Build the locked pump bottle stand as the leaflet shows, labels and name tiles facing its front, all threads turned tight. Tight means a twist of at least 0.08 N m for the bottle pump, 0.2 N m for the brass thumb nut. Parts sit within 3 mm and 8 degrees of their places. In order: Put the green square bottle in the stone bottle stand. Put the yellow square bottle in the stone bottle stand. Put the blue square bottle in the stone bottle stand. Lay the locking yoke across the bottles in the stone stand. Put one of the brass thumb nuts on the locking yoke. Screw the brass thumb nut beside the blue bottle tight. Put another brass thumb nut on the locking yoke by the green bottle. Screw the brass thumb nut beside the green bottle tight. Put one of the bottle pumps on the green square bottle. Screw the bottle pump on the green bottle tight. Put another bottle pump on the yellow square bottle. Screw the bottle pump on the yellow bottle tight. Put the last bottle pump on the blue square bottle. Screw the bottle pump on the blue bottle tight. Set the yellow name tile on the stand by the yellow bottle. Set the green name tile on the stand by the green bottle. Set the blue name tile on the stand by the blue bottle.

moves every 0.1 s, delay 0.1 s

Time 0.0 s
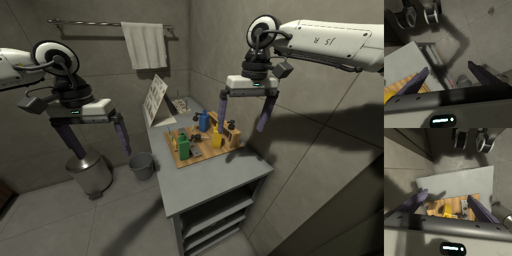C533 R539562340500600500400500491128e594507290 L431573321500600500400500491128e384517265 E495533

hold
L506500501
L514500501
L524500502
L531500502
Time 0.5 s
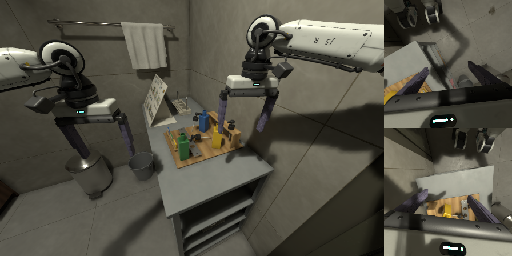C533 R539562340500600500400500491128e594507290 L439573322500600500400500491128e387517268 E495533

L528500502
L520500501
L510500501
L504500501
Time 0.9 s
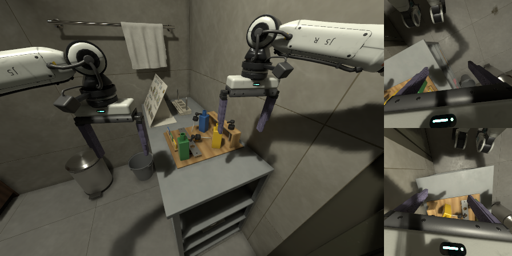C533 R539562340500600500400500491128e594507290 L446573323500600500400500491128e392516272 E495533

hold
hold
hold
R500498500 L500498500
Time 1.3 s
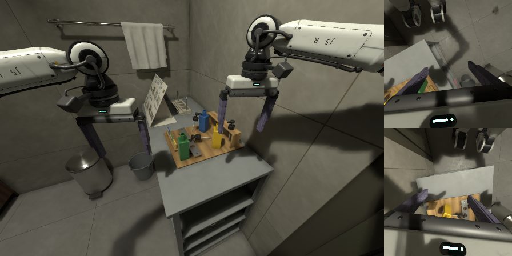C533 R539562340500600500400500490128e594507290 L446573323500600500400500491128e392516272 E495533

R500493500e500493500 L500493500e500491499
R500486500e500486500 L500486500e500483499
R500480500e500481500 L500480500e500480499
R500476500e499479500 L500477500e500479500
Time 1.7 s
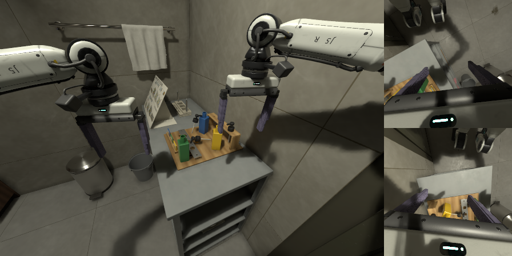C533 R539561340500600500400500491128e594508289 L446572323500600500400500491128e392516272 E495533

R500475500e499477500 L500475500e500478500
R500476500e499477500 L500476499e500477500
R500478500e500478500 L500478500e500478500
R500480500e500479500 L500480500e500479500
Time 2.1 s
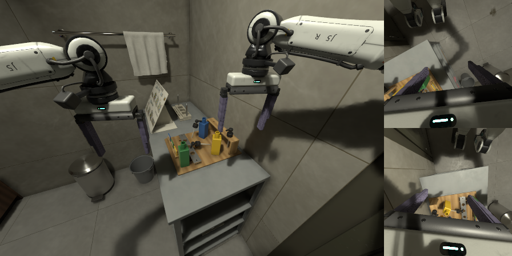C533 R539560340500600500400500490128e593506289 L446571323500600500400500491128e392514272 E495533

R500480500e500480500 L500480500e500480500
R500480500e500480500 L500480500e500480500
R500480500e500480500 L500480500e500480500
R500480500e500480500 L500480500e500480500
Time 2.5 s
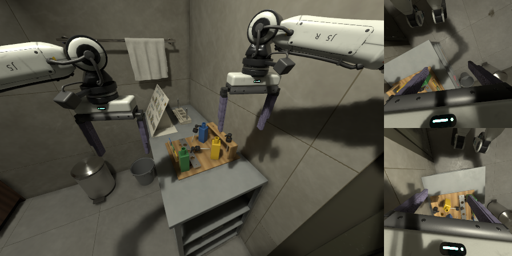C533 R539560340500600500400500491128e593507289 L446571323500600500400500491128e392515272 E495533

R500480500e500480500 L500480500e500480500
R500481500e500480500 L500480500e500480500
R500481500e500480500 L500481500e500480500
R500483500e501481500 L500484500e499481500
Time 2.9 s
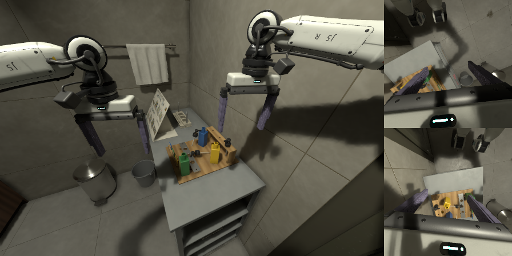C533 R539560340500600500400500490128e593506289 L446571323500600500400500491128e392514272 E495533

R500489500e502485500 L500489500e499485500
hold
R500500500
hold
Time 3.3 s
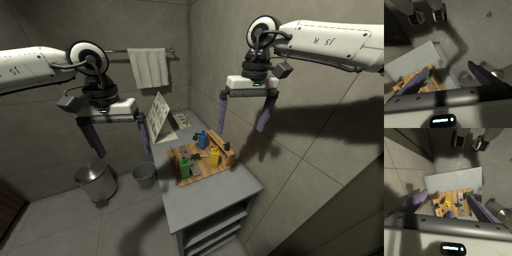C533 R539562340500600500400500491128e594507289 L446573323500600500400500491128e392515272 E495533

hold
hold
hold
B500500504
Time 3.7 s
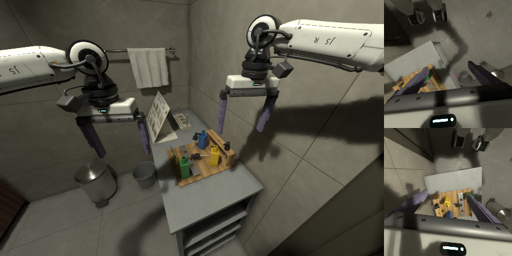C533 R539562340500600500400500491128e594507289 L446573323500600500400500491128e392515272 E495533

B500500512
B500500520
L499500499 B500500527
L499500499 B500500535
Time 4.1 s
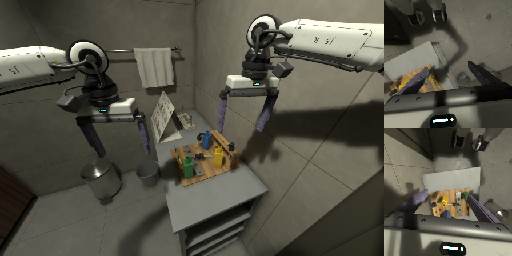C533 R539562340500600500400500490128e595507288 L446573323500600500400500491128e393515273 E495533

R499500500 L499500500 B500500542
B500500548
L499500500 B500500554
B500500560
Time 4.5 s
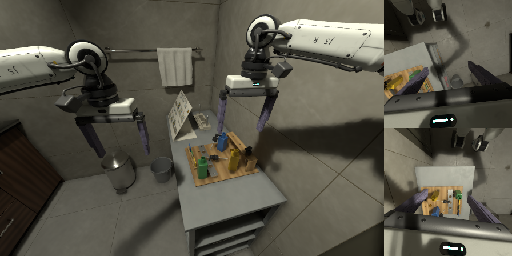C533 R539562340500600500400500490128e593507290 L446573323500600500400500491128e392515272 E495533

B500500566
R499499500 B500500570
B500500574
B500500577
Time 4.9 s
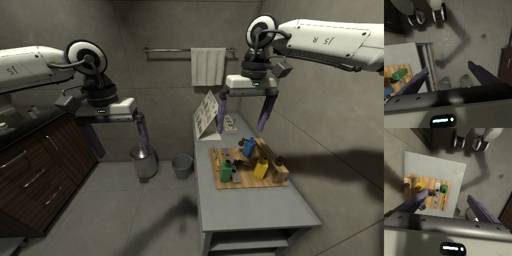C533 R539561340500600500400500491128e593507290 L446573323500600500400500491128e392515272 E495533

R500500500 B500500580
B500500581
L499500499 B500500582
R500500500 B500500583
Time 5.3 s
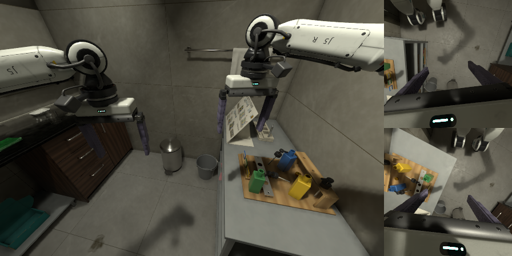C533 R539562340500600500400500491128e596507287 L446573322500600500400500491128e393515275 E495533

B500500583
B500500581
B500500579
B500500576
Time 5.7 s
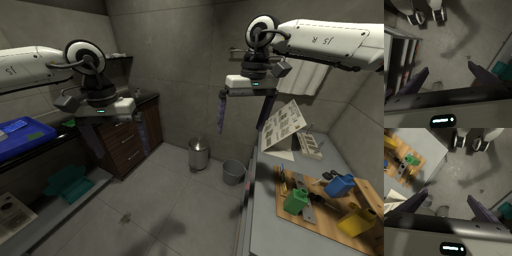C533 R539562340500600500400500491128e595507287 L446573322500600500400500491128e393515275 E495533

B500500573
B500500569
L501500500 B500500564
B500500559
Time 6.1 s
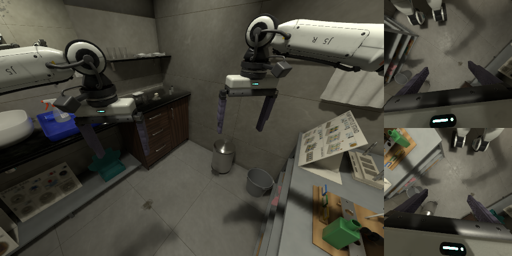C533 R539562340500600500400500491128e595507288 L446573322500600500400500491128e393515274 E495533

B500500553
R501500500 B500500547
B500500540
L501500501 B500500533
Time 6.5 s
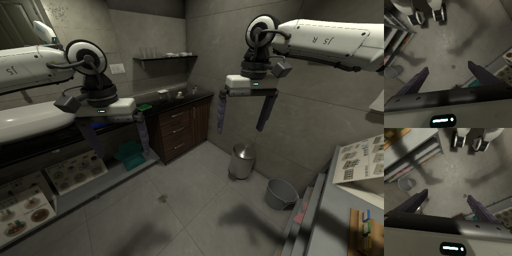C533 R539562340500600500400500490128e594507289 L446573322500600500400500491128e392515273 E495533

B500500526
R501500500 B500500518
B500500510
R501500499 L501499500
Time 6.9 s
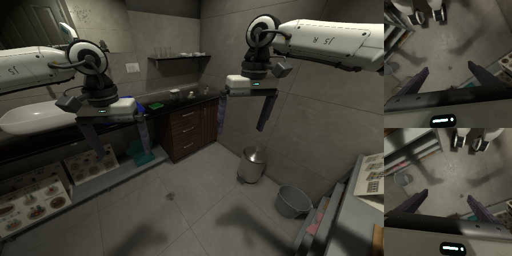C533 R539562340500600500400500491128e594507290 L446573323500600500400500491128e392515272 E495533

B504500496
B510500490
B517500485
R500501502 B523500480
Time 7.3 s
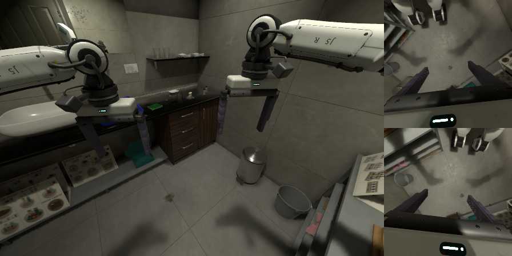C533 R539561340500600500400500491128e594507290 L446572323500600500400500491128e392515272 E495533

R501500501 L500501501 B528499474
B533499469
B538499464
B544498460
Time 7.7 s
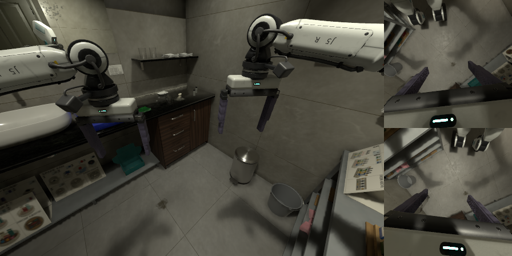C533 R540561340500600500400500491128e594507290 L446573323500600500400500491128e392515272 E495533

B548498455
R501501501 L501500501 B552498451
B556497447
B560497444
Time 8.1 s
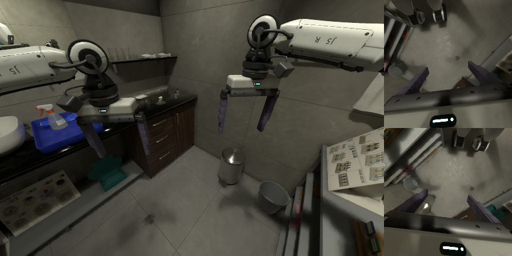C533 R540561340500600500400500491128e593507288 L446573323500600500400500491128e391515267 E495533

B564497441
L501500501 B566496438
B568495436
B570495434
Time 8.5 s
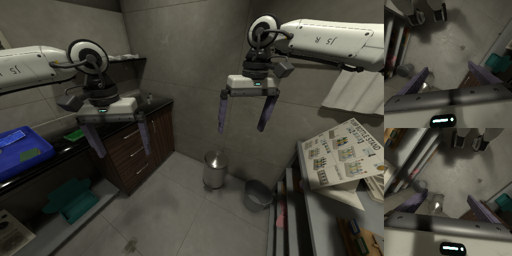C533 R540561340500600500400500491128e592507288 L447573323500600500400500491128e391515266 E495533

B572496432
B573496432
B573496432
R501500499 B573495431
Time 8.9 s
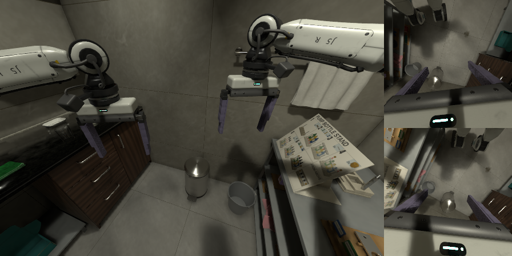C533 R540561340500600500400500491128e593507288 L447573323500600500400500491128e391515265 E495533

B573495431
R501500500 B572495433
B570496435
B568496436
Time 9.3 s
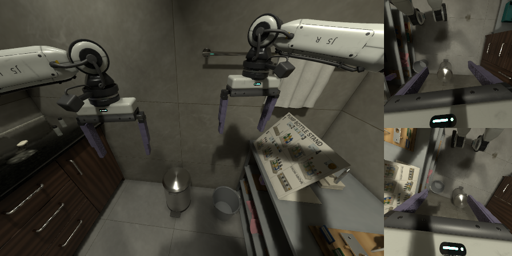C533 R540561340500600500400500491128e593507288 L447573323500600499400500491128e391515266 E495533

B565496438
B563497441
B560497444
B556497448
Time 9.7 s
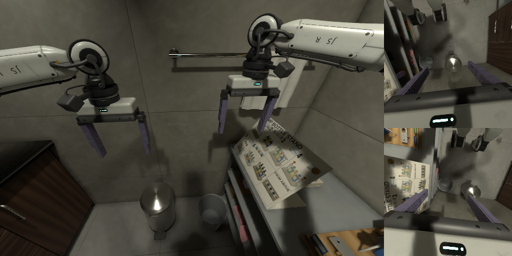C533 R540561340500600500400500491128e593507288 L447573323500600499400500491128e392515267 E495533

B551498452
B547498455
B543499460
L500500499 B538499465
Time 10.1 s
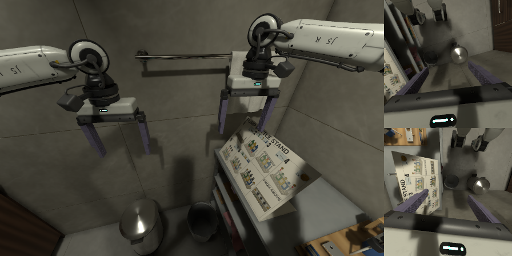C533 R540562340499600500400499491128e593507288 L446573323500600499400500491128e392515269 E495533

R499500500 B532499470
B527499474
B521500480
L499500500 B516500485
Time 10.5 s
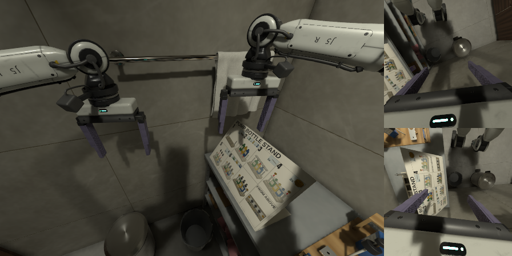C533 R540562340500600500400500491128e593507289 L446573323500600500400500491128e392515271 E495533

L498500499 B510500491
hold
B500500497
R499499499 B500500491
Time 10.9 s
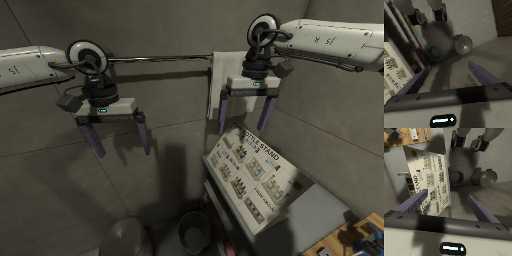C533 R540561340500600500400500490128e594507290 L446573323500600500400500491128e392515272 E495533

B500500484
B501500478
R501500500 L501500500 B501500472
B501500466
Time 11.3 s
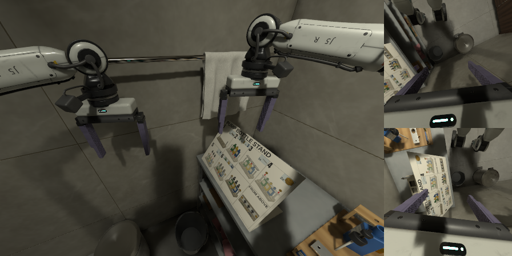C533 R540561340500600500400500491128e594507289 L446573323500600500400500491128e392515272 E495533

L501500501 B501500460
R501500500 B501500454
B501500449
B501500444
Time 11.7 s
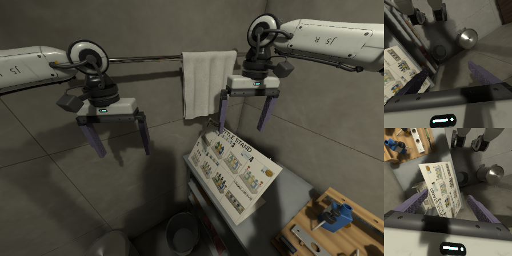C533 R540561340500600500400500491128e592507291 L446573323500600500400500491128e391515270 E495533

B502500440
L501500500 B502500435
B502500431
R501500499 B501500428
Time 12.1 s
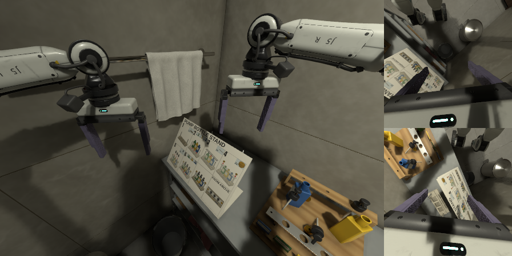C533 R540561340500600500400500491128e594507289 L447573323500600500400500491128e392515272 E495533

R501500499 B501500425
B502500422
B502500419
B502500418
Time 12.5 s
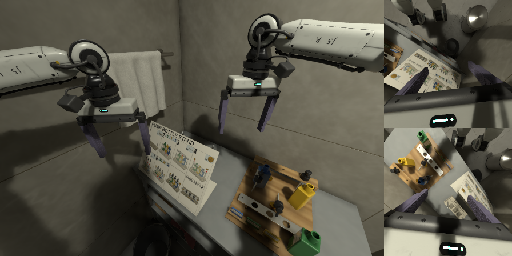C533 R540561340500600500400500491128e594507289 L447573323500600500400500491128e392515272 E495533

B502500417
B502499416
B502499415
B502500415
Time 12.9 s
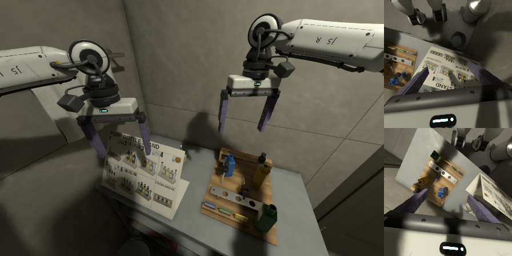C533 R540562340499600500400499491128e592507292 L447573323500600499400500491128e390515269 E495533

B502500416
B501500418
B501500419
B502500421
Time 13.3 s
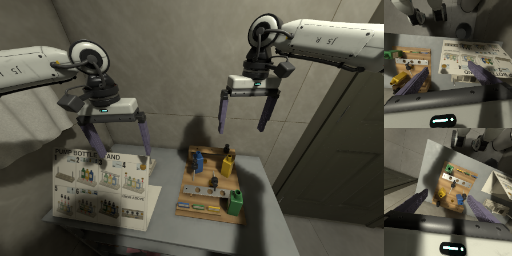C533 R540561340499600500400499491128e594507289 L447573323500600499400500491128e392515272 E495533

B502500424
B502500427
B502500431
B501500435
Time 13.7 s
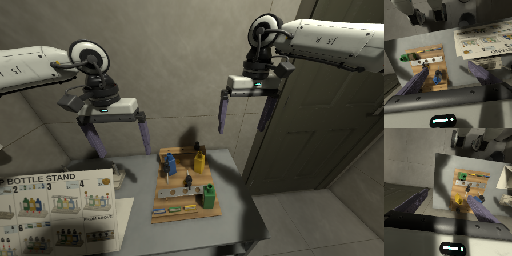C533 R540561340499600500400499491128e592507291 L447573323500600500400500491128e391515270 E495533

B501500439
B501500443
B501500448
B501500453
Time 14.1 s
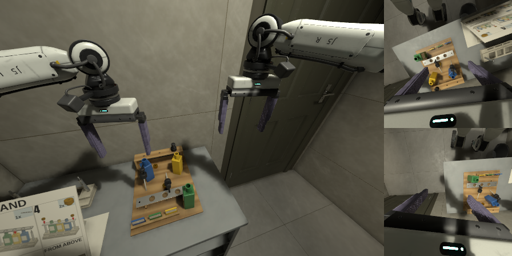C533 R540561340499600500400499491128e594507289 L447573323500600500400500491128e392515272 E495533

R499500500 B501500459
L499500500 B501500465
B501500471
B501500477
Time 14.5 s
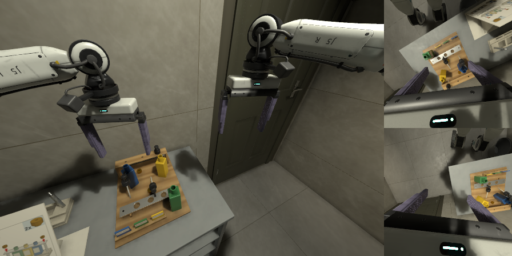C533 R540561340500600500400500491128e594507289 L446573323500600500400500491128e392515272 E495533

B500500483
R499500500 L499500499 B500500489
hold
hold
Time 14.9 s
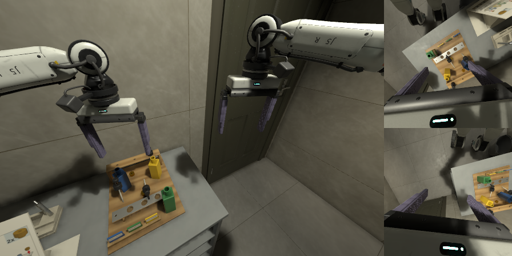C533 R539561340500600500400500491128e594507290 L446573323500600500400500491128e392515272 E495533

hold
hold
hold
E508505
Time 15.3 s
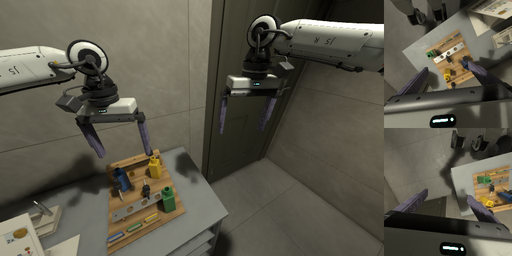C533 R540562340500600500400500491128e594507289 L446573323500600500400500491128e392515272 E495533

E531518
E558534
E573543
E565539
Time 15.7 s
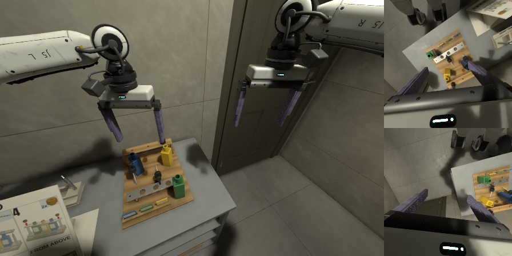C541 R564559329500600500401500514128e606504267 L470570334500600500401500514128e405512297 E508541

hold
hold
hold
hold
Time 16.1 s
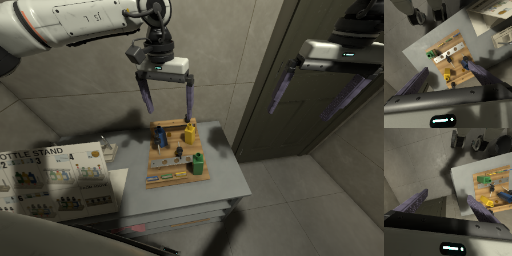C544 R574557323500600500403500523128e609503257 L480568337500600500403500524128e412511307 E514545

hold
hold
hold
R505500491 L506510497500500500460
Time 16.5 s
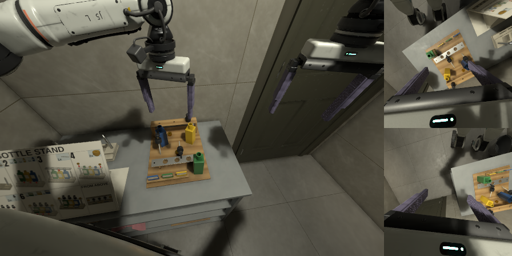C544 R574557323500600500403500523128e609503257 L480568337500600500403500524128e412511307 E514545

R510500480 L514521494500499500460
R517500469 L521532490500499500460
R521500462 L526538488
R523500459 L528542488500499500500
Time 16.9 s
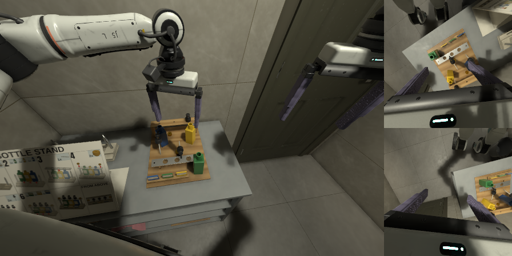C544 R581557311500600501403500524128e618505247 L488581333499600500403500523107e417515310 E514545

R523500458 L529542488500499500460
R523500457e520510460 L528542488501499499460e523514509
R523500457 L527541488501499499475e523514507
R522500457 L523536489500499499500e522515506
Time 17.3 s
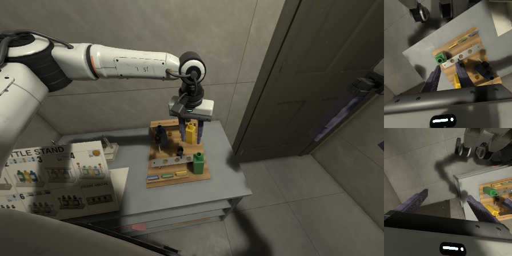C544 R591557292500600501403500524128e628510229 L501600328499600500402499521042e428522314 E514545

R522500458 L519531492500499499500
R521500461 L511522496
R519500465 L503514498
R514500474 L500507500
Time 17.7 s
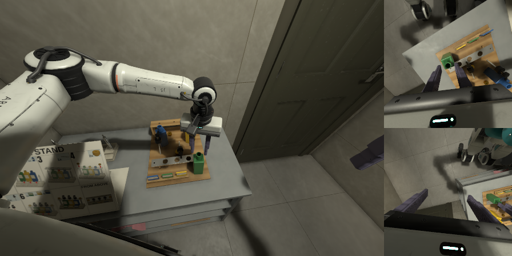C544 R600557276500600501403499524128e633518213 L506610326500600500402500520042e433527316 E514545

R509499484
R504500493
R501500498
hold
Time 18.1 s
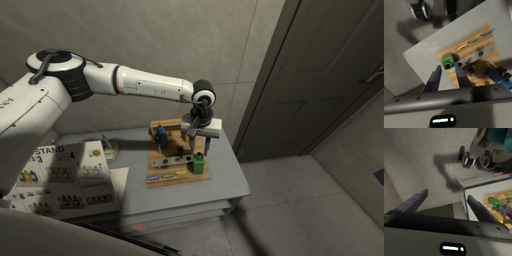C544 R602557271500600500403500523128e633521210 L506611326500600500402500520042e433527316 E514545

hold
L500506500
L500514501
L500518501
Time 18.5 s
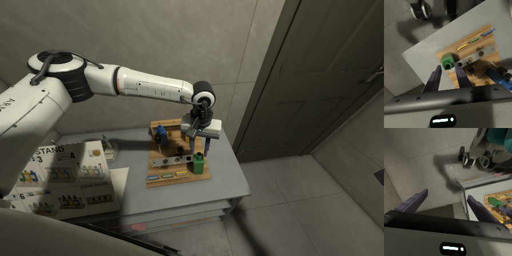C544 R602557271500600500403500524128e633521210 L506614326500600500402500520042e433529316 E514545

L500517501
L500513500
L500508500
L500503500
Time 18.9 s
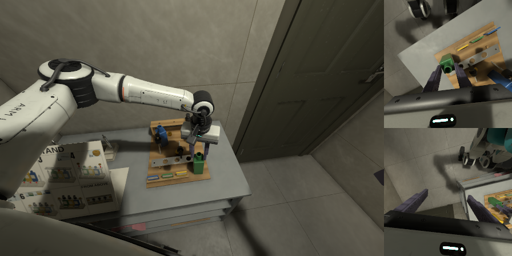C544 R602557271500600500403500524128e633521210 L506619326500600500402500520042e434532316 E514545

L500501500
hold
hold
L500500500500500501460
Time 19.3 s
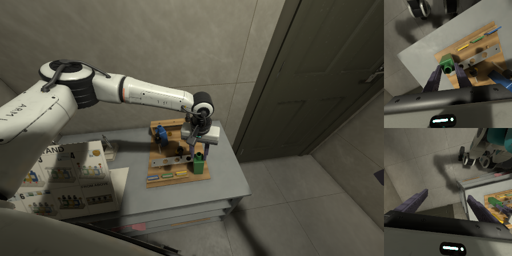C544 R602557271500600500403500524128e633521210 L506619326500600500402500520042e434532316 E514545

L500500500500500501460
L500500500500500500460
hold
hold
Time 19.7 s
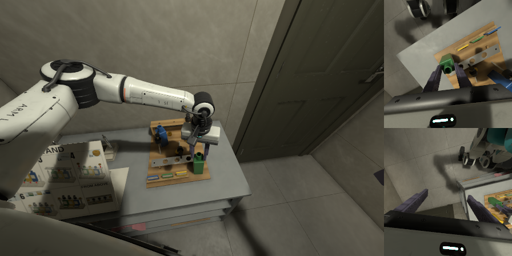C544 R602557271500600500403500524128e633521210 L506619326499600500402499520023e434532316 E514545

L500500500500500500477
hold
hold
L500494500
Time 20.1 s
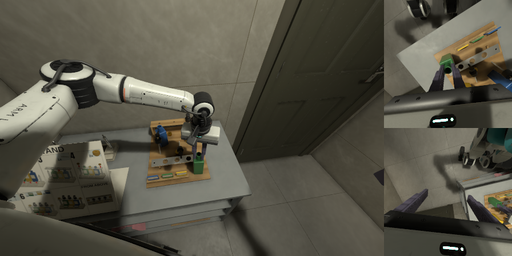C544 R602557271500600500403500524128e633521210 L506619326499600500402499520022e434532316 E514545

L500483500
L501478500
L500482500
L500489500
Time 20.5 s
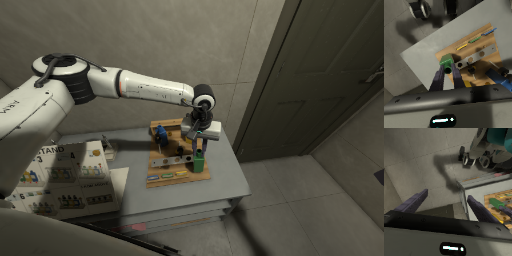C544 R602557271500600500403500524128e633521210 L506611326500600500402500520022e434528316 E514545

hold
hold
hold
L499488500
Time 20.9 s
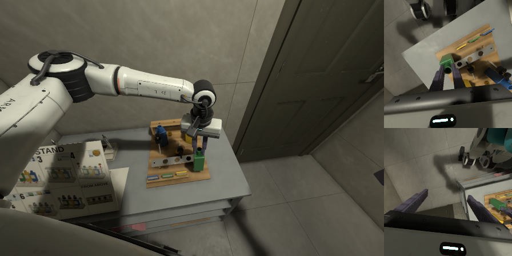C544 R602557271500600500403500524128e633521210 L506611326499600500402499520022e433528316 E514545

L494476501500498500500
L477473503500493500500e476485495
L459478506499488500500e460485491
L450483508499486500500
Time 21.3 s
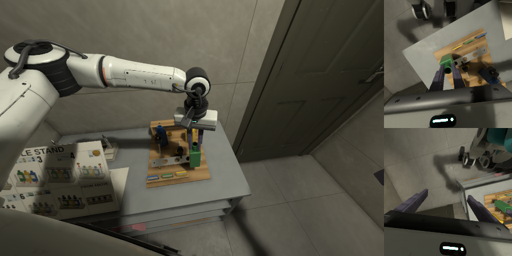C544 R602557271500600500403500524128e633521210 L496601328500600500401500510022e423522313 E514545

L448487507499485500500
L448489507500484501500
L448490508500484501500
L447490508500484501500
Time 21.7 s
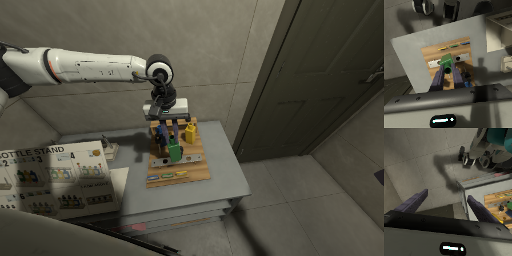C544 R602557271500600500403500524128e633521210 L474596331500600500401500487022e403521305 E514545

L447489508500485501500e463499476
L448489508500485501500e466500475
L448489508500484501500e468503474
L447490508500484501500e472504474
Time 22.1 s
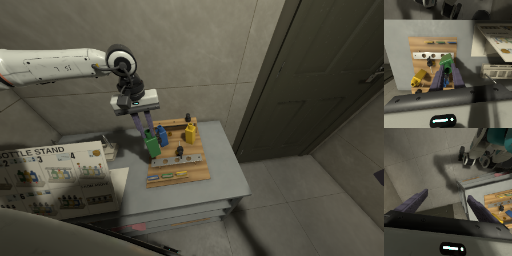C544 R602558271500600500403500524128e633521210 L448590334500600500408500461022e387522294 E514545

L447490508500485501500
L448489508500485501500
L448489508500484501500
L448490507500484500500
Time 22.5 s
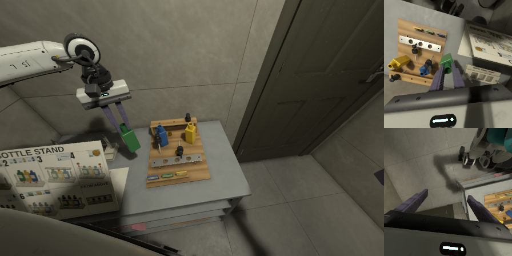C544 R602557271500600500403500524128e633521210 L428586337500600500418500443022e377525282 E514545

L448491507500485500500
L447493508500485501500
L447496508500484501500
L447502508500484501500
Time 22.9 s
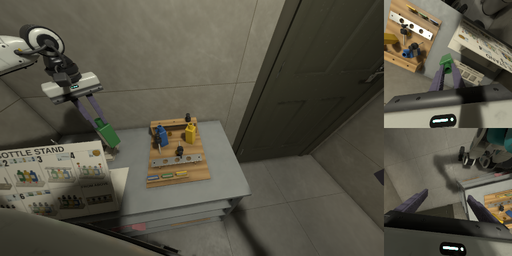C544 R602557271500600500403500524128e633521210 L402583340500600500436500423022e371529274 E514545

L447506508500484501500
L448510508500485501500
L449513508500485501500
L449515508501485501500
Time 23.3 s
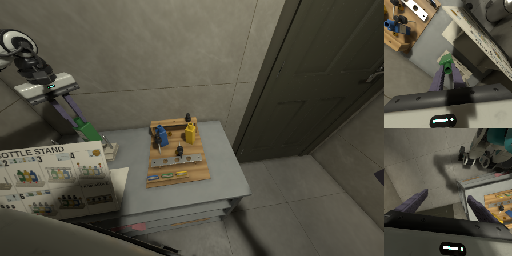C544 R602557271500600500403500524128e633521210 L379588344500600499456499410022e369532271 E514545

L449516508501485501500
L449516508501485501500e503497504
L450517508500485502500
L451519508501485502500
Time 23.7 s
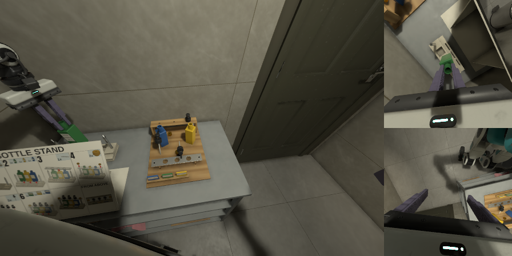C544 R602557271500600500403500524128e633521210 L359594346500600499475499403022e370531273 E514545

L455524507501487501500
L469529506501491501500
L486532504500496501500
L496526502500499501500
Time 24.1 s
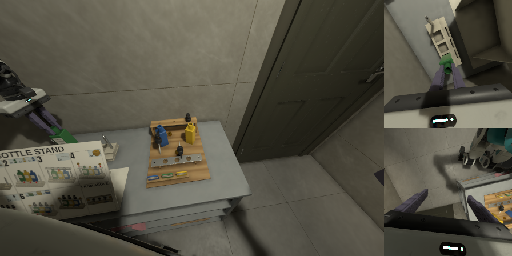C544 R602557271500600500403500524128e633521210 L346607348500600499489499401022e374533279 E514545

L499516501
L500507501
L501502500
hold
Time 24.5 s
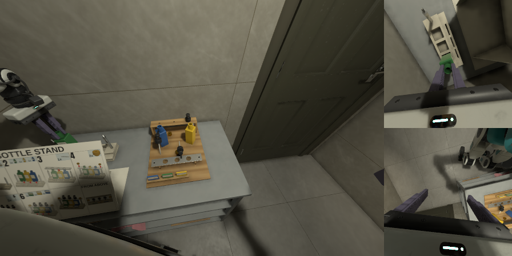C544 R602557271500600500403500524128e633521210 L345611348499600499489499401022e374534279 E514545

hold
hold
L501503501
L501507501
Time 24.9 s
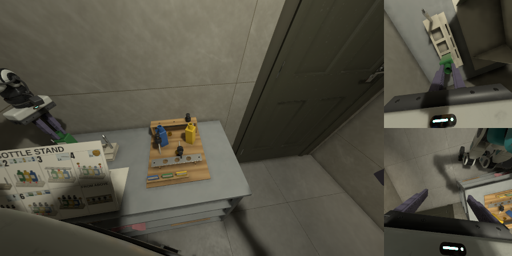C544 R602557271500600500403500524128e633521210 L346612348499600499489499401022e374534279 E514545

L500511500
L500514500
L500514500
L500512500
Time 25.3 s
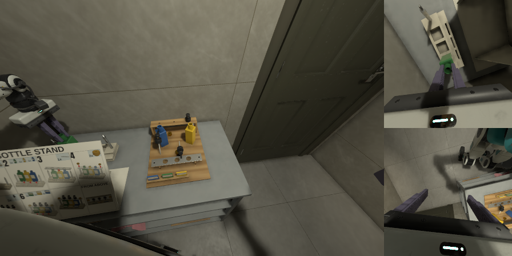C544 R602557271500600500403500524128e633521210 L346617348499600499489499401022e374536281 E514545

L500507499
L500502500
hold
hold
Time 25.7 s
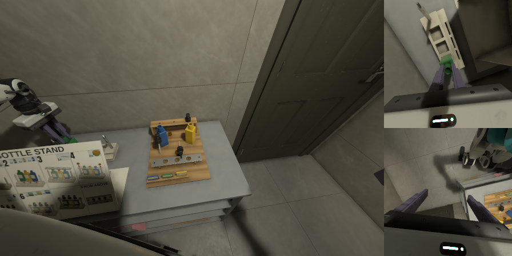C544 R602557271500600500403500524128e633521210 L346619348499600499489499401022e375536281 E514545

L500500500500500500520
hold
hold
hold
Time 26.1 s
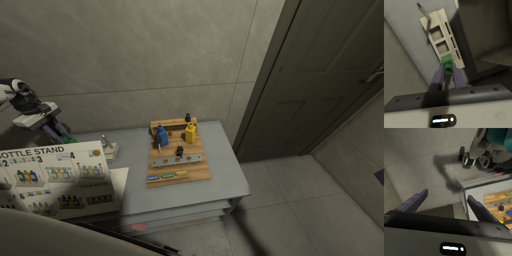C544 R602557271500600500403500524128e633521210 L346619348499600499488499401042e375536281 E514545

hold
hold
L500493500
L501481500
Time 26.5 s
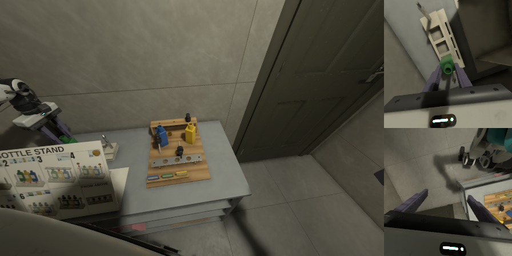C544 R602557271500600500403500524128e633521210 L346617348499600499488499401042e374536280 E514545

L511477502501495500500
L528483504500488500500
L541491506500484500500
L546496507500482500500
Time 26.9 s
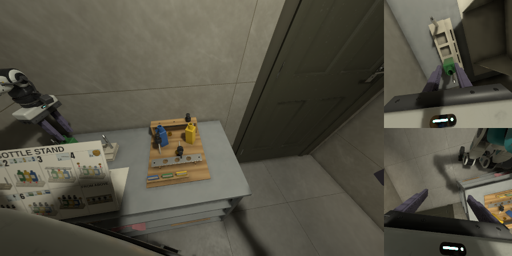C544 R602557271500600500403500524128e633521210 L356610350499600500503500400042e372534277 E514545

L548498507500481499500
L548499507500481499500e504495506
L547499507500482499500e505495508
L547499508500482499500e507495510
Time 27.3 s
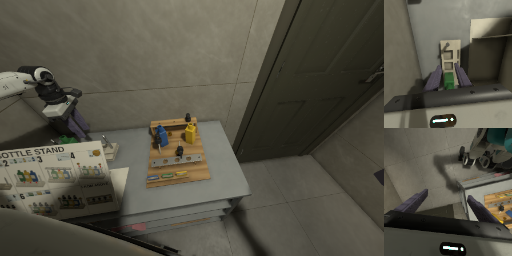C544 R602557271500600500403500524128e633521210 L379610354499600500534500406042e373532279 E514545

L547500507500481499500
L547499507500481499500
L547499507500481499500
L547499508500481500500
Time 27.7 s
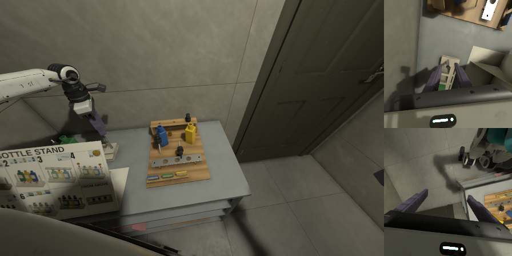C544 R602557271500600500403500524128e633521210 L397610357500600500556500417042e378531285 E514545

L547499507500482500500
L547499507500482499500e517494518
L547499507501481499500e519492519
L547499507501481500500
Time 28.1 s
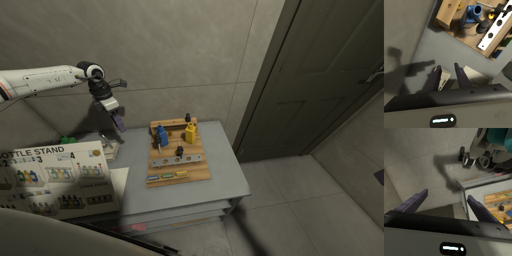C544 R602557271500600500403500524128e633521210 L421609360499600500579501439042e385528294 E514545

L547499507500482500500
L547499508500482499500
L546499507500481499500
L546499507500481499500
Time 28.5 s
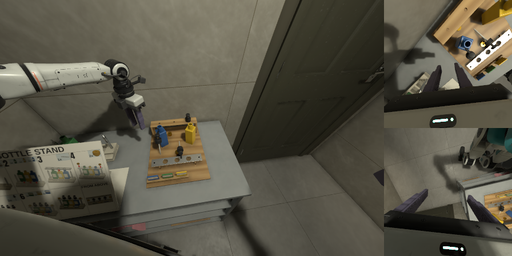C544 R602557271500600500403500524128e633521210 L438609363499600500592500460042e397527303 E514545

L547499507501482500500
L547499507501482500500
L547499507500481499500
L547499508500481499500
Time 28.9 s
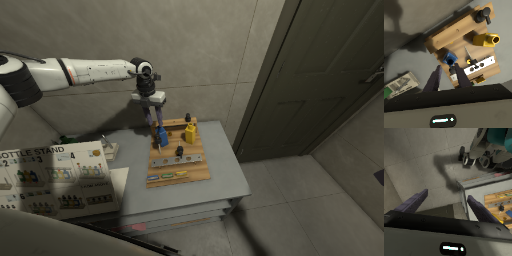C544 R602557271500600500403500524128e633521210 L461608367500600500600500491042e411527310 E514545

L547499508501482500500e540497512
L547499507501482500500
L547498507501482500500
L546500507500482500500
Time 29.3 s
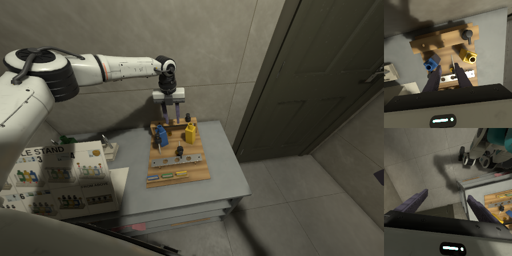C544 R602557271500600500403500524128e633521210 L482608370499600500598501519042e430527315 E514545

L543500507500483499500
L538500506501485499500
L527503504501489500500
L513508502
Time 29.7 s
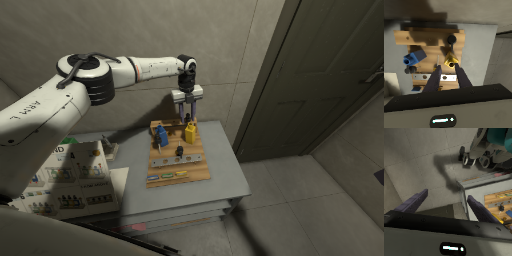C544 R602557271500600500403500524128e633521210 L495608372500600500593500537042e447530316 E514545

L503509501
hold
hold
hold
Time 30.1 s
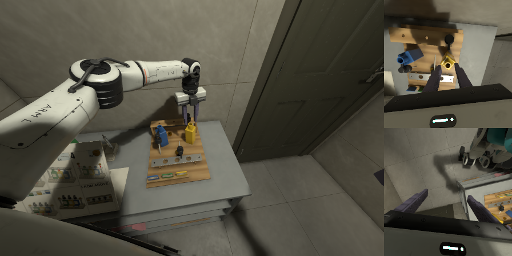C544 R602557271500600500403500524128e633521210 L496610373500600500593500538042e448532316 E514545

L500501501500495500500
L500501500500490500500
L500501500500486500500
L500502500500484500500
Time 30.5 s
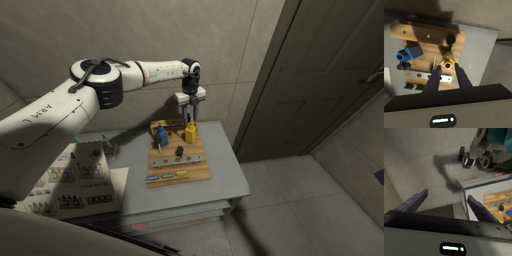C544 R602557271500600500403500524128e633521210 L496611373500600500587500550042e449532316 E514545

L500512500500487500500
L500521500500492500500
L500521500
L500515500
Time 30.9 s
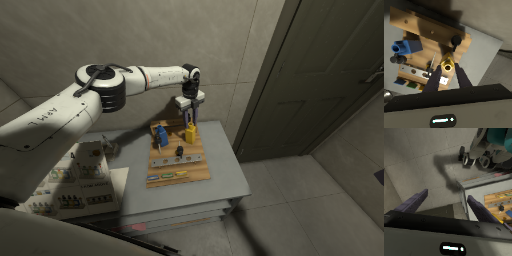C544 R602557271500600500403500524128e633521210 L496617373500600500579500561042e450535316 E514545

L499508500
hold
L500500500
hold
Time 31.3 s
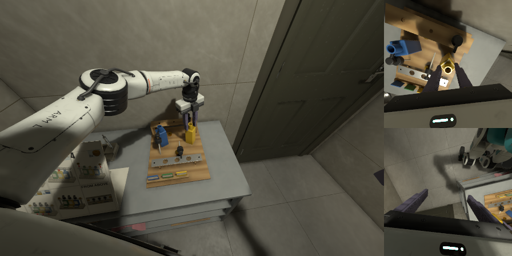C544 R602557271500600500403500524128e633521210 L496620373500600500579500561042e450537316 E514545

L500500500500500500460
L500500500500500500460
L500500500500500500460
hold
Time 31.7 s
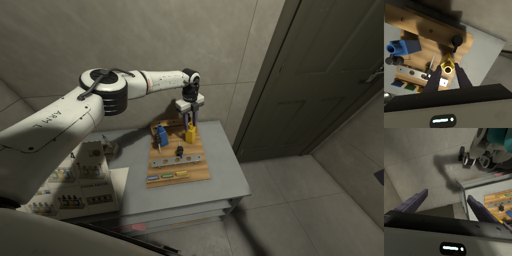C544 R602557271500600500403500524128e633521210 L496620373500600500579500561042e450537316 E514545

hold
L500500500500500500473
L500498500
L500489500
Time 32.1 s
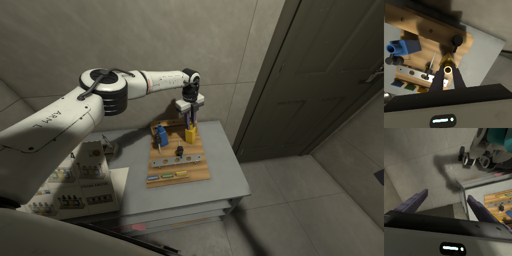C544 R602557271500600500403500524128e633521210 L496619372499600500580500561023e450536316 E514545

L500480500
L500479500
L500485500
L500492500
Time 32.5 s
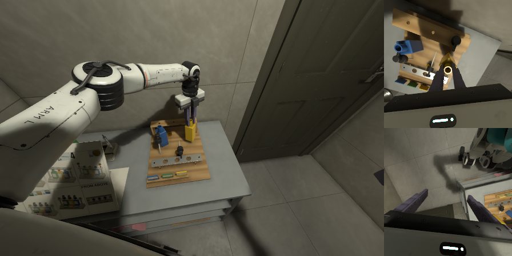C544 R602557271500600500403500524128e633521210 L496611373500600500579500561023e449532316 E514545

hold
hold
L500487500500504500500
L501473500500509500500
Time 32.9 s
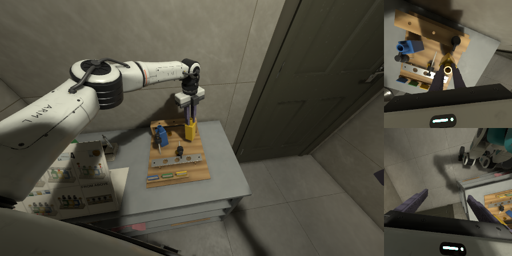C544 R602557271500600500403500524128e633521210 L496609372500600500581500559023e448531316 E514545

L500460500500514500500
L499454500500518500500
L496452501500519500500
L491455501500518500500
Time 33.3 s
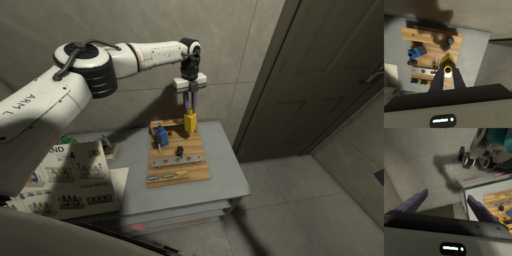C544 R602557271500600500403500524128e633521210 L496590373500600501593500537023e448522315 E514545

L483461503499518500500
L475467504499519500500
L467473506500519500500
L460478507500519500500
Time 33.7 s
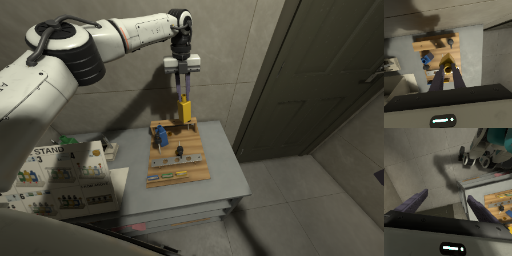C544 R602557271500600500403500524128e633521210 L483574375500600500600500506023e442516314 E514545

L455482508500519500500
L452485509500518500500
L451486508500518501500
L451487507500519501500
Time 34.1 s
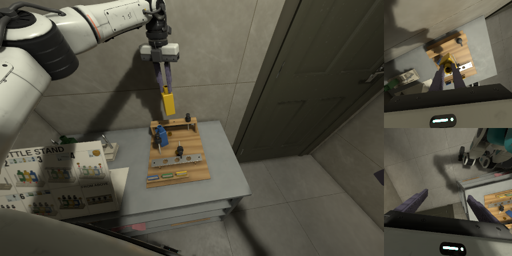C544 R602557271500600500403500524128e633521210 L465568378500600500598500481023e430513312 E514545

L451488506500519500500
L450490503500519500500
L450493500500519501500
L450495496500519501500e471495490
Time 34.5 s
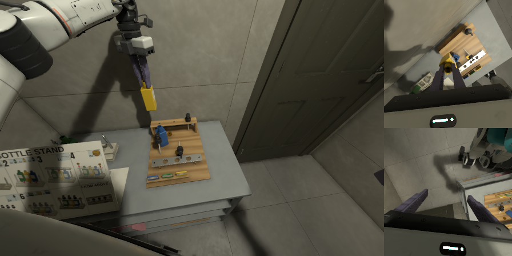C544 R602557271500600500403500524128e633521210 L440563379500600500587500451023e419513310 E514545

L449497494500518500500
L449499492500518500500
L449500491499519501500
L450500490499519501500
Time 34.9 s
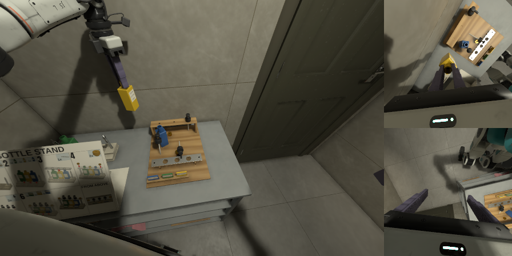C544 R602557271500600500403500524128e633521210 L418563375500600500570500428023e405512304 E514545

L450501490500518500500
L450503489500519500500
L452506487500519500500
L454510485500519501500
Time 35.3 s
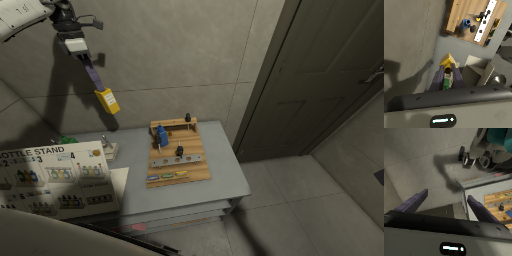C544 R602557271500600500403500524128e633521210 L397565370500600500547500412023e394515298 E514545

L456514483500519501500
L458518481499519500500
L459522479499518500500
L460525478500518500500
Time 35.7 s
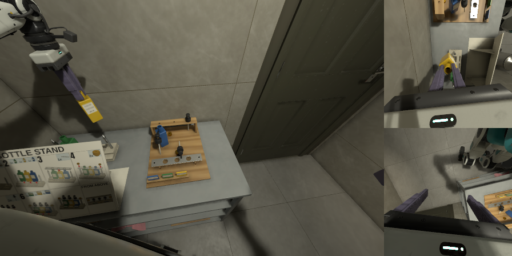C544 R602557271500600500403500524128e633521210 L380572362500600500524500403023e383520289 E514545

L463526478500519500500
L465527479500519500500
L469531482500519500500
L474535485500518500500
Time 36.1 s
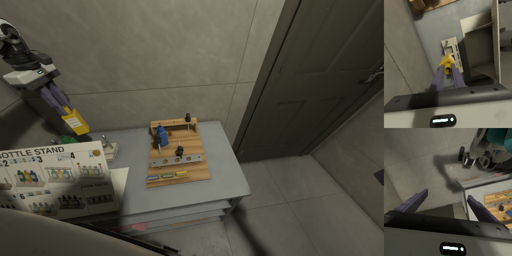C544 R602557271500600500403500524128e633521210 L364587352501600500492500400023e374527279 E514545

L483540491500518501500
L491544495500518501500
L497542498500516500500
L500537500500513500500
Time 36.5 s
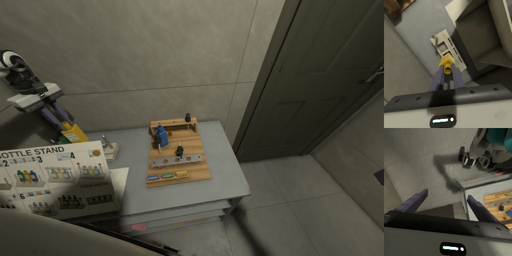C544 R602557271500600500403500524128e633521210 L360603350500600500469500405023e372532276 E514545

L500527500500507500500
L500516500
L500507500
L500502500500500500500
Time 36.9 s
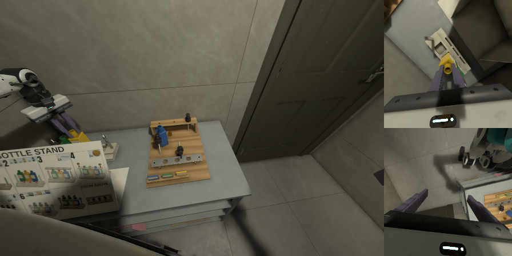C544 R602557271500600500403500524128e633521210 L360612350500600500463500407023e372534277 E514545

hold
hold
L500503500
Re500500499 L500507501e501497501
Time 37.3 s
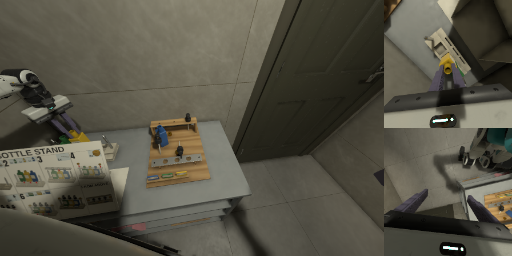C544 R602557271500600500403500524128e633521210 L360613350500600500463500407023e372534277 E514545

L500511501
L500513500
L500514499500501500500
L500511500
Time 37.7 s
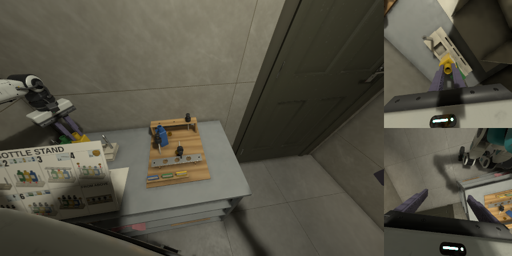C544 R602557271500600500403500524128e633521210 L360618350500600500462500407023e373534278 E514545

L500506500
hold
hold
hold
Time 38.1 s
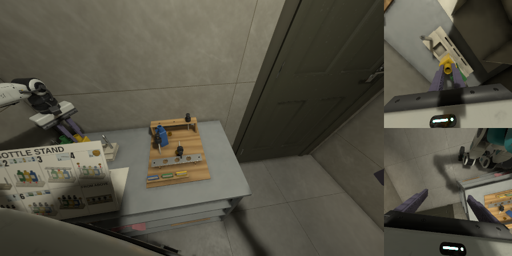C544 R602557271500600500403500524128e633521210 L360619350500600500462500407023e373535278 E514545

L500500500500500500524
hold
hold
hold
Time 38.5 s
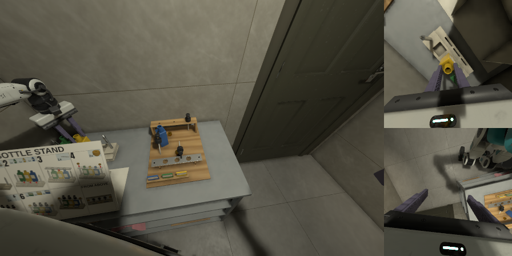C544 R602557271500600500403500524128e633521210 L360619350500600500462500407047e373535278 E514545

hold
hold
L500493500
L500481500
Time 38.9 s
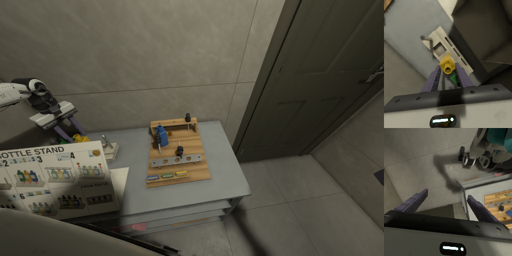C544 R602557271500600500403500524128e633521210 L360617350500600500462500407047e373534278 E514545

L511476499500503500500
L530479496498509500500
L544485494496513500500
L550490494496515499500
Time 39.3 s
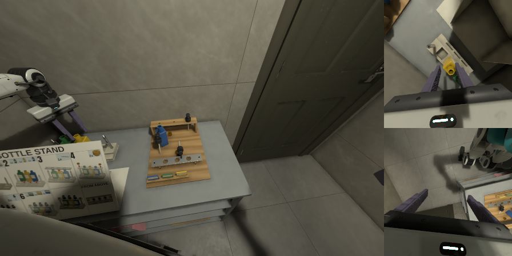C544 R602557271500600500403500524128e633521210 L372609349500600497452498412047e372533276 E514545

L552493494496516499500
L553493493496516499500
L553493493496516498500e508493512
L552494493496516498500e510491514
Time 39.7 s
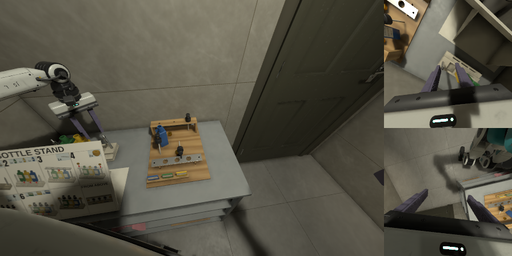C544 R602557271500600500403500524128e633521210 L397606346500600492430494429047e374531280 E514545

L552494494496516498500
L553495496496516497500
L553497499496516497500
L552500503496517497500
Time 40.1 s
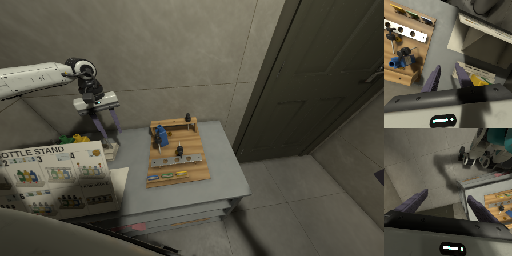C544 R602557271500600500403500524128e633521210 L417604345500599487416492446047e381528289 E514545

L552504509496517497500
L550507514496516497500e538498533
L548510517496516496500e542500532
L547512519496516496500
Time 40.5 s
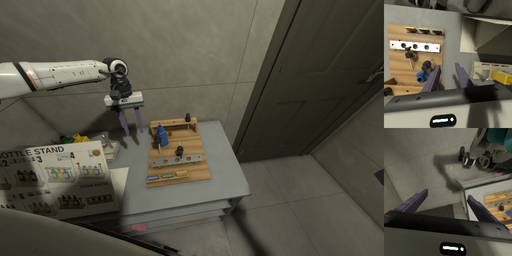C544 R602557271500600500403500524128e633521210 L442607352500598479404494472047e397527303 E514545

L543512519497514496500
L537511517498512497500
L525511511499509498500
L511511504
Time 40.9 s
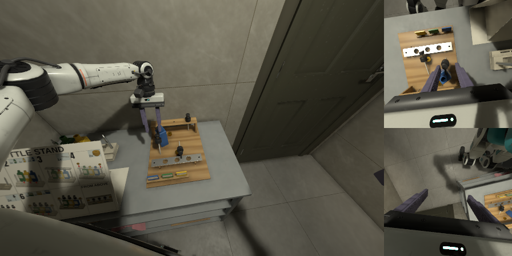C544 R602557271500600500403500524128e633521210 L455612357500597475401497488047e415532312 E514545

L502509500
hold
hold
hold
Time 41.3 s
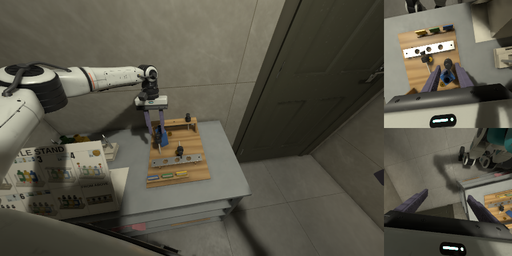C544 R602557271500600500403500524128e633521210 L455614357500597476401497488047e415533312 E514545

hold
L500506499500503499500
L500514497499506498500
L500523495
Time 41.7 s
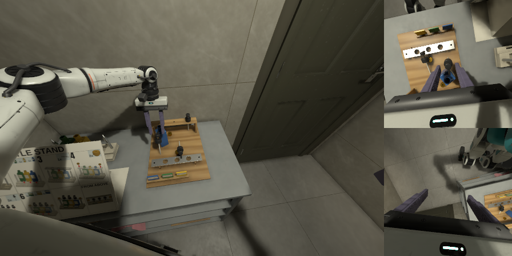C544 R602557271500600500403500524128e633521210 L455618356500597475400499493047e415534312 E514545

L500528494
L500524494
L500515496
L500507498
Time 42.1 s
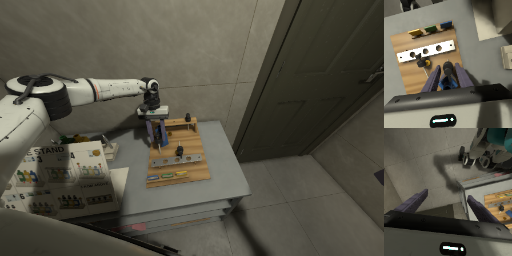C544 R602557271500600500403500524128e633521210 L456627354500597475400499493047e415539312 E514545

hold
hold
hold
L500500500500501500460
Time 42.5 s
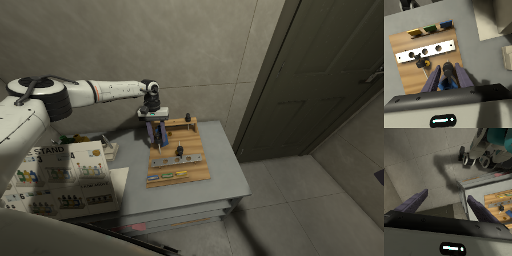C544 R602557271500600500403500524128e633521210 L455627354500597475400499493047e415539312 E514545

L500500500500501500460
L500500500500500500460
hold
hold
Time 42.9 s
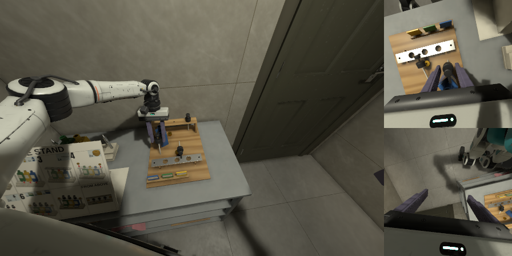C544 R602557271500600500403500524128e633521210 L455627354500597475400499494033e415539312 E514545

L500500500500500500490
L498495498500500500490
L496485495500500500490
L494481494
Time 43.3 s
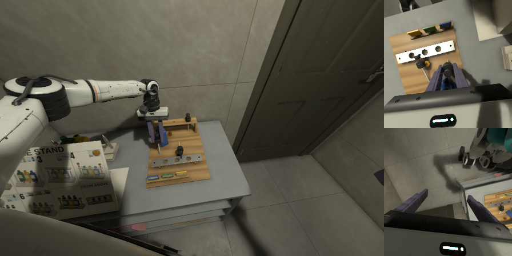C544 R602557271500600500403500524128e633521210 L454623353500597475400499494033e412538311 E514545

L495484495
L497490496
hold
hold
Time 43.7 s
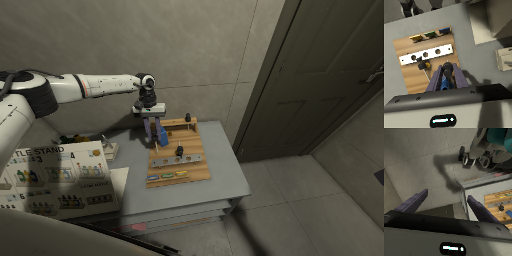C544 R602557271500600500403500524128e633521210 L453619352500597475400499494033e409535310 E514545

hold
L494489505502497501500
L488477511504494501500
L482465516505492501500e489481494
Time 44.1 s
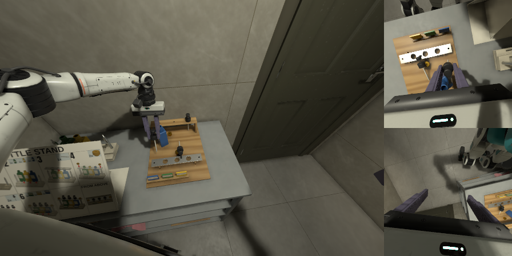C544 R602557271500600500403500524128e633521210 L450613355501598479401498488033e407533309 E514545

L479459521506490502500e492479495
L483458530508487503500e499480497
L490465537508486503500
L502481545508486502500
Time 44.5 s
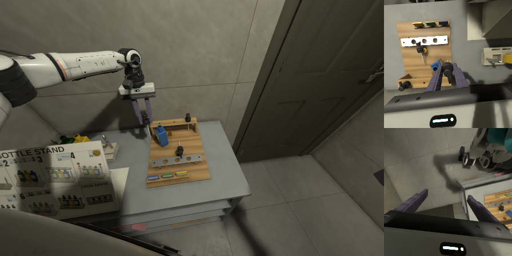C544 R602557271500600500403500524128e633521210 L444598366501599489404497471033e407525308 E514545

L513496549508487501500
L518506546507490501500
L517510538506492501500
L511512522505495501500
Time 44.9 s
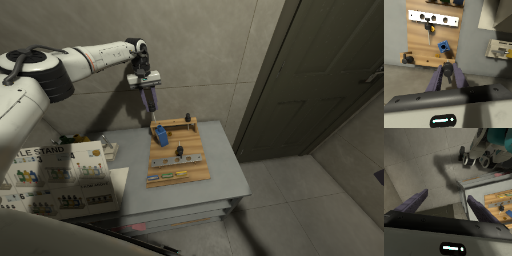C544 R602557271500600500403500524128e633521210 L450599386500600498411500455033e427529315 E514545

L504513508
L500509501
hold
hold
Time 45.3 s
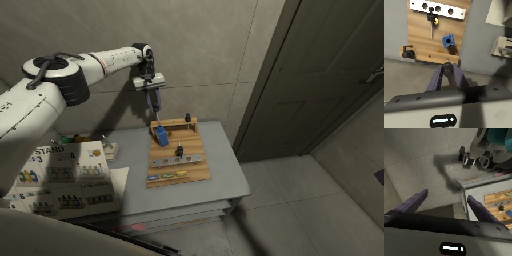C544 R602557271500600500403500524128e633521210 L450602387500600500411500454033e428530315 E514545

hold
hold
L500501500500504500500
L501502500500509500500
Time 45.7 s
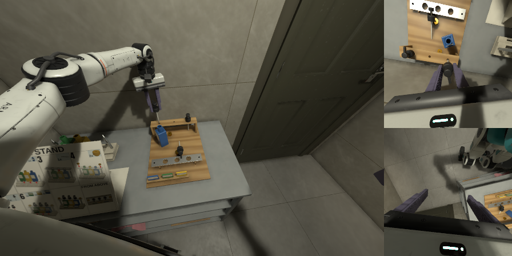C544 R602557271500600500403500524128e633521210 L451602387500600500409500458033e428530315 E514545

L501503499500514500500
L501504499501517500500
L500506499501517500500
L500510500500514500500
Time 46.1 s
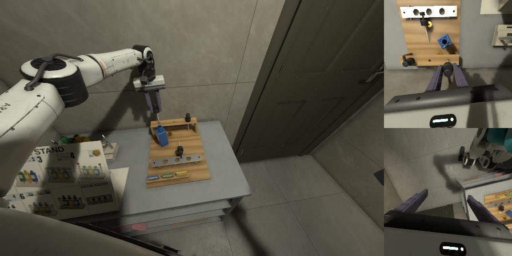C544 R602557271500600500403500524128e633521210 L451604387500600501402500481033e427531315 E514545

L500521500500508500500
L500532500
L500536500
L500534500
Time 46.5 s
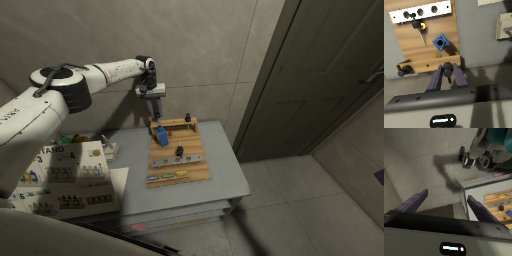C544 R602557271500600500403500524128e633521210 L451616386500600501401500486033e428537315 E514545

L500525500
L500516500
L500507500
L500502500
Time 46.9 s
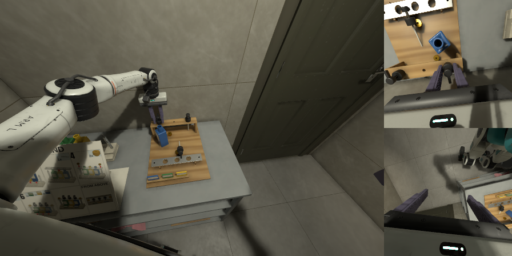C544 R602557271500600500403500524128e633521210 L451624387500600501401500485033e429542315 E514545

hold
hold
L500500500500500500510
L500500500500500500509
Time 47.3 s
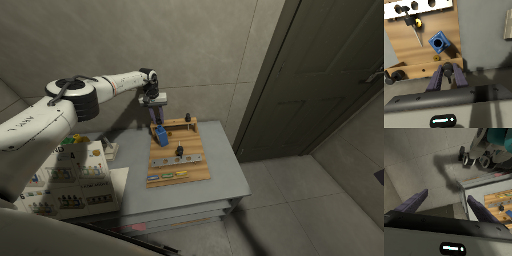C544 R602557271500600500403500524128e633521210 L451624387500600501401500485033e429542315 E514545

hold
hold
hold
hold
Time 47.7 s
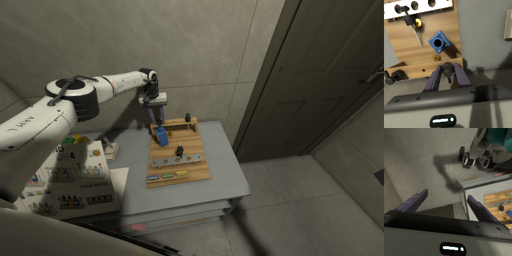C544 R602557271500600500403500524128e633521210 L451624387500600501401500485042e429542315 E514545

L500494500
L500483500
L502472495500503500500
L505467485500507500500
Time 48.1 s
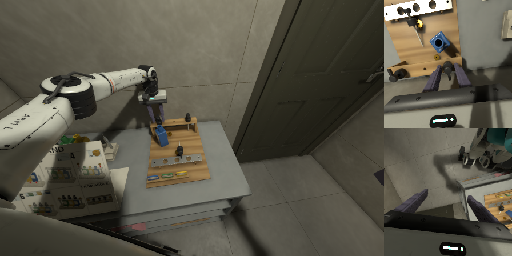C544 R602557271500600500403500524128e633521210 L451617386500600501401500487042e426538315 E514545

L507472475499511500500e471475493
L509483468499514500500e471479491
L510492466499515500500
L509497469499514500500
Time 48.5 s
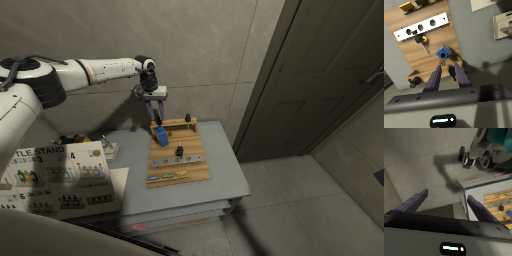C544 R602557271500600500403500524128e633521210 L456608372500600501400500509042e413529311 E514545

L506501479499510500500
L503506490
L501508497499501500500
hold
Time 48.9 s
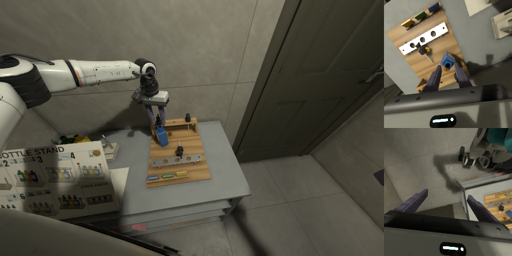C544 R602557271500600500403500524128e633521210 L457610367500600501401499515042e410529310 E514545

hold
L500500500
hold
hold
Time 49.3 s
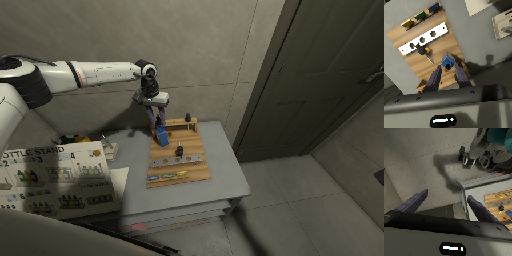C544 R602557271500600500403500524128e633521210 L457611368500600500401500515042e410529310 E514545

L500507501
L500514501
L500518500499500500500
L499518500
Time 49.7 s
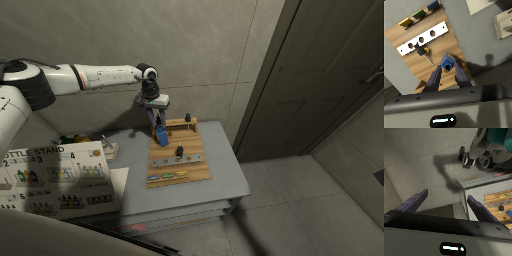C544 R602557271500600500403500524128e633521210 L457617368500600499401500515042e411531311 E514545

L500513500
L500508500
hold
hold
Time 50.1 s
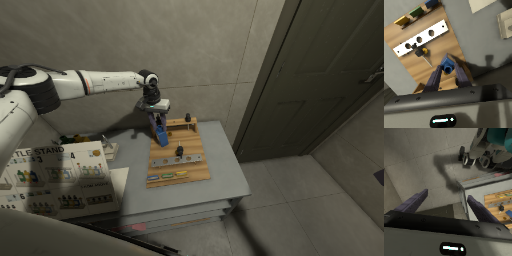C544 R602557271500600500403500524128e633521210 L457620368500600499401500515042e412533311 E514545

L500500500
hold
L500500500500500500460
L500500500500500500460
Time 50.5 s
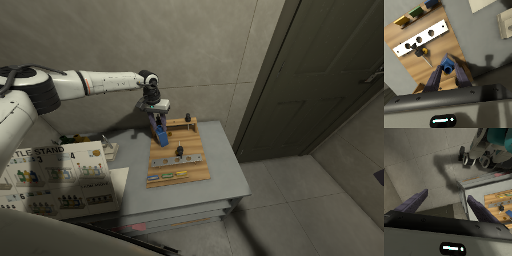C544 R602557271500600500403500524128e633521210 L457620368500600500401500515042e412533311 E514545

L500500500500500500460
hold
L500500500500500500467
hold
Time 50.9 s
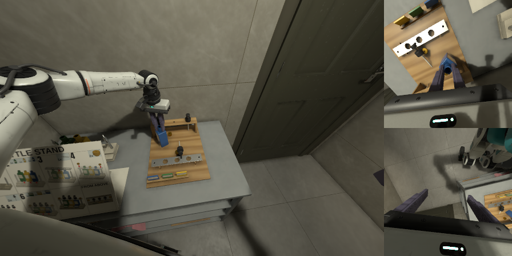C544 R602557271500600500403500524128e633521210 L457620368500600500401500515022e412533311 E514545

L500498500
L500489500
L500480500
L500479500
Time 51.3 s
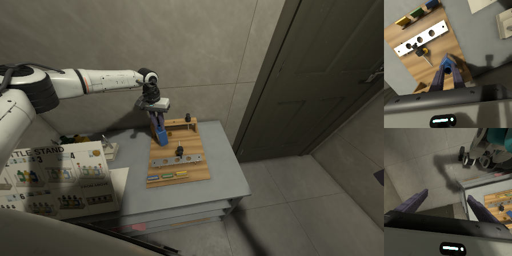C544 R602557271500600500403500524128e633521210 L457615368500600500401500516022e411531311 E514545

L500485500
L500492500
hold
hold
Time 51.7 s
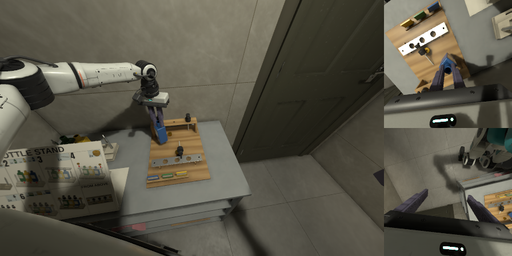C544 R602557271500600500403500524128e633521210 L457611368500600500401500515022e411530310 E514545

hold
L500489500500496500500
L500477500500491500500
L500465500500486500500
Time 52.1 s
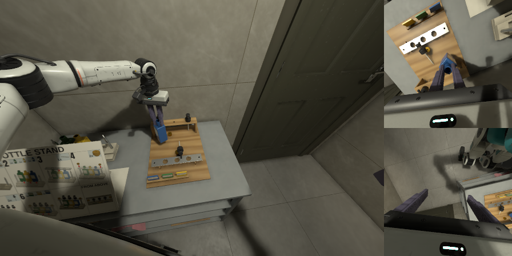C544 R602557271500600500403500524128e633521210 L457606368500600500400500509022e410528310 E514545

L500458500500482500500
L500454500500481500500e501477496
L500454500500481500500e503477496
L500455500500481500500e505479497
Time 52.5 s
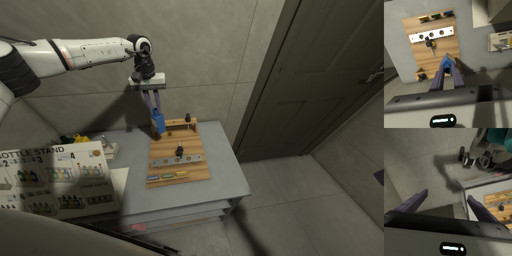C544 R602557271500600500403500524128e633521210 L457585368500600500403500477022e410519308 E514545

L499456500499481500500
L495459499499481500500
L491464498500481500500
L484470497500481500500
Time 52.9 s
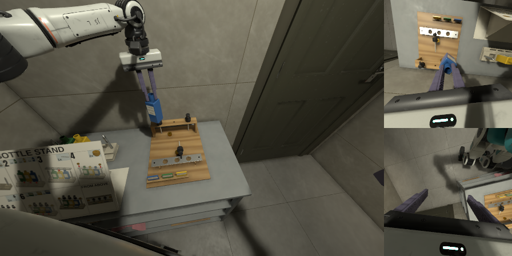C544 R602557271500600500403500524128e633521210 L454569367500600500411500454022e411511307 E514545

L478476496500481500500
L471483495500481500500
L465488494500481500500
L460493493500481500500
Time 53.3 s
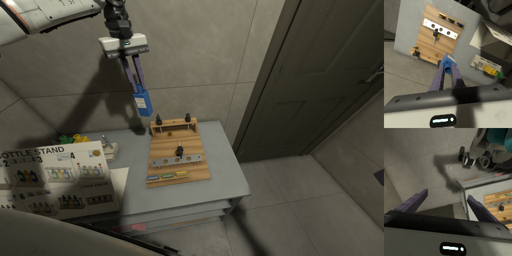C544 R602557271500600500403500524128e633521210 L442561365500600500429500430022e404509302 E514545

L457497492500481500500
L455499492499481501500e476501483
L455498492499481501500
L455498492500481500500
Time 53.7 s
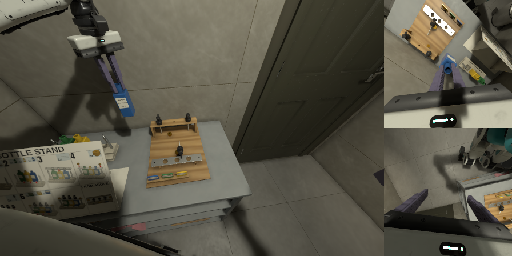C544 R602557271500600500403500524128e633521210 L423560362500600500452500412022e393510295 E514545

L455499492500482500500
L455498492500482500500
L455498492500481501500
L455498492500481501500
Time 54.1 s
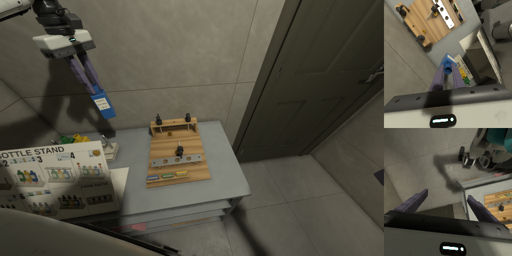C544 R602557271500600500403500524128e633521210 L401559357500600500482500402022e385513288 E514545

L456499492500481500500
L458501493500481500500
L461505493500481501500
L467511494499481501500
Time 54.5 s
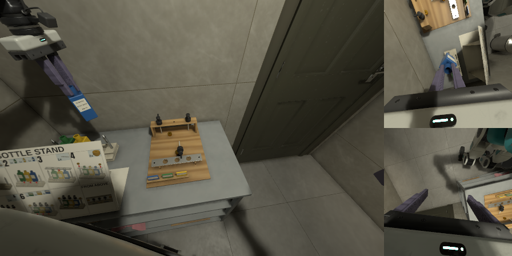C544 R602557271500600500403500524128e633521210 L385560354501600500508500400022e380516283 E514545

L473518495499481500500e492507491
L480525497500481500500e492507492
L487530498501481501500
L493537499500481501500
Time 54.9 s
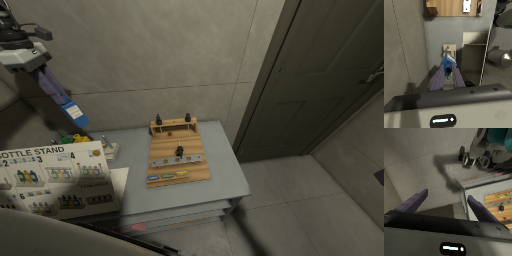C544 R602557271500600500403500524128e633521210 L376570353500600500536500407022e376519280 E514545

L497542500500481500500
L499545500500481499500
L500545500501482499500
L500544500501481500500
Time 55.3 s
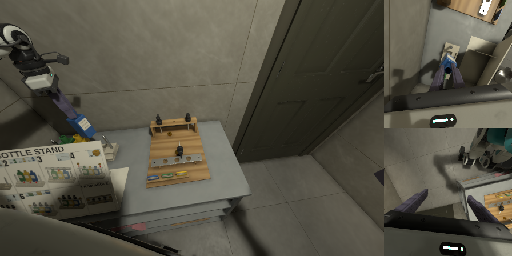C544 R602557271500600500403500524128e633521210 L375589353500600500561500421022e374526278 E514545

L500544500500481500500
L500540500500484500500
L500535500501487500500
L500525500501492500500
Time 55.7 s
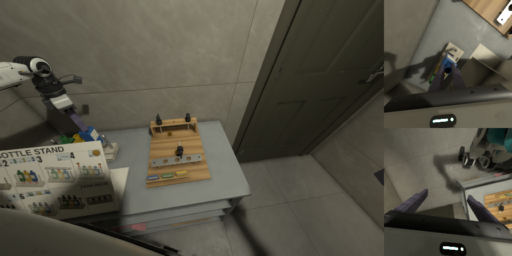C544 R602557271500600500403500524128e633521210 L375609352500600500580500440022e373530278 E514545

L500516499
L501507500
L501502500
hold
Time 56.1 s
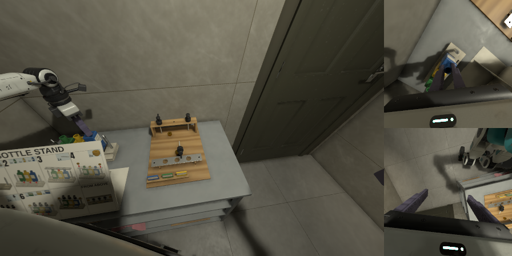C544 R602557271500600500403500524128e633521210 L375611353500600500580500440022e373531278 E514545

hold
L500503500
L500507500
L499511500
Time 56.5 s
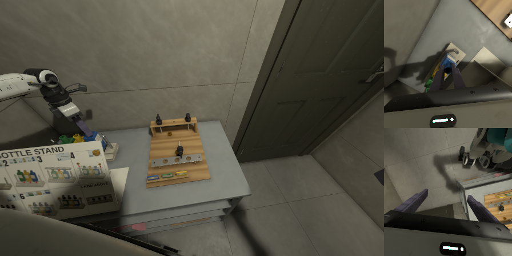C544 R602557271500600500403500524128e633521210 L375614352500600500580500440022e373531279 E514545

L499514500
L500514500
L500511500
L500506500
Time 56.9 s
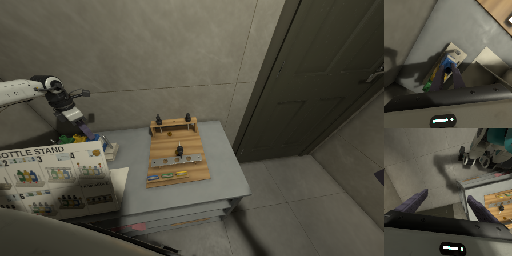C544 R602557271500600500403500524128e633521210 L375619352500600500580500440022e374533280 E514545

hold
hold
L500489500
L500478500
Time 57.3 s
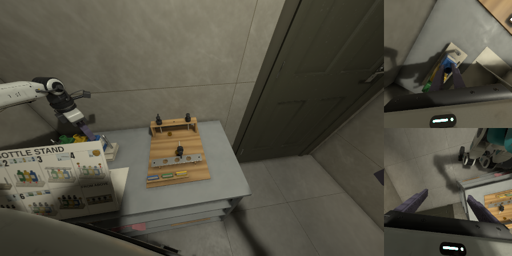C544 R602557271500600500403500524128e633521210 L375616352500600500580500440022e374532279 E514545

L500478500
L500486500500503500500
L500493500500521500500
L500498500499541500500e501498500
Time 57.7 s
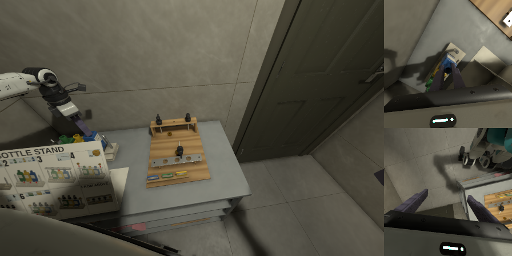C544 R602557271500600500403500524128e633521210 L375610352500600500565500424022e373531278 E514545

L500500500499550500500
L500500500500552500500
L500500500500552500500
L500500500500552500500
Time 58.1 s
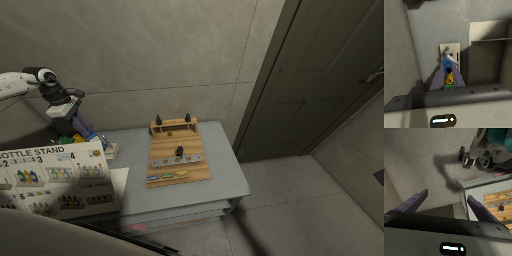C544 R602558271500600500403500524128e633521210 L375611352500600500503500400022e373532278 E514545

L500500500500552500500e501497500
L500500500500548500500
L501499500500530500500
hold
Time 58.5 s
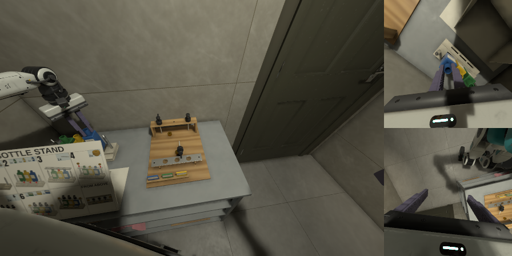C544 R602557271500600500403500524128e633521210 L375610352500600500441500419022e373531278 E514545

L500500500
L500500500500500500500
L500500500
hold
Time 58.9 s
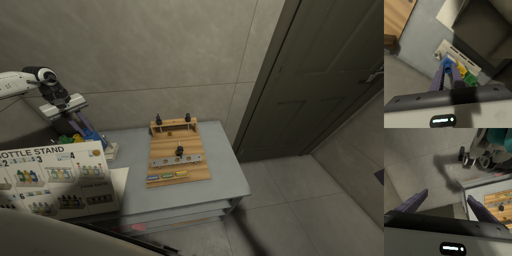C544 R602557271500600500403500524128e633521210 L375611352500600500441500419022e373531278 E514545

L500502500
L500505501
L500507501500501500500
L500508500
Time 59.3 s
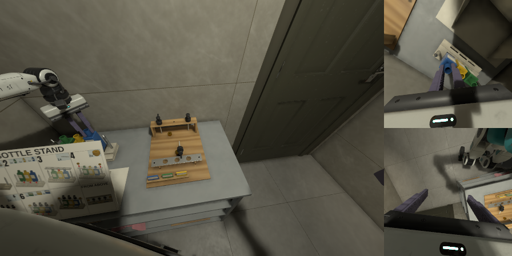C544 R602557271500600500403500524128e633521210 L375613353500600500440500420022e374531279 E514545

L500511500
L500514500
L500513500
L499509500
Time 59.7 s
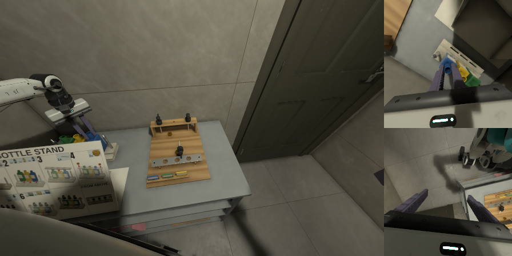C544 R602557271500600500403500524128e633521210 L375618353500600500440500420022e374533280 E514545

L500505500
hold
hold
L500501500500500500525
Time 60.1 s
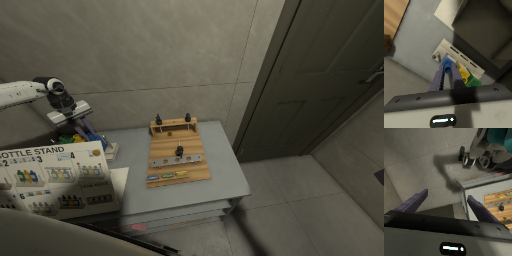C544 R602557271500600500403500524128e633521210 L375619353500600500440500420022e374533280 E514545

hold
hold
hold
hold
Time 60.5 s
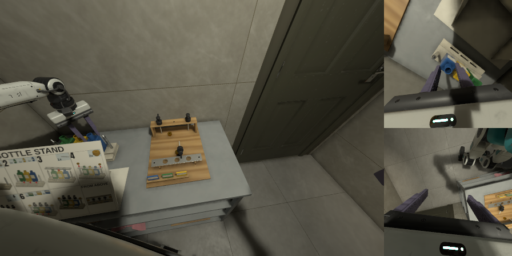C544 R602557271500600500403500524128e633521210 L375619353500600499440500420047e374533280 E514545

hold
L500493500
L500480500
L512476500500502501500
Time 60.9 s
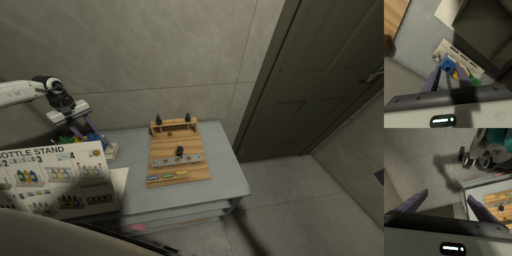C544 R602557271500600500403500524128e633521210 L375615353500600500440500420047e374532279 E514545

L532482499500507502500
L547489499500510503500
L552494498500511503500e507492510
L553498498499512503500
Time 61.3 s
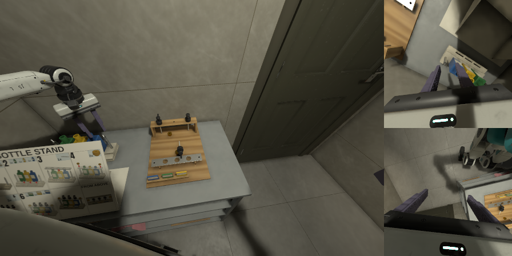C544 R602557271500600500403500524128e633521210 L393610352496600500430497428047e375530281 E514545

L554500498499512503500
L554503498499512503500
L553504498499512502500
L553507498499512502500e524494525
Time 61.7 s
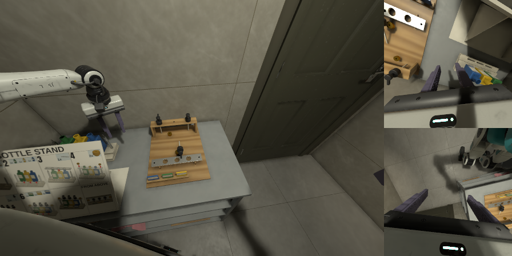C544 R602557271500600500403500524128e633521210 L419611352490600500417492444047e382527290 E514545

L552511498499512503500e528493526
L552514499499511503500
L552515499499511503500
L551515498499512503500
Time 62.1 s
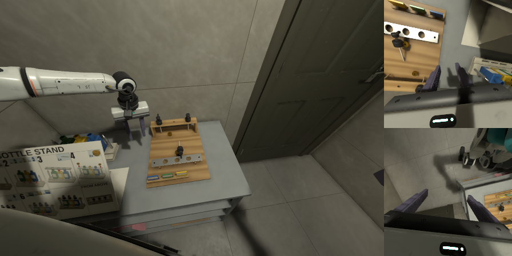C544 R602557271500600500403500524128e633521210 L439616351485599501411487457047e396526302 E514545

L551515498499512502500
L551515498498511502500
L551515498498511503500e547505519
L551514499499512503500
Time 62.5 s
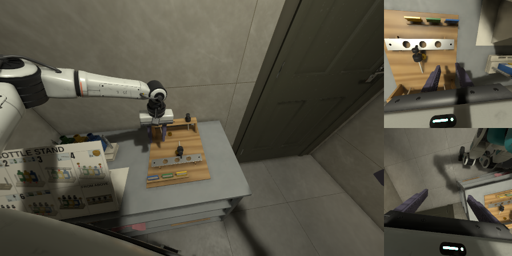C544 R602557271500600500403500524128e633521210 L464624350480598501405481476047e416528312 E514545

L551514499499512503500
L548514498498511503500
L542513498498509502500
L528512499499506501500
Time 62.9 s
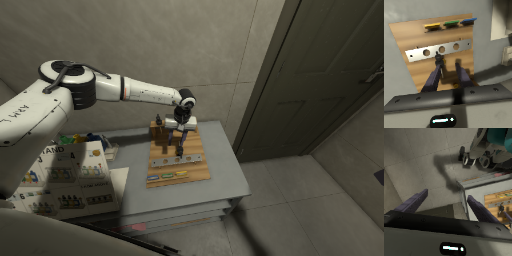C544 R602557271500600500403500524128e633521210 L482629350476597501403476490047e437534316 E514545

L511512500500503500500
L501509501
L499505501
hold
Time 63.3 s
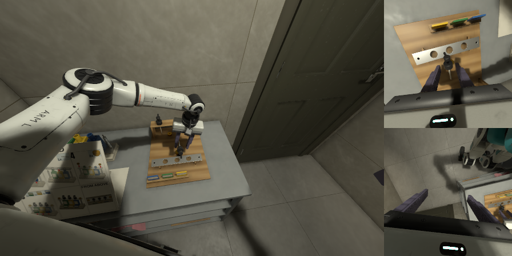C544 R602557271500600500403500523128e633521210 L485633350476597501403476493047e441537316 E514545

hold
hold
L498506500
L496513501
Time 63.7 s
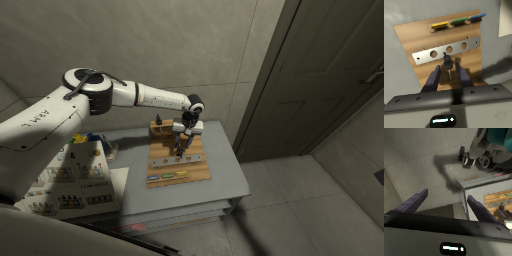C544 R602557271500600500403500524128e633521210 L484634350476597502403476493047e440537316 E514545

L495517501500500501500
L495517500
L497513500
L498508500
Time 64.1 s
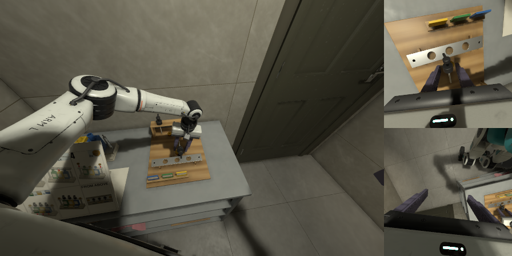C544 R602557271500600500403500524128e633521210 L482641350475597501403475493047e441541316 E514545

hold
hold
hold
L500500500500500500460
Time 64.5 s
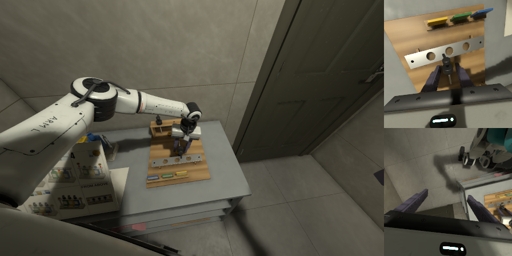C544 R602557271500600500403500524128e633521210 L482641350475597502403476493047e441542316 E514545

L500500500500500500460
L500500500500500500460
hold
L500500500500500500467
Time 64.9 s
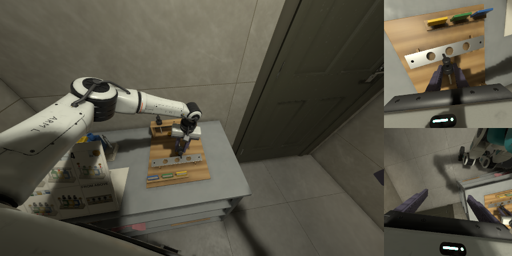C544 R602557271500600500403500524128e633521210 L482641350475597502403476493033e441542316 E514545

hold
L500494500
L500484500
L500479501
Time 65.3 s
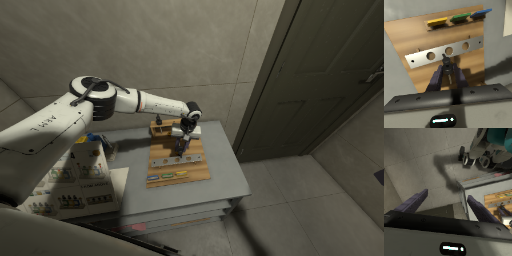C544 R602557271500600500403500524128e633521210 L482638350475597502403476493033e440540316 E514545

L500482500
L500488500
hold
hold
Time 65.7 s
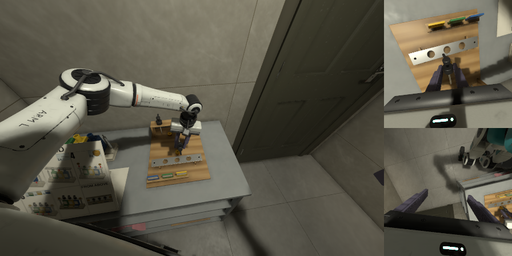C544 R602557271500600500403500524128e633521210 L482633350475597502403476493033e439537316 E514545

hold
L495502512502502500500
L490503527505505500500
L485506540507508500500
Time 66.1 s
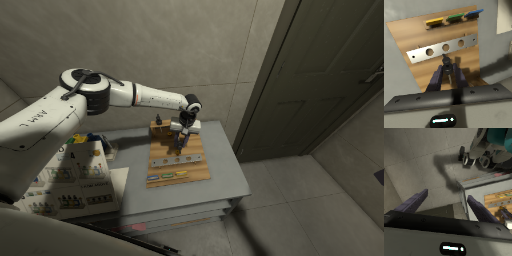C544 R602557271500600500403500524128e633521210 L479634358476597507403476497033e438537316 E514545

L483510546509511500500
L486517538509511501500
L491523524508509501500
L497522511
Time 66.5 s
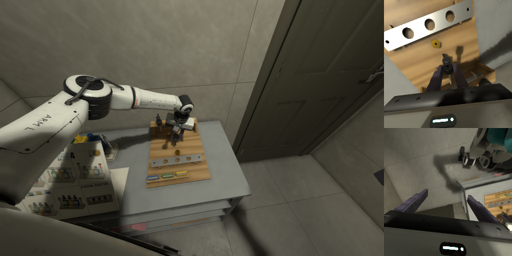C544 R602557271500600500403500524128e633521210 L474640371476595520404474507033e438542316 E514545

L500515503502502500500
L500507500
L500502500
L500501500
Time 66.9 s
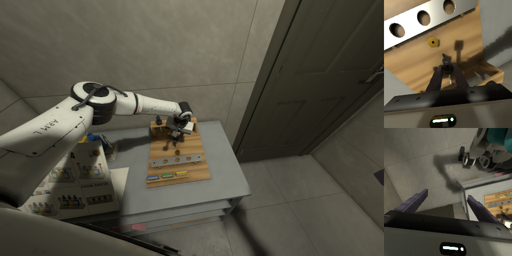C544 R602557271500600500403500524128e633521210 L474644372476595522404474508033e439544316 E514545

hold
L500501500500500500526
Le502496500
hold
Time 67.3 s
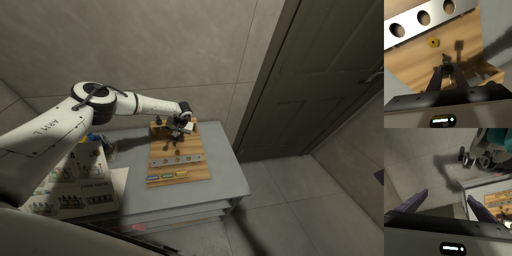C544 R602557271500600500403500524128e633521210 L474645372477595522404474508057e439544316 E514545

hold
L500498499
L503487497
L506476494501498500500
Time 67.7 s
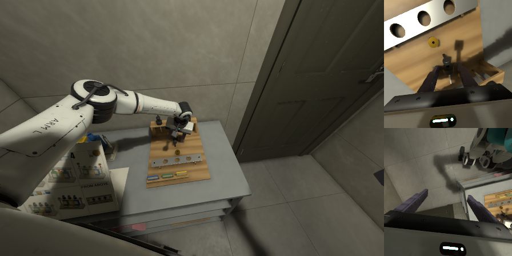C544 R602557271500600500403500524128e633521210 L475641371476595522404474508059e439542316 E514545

L505475491501492497500
L503481487501486495500
L501489487501483494500
L500494488501482494500
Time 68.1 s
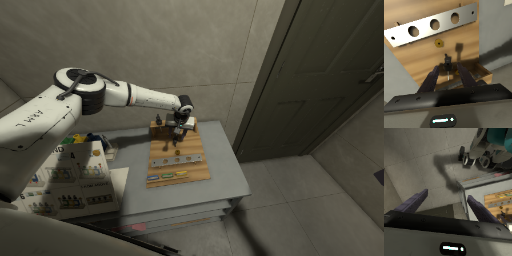C544 R602557271500600500403500524128e633521210 L476634367479596520402480490059e434536316 E514545

L499496488501482494500
L499496488501482494500
L499496488501482494500
L500496488501482494500
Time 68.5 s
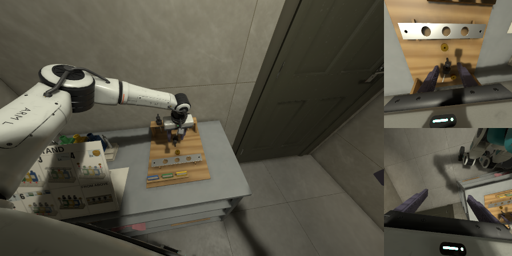C544 R602557271500600500403500524128e633521210 L476632361482597517408490463059e429534316 E514545

L499496488500482495500
L499496488500482495500
L499497488500481495500
L500497488500481495500
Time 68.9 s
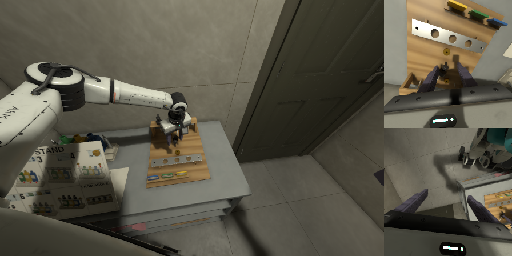C544 R602557271500600500403500524128e633521210 L475630356486598513421497439059e425533315 E514545

L499497489500482495500
L499498489499482495500
L499499488499482495500
L499500488499481496500
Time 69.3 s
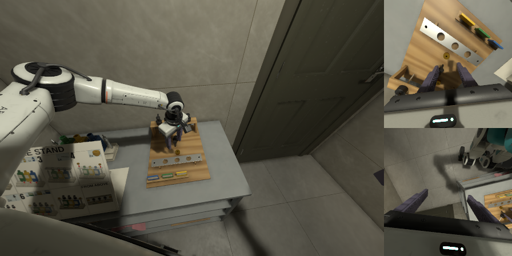C544 R602557271500600500403500524128e633521210 L475629351490599510441502419059e420533314 E514545

L500501488499481496500
L500502488499482496500e493499498
L499504488499482496500e493500498
L499505488499481497500e493502498
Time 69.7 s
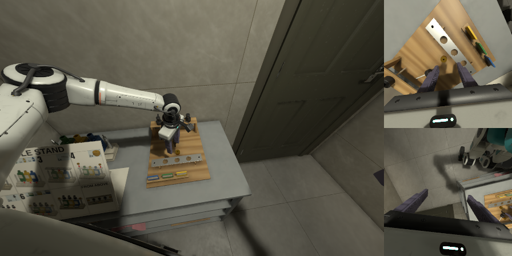C544 R602557271500600500403500524128e633521210 L475630346494600506466504406059e417533313 E514545

L499507488498481497500e494502498
L499508489498482497500
L499509489498482497500
L500509488498482497500
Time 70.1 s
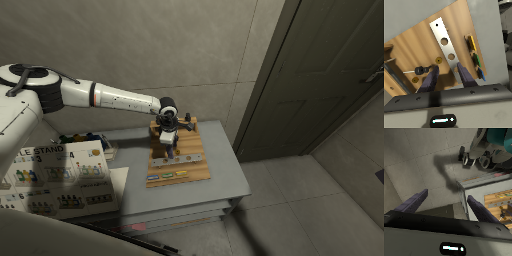C544 R602557271500600500403500524128e633520210 L475633341497600502494502400059e414533312 E514545

L500509489498483497500
L499509491499486498500
L499510495499492499500
L500511498499497499500
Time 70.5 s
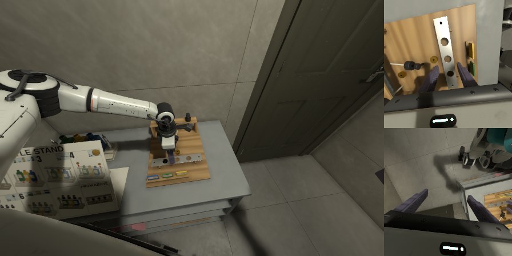C544 R602557271500600500403500524128e633520210 L474638337500600500515500401059e413536311 E514545

L500508500500499500500
L500503500
hold
hold
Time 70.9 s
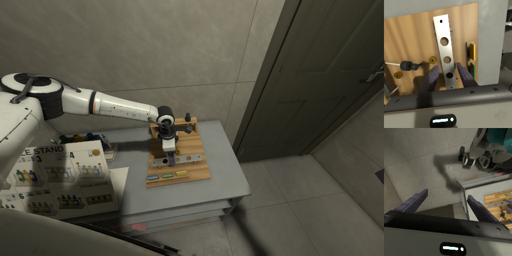C544 R602557271500600500403500524128e633520210 L474639337500600500516500401059e413537312 E514545

hold
L500507500
L500515500
L499515500
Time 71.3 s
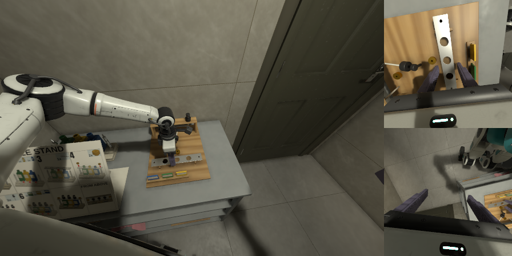C544 R602557271500600500403500524128e633520210 L474642337500600500516500401059e414539312 E514545

L499511500
hold
hold
L501500500
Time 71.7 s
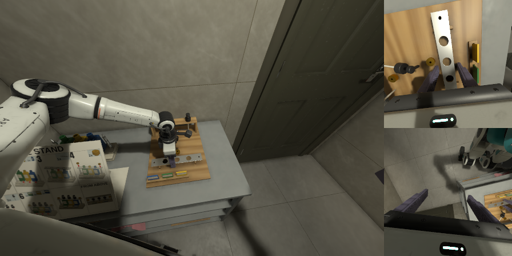C544 R602557271500600500403500524128e633520210 L474645337500600500515500401059e414540312 E514545

hold
L500500500500500500460
L500500500500500500460
L500500500500500500460
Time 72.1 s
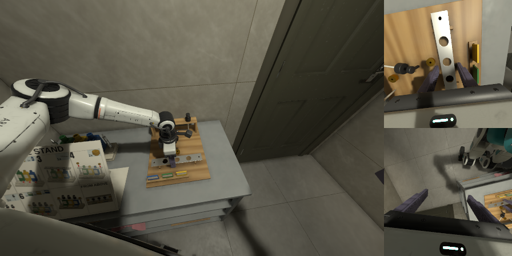C544 R602557271500600500403500524128e633520210 L474645337500600500515500401059e414540312 E514545

hold
L500500500500500500460
L500500500500500500490
L500498500500500500490
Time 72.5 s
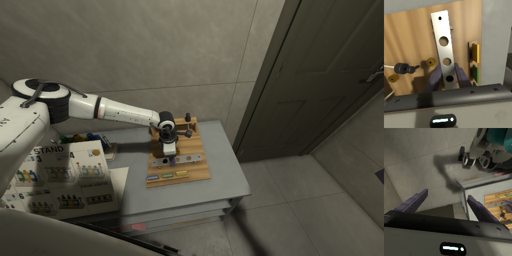C544 R602557271500600500403500524128e633520210 L474645337500600500515500401042e414540312 E514545

L500489500500500500490
L500480500
L500479500
L500484500
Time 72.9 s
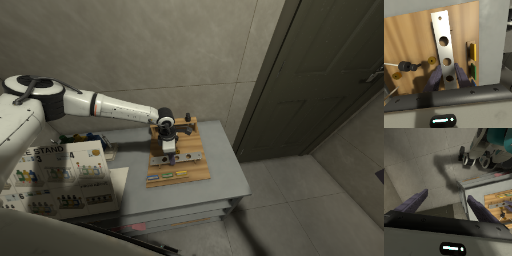C544 R602557271500600500403500524128e633520210 L474638337500600500516500401042e413537311 E514545

L500491500
hold
hold
hold
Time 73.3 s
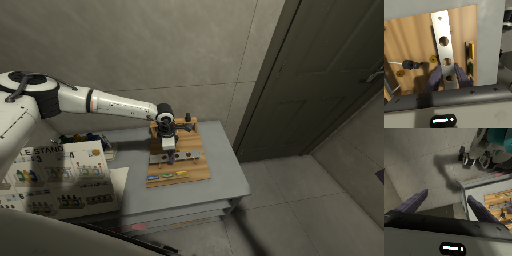C544 R602557271500600500403500524128e633520210 L474636337500600500515500401042e412536311 E514545

L489495501
L477489503
L465483504e470488486
L457479505e466487482
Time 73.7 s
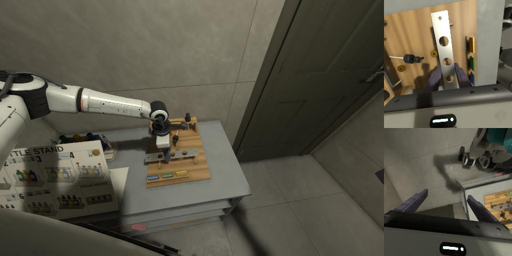C544 R602557271500600500403500523128e633521210 L463632338500600500515500401042e404534308 E514545

L453477506e464489478
L453477506e466491476
L453477505
L454477505
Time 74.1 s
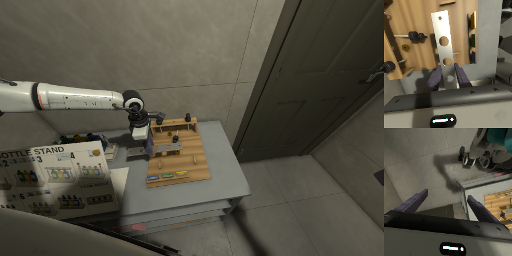C544 R602557271500600500403500524128e633521210 L445623340500600500515500401042e389530297 E514545

L454477505
L453477506
L453477506
L453477505
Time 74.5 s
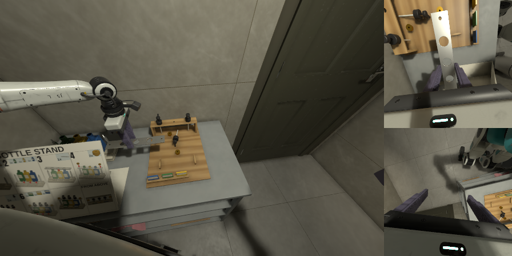C544 R602557271500600500403500524128e633521210 L424613342500600500515500401042e378530285 E514545

L453478505
L453479506
L451482506
L450487506e493499487
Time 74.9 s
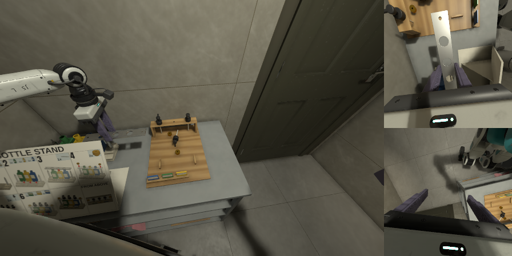C544 R602557271500600500403500524128e633521210 L401603345500600500515500401042e372531276 E514545

L449493506
L449498506500501501500
L448504505
L449508506
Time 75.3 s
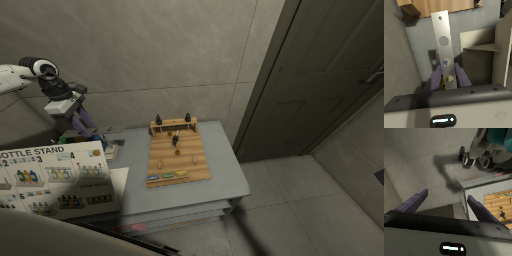C544 R602557271500600500403500524128e633521210 L378603347500600499514499401042e370532273 E514545

L449510507
L451510506
L457510505
L466510505
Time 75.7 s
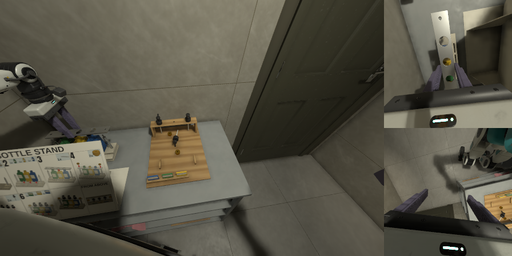C544 R602557271500600500403500524128e633521210 L360607349501600500514499401042e372532275 E514545

L481511503
L494511502
hold
L501501500
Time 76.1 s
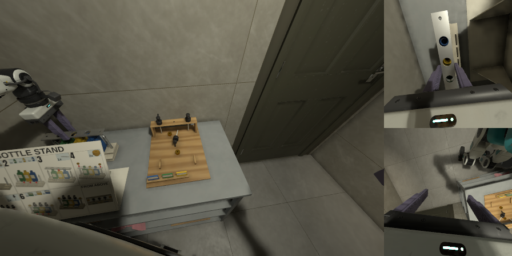C544 R602557271500600500403500524128e633521210 L355612350500600500514500401042e373533278 E514545

hold
hold
hold
L500502500500500499500
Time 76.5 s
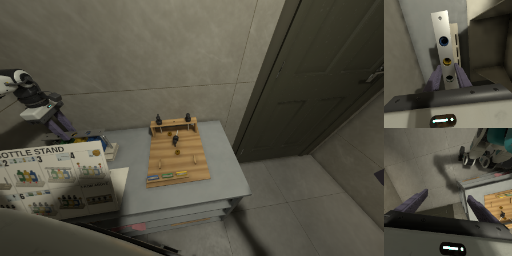C544 R602557271500600500403500524128e633521210 L355612350500600500514500401042e373533277 E514545

L500505500
L500506500
L501504501
L501502501
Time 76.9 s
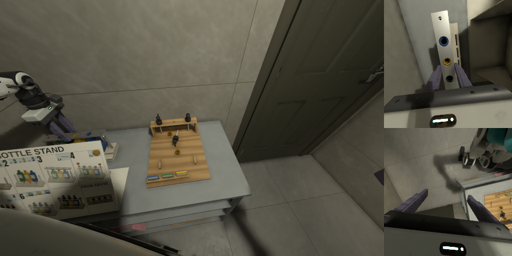C544 R602557271500600500403500524128e633521210 L355614350500600500514500401042e373534278 E514545

hold
hold
hold
L500502499
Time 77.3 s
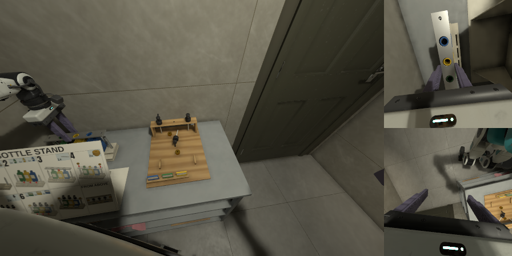C544 R602557271500600500403500524128e633521210 L355614350500600500514500401042e373534278 E514545

L500504500
L500505500
L500504500
hold
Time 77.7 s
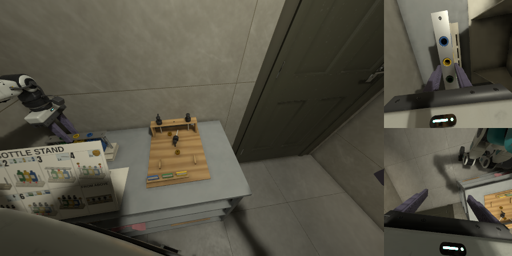C544 R602557271500600500403500524128e633521210 L355616350501600500514500401042e373534278 E514545

hold
hold
L500504500
L500509500
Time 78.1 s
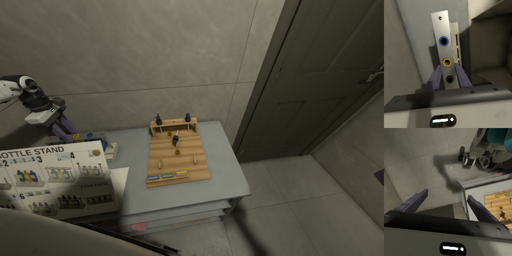C544 R602557271500600500403500524128e633521210 L355617350501600500514500401042e373535279 E514545

L500509500
L500506501
hold
hold
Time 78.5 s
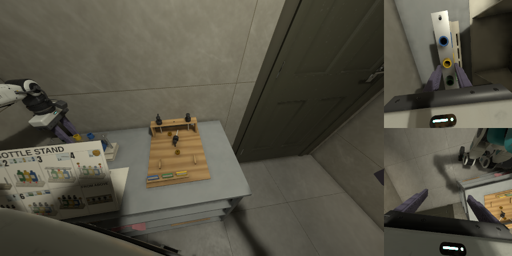C544 R602557271500600500403500524128e633521210 L355620350500600500514500401042e374535279 E514545

hold
L501501500500500500512
hold
hold
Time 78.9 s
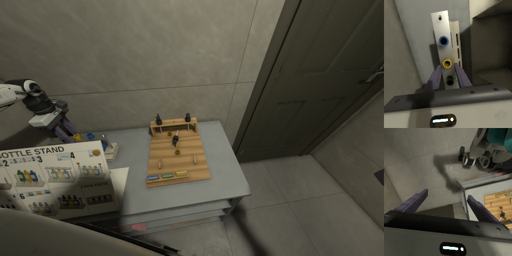C544 R602557271500600500403500524128e633521210 L355620350500600500514500401054e374535279 E514545

hold
hold
hold
L500493500
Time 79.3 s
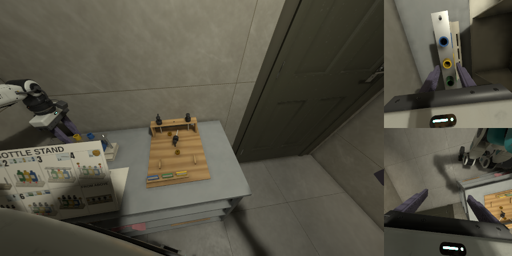C544 R602557271500600500403500524128e633521210 L355620350500600500514500401054e374535279 E514545

L500481500e499493497
L509474500500496500500e497491495
L527476500500489500500e496491493
L540482500499484500500e497494493
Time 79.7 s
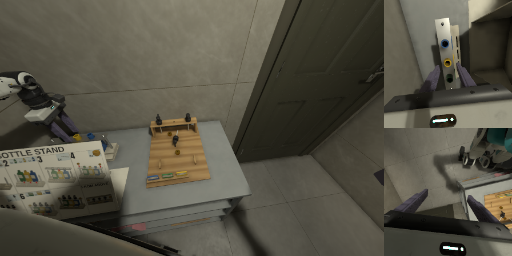C544 R602557271500600500403500524128e633521210 L361611350500600500522500402054e372532277 E514545

L545486499499482500500
L546489500500481499500
L547490500500481499500
L547492500500481500500
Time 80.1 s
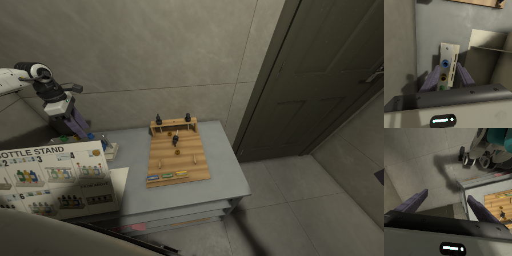C544 R602557271500600500403500524128e633520210 L381606350500600500548500412054e372531276 E514545

L547495500500481500500
L546500499499481499500
L545504499499481499500
L545508500500482499500
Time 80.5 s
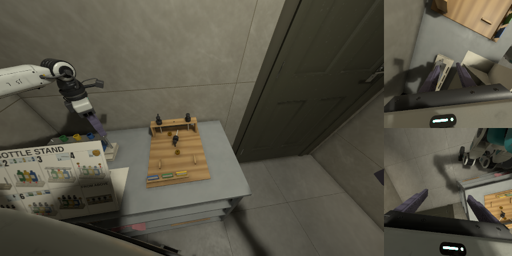C544 R602557271500600500403500524128e633520210 L401605350500600499571500429054e375529281 E514545

L545512500500482499500e512494516
L544515500500481499500
L544518500500481500500
L544520499500481500500
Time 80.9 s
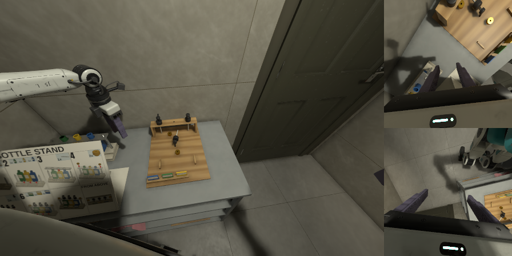C544 R602557271500600500403500524128e633520210 L423613350500600499589500455054e381528289 E514545

L543520500500481499500
L543519500501482499500
L544519500501482500500
L544519500500481500500e527503522
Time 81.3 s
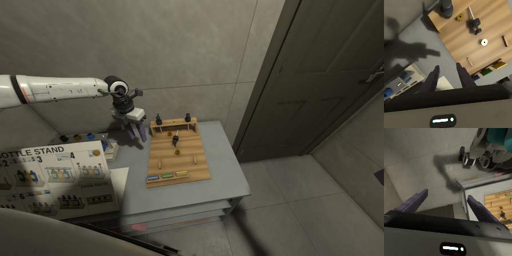C544 R602557271500600500403500524128e633521210 L439620350499600500597500477054e391529299 E514545

L543519500500481499500e529502521
L543520500500481499500
L543520500500481500500
L544519500501482500500
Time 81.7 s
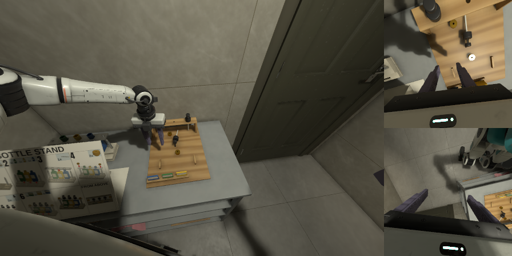C544 R602557271500600500403500524128e633521210 L458629350500600499600500506054e405531308 E514545

L544519500501482500500
L541518500501483499500
L535516500500485499500
L524515500500489500500
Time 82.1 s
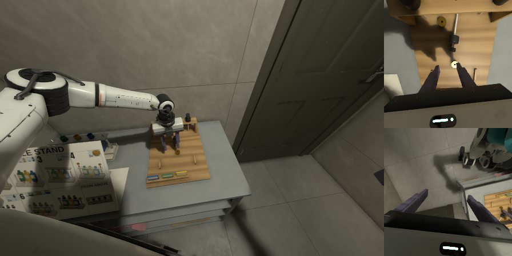C544 R602557271500600500403500524128e633521210 L476637351500600499595500531054e419536314 E514545

L512514500501495500500
L503510500
hold
hold
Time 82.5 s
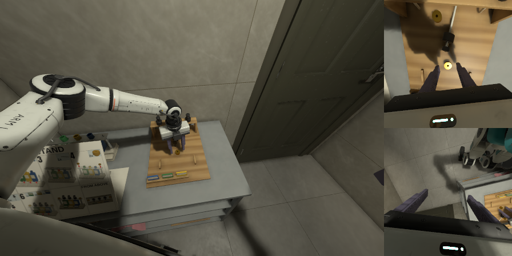C544 R602557271500600500403500523128e633521210 L479641350500600500593500536054e423539314 E514545

hold
hold
hold
L500509500500500500486
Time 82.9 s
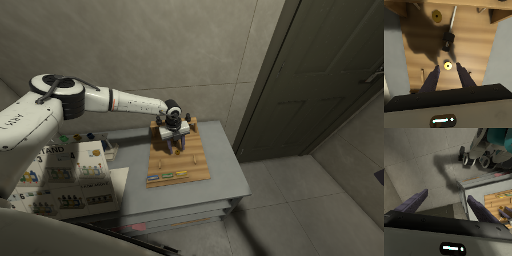C544 R602557271500600500403500524128e633521210 L479641351500600500593500536054e423539314 E514545

L500517500
L500517500
L500511500
L500506500
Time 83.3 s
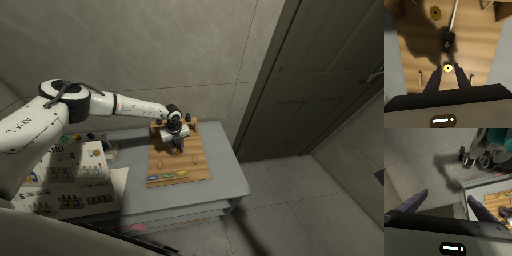C544 R602557271500600500403500524128e633521210 L479647351500600500593500536040e424543315 E514545

hold
hold
hold
hold
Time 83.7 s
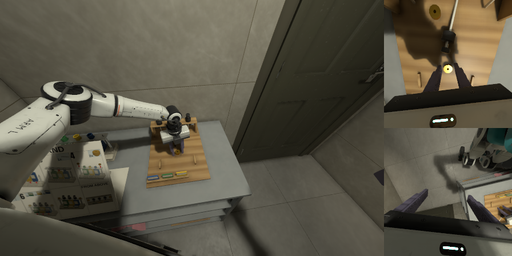C544 R602557271500600500403500524128e633521210 L479648351500600500593500535040e425543315 E514545

hold
L500500500500500500460
hold
hold
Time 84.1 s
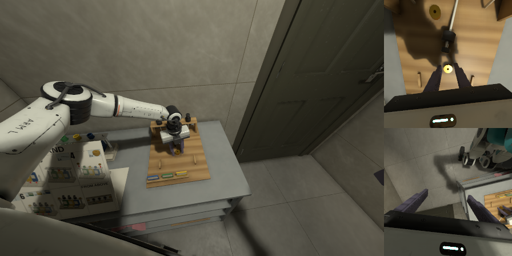C544 R602557271500600500403500524128e633521210 L479648351500600500593500535040e425543315 E514545

hold
hold
hold
L500494500
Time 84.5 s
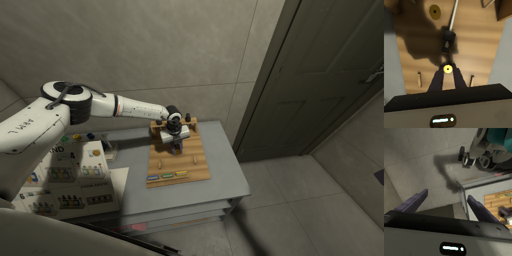C544 R602557271500600500403500524128e633521210 L479648350500600500594500535026e425543315 E514545

L500483500
L501478500
L500482500e497488500
L500489500e499491500
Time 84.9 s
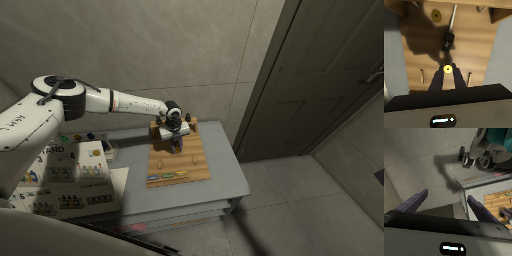C544 R602557271500600500403500524128e633521210 L479640351500600501593500535026e423539314 E514545

hold
hold
L500500500
hold
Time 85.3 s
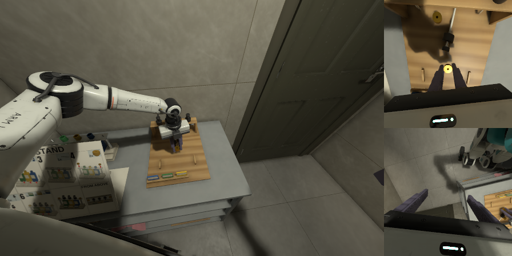C544 R602557271500600500403500524128e633521210 L479639350500600500593500535026e423538314 E514545

hold
L488496501500496500500
L475492502500492500500
L462488502500488499500
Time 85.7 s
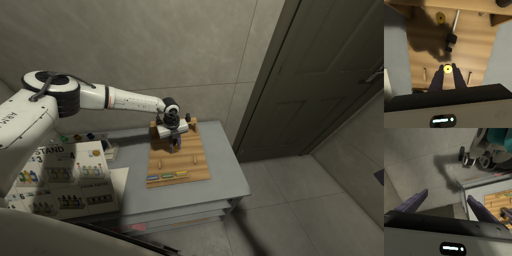C544 R602557271500600500403500524128e633521210 L474638351500600500591500541026e418536313 E514545

L454485502499485500500
L450483503499484500500
L450483503499484501500
L450484503500484501500e469489482
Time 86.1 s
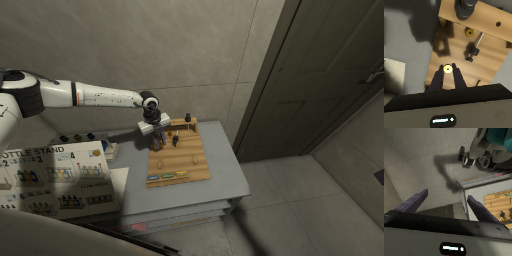C544 R602557271500600500403500524128e633521210 L453631352500600500579500561026e402532306 E514545

L450484502500484501500
L450484502499485500500
L450484502499485500500
L450484503500484501500
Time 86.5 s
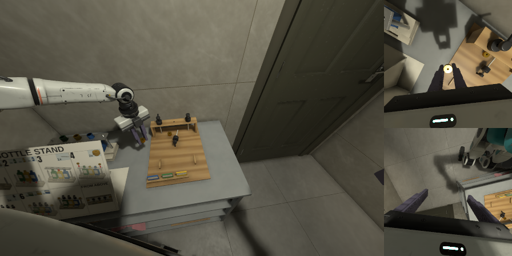C544 R602557271500600500403500524128e633520210 L428623353500600500560500580026e389529297 E514545

L450483503500484501500
L450483503499484501500
L450484503500484501500
L450484503500484501500e487497484
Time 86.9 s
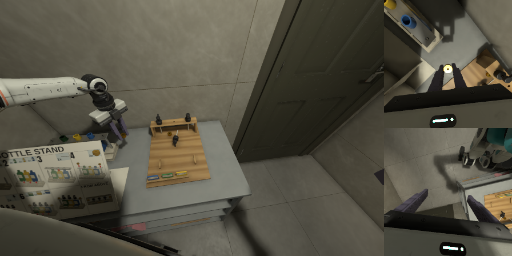C544 R602557271500600500403500524128e633520210 L409616354500600499542501591026e380529288 E514545

L451484503500485501500
L457488503500487501500
L465493502500489501500
L480501501500493501500
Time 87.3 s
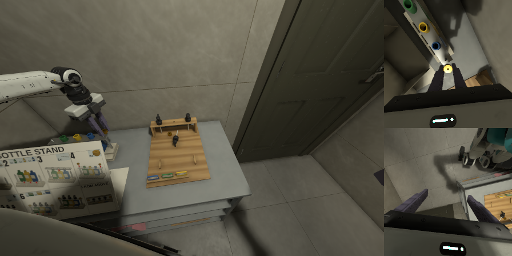C544 R602557271500600500403500524128e633521210 L389611355500600499521501598026e376529283 E514545

L493507501
L499507500
hold
hold
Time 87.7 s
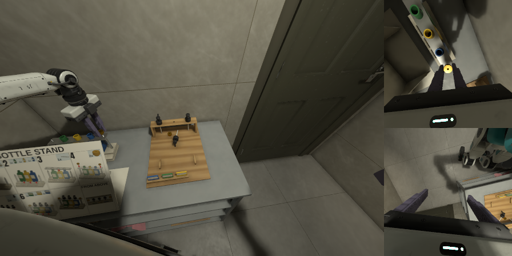C544 R602557271500600500403500524128e633521210 L389613355499600499520501598026e376530283 E514545

hold
hold
L501502500
L501504500
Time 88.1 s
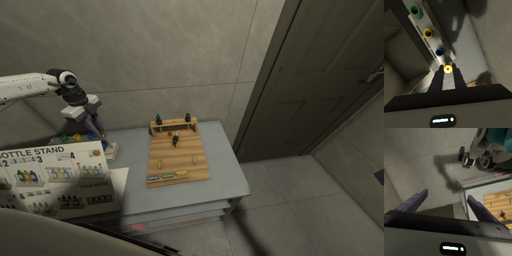C544 R602557271500600500403500524128e633521210 L389614355499600499520501598026e376530283 E514545

L500505500
L500504500
L500503500
hold
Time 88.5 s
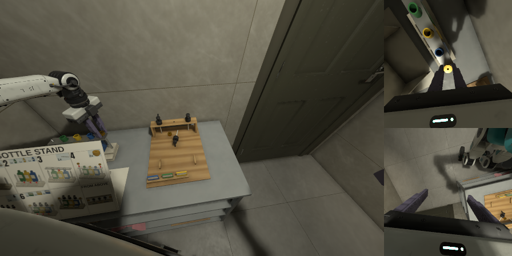C544 R602557271500600500403500524128e633521210 L389616355499600499520501598026e377530283 E514545

hold
hold
L500502500
L500504500
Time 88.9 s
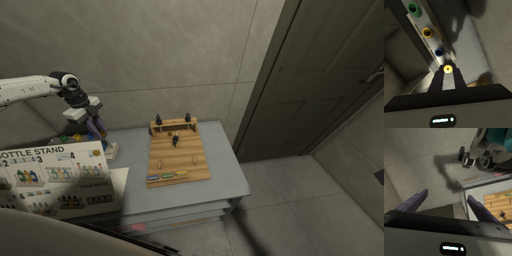C544 R602557271500600500403500524128e633521210 L389616355499600499520501598026e377531283 E514545

L500504500
hold
hold
L500501501500523500500
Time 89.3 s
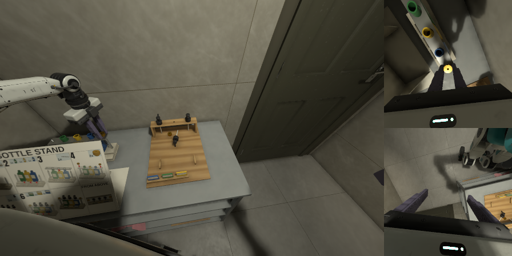C544 R602557271500600500403500524128e633521210 L389617355499600499520501598026e376531284 E514545

L500501501500545500500
L500501501500553500500e500499500
L500501501500555500500
L500501501500555500500
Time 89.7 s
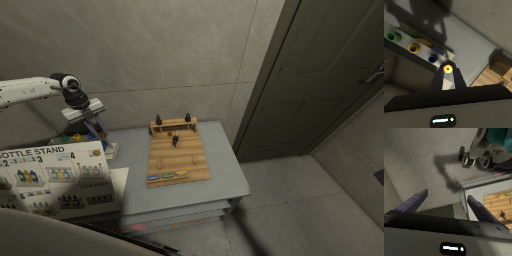C544 R602557271500600500403500524128e633521210 L389617355499600500586501550026e376531283 E514545

L500501501500555500500
L501501501501555500500
L501501501501555500500
L501501501500554500500e501498501
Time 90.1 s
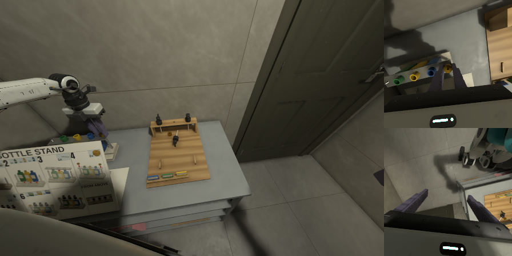C544 R602557271500600500403500524128e633521210 L389617355500600501598501481026e375532282 E514545

L501501501500554500500
L501501501500555500500
L501501501500555500500
L501501501500555500500
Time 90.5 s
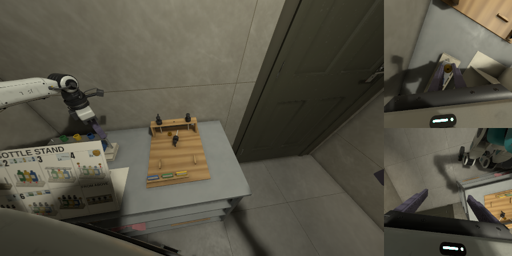C544 R602557271500600500403500524128e633521210 L389617355501600501545500411026e376532282 E514545

L501501501500555500500
L501501500500555500500e501499501
L501501500500555500500
L501501500500554500500
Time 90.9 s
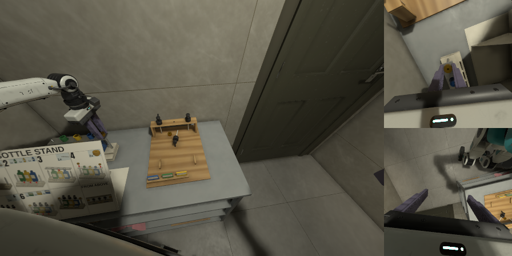C544 R602557271500600500403500524128e633521210 L389617354501600500466500406026e376532282 E514545

L501501500500554500500
L501501500500555500500
L500501500500555500500e502497502
L500501500500555500500
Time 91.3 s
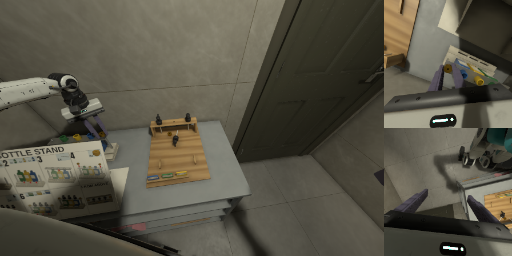C544 R602557271500600500403500524128e633521210 L389617354501600499413501452026e376532283 E514545

L500501501500551500500
L500501501500531500500
L500501501501511500500
hold
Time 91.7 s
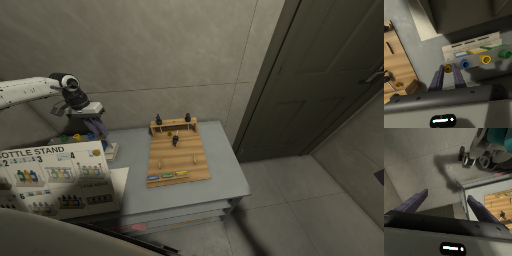C544 R602557271500600500403500524128e633521210 L389617355501600499400501498026e376532283 E514545

hold
L500501500500500500510
L500501500500500500508
hold
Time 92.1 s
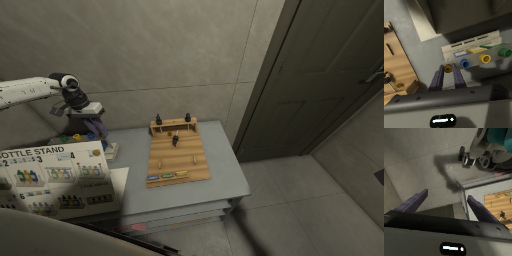C544 R602557271500600500403500524128e633521210 L389617354501600499400501499026e376532283 E514545

hold
hold
hold
L500500500500496500500
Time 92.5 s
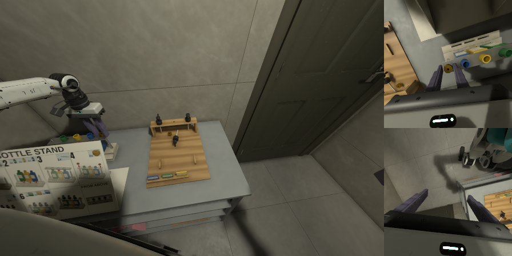C544 R602557271500600500403500524128e633521210 L389617354501600499400501498034e376532283 E514545

L500500500500478500500
L500500501500460500500
L500500501500451500500
L501500500500449500500
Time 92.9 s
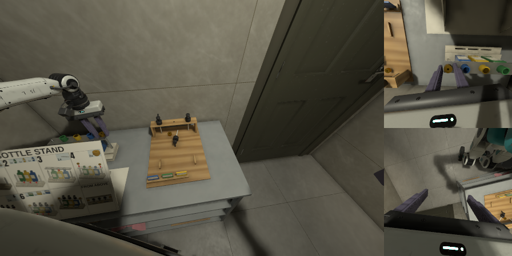C544 R602557271500600500403500524128e633521210 L389617355501600499418500442034e376533283 E514545

L501500500500449500500e499498497
L500500500500449500500
L500500501500449500500
L500500500500449500500
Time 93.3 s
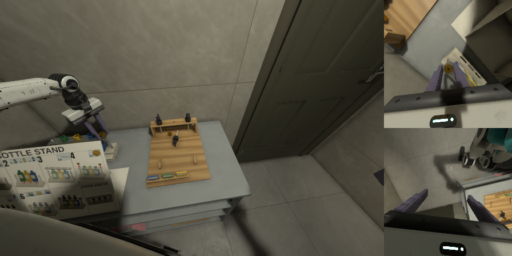C544 R602557271500600500403500524128e633521210 L389617355501600500472500404034e376533283 E514545

L500500500501449500500e499497498
L500500500501450500500
L500500500500450499500
L500500500500449499500
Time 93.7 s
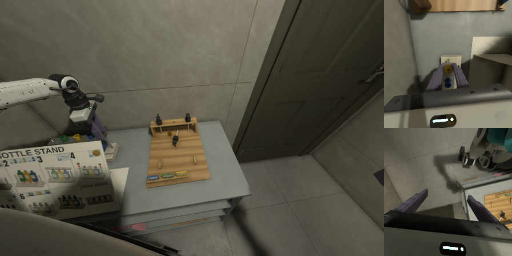C544 R602557271500600500403500524128e633521210 L389617355501600501555500416034e376532282 E514545

L499500500500449500500
L499500500500449500500
L500500500500449500500e501496500
L500500500500449500500
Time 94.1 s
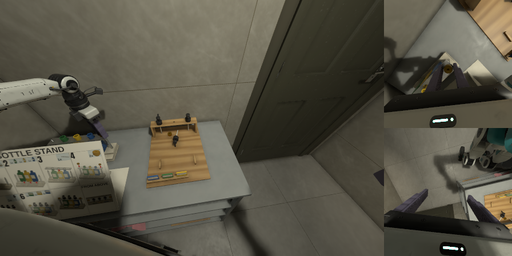C544 R602557271500600500403500524128e633521210 L389617355500600501595501469034e376532282 E514545

L500499501500449500500
L500500500500449500500
L500500500500449500500
L500500500500450500500
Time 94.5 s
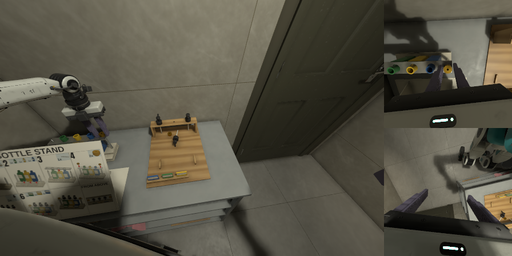C544 R602557271500600500403500524128e633521210 L389617355499600501585501552034e376532283 E514545

L500500500500450500500e502496502
L500500500500449500500
L500500500500449500500
L500501499500449500500
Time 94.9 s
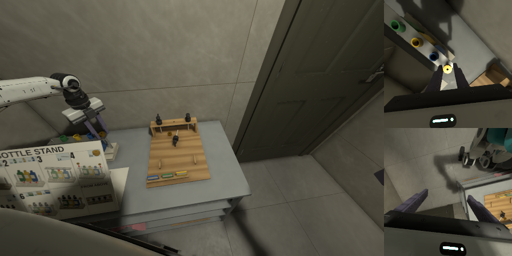C544 R602557271500600500403500524128e633521210 L389617355499600500535501594034e377530283 E514545

L500500499500449500500
L500500500500449500500
L500500500500449500500
L500500500500449500500
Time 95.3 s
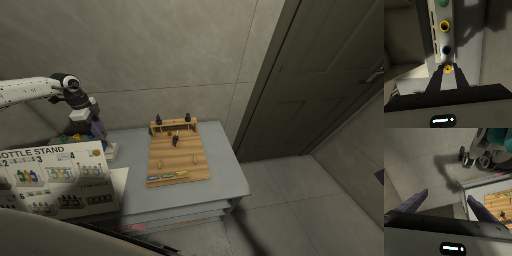C544 R602557271500600500403500524128e633521210 L389617355499600499460500591034e377531284 E514545

L500500499500449500500
L500500499500453499500
L500500500500471499500
L500500500500490500500
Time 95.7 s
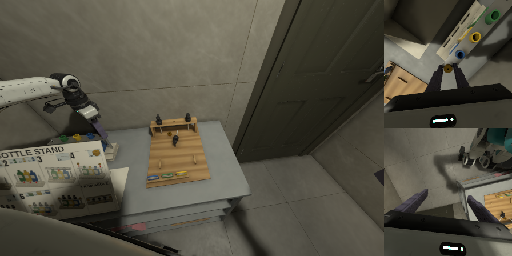C544 R602557271500600500403500524128e633521210 L389617355500600499413501549034e377531283 E514545

hold
hold
L500500500500500500466
hold
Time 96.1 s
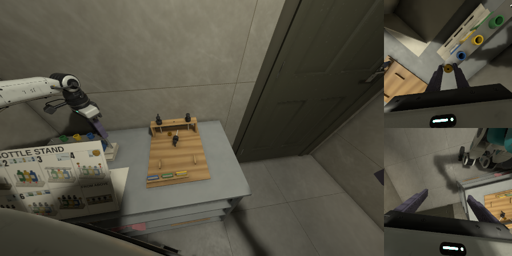C544 R602557271500600500403500524128e633521210 L389617355500600499413501548034e377531283 E514545

hold
hold
hold
hold
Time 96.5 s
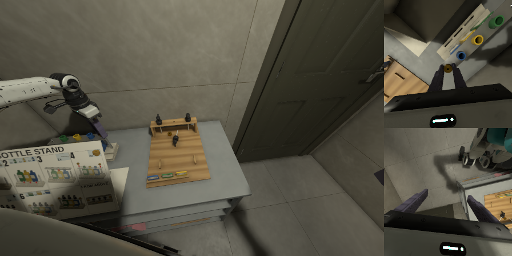C544 R602557271500600500403500524128e633521210 L389617355500600499413501549026e377531283 E514545

L500500500500504500500
L500500500500521500500
L500500500500540500500
L500500500500549500500
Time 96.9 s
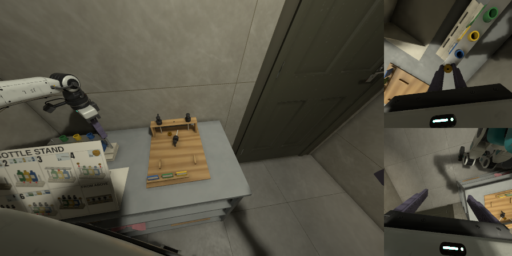C544 R602557271500600500403500524128e633521210 L389617355500600499432501573026e376532283 E514545

L500500500500551500500
L500500500500551500500e501498502
L500500501500551501500
L500500501500551501500
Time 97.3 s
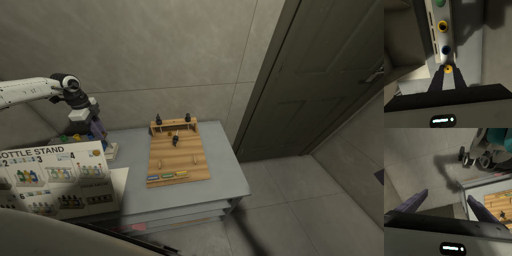C544 R602557271500600500403500524128e633521210 L389617355499600499502501600026e376532283 E514545

L500500501500551500500
L500500501500551500500
L500500501500550500500
L500500501500550500500
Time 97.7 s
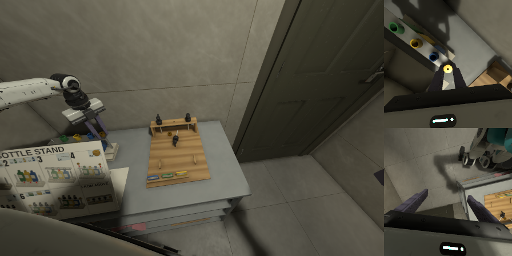C544 R602557271500600500403500524128e633521210 L389617354499600500570501571026e376533283 E514545

L500500501500551500500e500498499
L500500501500551500500
L500500501500551500500
L500500501500551500500
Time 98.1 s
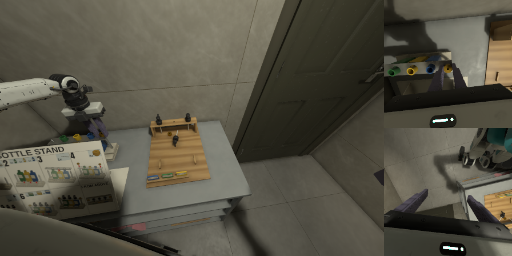C544 R602557271500600500403500524128e633521210 L389617354500600501600500493026e376533282 E514545

L501500501500551500500
L501500501500551500500
L501500501501551500500e500499500
L501500501501551500500
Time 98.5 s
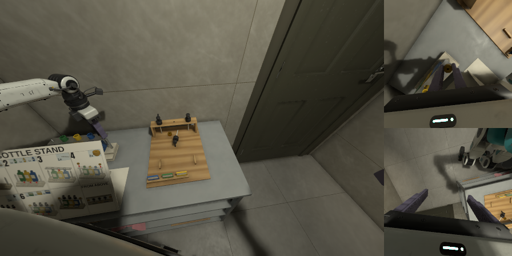C544 R602557271500600500403500524128e633521210 L389617354501600501573500432026e375533282 E514545

L501500501500551500500
L501500501500550500500
L501500501501550500500
L501500501501551500500
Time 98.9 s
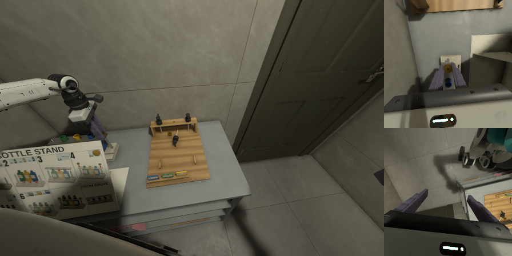C544 R602557271500600500403500524128e633521210 L389617354501600500506500400026e375534282 E514545

L501500500500551500500e501498500
L501500500500551500500
L501500500501551500500
L501500500500551500500
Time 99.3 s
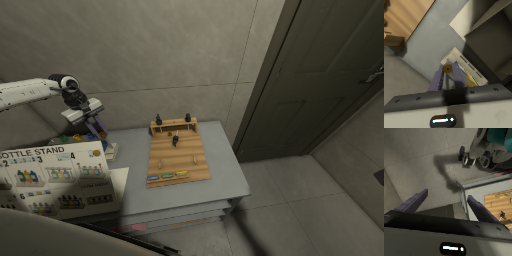C544 R602557271500600500403500524128e633521210 L389617355501600500435501424026e376534282 E514545

L501500500500551500500
L501500500500551500500
L501500500500547500500e502498502
L500500500500530500500
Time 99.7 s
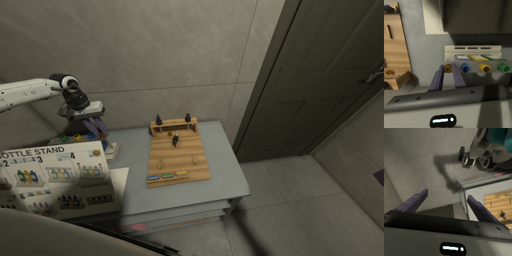C544 R602557271500600500403500524128e633520210 L389617355501600499400501494026e376533283 E514545

hold
hold
hold
L500500500500500500510
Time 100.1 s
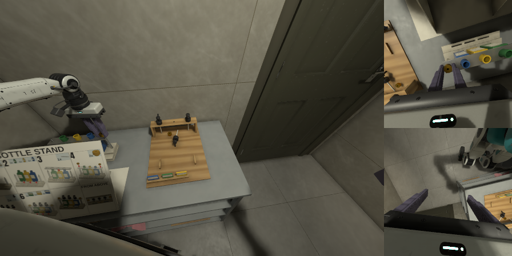C544 R602557271500600500403500524128e633521210 L389617355501600499400501498026e376533283 E514545

L500500500500500500508
hold
hold
L500500500500488500500
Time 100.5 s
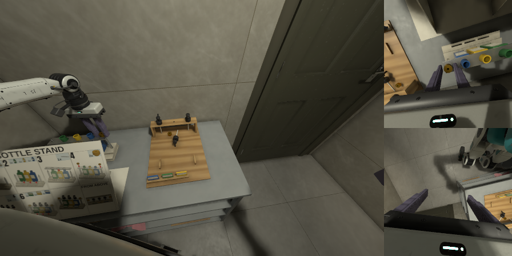C544 R602557271500600500403500524128e633521210 L389617355501600499400501498036e376533283 E514545

L500500500500466500500
L500500500500452500500
L500500499500448500500
L500501499500447500500
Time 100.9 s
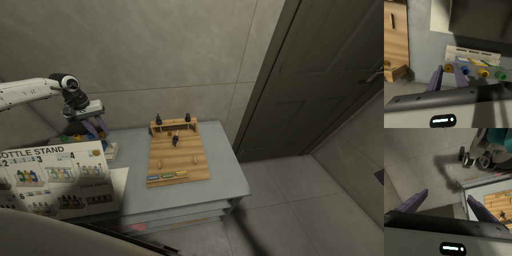C544 R602557271500600500403500524128e633521210 L389617355501600499420500440034e376534283 E514545

L500501500500446499500e500497499
L500500501500446499500
L501499501500447500500
L500500500500447500500
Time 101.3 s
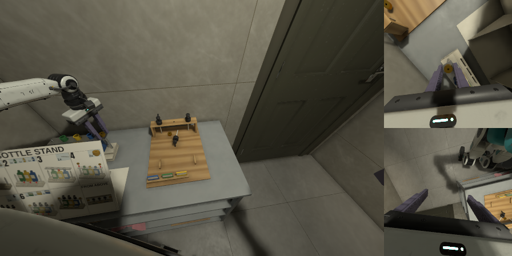C544 R602557271500600500403500524128e633521210 L389617355501600500498500400034e376533282 E514545

L500500500500446500500
L500500500500446500500
L500500500500447500500e500497499
L499500500501447500500
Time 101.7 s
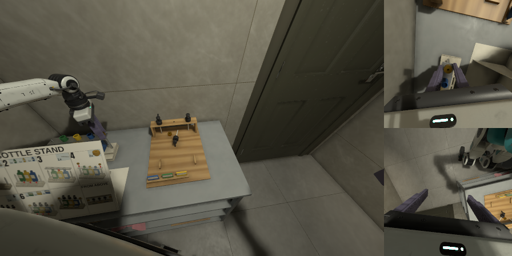C544 R602557271500600500403500524128e633521210 L389617355500600501571501430034e375533282 E514545

L500500501501447500500
L500500500500447500500
L500500500500447500500
L500500500500446500500e501498500
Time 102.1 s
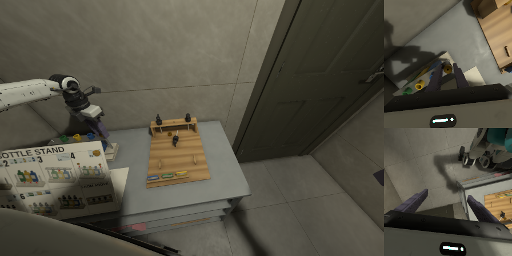C544 R602558271500600500403500524128e633521210 L389618355499600501600501492034e375533282 E514545

L500500500500446500500
L500500500500447500500
L499500500500447500500
L499500500500447500500e502496502
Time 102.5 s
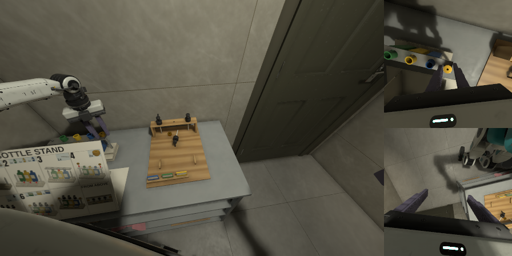C544 R602557271500600500403500524128e633521210 L389617355499600500567501574034e376533283 E514545

L500500500500447500500
L501499500500446500500
L500500499500446500500
L500500500500447500500
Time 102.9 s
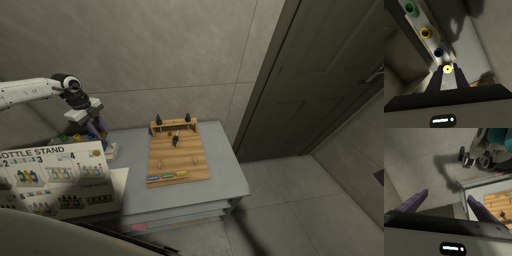C544 R602558271500600500403500524128e633521210 L389617355499600499493501600034e376532283 E514545

L500500500500447500500
L501500500500459500500
L500500500500480500500
hold
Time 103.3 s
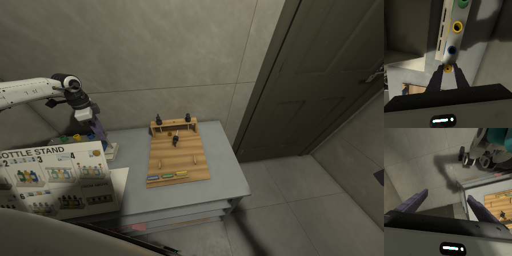C544 R602558271500600500403500524128e633521210 L389617355499600499448501585034e377532284 E514545

hold
L500500500500500500466
hold
hold
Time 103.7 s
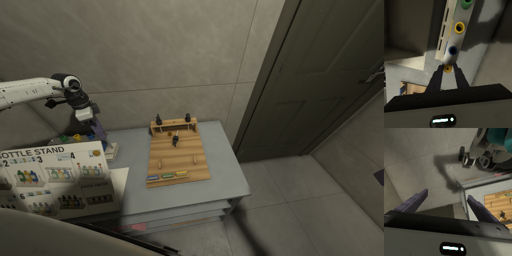C544 R602557271500600500403500524128e633521210 L389617355499600498447501585026e377532284 E514545

hold
L499500500500504500500
L499500500500523500500e500496498
L499501500500543500500
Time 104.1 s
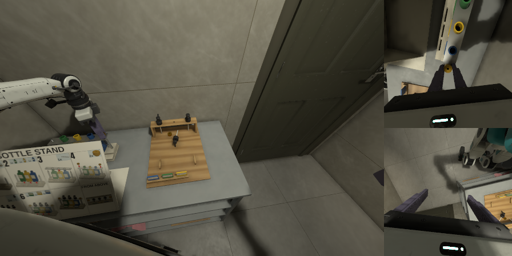C544 R602557271500600500403500524128e633521210 L389617355499600499460501592026e377532284 E514545

L499500500500552500500
L499500501500554500500
L500500501500554500500
L500500501500553500500
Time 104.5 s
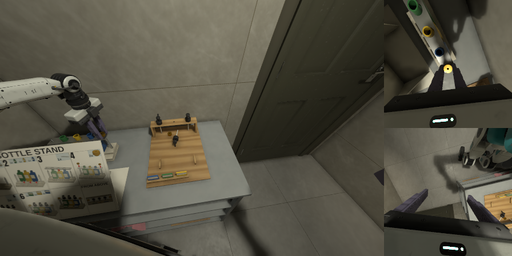C544 R602557271500600500403500524128e633521210 L389617355499600500538501593026e376532283 E514545

L500501501500553500500
L500501501500554500500e500497499
L500500501500554500500
L500500501500554500500
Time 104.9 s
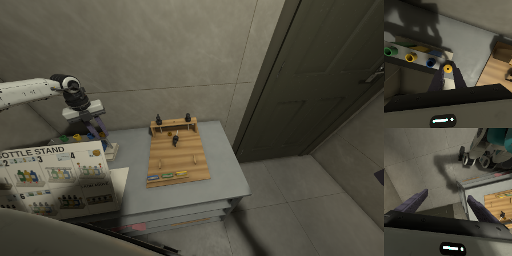C544 R602557271500600500403500524128e633521210 L389617354499600501596501528026e376532282 E514545

L500500501500554500500
L500500501500554500500
L501501501500554500500
L501501501500554500500
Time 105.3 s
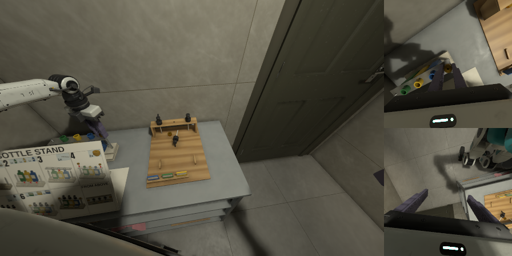C544 R602557271500600500403500524128e633521210 L389617354500600501586501449026e375533282 E514545

L501500501500553500500
L501500501500553500500e501498500
L501500501500554500500
L501501501500554500500
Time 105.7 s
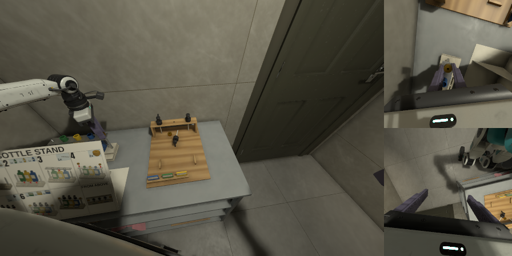C544 R602557271500600500403500524128e633521210 L389617355501600501523500403026e375533282 E514545

L501501501500554500500
L501501500500554500500
L501501500500553500500e502498502
L501501500500553500500
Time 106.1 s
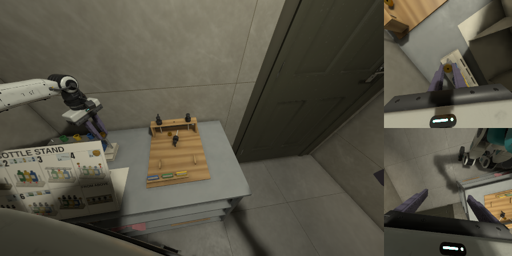C544 R602557271500600500403500524128e633521210 L389617355502600500446501416026e376533282 E514545

L501501500500554500500
L501501500500554500500
L501501500500554500500
L501500500500550500500
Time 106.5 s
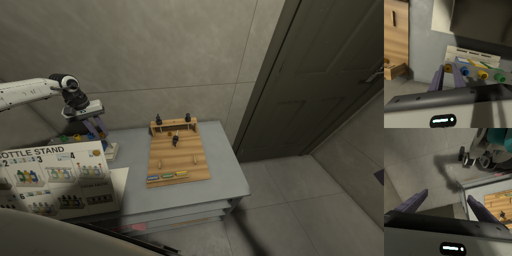C544 R602557271500600500403500524128e633521210 L389617355501600499404501471026e376534283 E514545

L500500499500531500500
L500500499500511500500
hold
hold
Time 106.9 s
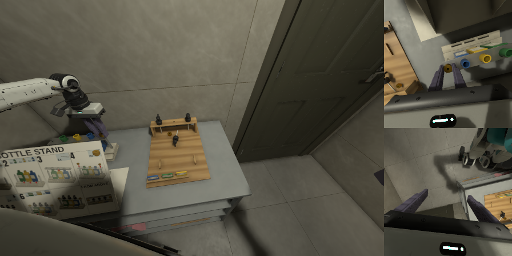C544 R602557271500600500403500524128e633521210 L389617355501600499400501499026e376534283 E514545

L500500500500500500510
L500500500500500500508
hold
hold
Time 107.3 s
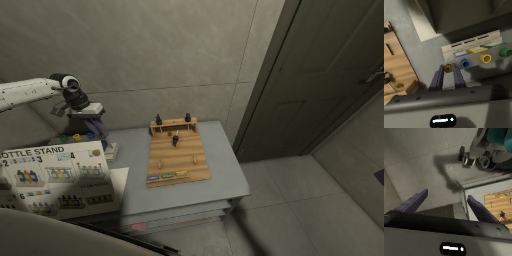C544 R602557271500600500403500524128e633521210 L389617355501600498400501499034e376534283 E514545

hold
hold
L500500500501496500500
L500500500501477500500e499498498
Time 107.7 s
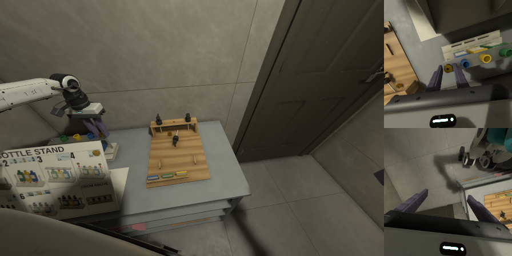C544 R602557271500600500403500524128e633521210 L389617355501600499400501492034e376534283 E514545

L500500500500458500500
L501500500500449500500
L500501499500447500500
L500500500500446499500e500497499
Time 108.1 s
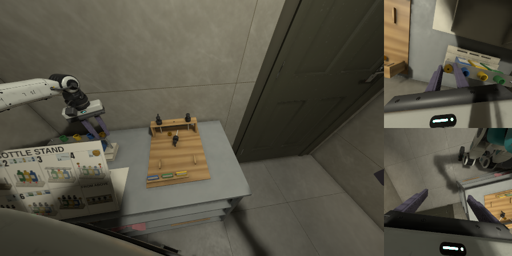C544 R602557271500600500403500524128e633521210 L389618354501600500433501426034e376534282 E514545

L500500500500446499500
L500499501500447500500
L500500500500447500500
L500500500500447500500
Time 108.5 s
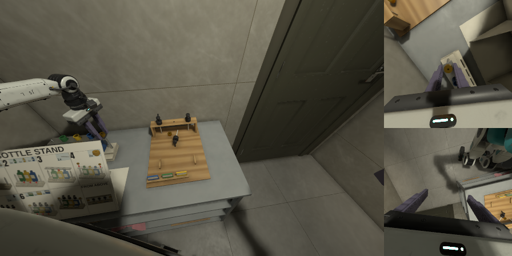C544 R602557271500600500403500524128e633521210 L389617355501600501497501400034e375533282 E514545

L500500500500446500500
L500500500500446500500e500498499
L500500500500447500500
L500500501501447500500
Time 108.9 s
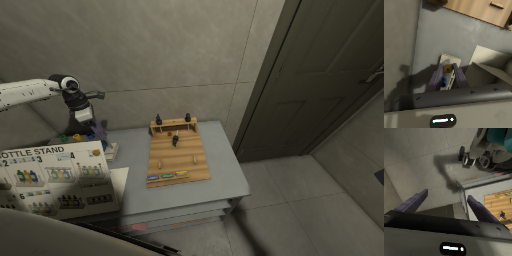C544 R602557271500600500403500523128e633521210 L389617355500600501570501429034e375533282 E514545

L500500500500447500500
L500500499500447499500e500498499
L500500500500446500500
L499500500500446500500
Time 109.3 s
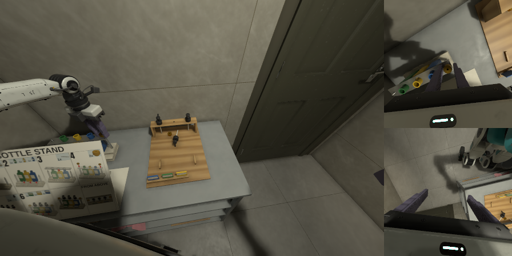C544 R602557271500600500403500524128e633521210 L389617355499600501599501512034e376533282 E514545

L500500500500447500500
L500500500500447500500
L500500500500447500500e502496502
L500500500500447500500
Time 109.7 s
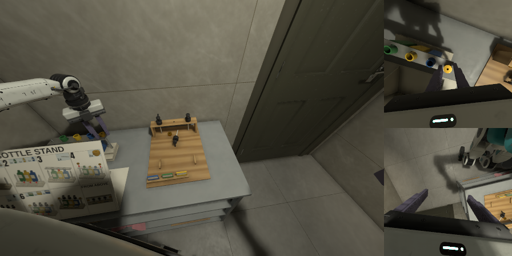C544 R602557271500600500403500524128e633521210 L389617355499600500560501580034e376532283 E514545

L500499501500447500500
L500500500500446500500
L500501500500446500500
L500501499500447500500
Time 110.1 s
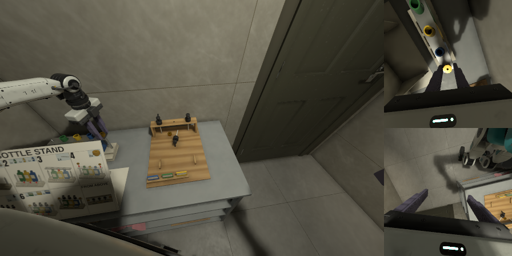C544 R602557271500600500403500524128e633521210 L389617355499600499494501600034e376532283 E514545

L500500500500451500500e501498501
L500499500500469500500
L500499500500489500500
hold
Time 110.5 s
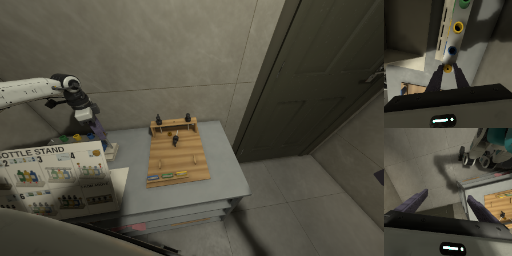C544 R602557271500600500403500524128e633521210 L389617355499600499449501586034e377532283 E514545

hold
L500500500500500500466
hold
hold
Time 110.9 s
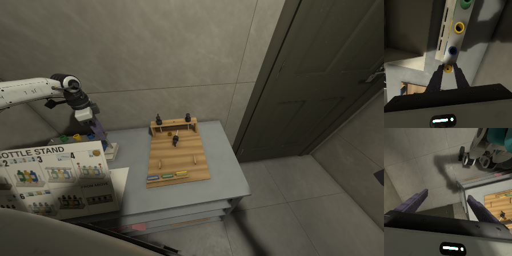C544 R602557271500600500403500524128e633521210 L389617355499600499449501586032e376532283 E514545

hold
hold
hold
L500500500500504500500
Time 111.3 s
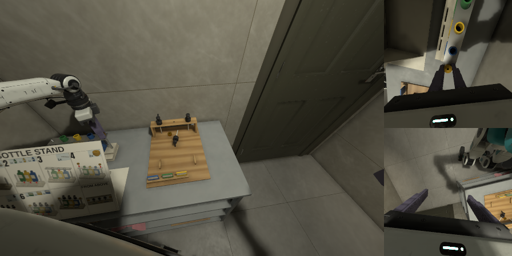C544 R602557271500600500403500524128e633521210 L389617354499600499449501586024e377532283 E514545

L500500500500523500500
L500500500500542500500
L500500501500551500500
L500500501500553500500
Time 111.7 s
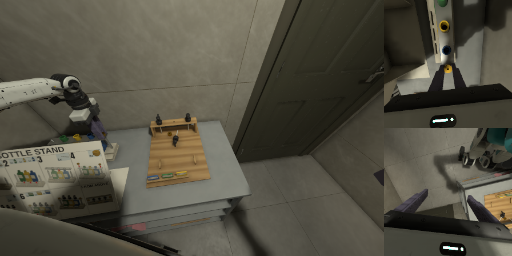C544 R602557271500600500403500524128e633521210 L389617355499600499499501600024e376533283 E514545

L500500501500554500500e500498499
L500500501500554500500
L500500501500553500500
L500501501500553500500
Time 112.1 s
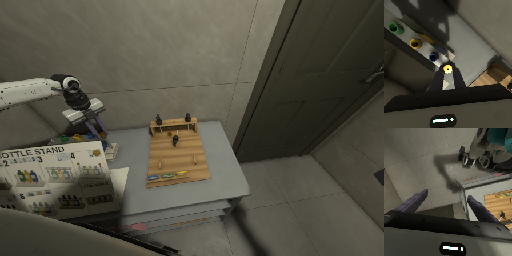C544 R602557271500600500403500524128e633521210 L389618355499600500571501570024e376533283 E514545

L500500501500553500500
L500500501500553500500
L501500501500554500500e500499499
L501500501501554500500
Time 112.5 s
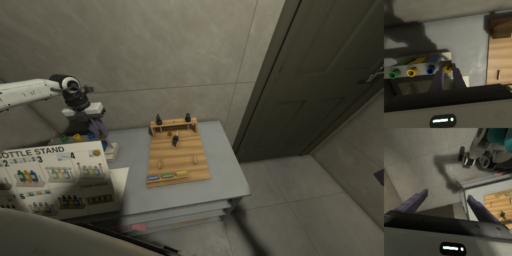C544 R602557271500600500403500524128e633521210 L389618355500600501599500487024e376533282 E514545

L501501501501553500500
L501501501500553500500
L501500501500554500500e501498500
L501500501501554500500
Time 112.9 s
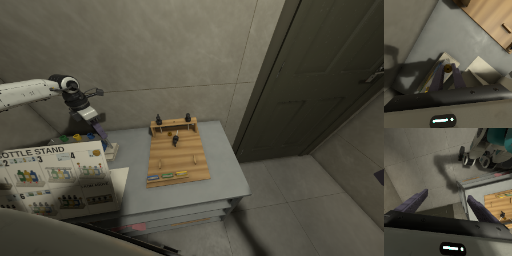C544 R602557271500600500403500524128e633521210 L389617355501600501559500419024e375533282 E514545

L501500500501553500500
L501500500500553500500
L501500500500553500500
L501500500501554500500
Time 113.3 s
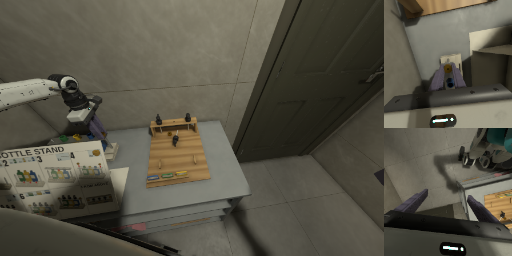C544 R602557271500600500403500524128e633521210 L389617354501600500483500401024e376534282 E514545

L501500500500554500500e501498500
L501500500500553500500
L501501500500553500500
L501501500500554500500
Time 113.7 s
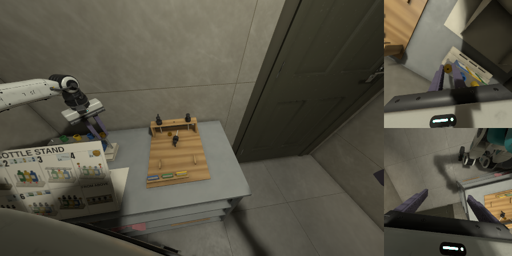C544 R602557271500600500403500524128e633521210 L389618355501600499423500436024e376534283 E514545

L500501500500554500500
L500500500500549500500
L500500500500531500500
hold
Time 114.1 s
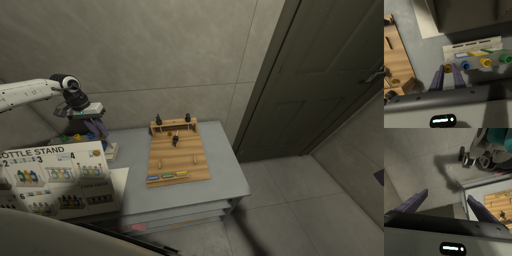C544 R602557271500600500403500524128e633521210 L389618354501600499400501498024e376534283 E514545

hold
hold
L500500500500500500510
hold
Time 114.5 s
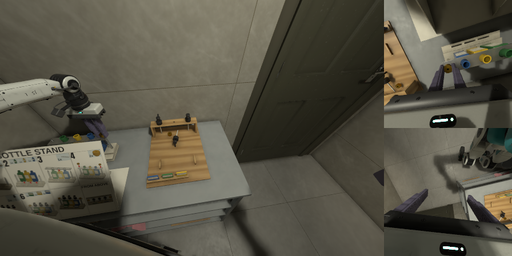C544 R602557271500600500403500524128e633521210 L389618354501600499400501499024e376535283 E514545

hold
hold
hold
hold
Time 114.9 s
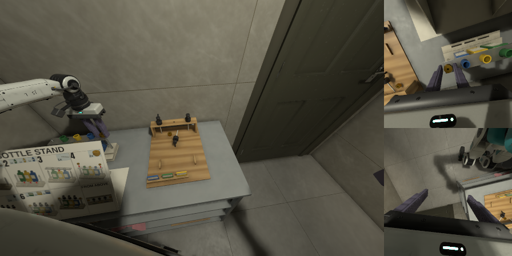C544 R602557271500600500403500524128e633521210 L389618354501600499400501498034e376535283 E514545

L500500500500488500500e501496500
L500500500500467500500
L501500500500452500500
L500501499500447500500
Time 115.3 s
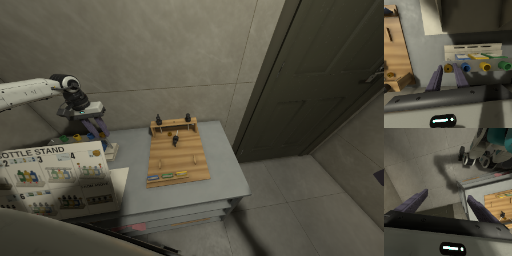C544 R602558271500600500403500524128e633521210 L389618355501600499410500457034e376534283 E514545

L500500500500446500500
L500500500500446500500
L500500500501447500500e499498498
L500500500501447500500
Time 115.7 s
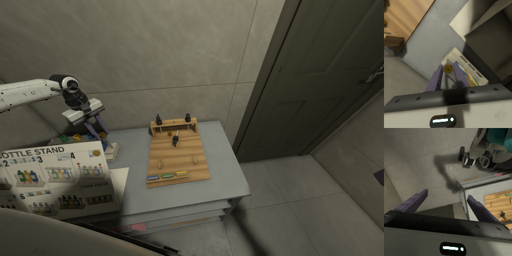C544 R602557271500600500403500524128e633521210 L389618355501600501478501402034e376534282 E514545

L500499501500447499500
L500500500500447499500
L500501500500446500500
L500501500500446500500e501496500
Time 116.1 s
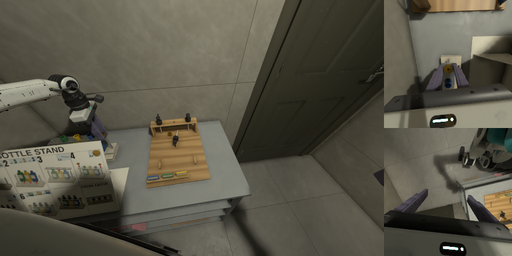C544 R602557271500600500403500524128e633521210 L389618355501600501547501412034e375534282 E514545

L500500500500447500500
L500499500500447500500
L500500500500447500500
L500500500500447500500
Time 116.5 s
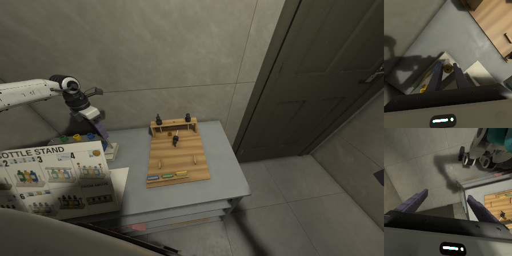C544 R602557271500600500403500524128e633521210 L389618355500600501598501482034e376533282 E514545

L500500500500447500500
L500500500500446500500
L500500500500446500500e501498500
L499500500500447500500
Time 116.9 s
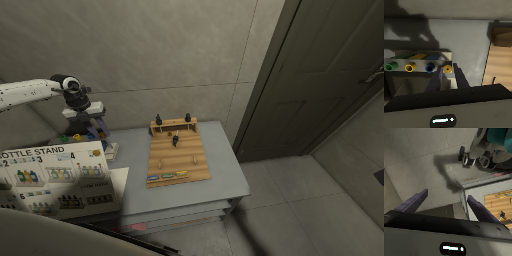C544 R602557271500600500403500524128e633520210 L389618355499600500581501559034e376533283 E514545

L500500500500447500500
L500500500500447500500e502497503
L500500500500447500500
L500499500500446500500
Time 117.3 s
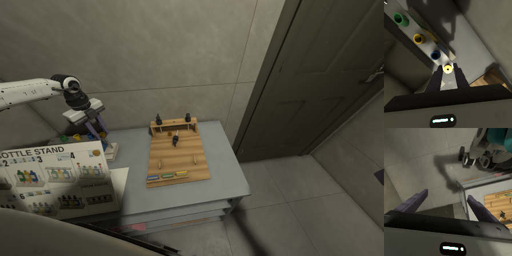C544 R602557271500600500403500523128e633521210 L389618355499600500524500597034e376532283 E514545

L500500499500446500500
L500500500500447500500
L500500500500459500500
L501500500500480500500
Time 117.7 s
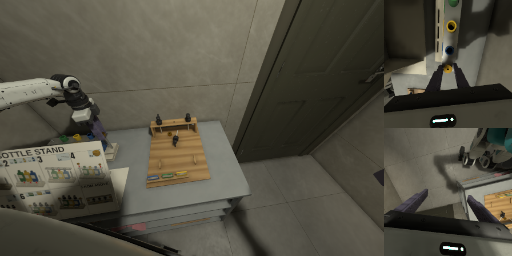C544 R602557271500600500403500524128e633521210 L389618355499600499450500586034e376532283 E514545

hold
hold
hold
L500500501500500500466
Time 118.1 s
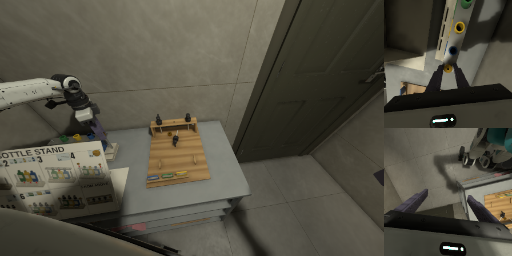C544 R602557271500600500403500524128e633521210 L389618354499600499448501586034e376532283 E514545

hold
L500500500
hold
hold
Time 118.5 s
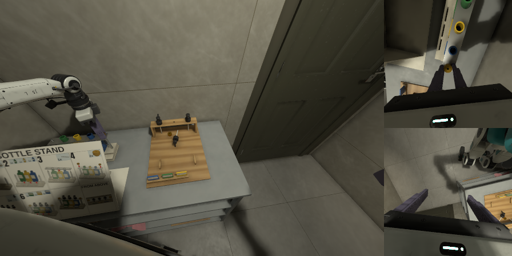C544 R602557271500600500403500524128e633521210 L389618355499600499448500586026e376532283 E514545

hold
L499500500500512500500
L499500500500532500500e501498502
L499500500500546500500
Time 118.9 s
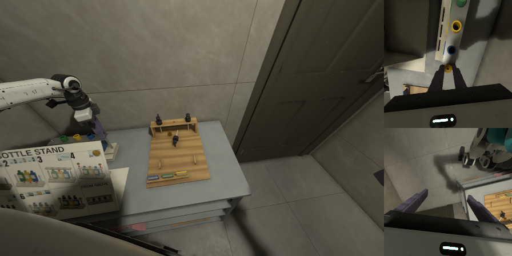C544 R602557271500600500403500524128e633521210 L389618355499600499468500595026e376532283 E514545

L499500500500550500500
L499500500500551500500
L499500501500551501500
L499500501500551501500
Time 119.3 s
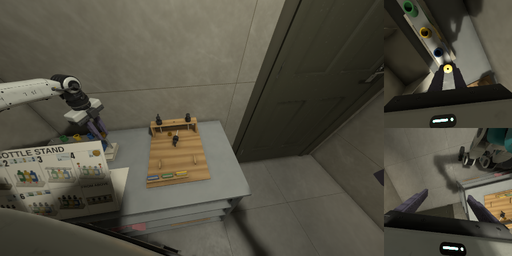C544 R602557271500600500403500524128e633521210 L389618354499600500551500586026e376533283 E514545

L499500501500551501500e500498499
L499500501500551501500
L500500502500551501500
L500500502500551501500
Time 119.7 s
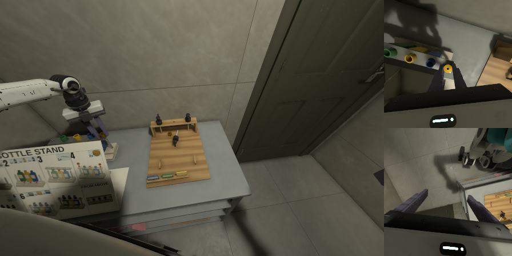C544 R602557271500600500403500524128e633521210 L389618354499600501593500536026e376533282 E514545

L500500502500552500500
L500500502500552500500
L501500502501551500500e500498499
L501500502501551500500
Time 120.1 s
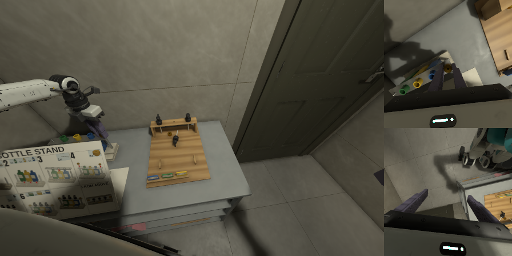C544 R602557271500600500403500524128e633521210 L389618354500600501592500462026e375533282 E514545

L501500502501551500500
L501500502501551500500
L502500501501551500500
L502500501501551500500
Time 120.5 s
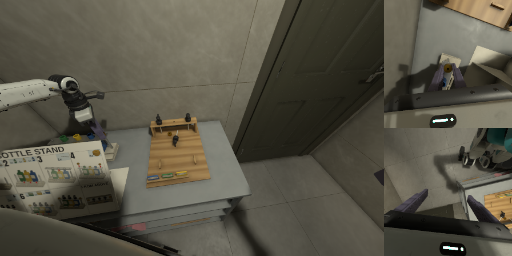C544 R602557271500600500403500524128e633521210 L388618354501600501540500408026e375533282 E514545

L502500501501552500500e501498501
L502500501501552500500
L502500501500551500500
L502500500500551500500
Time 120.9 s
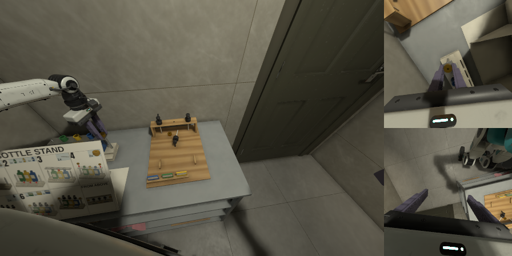C544 R602557271500600500403500524128e633521210 L388618355501600500465500406026e376533282 E514545

L502500500500551500500
L502500500500551500500
L501500499500552500500
L501500499500541500500
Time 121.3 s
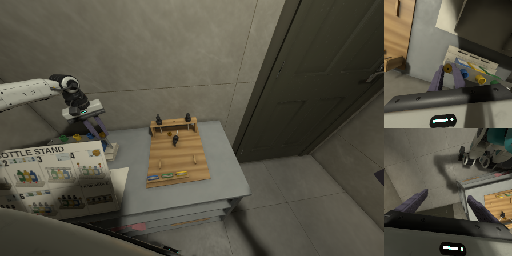C544 R602557271500600500403500524128e633521210 L389618355501600499407500463026e376534283 E514545

L501500499500520500500e501497501
hold
hold
L501500500500502499500
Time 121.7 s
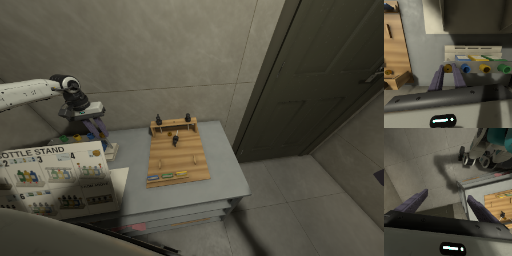C544 R602557271500600500403500524128e633521210 L389618355501600499404500471026e376534283 E514545

hold
hold
L500500500500501500510
L500500500500501500508
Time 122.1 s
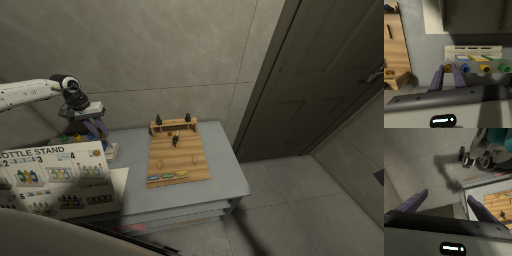C544 R602557271500600500403500524128e633521210 L389618355501600499404500471026e376534283 E514545

hold
hold
hold
hold
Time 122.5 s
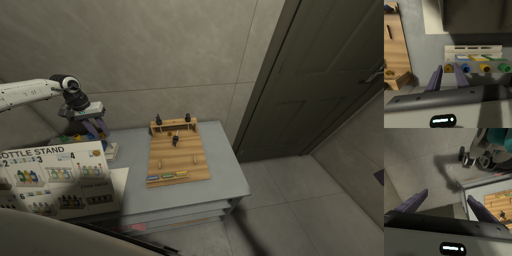C544 R602557271500600500403500524128e633521210 L389618355501600499404501472034e376534283 E514545

L500500500500493500500
L500500500500479500500
L500500500500469500500
L500500500500465500500
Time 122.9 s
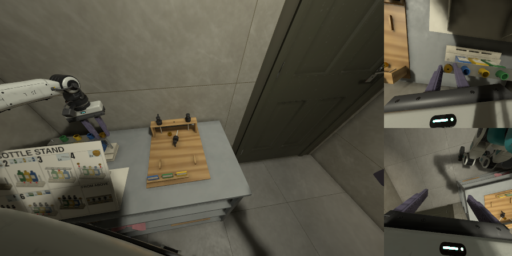C544 R602557271500600500403500524128e633521210 L389618355501600499415500447034e376534283 E514545

L500500500500473500500
L500500500500487499500
hold
L500500500
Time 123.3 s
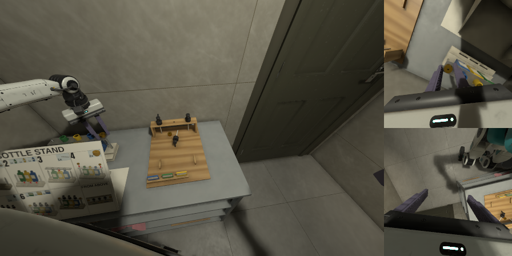C544 R602557271500600500403500524128e633521210 L389618355502600500431501428034e376534283 E514545

hold
L500500500500500500466
hold
hold
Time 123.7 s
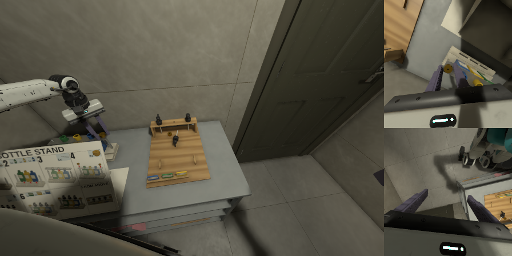C544 R602557271500600500403500524128e633521210 L389618355502600500431501428034e376534282 E514545

hold
hold
hold
L500500500500511500500
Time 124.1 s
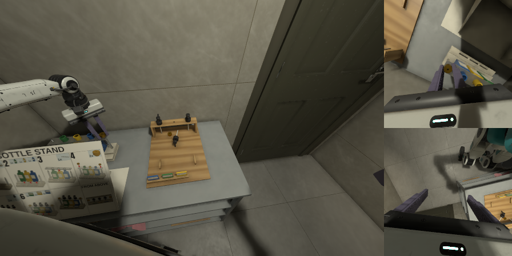C544 R602557271500600500403500524128e633521210 L389618354502600499431501428026e376534283 E514545

L500500500500530500500
L500500500500533500500
L501500500501518500500
hold
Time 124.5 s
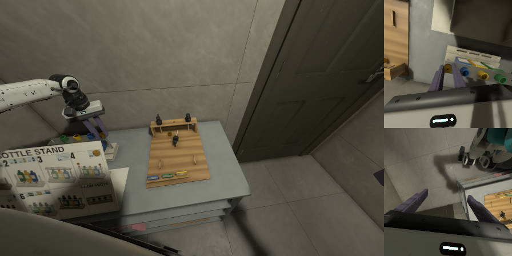C544 R602557271500600500403500524128e633521210 L389618355501600499410501456024e376534283 E514545

hold
L501500500500502500516
hold
hold
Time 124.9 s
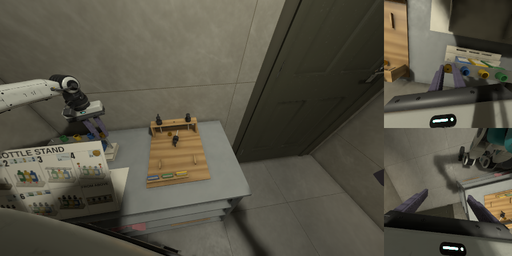C544 R602557271500600500403500524128e633521210 L389618355501600499410501456028e376534283 E514545

hold
L499498500
L500489499
L506479499501500501500
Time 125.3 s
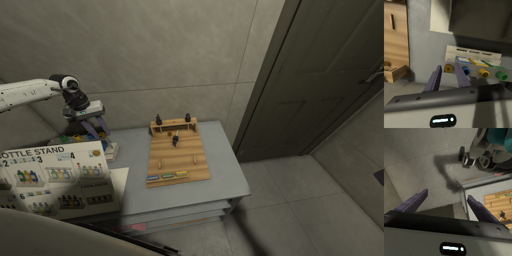C544 R602557271500600500403500524128e633521210 L389616354501600499410501457040e376534282 E514545

L523482496505499504500e495493491
L540492493508497506500e495493491
L548498492510497506500
L550500494510497507500
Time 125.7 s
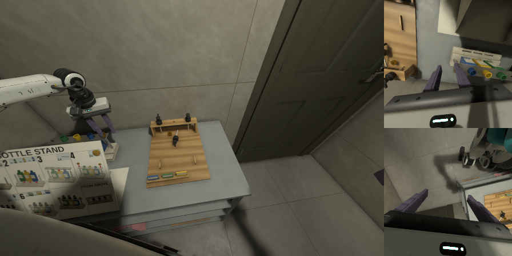C544 R602557271500600500403500524128e633521210 L404611352493599510411499454040e374531280 E514545

L550504498510497507500
L550507503511497506500
L549511509511497506500
L547514513511497506500
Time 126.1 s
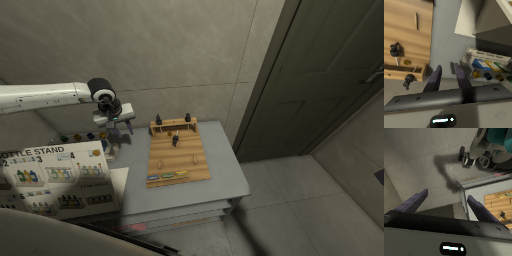C544 R602557271500600500403500524128e633521210 L425614354481595526413497450040e382530290 E514545

L545517517510497506500
L544518519511497505500
L544518521511498505500e549507533
L544518521511498506500
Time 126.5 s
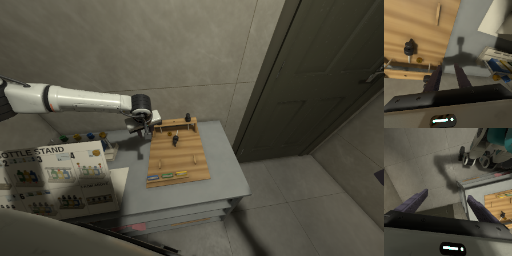C544 R602557271500600500403500524128e633521210 L447622363470586541416497445040e402533306 E514545

L544517521511498506500
L543518520511498505500
L541519521512498505500
L536520522511498505500
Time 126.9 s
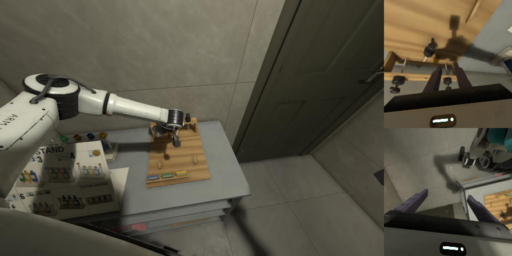C544 R602557271500600500403500524128e633521210 L466631372461575553418499442040e427541315 E514545

L519522522507499503500
L500524521503500501500
L491519516
L492512510
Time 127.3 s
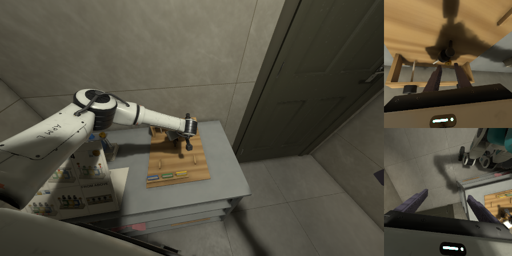C544 R602557271500600500403500523128e633521210 L467639379459572556419500441040e438550315 E514545

L495505505
hold
hold
hold
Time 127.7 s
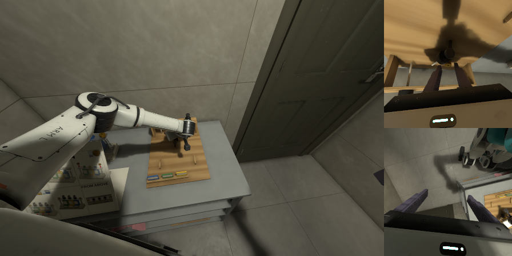C544 R602557271500600500403500524128e633521210 L466640381460572556419500442040e437550315 E514545

L495507507
L491514513
L492514512
L495510508501500500500
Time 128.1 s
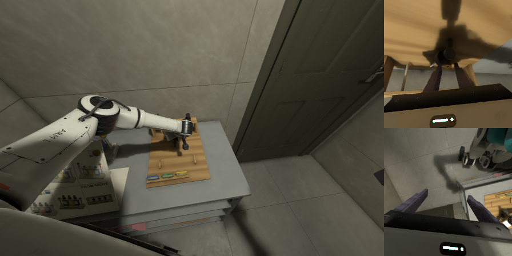C544 R602557271500600500403500524128e633521210 L463645385459572556419500441040e438553314 E514545

L497505504
hold
hold
hold
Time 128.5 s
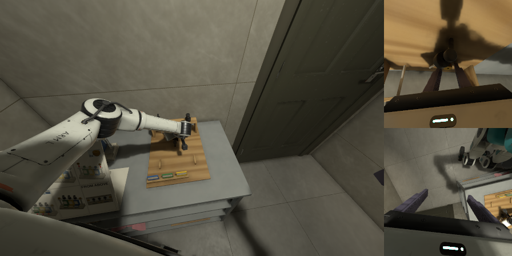C544 R602557271500600500403500524128e633521210 L463646386459572557419500441040e438554314 E514545

L500500500500500500460
hold
hold
hold
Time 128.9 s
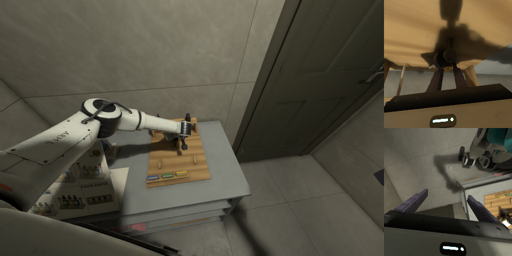C544 R602557271500600500403500524128e633521210 L463646386459572557419500441026e438554314 E514545

L500498499
L501490496
L502482493
L503482492
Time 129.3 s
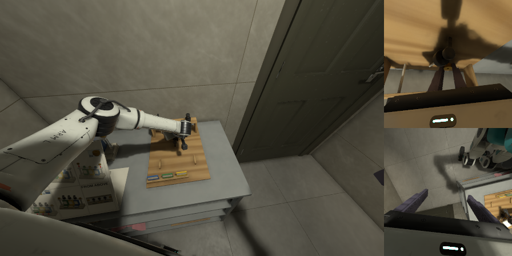C544 R602557271500600500403500524128e633521210 L463641383460572557419500442026e436551315 E514545

L502487494
L501493497
hold
hold
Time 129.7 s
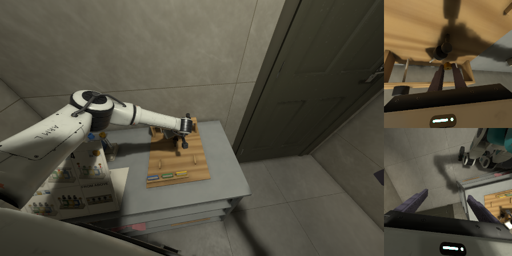C544 R602557271500600500403500524128e633521210 L463638382459572557419500441026e435549315 E514545

hold
L502494489
L502486478
L492473479499497499500
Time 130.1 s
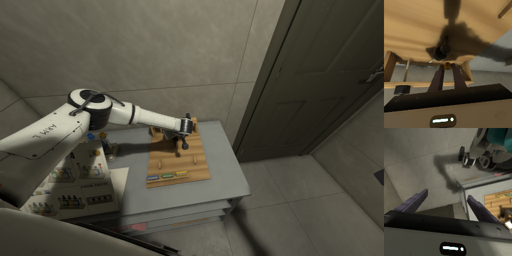C544 R602557271500600500403500524128e633521210 L464635378460572557419501442026e433547315 E514545

L480466484498493498500
L465469486497490496500
L454477483496487496500
L448482482496485496500
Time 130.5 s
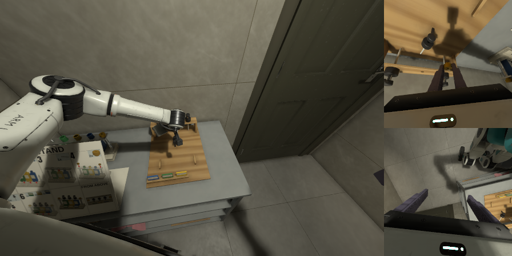C544 R602557271500600500403500524128e633521210 L448622369456577547429503430026e418538313 E514545

L448484482497484496500
L447485482497484497500
L447485481497484498500
L448484481497485498500
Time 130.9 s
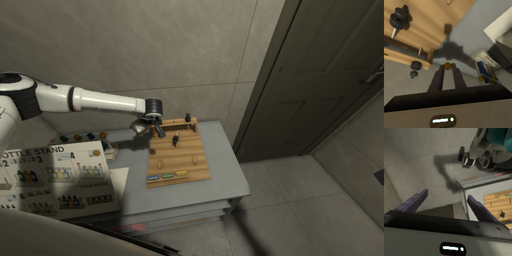C544 R602557271500600500403500524128e633521210 L428616362451580535445503416026e400534305 E514545

L449484481498485498500e467491477
L449485482498484499500e472492478
L448484482498484500500
L448484482498484500500
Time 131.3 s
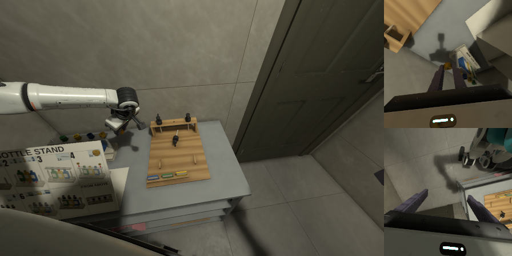C544 R602557271500600500403500524128e633521210 L403608353447583519469501405026e386530295 E514545

L448484482498484501500
L448486484498484502500
L447487486499484502500
L446489490499484503500
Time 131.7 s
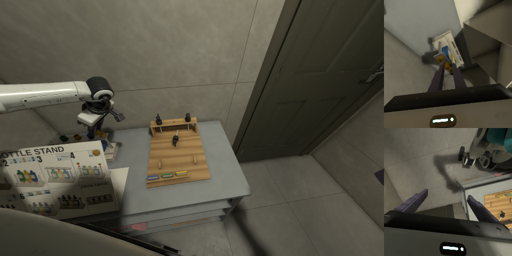C544 R602557271500600500403500524128e633521210 L383603346443582505489499401026e377531284 E514545

L445492493499484504500
L445495497499485504500
L445496500499485505500e501499501
L444497502500485506500e505498507
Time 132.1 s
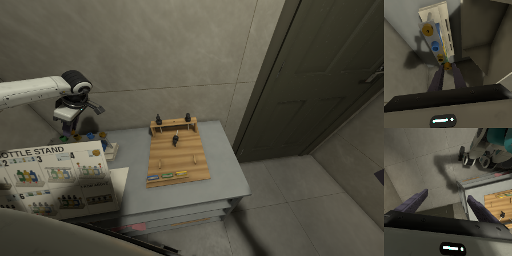C544 R602557271500600500403500524128e633521210 L359601344440579489514497401026e376532282 E514545

L445498503500485507500e509500512
L445501504500486507500e513504517
L449505504501487507500e517506522
L464517503501491505500e516511519
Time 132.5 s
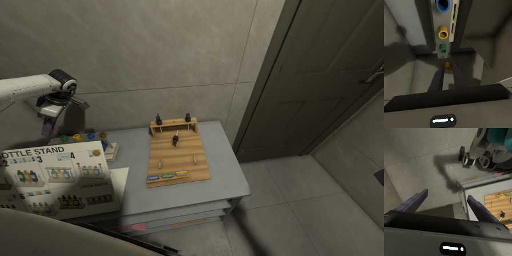C544 R602557271500600500403500524128e633521210 L335601345437574474536498407026e381533290 E514545

L481527503501496504500
L493525502
L500517502
L501508501
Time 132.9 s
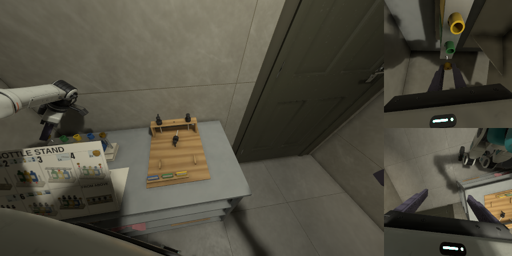C544 R602558271500600500403500524128e633521210 L330611346436571472540500408026e385538294 E514545

hold
hold
L501500500
hold
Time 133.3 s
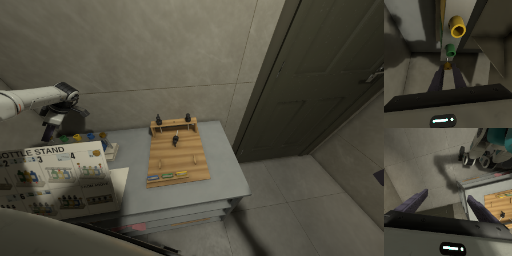C544 R602558271500600500403500524128e633521210 L330612346436572473539500408026e385539294 E514545

hold
L499502500
L499504500
L500505500
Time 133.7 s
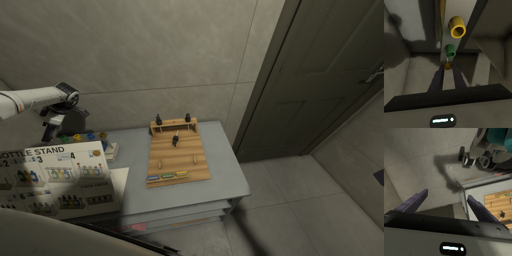C544 R602558271500600500403500524128e633521210 L330613346436572473540500408026e386539294 E514545

L500504500
L500502500
L500501500
hold
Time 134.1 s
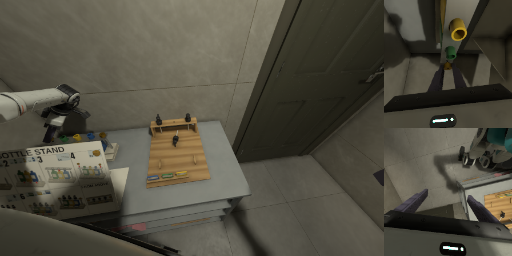C544 R602558271500600500403500524128e633521210 L330614346436572473539500408026e386540294 E514545

hold
L500502500
L500505500
hold
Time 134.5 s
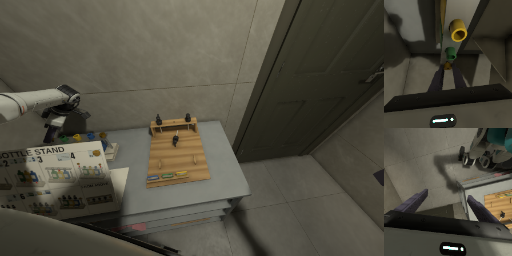C544 R602558271500600500403500524128e633521210 L330615346436572473540500408026e386540295 E514545

hold
hold
L500501500500500500514
hold
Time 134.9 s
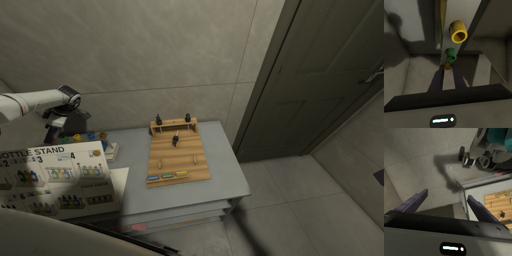C544 R602558271500600500403500524128e633521210 L330615346436572473540500408026e386540295 E514545

hold
hold
L504495502
L511487505501499500500
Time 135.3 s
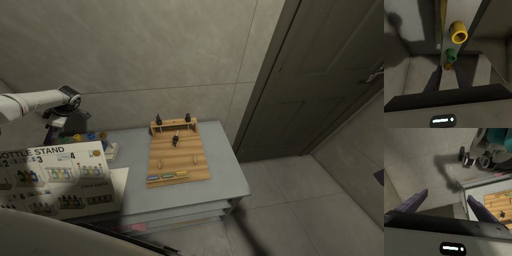C544 R602558271500600500403500524128e633521210 L331614346436572473540500408040e386540295 E514545

L512484505505496499500
L506488502509491497500
L501492500512488496500
L500495500513488496500
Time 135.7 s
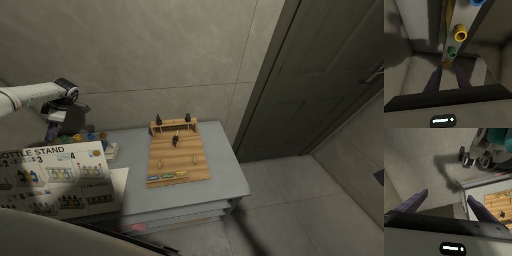C544 R602558271500600500403500524128e633521210 L334609347441577475550510414040e384537293 E514545

L499495499513487496500
L499495500512487496500
L499495500511487496500
L499495500511486496500
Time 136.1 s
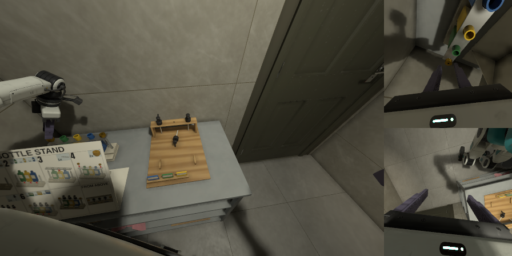C544 R602558271500600500403500524128e633521210 L334607347451584479566521428040e381535289 E514545

L499495500511486495500
L499496499510486495500
L499498499510485495500
L499499500510485495500
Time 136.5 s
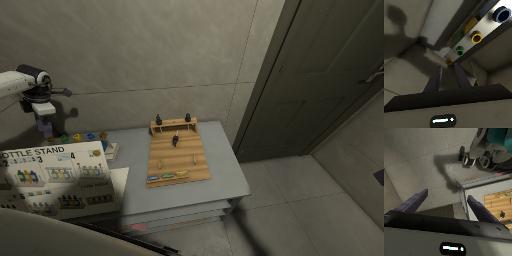C544 R602558271500600500403500524128e633521210 L333605347461591483582526449040e378534286 E514545

L499499500509485495500
L499500500508485495500
L499501499508485494500
L499502499508485494500
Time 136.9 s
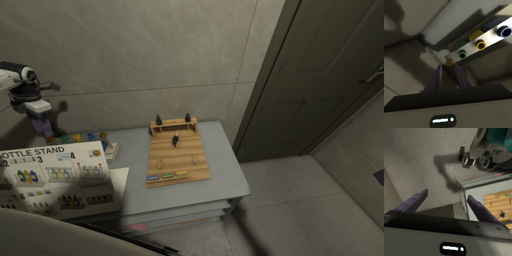C544 R602558271500600500403500524128e633521210 L333605347472595488593524472040e377534285 E514545

L499504499507485494500
L499505500507484494500
L499505500507484494500
L499506499506484494500
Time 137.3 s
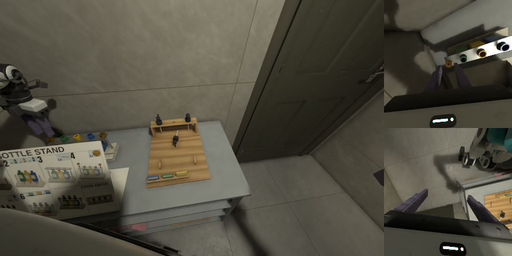C544 R602558271500600500403500524128e633521210 L332607346485599494599515501040e377535284 E514545

L499507499505484493500
L499507501505485493500
L499506500504486494500
L499505500503487494500
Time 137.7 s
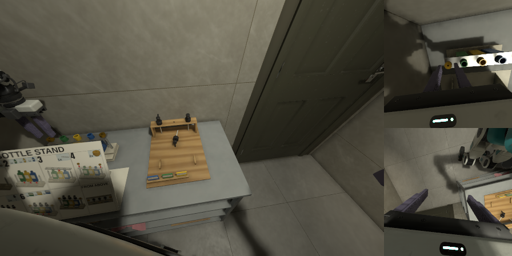C544 R602558271500600500403500524128e633521210 L332610346495600498597506522040e379537286 E514545

L499504500503490495500
L500503500502494497500
L499501499501485499500
L500501500500467500500
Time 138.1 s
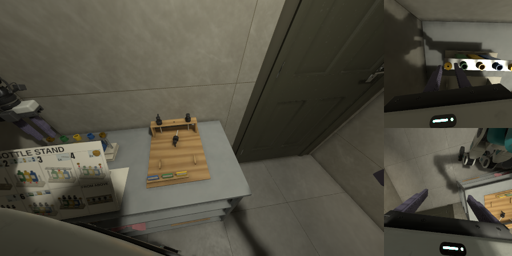C544 R602558271500600500403500524128e633521210 L332611346500600501592500539040e381539289 E514545

L500500500500454500500
L500500500500450500500
L499500500500449500500
L500500501500449500500e503501504
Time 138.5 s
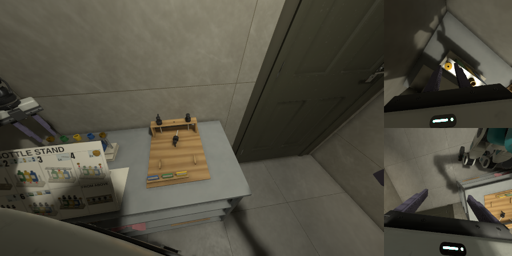C544 R602558271500600500403500524128e633521210 L332611346500600500534500594040e382539290 E514545

L501500500500449500500e500500501
L500500499500449500500e499500500
L500500500500449500500e499500500
L500500500500449500500e499500500
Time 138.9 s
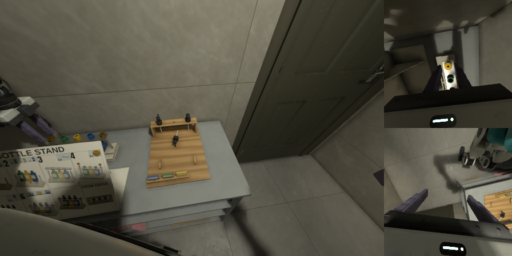C544 R602557271500600500403500524128e633521210 L332611346500600500468500595040e382539290 E514545

L500500500500449500500e499499501
L500500500500450500500e499499501
L500500500500450500500e500500501
L500500500500449499500e499500501
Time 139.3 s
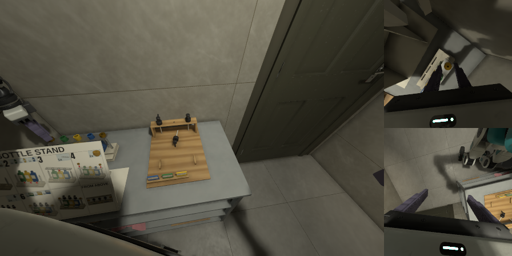C544 R602558271500600500403500524128e633521210 L332611346500600500407500537040e382539290 E514545

L500503500500460499500
L500510500500481500500
L501514500
L500511499
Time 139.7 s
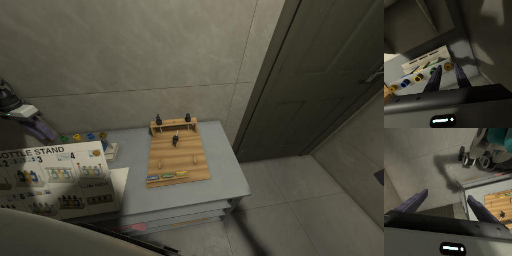C544 R602557271500600500403500524128e633521210 L332615346500600500401500512040e384541292 E514545

L500506499e504505503
L500503500e504503504
hold
hold
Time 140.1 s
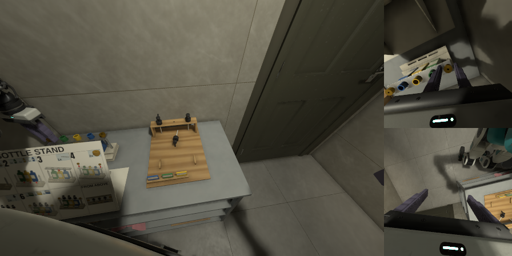C544 R602557271500600500403500524128e633521210 L332617346500600500401500512040e384543293 E514545

hold
hold
hold
hold
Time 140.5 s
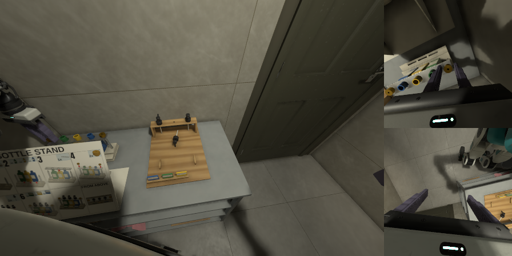C544 R602557271500600500403500524128e633521210 L332617346500600500401500512040e384543293 E514545

hold
hold
L500500500500500500460
hold
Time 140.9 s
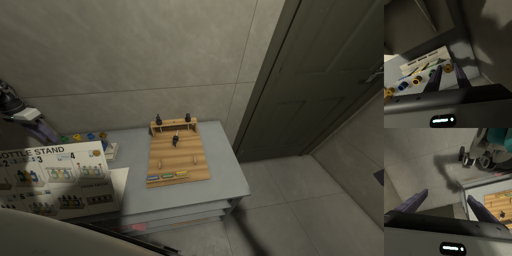C544 R602557271500600500403500524128e633521210 L332617346500600500401500512040e385543293 E514545

hold
hold
hold
hold
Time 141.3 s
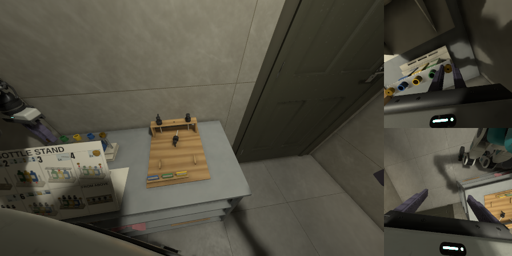C544 R602557271500600500403500524128e633521210 L332617346500600500401500512024e384543293 E514545

L500500500500512500500e502501501
L500500500500533500500
L500501500500547500500e497499497
L501501500500552500500e501501500
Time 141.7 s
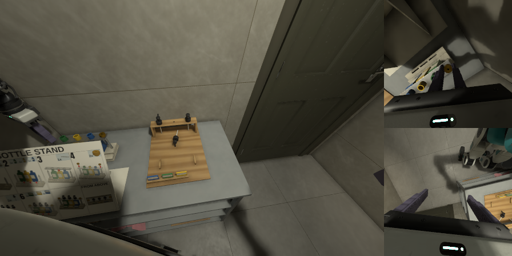C544 R602557271500600500403500524128e633521210 L332617346500600500414500551024e384542292 E514545

L501501500500553500500e500501501
L501501500500553500500e498500500
L501501500500553500500e499500500
L501501500500553500500e499500501
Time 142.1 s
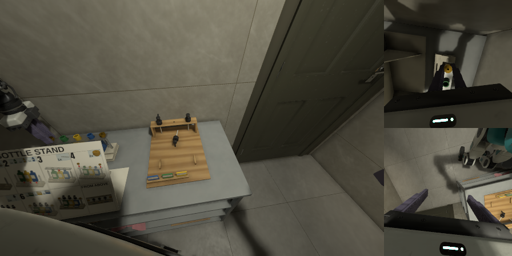C544 R603557271500600500403500524128e633521210 L332617346500600500487500599024e384542292 E514545

L501501500500553500500e499500501
L501501500500553500500e499500500
L501501499500553500500e499500500
L501501499499553500500e499500499
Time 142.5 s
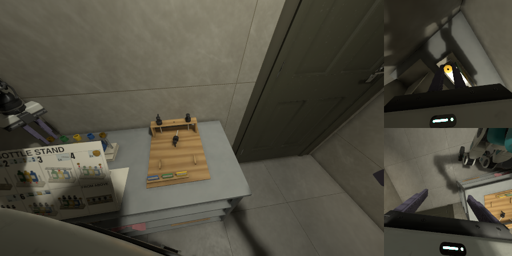C544 R603558271500600500403500524128e633521210 L332617346500600501561499579024e384543292 E514545

L501501499499553500500e499500499
L501501499499553500500e500500500
L501501499499553500500e500500501
L501501499499553500500e501501502
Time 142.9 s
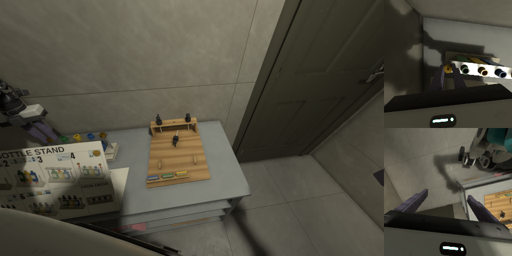C544 R602558271500600500403500524128e633521210 L332617347500600501598500521024e384542292 E514545

L500501499499553500500e502501502
L500501499499553501500e501500502
L500501499499553501500e502501503
L500500499499552501500e505503504
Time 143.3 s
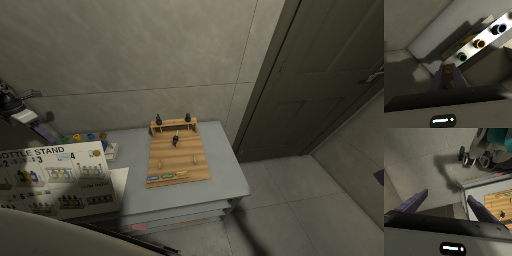C544 R603558271500600500403500524128e633521210 L332617346500600501577500437024e384542293 E514545

L500500499499551501500e503502502
L499500499500552501500e501501500
L499500499500553501500e500500500
L499500499500552501500e500500500
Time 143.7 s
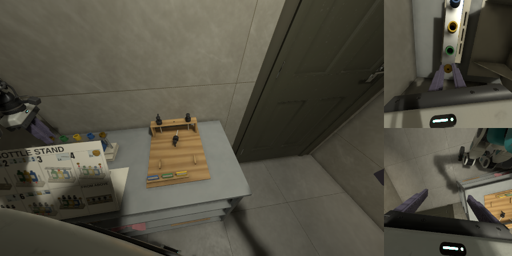C544 R602557271500600500403500524128e633521210 L332617346500600500520500402024e385543293 E514545

L499500500500552501500e500500500
L499500500500553501500e501501500
L499500500500543501500e499500500
L499500500500522501500
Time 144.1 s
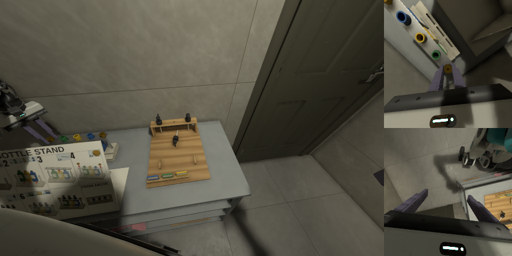C544 R602557271500600500403500524128e633521210 L332617346500600500446500416024e385543293 E514545

hold
hold
L499500500500500500510e503501503
Le503501503
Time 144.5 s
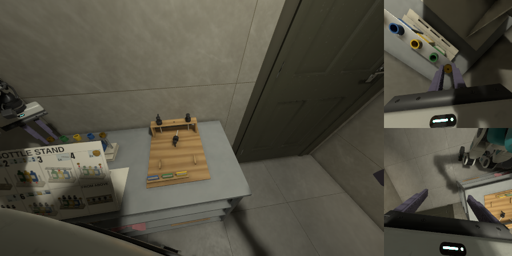C544 R602558271500600500403500524128e633521210 L332617346500600500444500417024e385543293 E514545

hold
hold
L500501500500497500500
L500501500500480500500e497499497
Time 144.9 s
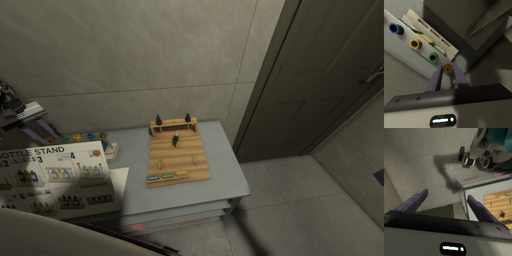C544 R602558271500600500403500524128e633521210 L332617346500600500445500416034e385543293 E514545

L500500501500459500500e496498496
L499499500500449500500e498499498
L500500500500447500500e500500500
L501500501500446500500e499499500
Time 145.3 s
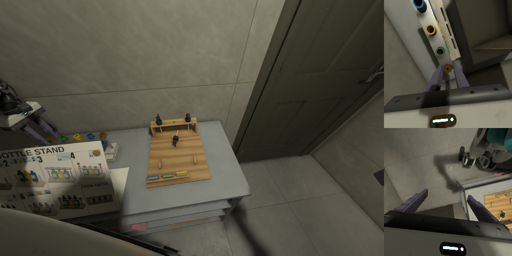C544 R602557271500600500403500524128e633521210 L332617346500600500522500402034e384543292 E514545

L501500501500447500500e499499500
L500500500501447500500e500501500
L500500500501446500500e500501500
L500500500500446500500e499499499
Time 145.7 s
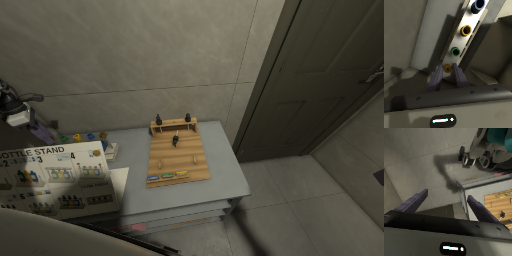C544 R602558271500600500403500524128e633521210 L332617346500600500580500440034e384543292 E514545

L500500500500447500500e499499499
L500500500501447500500e498500499
L500500500501447500500e498500500
L500500500500447500500e500500500
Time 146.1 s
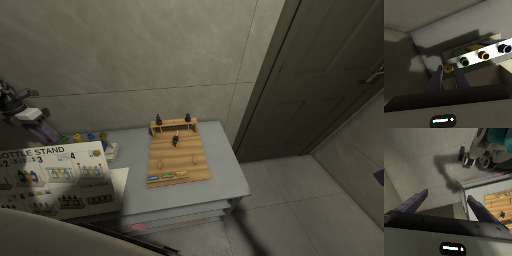C544 R602558271500600500403500524128e633521210 L332617346500600500599500516034e384542292 E514545

L500500500500447500500e499500501
L500500501500447500500e499499500
L500500500500446500500e499499500
L500500500500446500500e499499500
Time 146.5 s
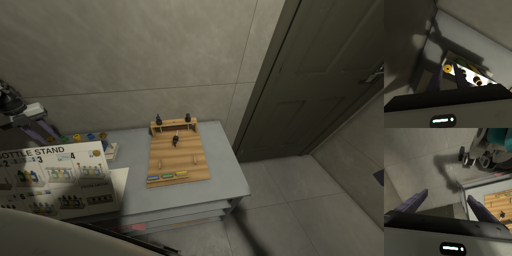C544 R602558271500600500403500524128e633521210 L332617346500600500557500582034e384542292 E514545

L499500500500447500500e499499499
L500500500500447500500e500499500
L500500500500447500500e500500500
L500500500500447500500e500500501
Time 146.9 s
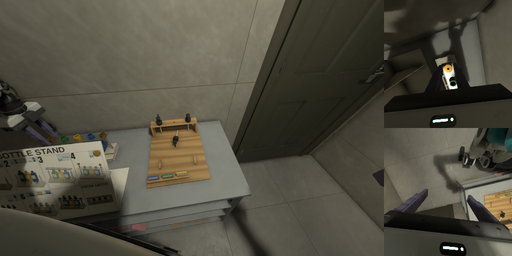C544 R602558271500600500403500524128e633521210 L332617346500600500471500596034e384542292 E514545

L500500500500446500500e500500502
L500500500500446500500e501500502
L500500500500447500500e501501501
L500500500500447499500e502501501
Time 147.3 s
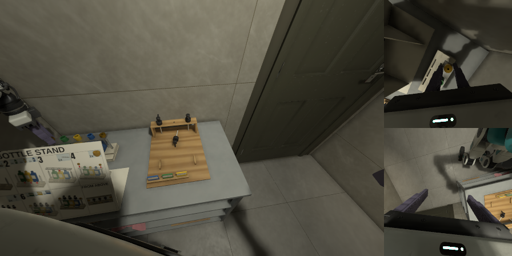C544 R602558271500600500403500524128e633521210 L332617346500600500416500554034e384542292 E514545

L500500500501449499500e500500501
L500500500500467500500
L500500500500488500500
hold
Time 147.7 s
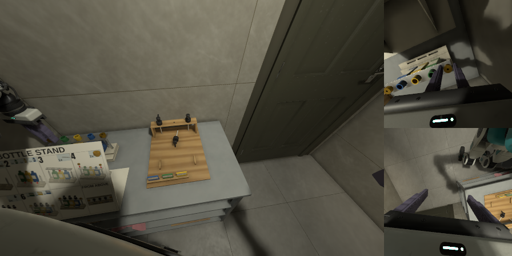C544 R602558271500600500403500524128e633521210 L332618346500600500400500507034e385543293 E514545

L500500499500500500500
hold
L500500500
hold
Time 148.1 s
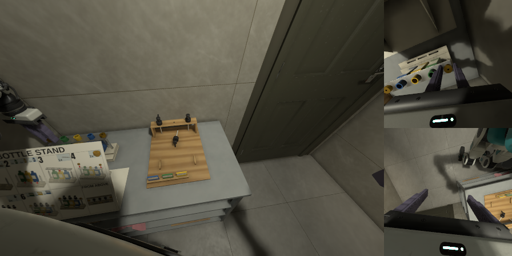C544 R602558271500600500403500524128e633521210 L332618346500600500400500507034e385543293 E514545

hold
hold
hold
L500500500500500500466
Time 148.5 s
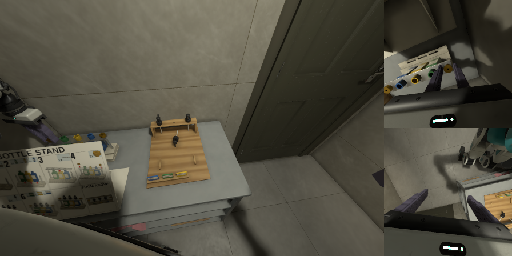C544 R602558271500600500403500524128e633521210 L332618346500600500400500507034e385543293 E514545

hold
hold
hold
L500500500500502500500e504502503
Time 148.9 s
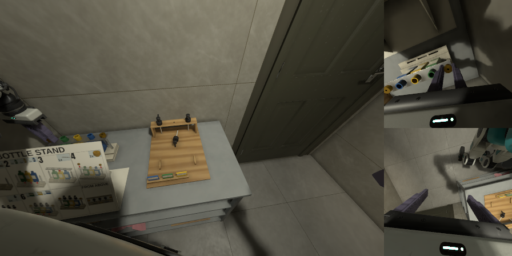C544 R602558271500600500403500524128e633521210 L332618346500600500400500507026e385543293 E514545

L500500500500514500500e499499499
L500500500500529500500
L501500500500538500500
L501500500500545500500e497499498
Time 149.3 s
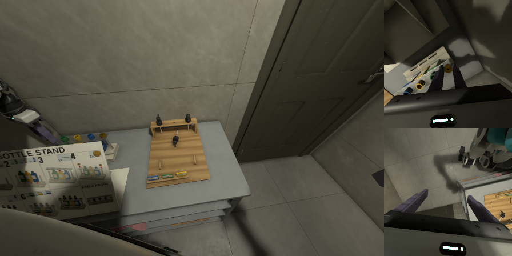C544 R603558271500600500403500524128e633521209 L332618346500600501413500550026e383542291 E514545

L501500500500548500500
L501500500500538500500
L501500500500527500500
L501500500500522500500
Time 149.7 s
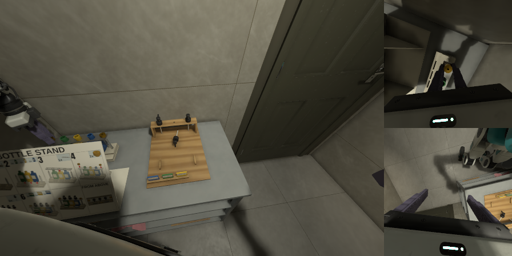C544 R603558271500600500403500524128e633521209 L332618346500600501450500587026e383542291 E514545

L501500500500520500500
L501500500500520500500e511506510
L501500500500522500500e513507511
L501500500500523500500
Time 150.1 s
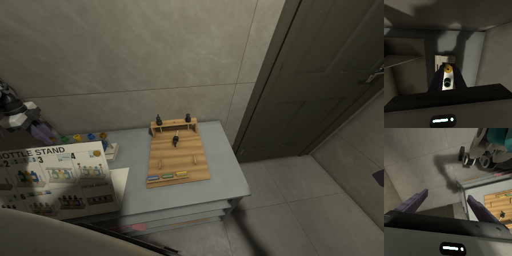C544 R602558271500600500403500524128e633521209 L332618346500600501475499597026e386544294 E514545

L501500500500523500500e500500500
L501500500500524500500e503501501
L501500500500529500500e500500500
L501500500500540500500e500500499
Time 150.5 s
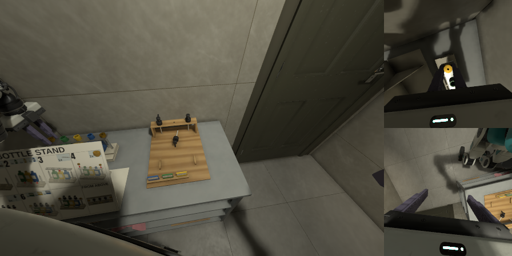C544 R602558271500600500403500524128e633521209 L332618346500600501513499599026e386544294 E514545

L501500500500549500500e500500500
L501500500499553500500e502500500
L501500500499554500500e502501500
L501500499500554500500e501501500
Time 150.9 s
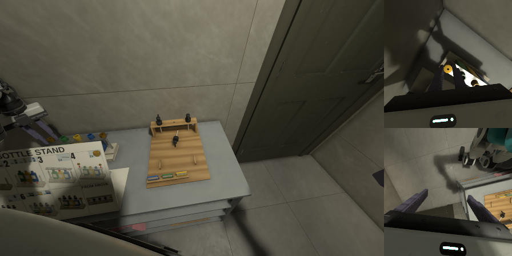C544 R602558271500600500403500524128e633521210 L332617346500600501578500563026e386543294 E514545

L501500499500550500500e501500502
L501500499499540501500
L501500499499531501500e490494492
L501500499500528500500
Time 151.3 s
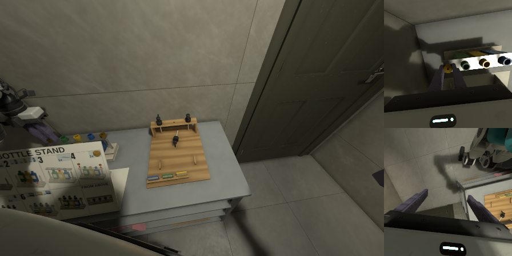C544 R603558271500600500403500524128e633521209 L332618346500600500600500506026e384543292 E514545

L501500499500532500500
L501500499499543500500
L501500499499551500500e504503505
L500500499499553500500e503502504
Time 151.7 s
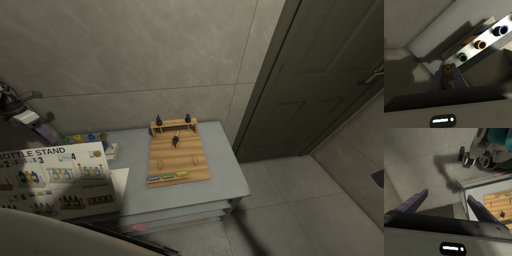C544 R603558271500600500403500524128e633521209 L332618346500600501579500439026e383542292 E514545

L500500500499553501500e502501502
L500500500499554501500e501500502
L500500500500554500500e500500502
L500500500500553500500e500500501
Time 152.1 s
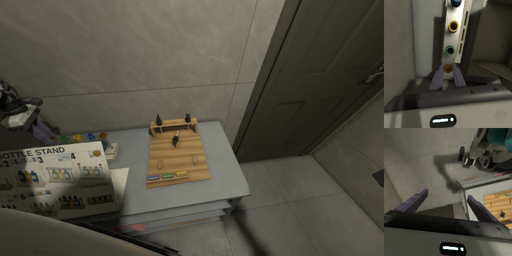C544 R602558271500600500403500524128e633521210 L332618346500600501521501402026e384543292 E514545

L500500500500553500500e500500501
L500500500500554500500e500500501
L500500500500544501500e500500501
L500500500500522500500
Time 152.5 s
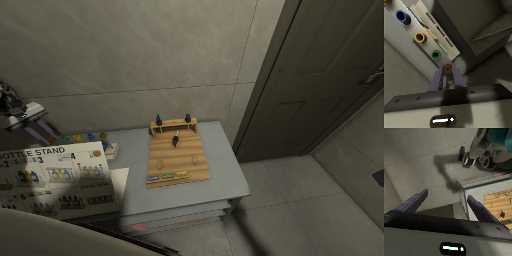C544 R602558271500600500403500524128e633521209 L332618346500600501449501414026e384543292 E514545

hold
hold
hold
L500500500500500500510e504502503
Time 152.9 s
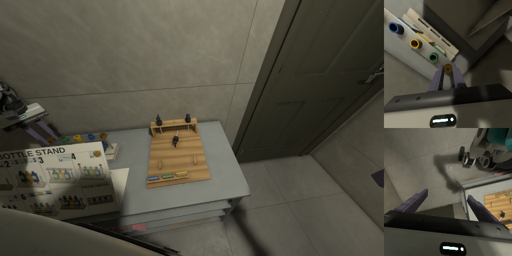C544 R602559271500600500403500524128e633521209 L332618346500600501445501417026e384543292 E514545

L500500500500500500509
hold
hold
L500500500500491500500e496498497
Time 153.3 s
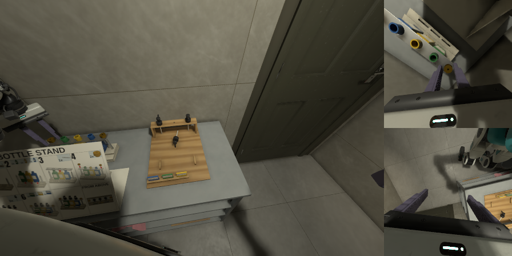C544 R602559271500600500403500524128e633521209 L332618346500600501446501416035e385544293 E514545

L500499500500472500500e493496494
L500499500500456500500e495497496
L500500500500450500500e500500500
L500500500500448500500e500500501
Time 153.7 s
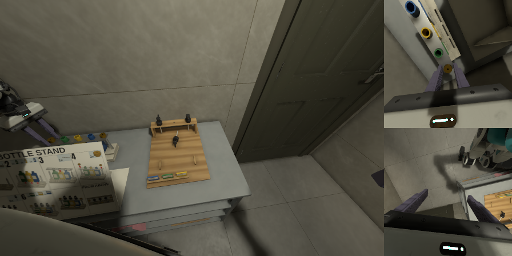C544 R602559271500600500403500524128e633521209 L332618346500600500508500400035e384543292 E514545

L500500500500447500500e499499500
Re499500500 L500500500501450500500e500498500
L500500500501462500500
L500501500500474500500
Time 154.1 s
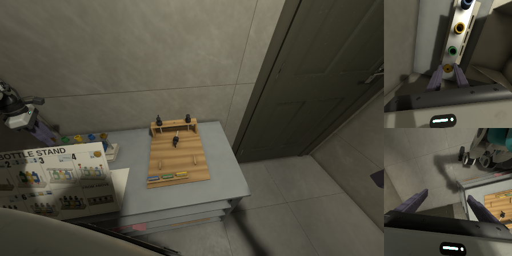C544 R602560271500600500403500524128e633522210 L332619346500600500567500425035e384543292 E514545

L500501500500479500500e499501501
L500500501500480500500e508506506
L500499500500477500500e500501502
L501500500500468500500e494496496
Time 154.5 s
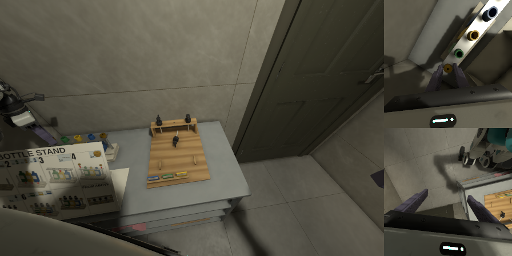C544 R602559271500600500403500524128e633522210 L332618346500600500585500447035e385543293 E514545

L499500499500459500500
L500500500501453500500
L501500501501450500500
L501500500500449500500e487492489
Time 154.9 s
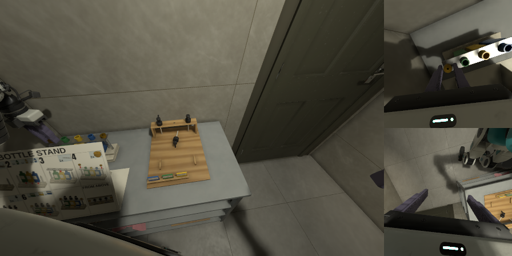C544 R602559271500600500403500524128e633522209 L332619346500600500597500522035e388545295 E514545

Re499500500 L500501499500448500500e481486483
L499501498501447499500e491494493
L500500501501446500500e498500499
L500499501500446500500e499499500
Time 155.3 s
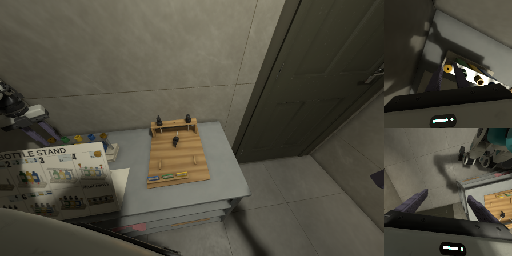C544 R602559271500600500403500524128e633522210 L332619346500600500560500580035e383542291 E514545

L500500499500447500500e499500500
L500500499500447500500e499501500
L500500500500447499500e501499500
L500500500500447500500e502500501
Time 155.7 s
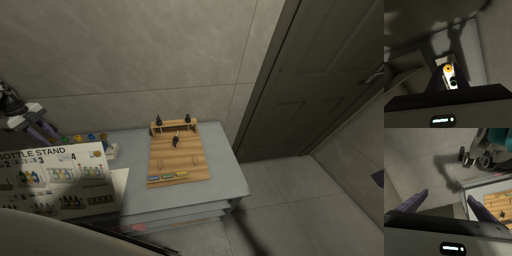C544 R602559271500600500403500524128e633522210 L332618346500600500484500599035e383541291 E514545

L500499501500447500500e502501499
L500500500500446500500e501502499
L499500499500446500500e501502500
L499500499500447500500e501501500
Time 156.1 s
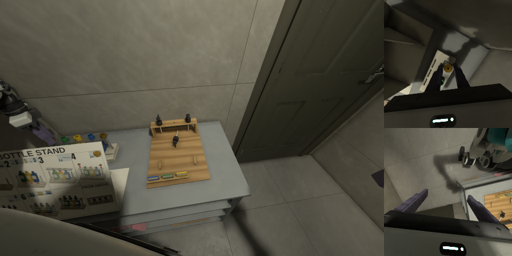C544 R602559271500600500403500524128e633522210 L332618346500600500412500548035e383542291 E514545

L500500500500448500500e501500501
L501500500500463500500
L501500500500484500500
L500500500
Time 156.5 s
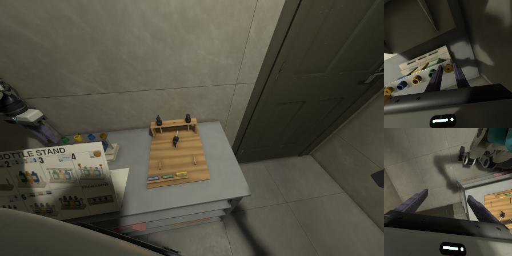C544 R602559271500600500403500524128e633522210 L332618346500600500400500507035e383542292 E514545

hold
hold
hold
hold
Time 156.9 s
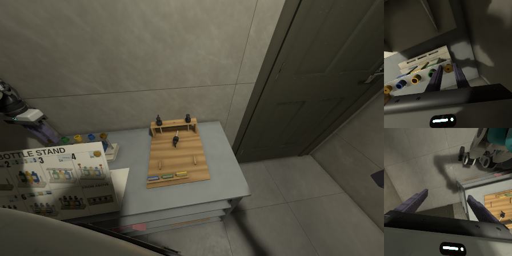C544 R602559271500600500403500524128e633522210 L332618346500600500400500507035e383542292 E514545

hold
hold
hold
hold
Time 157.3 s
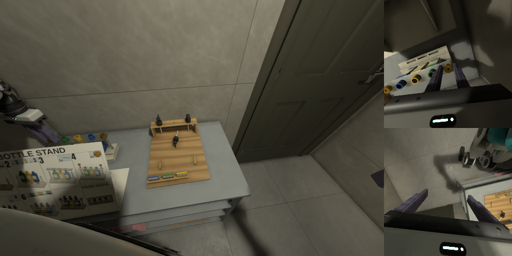C544 R602559271500600500403500524128e633522210 L332618346500600500400500507035e383542292 E514545

L500500500500500500466
hold
hold
hold
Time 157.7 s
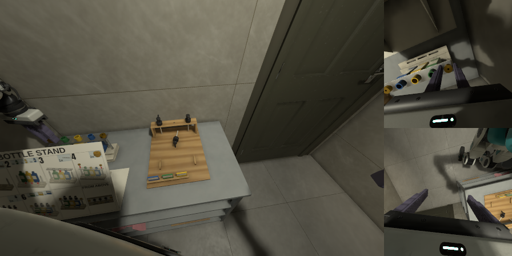C544 R602559271500600500403500524128e633522210 L332618346500600500400500507035e383542292 E514545

hold
hold
L501500500500504499500e506505506
L501500500500518499500e511508510
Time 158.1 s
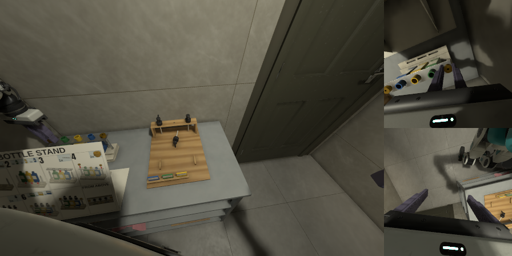C544 R602559271500600500403500524128e633522210 L332618346500600500401500513026e384543293 E514545

L501500500500530500500e506505505
L501500500500537500500e501501501
L501500500500545500500e500500500
L501500500500548500500e500500500
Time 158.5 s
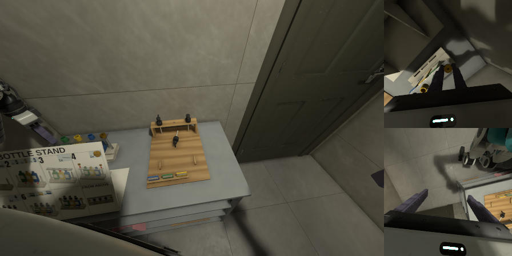C544 R602559271500600500403500524128e633522210 L332618346500600500420500560026e386544294 E514545

L501500500500540500500
L501500500500531500500e490492492
L501500500500527500500
L501500500500530500500
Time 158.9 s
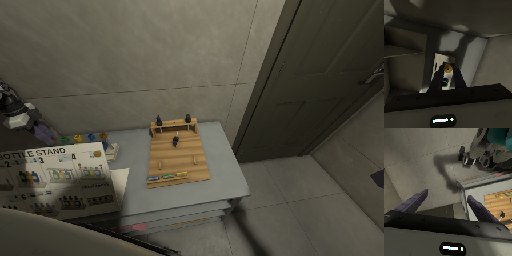C544 R603559271500600500403500524128e634522210 L332619346500600501460499592026e384543292 E514545

L501500500500540500500
L501500500500550500500
L501500499500553500500
L501500499500554500500
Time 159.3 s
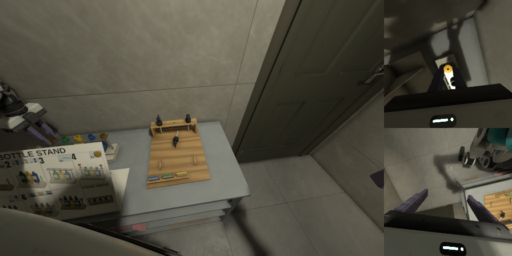C544 R603559271500600500403500524128e634522209 L332619346500600501537499593026e383542291 E514545

L501500499499554500500
L501500499499554500500
L501500499499554500500
L501500499499554500500
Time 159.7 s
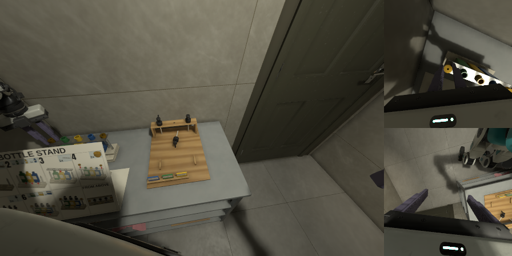C544 R603559271500600500403500524128e634522210 L332619346500600501593500537026e383543291 E514545

L501500499499554501500
L501500499499553501500
L501500499499553500500
L501500499499554500500
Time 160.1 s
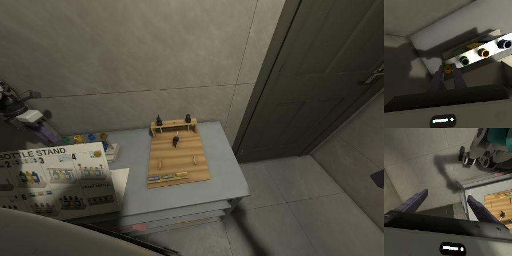C544 R603559271500600500403500524128e634522210 L332619346500600501595500468026e383542291 E514545

Re499500500 L501500499499554501500e501497502
L501500499499554501500
L501500499499554501500
L501500500500551500500
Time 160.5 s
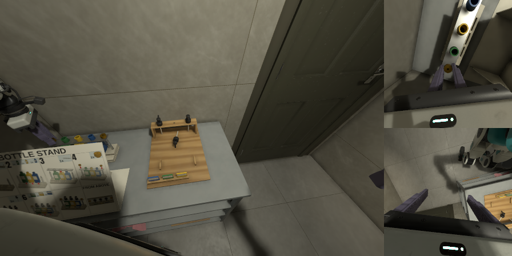C544 R603560271500600500403500524128e634522210 L332619346500600501533501406026e383542291 E514545

L501500500500540500500
L500500500499531500500e507507507
L501500500499528500500e512511511
L501500500500527500500e509509508
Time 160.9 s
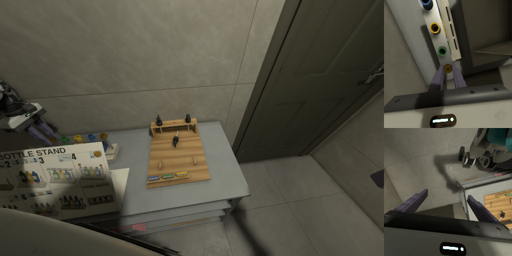C544 R602559271500600500403500524128e633522210 L332618346500600501485501401026e385544293 E514545

L501500500500527500500
L501500500500527500500e501501500
L500500500500527500500
L500500500500523500500e491492493
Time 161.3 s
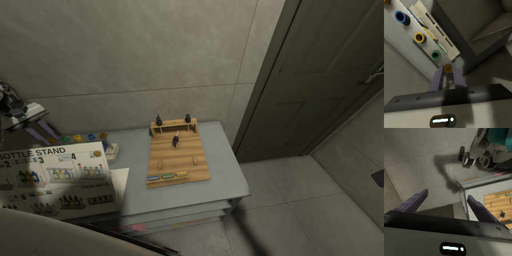C544 R602559271500600500403500524128e633522210 L332618346500600501451501413026e385544293 E514545

L501500500500513500500
hold
hold
hold
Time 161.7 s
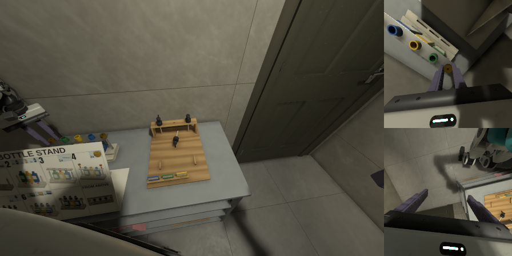C544 R602559271500600500403500524128e633522210 L332619346500600501441501419026e383542292 E514545

L501500500500499500510
L501500500500499500508
hold
hold
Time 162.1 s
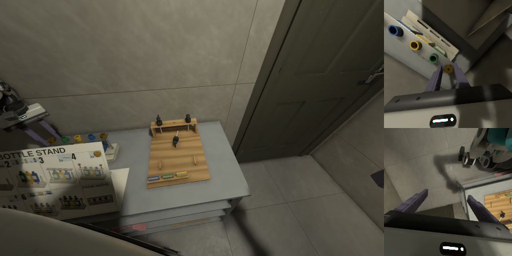C544 R602559271500600500403500524128e633522210 L332619346500600501442501419034e383542291 E514545

L499500499500491500500
L499500499500471500500e500501501
L500500500500454500500e499500500
L500500500500448500500e499500500
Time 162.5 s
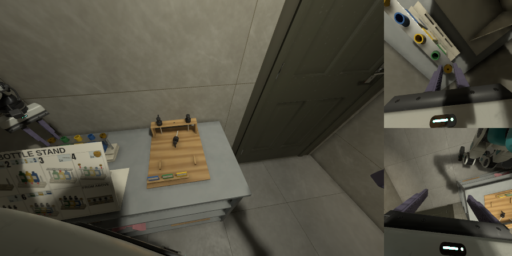C544 R602559271500600500403500524128e633522210 L332619346500600500477500403034e383542291 E514545

L499500500500447500500e500498499
L500500500500446500500
L500500500500446500500e501499500
L500501500501447500500e497499498
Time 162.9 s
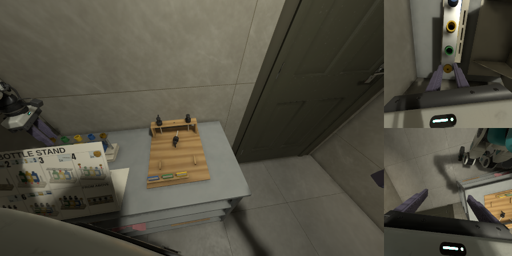C544 R602559271500600500403500524128e633522210 L332619346500600500554500416034e383542292 E514545

L500500500501447499500e497498498
L500500500500447499500
L500500500500447500500e500500501
L501500501500447500500e498496499
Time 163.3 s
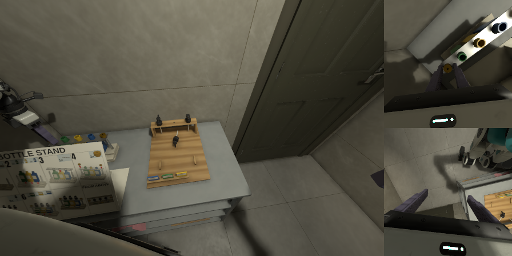C544 R602559271500600500403500524128e633522210 L332619346500600500600500491034e383542292 E514545

L499500499500446500500e499496499
L500500501501446500500
L500500501501447500500
L500500500500447500500
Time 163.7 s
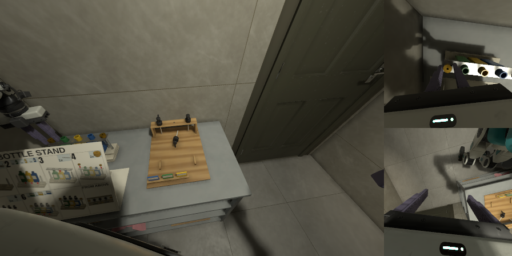C544 R602559271500600500403500524128e633522210 L332619346500600501582500558034e383541291 E514545

L500500499500447500500e500501501
L501500500500447499500e500498500
L500500500500447500500
L500500501500447500500e501499500
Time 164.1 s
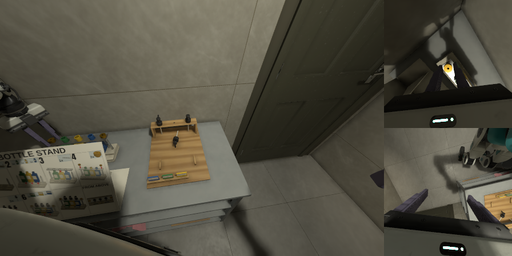C544 R602559271500600500403500524128e633522210 L332619346500600500506500600034e384541292 E514545

L500500500500446500500
L499500499500446500500e500499499
L500500500500447500500
L500499500500447500500e500500499
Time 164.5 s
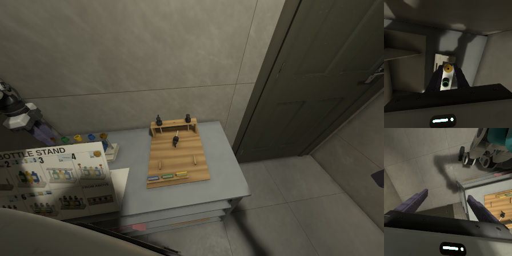C544 R602559271500600500403500524128e633522210 L332619346500600500432500573034e384541292 E514545

L500500500501447499500
L500500500501446499500e499501499
L500500499500455500500
L500500500500476500500
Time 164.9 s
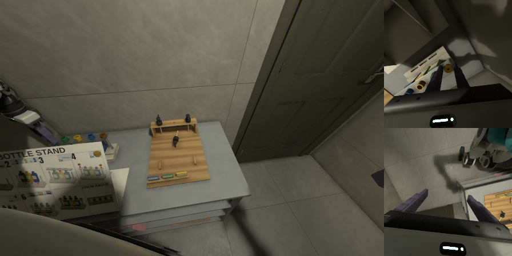C544 R602559271500600500403500524128e633522210 L332619346500600501401500512034e383541292 E514545

L500500500500493500500
hold
hold
hold
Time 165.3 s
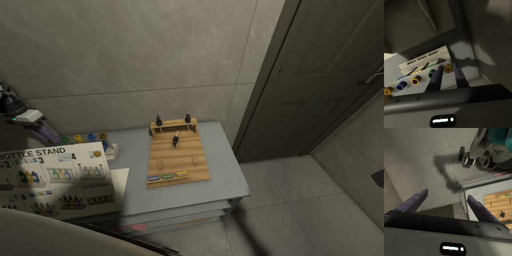C544 R602559271500600500403500524128e633522210 L332619346500600501400500510034e383541292 E514545

hold
hold
hold
hold
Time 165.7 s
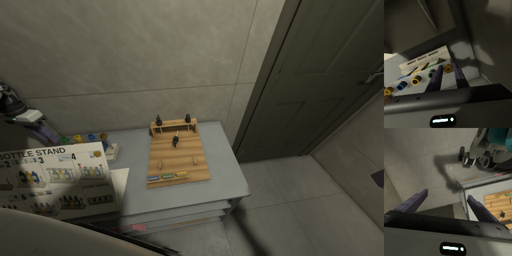C544 R602559271500600500403500524128e633522210 L332619346500600501400500510034e383541292 E514545

hold
hold
hold
hold
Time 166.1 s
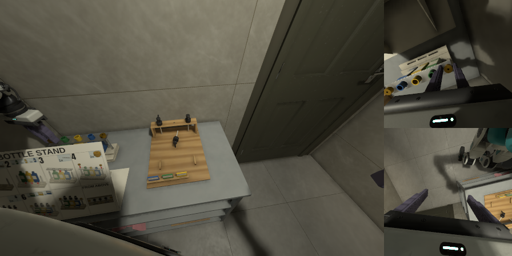C544 R602559271500600500403500524128e633522210 L332619346500600501400500510034e383541292 E514545

hold
hold
hold
hold
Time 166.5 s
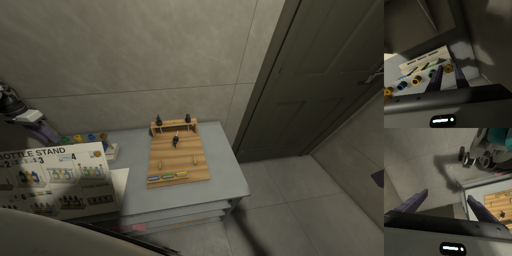C544 R602559271500600500403500524128e633522210 L332619346500600501400500510034e383541292 E514545

hold
hold
hold
hold
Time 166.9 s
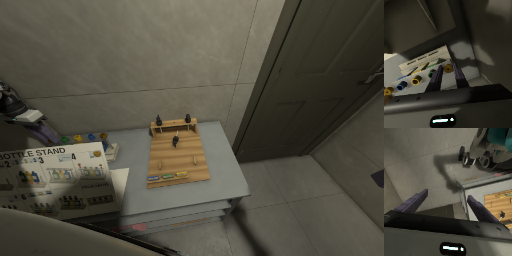C544 R602559271500600500403500524128e633522210 L332619346500600501400500510034e383541292 E514545

hold
hold
hold
hold
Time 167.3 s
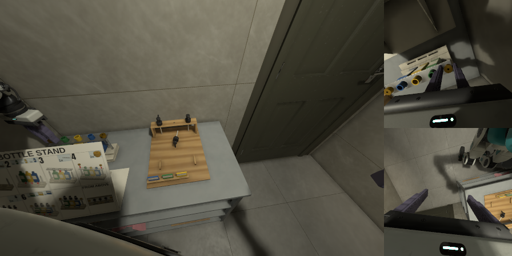C544 R602559271500600500403500524128e633522210 L332619346500600501400500510034e383541292 E514545

L500500500500500500466
hold
hold
hold
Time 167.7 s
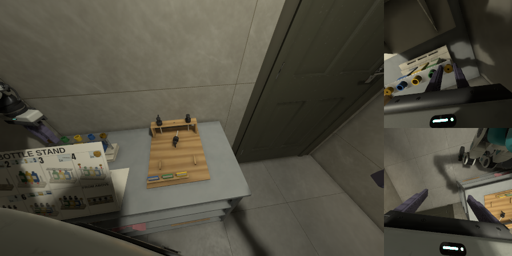C544 R602559271500600500403500524128e633522210 L332619346500600501400500510024e383541292 E514545

hold
hold
L501500500500507500500
L501500500500527500500e500503500
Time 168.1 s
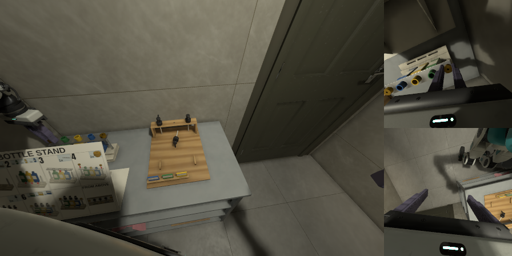C544 R602559271500600500403500524128e633522210 L332619346500600501401500514024e383541291 E514545

L501500500500545500500e503506502
L501500500500552500500e505507504
L501500500500552500500e505506504
L501500499500551500500e504505502
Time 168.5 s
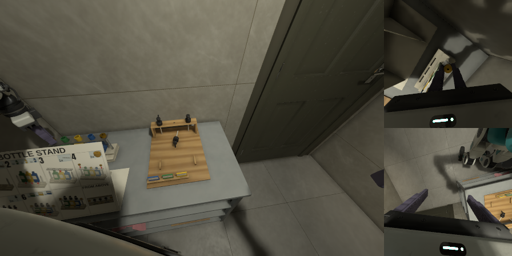C544 R603559271500600500403500524128e634522210 L332619346500600501442500581024e385543293 E514545

L502500499499550500500
L502501499499551500500
L502501499500551500500
L502501499499540500500e500500501
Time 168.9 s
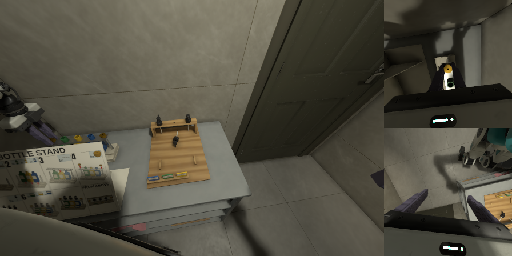C544 R603559271500600500403500524128e634522210 L332619346500600501511499599024e384542292 E514545

L502501499499528500500e511512509
L502501499499523500500e511512509
L502500499499521500500e499498499
L502501499499522500500e490488491
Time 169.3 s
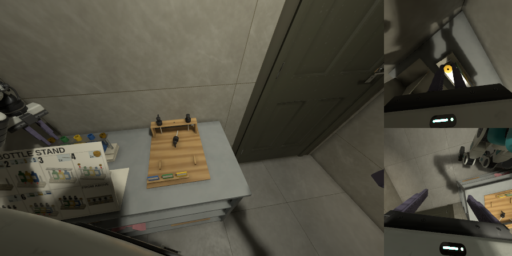C544 R602559271500600500403500524128e633522210 L332619346500600500544500590024e386544294 E514545

L502501498499533500500
L502501498499546500500e496498496
L502501498499553500500e501504502
L502501499499554500500e503504504
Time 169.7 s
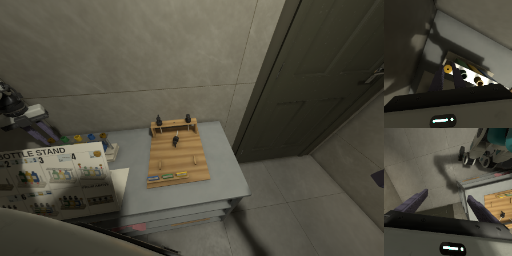C544 R603559271500600500403500524128e634522210 L332619346500600501586500551024e384543292 E514545

L501500499499553500500e504503504
L501500499499553501500e504504505
L501500499499554501500e501501502
L501500499499554501500
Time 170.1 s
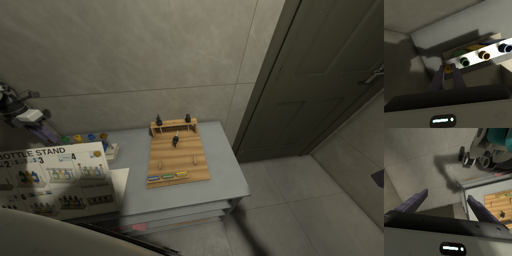C544 R603559271500600500403500524128e634522210 L332619346500600501597500474024e385543293 E514545

L501500499499554501500e495496497
L500500499499554501500
L500500499499553501500
L500500499499553501500
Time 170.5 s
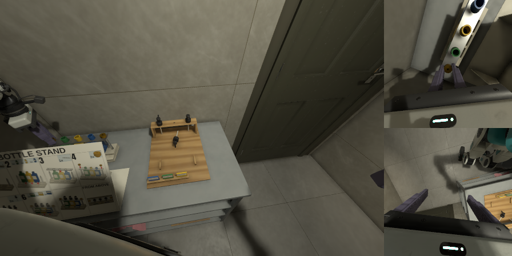C544 R603559271500600500403500524128e634522210 L332619346500600500540501408024e383542291 E514545

L500500499499554501500
L500500500499554500500
L500500500499553500500
L500500500500551501500
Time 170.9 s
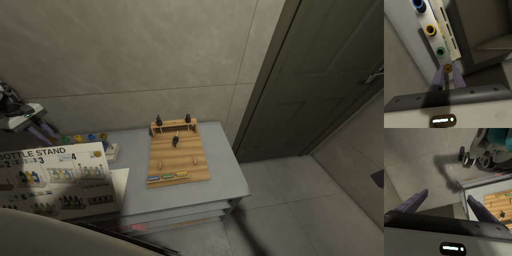C544 R602559271500600500403500524128e633522210 L332619346500600501462501407024e383543292 E514545

L500500500500534501500
hold
hold
L500500500500500500500
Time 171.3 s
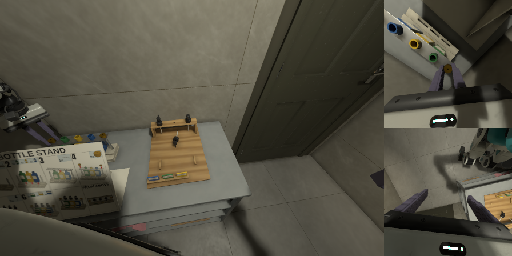C544 R602559271500600500403500524128e633522210 L332619346500600501444501417024e381541289 E514545

hold
hold
L500500500500500500510
hold
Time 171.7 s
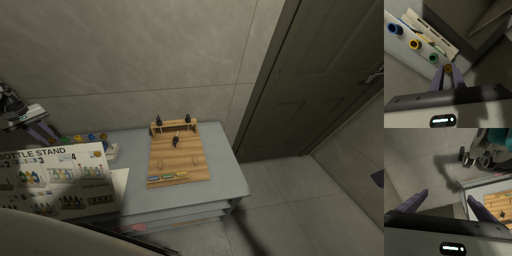C544 R602559271500600500403500524128e633522210 L332619346500600501444501417024e382542290 E514545

hold
hold
L500500500500497500500
L500500500500479500500
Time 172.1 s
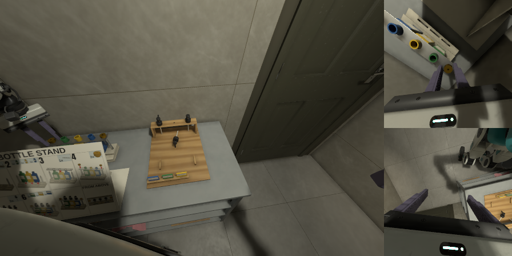C544 R602559271500600500403500524128e633522210 L332619346500600501445501416034e382542290 E514545

L500500500500459500500
L500500500500449500500
L500500499500447500500
L500500500500447500500
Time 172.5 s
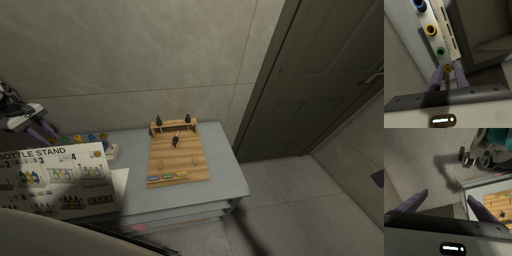C544 R602559271500600500403500524128e633522210 L332619346499600500511500401034e382542290 E514545

L500500500500447500500e504502504
L501500500500447500500
L500500500501446500500e503503503
L500500500501446500500
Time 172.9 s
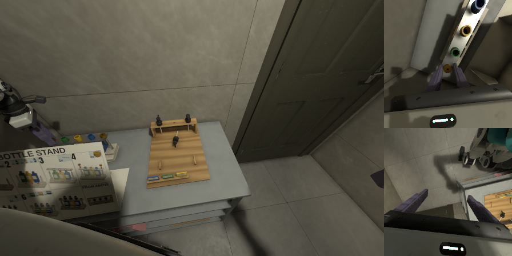C544 R602559271500600500403500524128e633522210 L332619346500600500585500448034e384543292 E514545

L500500499500447500500e502501502
L501500500500447500500e498498498
L500500500501448500500e495498496
L500500500501457500500e496498497
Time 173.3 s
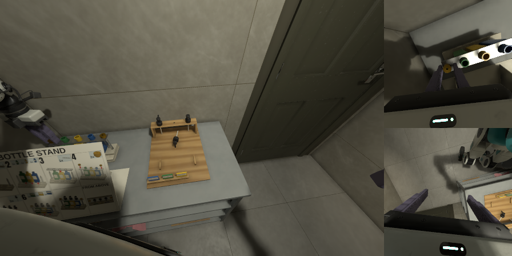C544 R602559271500600500403500524128e633522210 L332619346500600500597500523034e384543292 E514545

L500500500500467500500
L500501500500471500500e502502503
L500501500500471500500
L500500500500463500500e496497497
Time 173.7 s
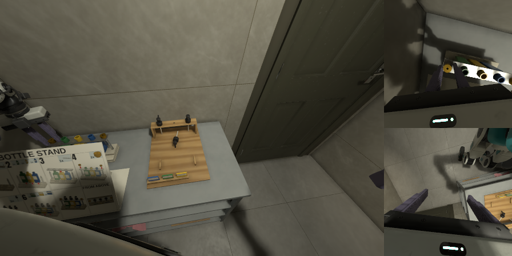C544 R602559271500600500403500524128e633522210 L332620346500600500581500559034e385544293 E514545

L501500500500455500500e493494495
L500500499500449500500e496496497
L500500500501447500500
L499500501501447500500
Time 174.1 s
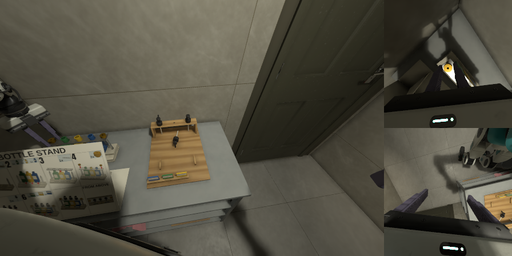C544 R602559271500600500403500524128e633522210 L332619346500600500511500599034e383542291 E514545

L499500500500447500500
L500500500500447500500e505505504
L500499501500447500500e502501502
L500499500500446500500e499498499
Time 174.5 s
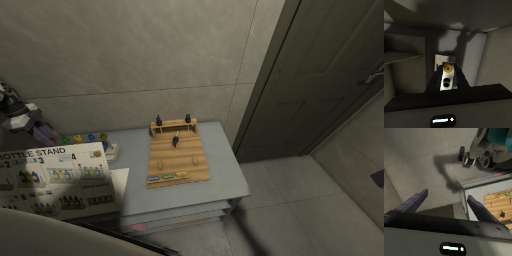C544 R602559271500600500403500524128e633522210 L332619346500600500444500583034e384543293 E514545

L500500500500446499500e497497498
L500500500500447500500e497497495
L500500500500449500500e496496496
L500500500500467500500
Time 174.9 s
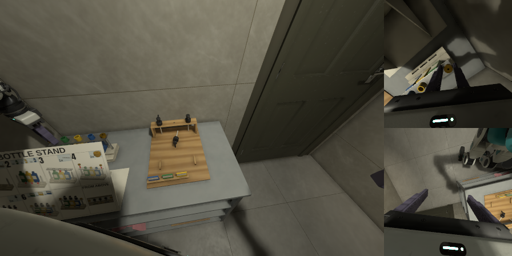C544 R602559271500600500403500524128e633522210 L332619346500600500401500512034e383542291 E514545

L500500499500488500500
hold
hold
hold
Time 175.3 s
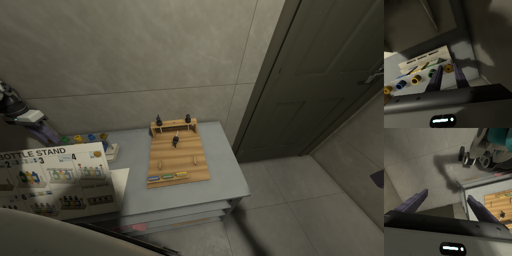C544 R602559271500600500403500524128e633522210 L332619346500600500400500507034e383542291 E514545

hold
hold
hold
hold
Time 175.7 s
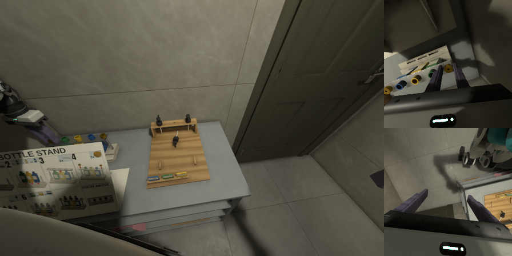C544 R602559271500600500403500524128e633522210 L332619346500600500400500507034e383542291 E514545

L500500500500500500466
hold
hold
hold
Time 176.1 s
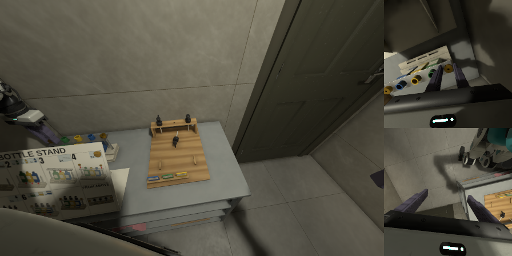C544 R602559271500600500403500524128e633522210 L332619346500600500400500507030e383542291 E514545

hold
hold
L501500500500501499500
L501500500500517500500
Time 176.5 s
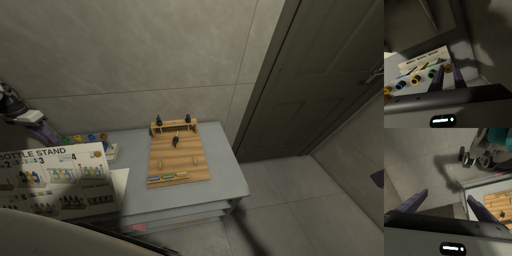C544 R602559271500600500403500524128e633522210 L332619346500600500401500511026e383542292 E514545

L501500500500539500500e500502501
L501500500500550500500e502504503
L501500500500553500500e504504503
L501500500500553500500e504503503
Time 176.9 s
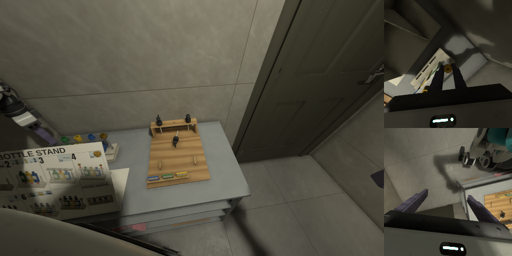C544 R603559271500600500403500524128e633522210 L332619346500600501434500575026e384543292 E514545

L501500500500553500500e504503503
L501500500500553500500e502501502
L501500500500553500500e501501501
L502500500500553500500e498499500
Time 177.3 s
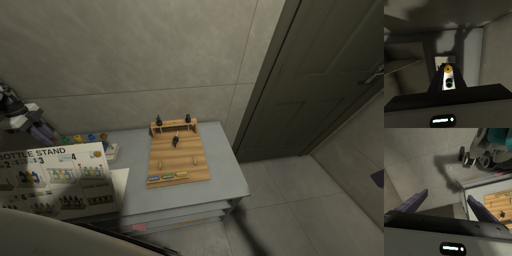C544 R603559271500600500403500524128e634522210 L332619346500600501497499600026e385544293 E514545

L502500499500554500500e498499498
L502500499500554500500e498499499
L502500499499553500500e499499499
L502500499499553500500e500499500
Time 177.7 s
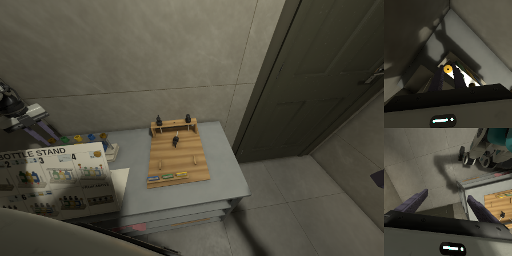C544 R603559271500600500403500524128e634522210 L332619346500600501569499572026e384543292 E514545

L502500499499553500500e501500501
L502500499499553500500e502501502
L501500499499553500500e503502503
L501500499499553501500e503502503
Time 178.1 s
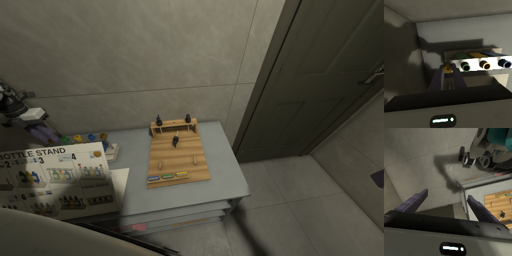C544 R603559271500600500403500524128e634522210 L332619346500600501600500501026e385544293 E514545

L501500499499553501500e501501501
L501500499499554501500e498498498
L501500499500554500500e496498497
L501500499500553500500e497499497
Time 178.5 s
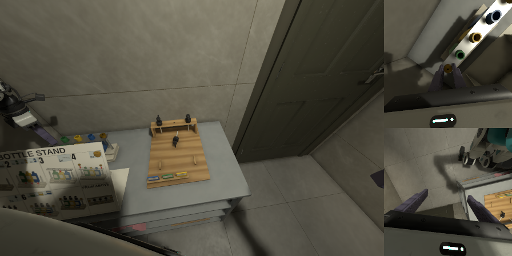C544 R603559271500600500403500524128e633522210 L332619346500600500563500423026e384543292 E514545

L501500499500553500500
L501500499500553500500
L500500500500553500500
L500500500500553500500
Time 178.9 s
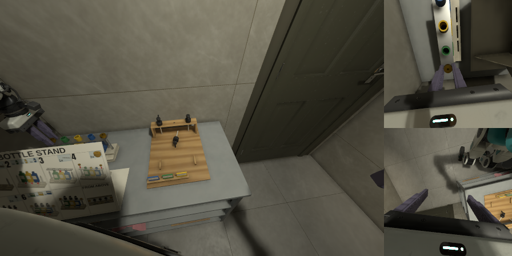C544 R603559271500600500403500524128e634522210 L332619346500600501500501400026e383543291 E514545

L500500500500553501500
L500500500500537501500
L500500500500515500500
hold
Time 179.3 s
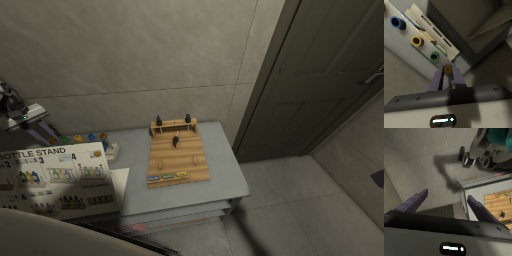C544 R602559271500600500403500524128e633522210 L332619346500600501450500413025e382542290 E514545

hold
L500500500500500500510
L500500500500500500509
hold
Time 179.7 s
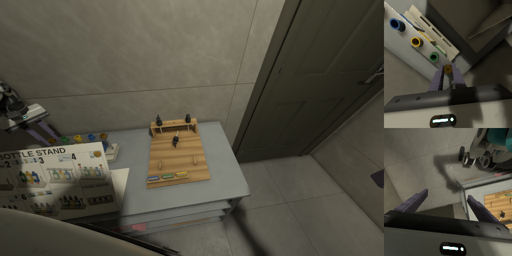C544 R602559271500600500403500524128e633522210 L332619346500600501450500413031e382542290 E514545

hold
L500500500500499500500
L500500500500488500500
L500500500500475500500
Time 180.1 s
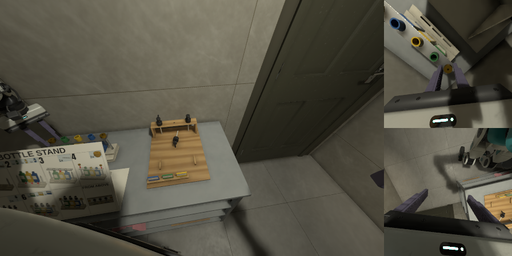C544 R602559271500600500403500524128e633522210 L332619346500600501461500408034e382542290 E514545

L500500500500467500500
L500500500500466500500
L500500500500477500500
hold
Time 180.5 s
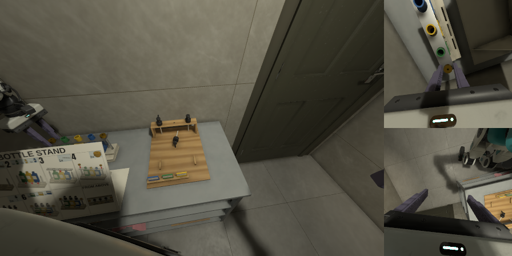C544 R602559271500600500403500524128e633522210 L332619346500600500500500400034e382542291 E514545

hold
L500500500500500500466
hold
hold
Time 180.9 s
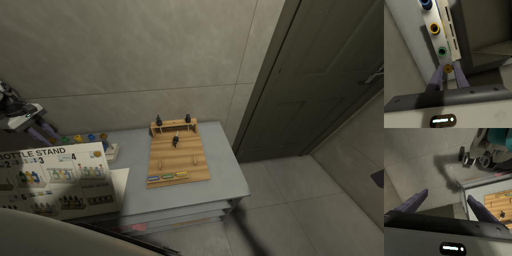C544 R602559271500600500403500524128e633522210 L332619346500600500500500400025e382542291 E514545

hold
L500500500500501500500
L500500500500513500500
L500500500500527500500
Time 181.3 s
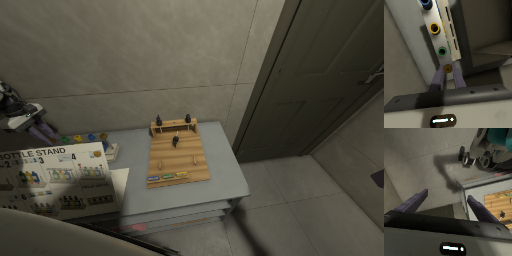C544 R602559271500600500403500524128e633522210 L332619346500600500493500400025e382542291 E514545

L500500500500524500500
hold
hold
L500500500500502500521
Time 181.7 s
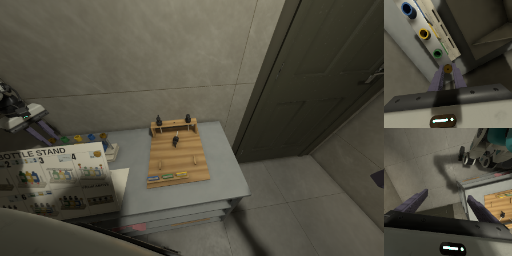C544 R602559271500600500403500524128e633522210 L332619346500600501474500403026e382542291 E514545

hold
hold
hold
hold
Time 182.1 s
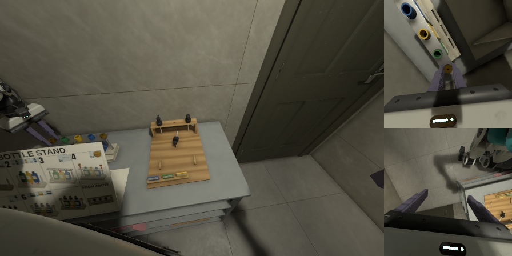C544 R602559271500600500403500524128e633522210 L332619346500600500473500404041e382543291 E514545

hold
L500499500
L500489500
L500477500500499500500
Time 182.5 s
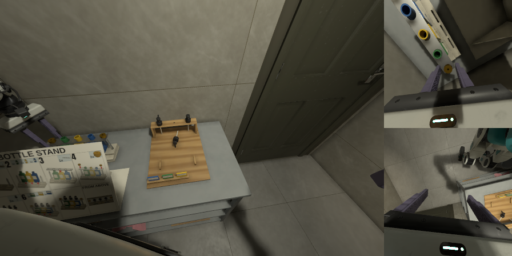C544 R602559271500600500403500524128e633522210 L332617346500600500472500404047e381541290 E514545

L505473501501495500500
L511476502503492501500
L515479502504490501500
L527486503504487500500
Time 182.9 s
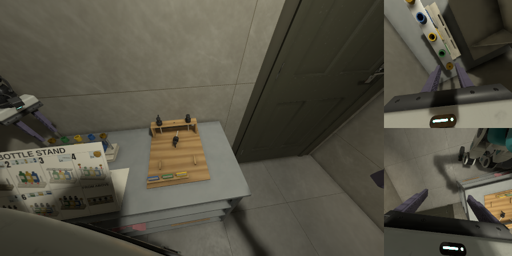C544 R603559271500600500403500524128e633522210 L337606347498600505485504401047e373534279 E514545

L542494506505485500500
L552500507506484500500
L555503507506484499500
L555504507506484499500
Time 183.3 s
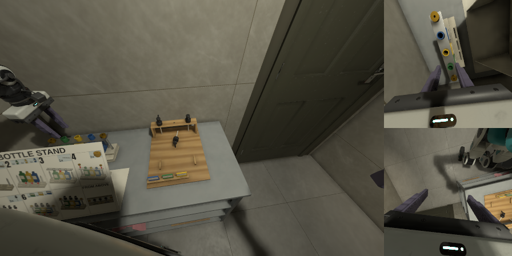C544 R602559271500600500403500524128e633522210 L359606350495599513509513401047e368535267 E514545

L555504507506485498500
L555504507506485498500
L555504507505484498500
L555504507506484497500
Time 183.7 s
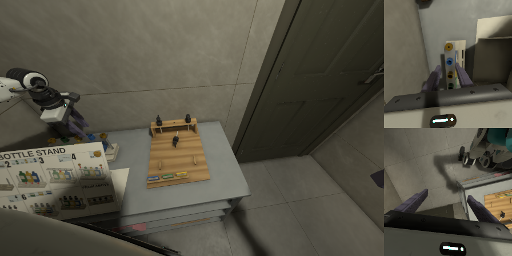C544 R602559271500600500403500524128e633522210 L380607353492598519529520407047e368535267 E514545

L554504508506485497500
L553504507506485497500
L554503507507484497500
L554504507507484496500e514496524
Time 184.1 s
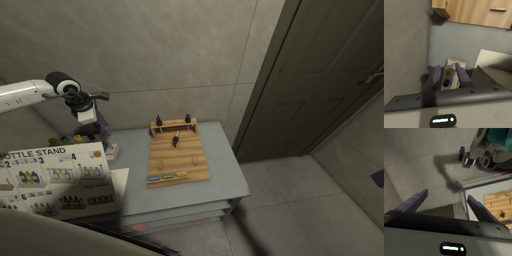C544 R602559271500600500403500524128e633522210 L403609356490596527551528418047e371535275 E514545

L554505507506485496500e517495528
L553507507506485496500e520497530
L553509506507485496500e524497531
L553511507508485496500e527500532
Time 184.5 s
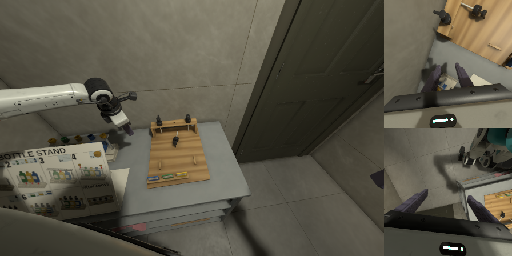C544 R602559271500600500403500524128e633522210 L427612359488593534569532435047e380533288 E514545

L552512507507485495500e532504533
L551515506507485495500
L551516506507485495500
L551516507508486494500
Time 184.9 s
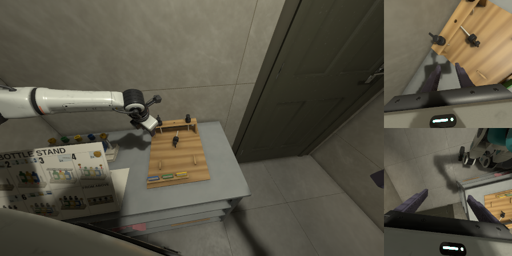C544 R602559271500600500403500524128e633522210 L449618363485590540583533456047e395536302 E514545

L551517507508486494500
L549519506508486494500
L548521506508486493500e545518517
L535526505508487494500e538520511
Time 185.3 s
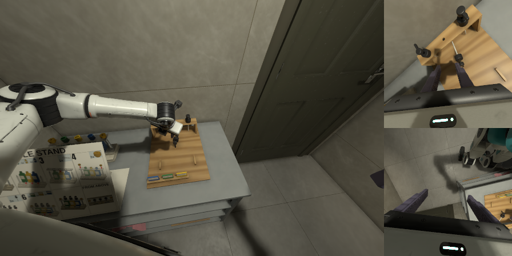C544 R602559271500600500403500524128e633522210 L473628366484586548594528482047e414543312 E514545

L519531503507489495500e524522504
L506527504504493496500e511517500
L500517506502497498500
L498508504
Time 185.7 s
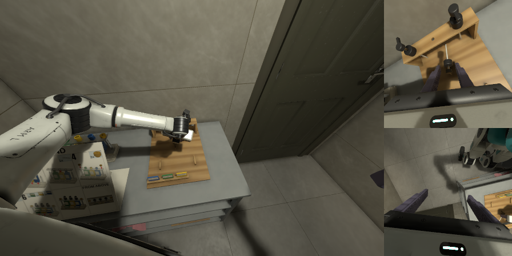C544 R602559271500600500403500524128e633522210 L476637368482584551596525492047e422551313 E514545

L499503501
hold
hold
L498505504500500501500
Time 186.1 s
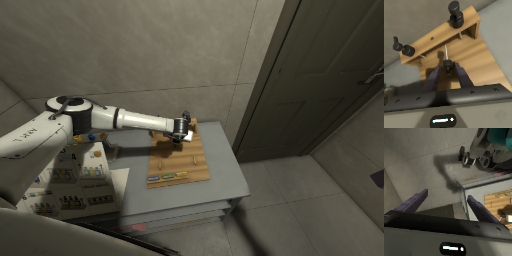C544 R602559271500600500403500524128e633522210 L476638368482584552596525492047e422551313 E514545

L497511508500500502500
L497515510
L497515509
L497511507
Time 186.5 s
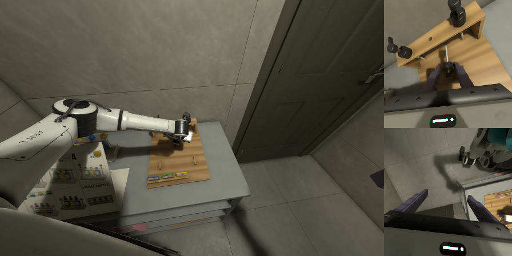C544 R602559271500600500403500524128e633522210 L474644372481584551596527492047e425554313 E514545

L499507504
L500503502
hold
hold
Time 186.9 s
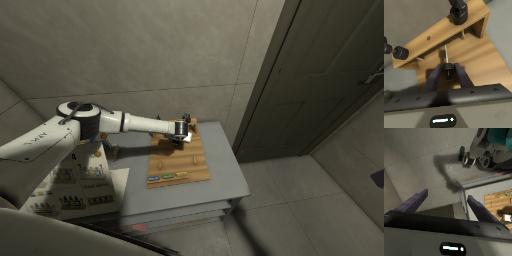C544 R602559271500600500403500524128e633522210 L474646373481584551596527492047e425555313 E514545

L500500500500500500460
L500500500500500500460
L500500500500500500460
hold
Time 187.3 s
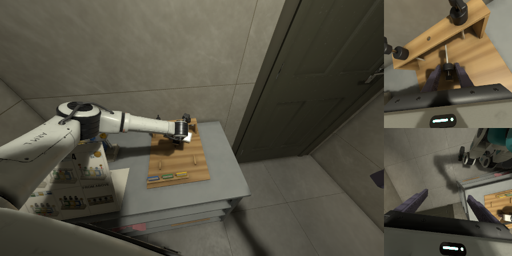C544 R602559271500600500403500524128e633522210 L474646373481584551596527492041e425555313 E514545

hold
L500500500500500500467
L500498500
L500489500
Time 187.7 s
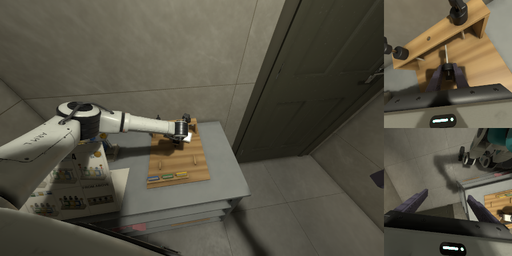C544 R602559271500600500403500524128e633522210 L474645373481584551596527492033e425555313 E514545

L500480500
L499480500
L500485500
L500492500
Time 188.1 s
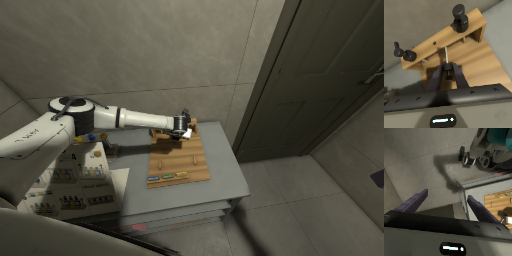C544 R602559271500600500403500524128e633522210 L474637373481584552596527492033e423551313 E514545

hold
hold
hold
L504494490
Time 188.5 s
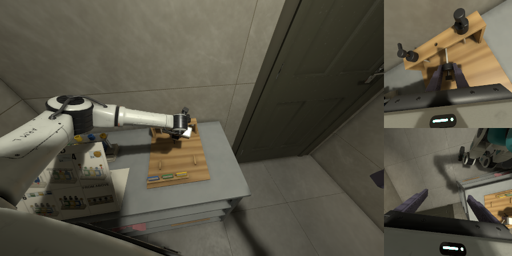C544 R602559271500600500403500524128e633522210 L474637373481584551596527492033e423551313 E514545

L507487478
L501479470498501502500e493485501
L491475467495502505500
L474474474491504508500
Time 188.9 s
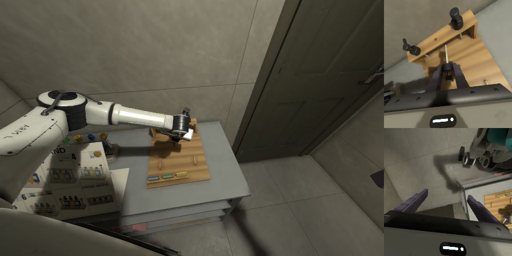C544 R602559271500600500403500524128e633522210 L474629361479584550595530489033e419545313 E514545

L458475484489506510500
L451475489488506510500
L450476489487506510500
L451475488487507510500
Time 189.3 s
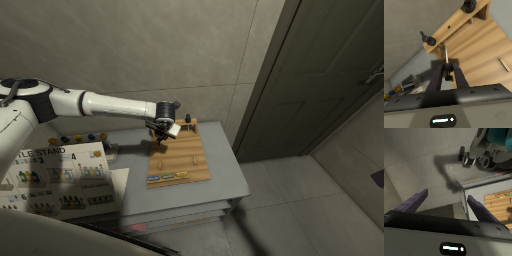C544 R602559271500600500403500524128e633522210 L455618355472588538588539474033e405537308 E514545

L451475488487507510500
L451475489487507510500
L450475489487507509500
L450474488486507509500e476487481
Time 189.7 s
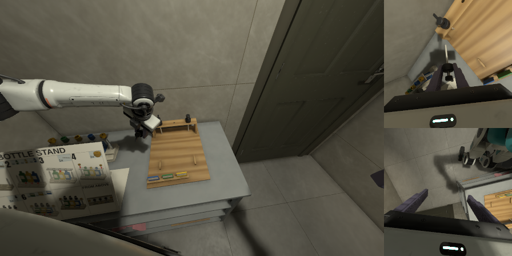C544 R602559271500600500403500524128e633522210 L434607350463590524579544457033e393531300 E514545

L451474488486507509500e480486482
L451474489486506508500
L451474489486506508500
L450475489486507508500
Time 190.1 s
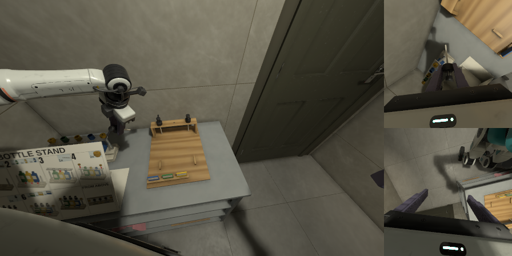C544 R602559271500600500403500524128e633522210 L410594344454588508567541438033e384527292 E514545

L450477491486507507500
L448480493485507507500
L447484496485507507500
L446490501485507507500
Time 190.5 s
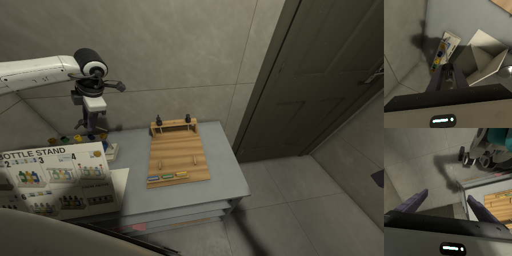C544 R602559271500600500403500524128e633522210 L387586341446584494556531423033e379527285 E514545

L445495505485507507500
L445499507485506506500e502497502
L446502509485506505500
L447503511485507505500
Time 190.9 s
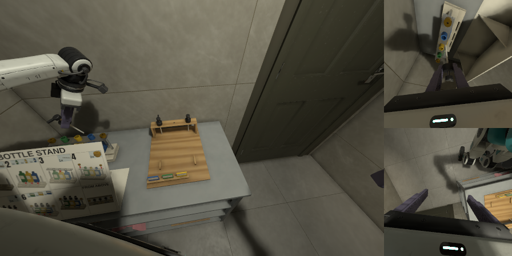C544 R602559271500600500403500524128e633522210 L363586344440577480548514413033e379526286 E514545

L447504511486507505500
L453504510488506504500
L462505509490505503500
L479508506494503503500
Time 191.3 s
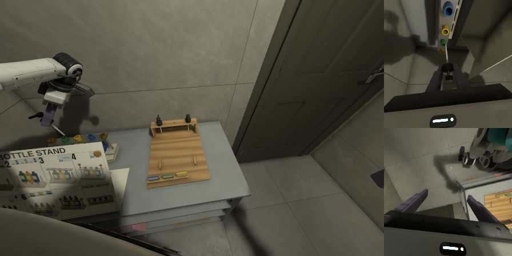C544 R602559271500600500403500524128e633522210 L345588347435570470541500409033e384528292 E514545

L493510503
L499508502
hold
hold
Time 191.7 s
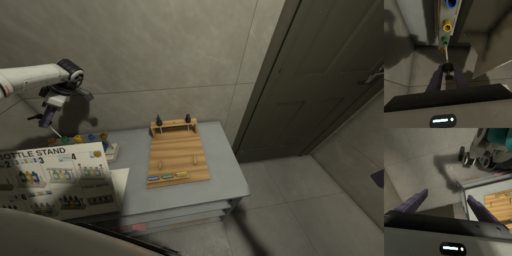C544 R602559271500600500403500524128e633522210 L344591347434569471540500409033e385529294 E514545

hold
hold
L500506500500501499500
L500513500501501499500
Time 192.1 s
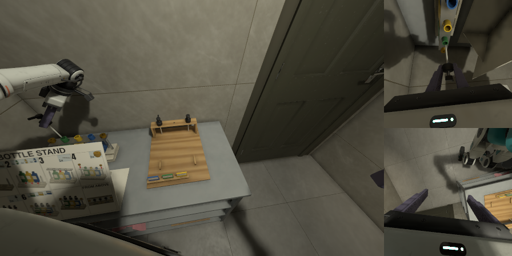C544 R602559271500600500403500524128e633522210 L344591348434570471540500408033e385530293 E514545

L500524500
L500533501
L500537501
L501535501
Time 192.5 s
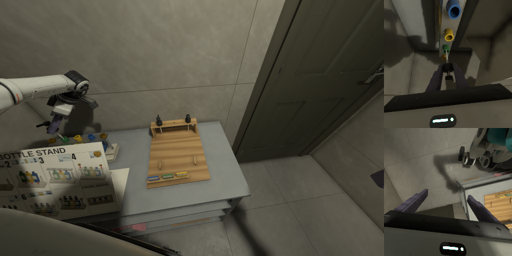C544 R602559271500600500403500524128e633522210 L344606348434570472540500408033e387535295 E514545

L500527500
L500519500
L500512500
L501507500
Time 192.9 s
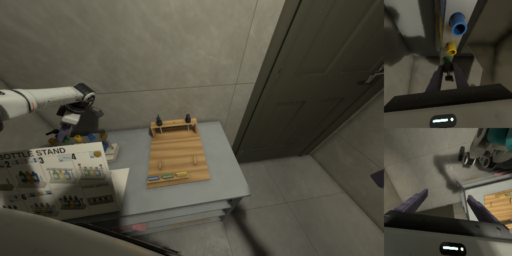C544 R602559271500600500403500524128e633522210 L344614348434570472540501408033e388539297 E514545

L501504500
hold
hold
hold
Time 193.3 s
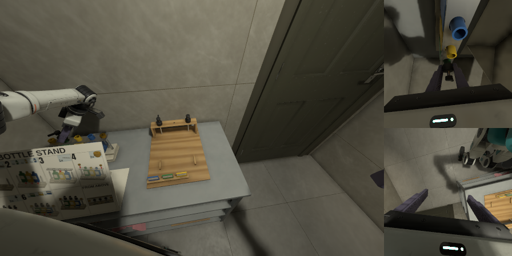C544 R603559271500600500403500524128e634522210 L344615348434570472540501408033e389539297 E514545

hold
hold
L499502500
L499503500
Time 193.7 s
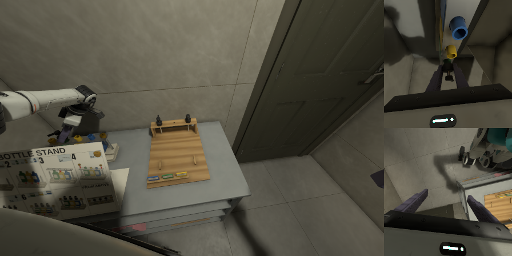C544 R602559271500600500403500524128e633522210 L344615348434570472540501408033e389539297 E514545

L500504500
L501503500
hold
hold
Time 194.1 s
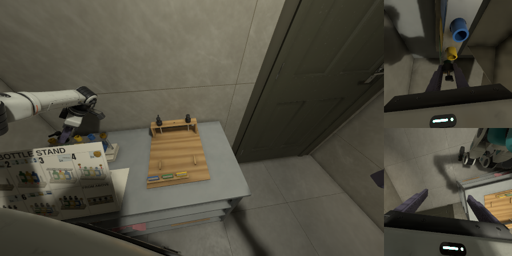C544 R602559271500600500403500524128e633522210 L344616348434570472540501408033e389540297 E514545

hold
L500502500500500500515
hold
hold
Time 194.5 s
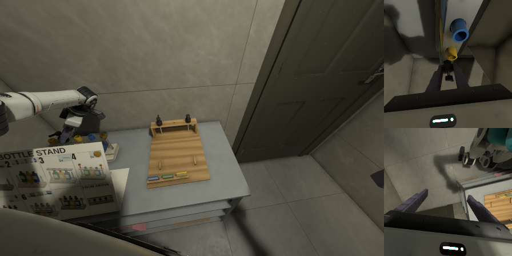C544 R602559271500600500403500524128e633522210 L344616348434569472540501408033e389540298 E514545

hold
hold
L499500500
L504494502
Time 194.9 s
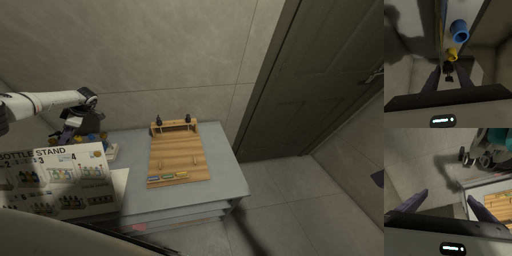C544 R602559271500600500403500524128e633522210 L344616348434570472540501408048e389540297 E514545

L513486505
L517481507503498499500
L515480507508493498500
L510484504512489496500
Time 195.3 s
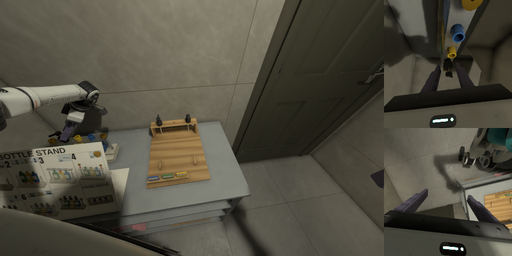C544 R602559271500600500403500524128e633522210 L350608351437573474546507411048e389536297 E514545

L505489502513488496500
L502492500513487496500
L502493501513487495500
L501492501512486495500
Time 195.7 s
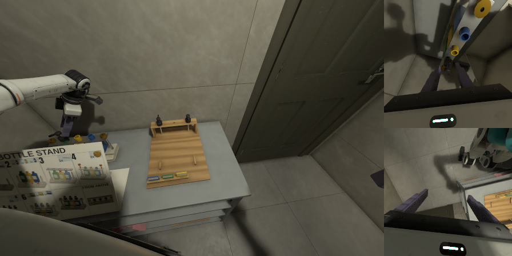C544 R602559271500600500403500524128e633522210 L352605351446581477561519423048e384534293 E514545

L501492501511486496500
L502493500511486496500
L501494499511486495500
L500495500511486494500
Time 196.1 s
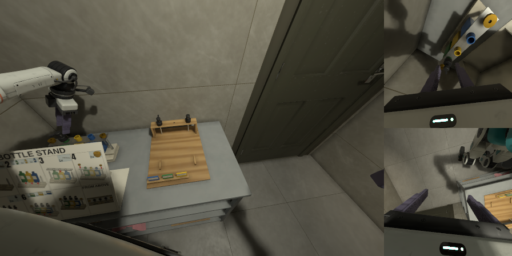C544 R602559271500600500403500524128e633522210 L352601351458589482579526444048e381532289 E514545

L499496500510485494500
L498497499509485495500
L498498499509485495500
L497499499509485494500
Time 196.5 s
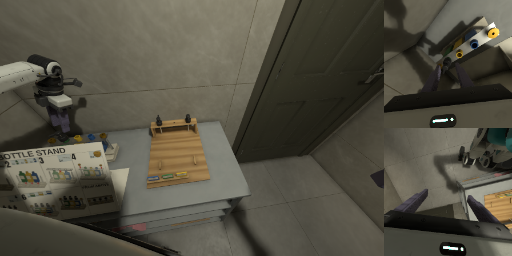C544 R602559271500600500403500524128e633522210 L352600351467593486590526465048e378532285 E514545

L496500499508485494500
L495501498507484494500
L495502498507484493500
L495502498507484493500
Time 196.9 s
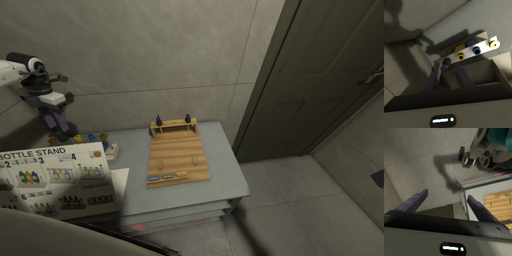C544 R602559271500600500403500524128e633522210 L350601350480597491598520490048e376533282 E514545

L494503497507484493500
L494503497506484493500
L494503498505484493500
L494503498504485493500
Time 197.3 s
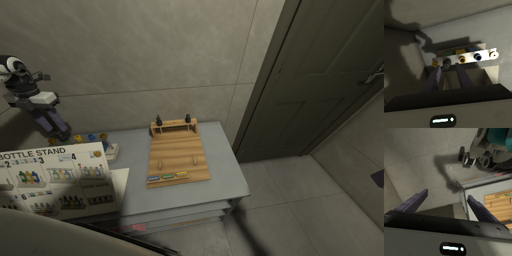C544 R602559271500600500403500524128e633522210 L347602349492600496598509516048e374534279 E514545

L495503498504487494500
L496502498503489495500
L497501499501493497500
L499500500501487499500
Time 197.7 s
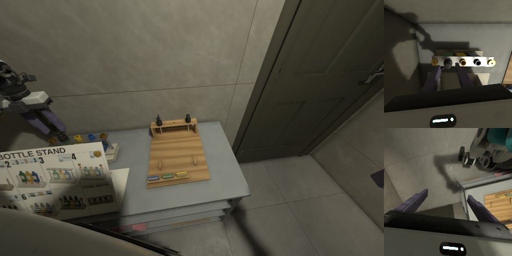C544 R602559271500600500403500524128e633522210 L345603348500600500595500532048e373534279 E514545

L500500500501471500500e500496499
L499500499500460500500
L500500500500457500500
L500500500500456500500
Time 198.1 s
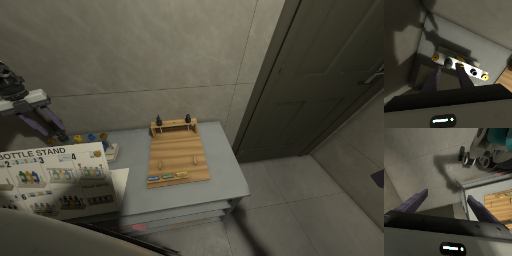C544 R602559271500600500403500524128e633522210 L345603348500600500559500581048e373533278 E514545

L500500500500456500500
L500500500500456500500
L500500500500457500500
L500500500500457500500
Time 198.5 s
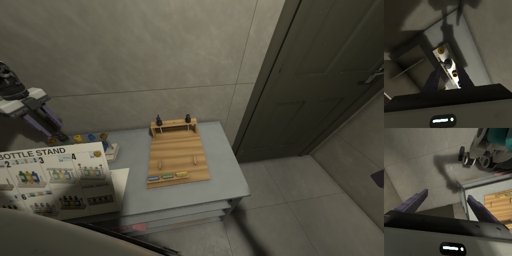C544 R602559271500600500403500524128e633522210 L345603348500600500505500600048e373534278 E514545

L500500500500456500500
L500505500500466500500
L500514500500484500500
L500522500500496500500
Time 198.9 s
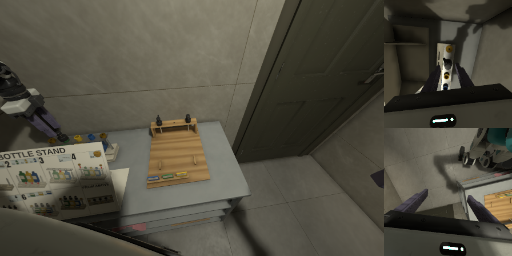C544 R602559271500600500403500524128e633522210 L345607348500600500459500591048e373534279 E514545

L500526500
L500522500
L500515500
L500508500
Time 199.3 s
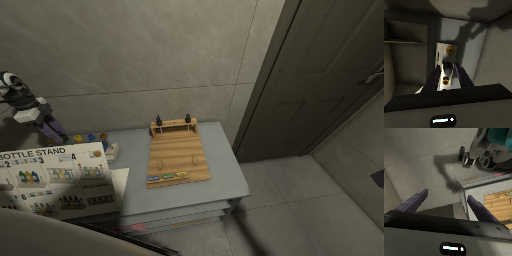C544 R602559271500600500403500524128e633522210 L345615348500600500459500591048e374537280 E514545

hold
hold
hold
L500500500500500500460
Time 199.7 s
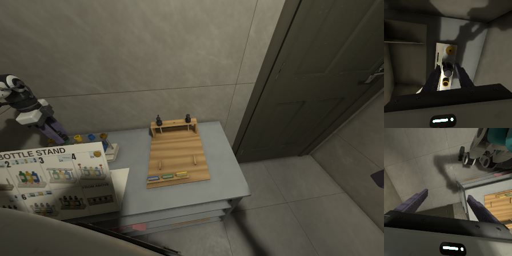C544 R602559271500600500403500524128e633522210 L345615348500600500459500591048e374537280 E514545

L500500500500500500460
L500500500500500500460
hold
L500500500500500500467
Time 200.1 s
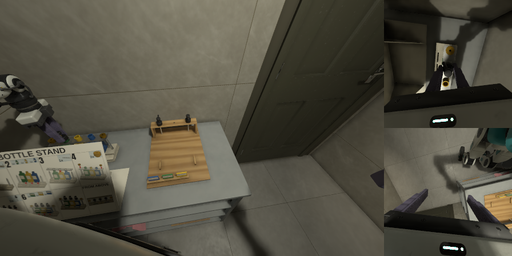C544 R602559271500600500403500524128e633522210 L345615348500600500459500591033e374537280 E514545

hold
L500499500
L500496500
L500495500500491500500
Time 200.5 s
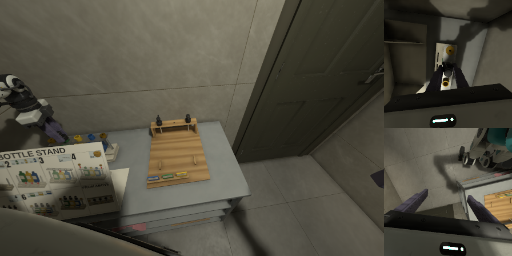C544 R603559271500600500403500524128e633522210 L345615348500600500459500591033e374537279 E514545

L500495500500474500500
L500495500501471500500
L501496501501483500500
L500500500
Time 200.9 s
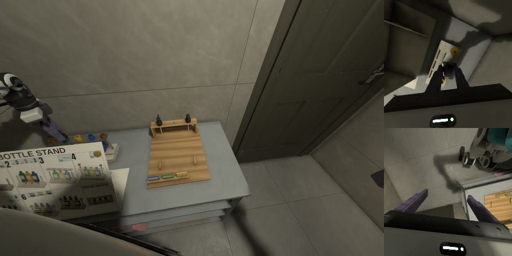C544 R602559271500600500403500524128e633522210 L345614348500600501433499574033e373537279 E514545

hold
hold
Re500500500 L500500499500484500500e501496501
L500500500500468500500
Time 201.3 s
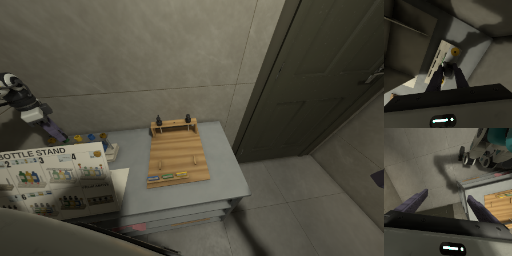C544 R602559271500600500403500524128e633522210 L345614348500600500426500567033e374536279 E514545

L501499500500462500500
L500500499500462500500
L500500499500462499500
L500501500500464499500
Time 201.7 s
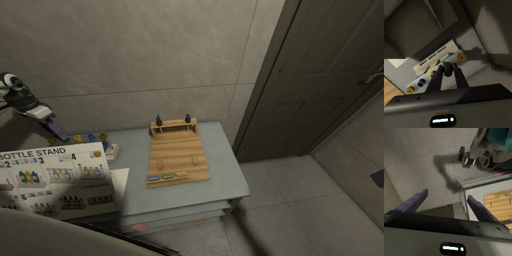C544 R602559271500600500403500524128e633522210 L345614348500600500401500516033e374536279 E514545

L500503500500477500500
L501505500
L500504500
hold
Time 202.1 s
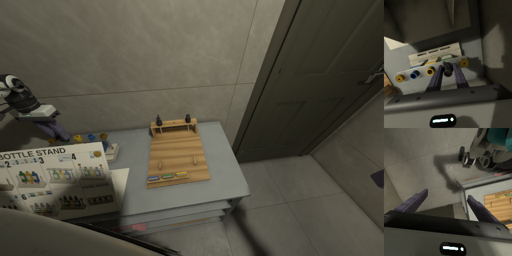C544 R602559271500600500403500524128e633522210 L345616348500600500400500496033e374537280 E514545

hold
L500501501500523500500
L500502501500546500500
L500502500501554500500
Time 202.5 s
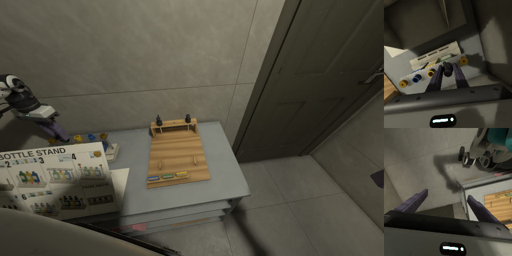C544 R602559271500600500403500524128e633522210 L345616348500600499404500529033e374537280 E514545

L500502500501554500500
L500502500500554500500
L500502501500554500500
L500502500500555500500
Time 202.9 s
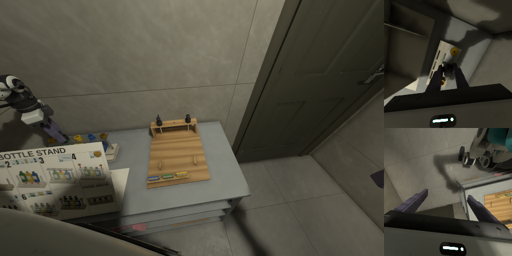C544 R602559271500600500403500524128e633522210 L345616348500600500455500589033e374537279 E514545

L500502500500555500500
Re500500499 L500502500500554500500e501498502
L500502500499554500500
L500502500499555500500
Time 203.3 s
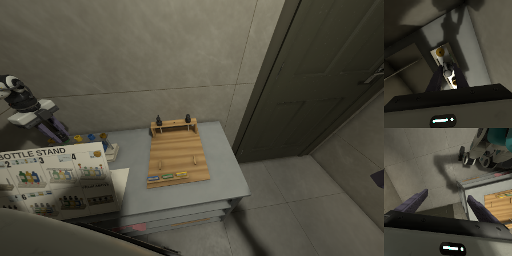C544 R602559271500600500403500524128e633522210 L345616348500600500535500594033e374537280 E514545

L500502499500555500500
L500502499500554500500
L500502499499554500500
L500502500499555501500
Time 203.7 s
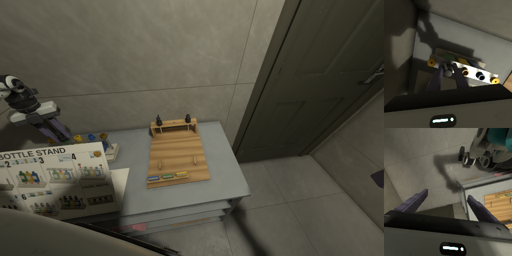C544 R602559271500600500403500524128e633522210 L345616349500600501592500539033e374537280 E514545

L500502499499555501500
L499502499500554500500
L499502499500554500500
L499502499500554501500
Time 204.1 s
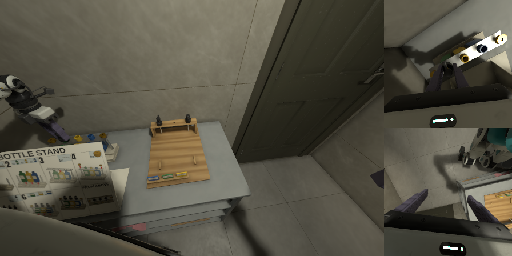C544 R602559271500600500403500524128e633522210 L345616349501600501591500459033e374538280 E514545

L499502499500554501500e499498501
L499502500499555501500
L499502500500555501500
L499502500500554501500
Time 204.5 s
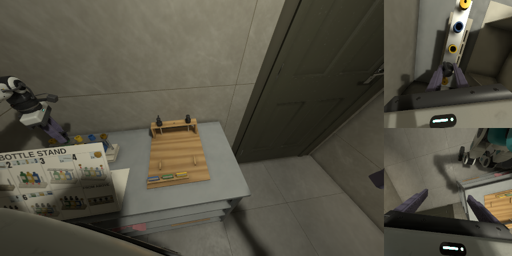C544 R602560271500600500403500524128e633522210 L346617348500600500522500402033e374538280 E514545

L498502500500554500500
L499502500500554501500
L499502500500554501500
L499502500500554500500
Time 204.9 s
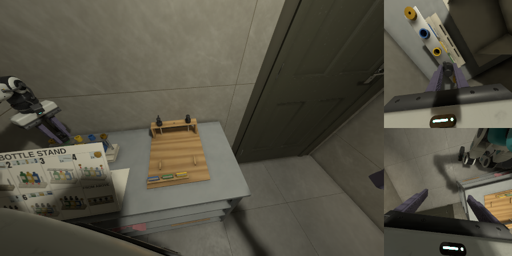C544 R602560271500600500403500524128e633522210 L345617348500600500444500417033e374539280 E514545

L499502500500551500500
L499501500500532500500
hold
hold
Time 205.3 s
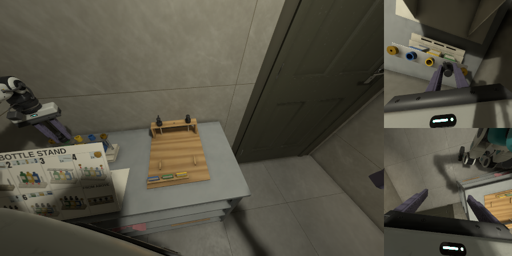C544 R602560271500600500403500524128e633522210 L345617348500600500417500444033e374539280 E514545

hold
L500501500501500500512
hold
L500501501500500500500
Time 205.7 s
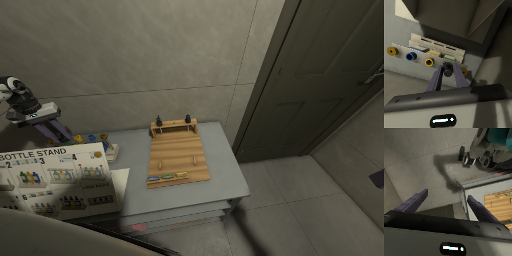C544 R602560271500600500403500524128e633522210 L345617348500600500417500444045e373539279 E514545

hold
hold
hold
L500494500500499500500
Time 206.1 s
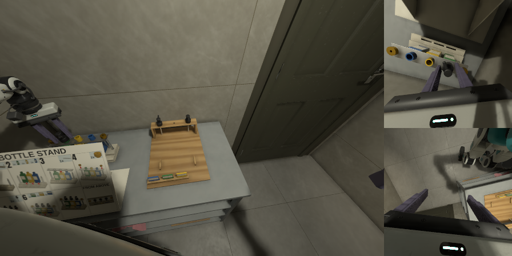C544 R602560271500600500403500524128e633522210 L345617348500600500417500444045e374539280 E514545

L500483500500498500500
L500474500500494500500
L500472500500489500500
L499479500500478500500
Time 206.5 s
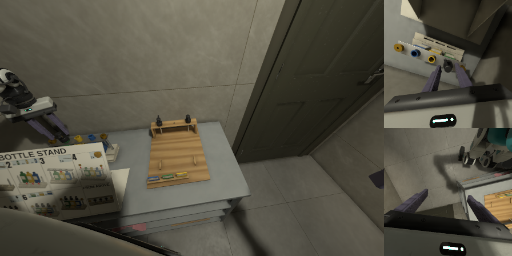C544 R602560271500600500403500524128e633522210 L345608348500600500423500437045e373537279 E514545

L499490500500463500500
L500498500500453500500
L500501500500450500500
L500501500500449500500
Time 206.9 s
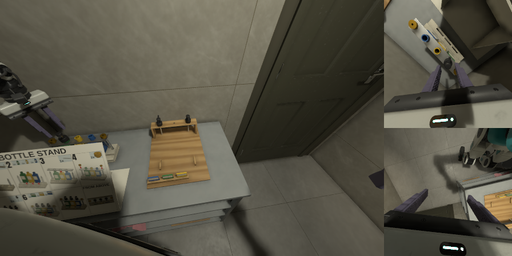C544 R602560271500600500403500524128e633522210 L345605348500600500486500401045e373536278 E514545

L500500500500449500500
L500500500500449500500
L500500500500449500500
L500500500500449500500
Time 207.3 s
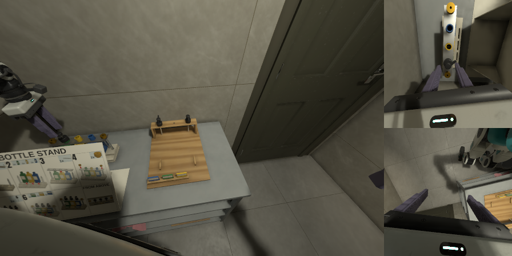C544 R602560271500600500403500524128e633522210 L345605348500600500551500414045e373537279 E514545

L500500500501449500500
L500500500501449500500
L500500500500449500500e500497500
L500500500500449500500
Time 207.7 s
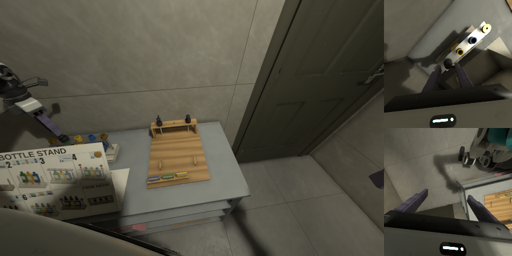C544 R602560271500600500403500524128e633522209 L345605348500600500596500473045e373537279 E514545

L500500501501449500500
L500500500501449500500
L500500500500450499500
L500500500500450499500
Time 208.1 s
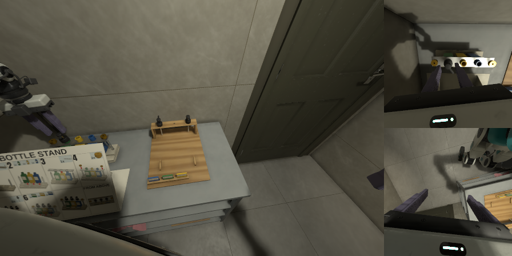C544 R602561271500600500403500524128e634523209 L345606348500600500588500548045e373537279 E514545

L500500500500449500500
L500507500500457500500
L500519500500471500500
L500526500500483500500
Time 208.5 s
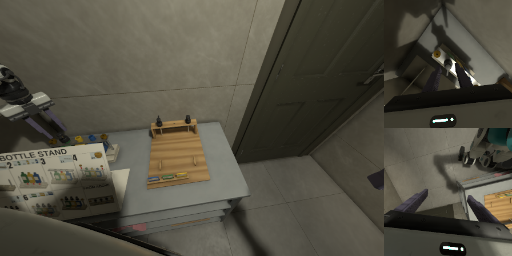C544 R602561271500600500403500524128e633523209 L345611348500600500541500591045e373538279 E514545

L500526500500492500500
L500519500
hold
L500501500
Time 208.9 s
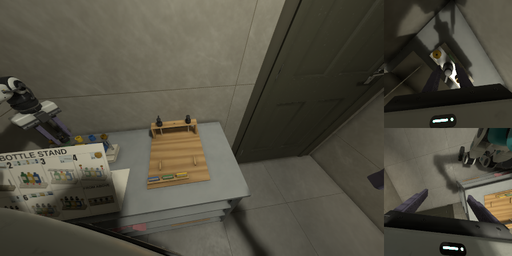C544 R602561271500600500403500524128e634522209 L345618348500600500537500593045e374541280 E514545

hold
L500500500
L500500500500500500460
L500500500500500500460
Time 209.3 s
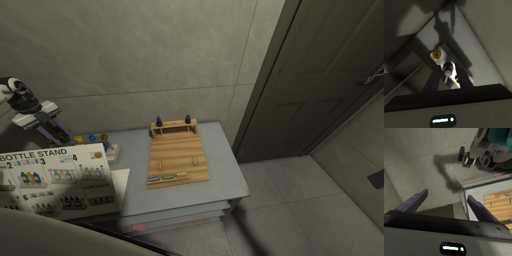C544 R602561271500600500403500524128e634523209 L345618348500600500537500593045e374541279 E514545

L500500500500500500460
hold
L500500500500500500464
hold
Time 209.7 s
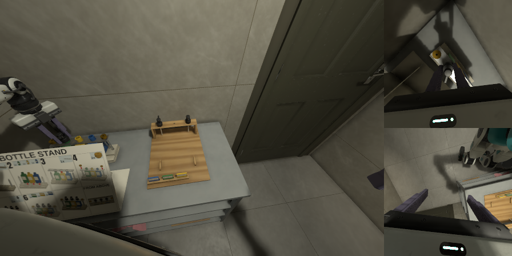C544 R602561271500600500403500524128e633522209 L345618348500600500537500593033e374541279 E514545

L500500500500511500500
L500500500500531500500
L500500500500545501500
L500500500500549501500
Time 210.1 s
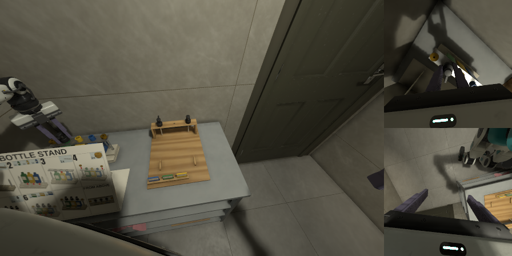C544 R602561271500600500403500524128e634522209 L345618348500600500577500564033e374541279 E514545

L500500500500549500500
L500500500500549500500
L500500500500549500500
L500500500500550500500
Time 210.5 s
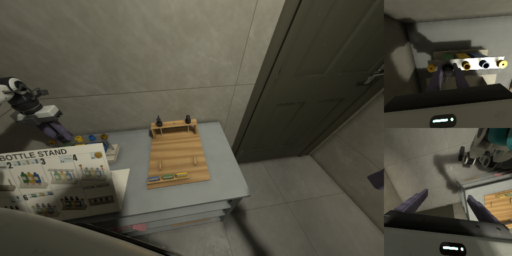C544 R602561271500600500403500524128e634522209 L345618348500600500600500495033e374541279 E514545

L500501500500550501500
L500501500500549501500
L499500500500549500500
L499500500500550500500
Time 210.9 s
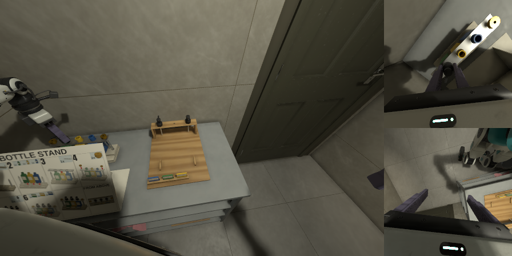C544 R602561271500600500403500524128e633522209 L345618348500600500576500436033e374541279 E514545

L499500500500550501500
L500500500500549501500
L500500500500549500500
L500500500500550500500
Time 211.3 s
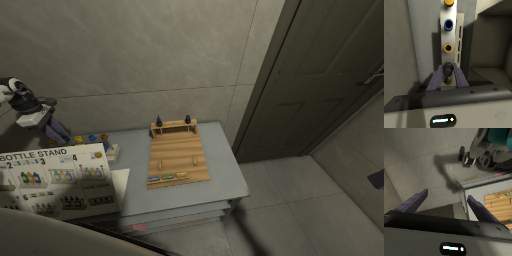C544 R602561271500600500403500524128e633523209 L345618348500600500503500400033e374542279 E514545

L500500500500550500500
L500500500500549501500e499497501
L500501500500549501500
L499500500500550501500
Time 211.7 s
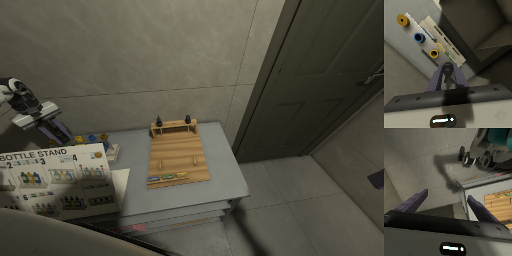C544 R602561271500600500403500524128e633522209 L345618348500600500441500419033e374541279 E514545

L499500500500539500500
L499500500500518500500
hold
hold
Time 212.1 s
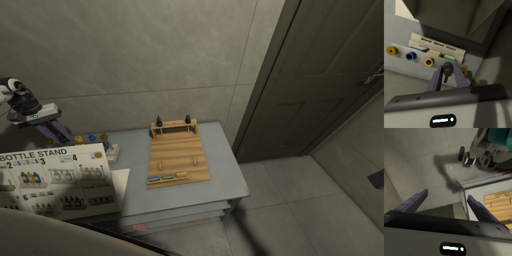C544 R602561271500600500403500524128e633522209 L345618348500600500417500444033e374541279 E514545

L500500500500500501511
hold
L499500500500500500500
hold
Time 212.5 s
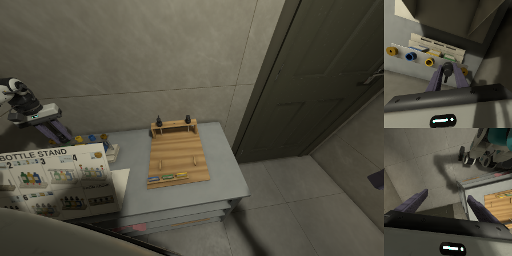C544 R602561271500600500403500524128e633522209 L345618348500600500417500444034e374541279 E514545

hold
hold
L501498501
L500489500500499500500
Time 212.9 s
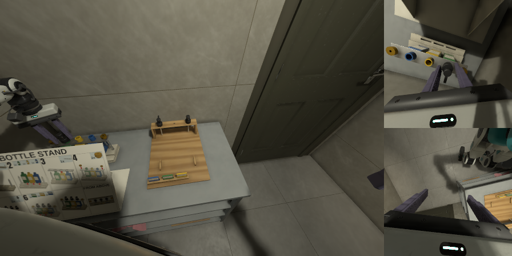C544 R602561271500600500403500524128e634522209 L345618348500600500417500444044e374541279 E514545

L500479500500496500500
L500474500500491500500
L500475500500485500500
L500484500500470500500
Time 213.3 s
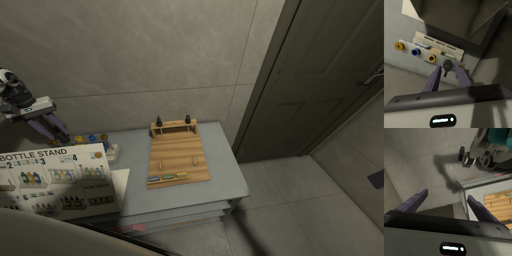C544 R602561271500600500403500524128e633522209 L345608348500600501425500433044e373538278 E514545

L500495500500455500500
L500500500500448499500
L500501500500446499500
L500500500500446500500
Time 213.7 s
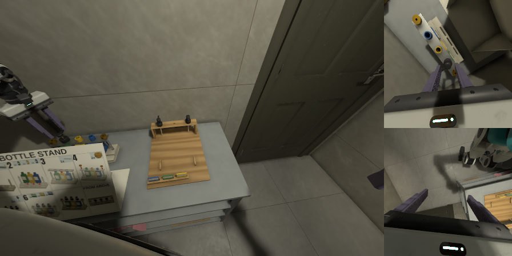C544 R602561271500600500403500524128e634522209 L345606348500600500489500401044e373538278 E514545

L500500500500446500500
L500500500500446500500
L500500500500446500500
L500500500500447500500e499497500
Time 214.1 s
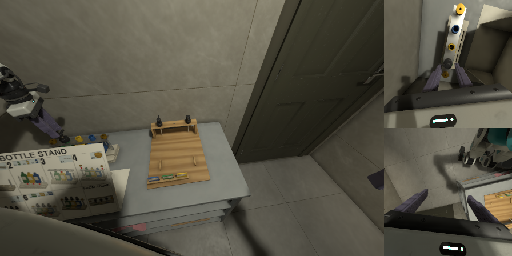C544 R602561271500600500403500524128e634522209 L345606348500600500565500424044e373539278 E514545

L500500500500447500500
L500500500501446500500
L500501500501446500500
L500500500500446500500
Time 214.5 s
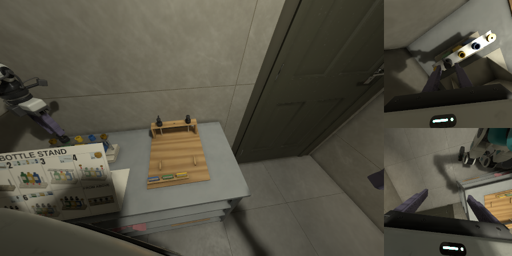C544 R602560271500600500403500524128e633522209 L345606348500600500600500495044e373538278 E514545

L500499500500447499500
L500500500500447500500
L500500500500446500500
L500500500500446500500
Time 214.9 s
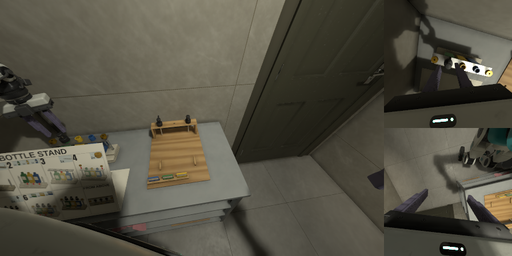C544 R602560271500600500403500524128e634522209 L345606348500600500573500569044e373538279 E514545

L500500500500447500500
L500500500500447500500
L500500500500446500500
L500500500500446500500
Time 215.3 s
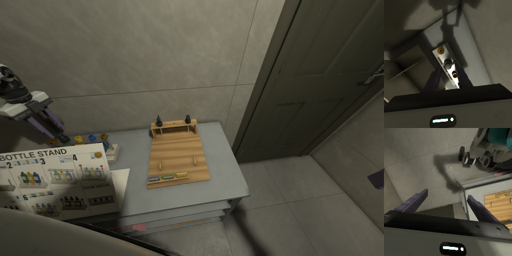C544 R602560271500600500403500524128e633522209 L345606348500600500490500600044e373539279 E514545

L500500500500446500500e499497499
L500500500500447500500
L500500500500447500500
L500501500500446500500
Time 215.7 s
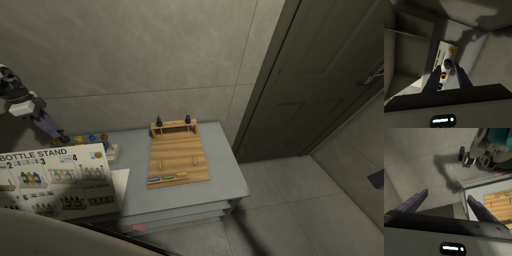C544 R602561271500600500403500524128e633522209 L345606348500600500428500570044e373538279 E514545

L500502500500449500500
L500512500500462500500
L500523500500477500500
L500527500500488500500
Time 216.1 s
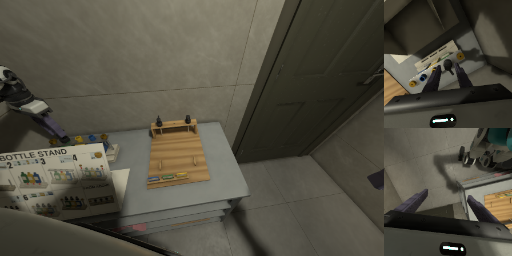C544 R602561271500600500403500524128e633522209 L345612348500600500402500519044e373540279 E514545

L500524500
L500514500
L500504500501500500500
hold
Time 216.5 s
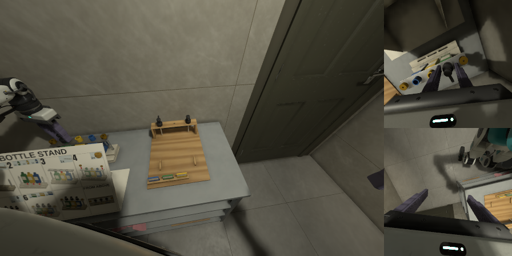C544 R602561271500600500403500524128e633522209 L345618348500600500401500515044e374542279 E514545

hold
L500500500500500500486
hold
L500500500
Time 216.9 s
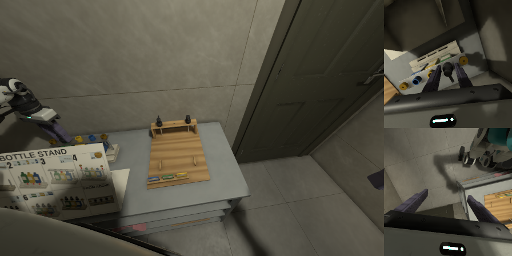C544 R602561271500600500403500524128e633522209 L345618348500600501401500514038e373541279 E514545

hold
L500500500500504500500
L500500500499522500500
L500500500499540500496
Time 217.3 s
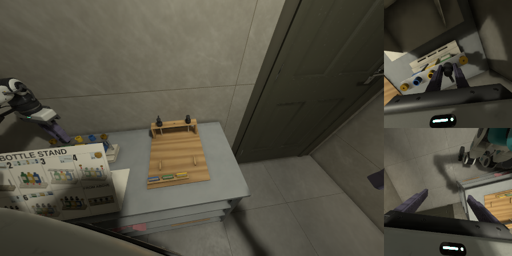C544 R602561271500600500403500524128e634522209 L345618348500600500407500536033e374542279 E514545

L500500500500549500500
L500500500500551500500
L500500500500551500500
L500500500500551500500
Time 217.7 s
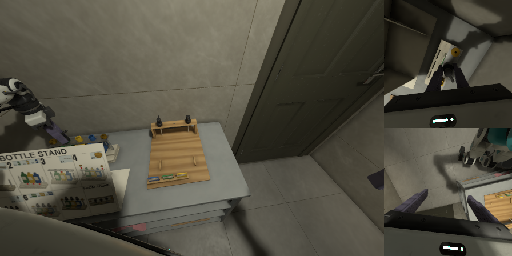C544 R602561271500600500403500524128e634522209 L345618348500600500458500591033e374542279 E514545

L500500500500551500500
L500500500500551501500
L500500500500551501500e499496500
L500500500500551500500
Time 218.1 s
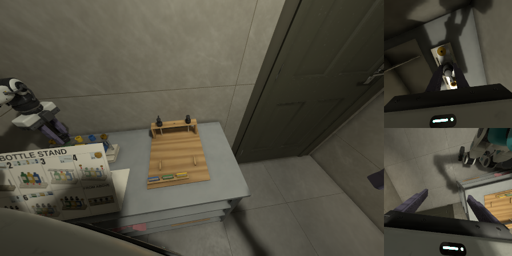C544 R602560271500600500403500524128e633522209 L345618348500600500533500595033e374541279 E514545

L500500500500551500500
L500501500500551501500
L500500499500551501500
L499500499499551500500
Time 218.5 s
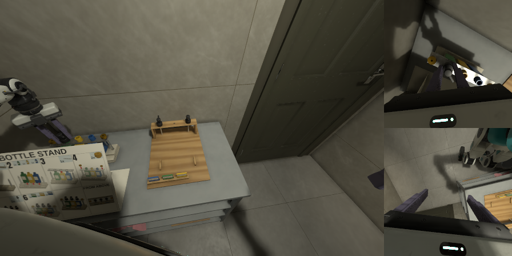C544 R602560271500600500403500524128e633522209 L346618348500600501585500553033e373541279 E514545

L499500500499551500500
L500500500500551501500
L499500499500551501500
L499500499500548501500
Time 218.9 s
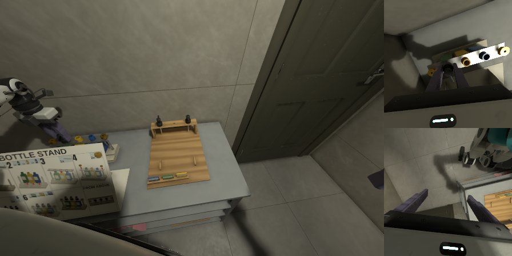C544 R602560271500600500403500524128e633522209 L345618348500600500596500472034e374542279 E514545

L499500499500530501500
L500500500500512500500
L500500501500503500505
hold
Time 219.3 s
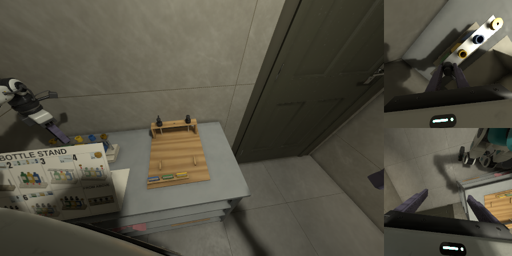C544 R602560271500600500403500524128e633522209 L345618348500600500589500455033e374542279 E514545

hold
hold
hold
hold
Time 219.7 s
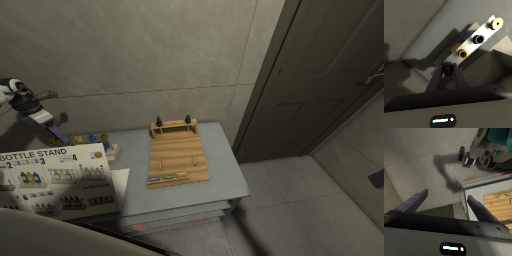C544 R602560271500600500403500524128e633522209 L345618348500600500589500455033e374542279 E514545

hold
L500500500500500500514
hold
hold
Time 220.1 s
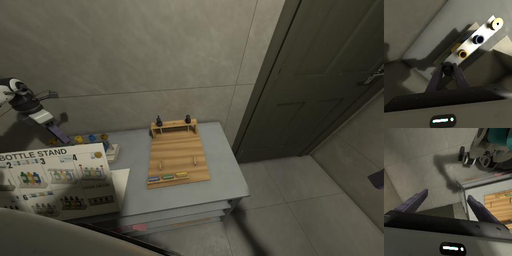C544 R602560271500600500403500524128e633522209 L345618348500600500589500455047e374542279 E514545

hold
L500494500
L500482500
L504473502
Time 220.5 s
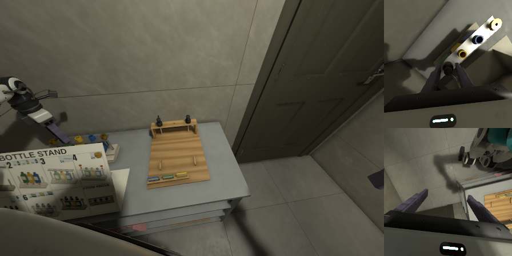C544 R602560271500600500403500524128e634522209 L345615348500600500589500455047e374541279 E514545

L511471504501499500500
L520477508501498500500
L528488511501497500500
L535496514502496500500
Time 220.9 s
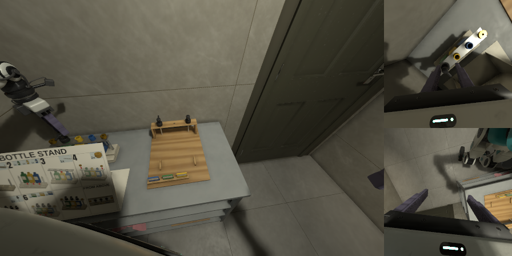C544 R602560271500600500403500524128e634522209 L353605352500600502590501457047e373538278 E514545

L536499515502496500500
L536499515502496500500
L536499515503496499500
L536498514503496499500
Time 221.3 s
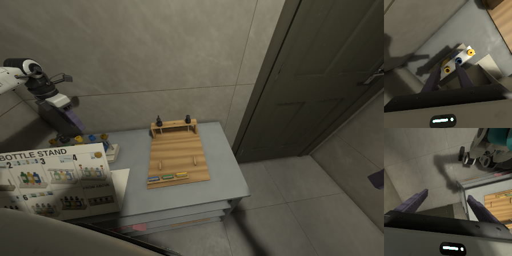C544 R602560271500600500403500524128e633522209 L371604359499600506593503464047e374539279 E514545

L536498514502496499500e506498510
L536498515502496500500e508498512
L536498515502497500500e508498511
L536499514502497499500
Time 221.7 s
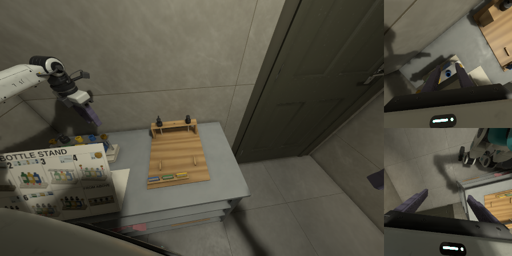C544 R602561271500600500403500524128e633522209 L387604365499600509595504469047e377538284 E514545

L536498514502496499500
L536498514502496500500
L535498515503496500500
L536498515503496499500
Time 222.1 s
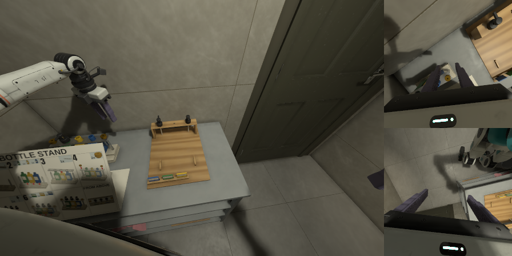C544 R602560271500600500403500524128e633522209 L400603371498599512597505475047e382539291 E514545

L536498514502496499500
L536498514502496499500
L536498515503496499500
L536498515503496500500
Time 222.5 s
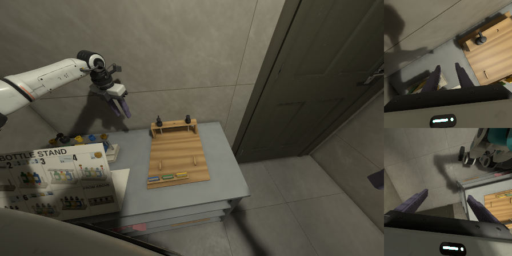C544 R602560271500600500403500524128e633522209 L418602378499599516598504482047e389539298 E514545

L535498514503496500500
L536499513502497499500
L536500512502497499500
L537501511503496499500
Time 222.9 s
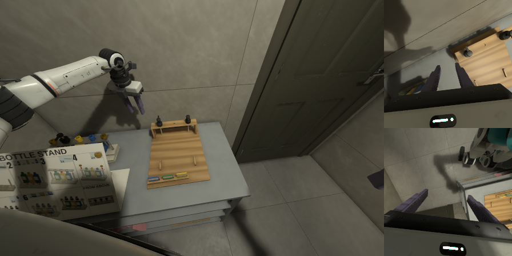C544 R602560271500600500403500524128e634522209 L432602383498598518599504486047e399539304 E514545

L538502509503496499500
L538504506503496500500
L537505505503496500500
L537506504502496499500
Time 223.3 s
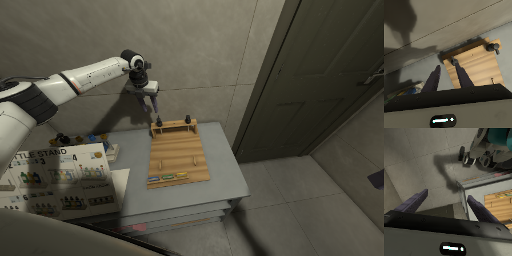C544 R602560271500600500403500524128e633522209 L450604387498597523600504494047e408540309 E514545

L537507502502496499500
L538507501502496499500
L538507501503497499500
L538508501503497499500
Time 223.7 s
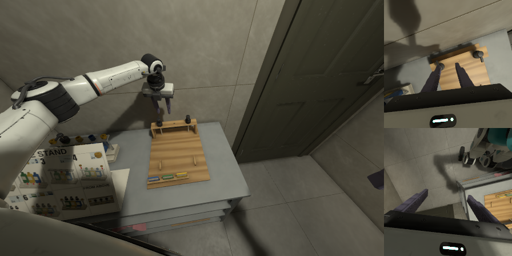C544 R602560271500600500403500524128e633522209 L465606388497597525600503499047e418542313 E514545

L538508501503496499500
L538507501502496499500
L537507502502496499500
L537507502503496499500
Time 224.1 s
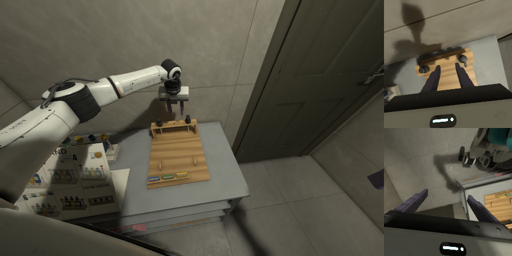C544 R602560271500600500403500524128e633522209 L483610388497596528600501506047e431544316 E514545

L536507501503497499500
L527509501502498499500
L513511503
L503509504
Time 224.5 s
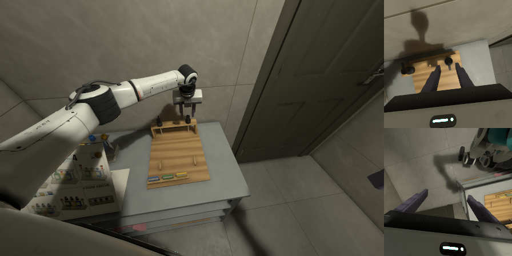C544 R602560271500600500403500524128e633522209 L493614389497595530600501509047e441546316 E514545

L500504502
hold
hold
L500507503500497500500
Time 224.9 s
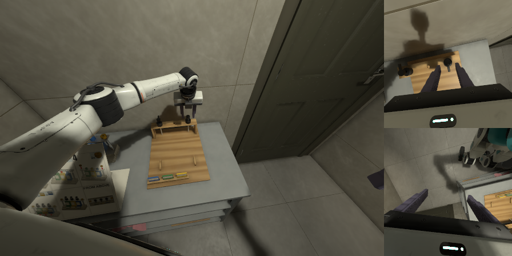C544 R602560271500600500403500524128e633522209 L493615390497595531600500508047e442546316 E514545

L500515506499495500500
L500524507
L499527508500499500500
L499522507
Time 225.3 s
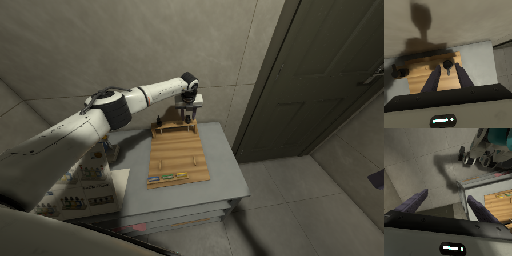C544 R602560271500600500403500524128e634522209 L492625393496596529599501513047e449550315 E514545

L499514505
hold
hold
L500500500
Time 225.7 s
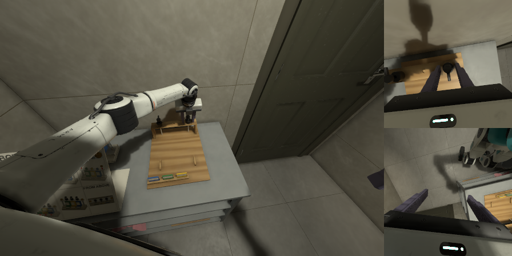C544 R602560271500600500403500524128e633522209 L492627394496595530599500513047e451552314 E514545

hold
L500501500500500500460
L500500500500500500460
L501500500500500500460
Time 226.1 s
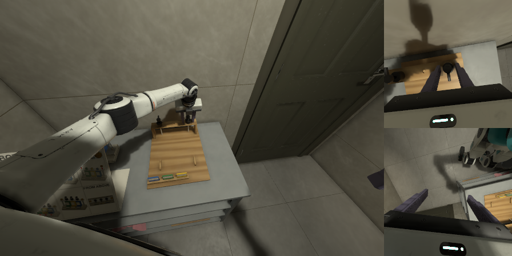C544 R602560271500600500403500524128e633522209 L492628394496595530599500513037e451552314 E514545

L500500500500500500463
L500499498
L502498490
L503496481
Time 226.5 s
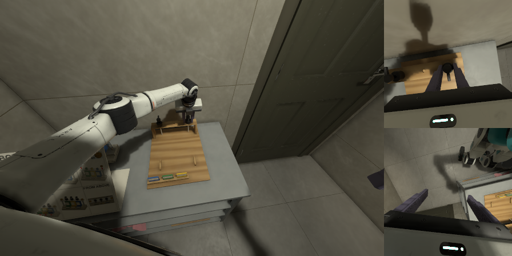C544 R602560271500600500403500524128e633522209 L493627392496595530599500513033e449552314 E514545

L503494474
L503494472
L503495478
L502497486
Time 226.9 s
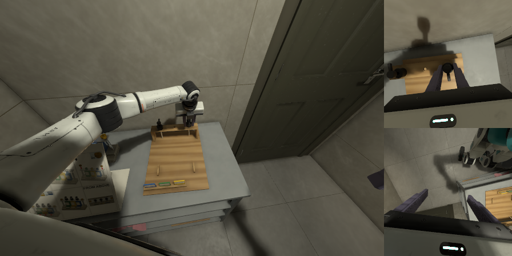C544 R602560271500600500403500524128e634522209 L494625382496595531599500513033e439551315 E514545

hold
L500499498
hold
hold
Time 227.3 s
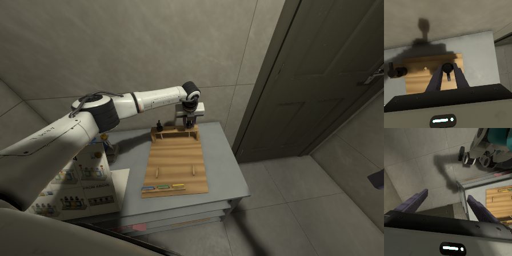C544 R602560271500600500403500524128e633522209 L494625380496595530599500513033e438551315 E514545

hold
hold
hold
hold
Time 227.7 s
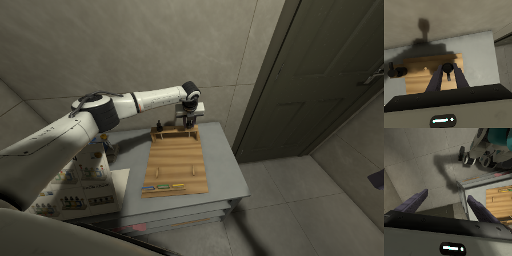C544 R602560271500600500403500524128e633522209 L494625380496595530599500513033e438551315 E514545

hold
L500500503
L499500508
L498500513
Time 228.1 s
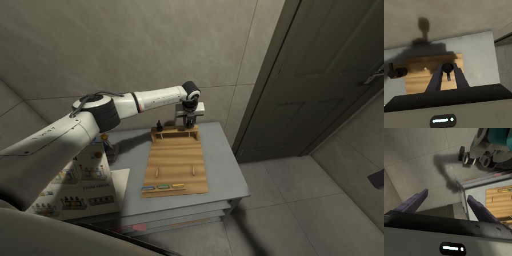C544 R602560271500600500403500524128e633522209 L494625383496596529599500513033e439551315 E514545

L498500515
L498500517
L498499517
L498499516
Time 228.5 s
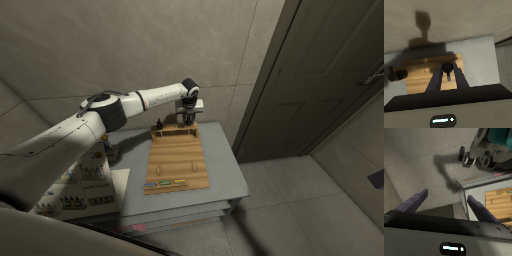C544 R602560271500600500403500524128e633522209 L493625389496596529599501513033e444551315 E514545

L498499514
L498500511
L499500508
hold
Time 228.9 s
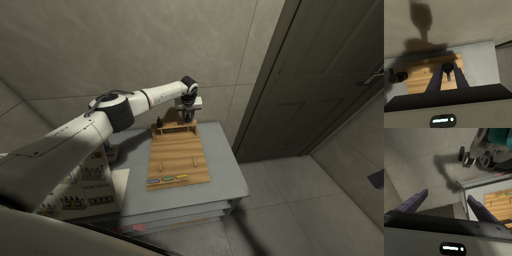C544 R602560271500600500403500524128e633522209 L492625393496596529599500513033e449550315 E514545

hold
L500500500
hold
hold
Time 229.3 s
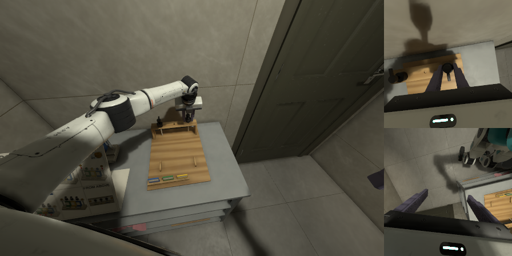C544 R602560271500600500403500524128e633522209 L492625393496595530599500513033e449550315 E514545

hold
hold
hold
hold
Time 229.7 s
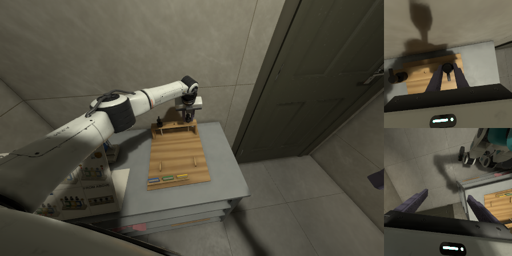C544 R602560271500600500403500524128e633522209 L492625393496595530599500513033e449550315 E514545

hold
hold
L500490500
L500480500
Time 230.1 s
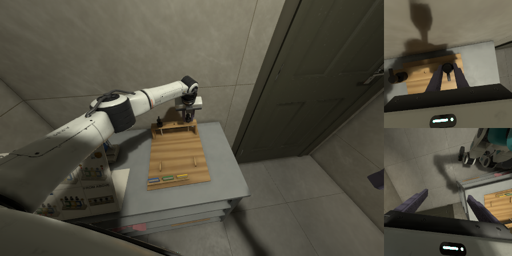C544 R602560271500600500403500524128e633522209 L492622393496595530599500513033e449550315 E514545

L500471500
L500466500
L500467500
L500473499
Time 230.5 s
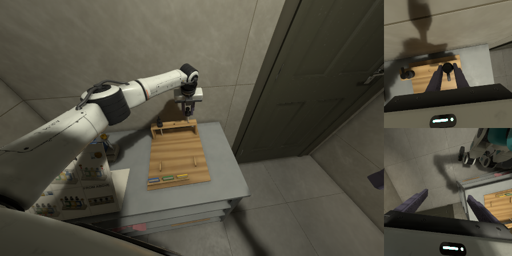C544 R602560271500600500403500524128e633522209 L492610393496595530599500513033e446543316 E514545

L500481499
L500489500
L501495500
L501498500
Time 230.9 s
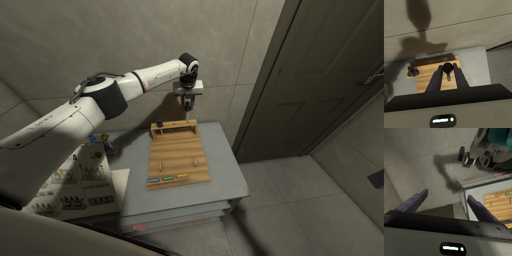C544 R602560271500600500403500524128e633522209 L492604393496595530599500513033e446540316 E514545

hold
hold
L490497494
L478493487
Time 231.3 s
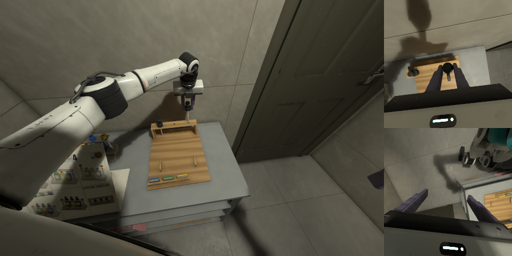C544 R602561271500600500403500524128e633522209 L491603392495595530599501513033e443540316 E514545

L466489480
L459487475
L456486473
Re500500501 L455486472499499500500e446492486
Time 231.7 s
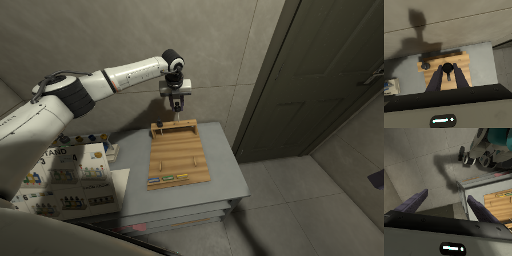C544 R602560271500600500403500524128e634523209 L472597381496595531599500513033e420539314 E514545

L455486472
L455486473
L453488476
L451490478499500500500
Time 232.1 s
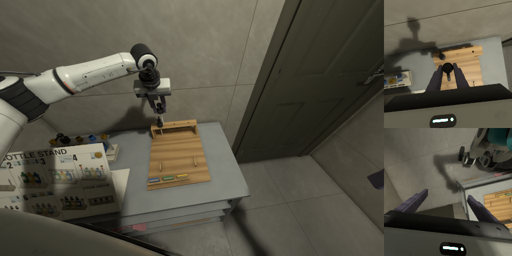C544 R602561271500600500403500524128e633523209 L453592370496595531599500514033e399537305 E514545

L450492481
L449494485
L448497488500499500500
L447499490
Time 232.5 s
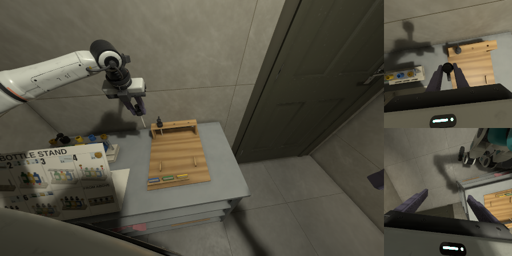C544 R602561271500600500403500524128e634523209 L430589363496595531599499514033e382536291 E514545

L447499490
L447499491
L447499492
L447499492
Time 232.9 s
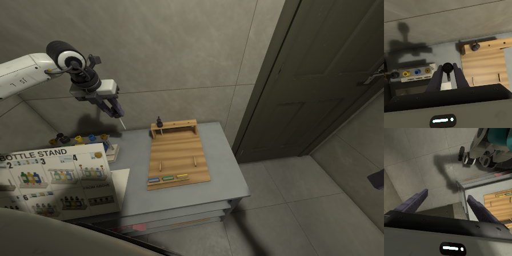C544 R602561271500600500403500524128e634523209 L410589360496595531599499514033e372536276 E514545

L448499491
L448499491
L447499492501499500500
L447499491
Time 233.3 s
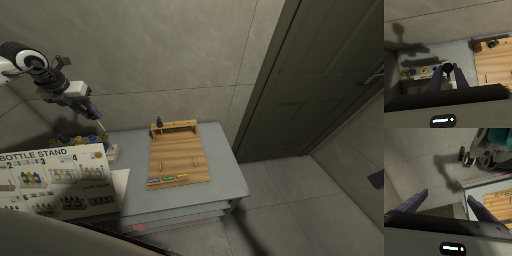C544 R602561271500600500403500524128e634523209 L384589355496595532599499515033e366536264 E514545

L447499491
L449499492
L455501493
L464503494
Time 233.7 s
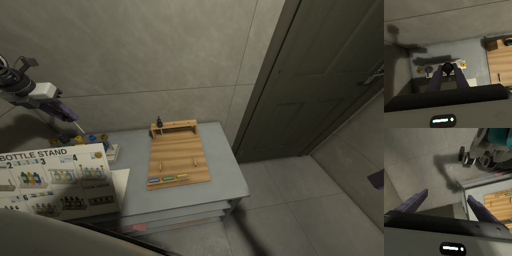C544 R602561271500600500403500524128e634523209 L364589352497595532599498515033e364535256 E514545

L479507496
L493510498
L500507500
hold
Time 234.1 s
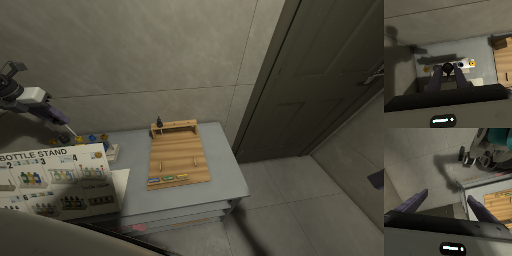C544 R602561271500600500403500524128e634523209 L360592351496595532599499515033e364535254 E514545

hold
L500503500
L500508500
L500517500
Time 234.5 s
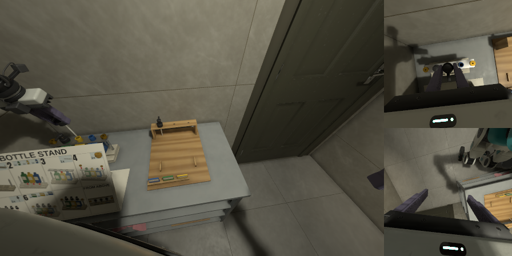C544 R602561271500600500403500524128e634523209 L360593351496595532599499515033e364535254 E514545

L501524500500501500500
L500529500
L500531500
L500530500
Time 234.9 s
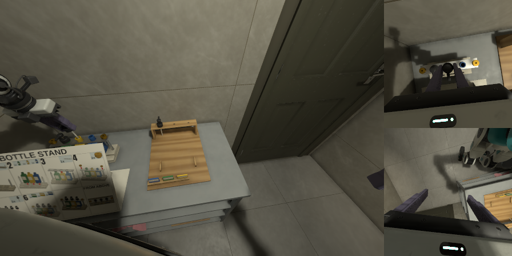C544 R602561271500600500403500524128e634523209 L360607351496595531599499514033e364535255 E514545

L500527500
L500520500
L500513500
L500507500
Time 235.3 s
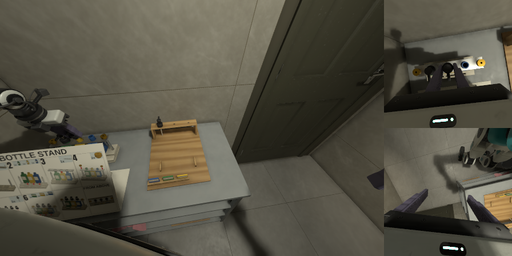C544 R602561271500600500403500524128e634523209 L360614351497595532599499514033e364535256 E514545

L500505500
L500503500
hold
L500500500
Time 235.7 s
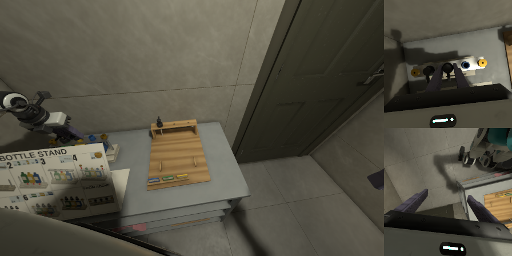C544 R602561271500600500403500524128e634523209 L360616351496595532599499514033e364535256 E514545

hold
hold
L500502500
L500504500
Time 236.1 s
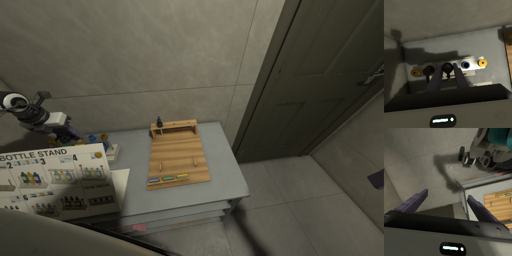C544 R602561271500600500403500524128e634523209 L360616351496595532599499514033e364535256 E514545

L500504500
L500503500
hold
hold
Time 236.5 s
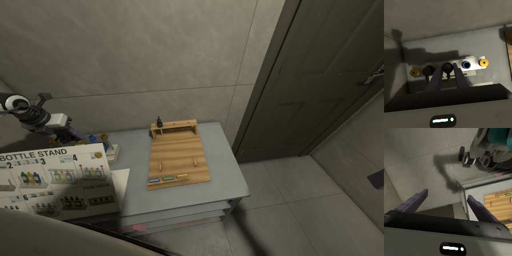C544 R602561271500600500403500524128e634523209 L360618351496595531599499514033e364536257 E514545

L500500500501500500514
hold
hold
L500500501
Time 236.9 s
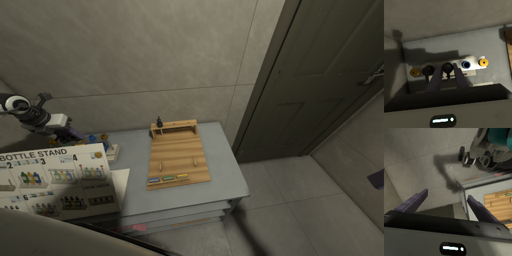C544 R602561271500600500403500524128e634523209 L360618351496595532599499514033e364535256 E514545

hold
hold
hold
hold
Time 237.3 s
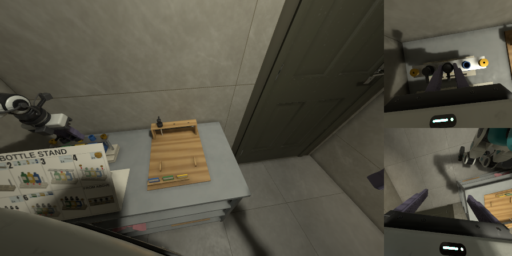C544 R602561271500600500403500524128e634523209 L360618351496595532599499514033e364536256 E514545

hold
hold
L500498499
L500488495
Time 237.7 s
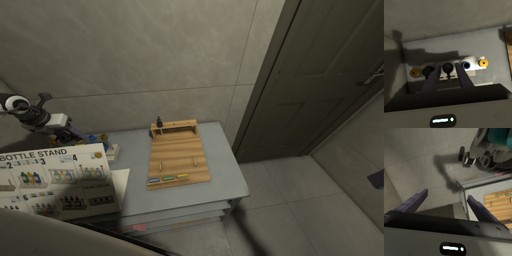C544 R602561271500600500403500524128e634523209 L360617351496595532599499514047e364535256 E514545

L500478492500499499500
L501474492498493497500
L501477494497487495500
L501483497497484495500
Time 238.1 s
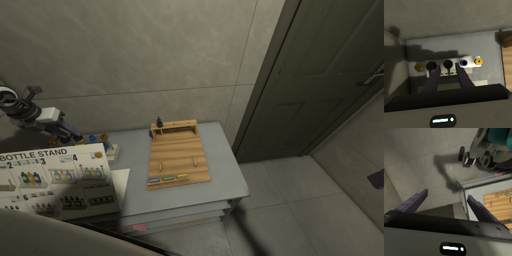C544 R602561271500600500403500524128e634523209 L361607348497595530597496524047e364534253 E514545

L500489498496483495500
L500491499496483494500
L500491499496482495500
L500492499496482495500
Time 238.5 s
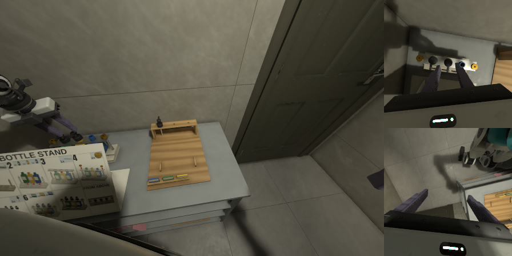C544 R602561271500600500403500524128e634523209 L361602347497597523585490552047e364535256 E514545

L500492499497483496500
L500493499497483496500
L500494500496482496500
L500496501496482496500
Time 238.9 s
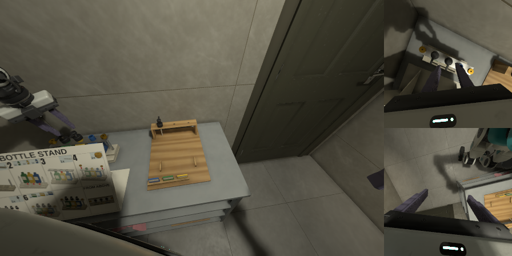C544 R602561271500600500403500524128e634523209 L361599347498598518570488571047e365535259 E514545

L500497501496482497500
L500498501496482497500
L500500502496483497500
L500503502496483498500
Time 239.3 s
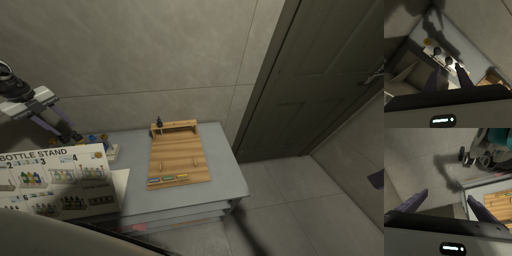C544 R602561271500600500403500524128e634523209 L361599347499599511545490589047e367536264 E514545

L500504503496482498500
L499505503497482498500
L500507504497482499500
L500508504496482499500
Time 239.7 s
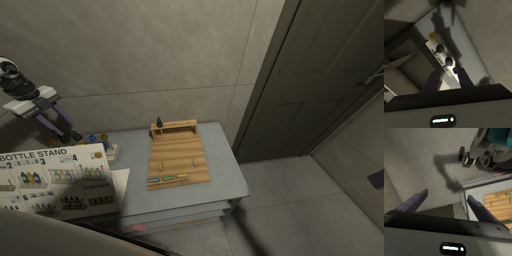C544 R602561271500600500403500524128e634523209 L360601349499600507521494597047e369538270 E514545

L500508504496483499500
L499507503497485499500
L499506503497487500500
L500504502498490500500
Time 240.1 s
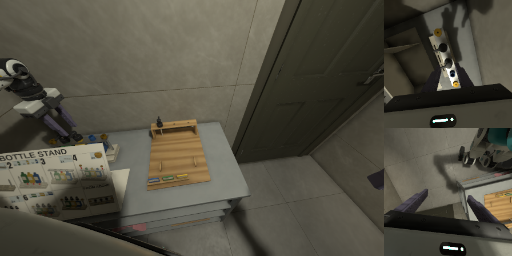C544 R602561271500600500403500524128e634523209 L360604350500600501498499600047e371540275 E514545

L501502502499492500500
L500501500500481500500
L500500500500467500500
L500500500500460500500e499496501
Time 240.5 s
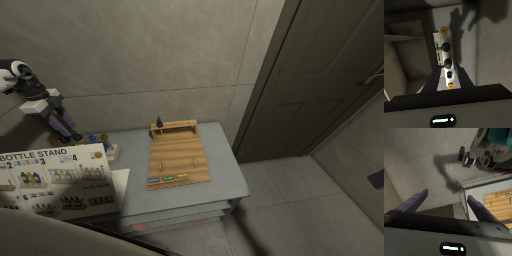C544 R602561271500600500403500524128e634523209 L360605350500600500468500595047e372540276 E514545

L500500500500459500500
L499499500500460500500
L500500500500460500500
L500500500500459500500
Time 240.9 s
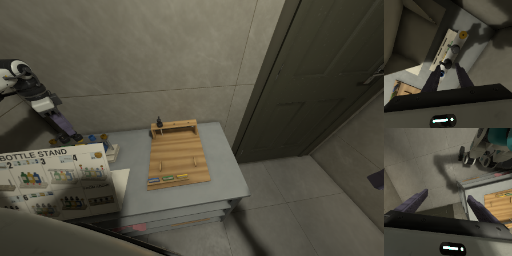C544 R602561271500600500403500524128e634523209 L360605351500600500415500553047e372539276 E514545

L500502500500462500500
L500510500500476500500
L500518500
L500524500
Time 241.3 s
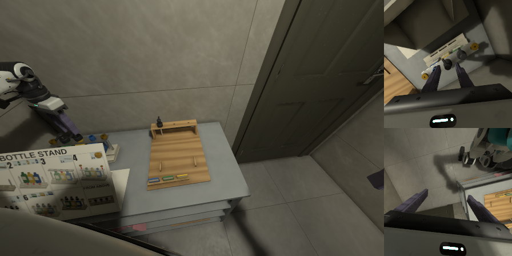C544 R602561271500600500403500524128e634523209 L360609351500600500403500526047e372540276 E514545

L500525500
L500519500
L500512500
hold
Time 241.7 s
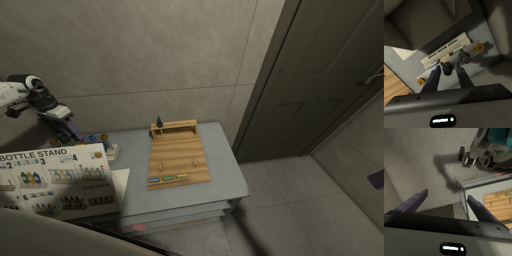C544 R602561271500600500403500524128e634523209 L360617350500600500404500526047e372542277 E514545

L500501500
hold
L500500500
L500500500500500500460
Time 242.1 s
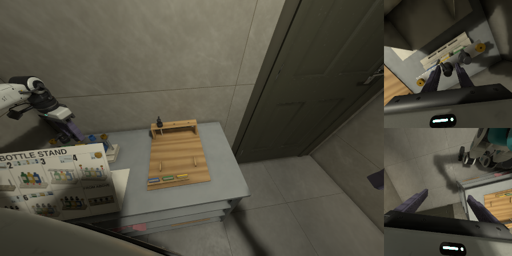C544 R602561271500600500403500524128e634523209 L360617350500600500404500526047e372542277 E514545

L500500500500500500460
L500500500500500500460
hold
hold
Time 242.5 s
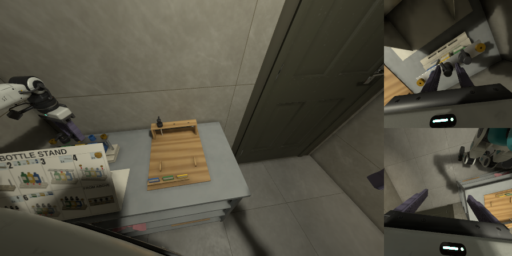C544 R602561271500600500403500524128e634523209 L360617350500600500404500526033e372542277 E514545

L500500500500500500490
L500500500500504500490
L500500500500522500490
L500501500500542500500
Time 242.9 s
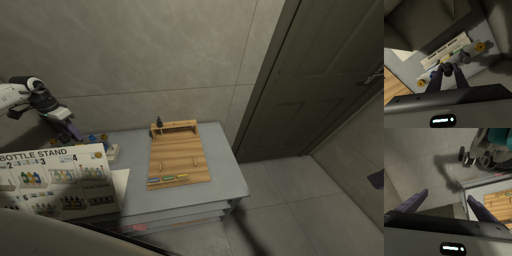C544 R602561271500600500403500524128e634523209 L360617350500600500408500540033e372542277 E514545

L501501500500552500500
L501501500500554500500
L500501500500553500500
L500501500500553500500
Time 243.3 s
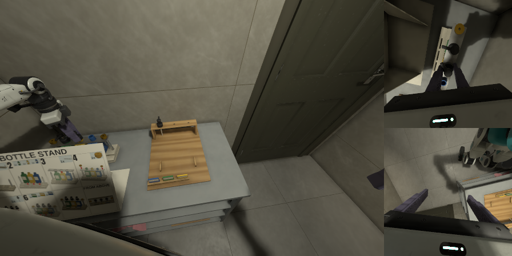C544 R602561271500600500403500524128e634523209 L360617350500600500464499593033e372542276 E514545

L500501500499554500500
L500501500499554500500
L500501500500553500500
L500501499500553500500
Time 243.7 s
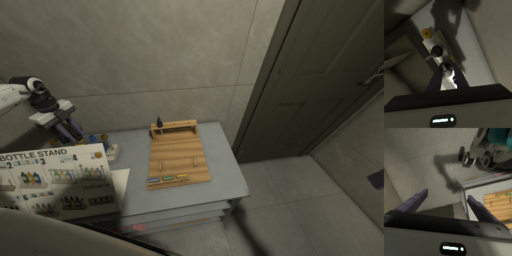C544 R602561271500600500403500524128e633523209 L360618350500600500542500591033e372543277 E514545

L500501500500554500500e500498502
L500501500499554500500
L500501500500554501500
L500501500500554501500
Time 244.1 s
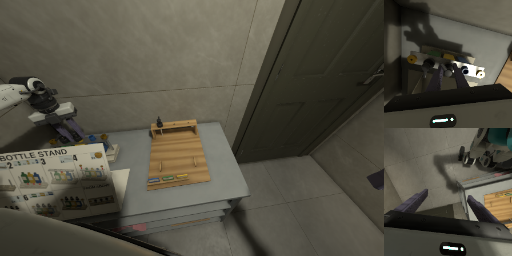C544 R602561271500600500403500524128e633523209 L361618350500600500595500532033e372542277 E514545

L499501500500553500500
L499501500500553500500
L499501500500554500500
L499501500500554501500
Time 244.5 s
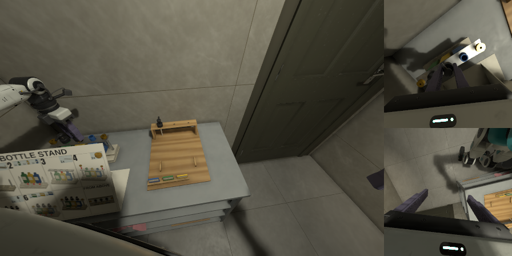C544 R602561271500600500403500524128e634523209 L360618350501600500588499453033e372543277 E514545

L500501500501553501500
L499501500501553501500
L499501500500554500500
L499501501500554500500
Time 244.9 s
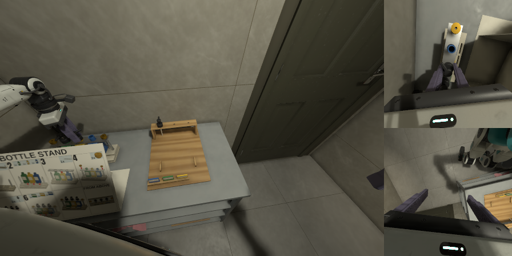C544 R602561271500600500403500524128e633523209 L360618350500600499527499404033e373543277 E514545

L500501501501554500500e499497500
L500501501501554500500
L500501501501553500500
L500501501501553500500
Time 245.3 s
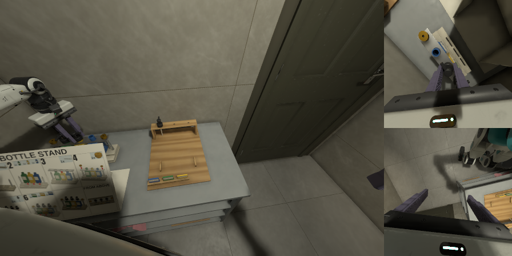C544 R602561271500600500403500524128e633523209 L360618350500600500449500414033e373542277 E514545

L500501501501554500500
L500501501500550500500
L500501501500531500500
L500501501501511500500
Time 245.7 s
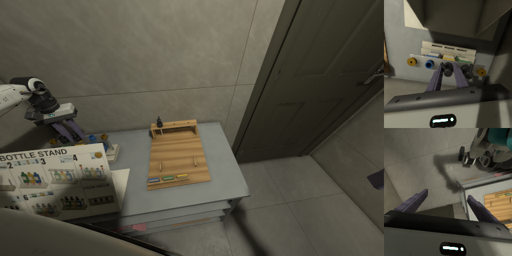C544 R602561271500600500403500524128e633523209 L360618350500600499407500464033e373542277 E514545

hold
hold
L500501501500500500511
hold
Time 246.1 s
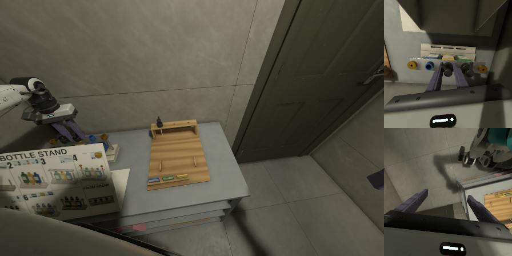C544 R602561271500600500403500524128e633523209 L360618350500600499406500465033e373542277 E514545

hold
hold
L500498500
L500488500501498500500
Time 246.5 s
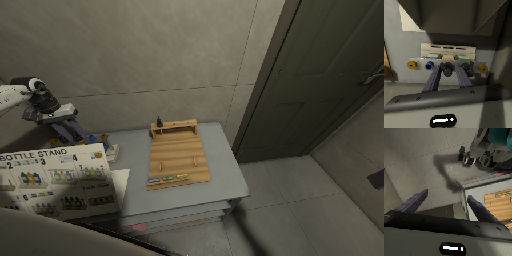C544 R602561271500600500403500524128e634523209 L360618351500600500406500465044e373542277 E514545

L500477500501496500500
L500473499500492500500
L500474500500485500500
L500484500500471499500
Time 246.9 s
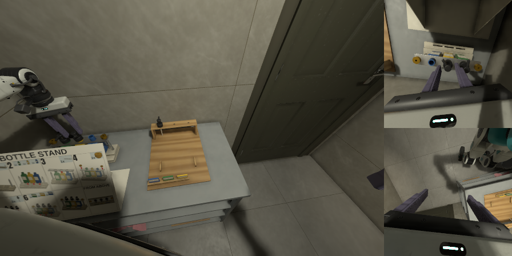C544 R602561271500600500403500524128e634523209 L360608351500600501412500453044e372540276 E514545

L500495500500458499500
L500500500499453500500
L500501500499452500500
L500500500500451500500
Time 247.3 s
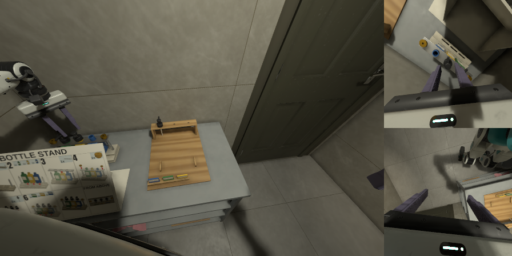C544 R602561271500600500403500524128e634523209 L360606350500600500469500405044e372540276 E514545

L500500500500451500500
L500500500500451500500e499496499
L500500500500451500500
L500500500501451500500
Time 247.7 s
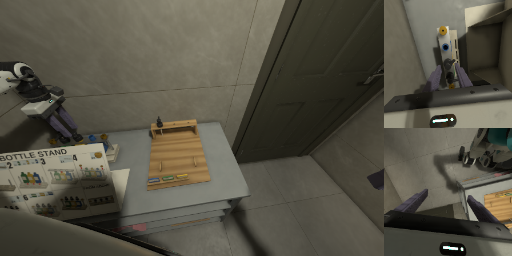C544 R602561271500600500403500524128e634523209 L360606350500600500533500406044e372539276 E514545

L500501500501451500500
L500500500500451500500
L500500500500451499500
L500500500500451500500
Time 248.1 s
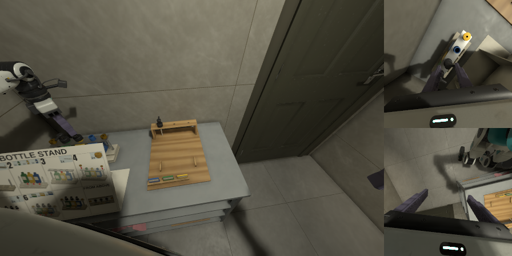C544 R602561271500600500403500524128e634523209 L360606350500600500588500452044e372540276 E514545

L500500500500451500500
L500500500500452500500
L500500500500452500500
L500500500500451500500
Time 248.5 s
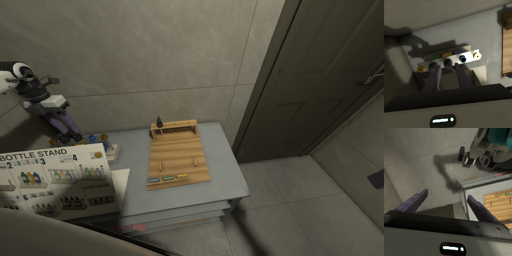C544 R602561271500600500403500524128e634523209 L360606350500600500597500523044e372540276 E514545

L500500500500451500500
L500500500500451500500
L500502500500453500500
L500512500500465500500
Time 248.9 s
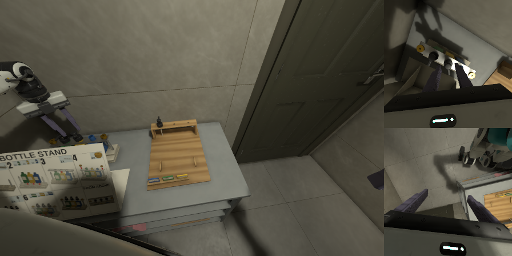C544 R602561271500600500403500524128e634523209 L360607350500600500551500586044e372540276 E514545

L500523500500478500500
L500527500500489500500
L500524500500495500500
L500514500
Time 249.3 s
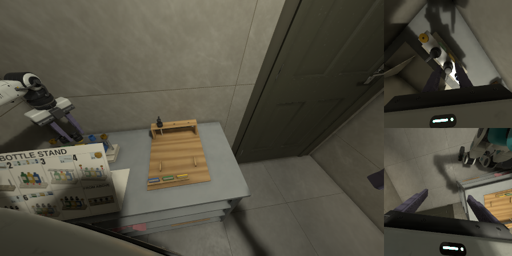C544 R602561271500600500403500524128e634523209 L360617350500600500537500593044e372543277 E514545

hold
L500500500
hold
L500500500500500500460
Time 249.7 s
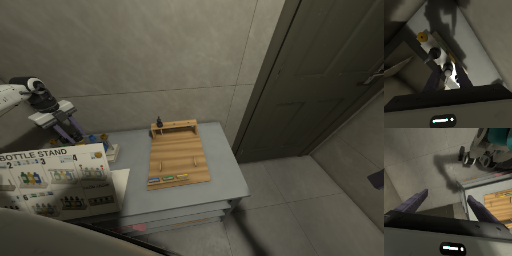C544 R602561271500600500403500524128e634523209 L360618350500600500537500593044e373543277 E514545

L500500500500500500460
L500500500500500500460
hold
L500500500500500500460
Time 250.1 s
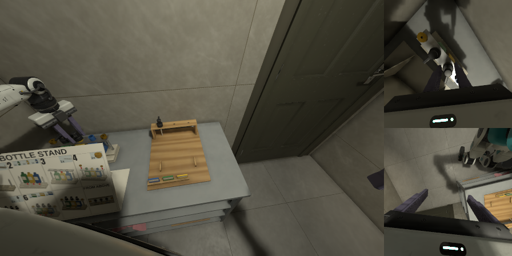C544 R602561271500600500403500524128e634523209 L360618350500600500537500593033e373543277 E514545

hold
L500500500500504500500
L500500500500522500500
L500500500500542500500
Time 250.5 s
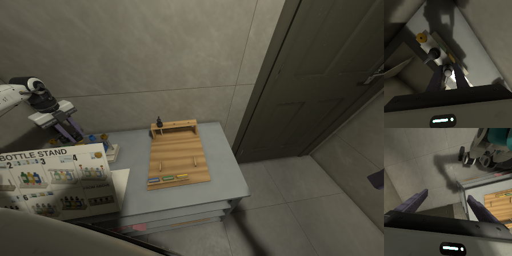C544 R602561271500600500403500524128e634523209 L360618350500600500557500582033e373543277 E514545

L500500500500551500500e500497500
L500500500500552500500
L500500500500553500500
L500500500500553500500
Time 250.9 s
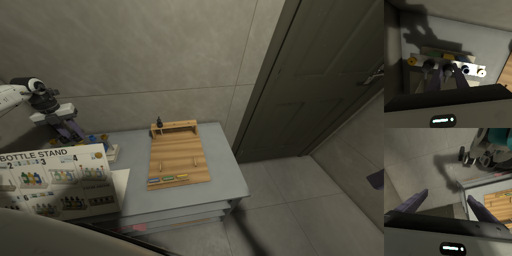C544 R602561271500600500403500524128e634523209 L360618350500600500596500527033e373543277 E514545

L500500500500553500500
L500500500500552500500
L500500500500552500500
L500500500500553500500
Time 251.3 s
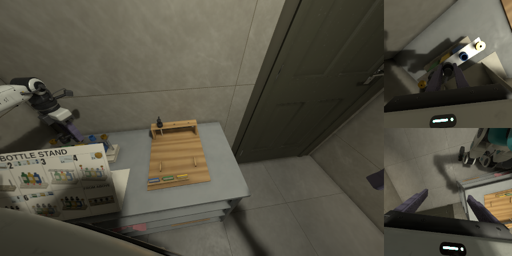C544 R602561271500600500403500524128e634523209 L360618350500600500587500450033e373543277 E514545

L500500500500553500500
L500500500500553500500
L500500500500552500500
L500500500500552500500
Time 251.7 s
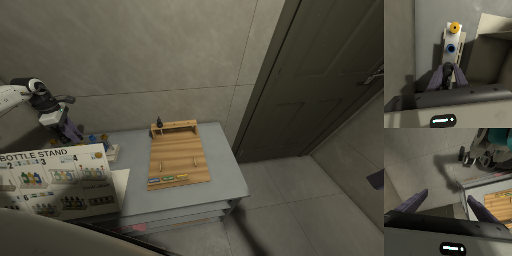C544 R602561271500600500403500524128e634523209 L360619350500600500525500403033e373543277 E514545

L500500500500553500500
L500500500500553500500
L500500500500553500500
L500500500500553500500e499495499
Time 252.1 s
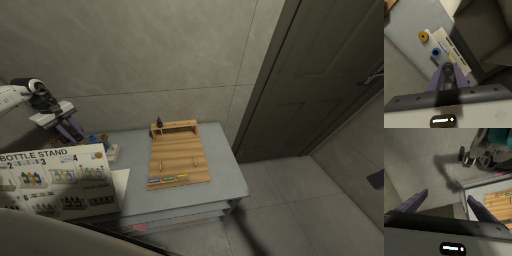C544 R602561271500600500403500524128e634523209 L360619350500600500448500414033e373543277 E514545

L500500500500552500500
L500500501500548500500
L500500500500531500500
L500500500
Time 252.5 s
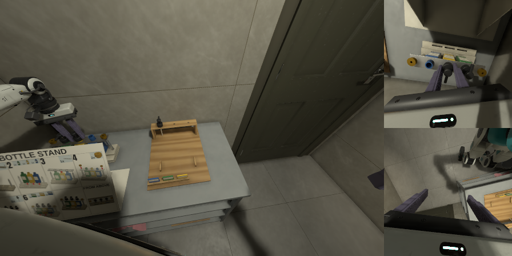C544 R602560271500600500403500524128e634523209 L360618350500600500406500465033e373542277 E514545

hold
hold
L500500500500500500511
hold
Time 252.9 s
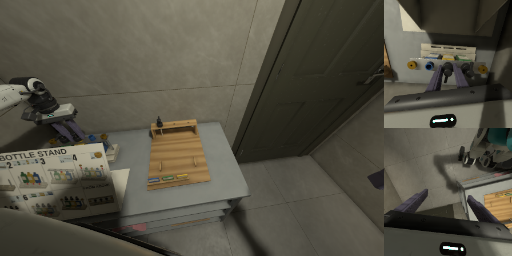C544 R602560271500600500403500524128e634523209 L360618350500600500406500465033e372542277 E514545

hold
hold
hold
hold
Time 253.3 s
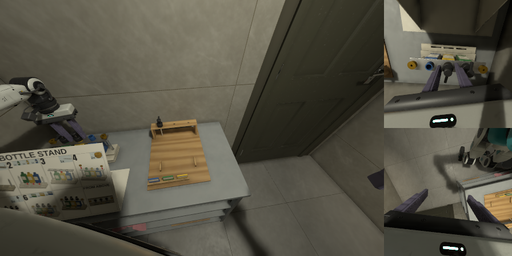C544 R602560271500600500403500524128e634523209 L360618350500600500406500465044e372542277 E514545

L500494500
L500483500500498500500
L500475501500494500500
L500473500500489500500
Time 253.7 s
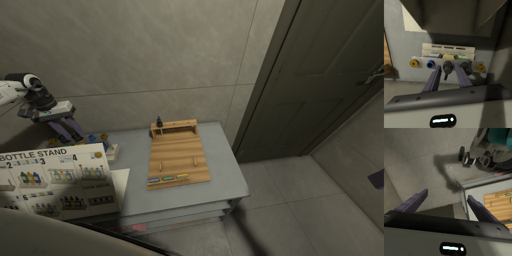C544 R602560271500600500403500524128e634523209 L360612351500600500408500461044e372540276 E514545

L500479500500477500500
L500490500500461500500
L500498500500450500500
L500501500500447500500
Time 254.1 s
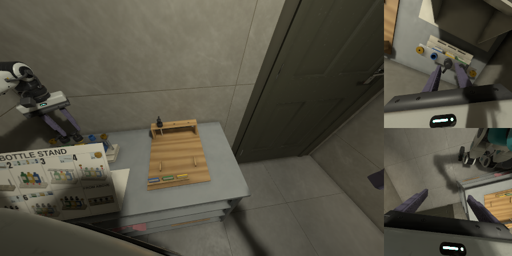C544 R602560271500600500403500524128e634523209 L360606350500600500440500420044e372539276 E514545

L500500500500447500500
L500500500500446500500
L500501500500446500500
L500501500500446499500
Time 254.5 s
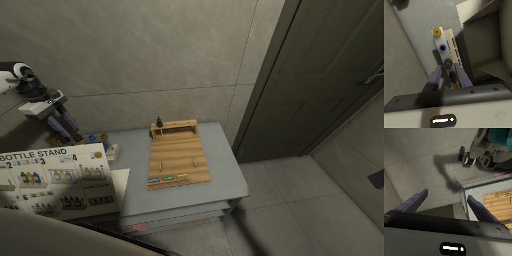C544 R602560271500600500403500524128e634523209 L360606350500600500517500401044e372540276 E514545

L500500500500447499500
L500499500500447500500
L500500500500446501500
L500500500500446500500
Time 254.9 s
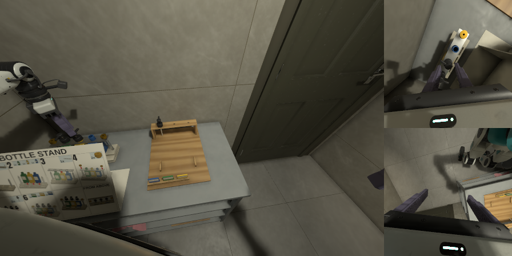C544 R602560271500600500403500524128e634523209 L360606350500600500583500444044e372540276 E514545

L500500500501447500500
L500500500501447500500
L500500500500446500500e500498501
L500500500500446500500
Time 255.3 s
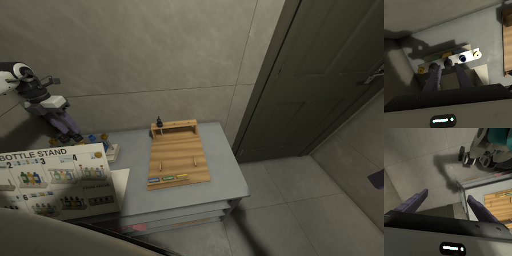C544 R602561271500600500403500524128e634523209 L360607350500600500598500521044e372540276 E514545

L500500501500446500500
L500500500500446500500
L500500500500447500500
L500500500500447500500
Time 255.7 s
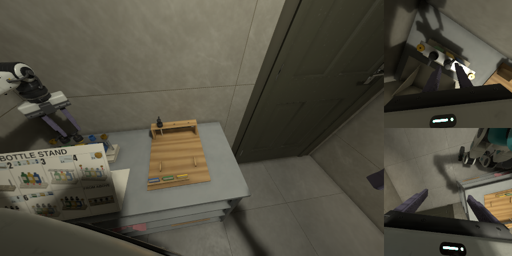C544 R602561271500600500403500524128e634523209 L360607350500600500543500590044e372541276 E514545

L500500500500446500500
L500500500500446500500
L500500500500447500500
L500500500500447500500
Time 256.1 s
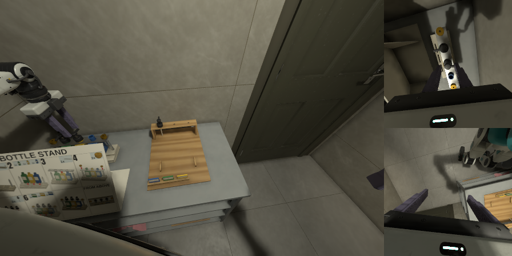C544 R602561271500600500403500524128e634523209 L360607351500600500464500593044e372541276 E514545

L500500500500446500500e499496499
L501500500500446500500
L500506500500455500500
L500519499500470500500
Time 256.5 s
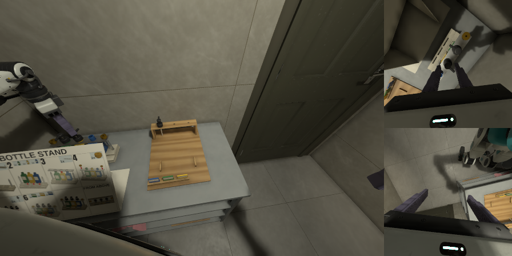C544 R602561271500600500403500524128e633523209 L360607351500600500414500552044e372540277 E514545

L500527500500483500500
L500527500500492500500
L500519500
L500508500
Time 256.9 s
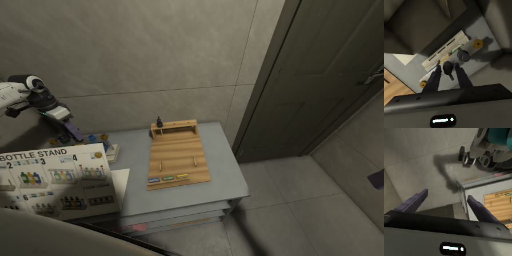C544 R602561271500600500403500524128e634523209 L360618350500600500407500537044e373542277 E514545

hold
hold
L500500500500500500486
hold
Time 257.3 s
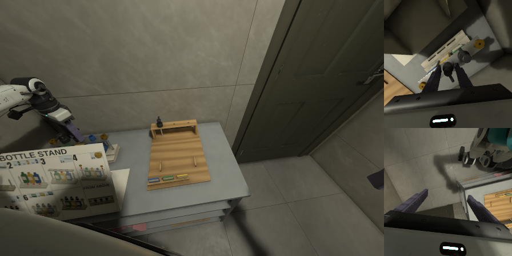C544 R602561271500600500403500524128e634523209 L360618350500600500407500537044e373543277 E514545

hold
hold
L500500500500503500500
L500500500500521500500
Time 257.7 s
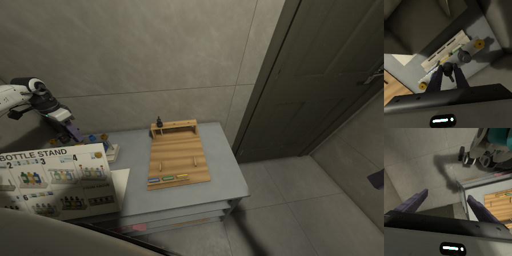C544 R602561271500600500403500524128e634523209 L360618350500600500409500542033e373543277 E514545

L500500500500539500496
L500500500500547500500
L500500500500549500500
L500500500500549500500
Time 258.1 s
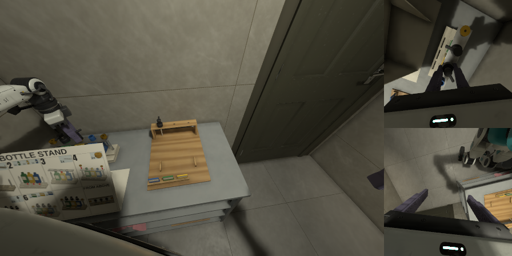C544 R602561271500600500403500524128e634523209 L360618350500600500450500587033e373543277 E514545

L500500500500549500500
L500500500500549500500
L500500500500549500500
L500500500500549500500
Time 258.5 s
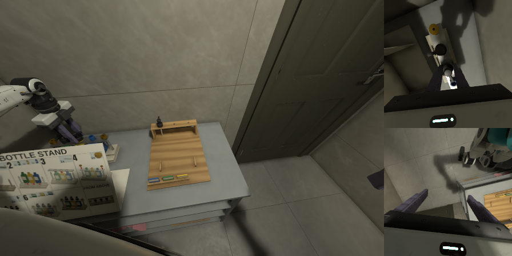C544 R602561271500600500403500524128e634523209 L360619350500600500522500598033e372543277 E514545

L500500500500549500500
L500500500500549500500
L500500500500549500500
L500500500500549500500
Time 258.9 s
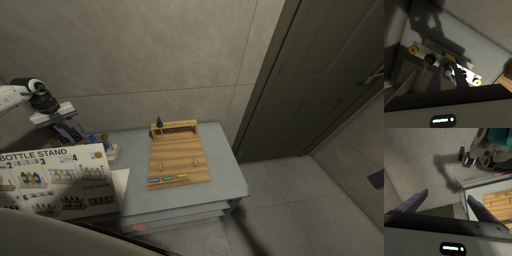C544 R602561271500600500403500524128e634523209 L360619350500600500582500557033e372543277 E514545

L500500500500549500500
L500500500500549500500
L500500500500549500500
L500500500500549500500e500497501
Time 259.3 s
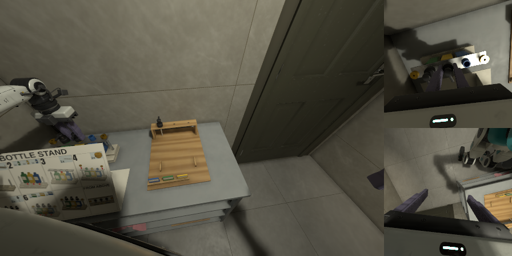C544 R602561271500600500403500524128e634523209 L360619350500600500598500478033e373543277 E514545

L500500500500546500500
L500500500500530500500
hold
hold
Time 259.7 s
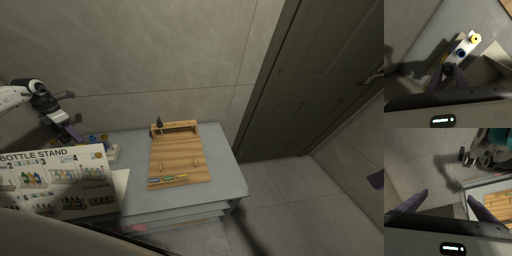C544 R602561271500600500403500524128e634523209 L360619350500600500584500446033e372543277 E514545

hold
L500500500500501500514
hold
hold
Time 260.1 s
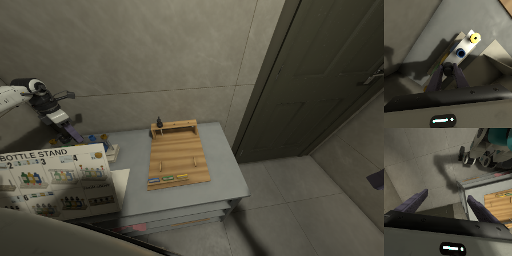C544 R602561271500600500403500524128e634523209 L360619350500600500584500446044e373543277 E514545

hold
L500493500
L500480500
L507473505501497500500
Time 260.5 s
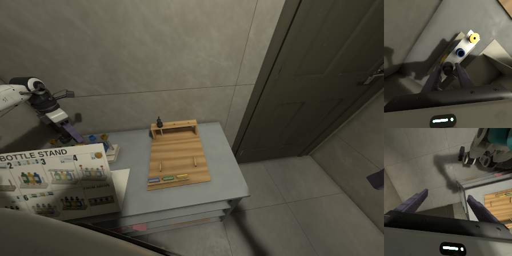C544 R602561271500600500403500524128e634523209 L361613351500600500584500446047e372542276 E514545

L519473515502493501500
L531482524503490501500
L539493530504488501500
L543501531505486501500
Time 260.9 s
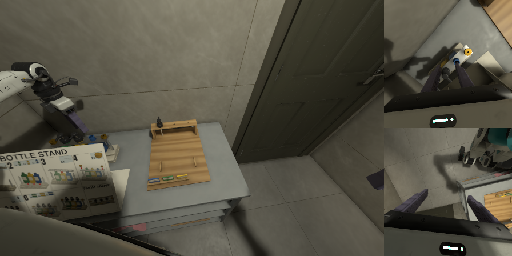C544 R602561271500600500403500524128e634523209 L375607361498600505592504460047e375542282 E514545

L546504530505485501500
L548504527505485501500
L549503523505485500500
L551503517506485499500e512500514
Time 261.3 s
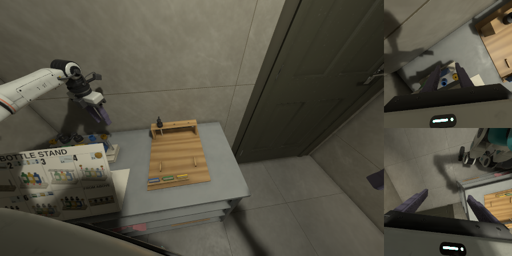C544 R602561271500600500403500524128e634523209 L396609373495599512598507483047e382544290 E514545

L553503512506485499500e512501513
L553503509506486499500
L553503507506486499500
L553503506505486499500
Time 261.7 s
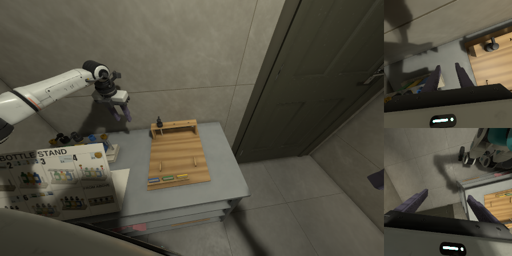C544 R602561271500600500403500524128e634523209 L419610377492598519600507505047e388545296 E514545

L554503505505486498500
L554504506506485498500
L554504506506485498500
L550503505506487498500
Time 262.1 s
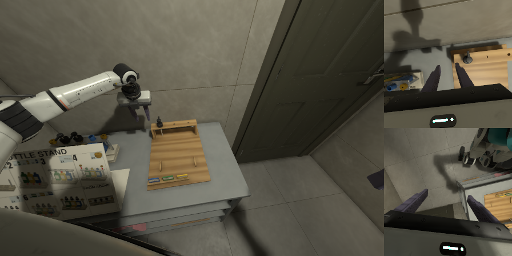C544 R602561271500600500403500524128e634523209 L440611379490596525597504525047e399548304 E514545

L544503505505489498500
L531505504503492498500
L514509504502496499500
L502509503
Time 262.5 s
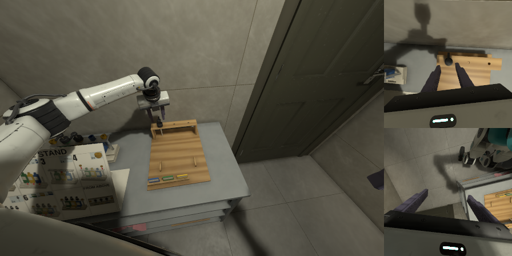C544 R602561271500600500403500524128e633523209 L453614381488595529593500536047e408551308 E514545

hold
hold
hold
L499509503
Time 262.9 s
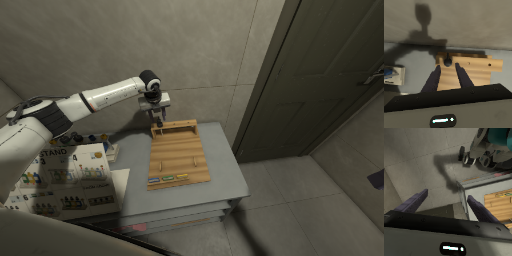C544 R602561271500600500403500524128e634523209 L453615382489595529593500536047e408551308 E514545

L498519507
L497525508
L497525508501500501500
L498520506
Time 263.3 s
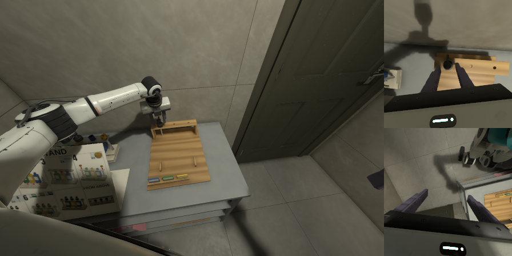C544 R602561271500600500403500524128e634523209 L452624384488595529593500536047e411555308 E514545

L499513504
L499505502
hold
hold
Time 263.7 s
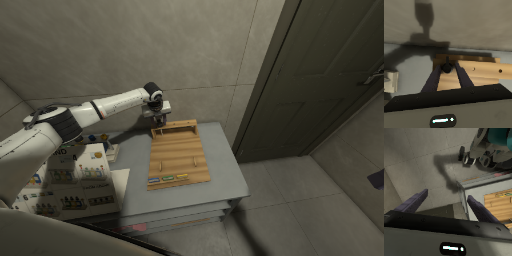C544 R602561271500600500403500524128e634523209 L451628386488595530593500536047e412556308 E514545

L500500500500500500460
L500500500500500500460
L500500500500500500460
hold
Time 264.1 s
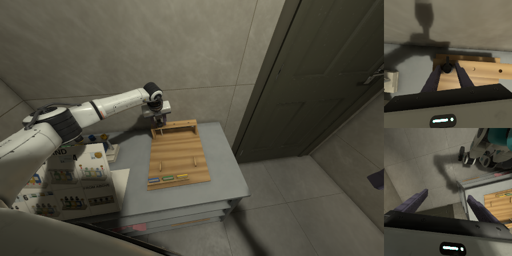C544 R602561271500600500403500524128e634523209 L451628386488595530593500536037e412556308 E514545

L500500500500500500463
hold
L500494500
L500484500
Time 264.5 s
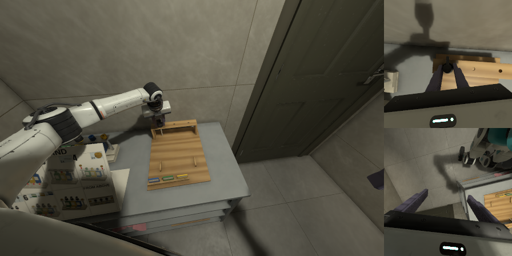C544 R602561271500600500403500524128e634523209 L451626385488595530593500536033e411556308 E514545

L500473500
L500464500
L500462500
L500465500
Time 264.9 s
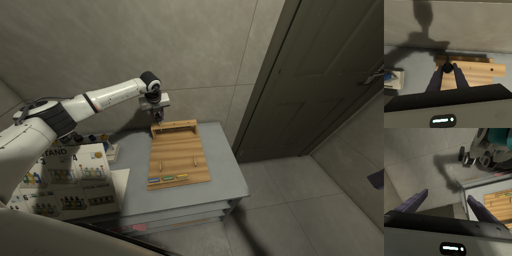C544 R602561271500600500403500524128e634523209 L451611386488595530593500536033e410550309 E514545

L500473500
L500482500
L500491500
hold
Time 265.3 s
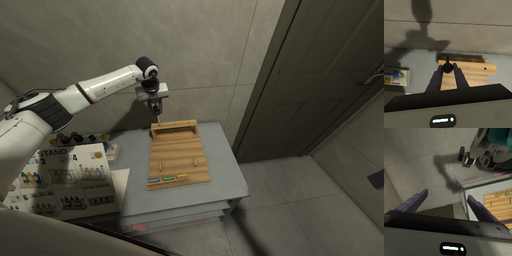C544 R602561271500600500403500524128e634523209 L451604385488595530593500536033e410547309 E514545

hold
hold
L491495497499496499500
L481489492499491499500
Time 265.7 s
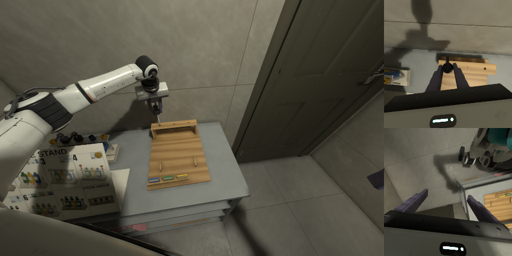C544 R602561271500600500403500524128e633523209 L450603385488595529592500538033e409547309 E514545

L470484488499487499500
L463482484498485499500
L460481483498483499500e476488488
L459482483498482499500
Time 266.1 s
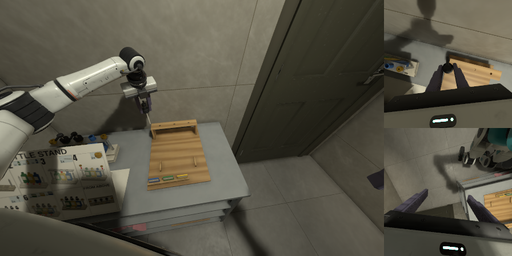C544 R603561271500600500403500524128e634523209 L435596379484596524582499558033e399543305 E514545

L458485482498482500500
L458488482498483500500
L457491482499483500500
L456494482499482501500
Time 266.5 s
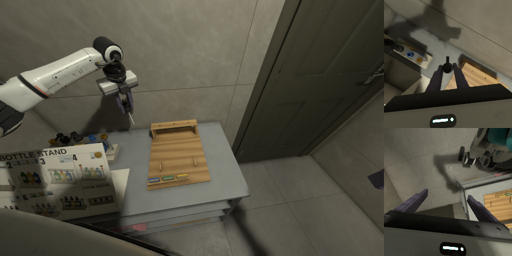C544 R602560271500600500403500524128e634523209 L414590370478596517561500579033e390540298 E514545

L455497481499482501500
L456498481500483501500
L455498481500483501500
L455498482500483502500
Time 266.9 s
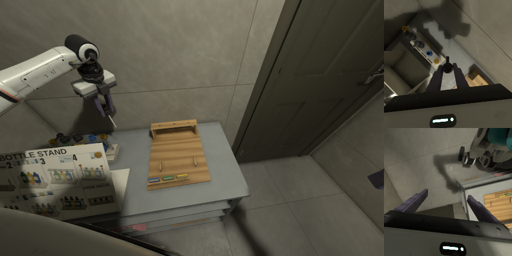C544 R602560271500600500403500524128e634523209 L397589362474596511541501591033e381539289 E514545

L456499482500482502500
L457499482501483502500
L462501484501486502500
L470503487501489502500
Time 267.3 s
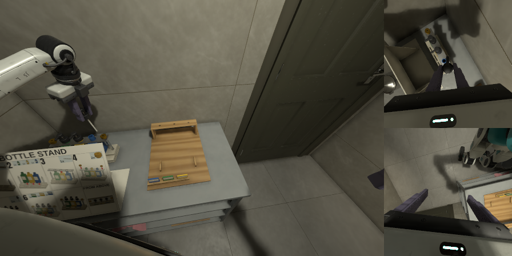C544 R602560271500600500403500524128e634523210 L377589354469595505515500599033e375539281 E514545

L483506493500493502500
L495509498
L500507500
hold
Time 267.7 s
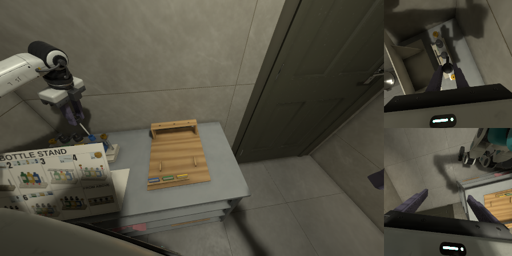C544 R602560271500600500403500524128e634523209 L375592352467595503511501599033e374539280 E514545

hold
L500503501
L500508501501501500500
L500517501
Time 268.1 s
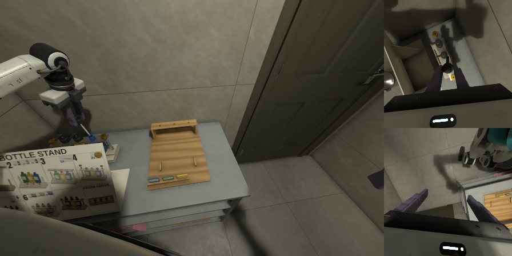C544 R602560271500600500403500524128e634523209 L375593353468595504512500599033e374540279 E514545

L499525500
L500530500
L500532500
L500530500
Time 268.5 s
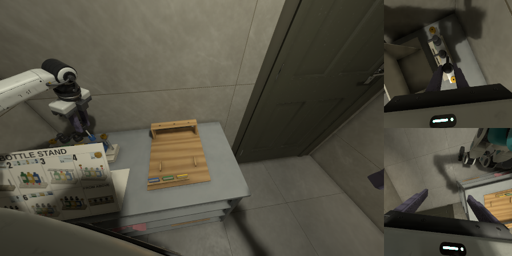C544 R602560271500600500403500524128e634523209 L374607353467594504512500599033e373542279 E514545

L500526500
L500518500
L501512500
L501508500
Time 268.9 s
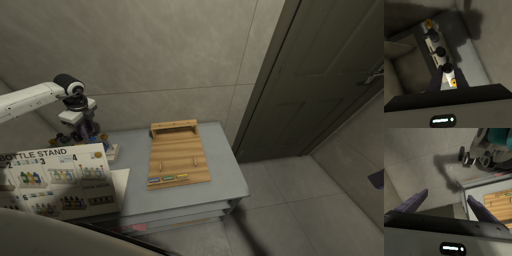C544 R602560271500600500403500524128e634523209 L374614353468595504512500599033e374544279 E514545

L500505500
L500503500
hold
hold
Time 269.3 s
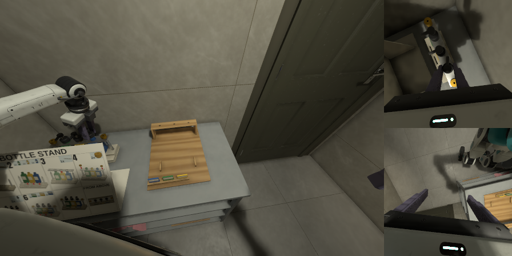C544 R602560271500600500403500524128e633523210 L374615353467594504512500599033e374544279 E514545

L499501500
L499499500
L499498500
L499498500
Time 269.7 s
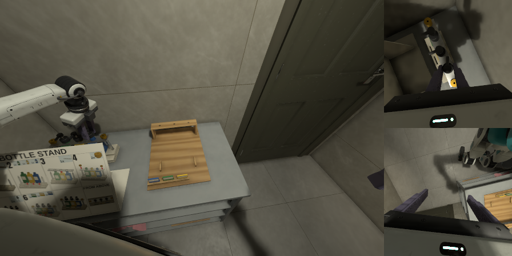C544 R602560271500600500403500524128e634523209 L374615353468595504512500599033e374544279 E514545

L499499500
L500501500
L500503500
L500504500
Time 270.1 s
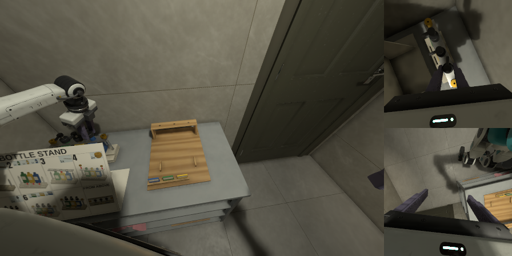C544 R602560271500600500403500524128e634523209 L374615353468594504512500599033e374544279 E514545

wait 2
L500501500
L500499500
L500498500
L500498499
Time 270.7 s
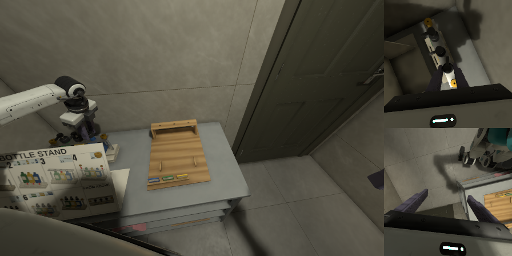C544 R602560271500600500403500524128e634523209 L374615353468594504512500599033e374544278 E514545

L500500499
hold
L500503500
L501504500
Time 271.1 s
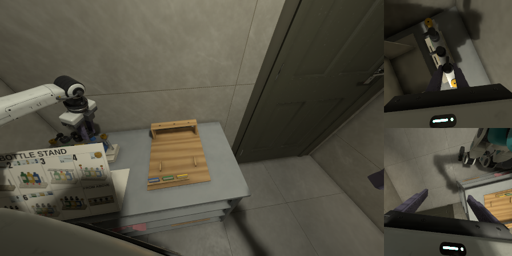C544 R602560271500600500403500524128e634523209 L374615353468595504512500599033e374544278 E514545

hold
L500503500
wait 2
L500501500
L500499500
L500498501
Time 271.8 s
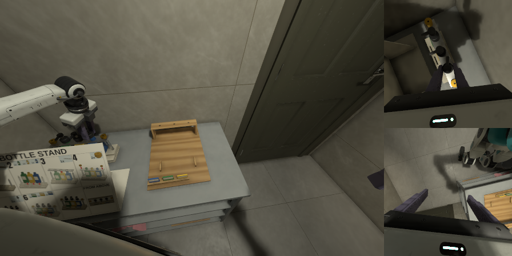C544 R602560271500600500403500524128e633523209 L374615353468594504512500599033e374544278 E514545

L500498503
L501500502
hold
L500503500
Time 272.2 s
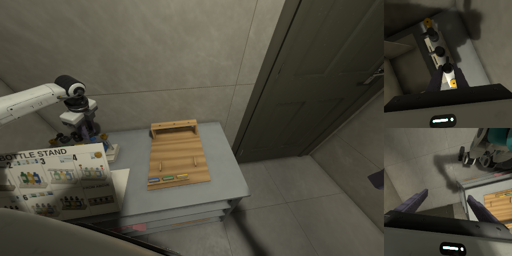C544 R602560271500600500403500524128e634523209 L374615353468595504512500599033e374544279 E514545

L499504500
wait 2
L500501500
L500499500
L500498499
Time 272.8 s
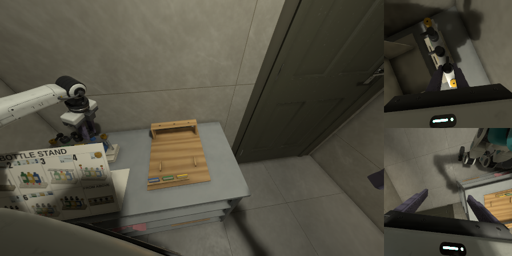C544 R602560271500600500403500524128e634523210 L374615353468594504512500599033e374544279 E514545

L501499497
hold
L500501499
L500503500
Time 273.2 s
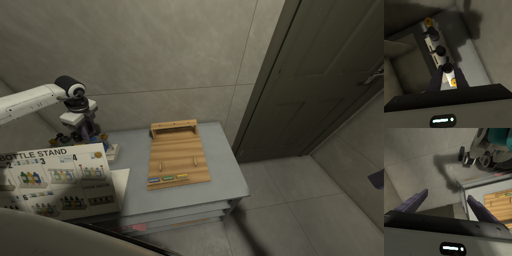C544 R602560271500600500403500524128e634523209 L375615353468594504512500599033e374544278 E514545

L500504500
L500503500
hold
hold
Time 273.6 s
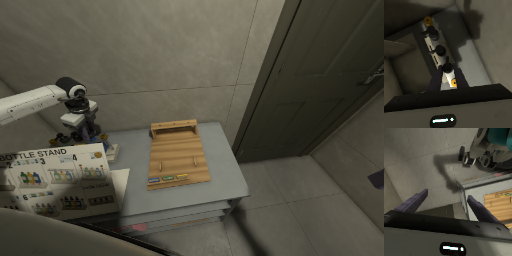C544 R602560271500600500403500524128e634523209 L375616352468594504512500599033e374544278 E514545

hold
L500502500
L500504500
L500504500
L500503500
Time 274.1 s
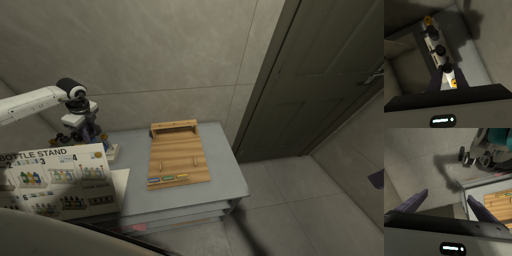C544 R602560271500600500403500524128e634523209 L375617352468595504512500599033e374545279 E514545

hold
hold
L500501500500500500514
hold
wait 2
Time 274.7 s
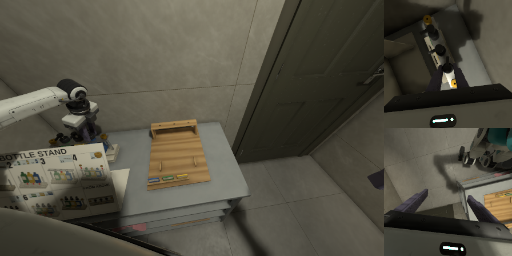C544 R602560271500600500403500524128e634523209 L375617352468595504512500599046e374545279 E514545

hold
hold
L502493500
L506482500e500494501
L507475499499503499500e499491500
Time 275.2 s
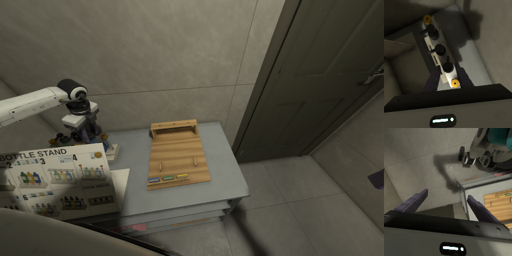C544 R602560271500600500403500524128e634523209 L376614352468595504512500599047e374544279 E514545

L505477499496510498500
L502483500494515497500
L500489501494517497500
L498492500494517497500
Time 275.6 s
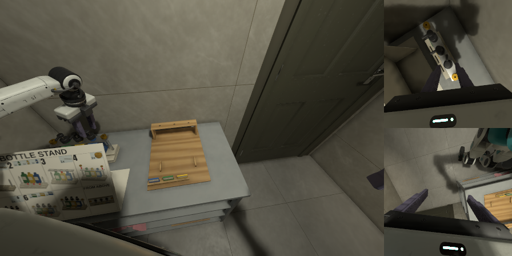C544 R602561271500600500403500524128e634523209 L377607352471596504528505596047e373542278 E514545

L497493500495517497500
L497494501495517497500
L497494501495518497500
L498494501496518496500
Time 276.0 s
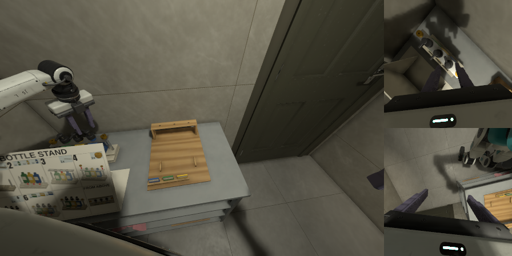C544 R602561271500600500403500524128e634523209 L376604353477597503553510584047e373541278 E514545

L498494500496517496500
L498495500496517497500
L498495501496518497500
L498496501497518496500
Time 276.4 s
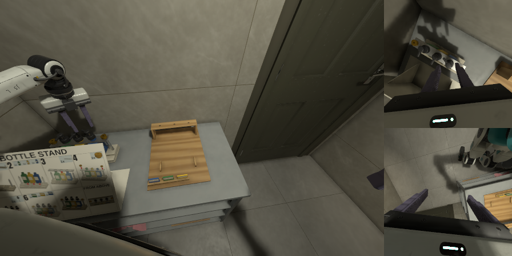C544 R602561271500600500403500524128e634523209 L375601353484599502576512564047e373540278 E514545

L498497500497518496500
L498499500497518497500
L500500501498518497500
L500501501498518496500
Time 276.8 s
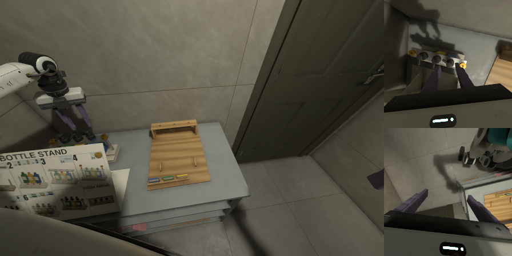C544 R602561271500600500403500524128e634523209 L375600353489599501590509543047e373540278 E514545

L499503500498518496500
L500505500498518496500
L501507499498517497500
L502507500499516497500
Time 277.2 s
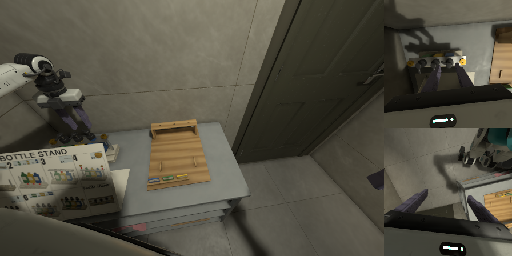C544 R602561271500600500403500524128e634523209 L375602353496600500599504514047e373540278 E514545

L501506500500515497500
L500505500500511497500
L500503499499507498500
L501501500499516499500
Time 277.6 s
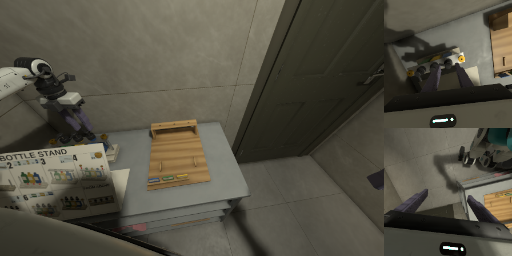C544 R602561271500600500403500524128e634523209 L375604353500600500600500498047e373541278 E514545

L501500500500534500500
L500500500500548500500
L499500500500552500500
L500500500500553500500
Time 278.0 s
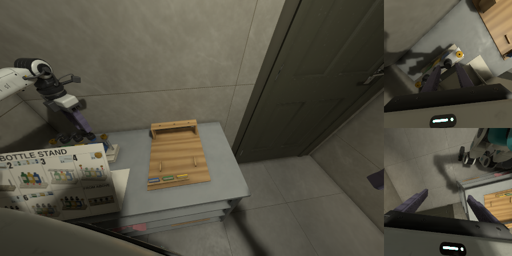C544 R602561271500600500403500524128e634523209 L375604353500600500579500438047e373541278 E514545

L500500500500553500500
L500500500500552500500e499496499
L500500500500552500500
L500505500500541500500
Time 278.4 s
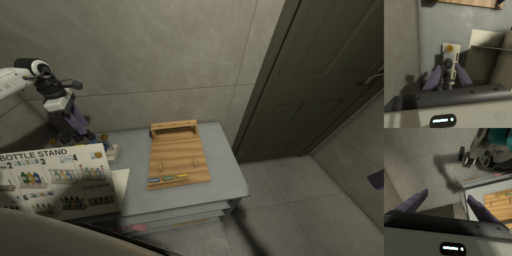C544 R602561271500600500403500524128e634523209 L375604353500600500511500401047e373540278 E514545

L500515500500520500500
L500522500
L500525500
L500522500
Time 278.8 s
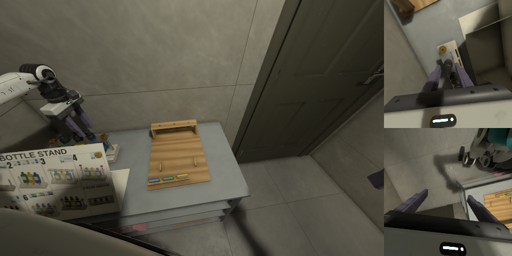C544 R602560271500600500403500524128e634523209 L375611353500600500493500400047e373542278 E514545

L500516500
L500508500
L500503500
hold
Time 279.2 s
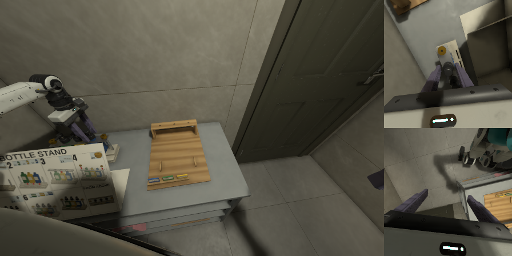C544 R602561271500600500403500524128e634523209 L375617353500600500493500400047e373543278 E514545

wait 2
L500500500500500500460
L500500500500500500460
L500500500500500500460
L500500500500500500460
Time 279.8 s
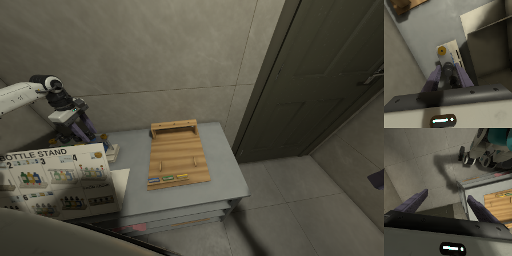C544 R602561271500600500403500524128e634523209 L375617353500600500494500400033e373543278 E514545

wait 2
L500498500
L500496500
L500495500500491500500
L500495500500474500500
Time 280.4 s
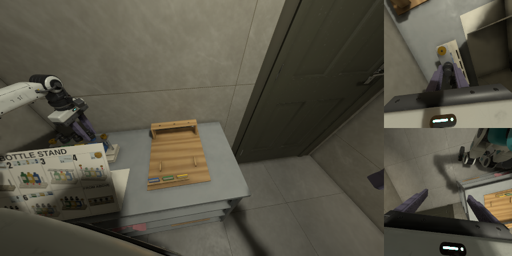C544 R603560271500600500403500524128e634523209 L375617353500600500499500400033e373543278 E514545

L500495500500472500500
L500497500500484500500
hold
L500501500
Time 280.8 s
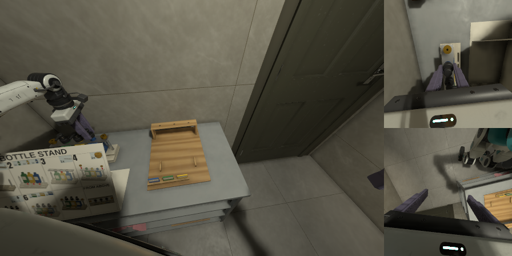C544 R602561271500600500403500524128e633523209 L375616353500600500525500403033e373543278 E514545

hold
L500500499500489500500
L500500500500470500500
L500500500500458500500
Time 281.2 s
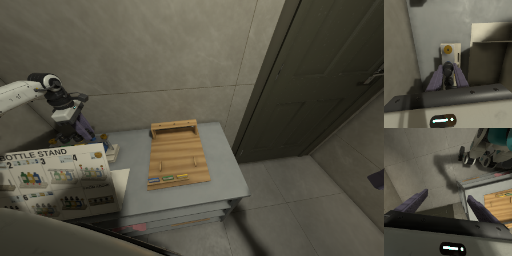C544 R602561271500600500403500524128e634523209 L375616353500600500537500407033e373543278 E514545

L500500500500454500500
L500500500500453500500
L500500500500453500500
L500500500500453500500
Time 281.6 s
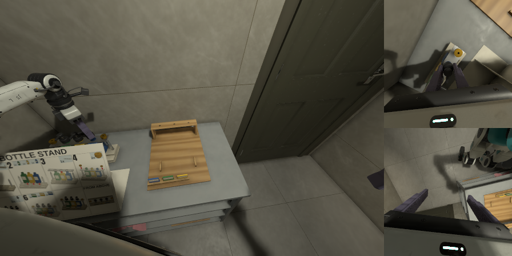C544 R602561271500600500403500524128e634523209 L375616353500600500588500452033e373543278 E514545

L500500500500453500500
L500500500500453500500
L500500500500453500500
L500502500500464500500
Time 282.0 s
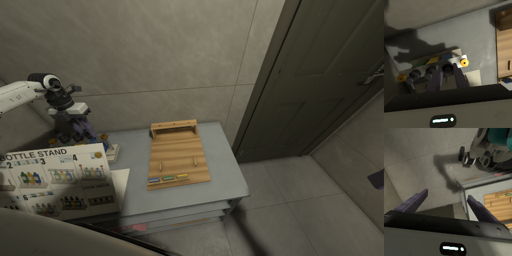C544 R602561271500600500403500524128e634523209 L375616353500600500595500530033e373543278 E514545

L500505500500483500500
L500505500500495500500
hold
hold
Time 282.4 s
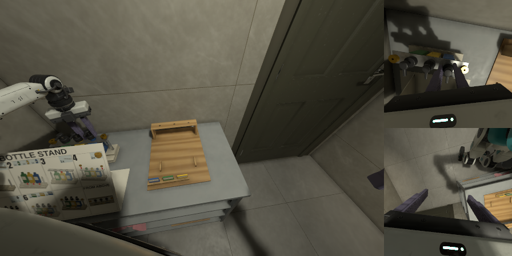C544 R602561271500600500403500524128e633523209 L375617353500600500590500544033e373544278 E514545

hold
hold
L500501501500521500500e500496500
L500501501500543500500
L500501500500550500500
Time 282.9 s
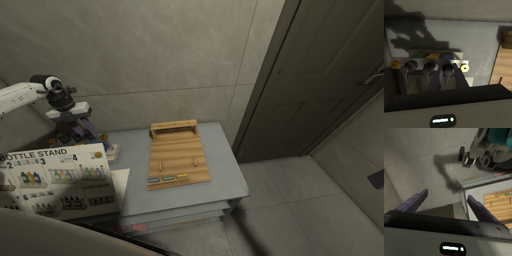C544 R602561271500600500403500524128e633523209 L375617353500600499600500505033e373543278 E514545

L500501500501550500500
L500501500501550500500
L500501501500551500500
L500501501500551500500
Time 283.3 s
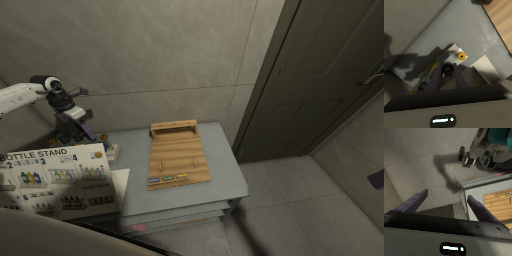C544 R602561271500600500403500524128e634523209 L375617353500600500576500435033e373543278 E514545

L500501500500550500500
L500501500500550500500
L500501500500551500500
L500501500500551500500
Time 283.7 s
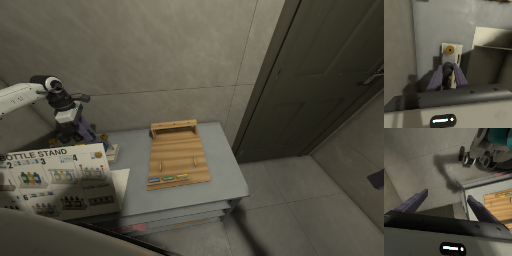C544 R602561271500600500403500524128e633523209 L375618353500600500510500400033e373543278 E514545

L500501500500550501500
L500501500500550501500
L500501500500550500500
L500501500500551500500
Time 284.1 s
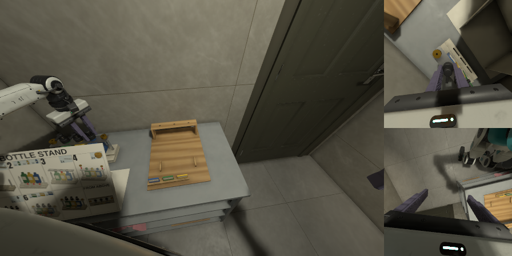C544 R602561271500600500403500524128e633523209 L375618353500600500439500421033e373544278 E514545

L500501500500551500500
L500501500500550500500e500497501
L500501500500547500500
L500501500500529500500
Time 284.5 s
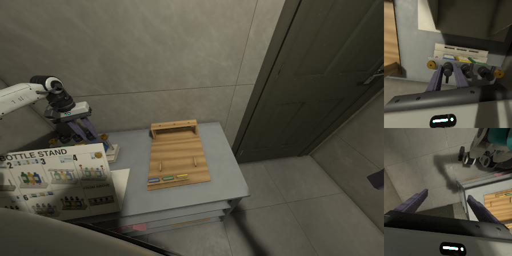C544 R602561271500600500403500524128e633523209 L375618353500600500402500479033e373543278 E514545

L500501500501510500500
hold
L500501501500500500500
hold
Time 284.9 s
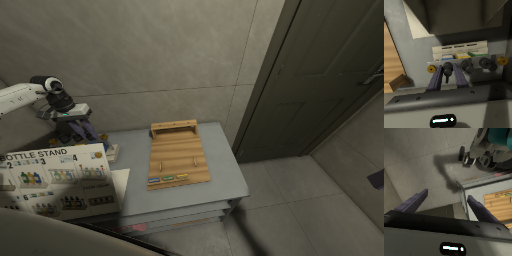C544 R602561271500600500403500524128e634523209 L375618353500600500401500483033e373543278 E514545

hold
L500501500501500500512
hold
hold
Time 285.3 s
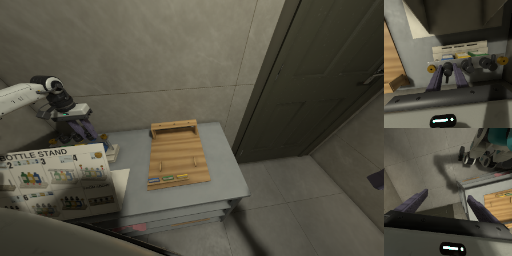C544 R602561271500600500403500524128e633523209 L375618353500600500401500483033e373543278 E514545

hold
hold
hold
L499497500500499500500
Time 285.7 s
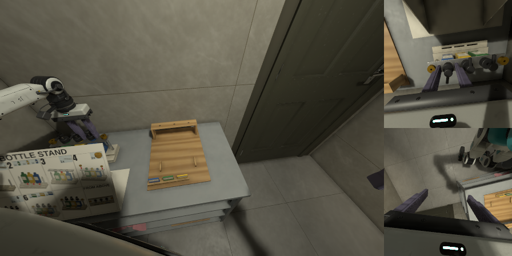C544 R602561271500600500403500524128e634523209 L375618353500600500401500483045e373543278 E514545

L500488500500498500500
L500478501500496500500
L500473500500492500500
L500474500500485500500
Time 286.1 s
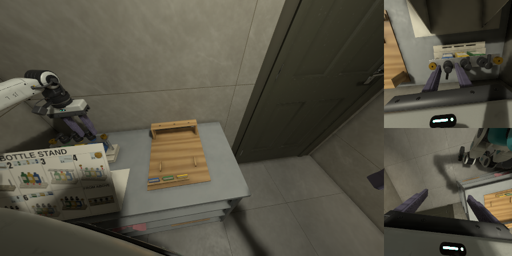C544 R602561271500600500403500524128e634523209 L375610353500600500403500476045e373541277 E514545

L500484500500469500500
L500495500499455500500
L500500500499449500500
L500500500500448500500
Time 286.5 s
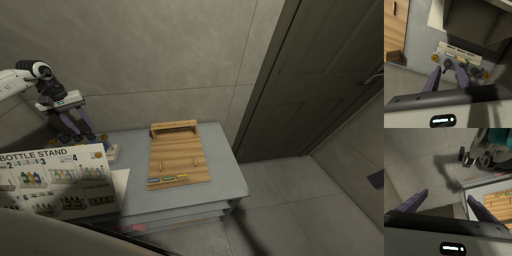C544 R602561271500600500403500524128e634523209 L375606353500600500441500420045e373541278 E514545

L500500500500447500500
L500500500500447500500
L500500501500448500500
L500500500501448500500
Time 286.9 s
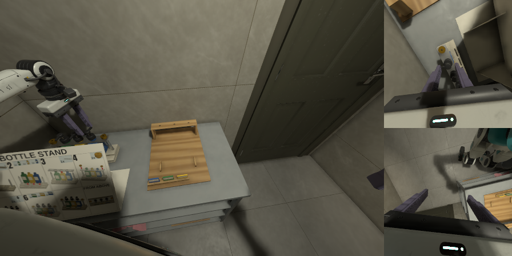C544 R602561271500600500403500524128e634523209 L375606353500600500516500401045e373541278 E514545

L500501500501447500500
L500500500500447500500e499496498
L500500500500447499500
L500502500500450500500
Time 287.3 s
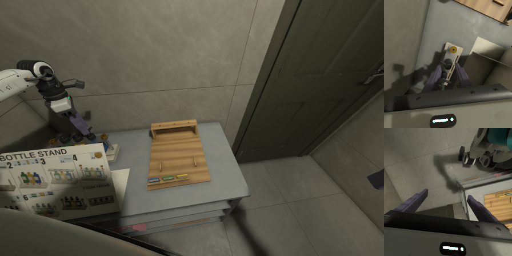C544 R602561271500600500403500524128e633523209 L375606353500600500582500442045e373540278 E514545

L500513500500463500500
L500523500500477500500
L499527500500488500500
L500524500
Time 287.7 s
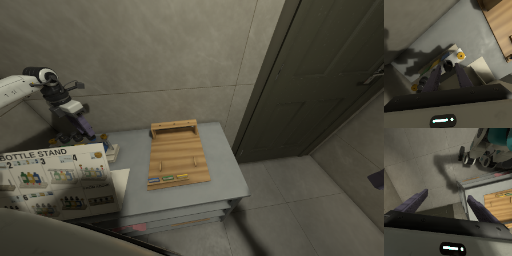C544 R602560271500600500403500524128e634523209 L375615353500600499595500470045e373542278 E514545

L500514500501499500500
hold
L500500500
hold
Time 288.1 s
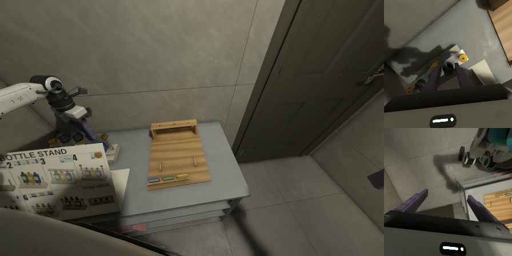C544 R602561271500600500403500524128e634523209 L375618353500600500596500470045e373543278 E514545

L500500500500500500460
L500500500500500500460
L500500500500500500460
hold
L500500500500500500467
hold
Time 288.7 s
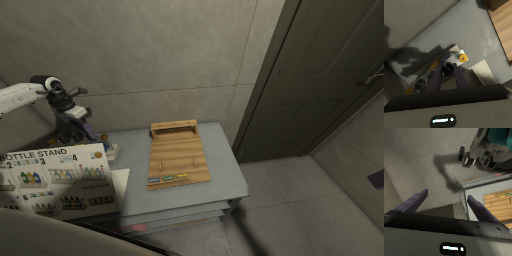C544 R602561271500600500403500524128e634523209 L375618353500600500596500471033e373543278 E514545

L500500500500504500500
L500500500500521500500
L500500500500540500500
L500500500500549500500
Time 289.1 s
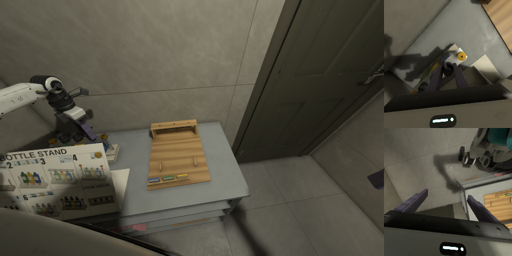C544 R602561271500600500403500524128e634523209 L375618353500600500576500435033e373543278 E514545

L500500500500550500500
L500500500500550500500
L500500500500551501500
L500500500500551501500
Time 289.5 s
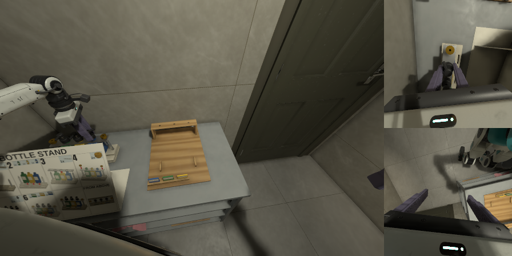C544 R602560271500600500403500524128e634523209 L375618353500600500519500402033e373543278 E514545

L500500500500551500500
L500500500500551500500
L500500500500550501500
L500500500500550501500
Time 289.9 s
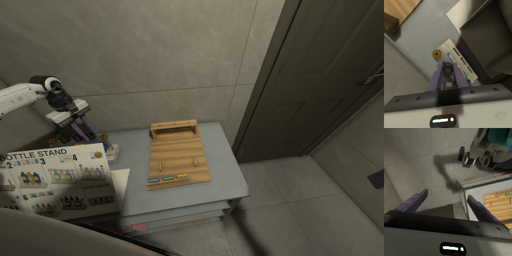C544 R602560271500600500403500524128e634523209 L375618353500600500439500421033e373543278 E514545

L500500500500551501500
L500500500500551500500
L500500500500547500500e500496501
L500500500500529500500
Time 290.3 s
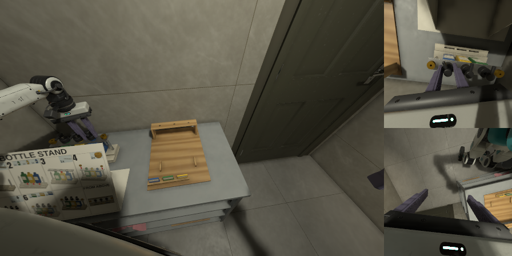C544 R602561271500600500403500524128e634523209 L375618352500600500402500480033e373543278 E514545

L500500501500510501500
hold
L499500500501500500500
L499500500
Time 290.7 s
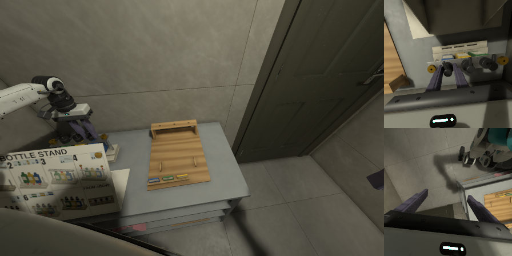C544 R602561271500600500403500524128e633523209 L375618352500600500401500483033e373543278 E514545

hold
L500500501500500501512
hold
hold
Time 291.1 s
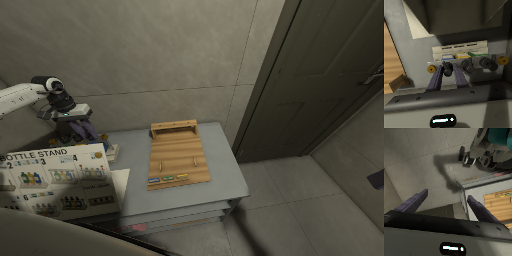C544 R602561271500600500403500524128e633523209 L375618353500600499401500483039e373543278 E514545

hold
L500498500
L500488500500499500500
L500478500500496500500
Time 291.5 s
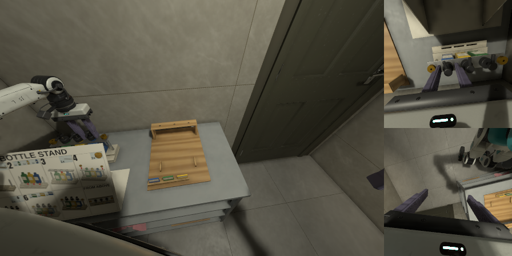C544 R602561271500600500403500524128e634523209 L375615353500600500402500482045e373542278 E514545

L500474500500491500500
L500475500500485500500
L500485500500471500500
L500495500500458500500
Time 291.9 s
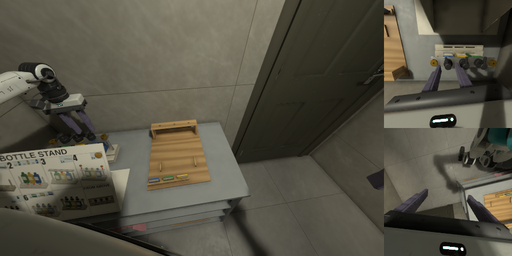C544 R602561271500600500403500524128e633523209 L375606353500600500413500450045e373541278 E514545

L500500500500452500500
L500501500500450499500
L500500500500449499500
L500500500500450500500
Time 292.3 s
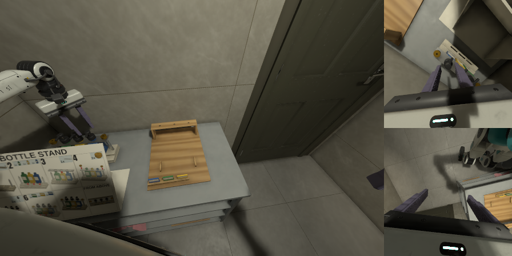C544 R602561271500600500403500524128e634523209 L375606353500600500462500407045e373541278 E514545

L500500500500450500500
L500500500500450500500
L500500500500450500500
L500500500500450500500
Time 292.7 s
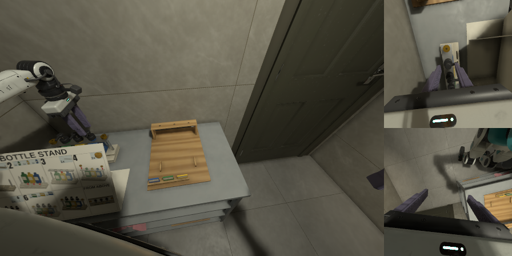C544 R602561271500600500403500524128e634523209 L375606353500600500536500407045e373541278 E514545

L500500500500450500500
L500500500500450500500
L500500500501450500500
L500502500501452500500
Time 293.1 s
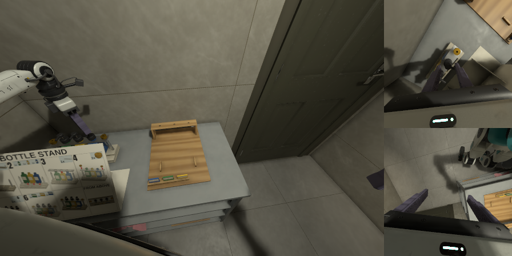C544 R602561271500600500403500524128e634523209 L375606353500600500590500457045e373542278 E514545

L500513500500464500500e500500501
L500524500500478500500e500501501
L500527500500489500500
L500523500500495500500
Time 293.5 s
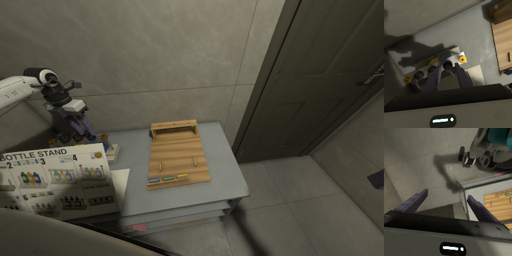C544 R602560271500600500403500524128e634523209 L375614353500600500600500494045e373542278 E514545

L500514500
hold
hold
hold
L500500500500500500460
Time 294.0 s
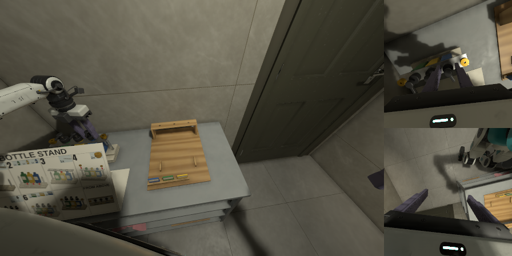C544 R602560271500600500403500524128e634523209 L375618353500600500600500496045e373543278 E514545

L500500500500500500460
L500500500500500500460
hold
L500500500500500500490
L500500500500500500490
L500500500500511500490
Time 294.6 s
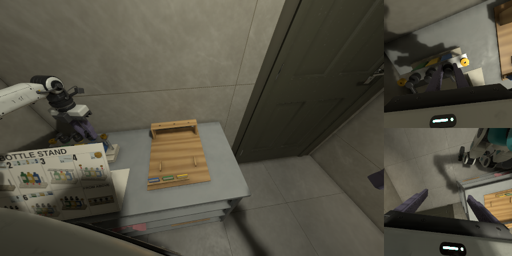C544 R602560271500600500403500524128e634523209 L375618353500600500600500496033e373543278 E514545

L500500500500531500500
L501500500500544500500
L501500500500548500500
L500500500500548500500
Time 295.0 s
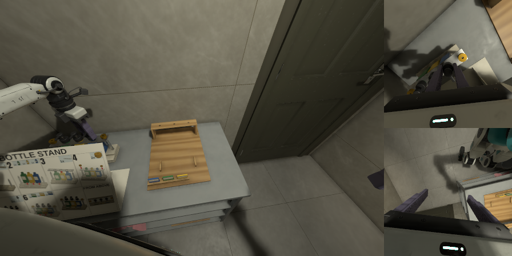C544 R602560271500600500403500524128e634523209 L375618353500600500586500450033e373543278 E514545

L500500500500548500500
L500500500500549500500
L500500500500549500500
L500500500500548500500
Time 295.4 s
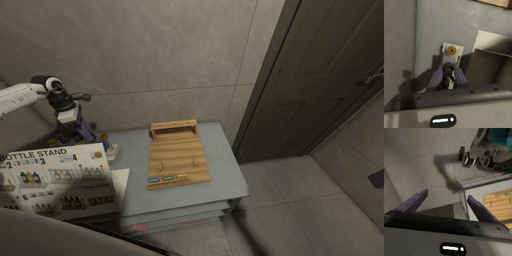C544 R602560271500600500403500524128e634523209 L375618353500600500521500402033e373543278 E514545

L500500500500548500500
L500500500500548500500
L500500500500549500500
L500500500500549500500
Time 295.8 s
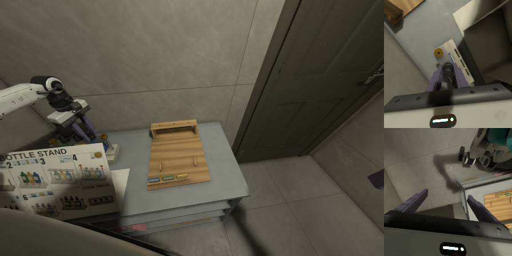C544 R602560271500600500403500524128e634523209 L375618353500600500451500413033e373543278 E514545

L500500500500548500500
L500500500500548500500
L500500500500549501500e500497501
L500500500500538501500
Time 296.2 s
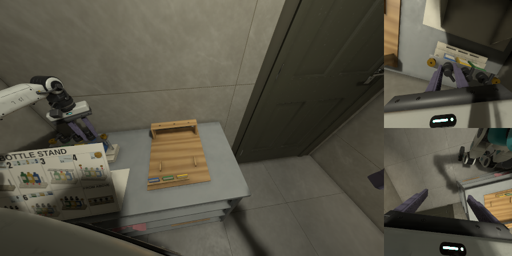C544 R602560271500600500403500524128e634523209 L375618352500600500409500459033e373543278 E514545

L500500500500518500500
hold
hold
L500500500500500500511
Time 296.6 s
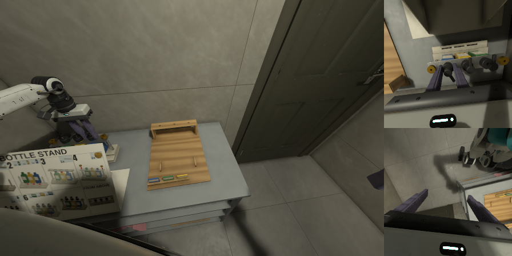C544 R602561271500600500403500524128e634523209 L375618352500600500401500484033e373543278 E514545

hold
hold
hold
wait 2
L500498500
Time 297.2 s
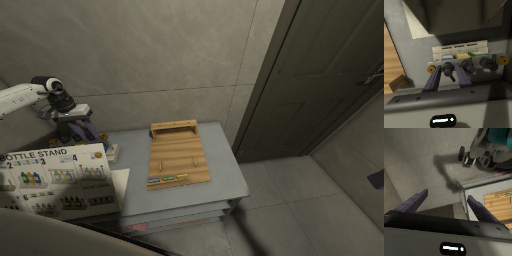C544 R602561271500600500403500524128e634523209 L375618352500600500401500484044e373543278 E514545

L500488500500498500500
L500478500500496500500
L500473501501492500500
L499475501500485500500
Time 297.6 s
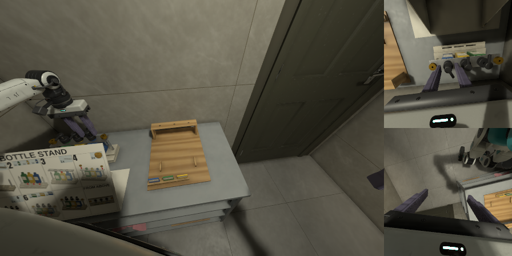C544 R602561271500600500403500524128e634523209 L375609353500600501403500474044e373542277 E514545

L499485500500471500500
L500495500500458500500
L500500500500452500500
L500500500500451500500
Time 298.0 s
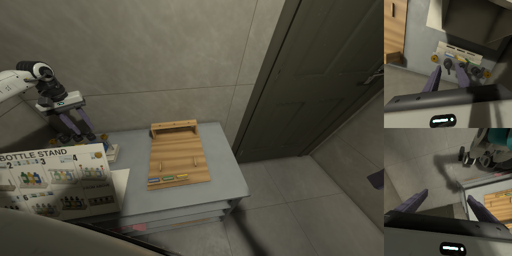C544 R602561271500600500403500524128e634523209 L375606353500600500437500423044e373541277 E514545

L500500500500451499500
L500500500500452499500
L500500500500452500500
L500500500500451500500
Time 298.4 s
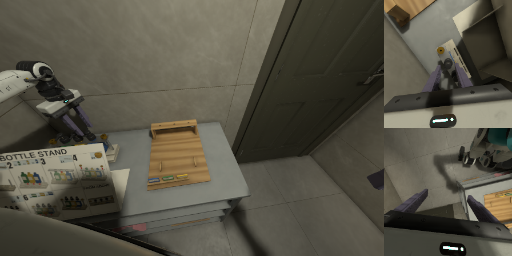C544 R602561271500600500403500524128e634523209 L375606353500600500505500400044e373541278 E514545

L501500500500451500500
L500500500500451500500e500498501
L500500501500451500500
L500500500500451500500
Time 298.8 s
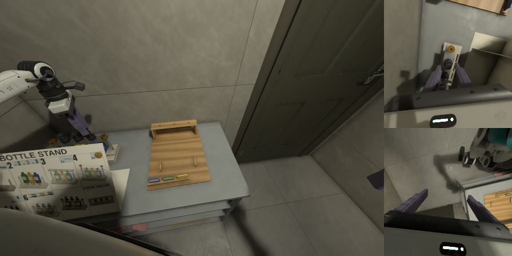C544 R602561271500600500403500524128e634523209 L375606353500600500564500423044e373541278 E514545

L500501500500451500500
L500500500501451500500
L500500500501451500500
L500500500500451500500
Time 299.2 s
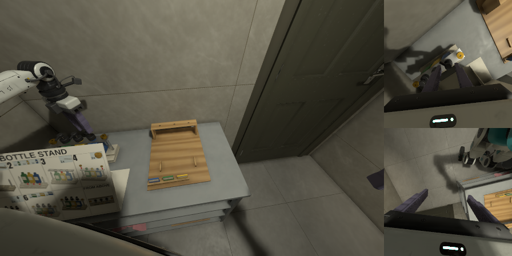C544 R602561271500600500403500524128e634523209 L375607353500600500599500487044e373541278 E514545

L500500500500451500500
L500500500500452500500
L500500500500452500500
L500502500500453500500e499496498
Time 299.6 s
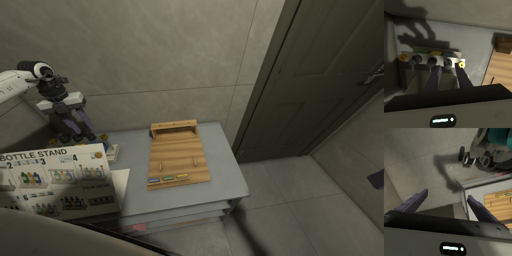C544 R602561271500600500403500524128e634523209 L375606353500600500582500557044e373542278 E514545

L500513500500464500500
L500523500500478500500
L500527500500489500500
L500523500
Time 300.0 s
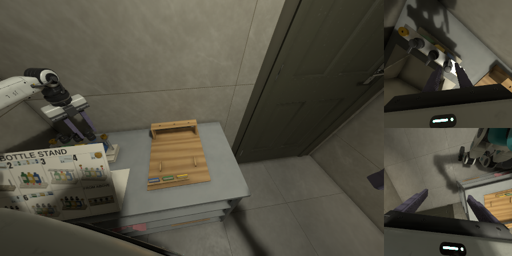C544 R602561271500600500403500524128e634523209 L375616353500600500554500584044e373542278 E514545

L500514500501499500500
hold
L500500500500500500500
hold
L500500500500500500486
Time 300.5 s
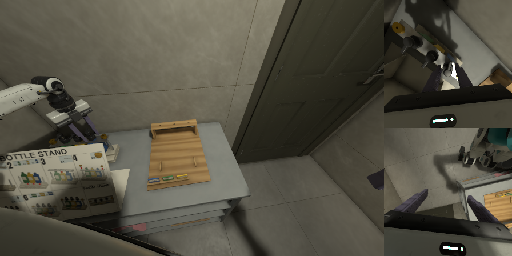C544 R602561271500600500403500524128e634523209 L375618353500600500554500584044e373543278 E514545

hold
hold
hold
hold
hold
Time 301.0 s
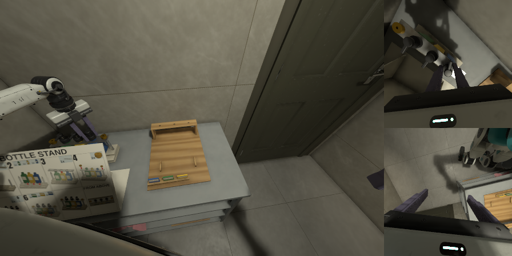C544 R602561271500600500403500524128e634523209 L375618353500600500554500584033e373543278 E514545

L500500500500504500500
L500500500500522500496
L500500500500541500500
L500500500500550500500
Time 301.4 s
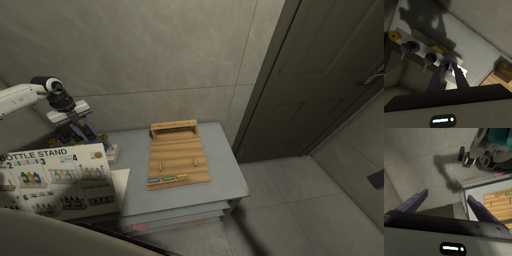C544 R602561271500600500403500524128e634523209 L375618353500600500578500563033e373543278 E514545

L500500500500552500500
L500500500500552501500
L500500500500552501500
L500500500500552500500
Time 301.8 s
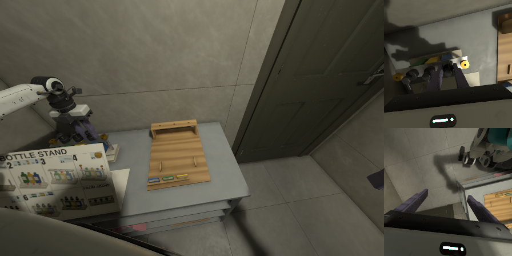C544 R602561271500600500403500524128e634523209 L375618353500600500598500480033e373544278 E514545

L500500500500552500500
L500500500500552501500
L500500500500552501500
L500500500500552500500
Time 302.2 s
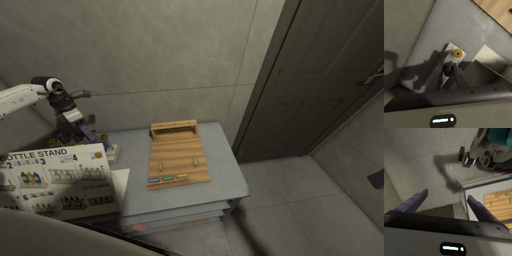C544 R602561271500600500403500524128e634523209 L375618353500600500555500416033e373544278 E514545

L500500500500552500500
L500500500500552500500
L500500500500552500500
L500500500501552500500
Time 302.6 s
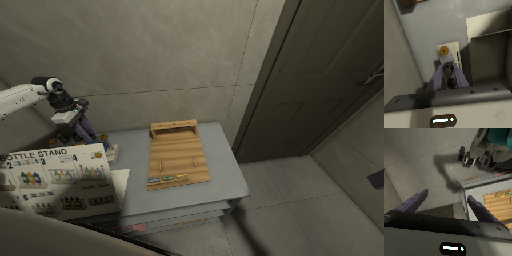C544 R602561271500600500403500524128e634523209 L375619352500600499480500402033e373544278 E514545

L500500500501552500500
L500500501500552500500
L500500501500552500500e500496500
L500500501501552500500
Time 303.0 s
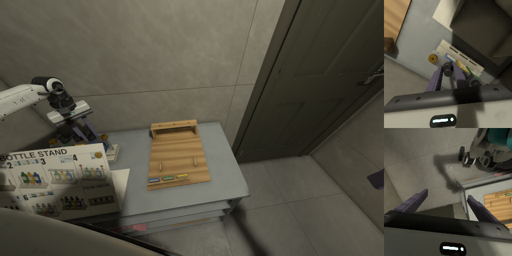C544 R602561271500600500403500524128e634523209 L375619352500600499422499437033e373544278 E514545

L500500501501549500500
L500500500501531500500
L500500500500512500504
hold
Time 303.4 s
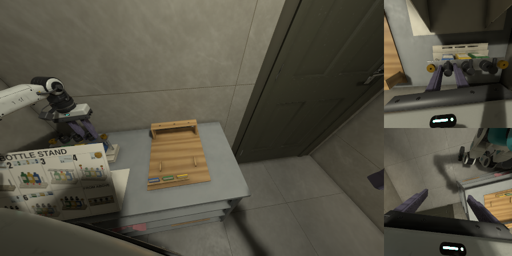C544 R602561271500600500403500524128e634523209 L375619353500600500402500478033e373543278 E514545

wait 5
L500500500500501500521
hold
hold
hold
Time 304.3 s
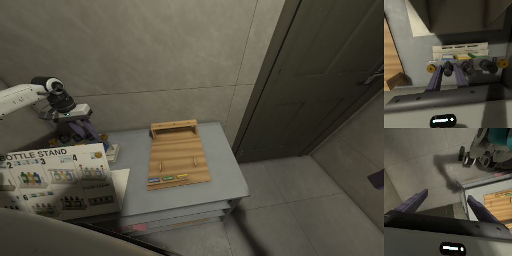C544 R602561271500600500403500524128e634523209 L375619353500600500402500478054e373543278 E514545

hold
hold
L500493500
L500480500
L500467500500497500500
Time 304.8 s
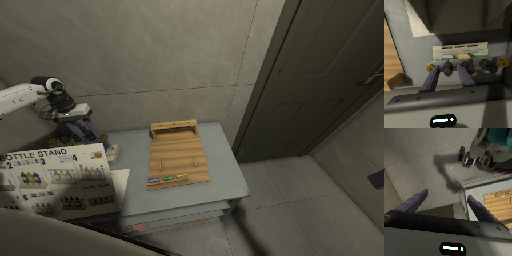C544 R602561271500600500403500524128e634523209 L375615353500600500402500479054e373542278 E514545

L500458500500491500500
L504461499501486500500
L512475498501483500500
L519487496501482500500
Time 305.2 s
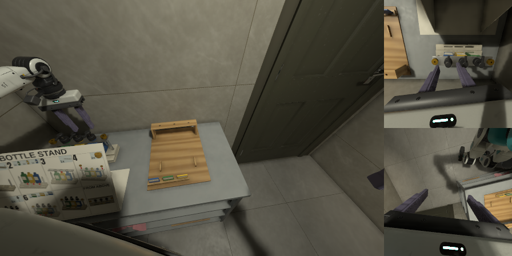C544 R602561271500600500403500524128e634523210 L377599352500600502408500461054e372539277 E514545

L524494496501482500500
L527497495501481500500
L530498494501481499500
L531499494501481499500
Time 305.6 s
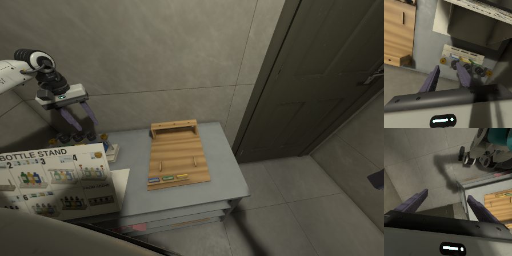C544 R602561271500600500403500524128e634523209 L389597350499600503423501437054e372539276 E514545

L531500494501481499500
L531501495501481499500
L531501495502481498500
L531501495502481498500
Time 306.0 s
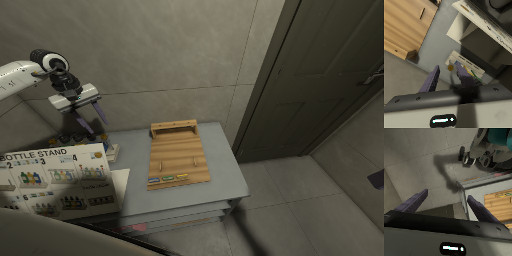C544 R602561271500600500403500524128e634523209 L401598348498600505441503419054e372540277 E514545

L531500494501481499500
L532500494501482499500
L531500494501482498500
L531501495502481498500e506498510
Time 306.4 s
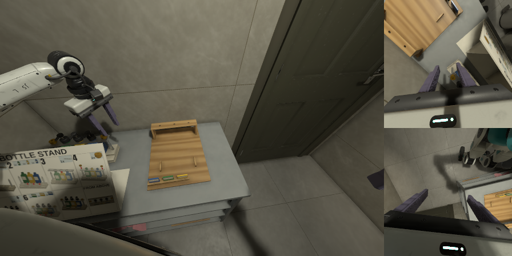C544 R602561271500600500403500524128e633523209 L415598346498600507466506406054e374541280 E514545

L531501495502481498500e506499509
L531500494502481498500
L531501494501481498500
L531500494501481498500
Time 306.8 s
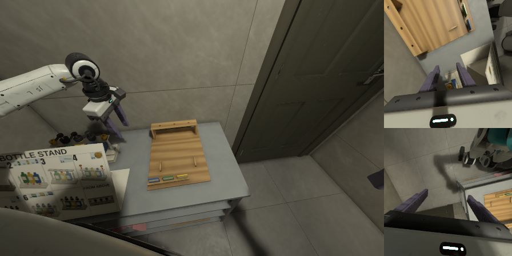C544 R602561271500600500403500524128e634523209 L428598343498600510494509401054e378542285 E514545

L531500494501481498500
L530502494502481498500
L530503493502481498500
L529505492501482498500
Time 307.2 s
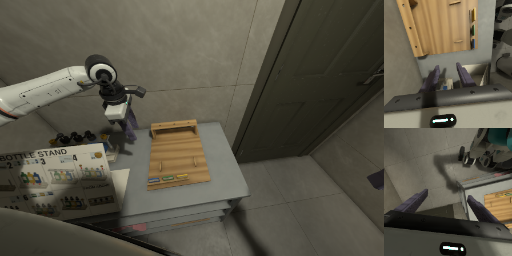C544 R602561271500600500403500524128e634523209 L443599340497599512526512404054e383544292 E514545

L527507491501482498500
L526508490502481498500
L526510489502481497500
L525511488502481497500
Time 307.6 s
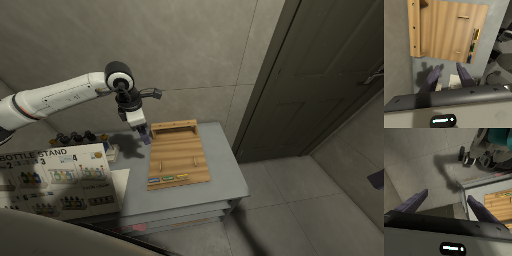C544 R602561271500600500403500524128e634523209 L453602337496599513549513414054e389547297 E514545

L524513487502481497500
L523515486502482497500
L522516486502482497500
L521517485502481497500
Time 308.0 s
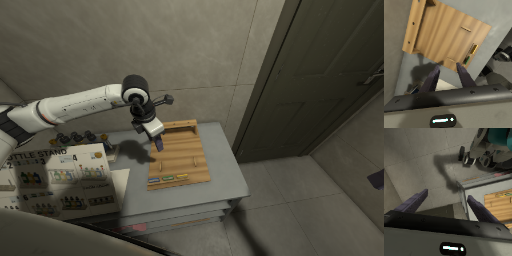C544 R602561271500600500403500524128e634523209 L464608331497599515572513431054e395551301 E514545

L521518484502481497500
L521518484502481497500e517512507
L521517485502481497500e518511507
L521517485502482497500
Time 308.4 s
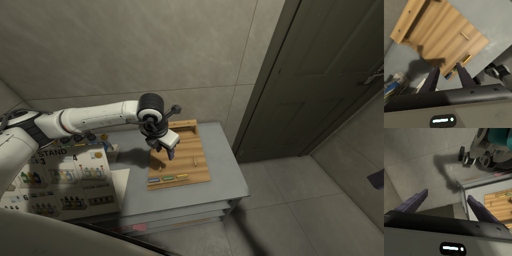C544 R602561271500600500403500524128e634523209 L473615325496598517589512455054e403557304 E514545

L521518485502482497500
L520518485502482496500
L519519486502481496500
L517520487502481496500
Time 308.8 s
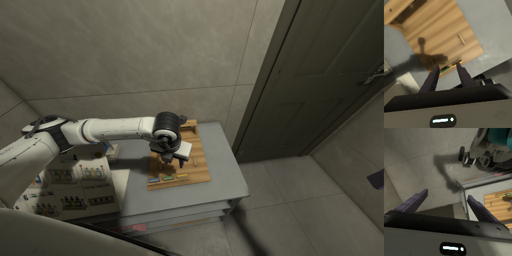C544 R602561271500600500403500524128e634523209 L483624317495598519599507485054e411565305 E514545

L515521489502482496500
L511522492502483497500
L505524497502485497500
L501522500501489498500
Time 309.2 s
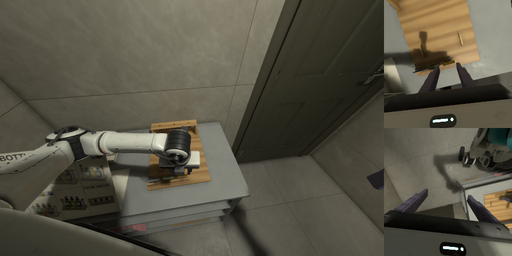C544 R602561271500600500403500524128e634523209 L488633314495598521600503509054e416573303 E514545

L499517502
L500510502500499499500
L500504501
hold
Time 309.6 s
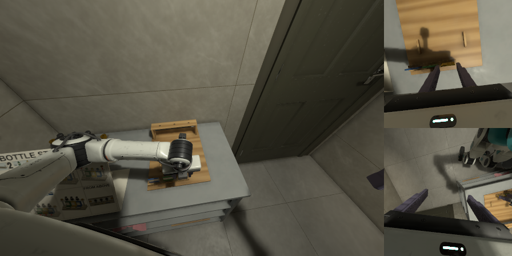C544 R602561271500600500403500524128e634523209 L488639315495598521599502516054e416575302 E514545

hold
L499507502
L499514504501501500500
L499514504
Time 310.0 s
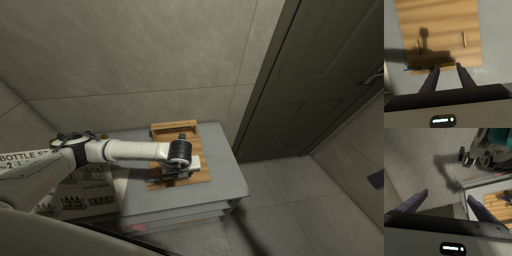C544 R602561271500600500403500524128e634523209 L487641315495598521599501516054e416576301 E514545

L500509503
L500504501
L500501500
hold
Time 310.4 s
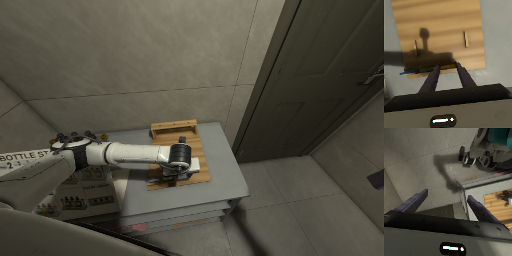C544 R602561271500600500403500524128e634523209 L487645316495597522599501515054e415576300 E514545

hold
L500500500500500500460
L500500500500500500460
L500500500500500500460
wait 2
L500500500500500500490
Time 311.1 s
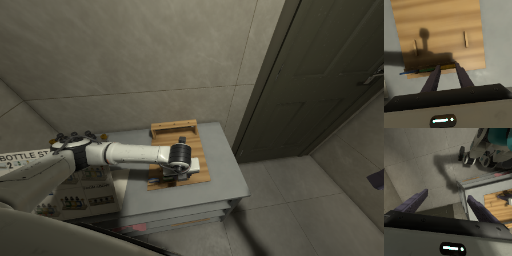C544 R602561271500600500403500524128e634523209 L487645316495597522599501515047e415576300 E514545

L500494500500500500490
L500484500500500500490
L500479500
L500482500
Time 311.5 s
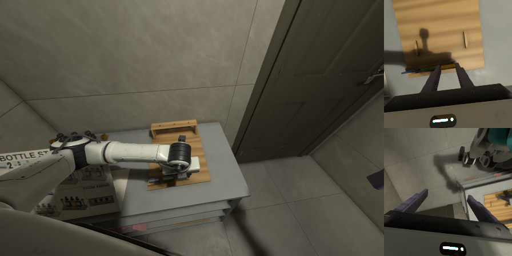C544 R602561271500600500403500524128e634523209 L487640316496597522599501515047e415575302 E514545

L500489500
hold
L500499500
hold
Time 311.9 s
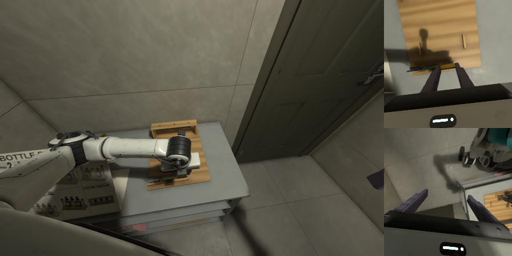C544 R602561271500600500403500524128e634523209 L487636316495597522599501515047e415574302 E514545

hold
L490498509
L479495518499500500500
L469492526
L462491531499500499500
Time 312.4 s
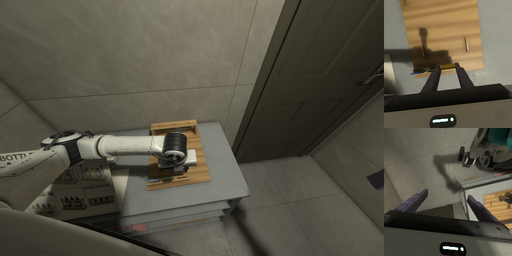C544 R602561271500600500403500524128e634523209 L479634323495598521599501515047e408570301 E514545

L458491534
L457491535499500500500e470480490
L457491534498500500500e473479490
L456492531
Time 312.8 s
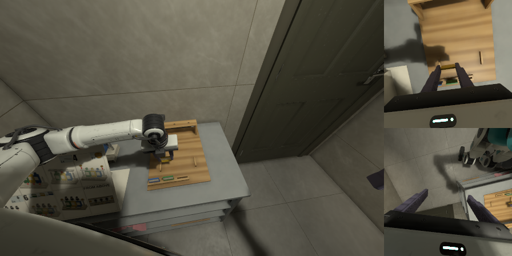C544 R602561271500600500403500524128e634523209 L461630338496598519599501515047e394561296 E514545

L453494526
L449497519499500500500
L446500511
L446502504499500500500
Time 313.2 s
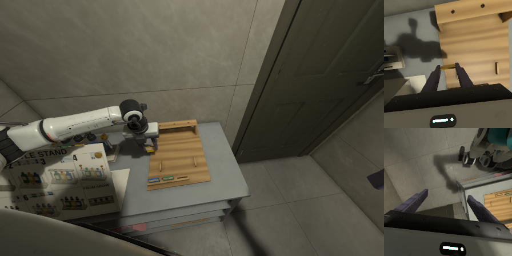C544 R602561271500600500403500524128e634523209 L442629346497598517599501515047e383555288 E514545

L446503498499500500500
L445505495499500500500
L445505494499500500500
L445506493498500500500
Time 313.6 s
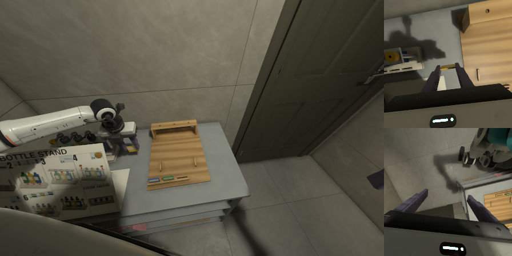C544 R602561271500600500403500524128e634523209 L418631345497599516599500515047e372548275 E514545

L445506494
L445505494499500500500
L445505493499500500500
L446505493499500500500
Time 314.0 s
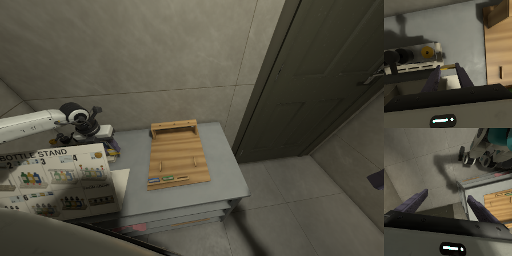C544 R602561271500600500403500524128e634523209 L391633341498599513599500514047e367542266 E514545

L446506494499500500500
L446506494498500500500
L452506495
L461506495
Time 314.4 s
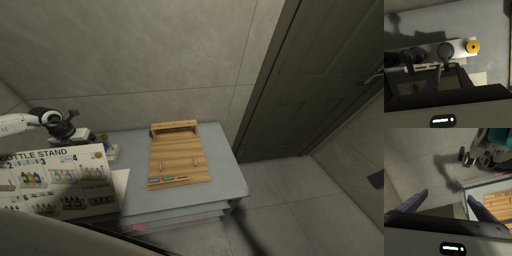C544 R602561271500600500403500524128e634523209 L368636339499599511599499514047e366539262 E514545

L477509497
L492511499
L499508500
hold
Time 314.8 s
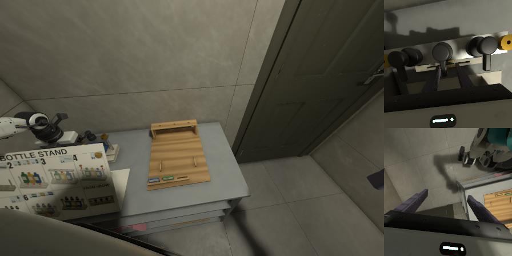C544 R602561271500600500403500524128e634523209 L362639338499599511599500514047e366540263 E514545

hold
L501500500
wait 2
L500502500
L500504501
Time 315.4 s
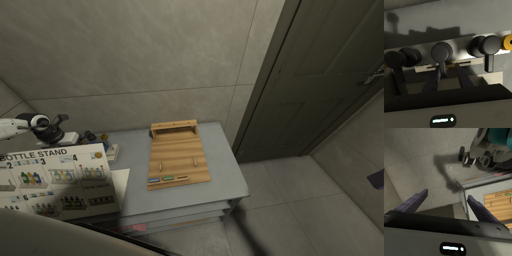C544 R602561271500600500403500524128e634523209 L362640338498599511599500514047e366540263 E514545

L501505501
L501505500
hold
hold
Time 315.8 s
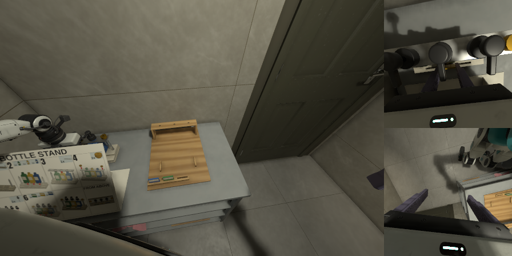C544 R602561271500600500403500524128e633523209 L362641338498599511599500515047e366541263 E514545

hold
hold
L500503500
L500506500
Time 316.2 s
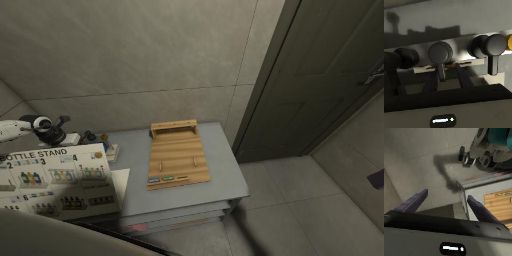C544 R602561271500600500403500524128e634523209 L362642338498599511599500514047e366541263 E514545

L500506500
L500504500
L500502500
hold
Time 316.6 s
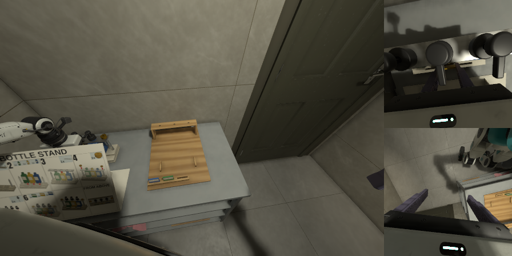C544 R602561271500600500403500524128e634523209 L362644338498599511599500514047e367542264 E514545

hold
L500500500500501500510
L500500500500501500504
L500498500500500500500
L500488500
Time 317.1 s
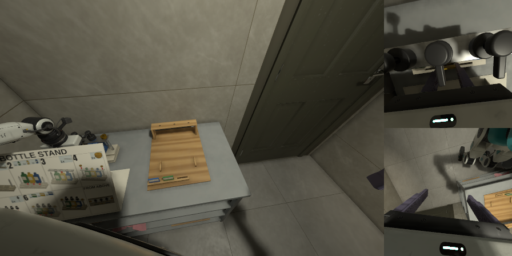C544 R602561271500600500403500524128e634523209 L362644338498599511599500514051e367542264 E514545

L503478501
L519478502
L538485503
L548493505501500500500
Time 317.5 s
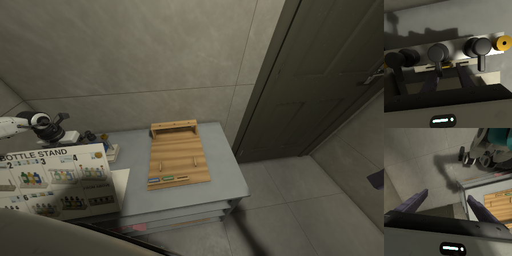C544 R602561271500600500403500524128e634523209 L371636339498599512599500514051e366539262 E514545

L551499505
L552501505
L552501505500499499500
L553501505
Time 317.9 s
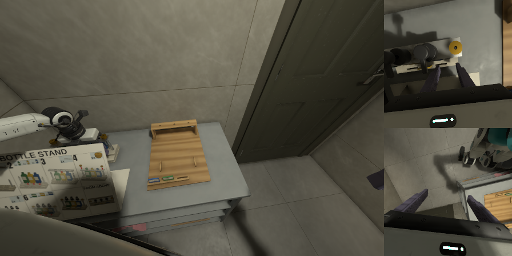C544 R602561271500600500403500524128e634523209 L393635341498599513599500515051e368543267 E514545

L553501505501500499500e510512520
L552500505
L552500505
L553501503500500500500
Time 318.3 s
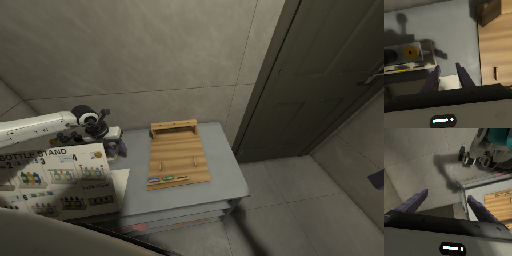C544 R602560271500600500403500524128e634523210 L413635343499599514599499515051e373549276 E514545

L552501501501500500500
L551501495
L550501488
L547501479501499499500
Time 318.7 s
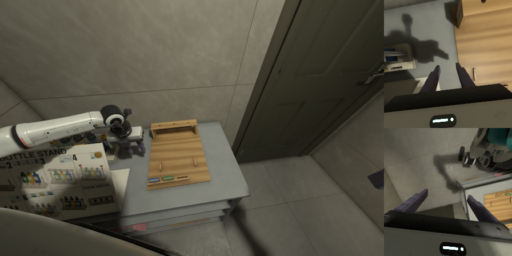C544 R602560271500600500403500524128e634523209 L436636342498599515599499515051e381556286 E514545

L544501472
L540501467
L538500464e515511510
L536501462500500500500e517511511
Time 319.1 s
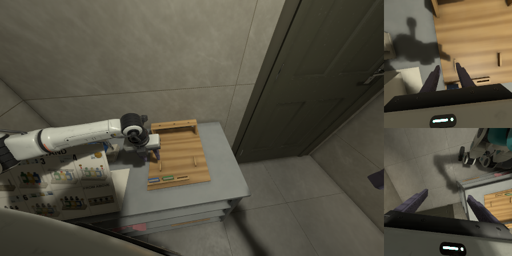C544 R602560271500600500403500524128e634523210 L454636330499599516599499516051e388561290 E514545

L535501463501500500500e520514511
L531501468e520515510
L525503474
L515507485
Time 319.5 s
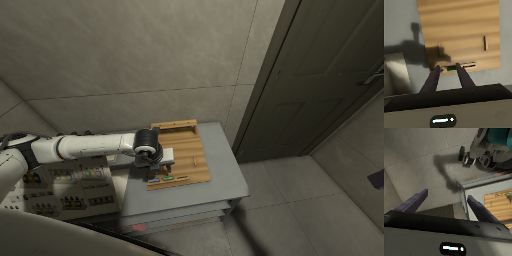C544 R602561271500600500403500524128e633523209 L469636316499598517599499516051e396568295 E514545

L505509496
L500507500
hold
hold
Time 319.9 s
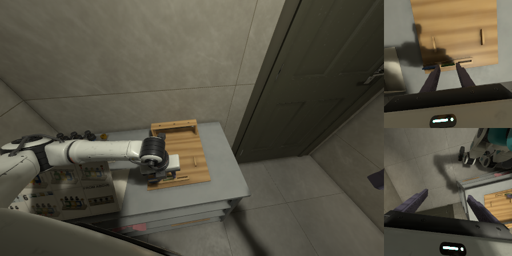C544 R602560271500600500403500524128e634523209 L471639313499599517599499516051e397569295 E514545

hold
L500506502500500500503
L500513504
L500513503
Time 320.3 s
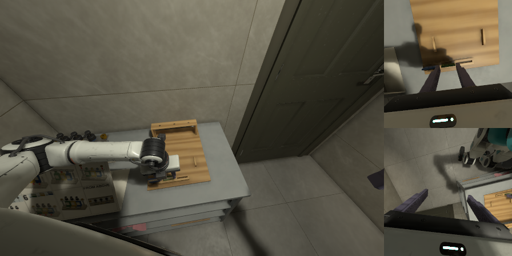C544 R602560271500600500403500524128e634523209 L471642314499599517599499516054e398570294 E514545

L500509501
L500505500
hold
hold
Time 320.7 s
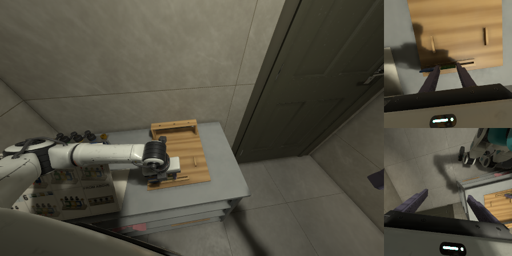C544 R602560271500600500403500524128e634523209 L471645314499599517599499516054e398571294 E514545

hold
L500500500500500500460
L500500501500500500460
L500500501500500500460
hold
L500500500500500500460
L500500500500500500490
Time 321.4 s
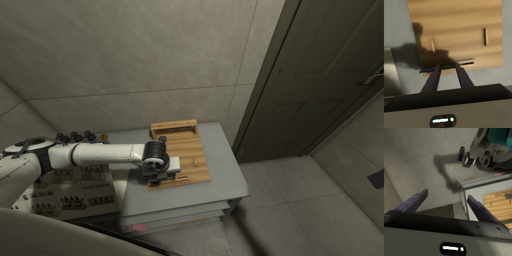C544 R602560271500600500403500524128e634523209 L471645314499599517599499516047e398571294 E514545

L500494499500500500490
L500483499500500500490
L500479500
L500483500
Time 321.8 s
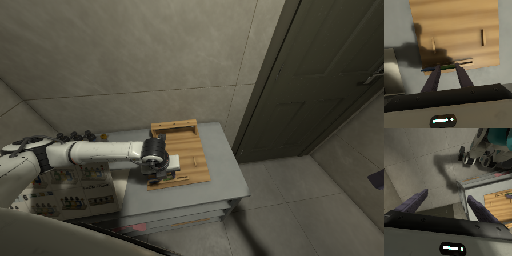C544 R602560271500600500403500524128e634523209 L471638314499599517599498516047e397569295 E514545

L500489501
L500495500
hold
hold
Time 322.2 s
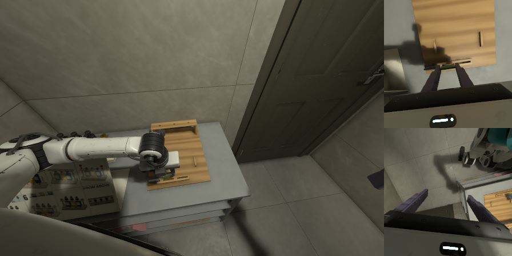C544 R602560271500600500403500524128e634523209 L471636314499599517599499516047e397568295 E514545

L499488501
L494476505
L481474516
L468479527
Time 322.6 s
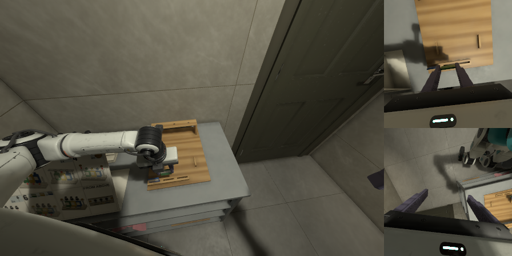C544 R602561271500600500403500524128e633523209 L467628317499599517599499516047e394564295 E514545

L460485533
L458489535
L458490535e478479485
L458490534
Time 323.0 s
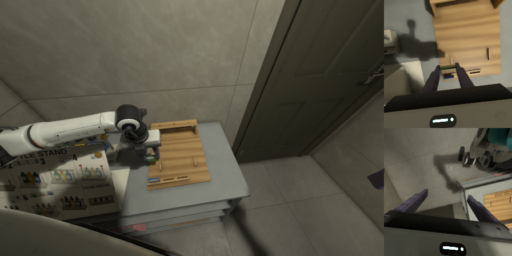C544 R602560271500600500403500524128e634523209 L450622332499599516599499516047e383555288 E514545

L456492531501500501500
L453494526
L449497519
L446499512
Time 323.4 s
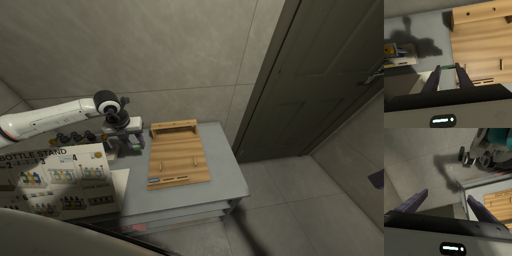C544 R602560271500600500403500524128e634523209 L426620344498599517599499516047e376549280 E514545

L445502504
L446504498
L446505494500501500500
L445505493
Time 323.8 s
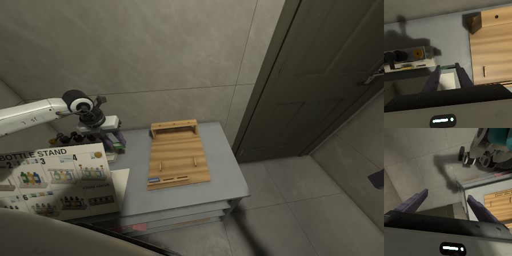C544 R602560271500600500403500524128e634523209 L405621343499599517599499515047e368542268 E514545

L445506493
L446506494
L446506494
L445505494500500501500
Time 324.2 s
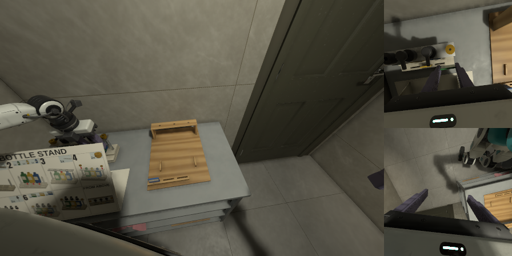C544 R602560271500600500403500524128e634523209 L378624340499599517599499515047e365535259 E514545

L445505494
L446506493
L446509493
L450514494
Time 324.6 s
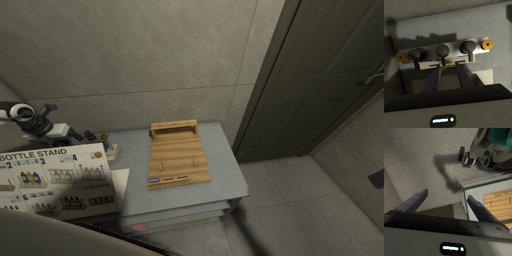C544 R602560271500600500403500524128e634523209 L355627337499599517599499515047e364533256 E514545

L465523496
L482530498499500501500
L494526499
L499517500
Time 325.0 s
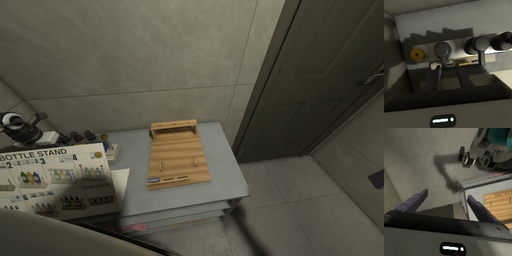C544 R602560271500600500403500524128e634523209 L347637336499599516599499515047e365537260 E514545

L501507500
hold
L500500500
hold
hold
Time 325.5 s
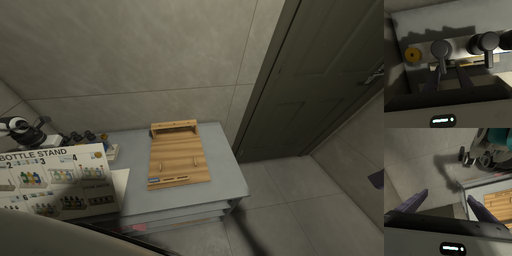C544 R602560271500600500403500524128e634523209 L347639336498599516599499515047e365538261 E514545

hold
L500502500
L500504500
L500505500
L500505500
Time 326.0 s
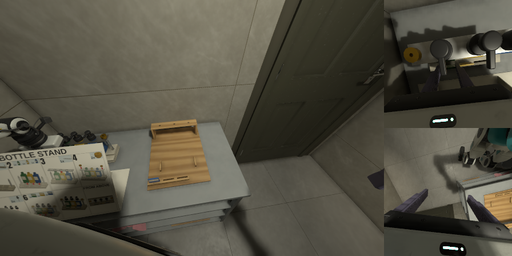C544 R602560271500600500403500524128e634523209 L347641336498599516599499515047e366539261 E514545

hold
hold
hold
L500503500
L500506500
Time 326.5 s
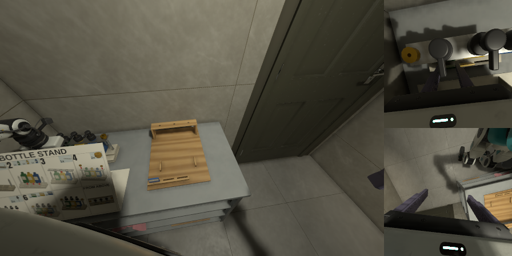C544 R602560271500600500403500524128e634523209 L347641336498599516599499515047e366539261 E514545

L500507500
L500505500
hold
hold
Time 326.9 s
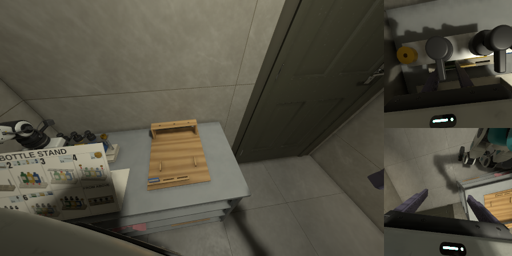C544 R602560271500600500403500524128e633523210 L347644336498599516599499515047e366540262 E514545

L500500500500501500510
L500500500500501500504
L500498500
L501487500
L502474501
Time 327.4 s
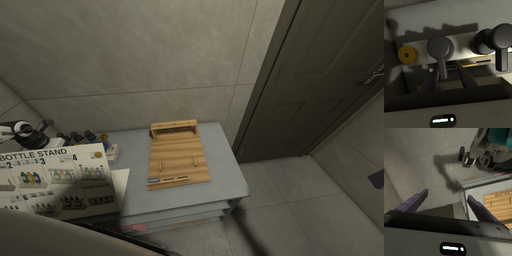C544 R603560271500600500403500524128e634523209 L348642336498599516599499514051e366539261 E514545

L506462501
L515458501
L531465503
L545476504499499499500
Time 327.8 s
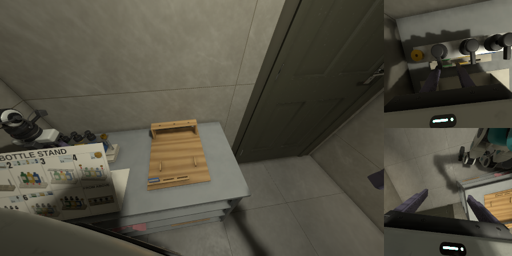C544 R602560271500600500403500524128e634523210 L352627336498599516599500514051e364532256 E514545

L552484506
L553487506
L553488505499500500500
L553488505
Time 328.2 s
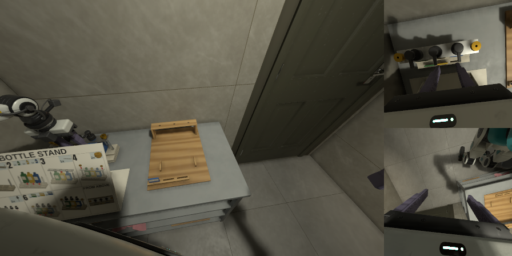C544 R602560271500600500403500524128e634523210 L375620339498599515599500515051e365533257 E514545

L554488505499500499500
L554488505499500499500
L553488505e508515524
L553488505499500499500e511513528
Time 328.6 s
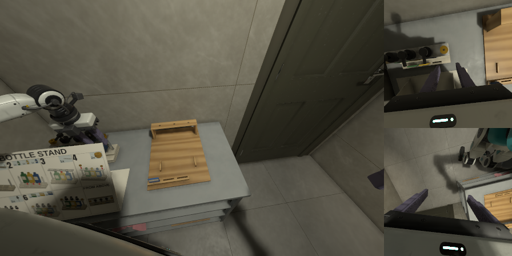C544 R602561271500600500403500524128e634523209 L401614341498599514599500515051e367540266 E514545

L554491500
L554495495499500500500
L551502485
L548509478499500500500
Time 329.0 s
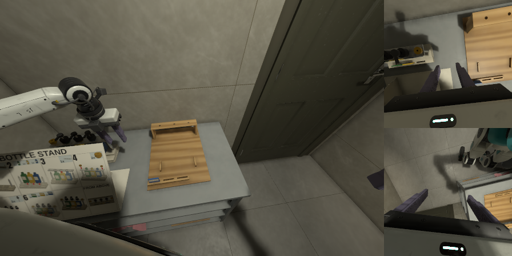C544 R602561271500600500403500524128e634523209 L421611340498599513599500515051e373545277 E514545

L542516470
L538519466499500499500
L536521463
L536522463499500499500
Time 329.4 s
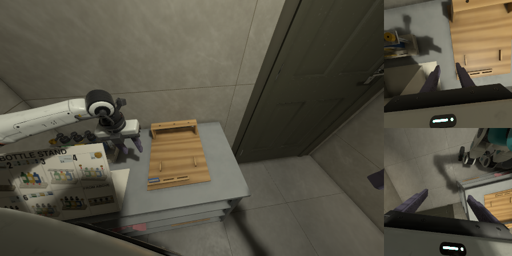C544 R602561271500600500403500524128e634523209 L439618327498599512599500515051e377551281 E514545

L534524464
L531527467498500500500e516519513
L521531477
L512532488
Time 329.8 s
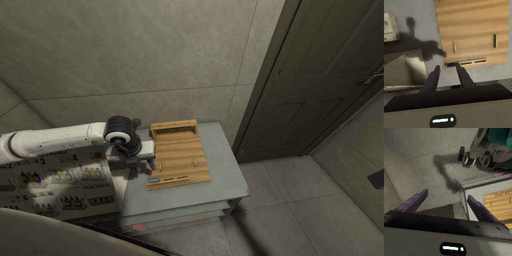C544 R602561271500600500403500524128e633523209 L454631312498599511599501516051e383559286 E514545

L504526496
L501517500
L500508501
hold
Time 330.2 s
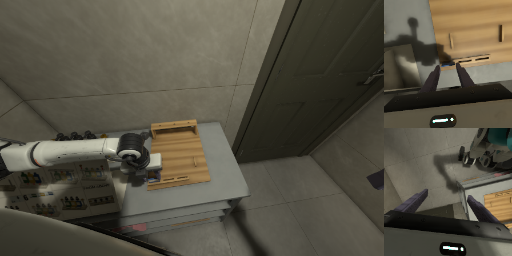C544 R602561271500600500403500524128e634523209 L455639311498599511599500516051e384563286 E514545

hold
hold
hold
L500507501500500500503
L500513502500499500500
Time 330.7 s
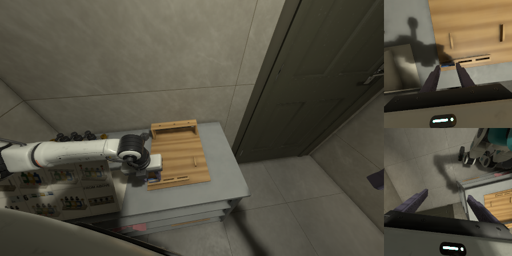C544 R602561271500600500403500524128e634523209 L455641311498599511599500516051e384563286 E514545

L500513502
L500509501
L500505500
hold
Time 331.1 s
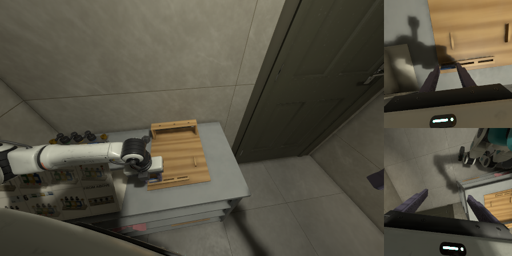C544 R602561271500600500403500524128e634523209 L455645312498599510599500516054e385565285 E514545

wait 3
L500500500500500500460
L500500500500500500460
L500500500500500500460
hold
L500500500500500500460
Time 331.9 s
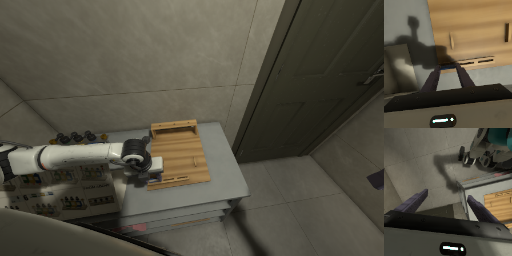C544 R602561271500600500403500524128e634523209 L455645312498599511599500516047e385565285 E514545

L500500500500500500490
L500494500500500500490
L500483500500500500490
L500479500
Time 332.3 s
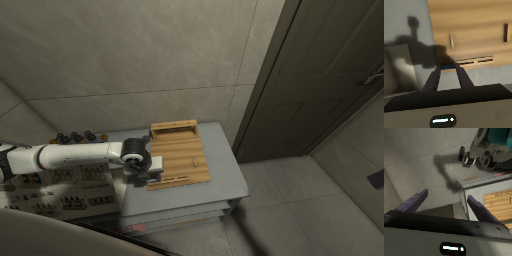C544 R602561271500600500403500524128e634523209 L455640312498599511599500516047e384564286 E514545

L499483500
L499489501
L500495500
hold
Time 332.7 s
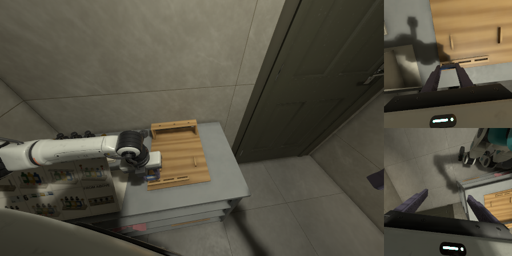C544 R602561271500600500403500524128e634523209 L455636312498599511599500516047e384562286 E514545

hold
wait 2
L494498511
L488494523
L482491534
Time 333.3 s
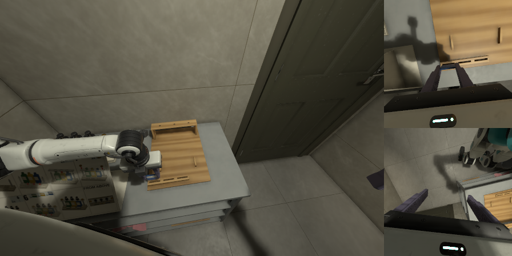C544 R602561271500600500403500524128e633523209 L453636315498599511599500516047e383560286 E514545

L477489541
L473489544
L470490543
L465492537501501500500
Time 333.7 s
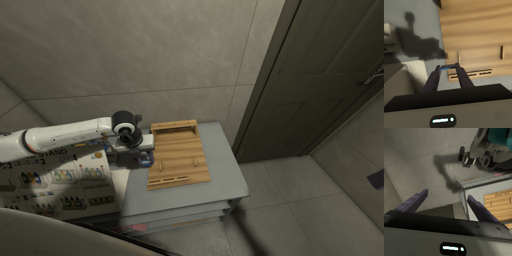C544 R602561271500600500403500524128e634523209 L443631332498599510599500516047e381556285 E514545

L459495529
L452499519
L449503510
L448506502
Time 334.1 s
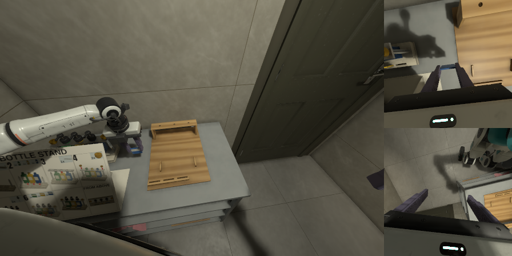C544 R602561271500600500403500524128e634523209 L421630343499599510599500515047e375551279 E514545

L448507497
L447508496
L447508496
L448508496
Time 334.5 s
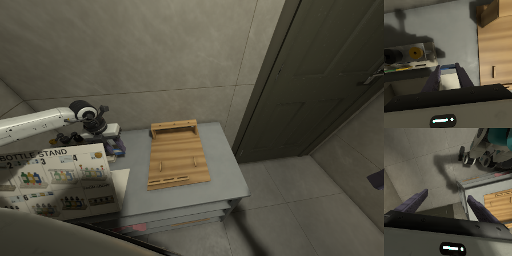C544 R602561271500600500403500524128e634523209 L401633342499599511599500515047e369545269 E514545

L449507496
L455508496
L465509497
L480510498
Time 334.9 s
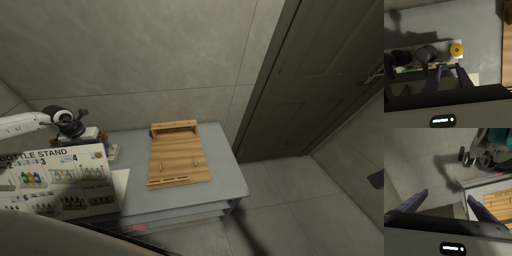C544 R602561271500600500403500524128e634523209 L379637340499599511599499515047e367541265 E514545

L493511500
L500507500
hold
L500500500
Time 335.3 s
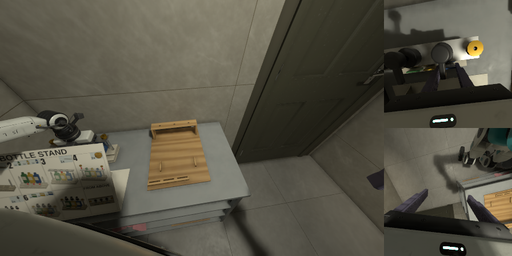C544 R602561271500600500403500524128e634523209 L377640340498599511599500515047e367542265 E514545

hold
L500500500499501500500
hold
L500500500500500500500
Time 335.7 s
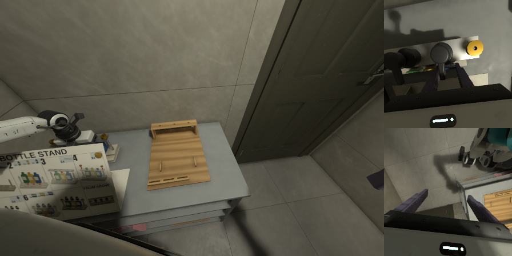C544 R602561271500600500403500524128e634523209 L377640340499599510599500515047e367542265 E514545

hold
hold
L500502500
L500504500
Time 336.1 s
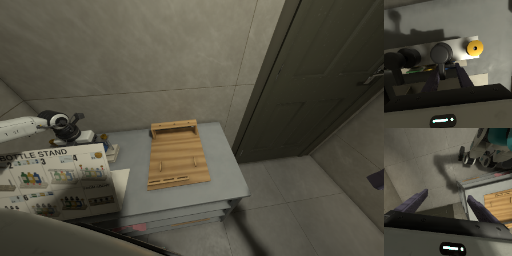C544 R602561271500600500403500524128e634523209 L377641340499599510599500515047e367543265 E514545

L500505500
L500504500
L500502500
hold
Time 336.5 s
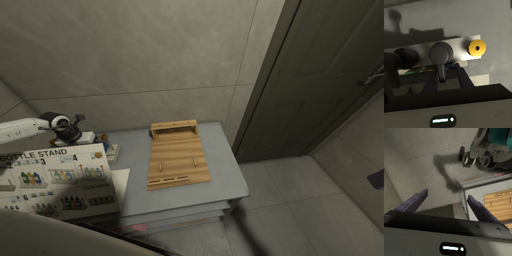C544 R602561271500600500403500524128e634523209 L377642340498599510599500515047e367543266 E514545

hold
L500503500
L500506500
L500506500
L500504500
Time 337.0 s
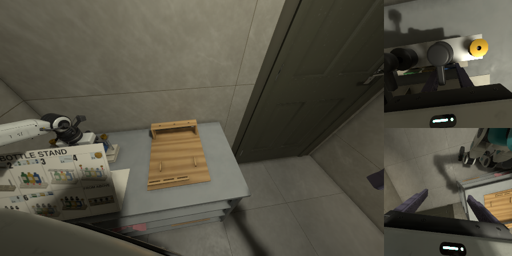C544 R602561271500600500403500524128e634523209 L377644340499599510599500515047e368544266 E514545

L500502500
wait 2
L500500500500500500510
L500500500500500500504
L500494500
L500484500
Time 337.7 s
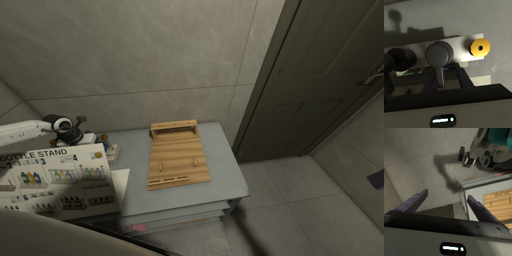C544 R602561271500600500403500524128e634523209 L377644340498599510599500515047e368544266 E514545

L500470500
L500458500
L500452500
L500451500
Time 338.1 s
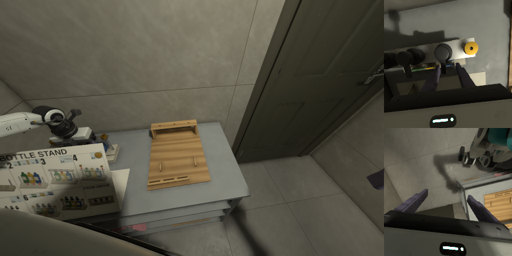C544 R602561271500600500403500524128e634523209 L377629340498599511599500515051e366538262 E514545

L501451500
L503451500
L510454502
L521459503
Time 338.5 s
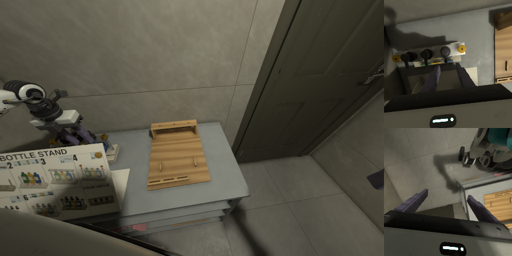C544 R602561271500600500403500524128e634523209 L379605340498599511599500515051e365535260 E514545

L532470505
L541484507
L543494507
L538499506e508509521
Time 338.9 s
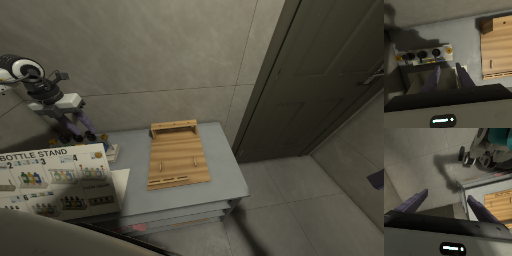C544 R602561271500600500403500524128e634523209 L395597343498599510599500515051e368539267 E514545

L528501505e507506516
L518501503e505503511
L510501501
hold
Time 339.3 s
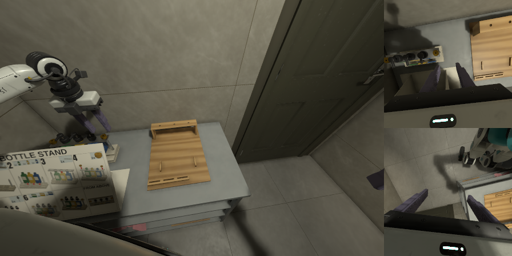C544 R602561271500600500403500524128e634523209 L404597344498599510599500515051e370541272 E514545

L501500500
hold
hold
hold
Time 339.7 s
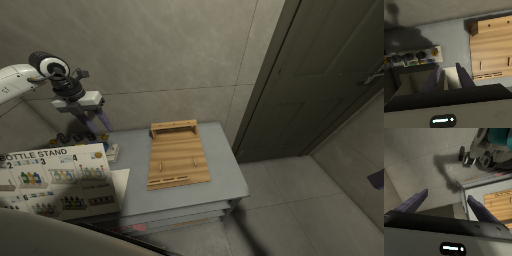C544 R602561271500600500403500524128e634523209 L404597344498599510599500515051e370541272 E514545

hold
hold
hold
hold
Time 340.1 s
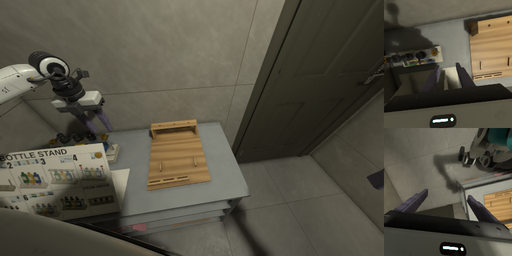C544 R602561271500600500403500524128e634523209 L404597344498599510599500515051e370541272 E514545

hold
hold
hold
hold
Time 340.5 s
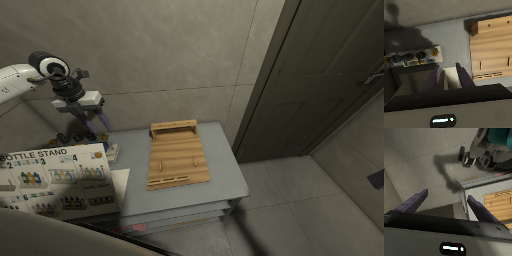C544 R602561271500600500403500524128e634523209 L404597344498599510599500515051e370541272 E514545

done
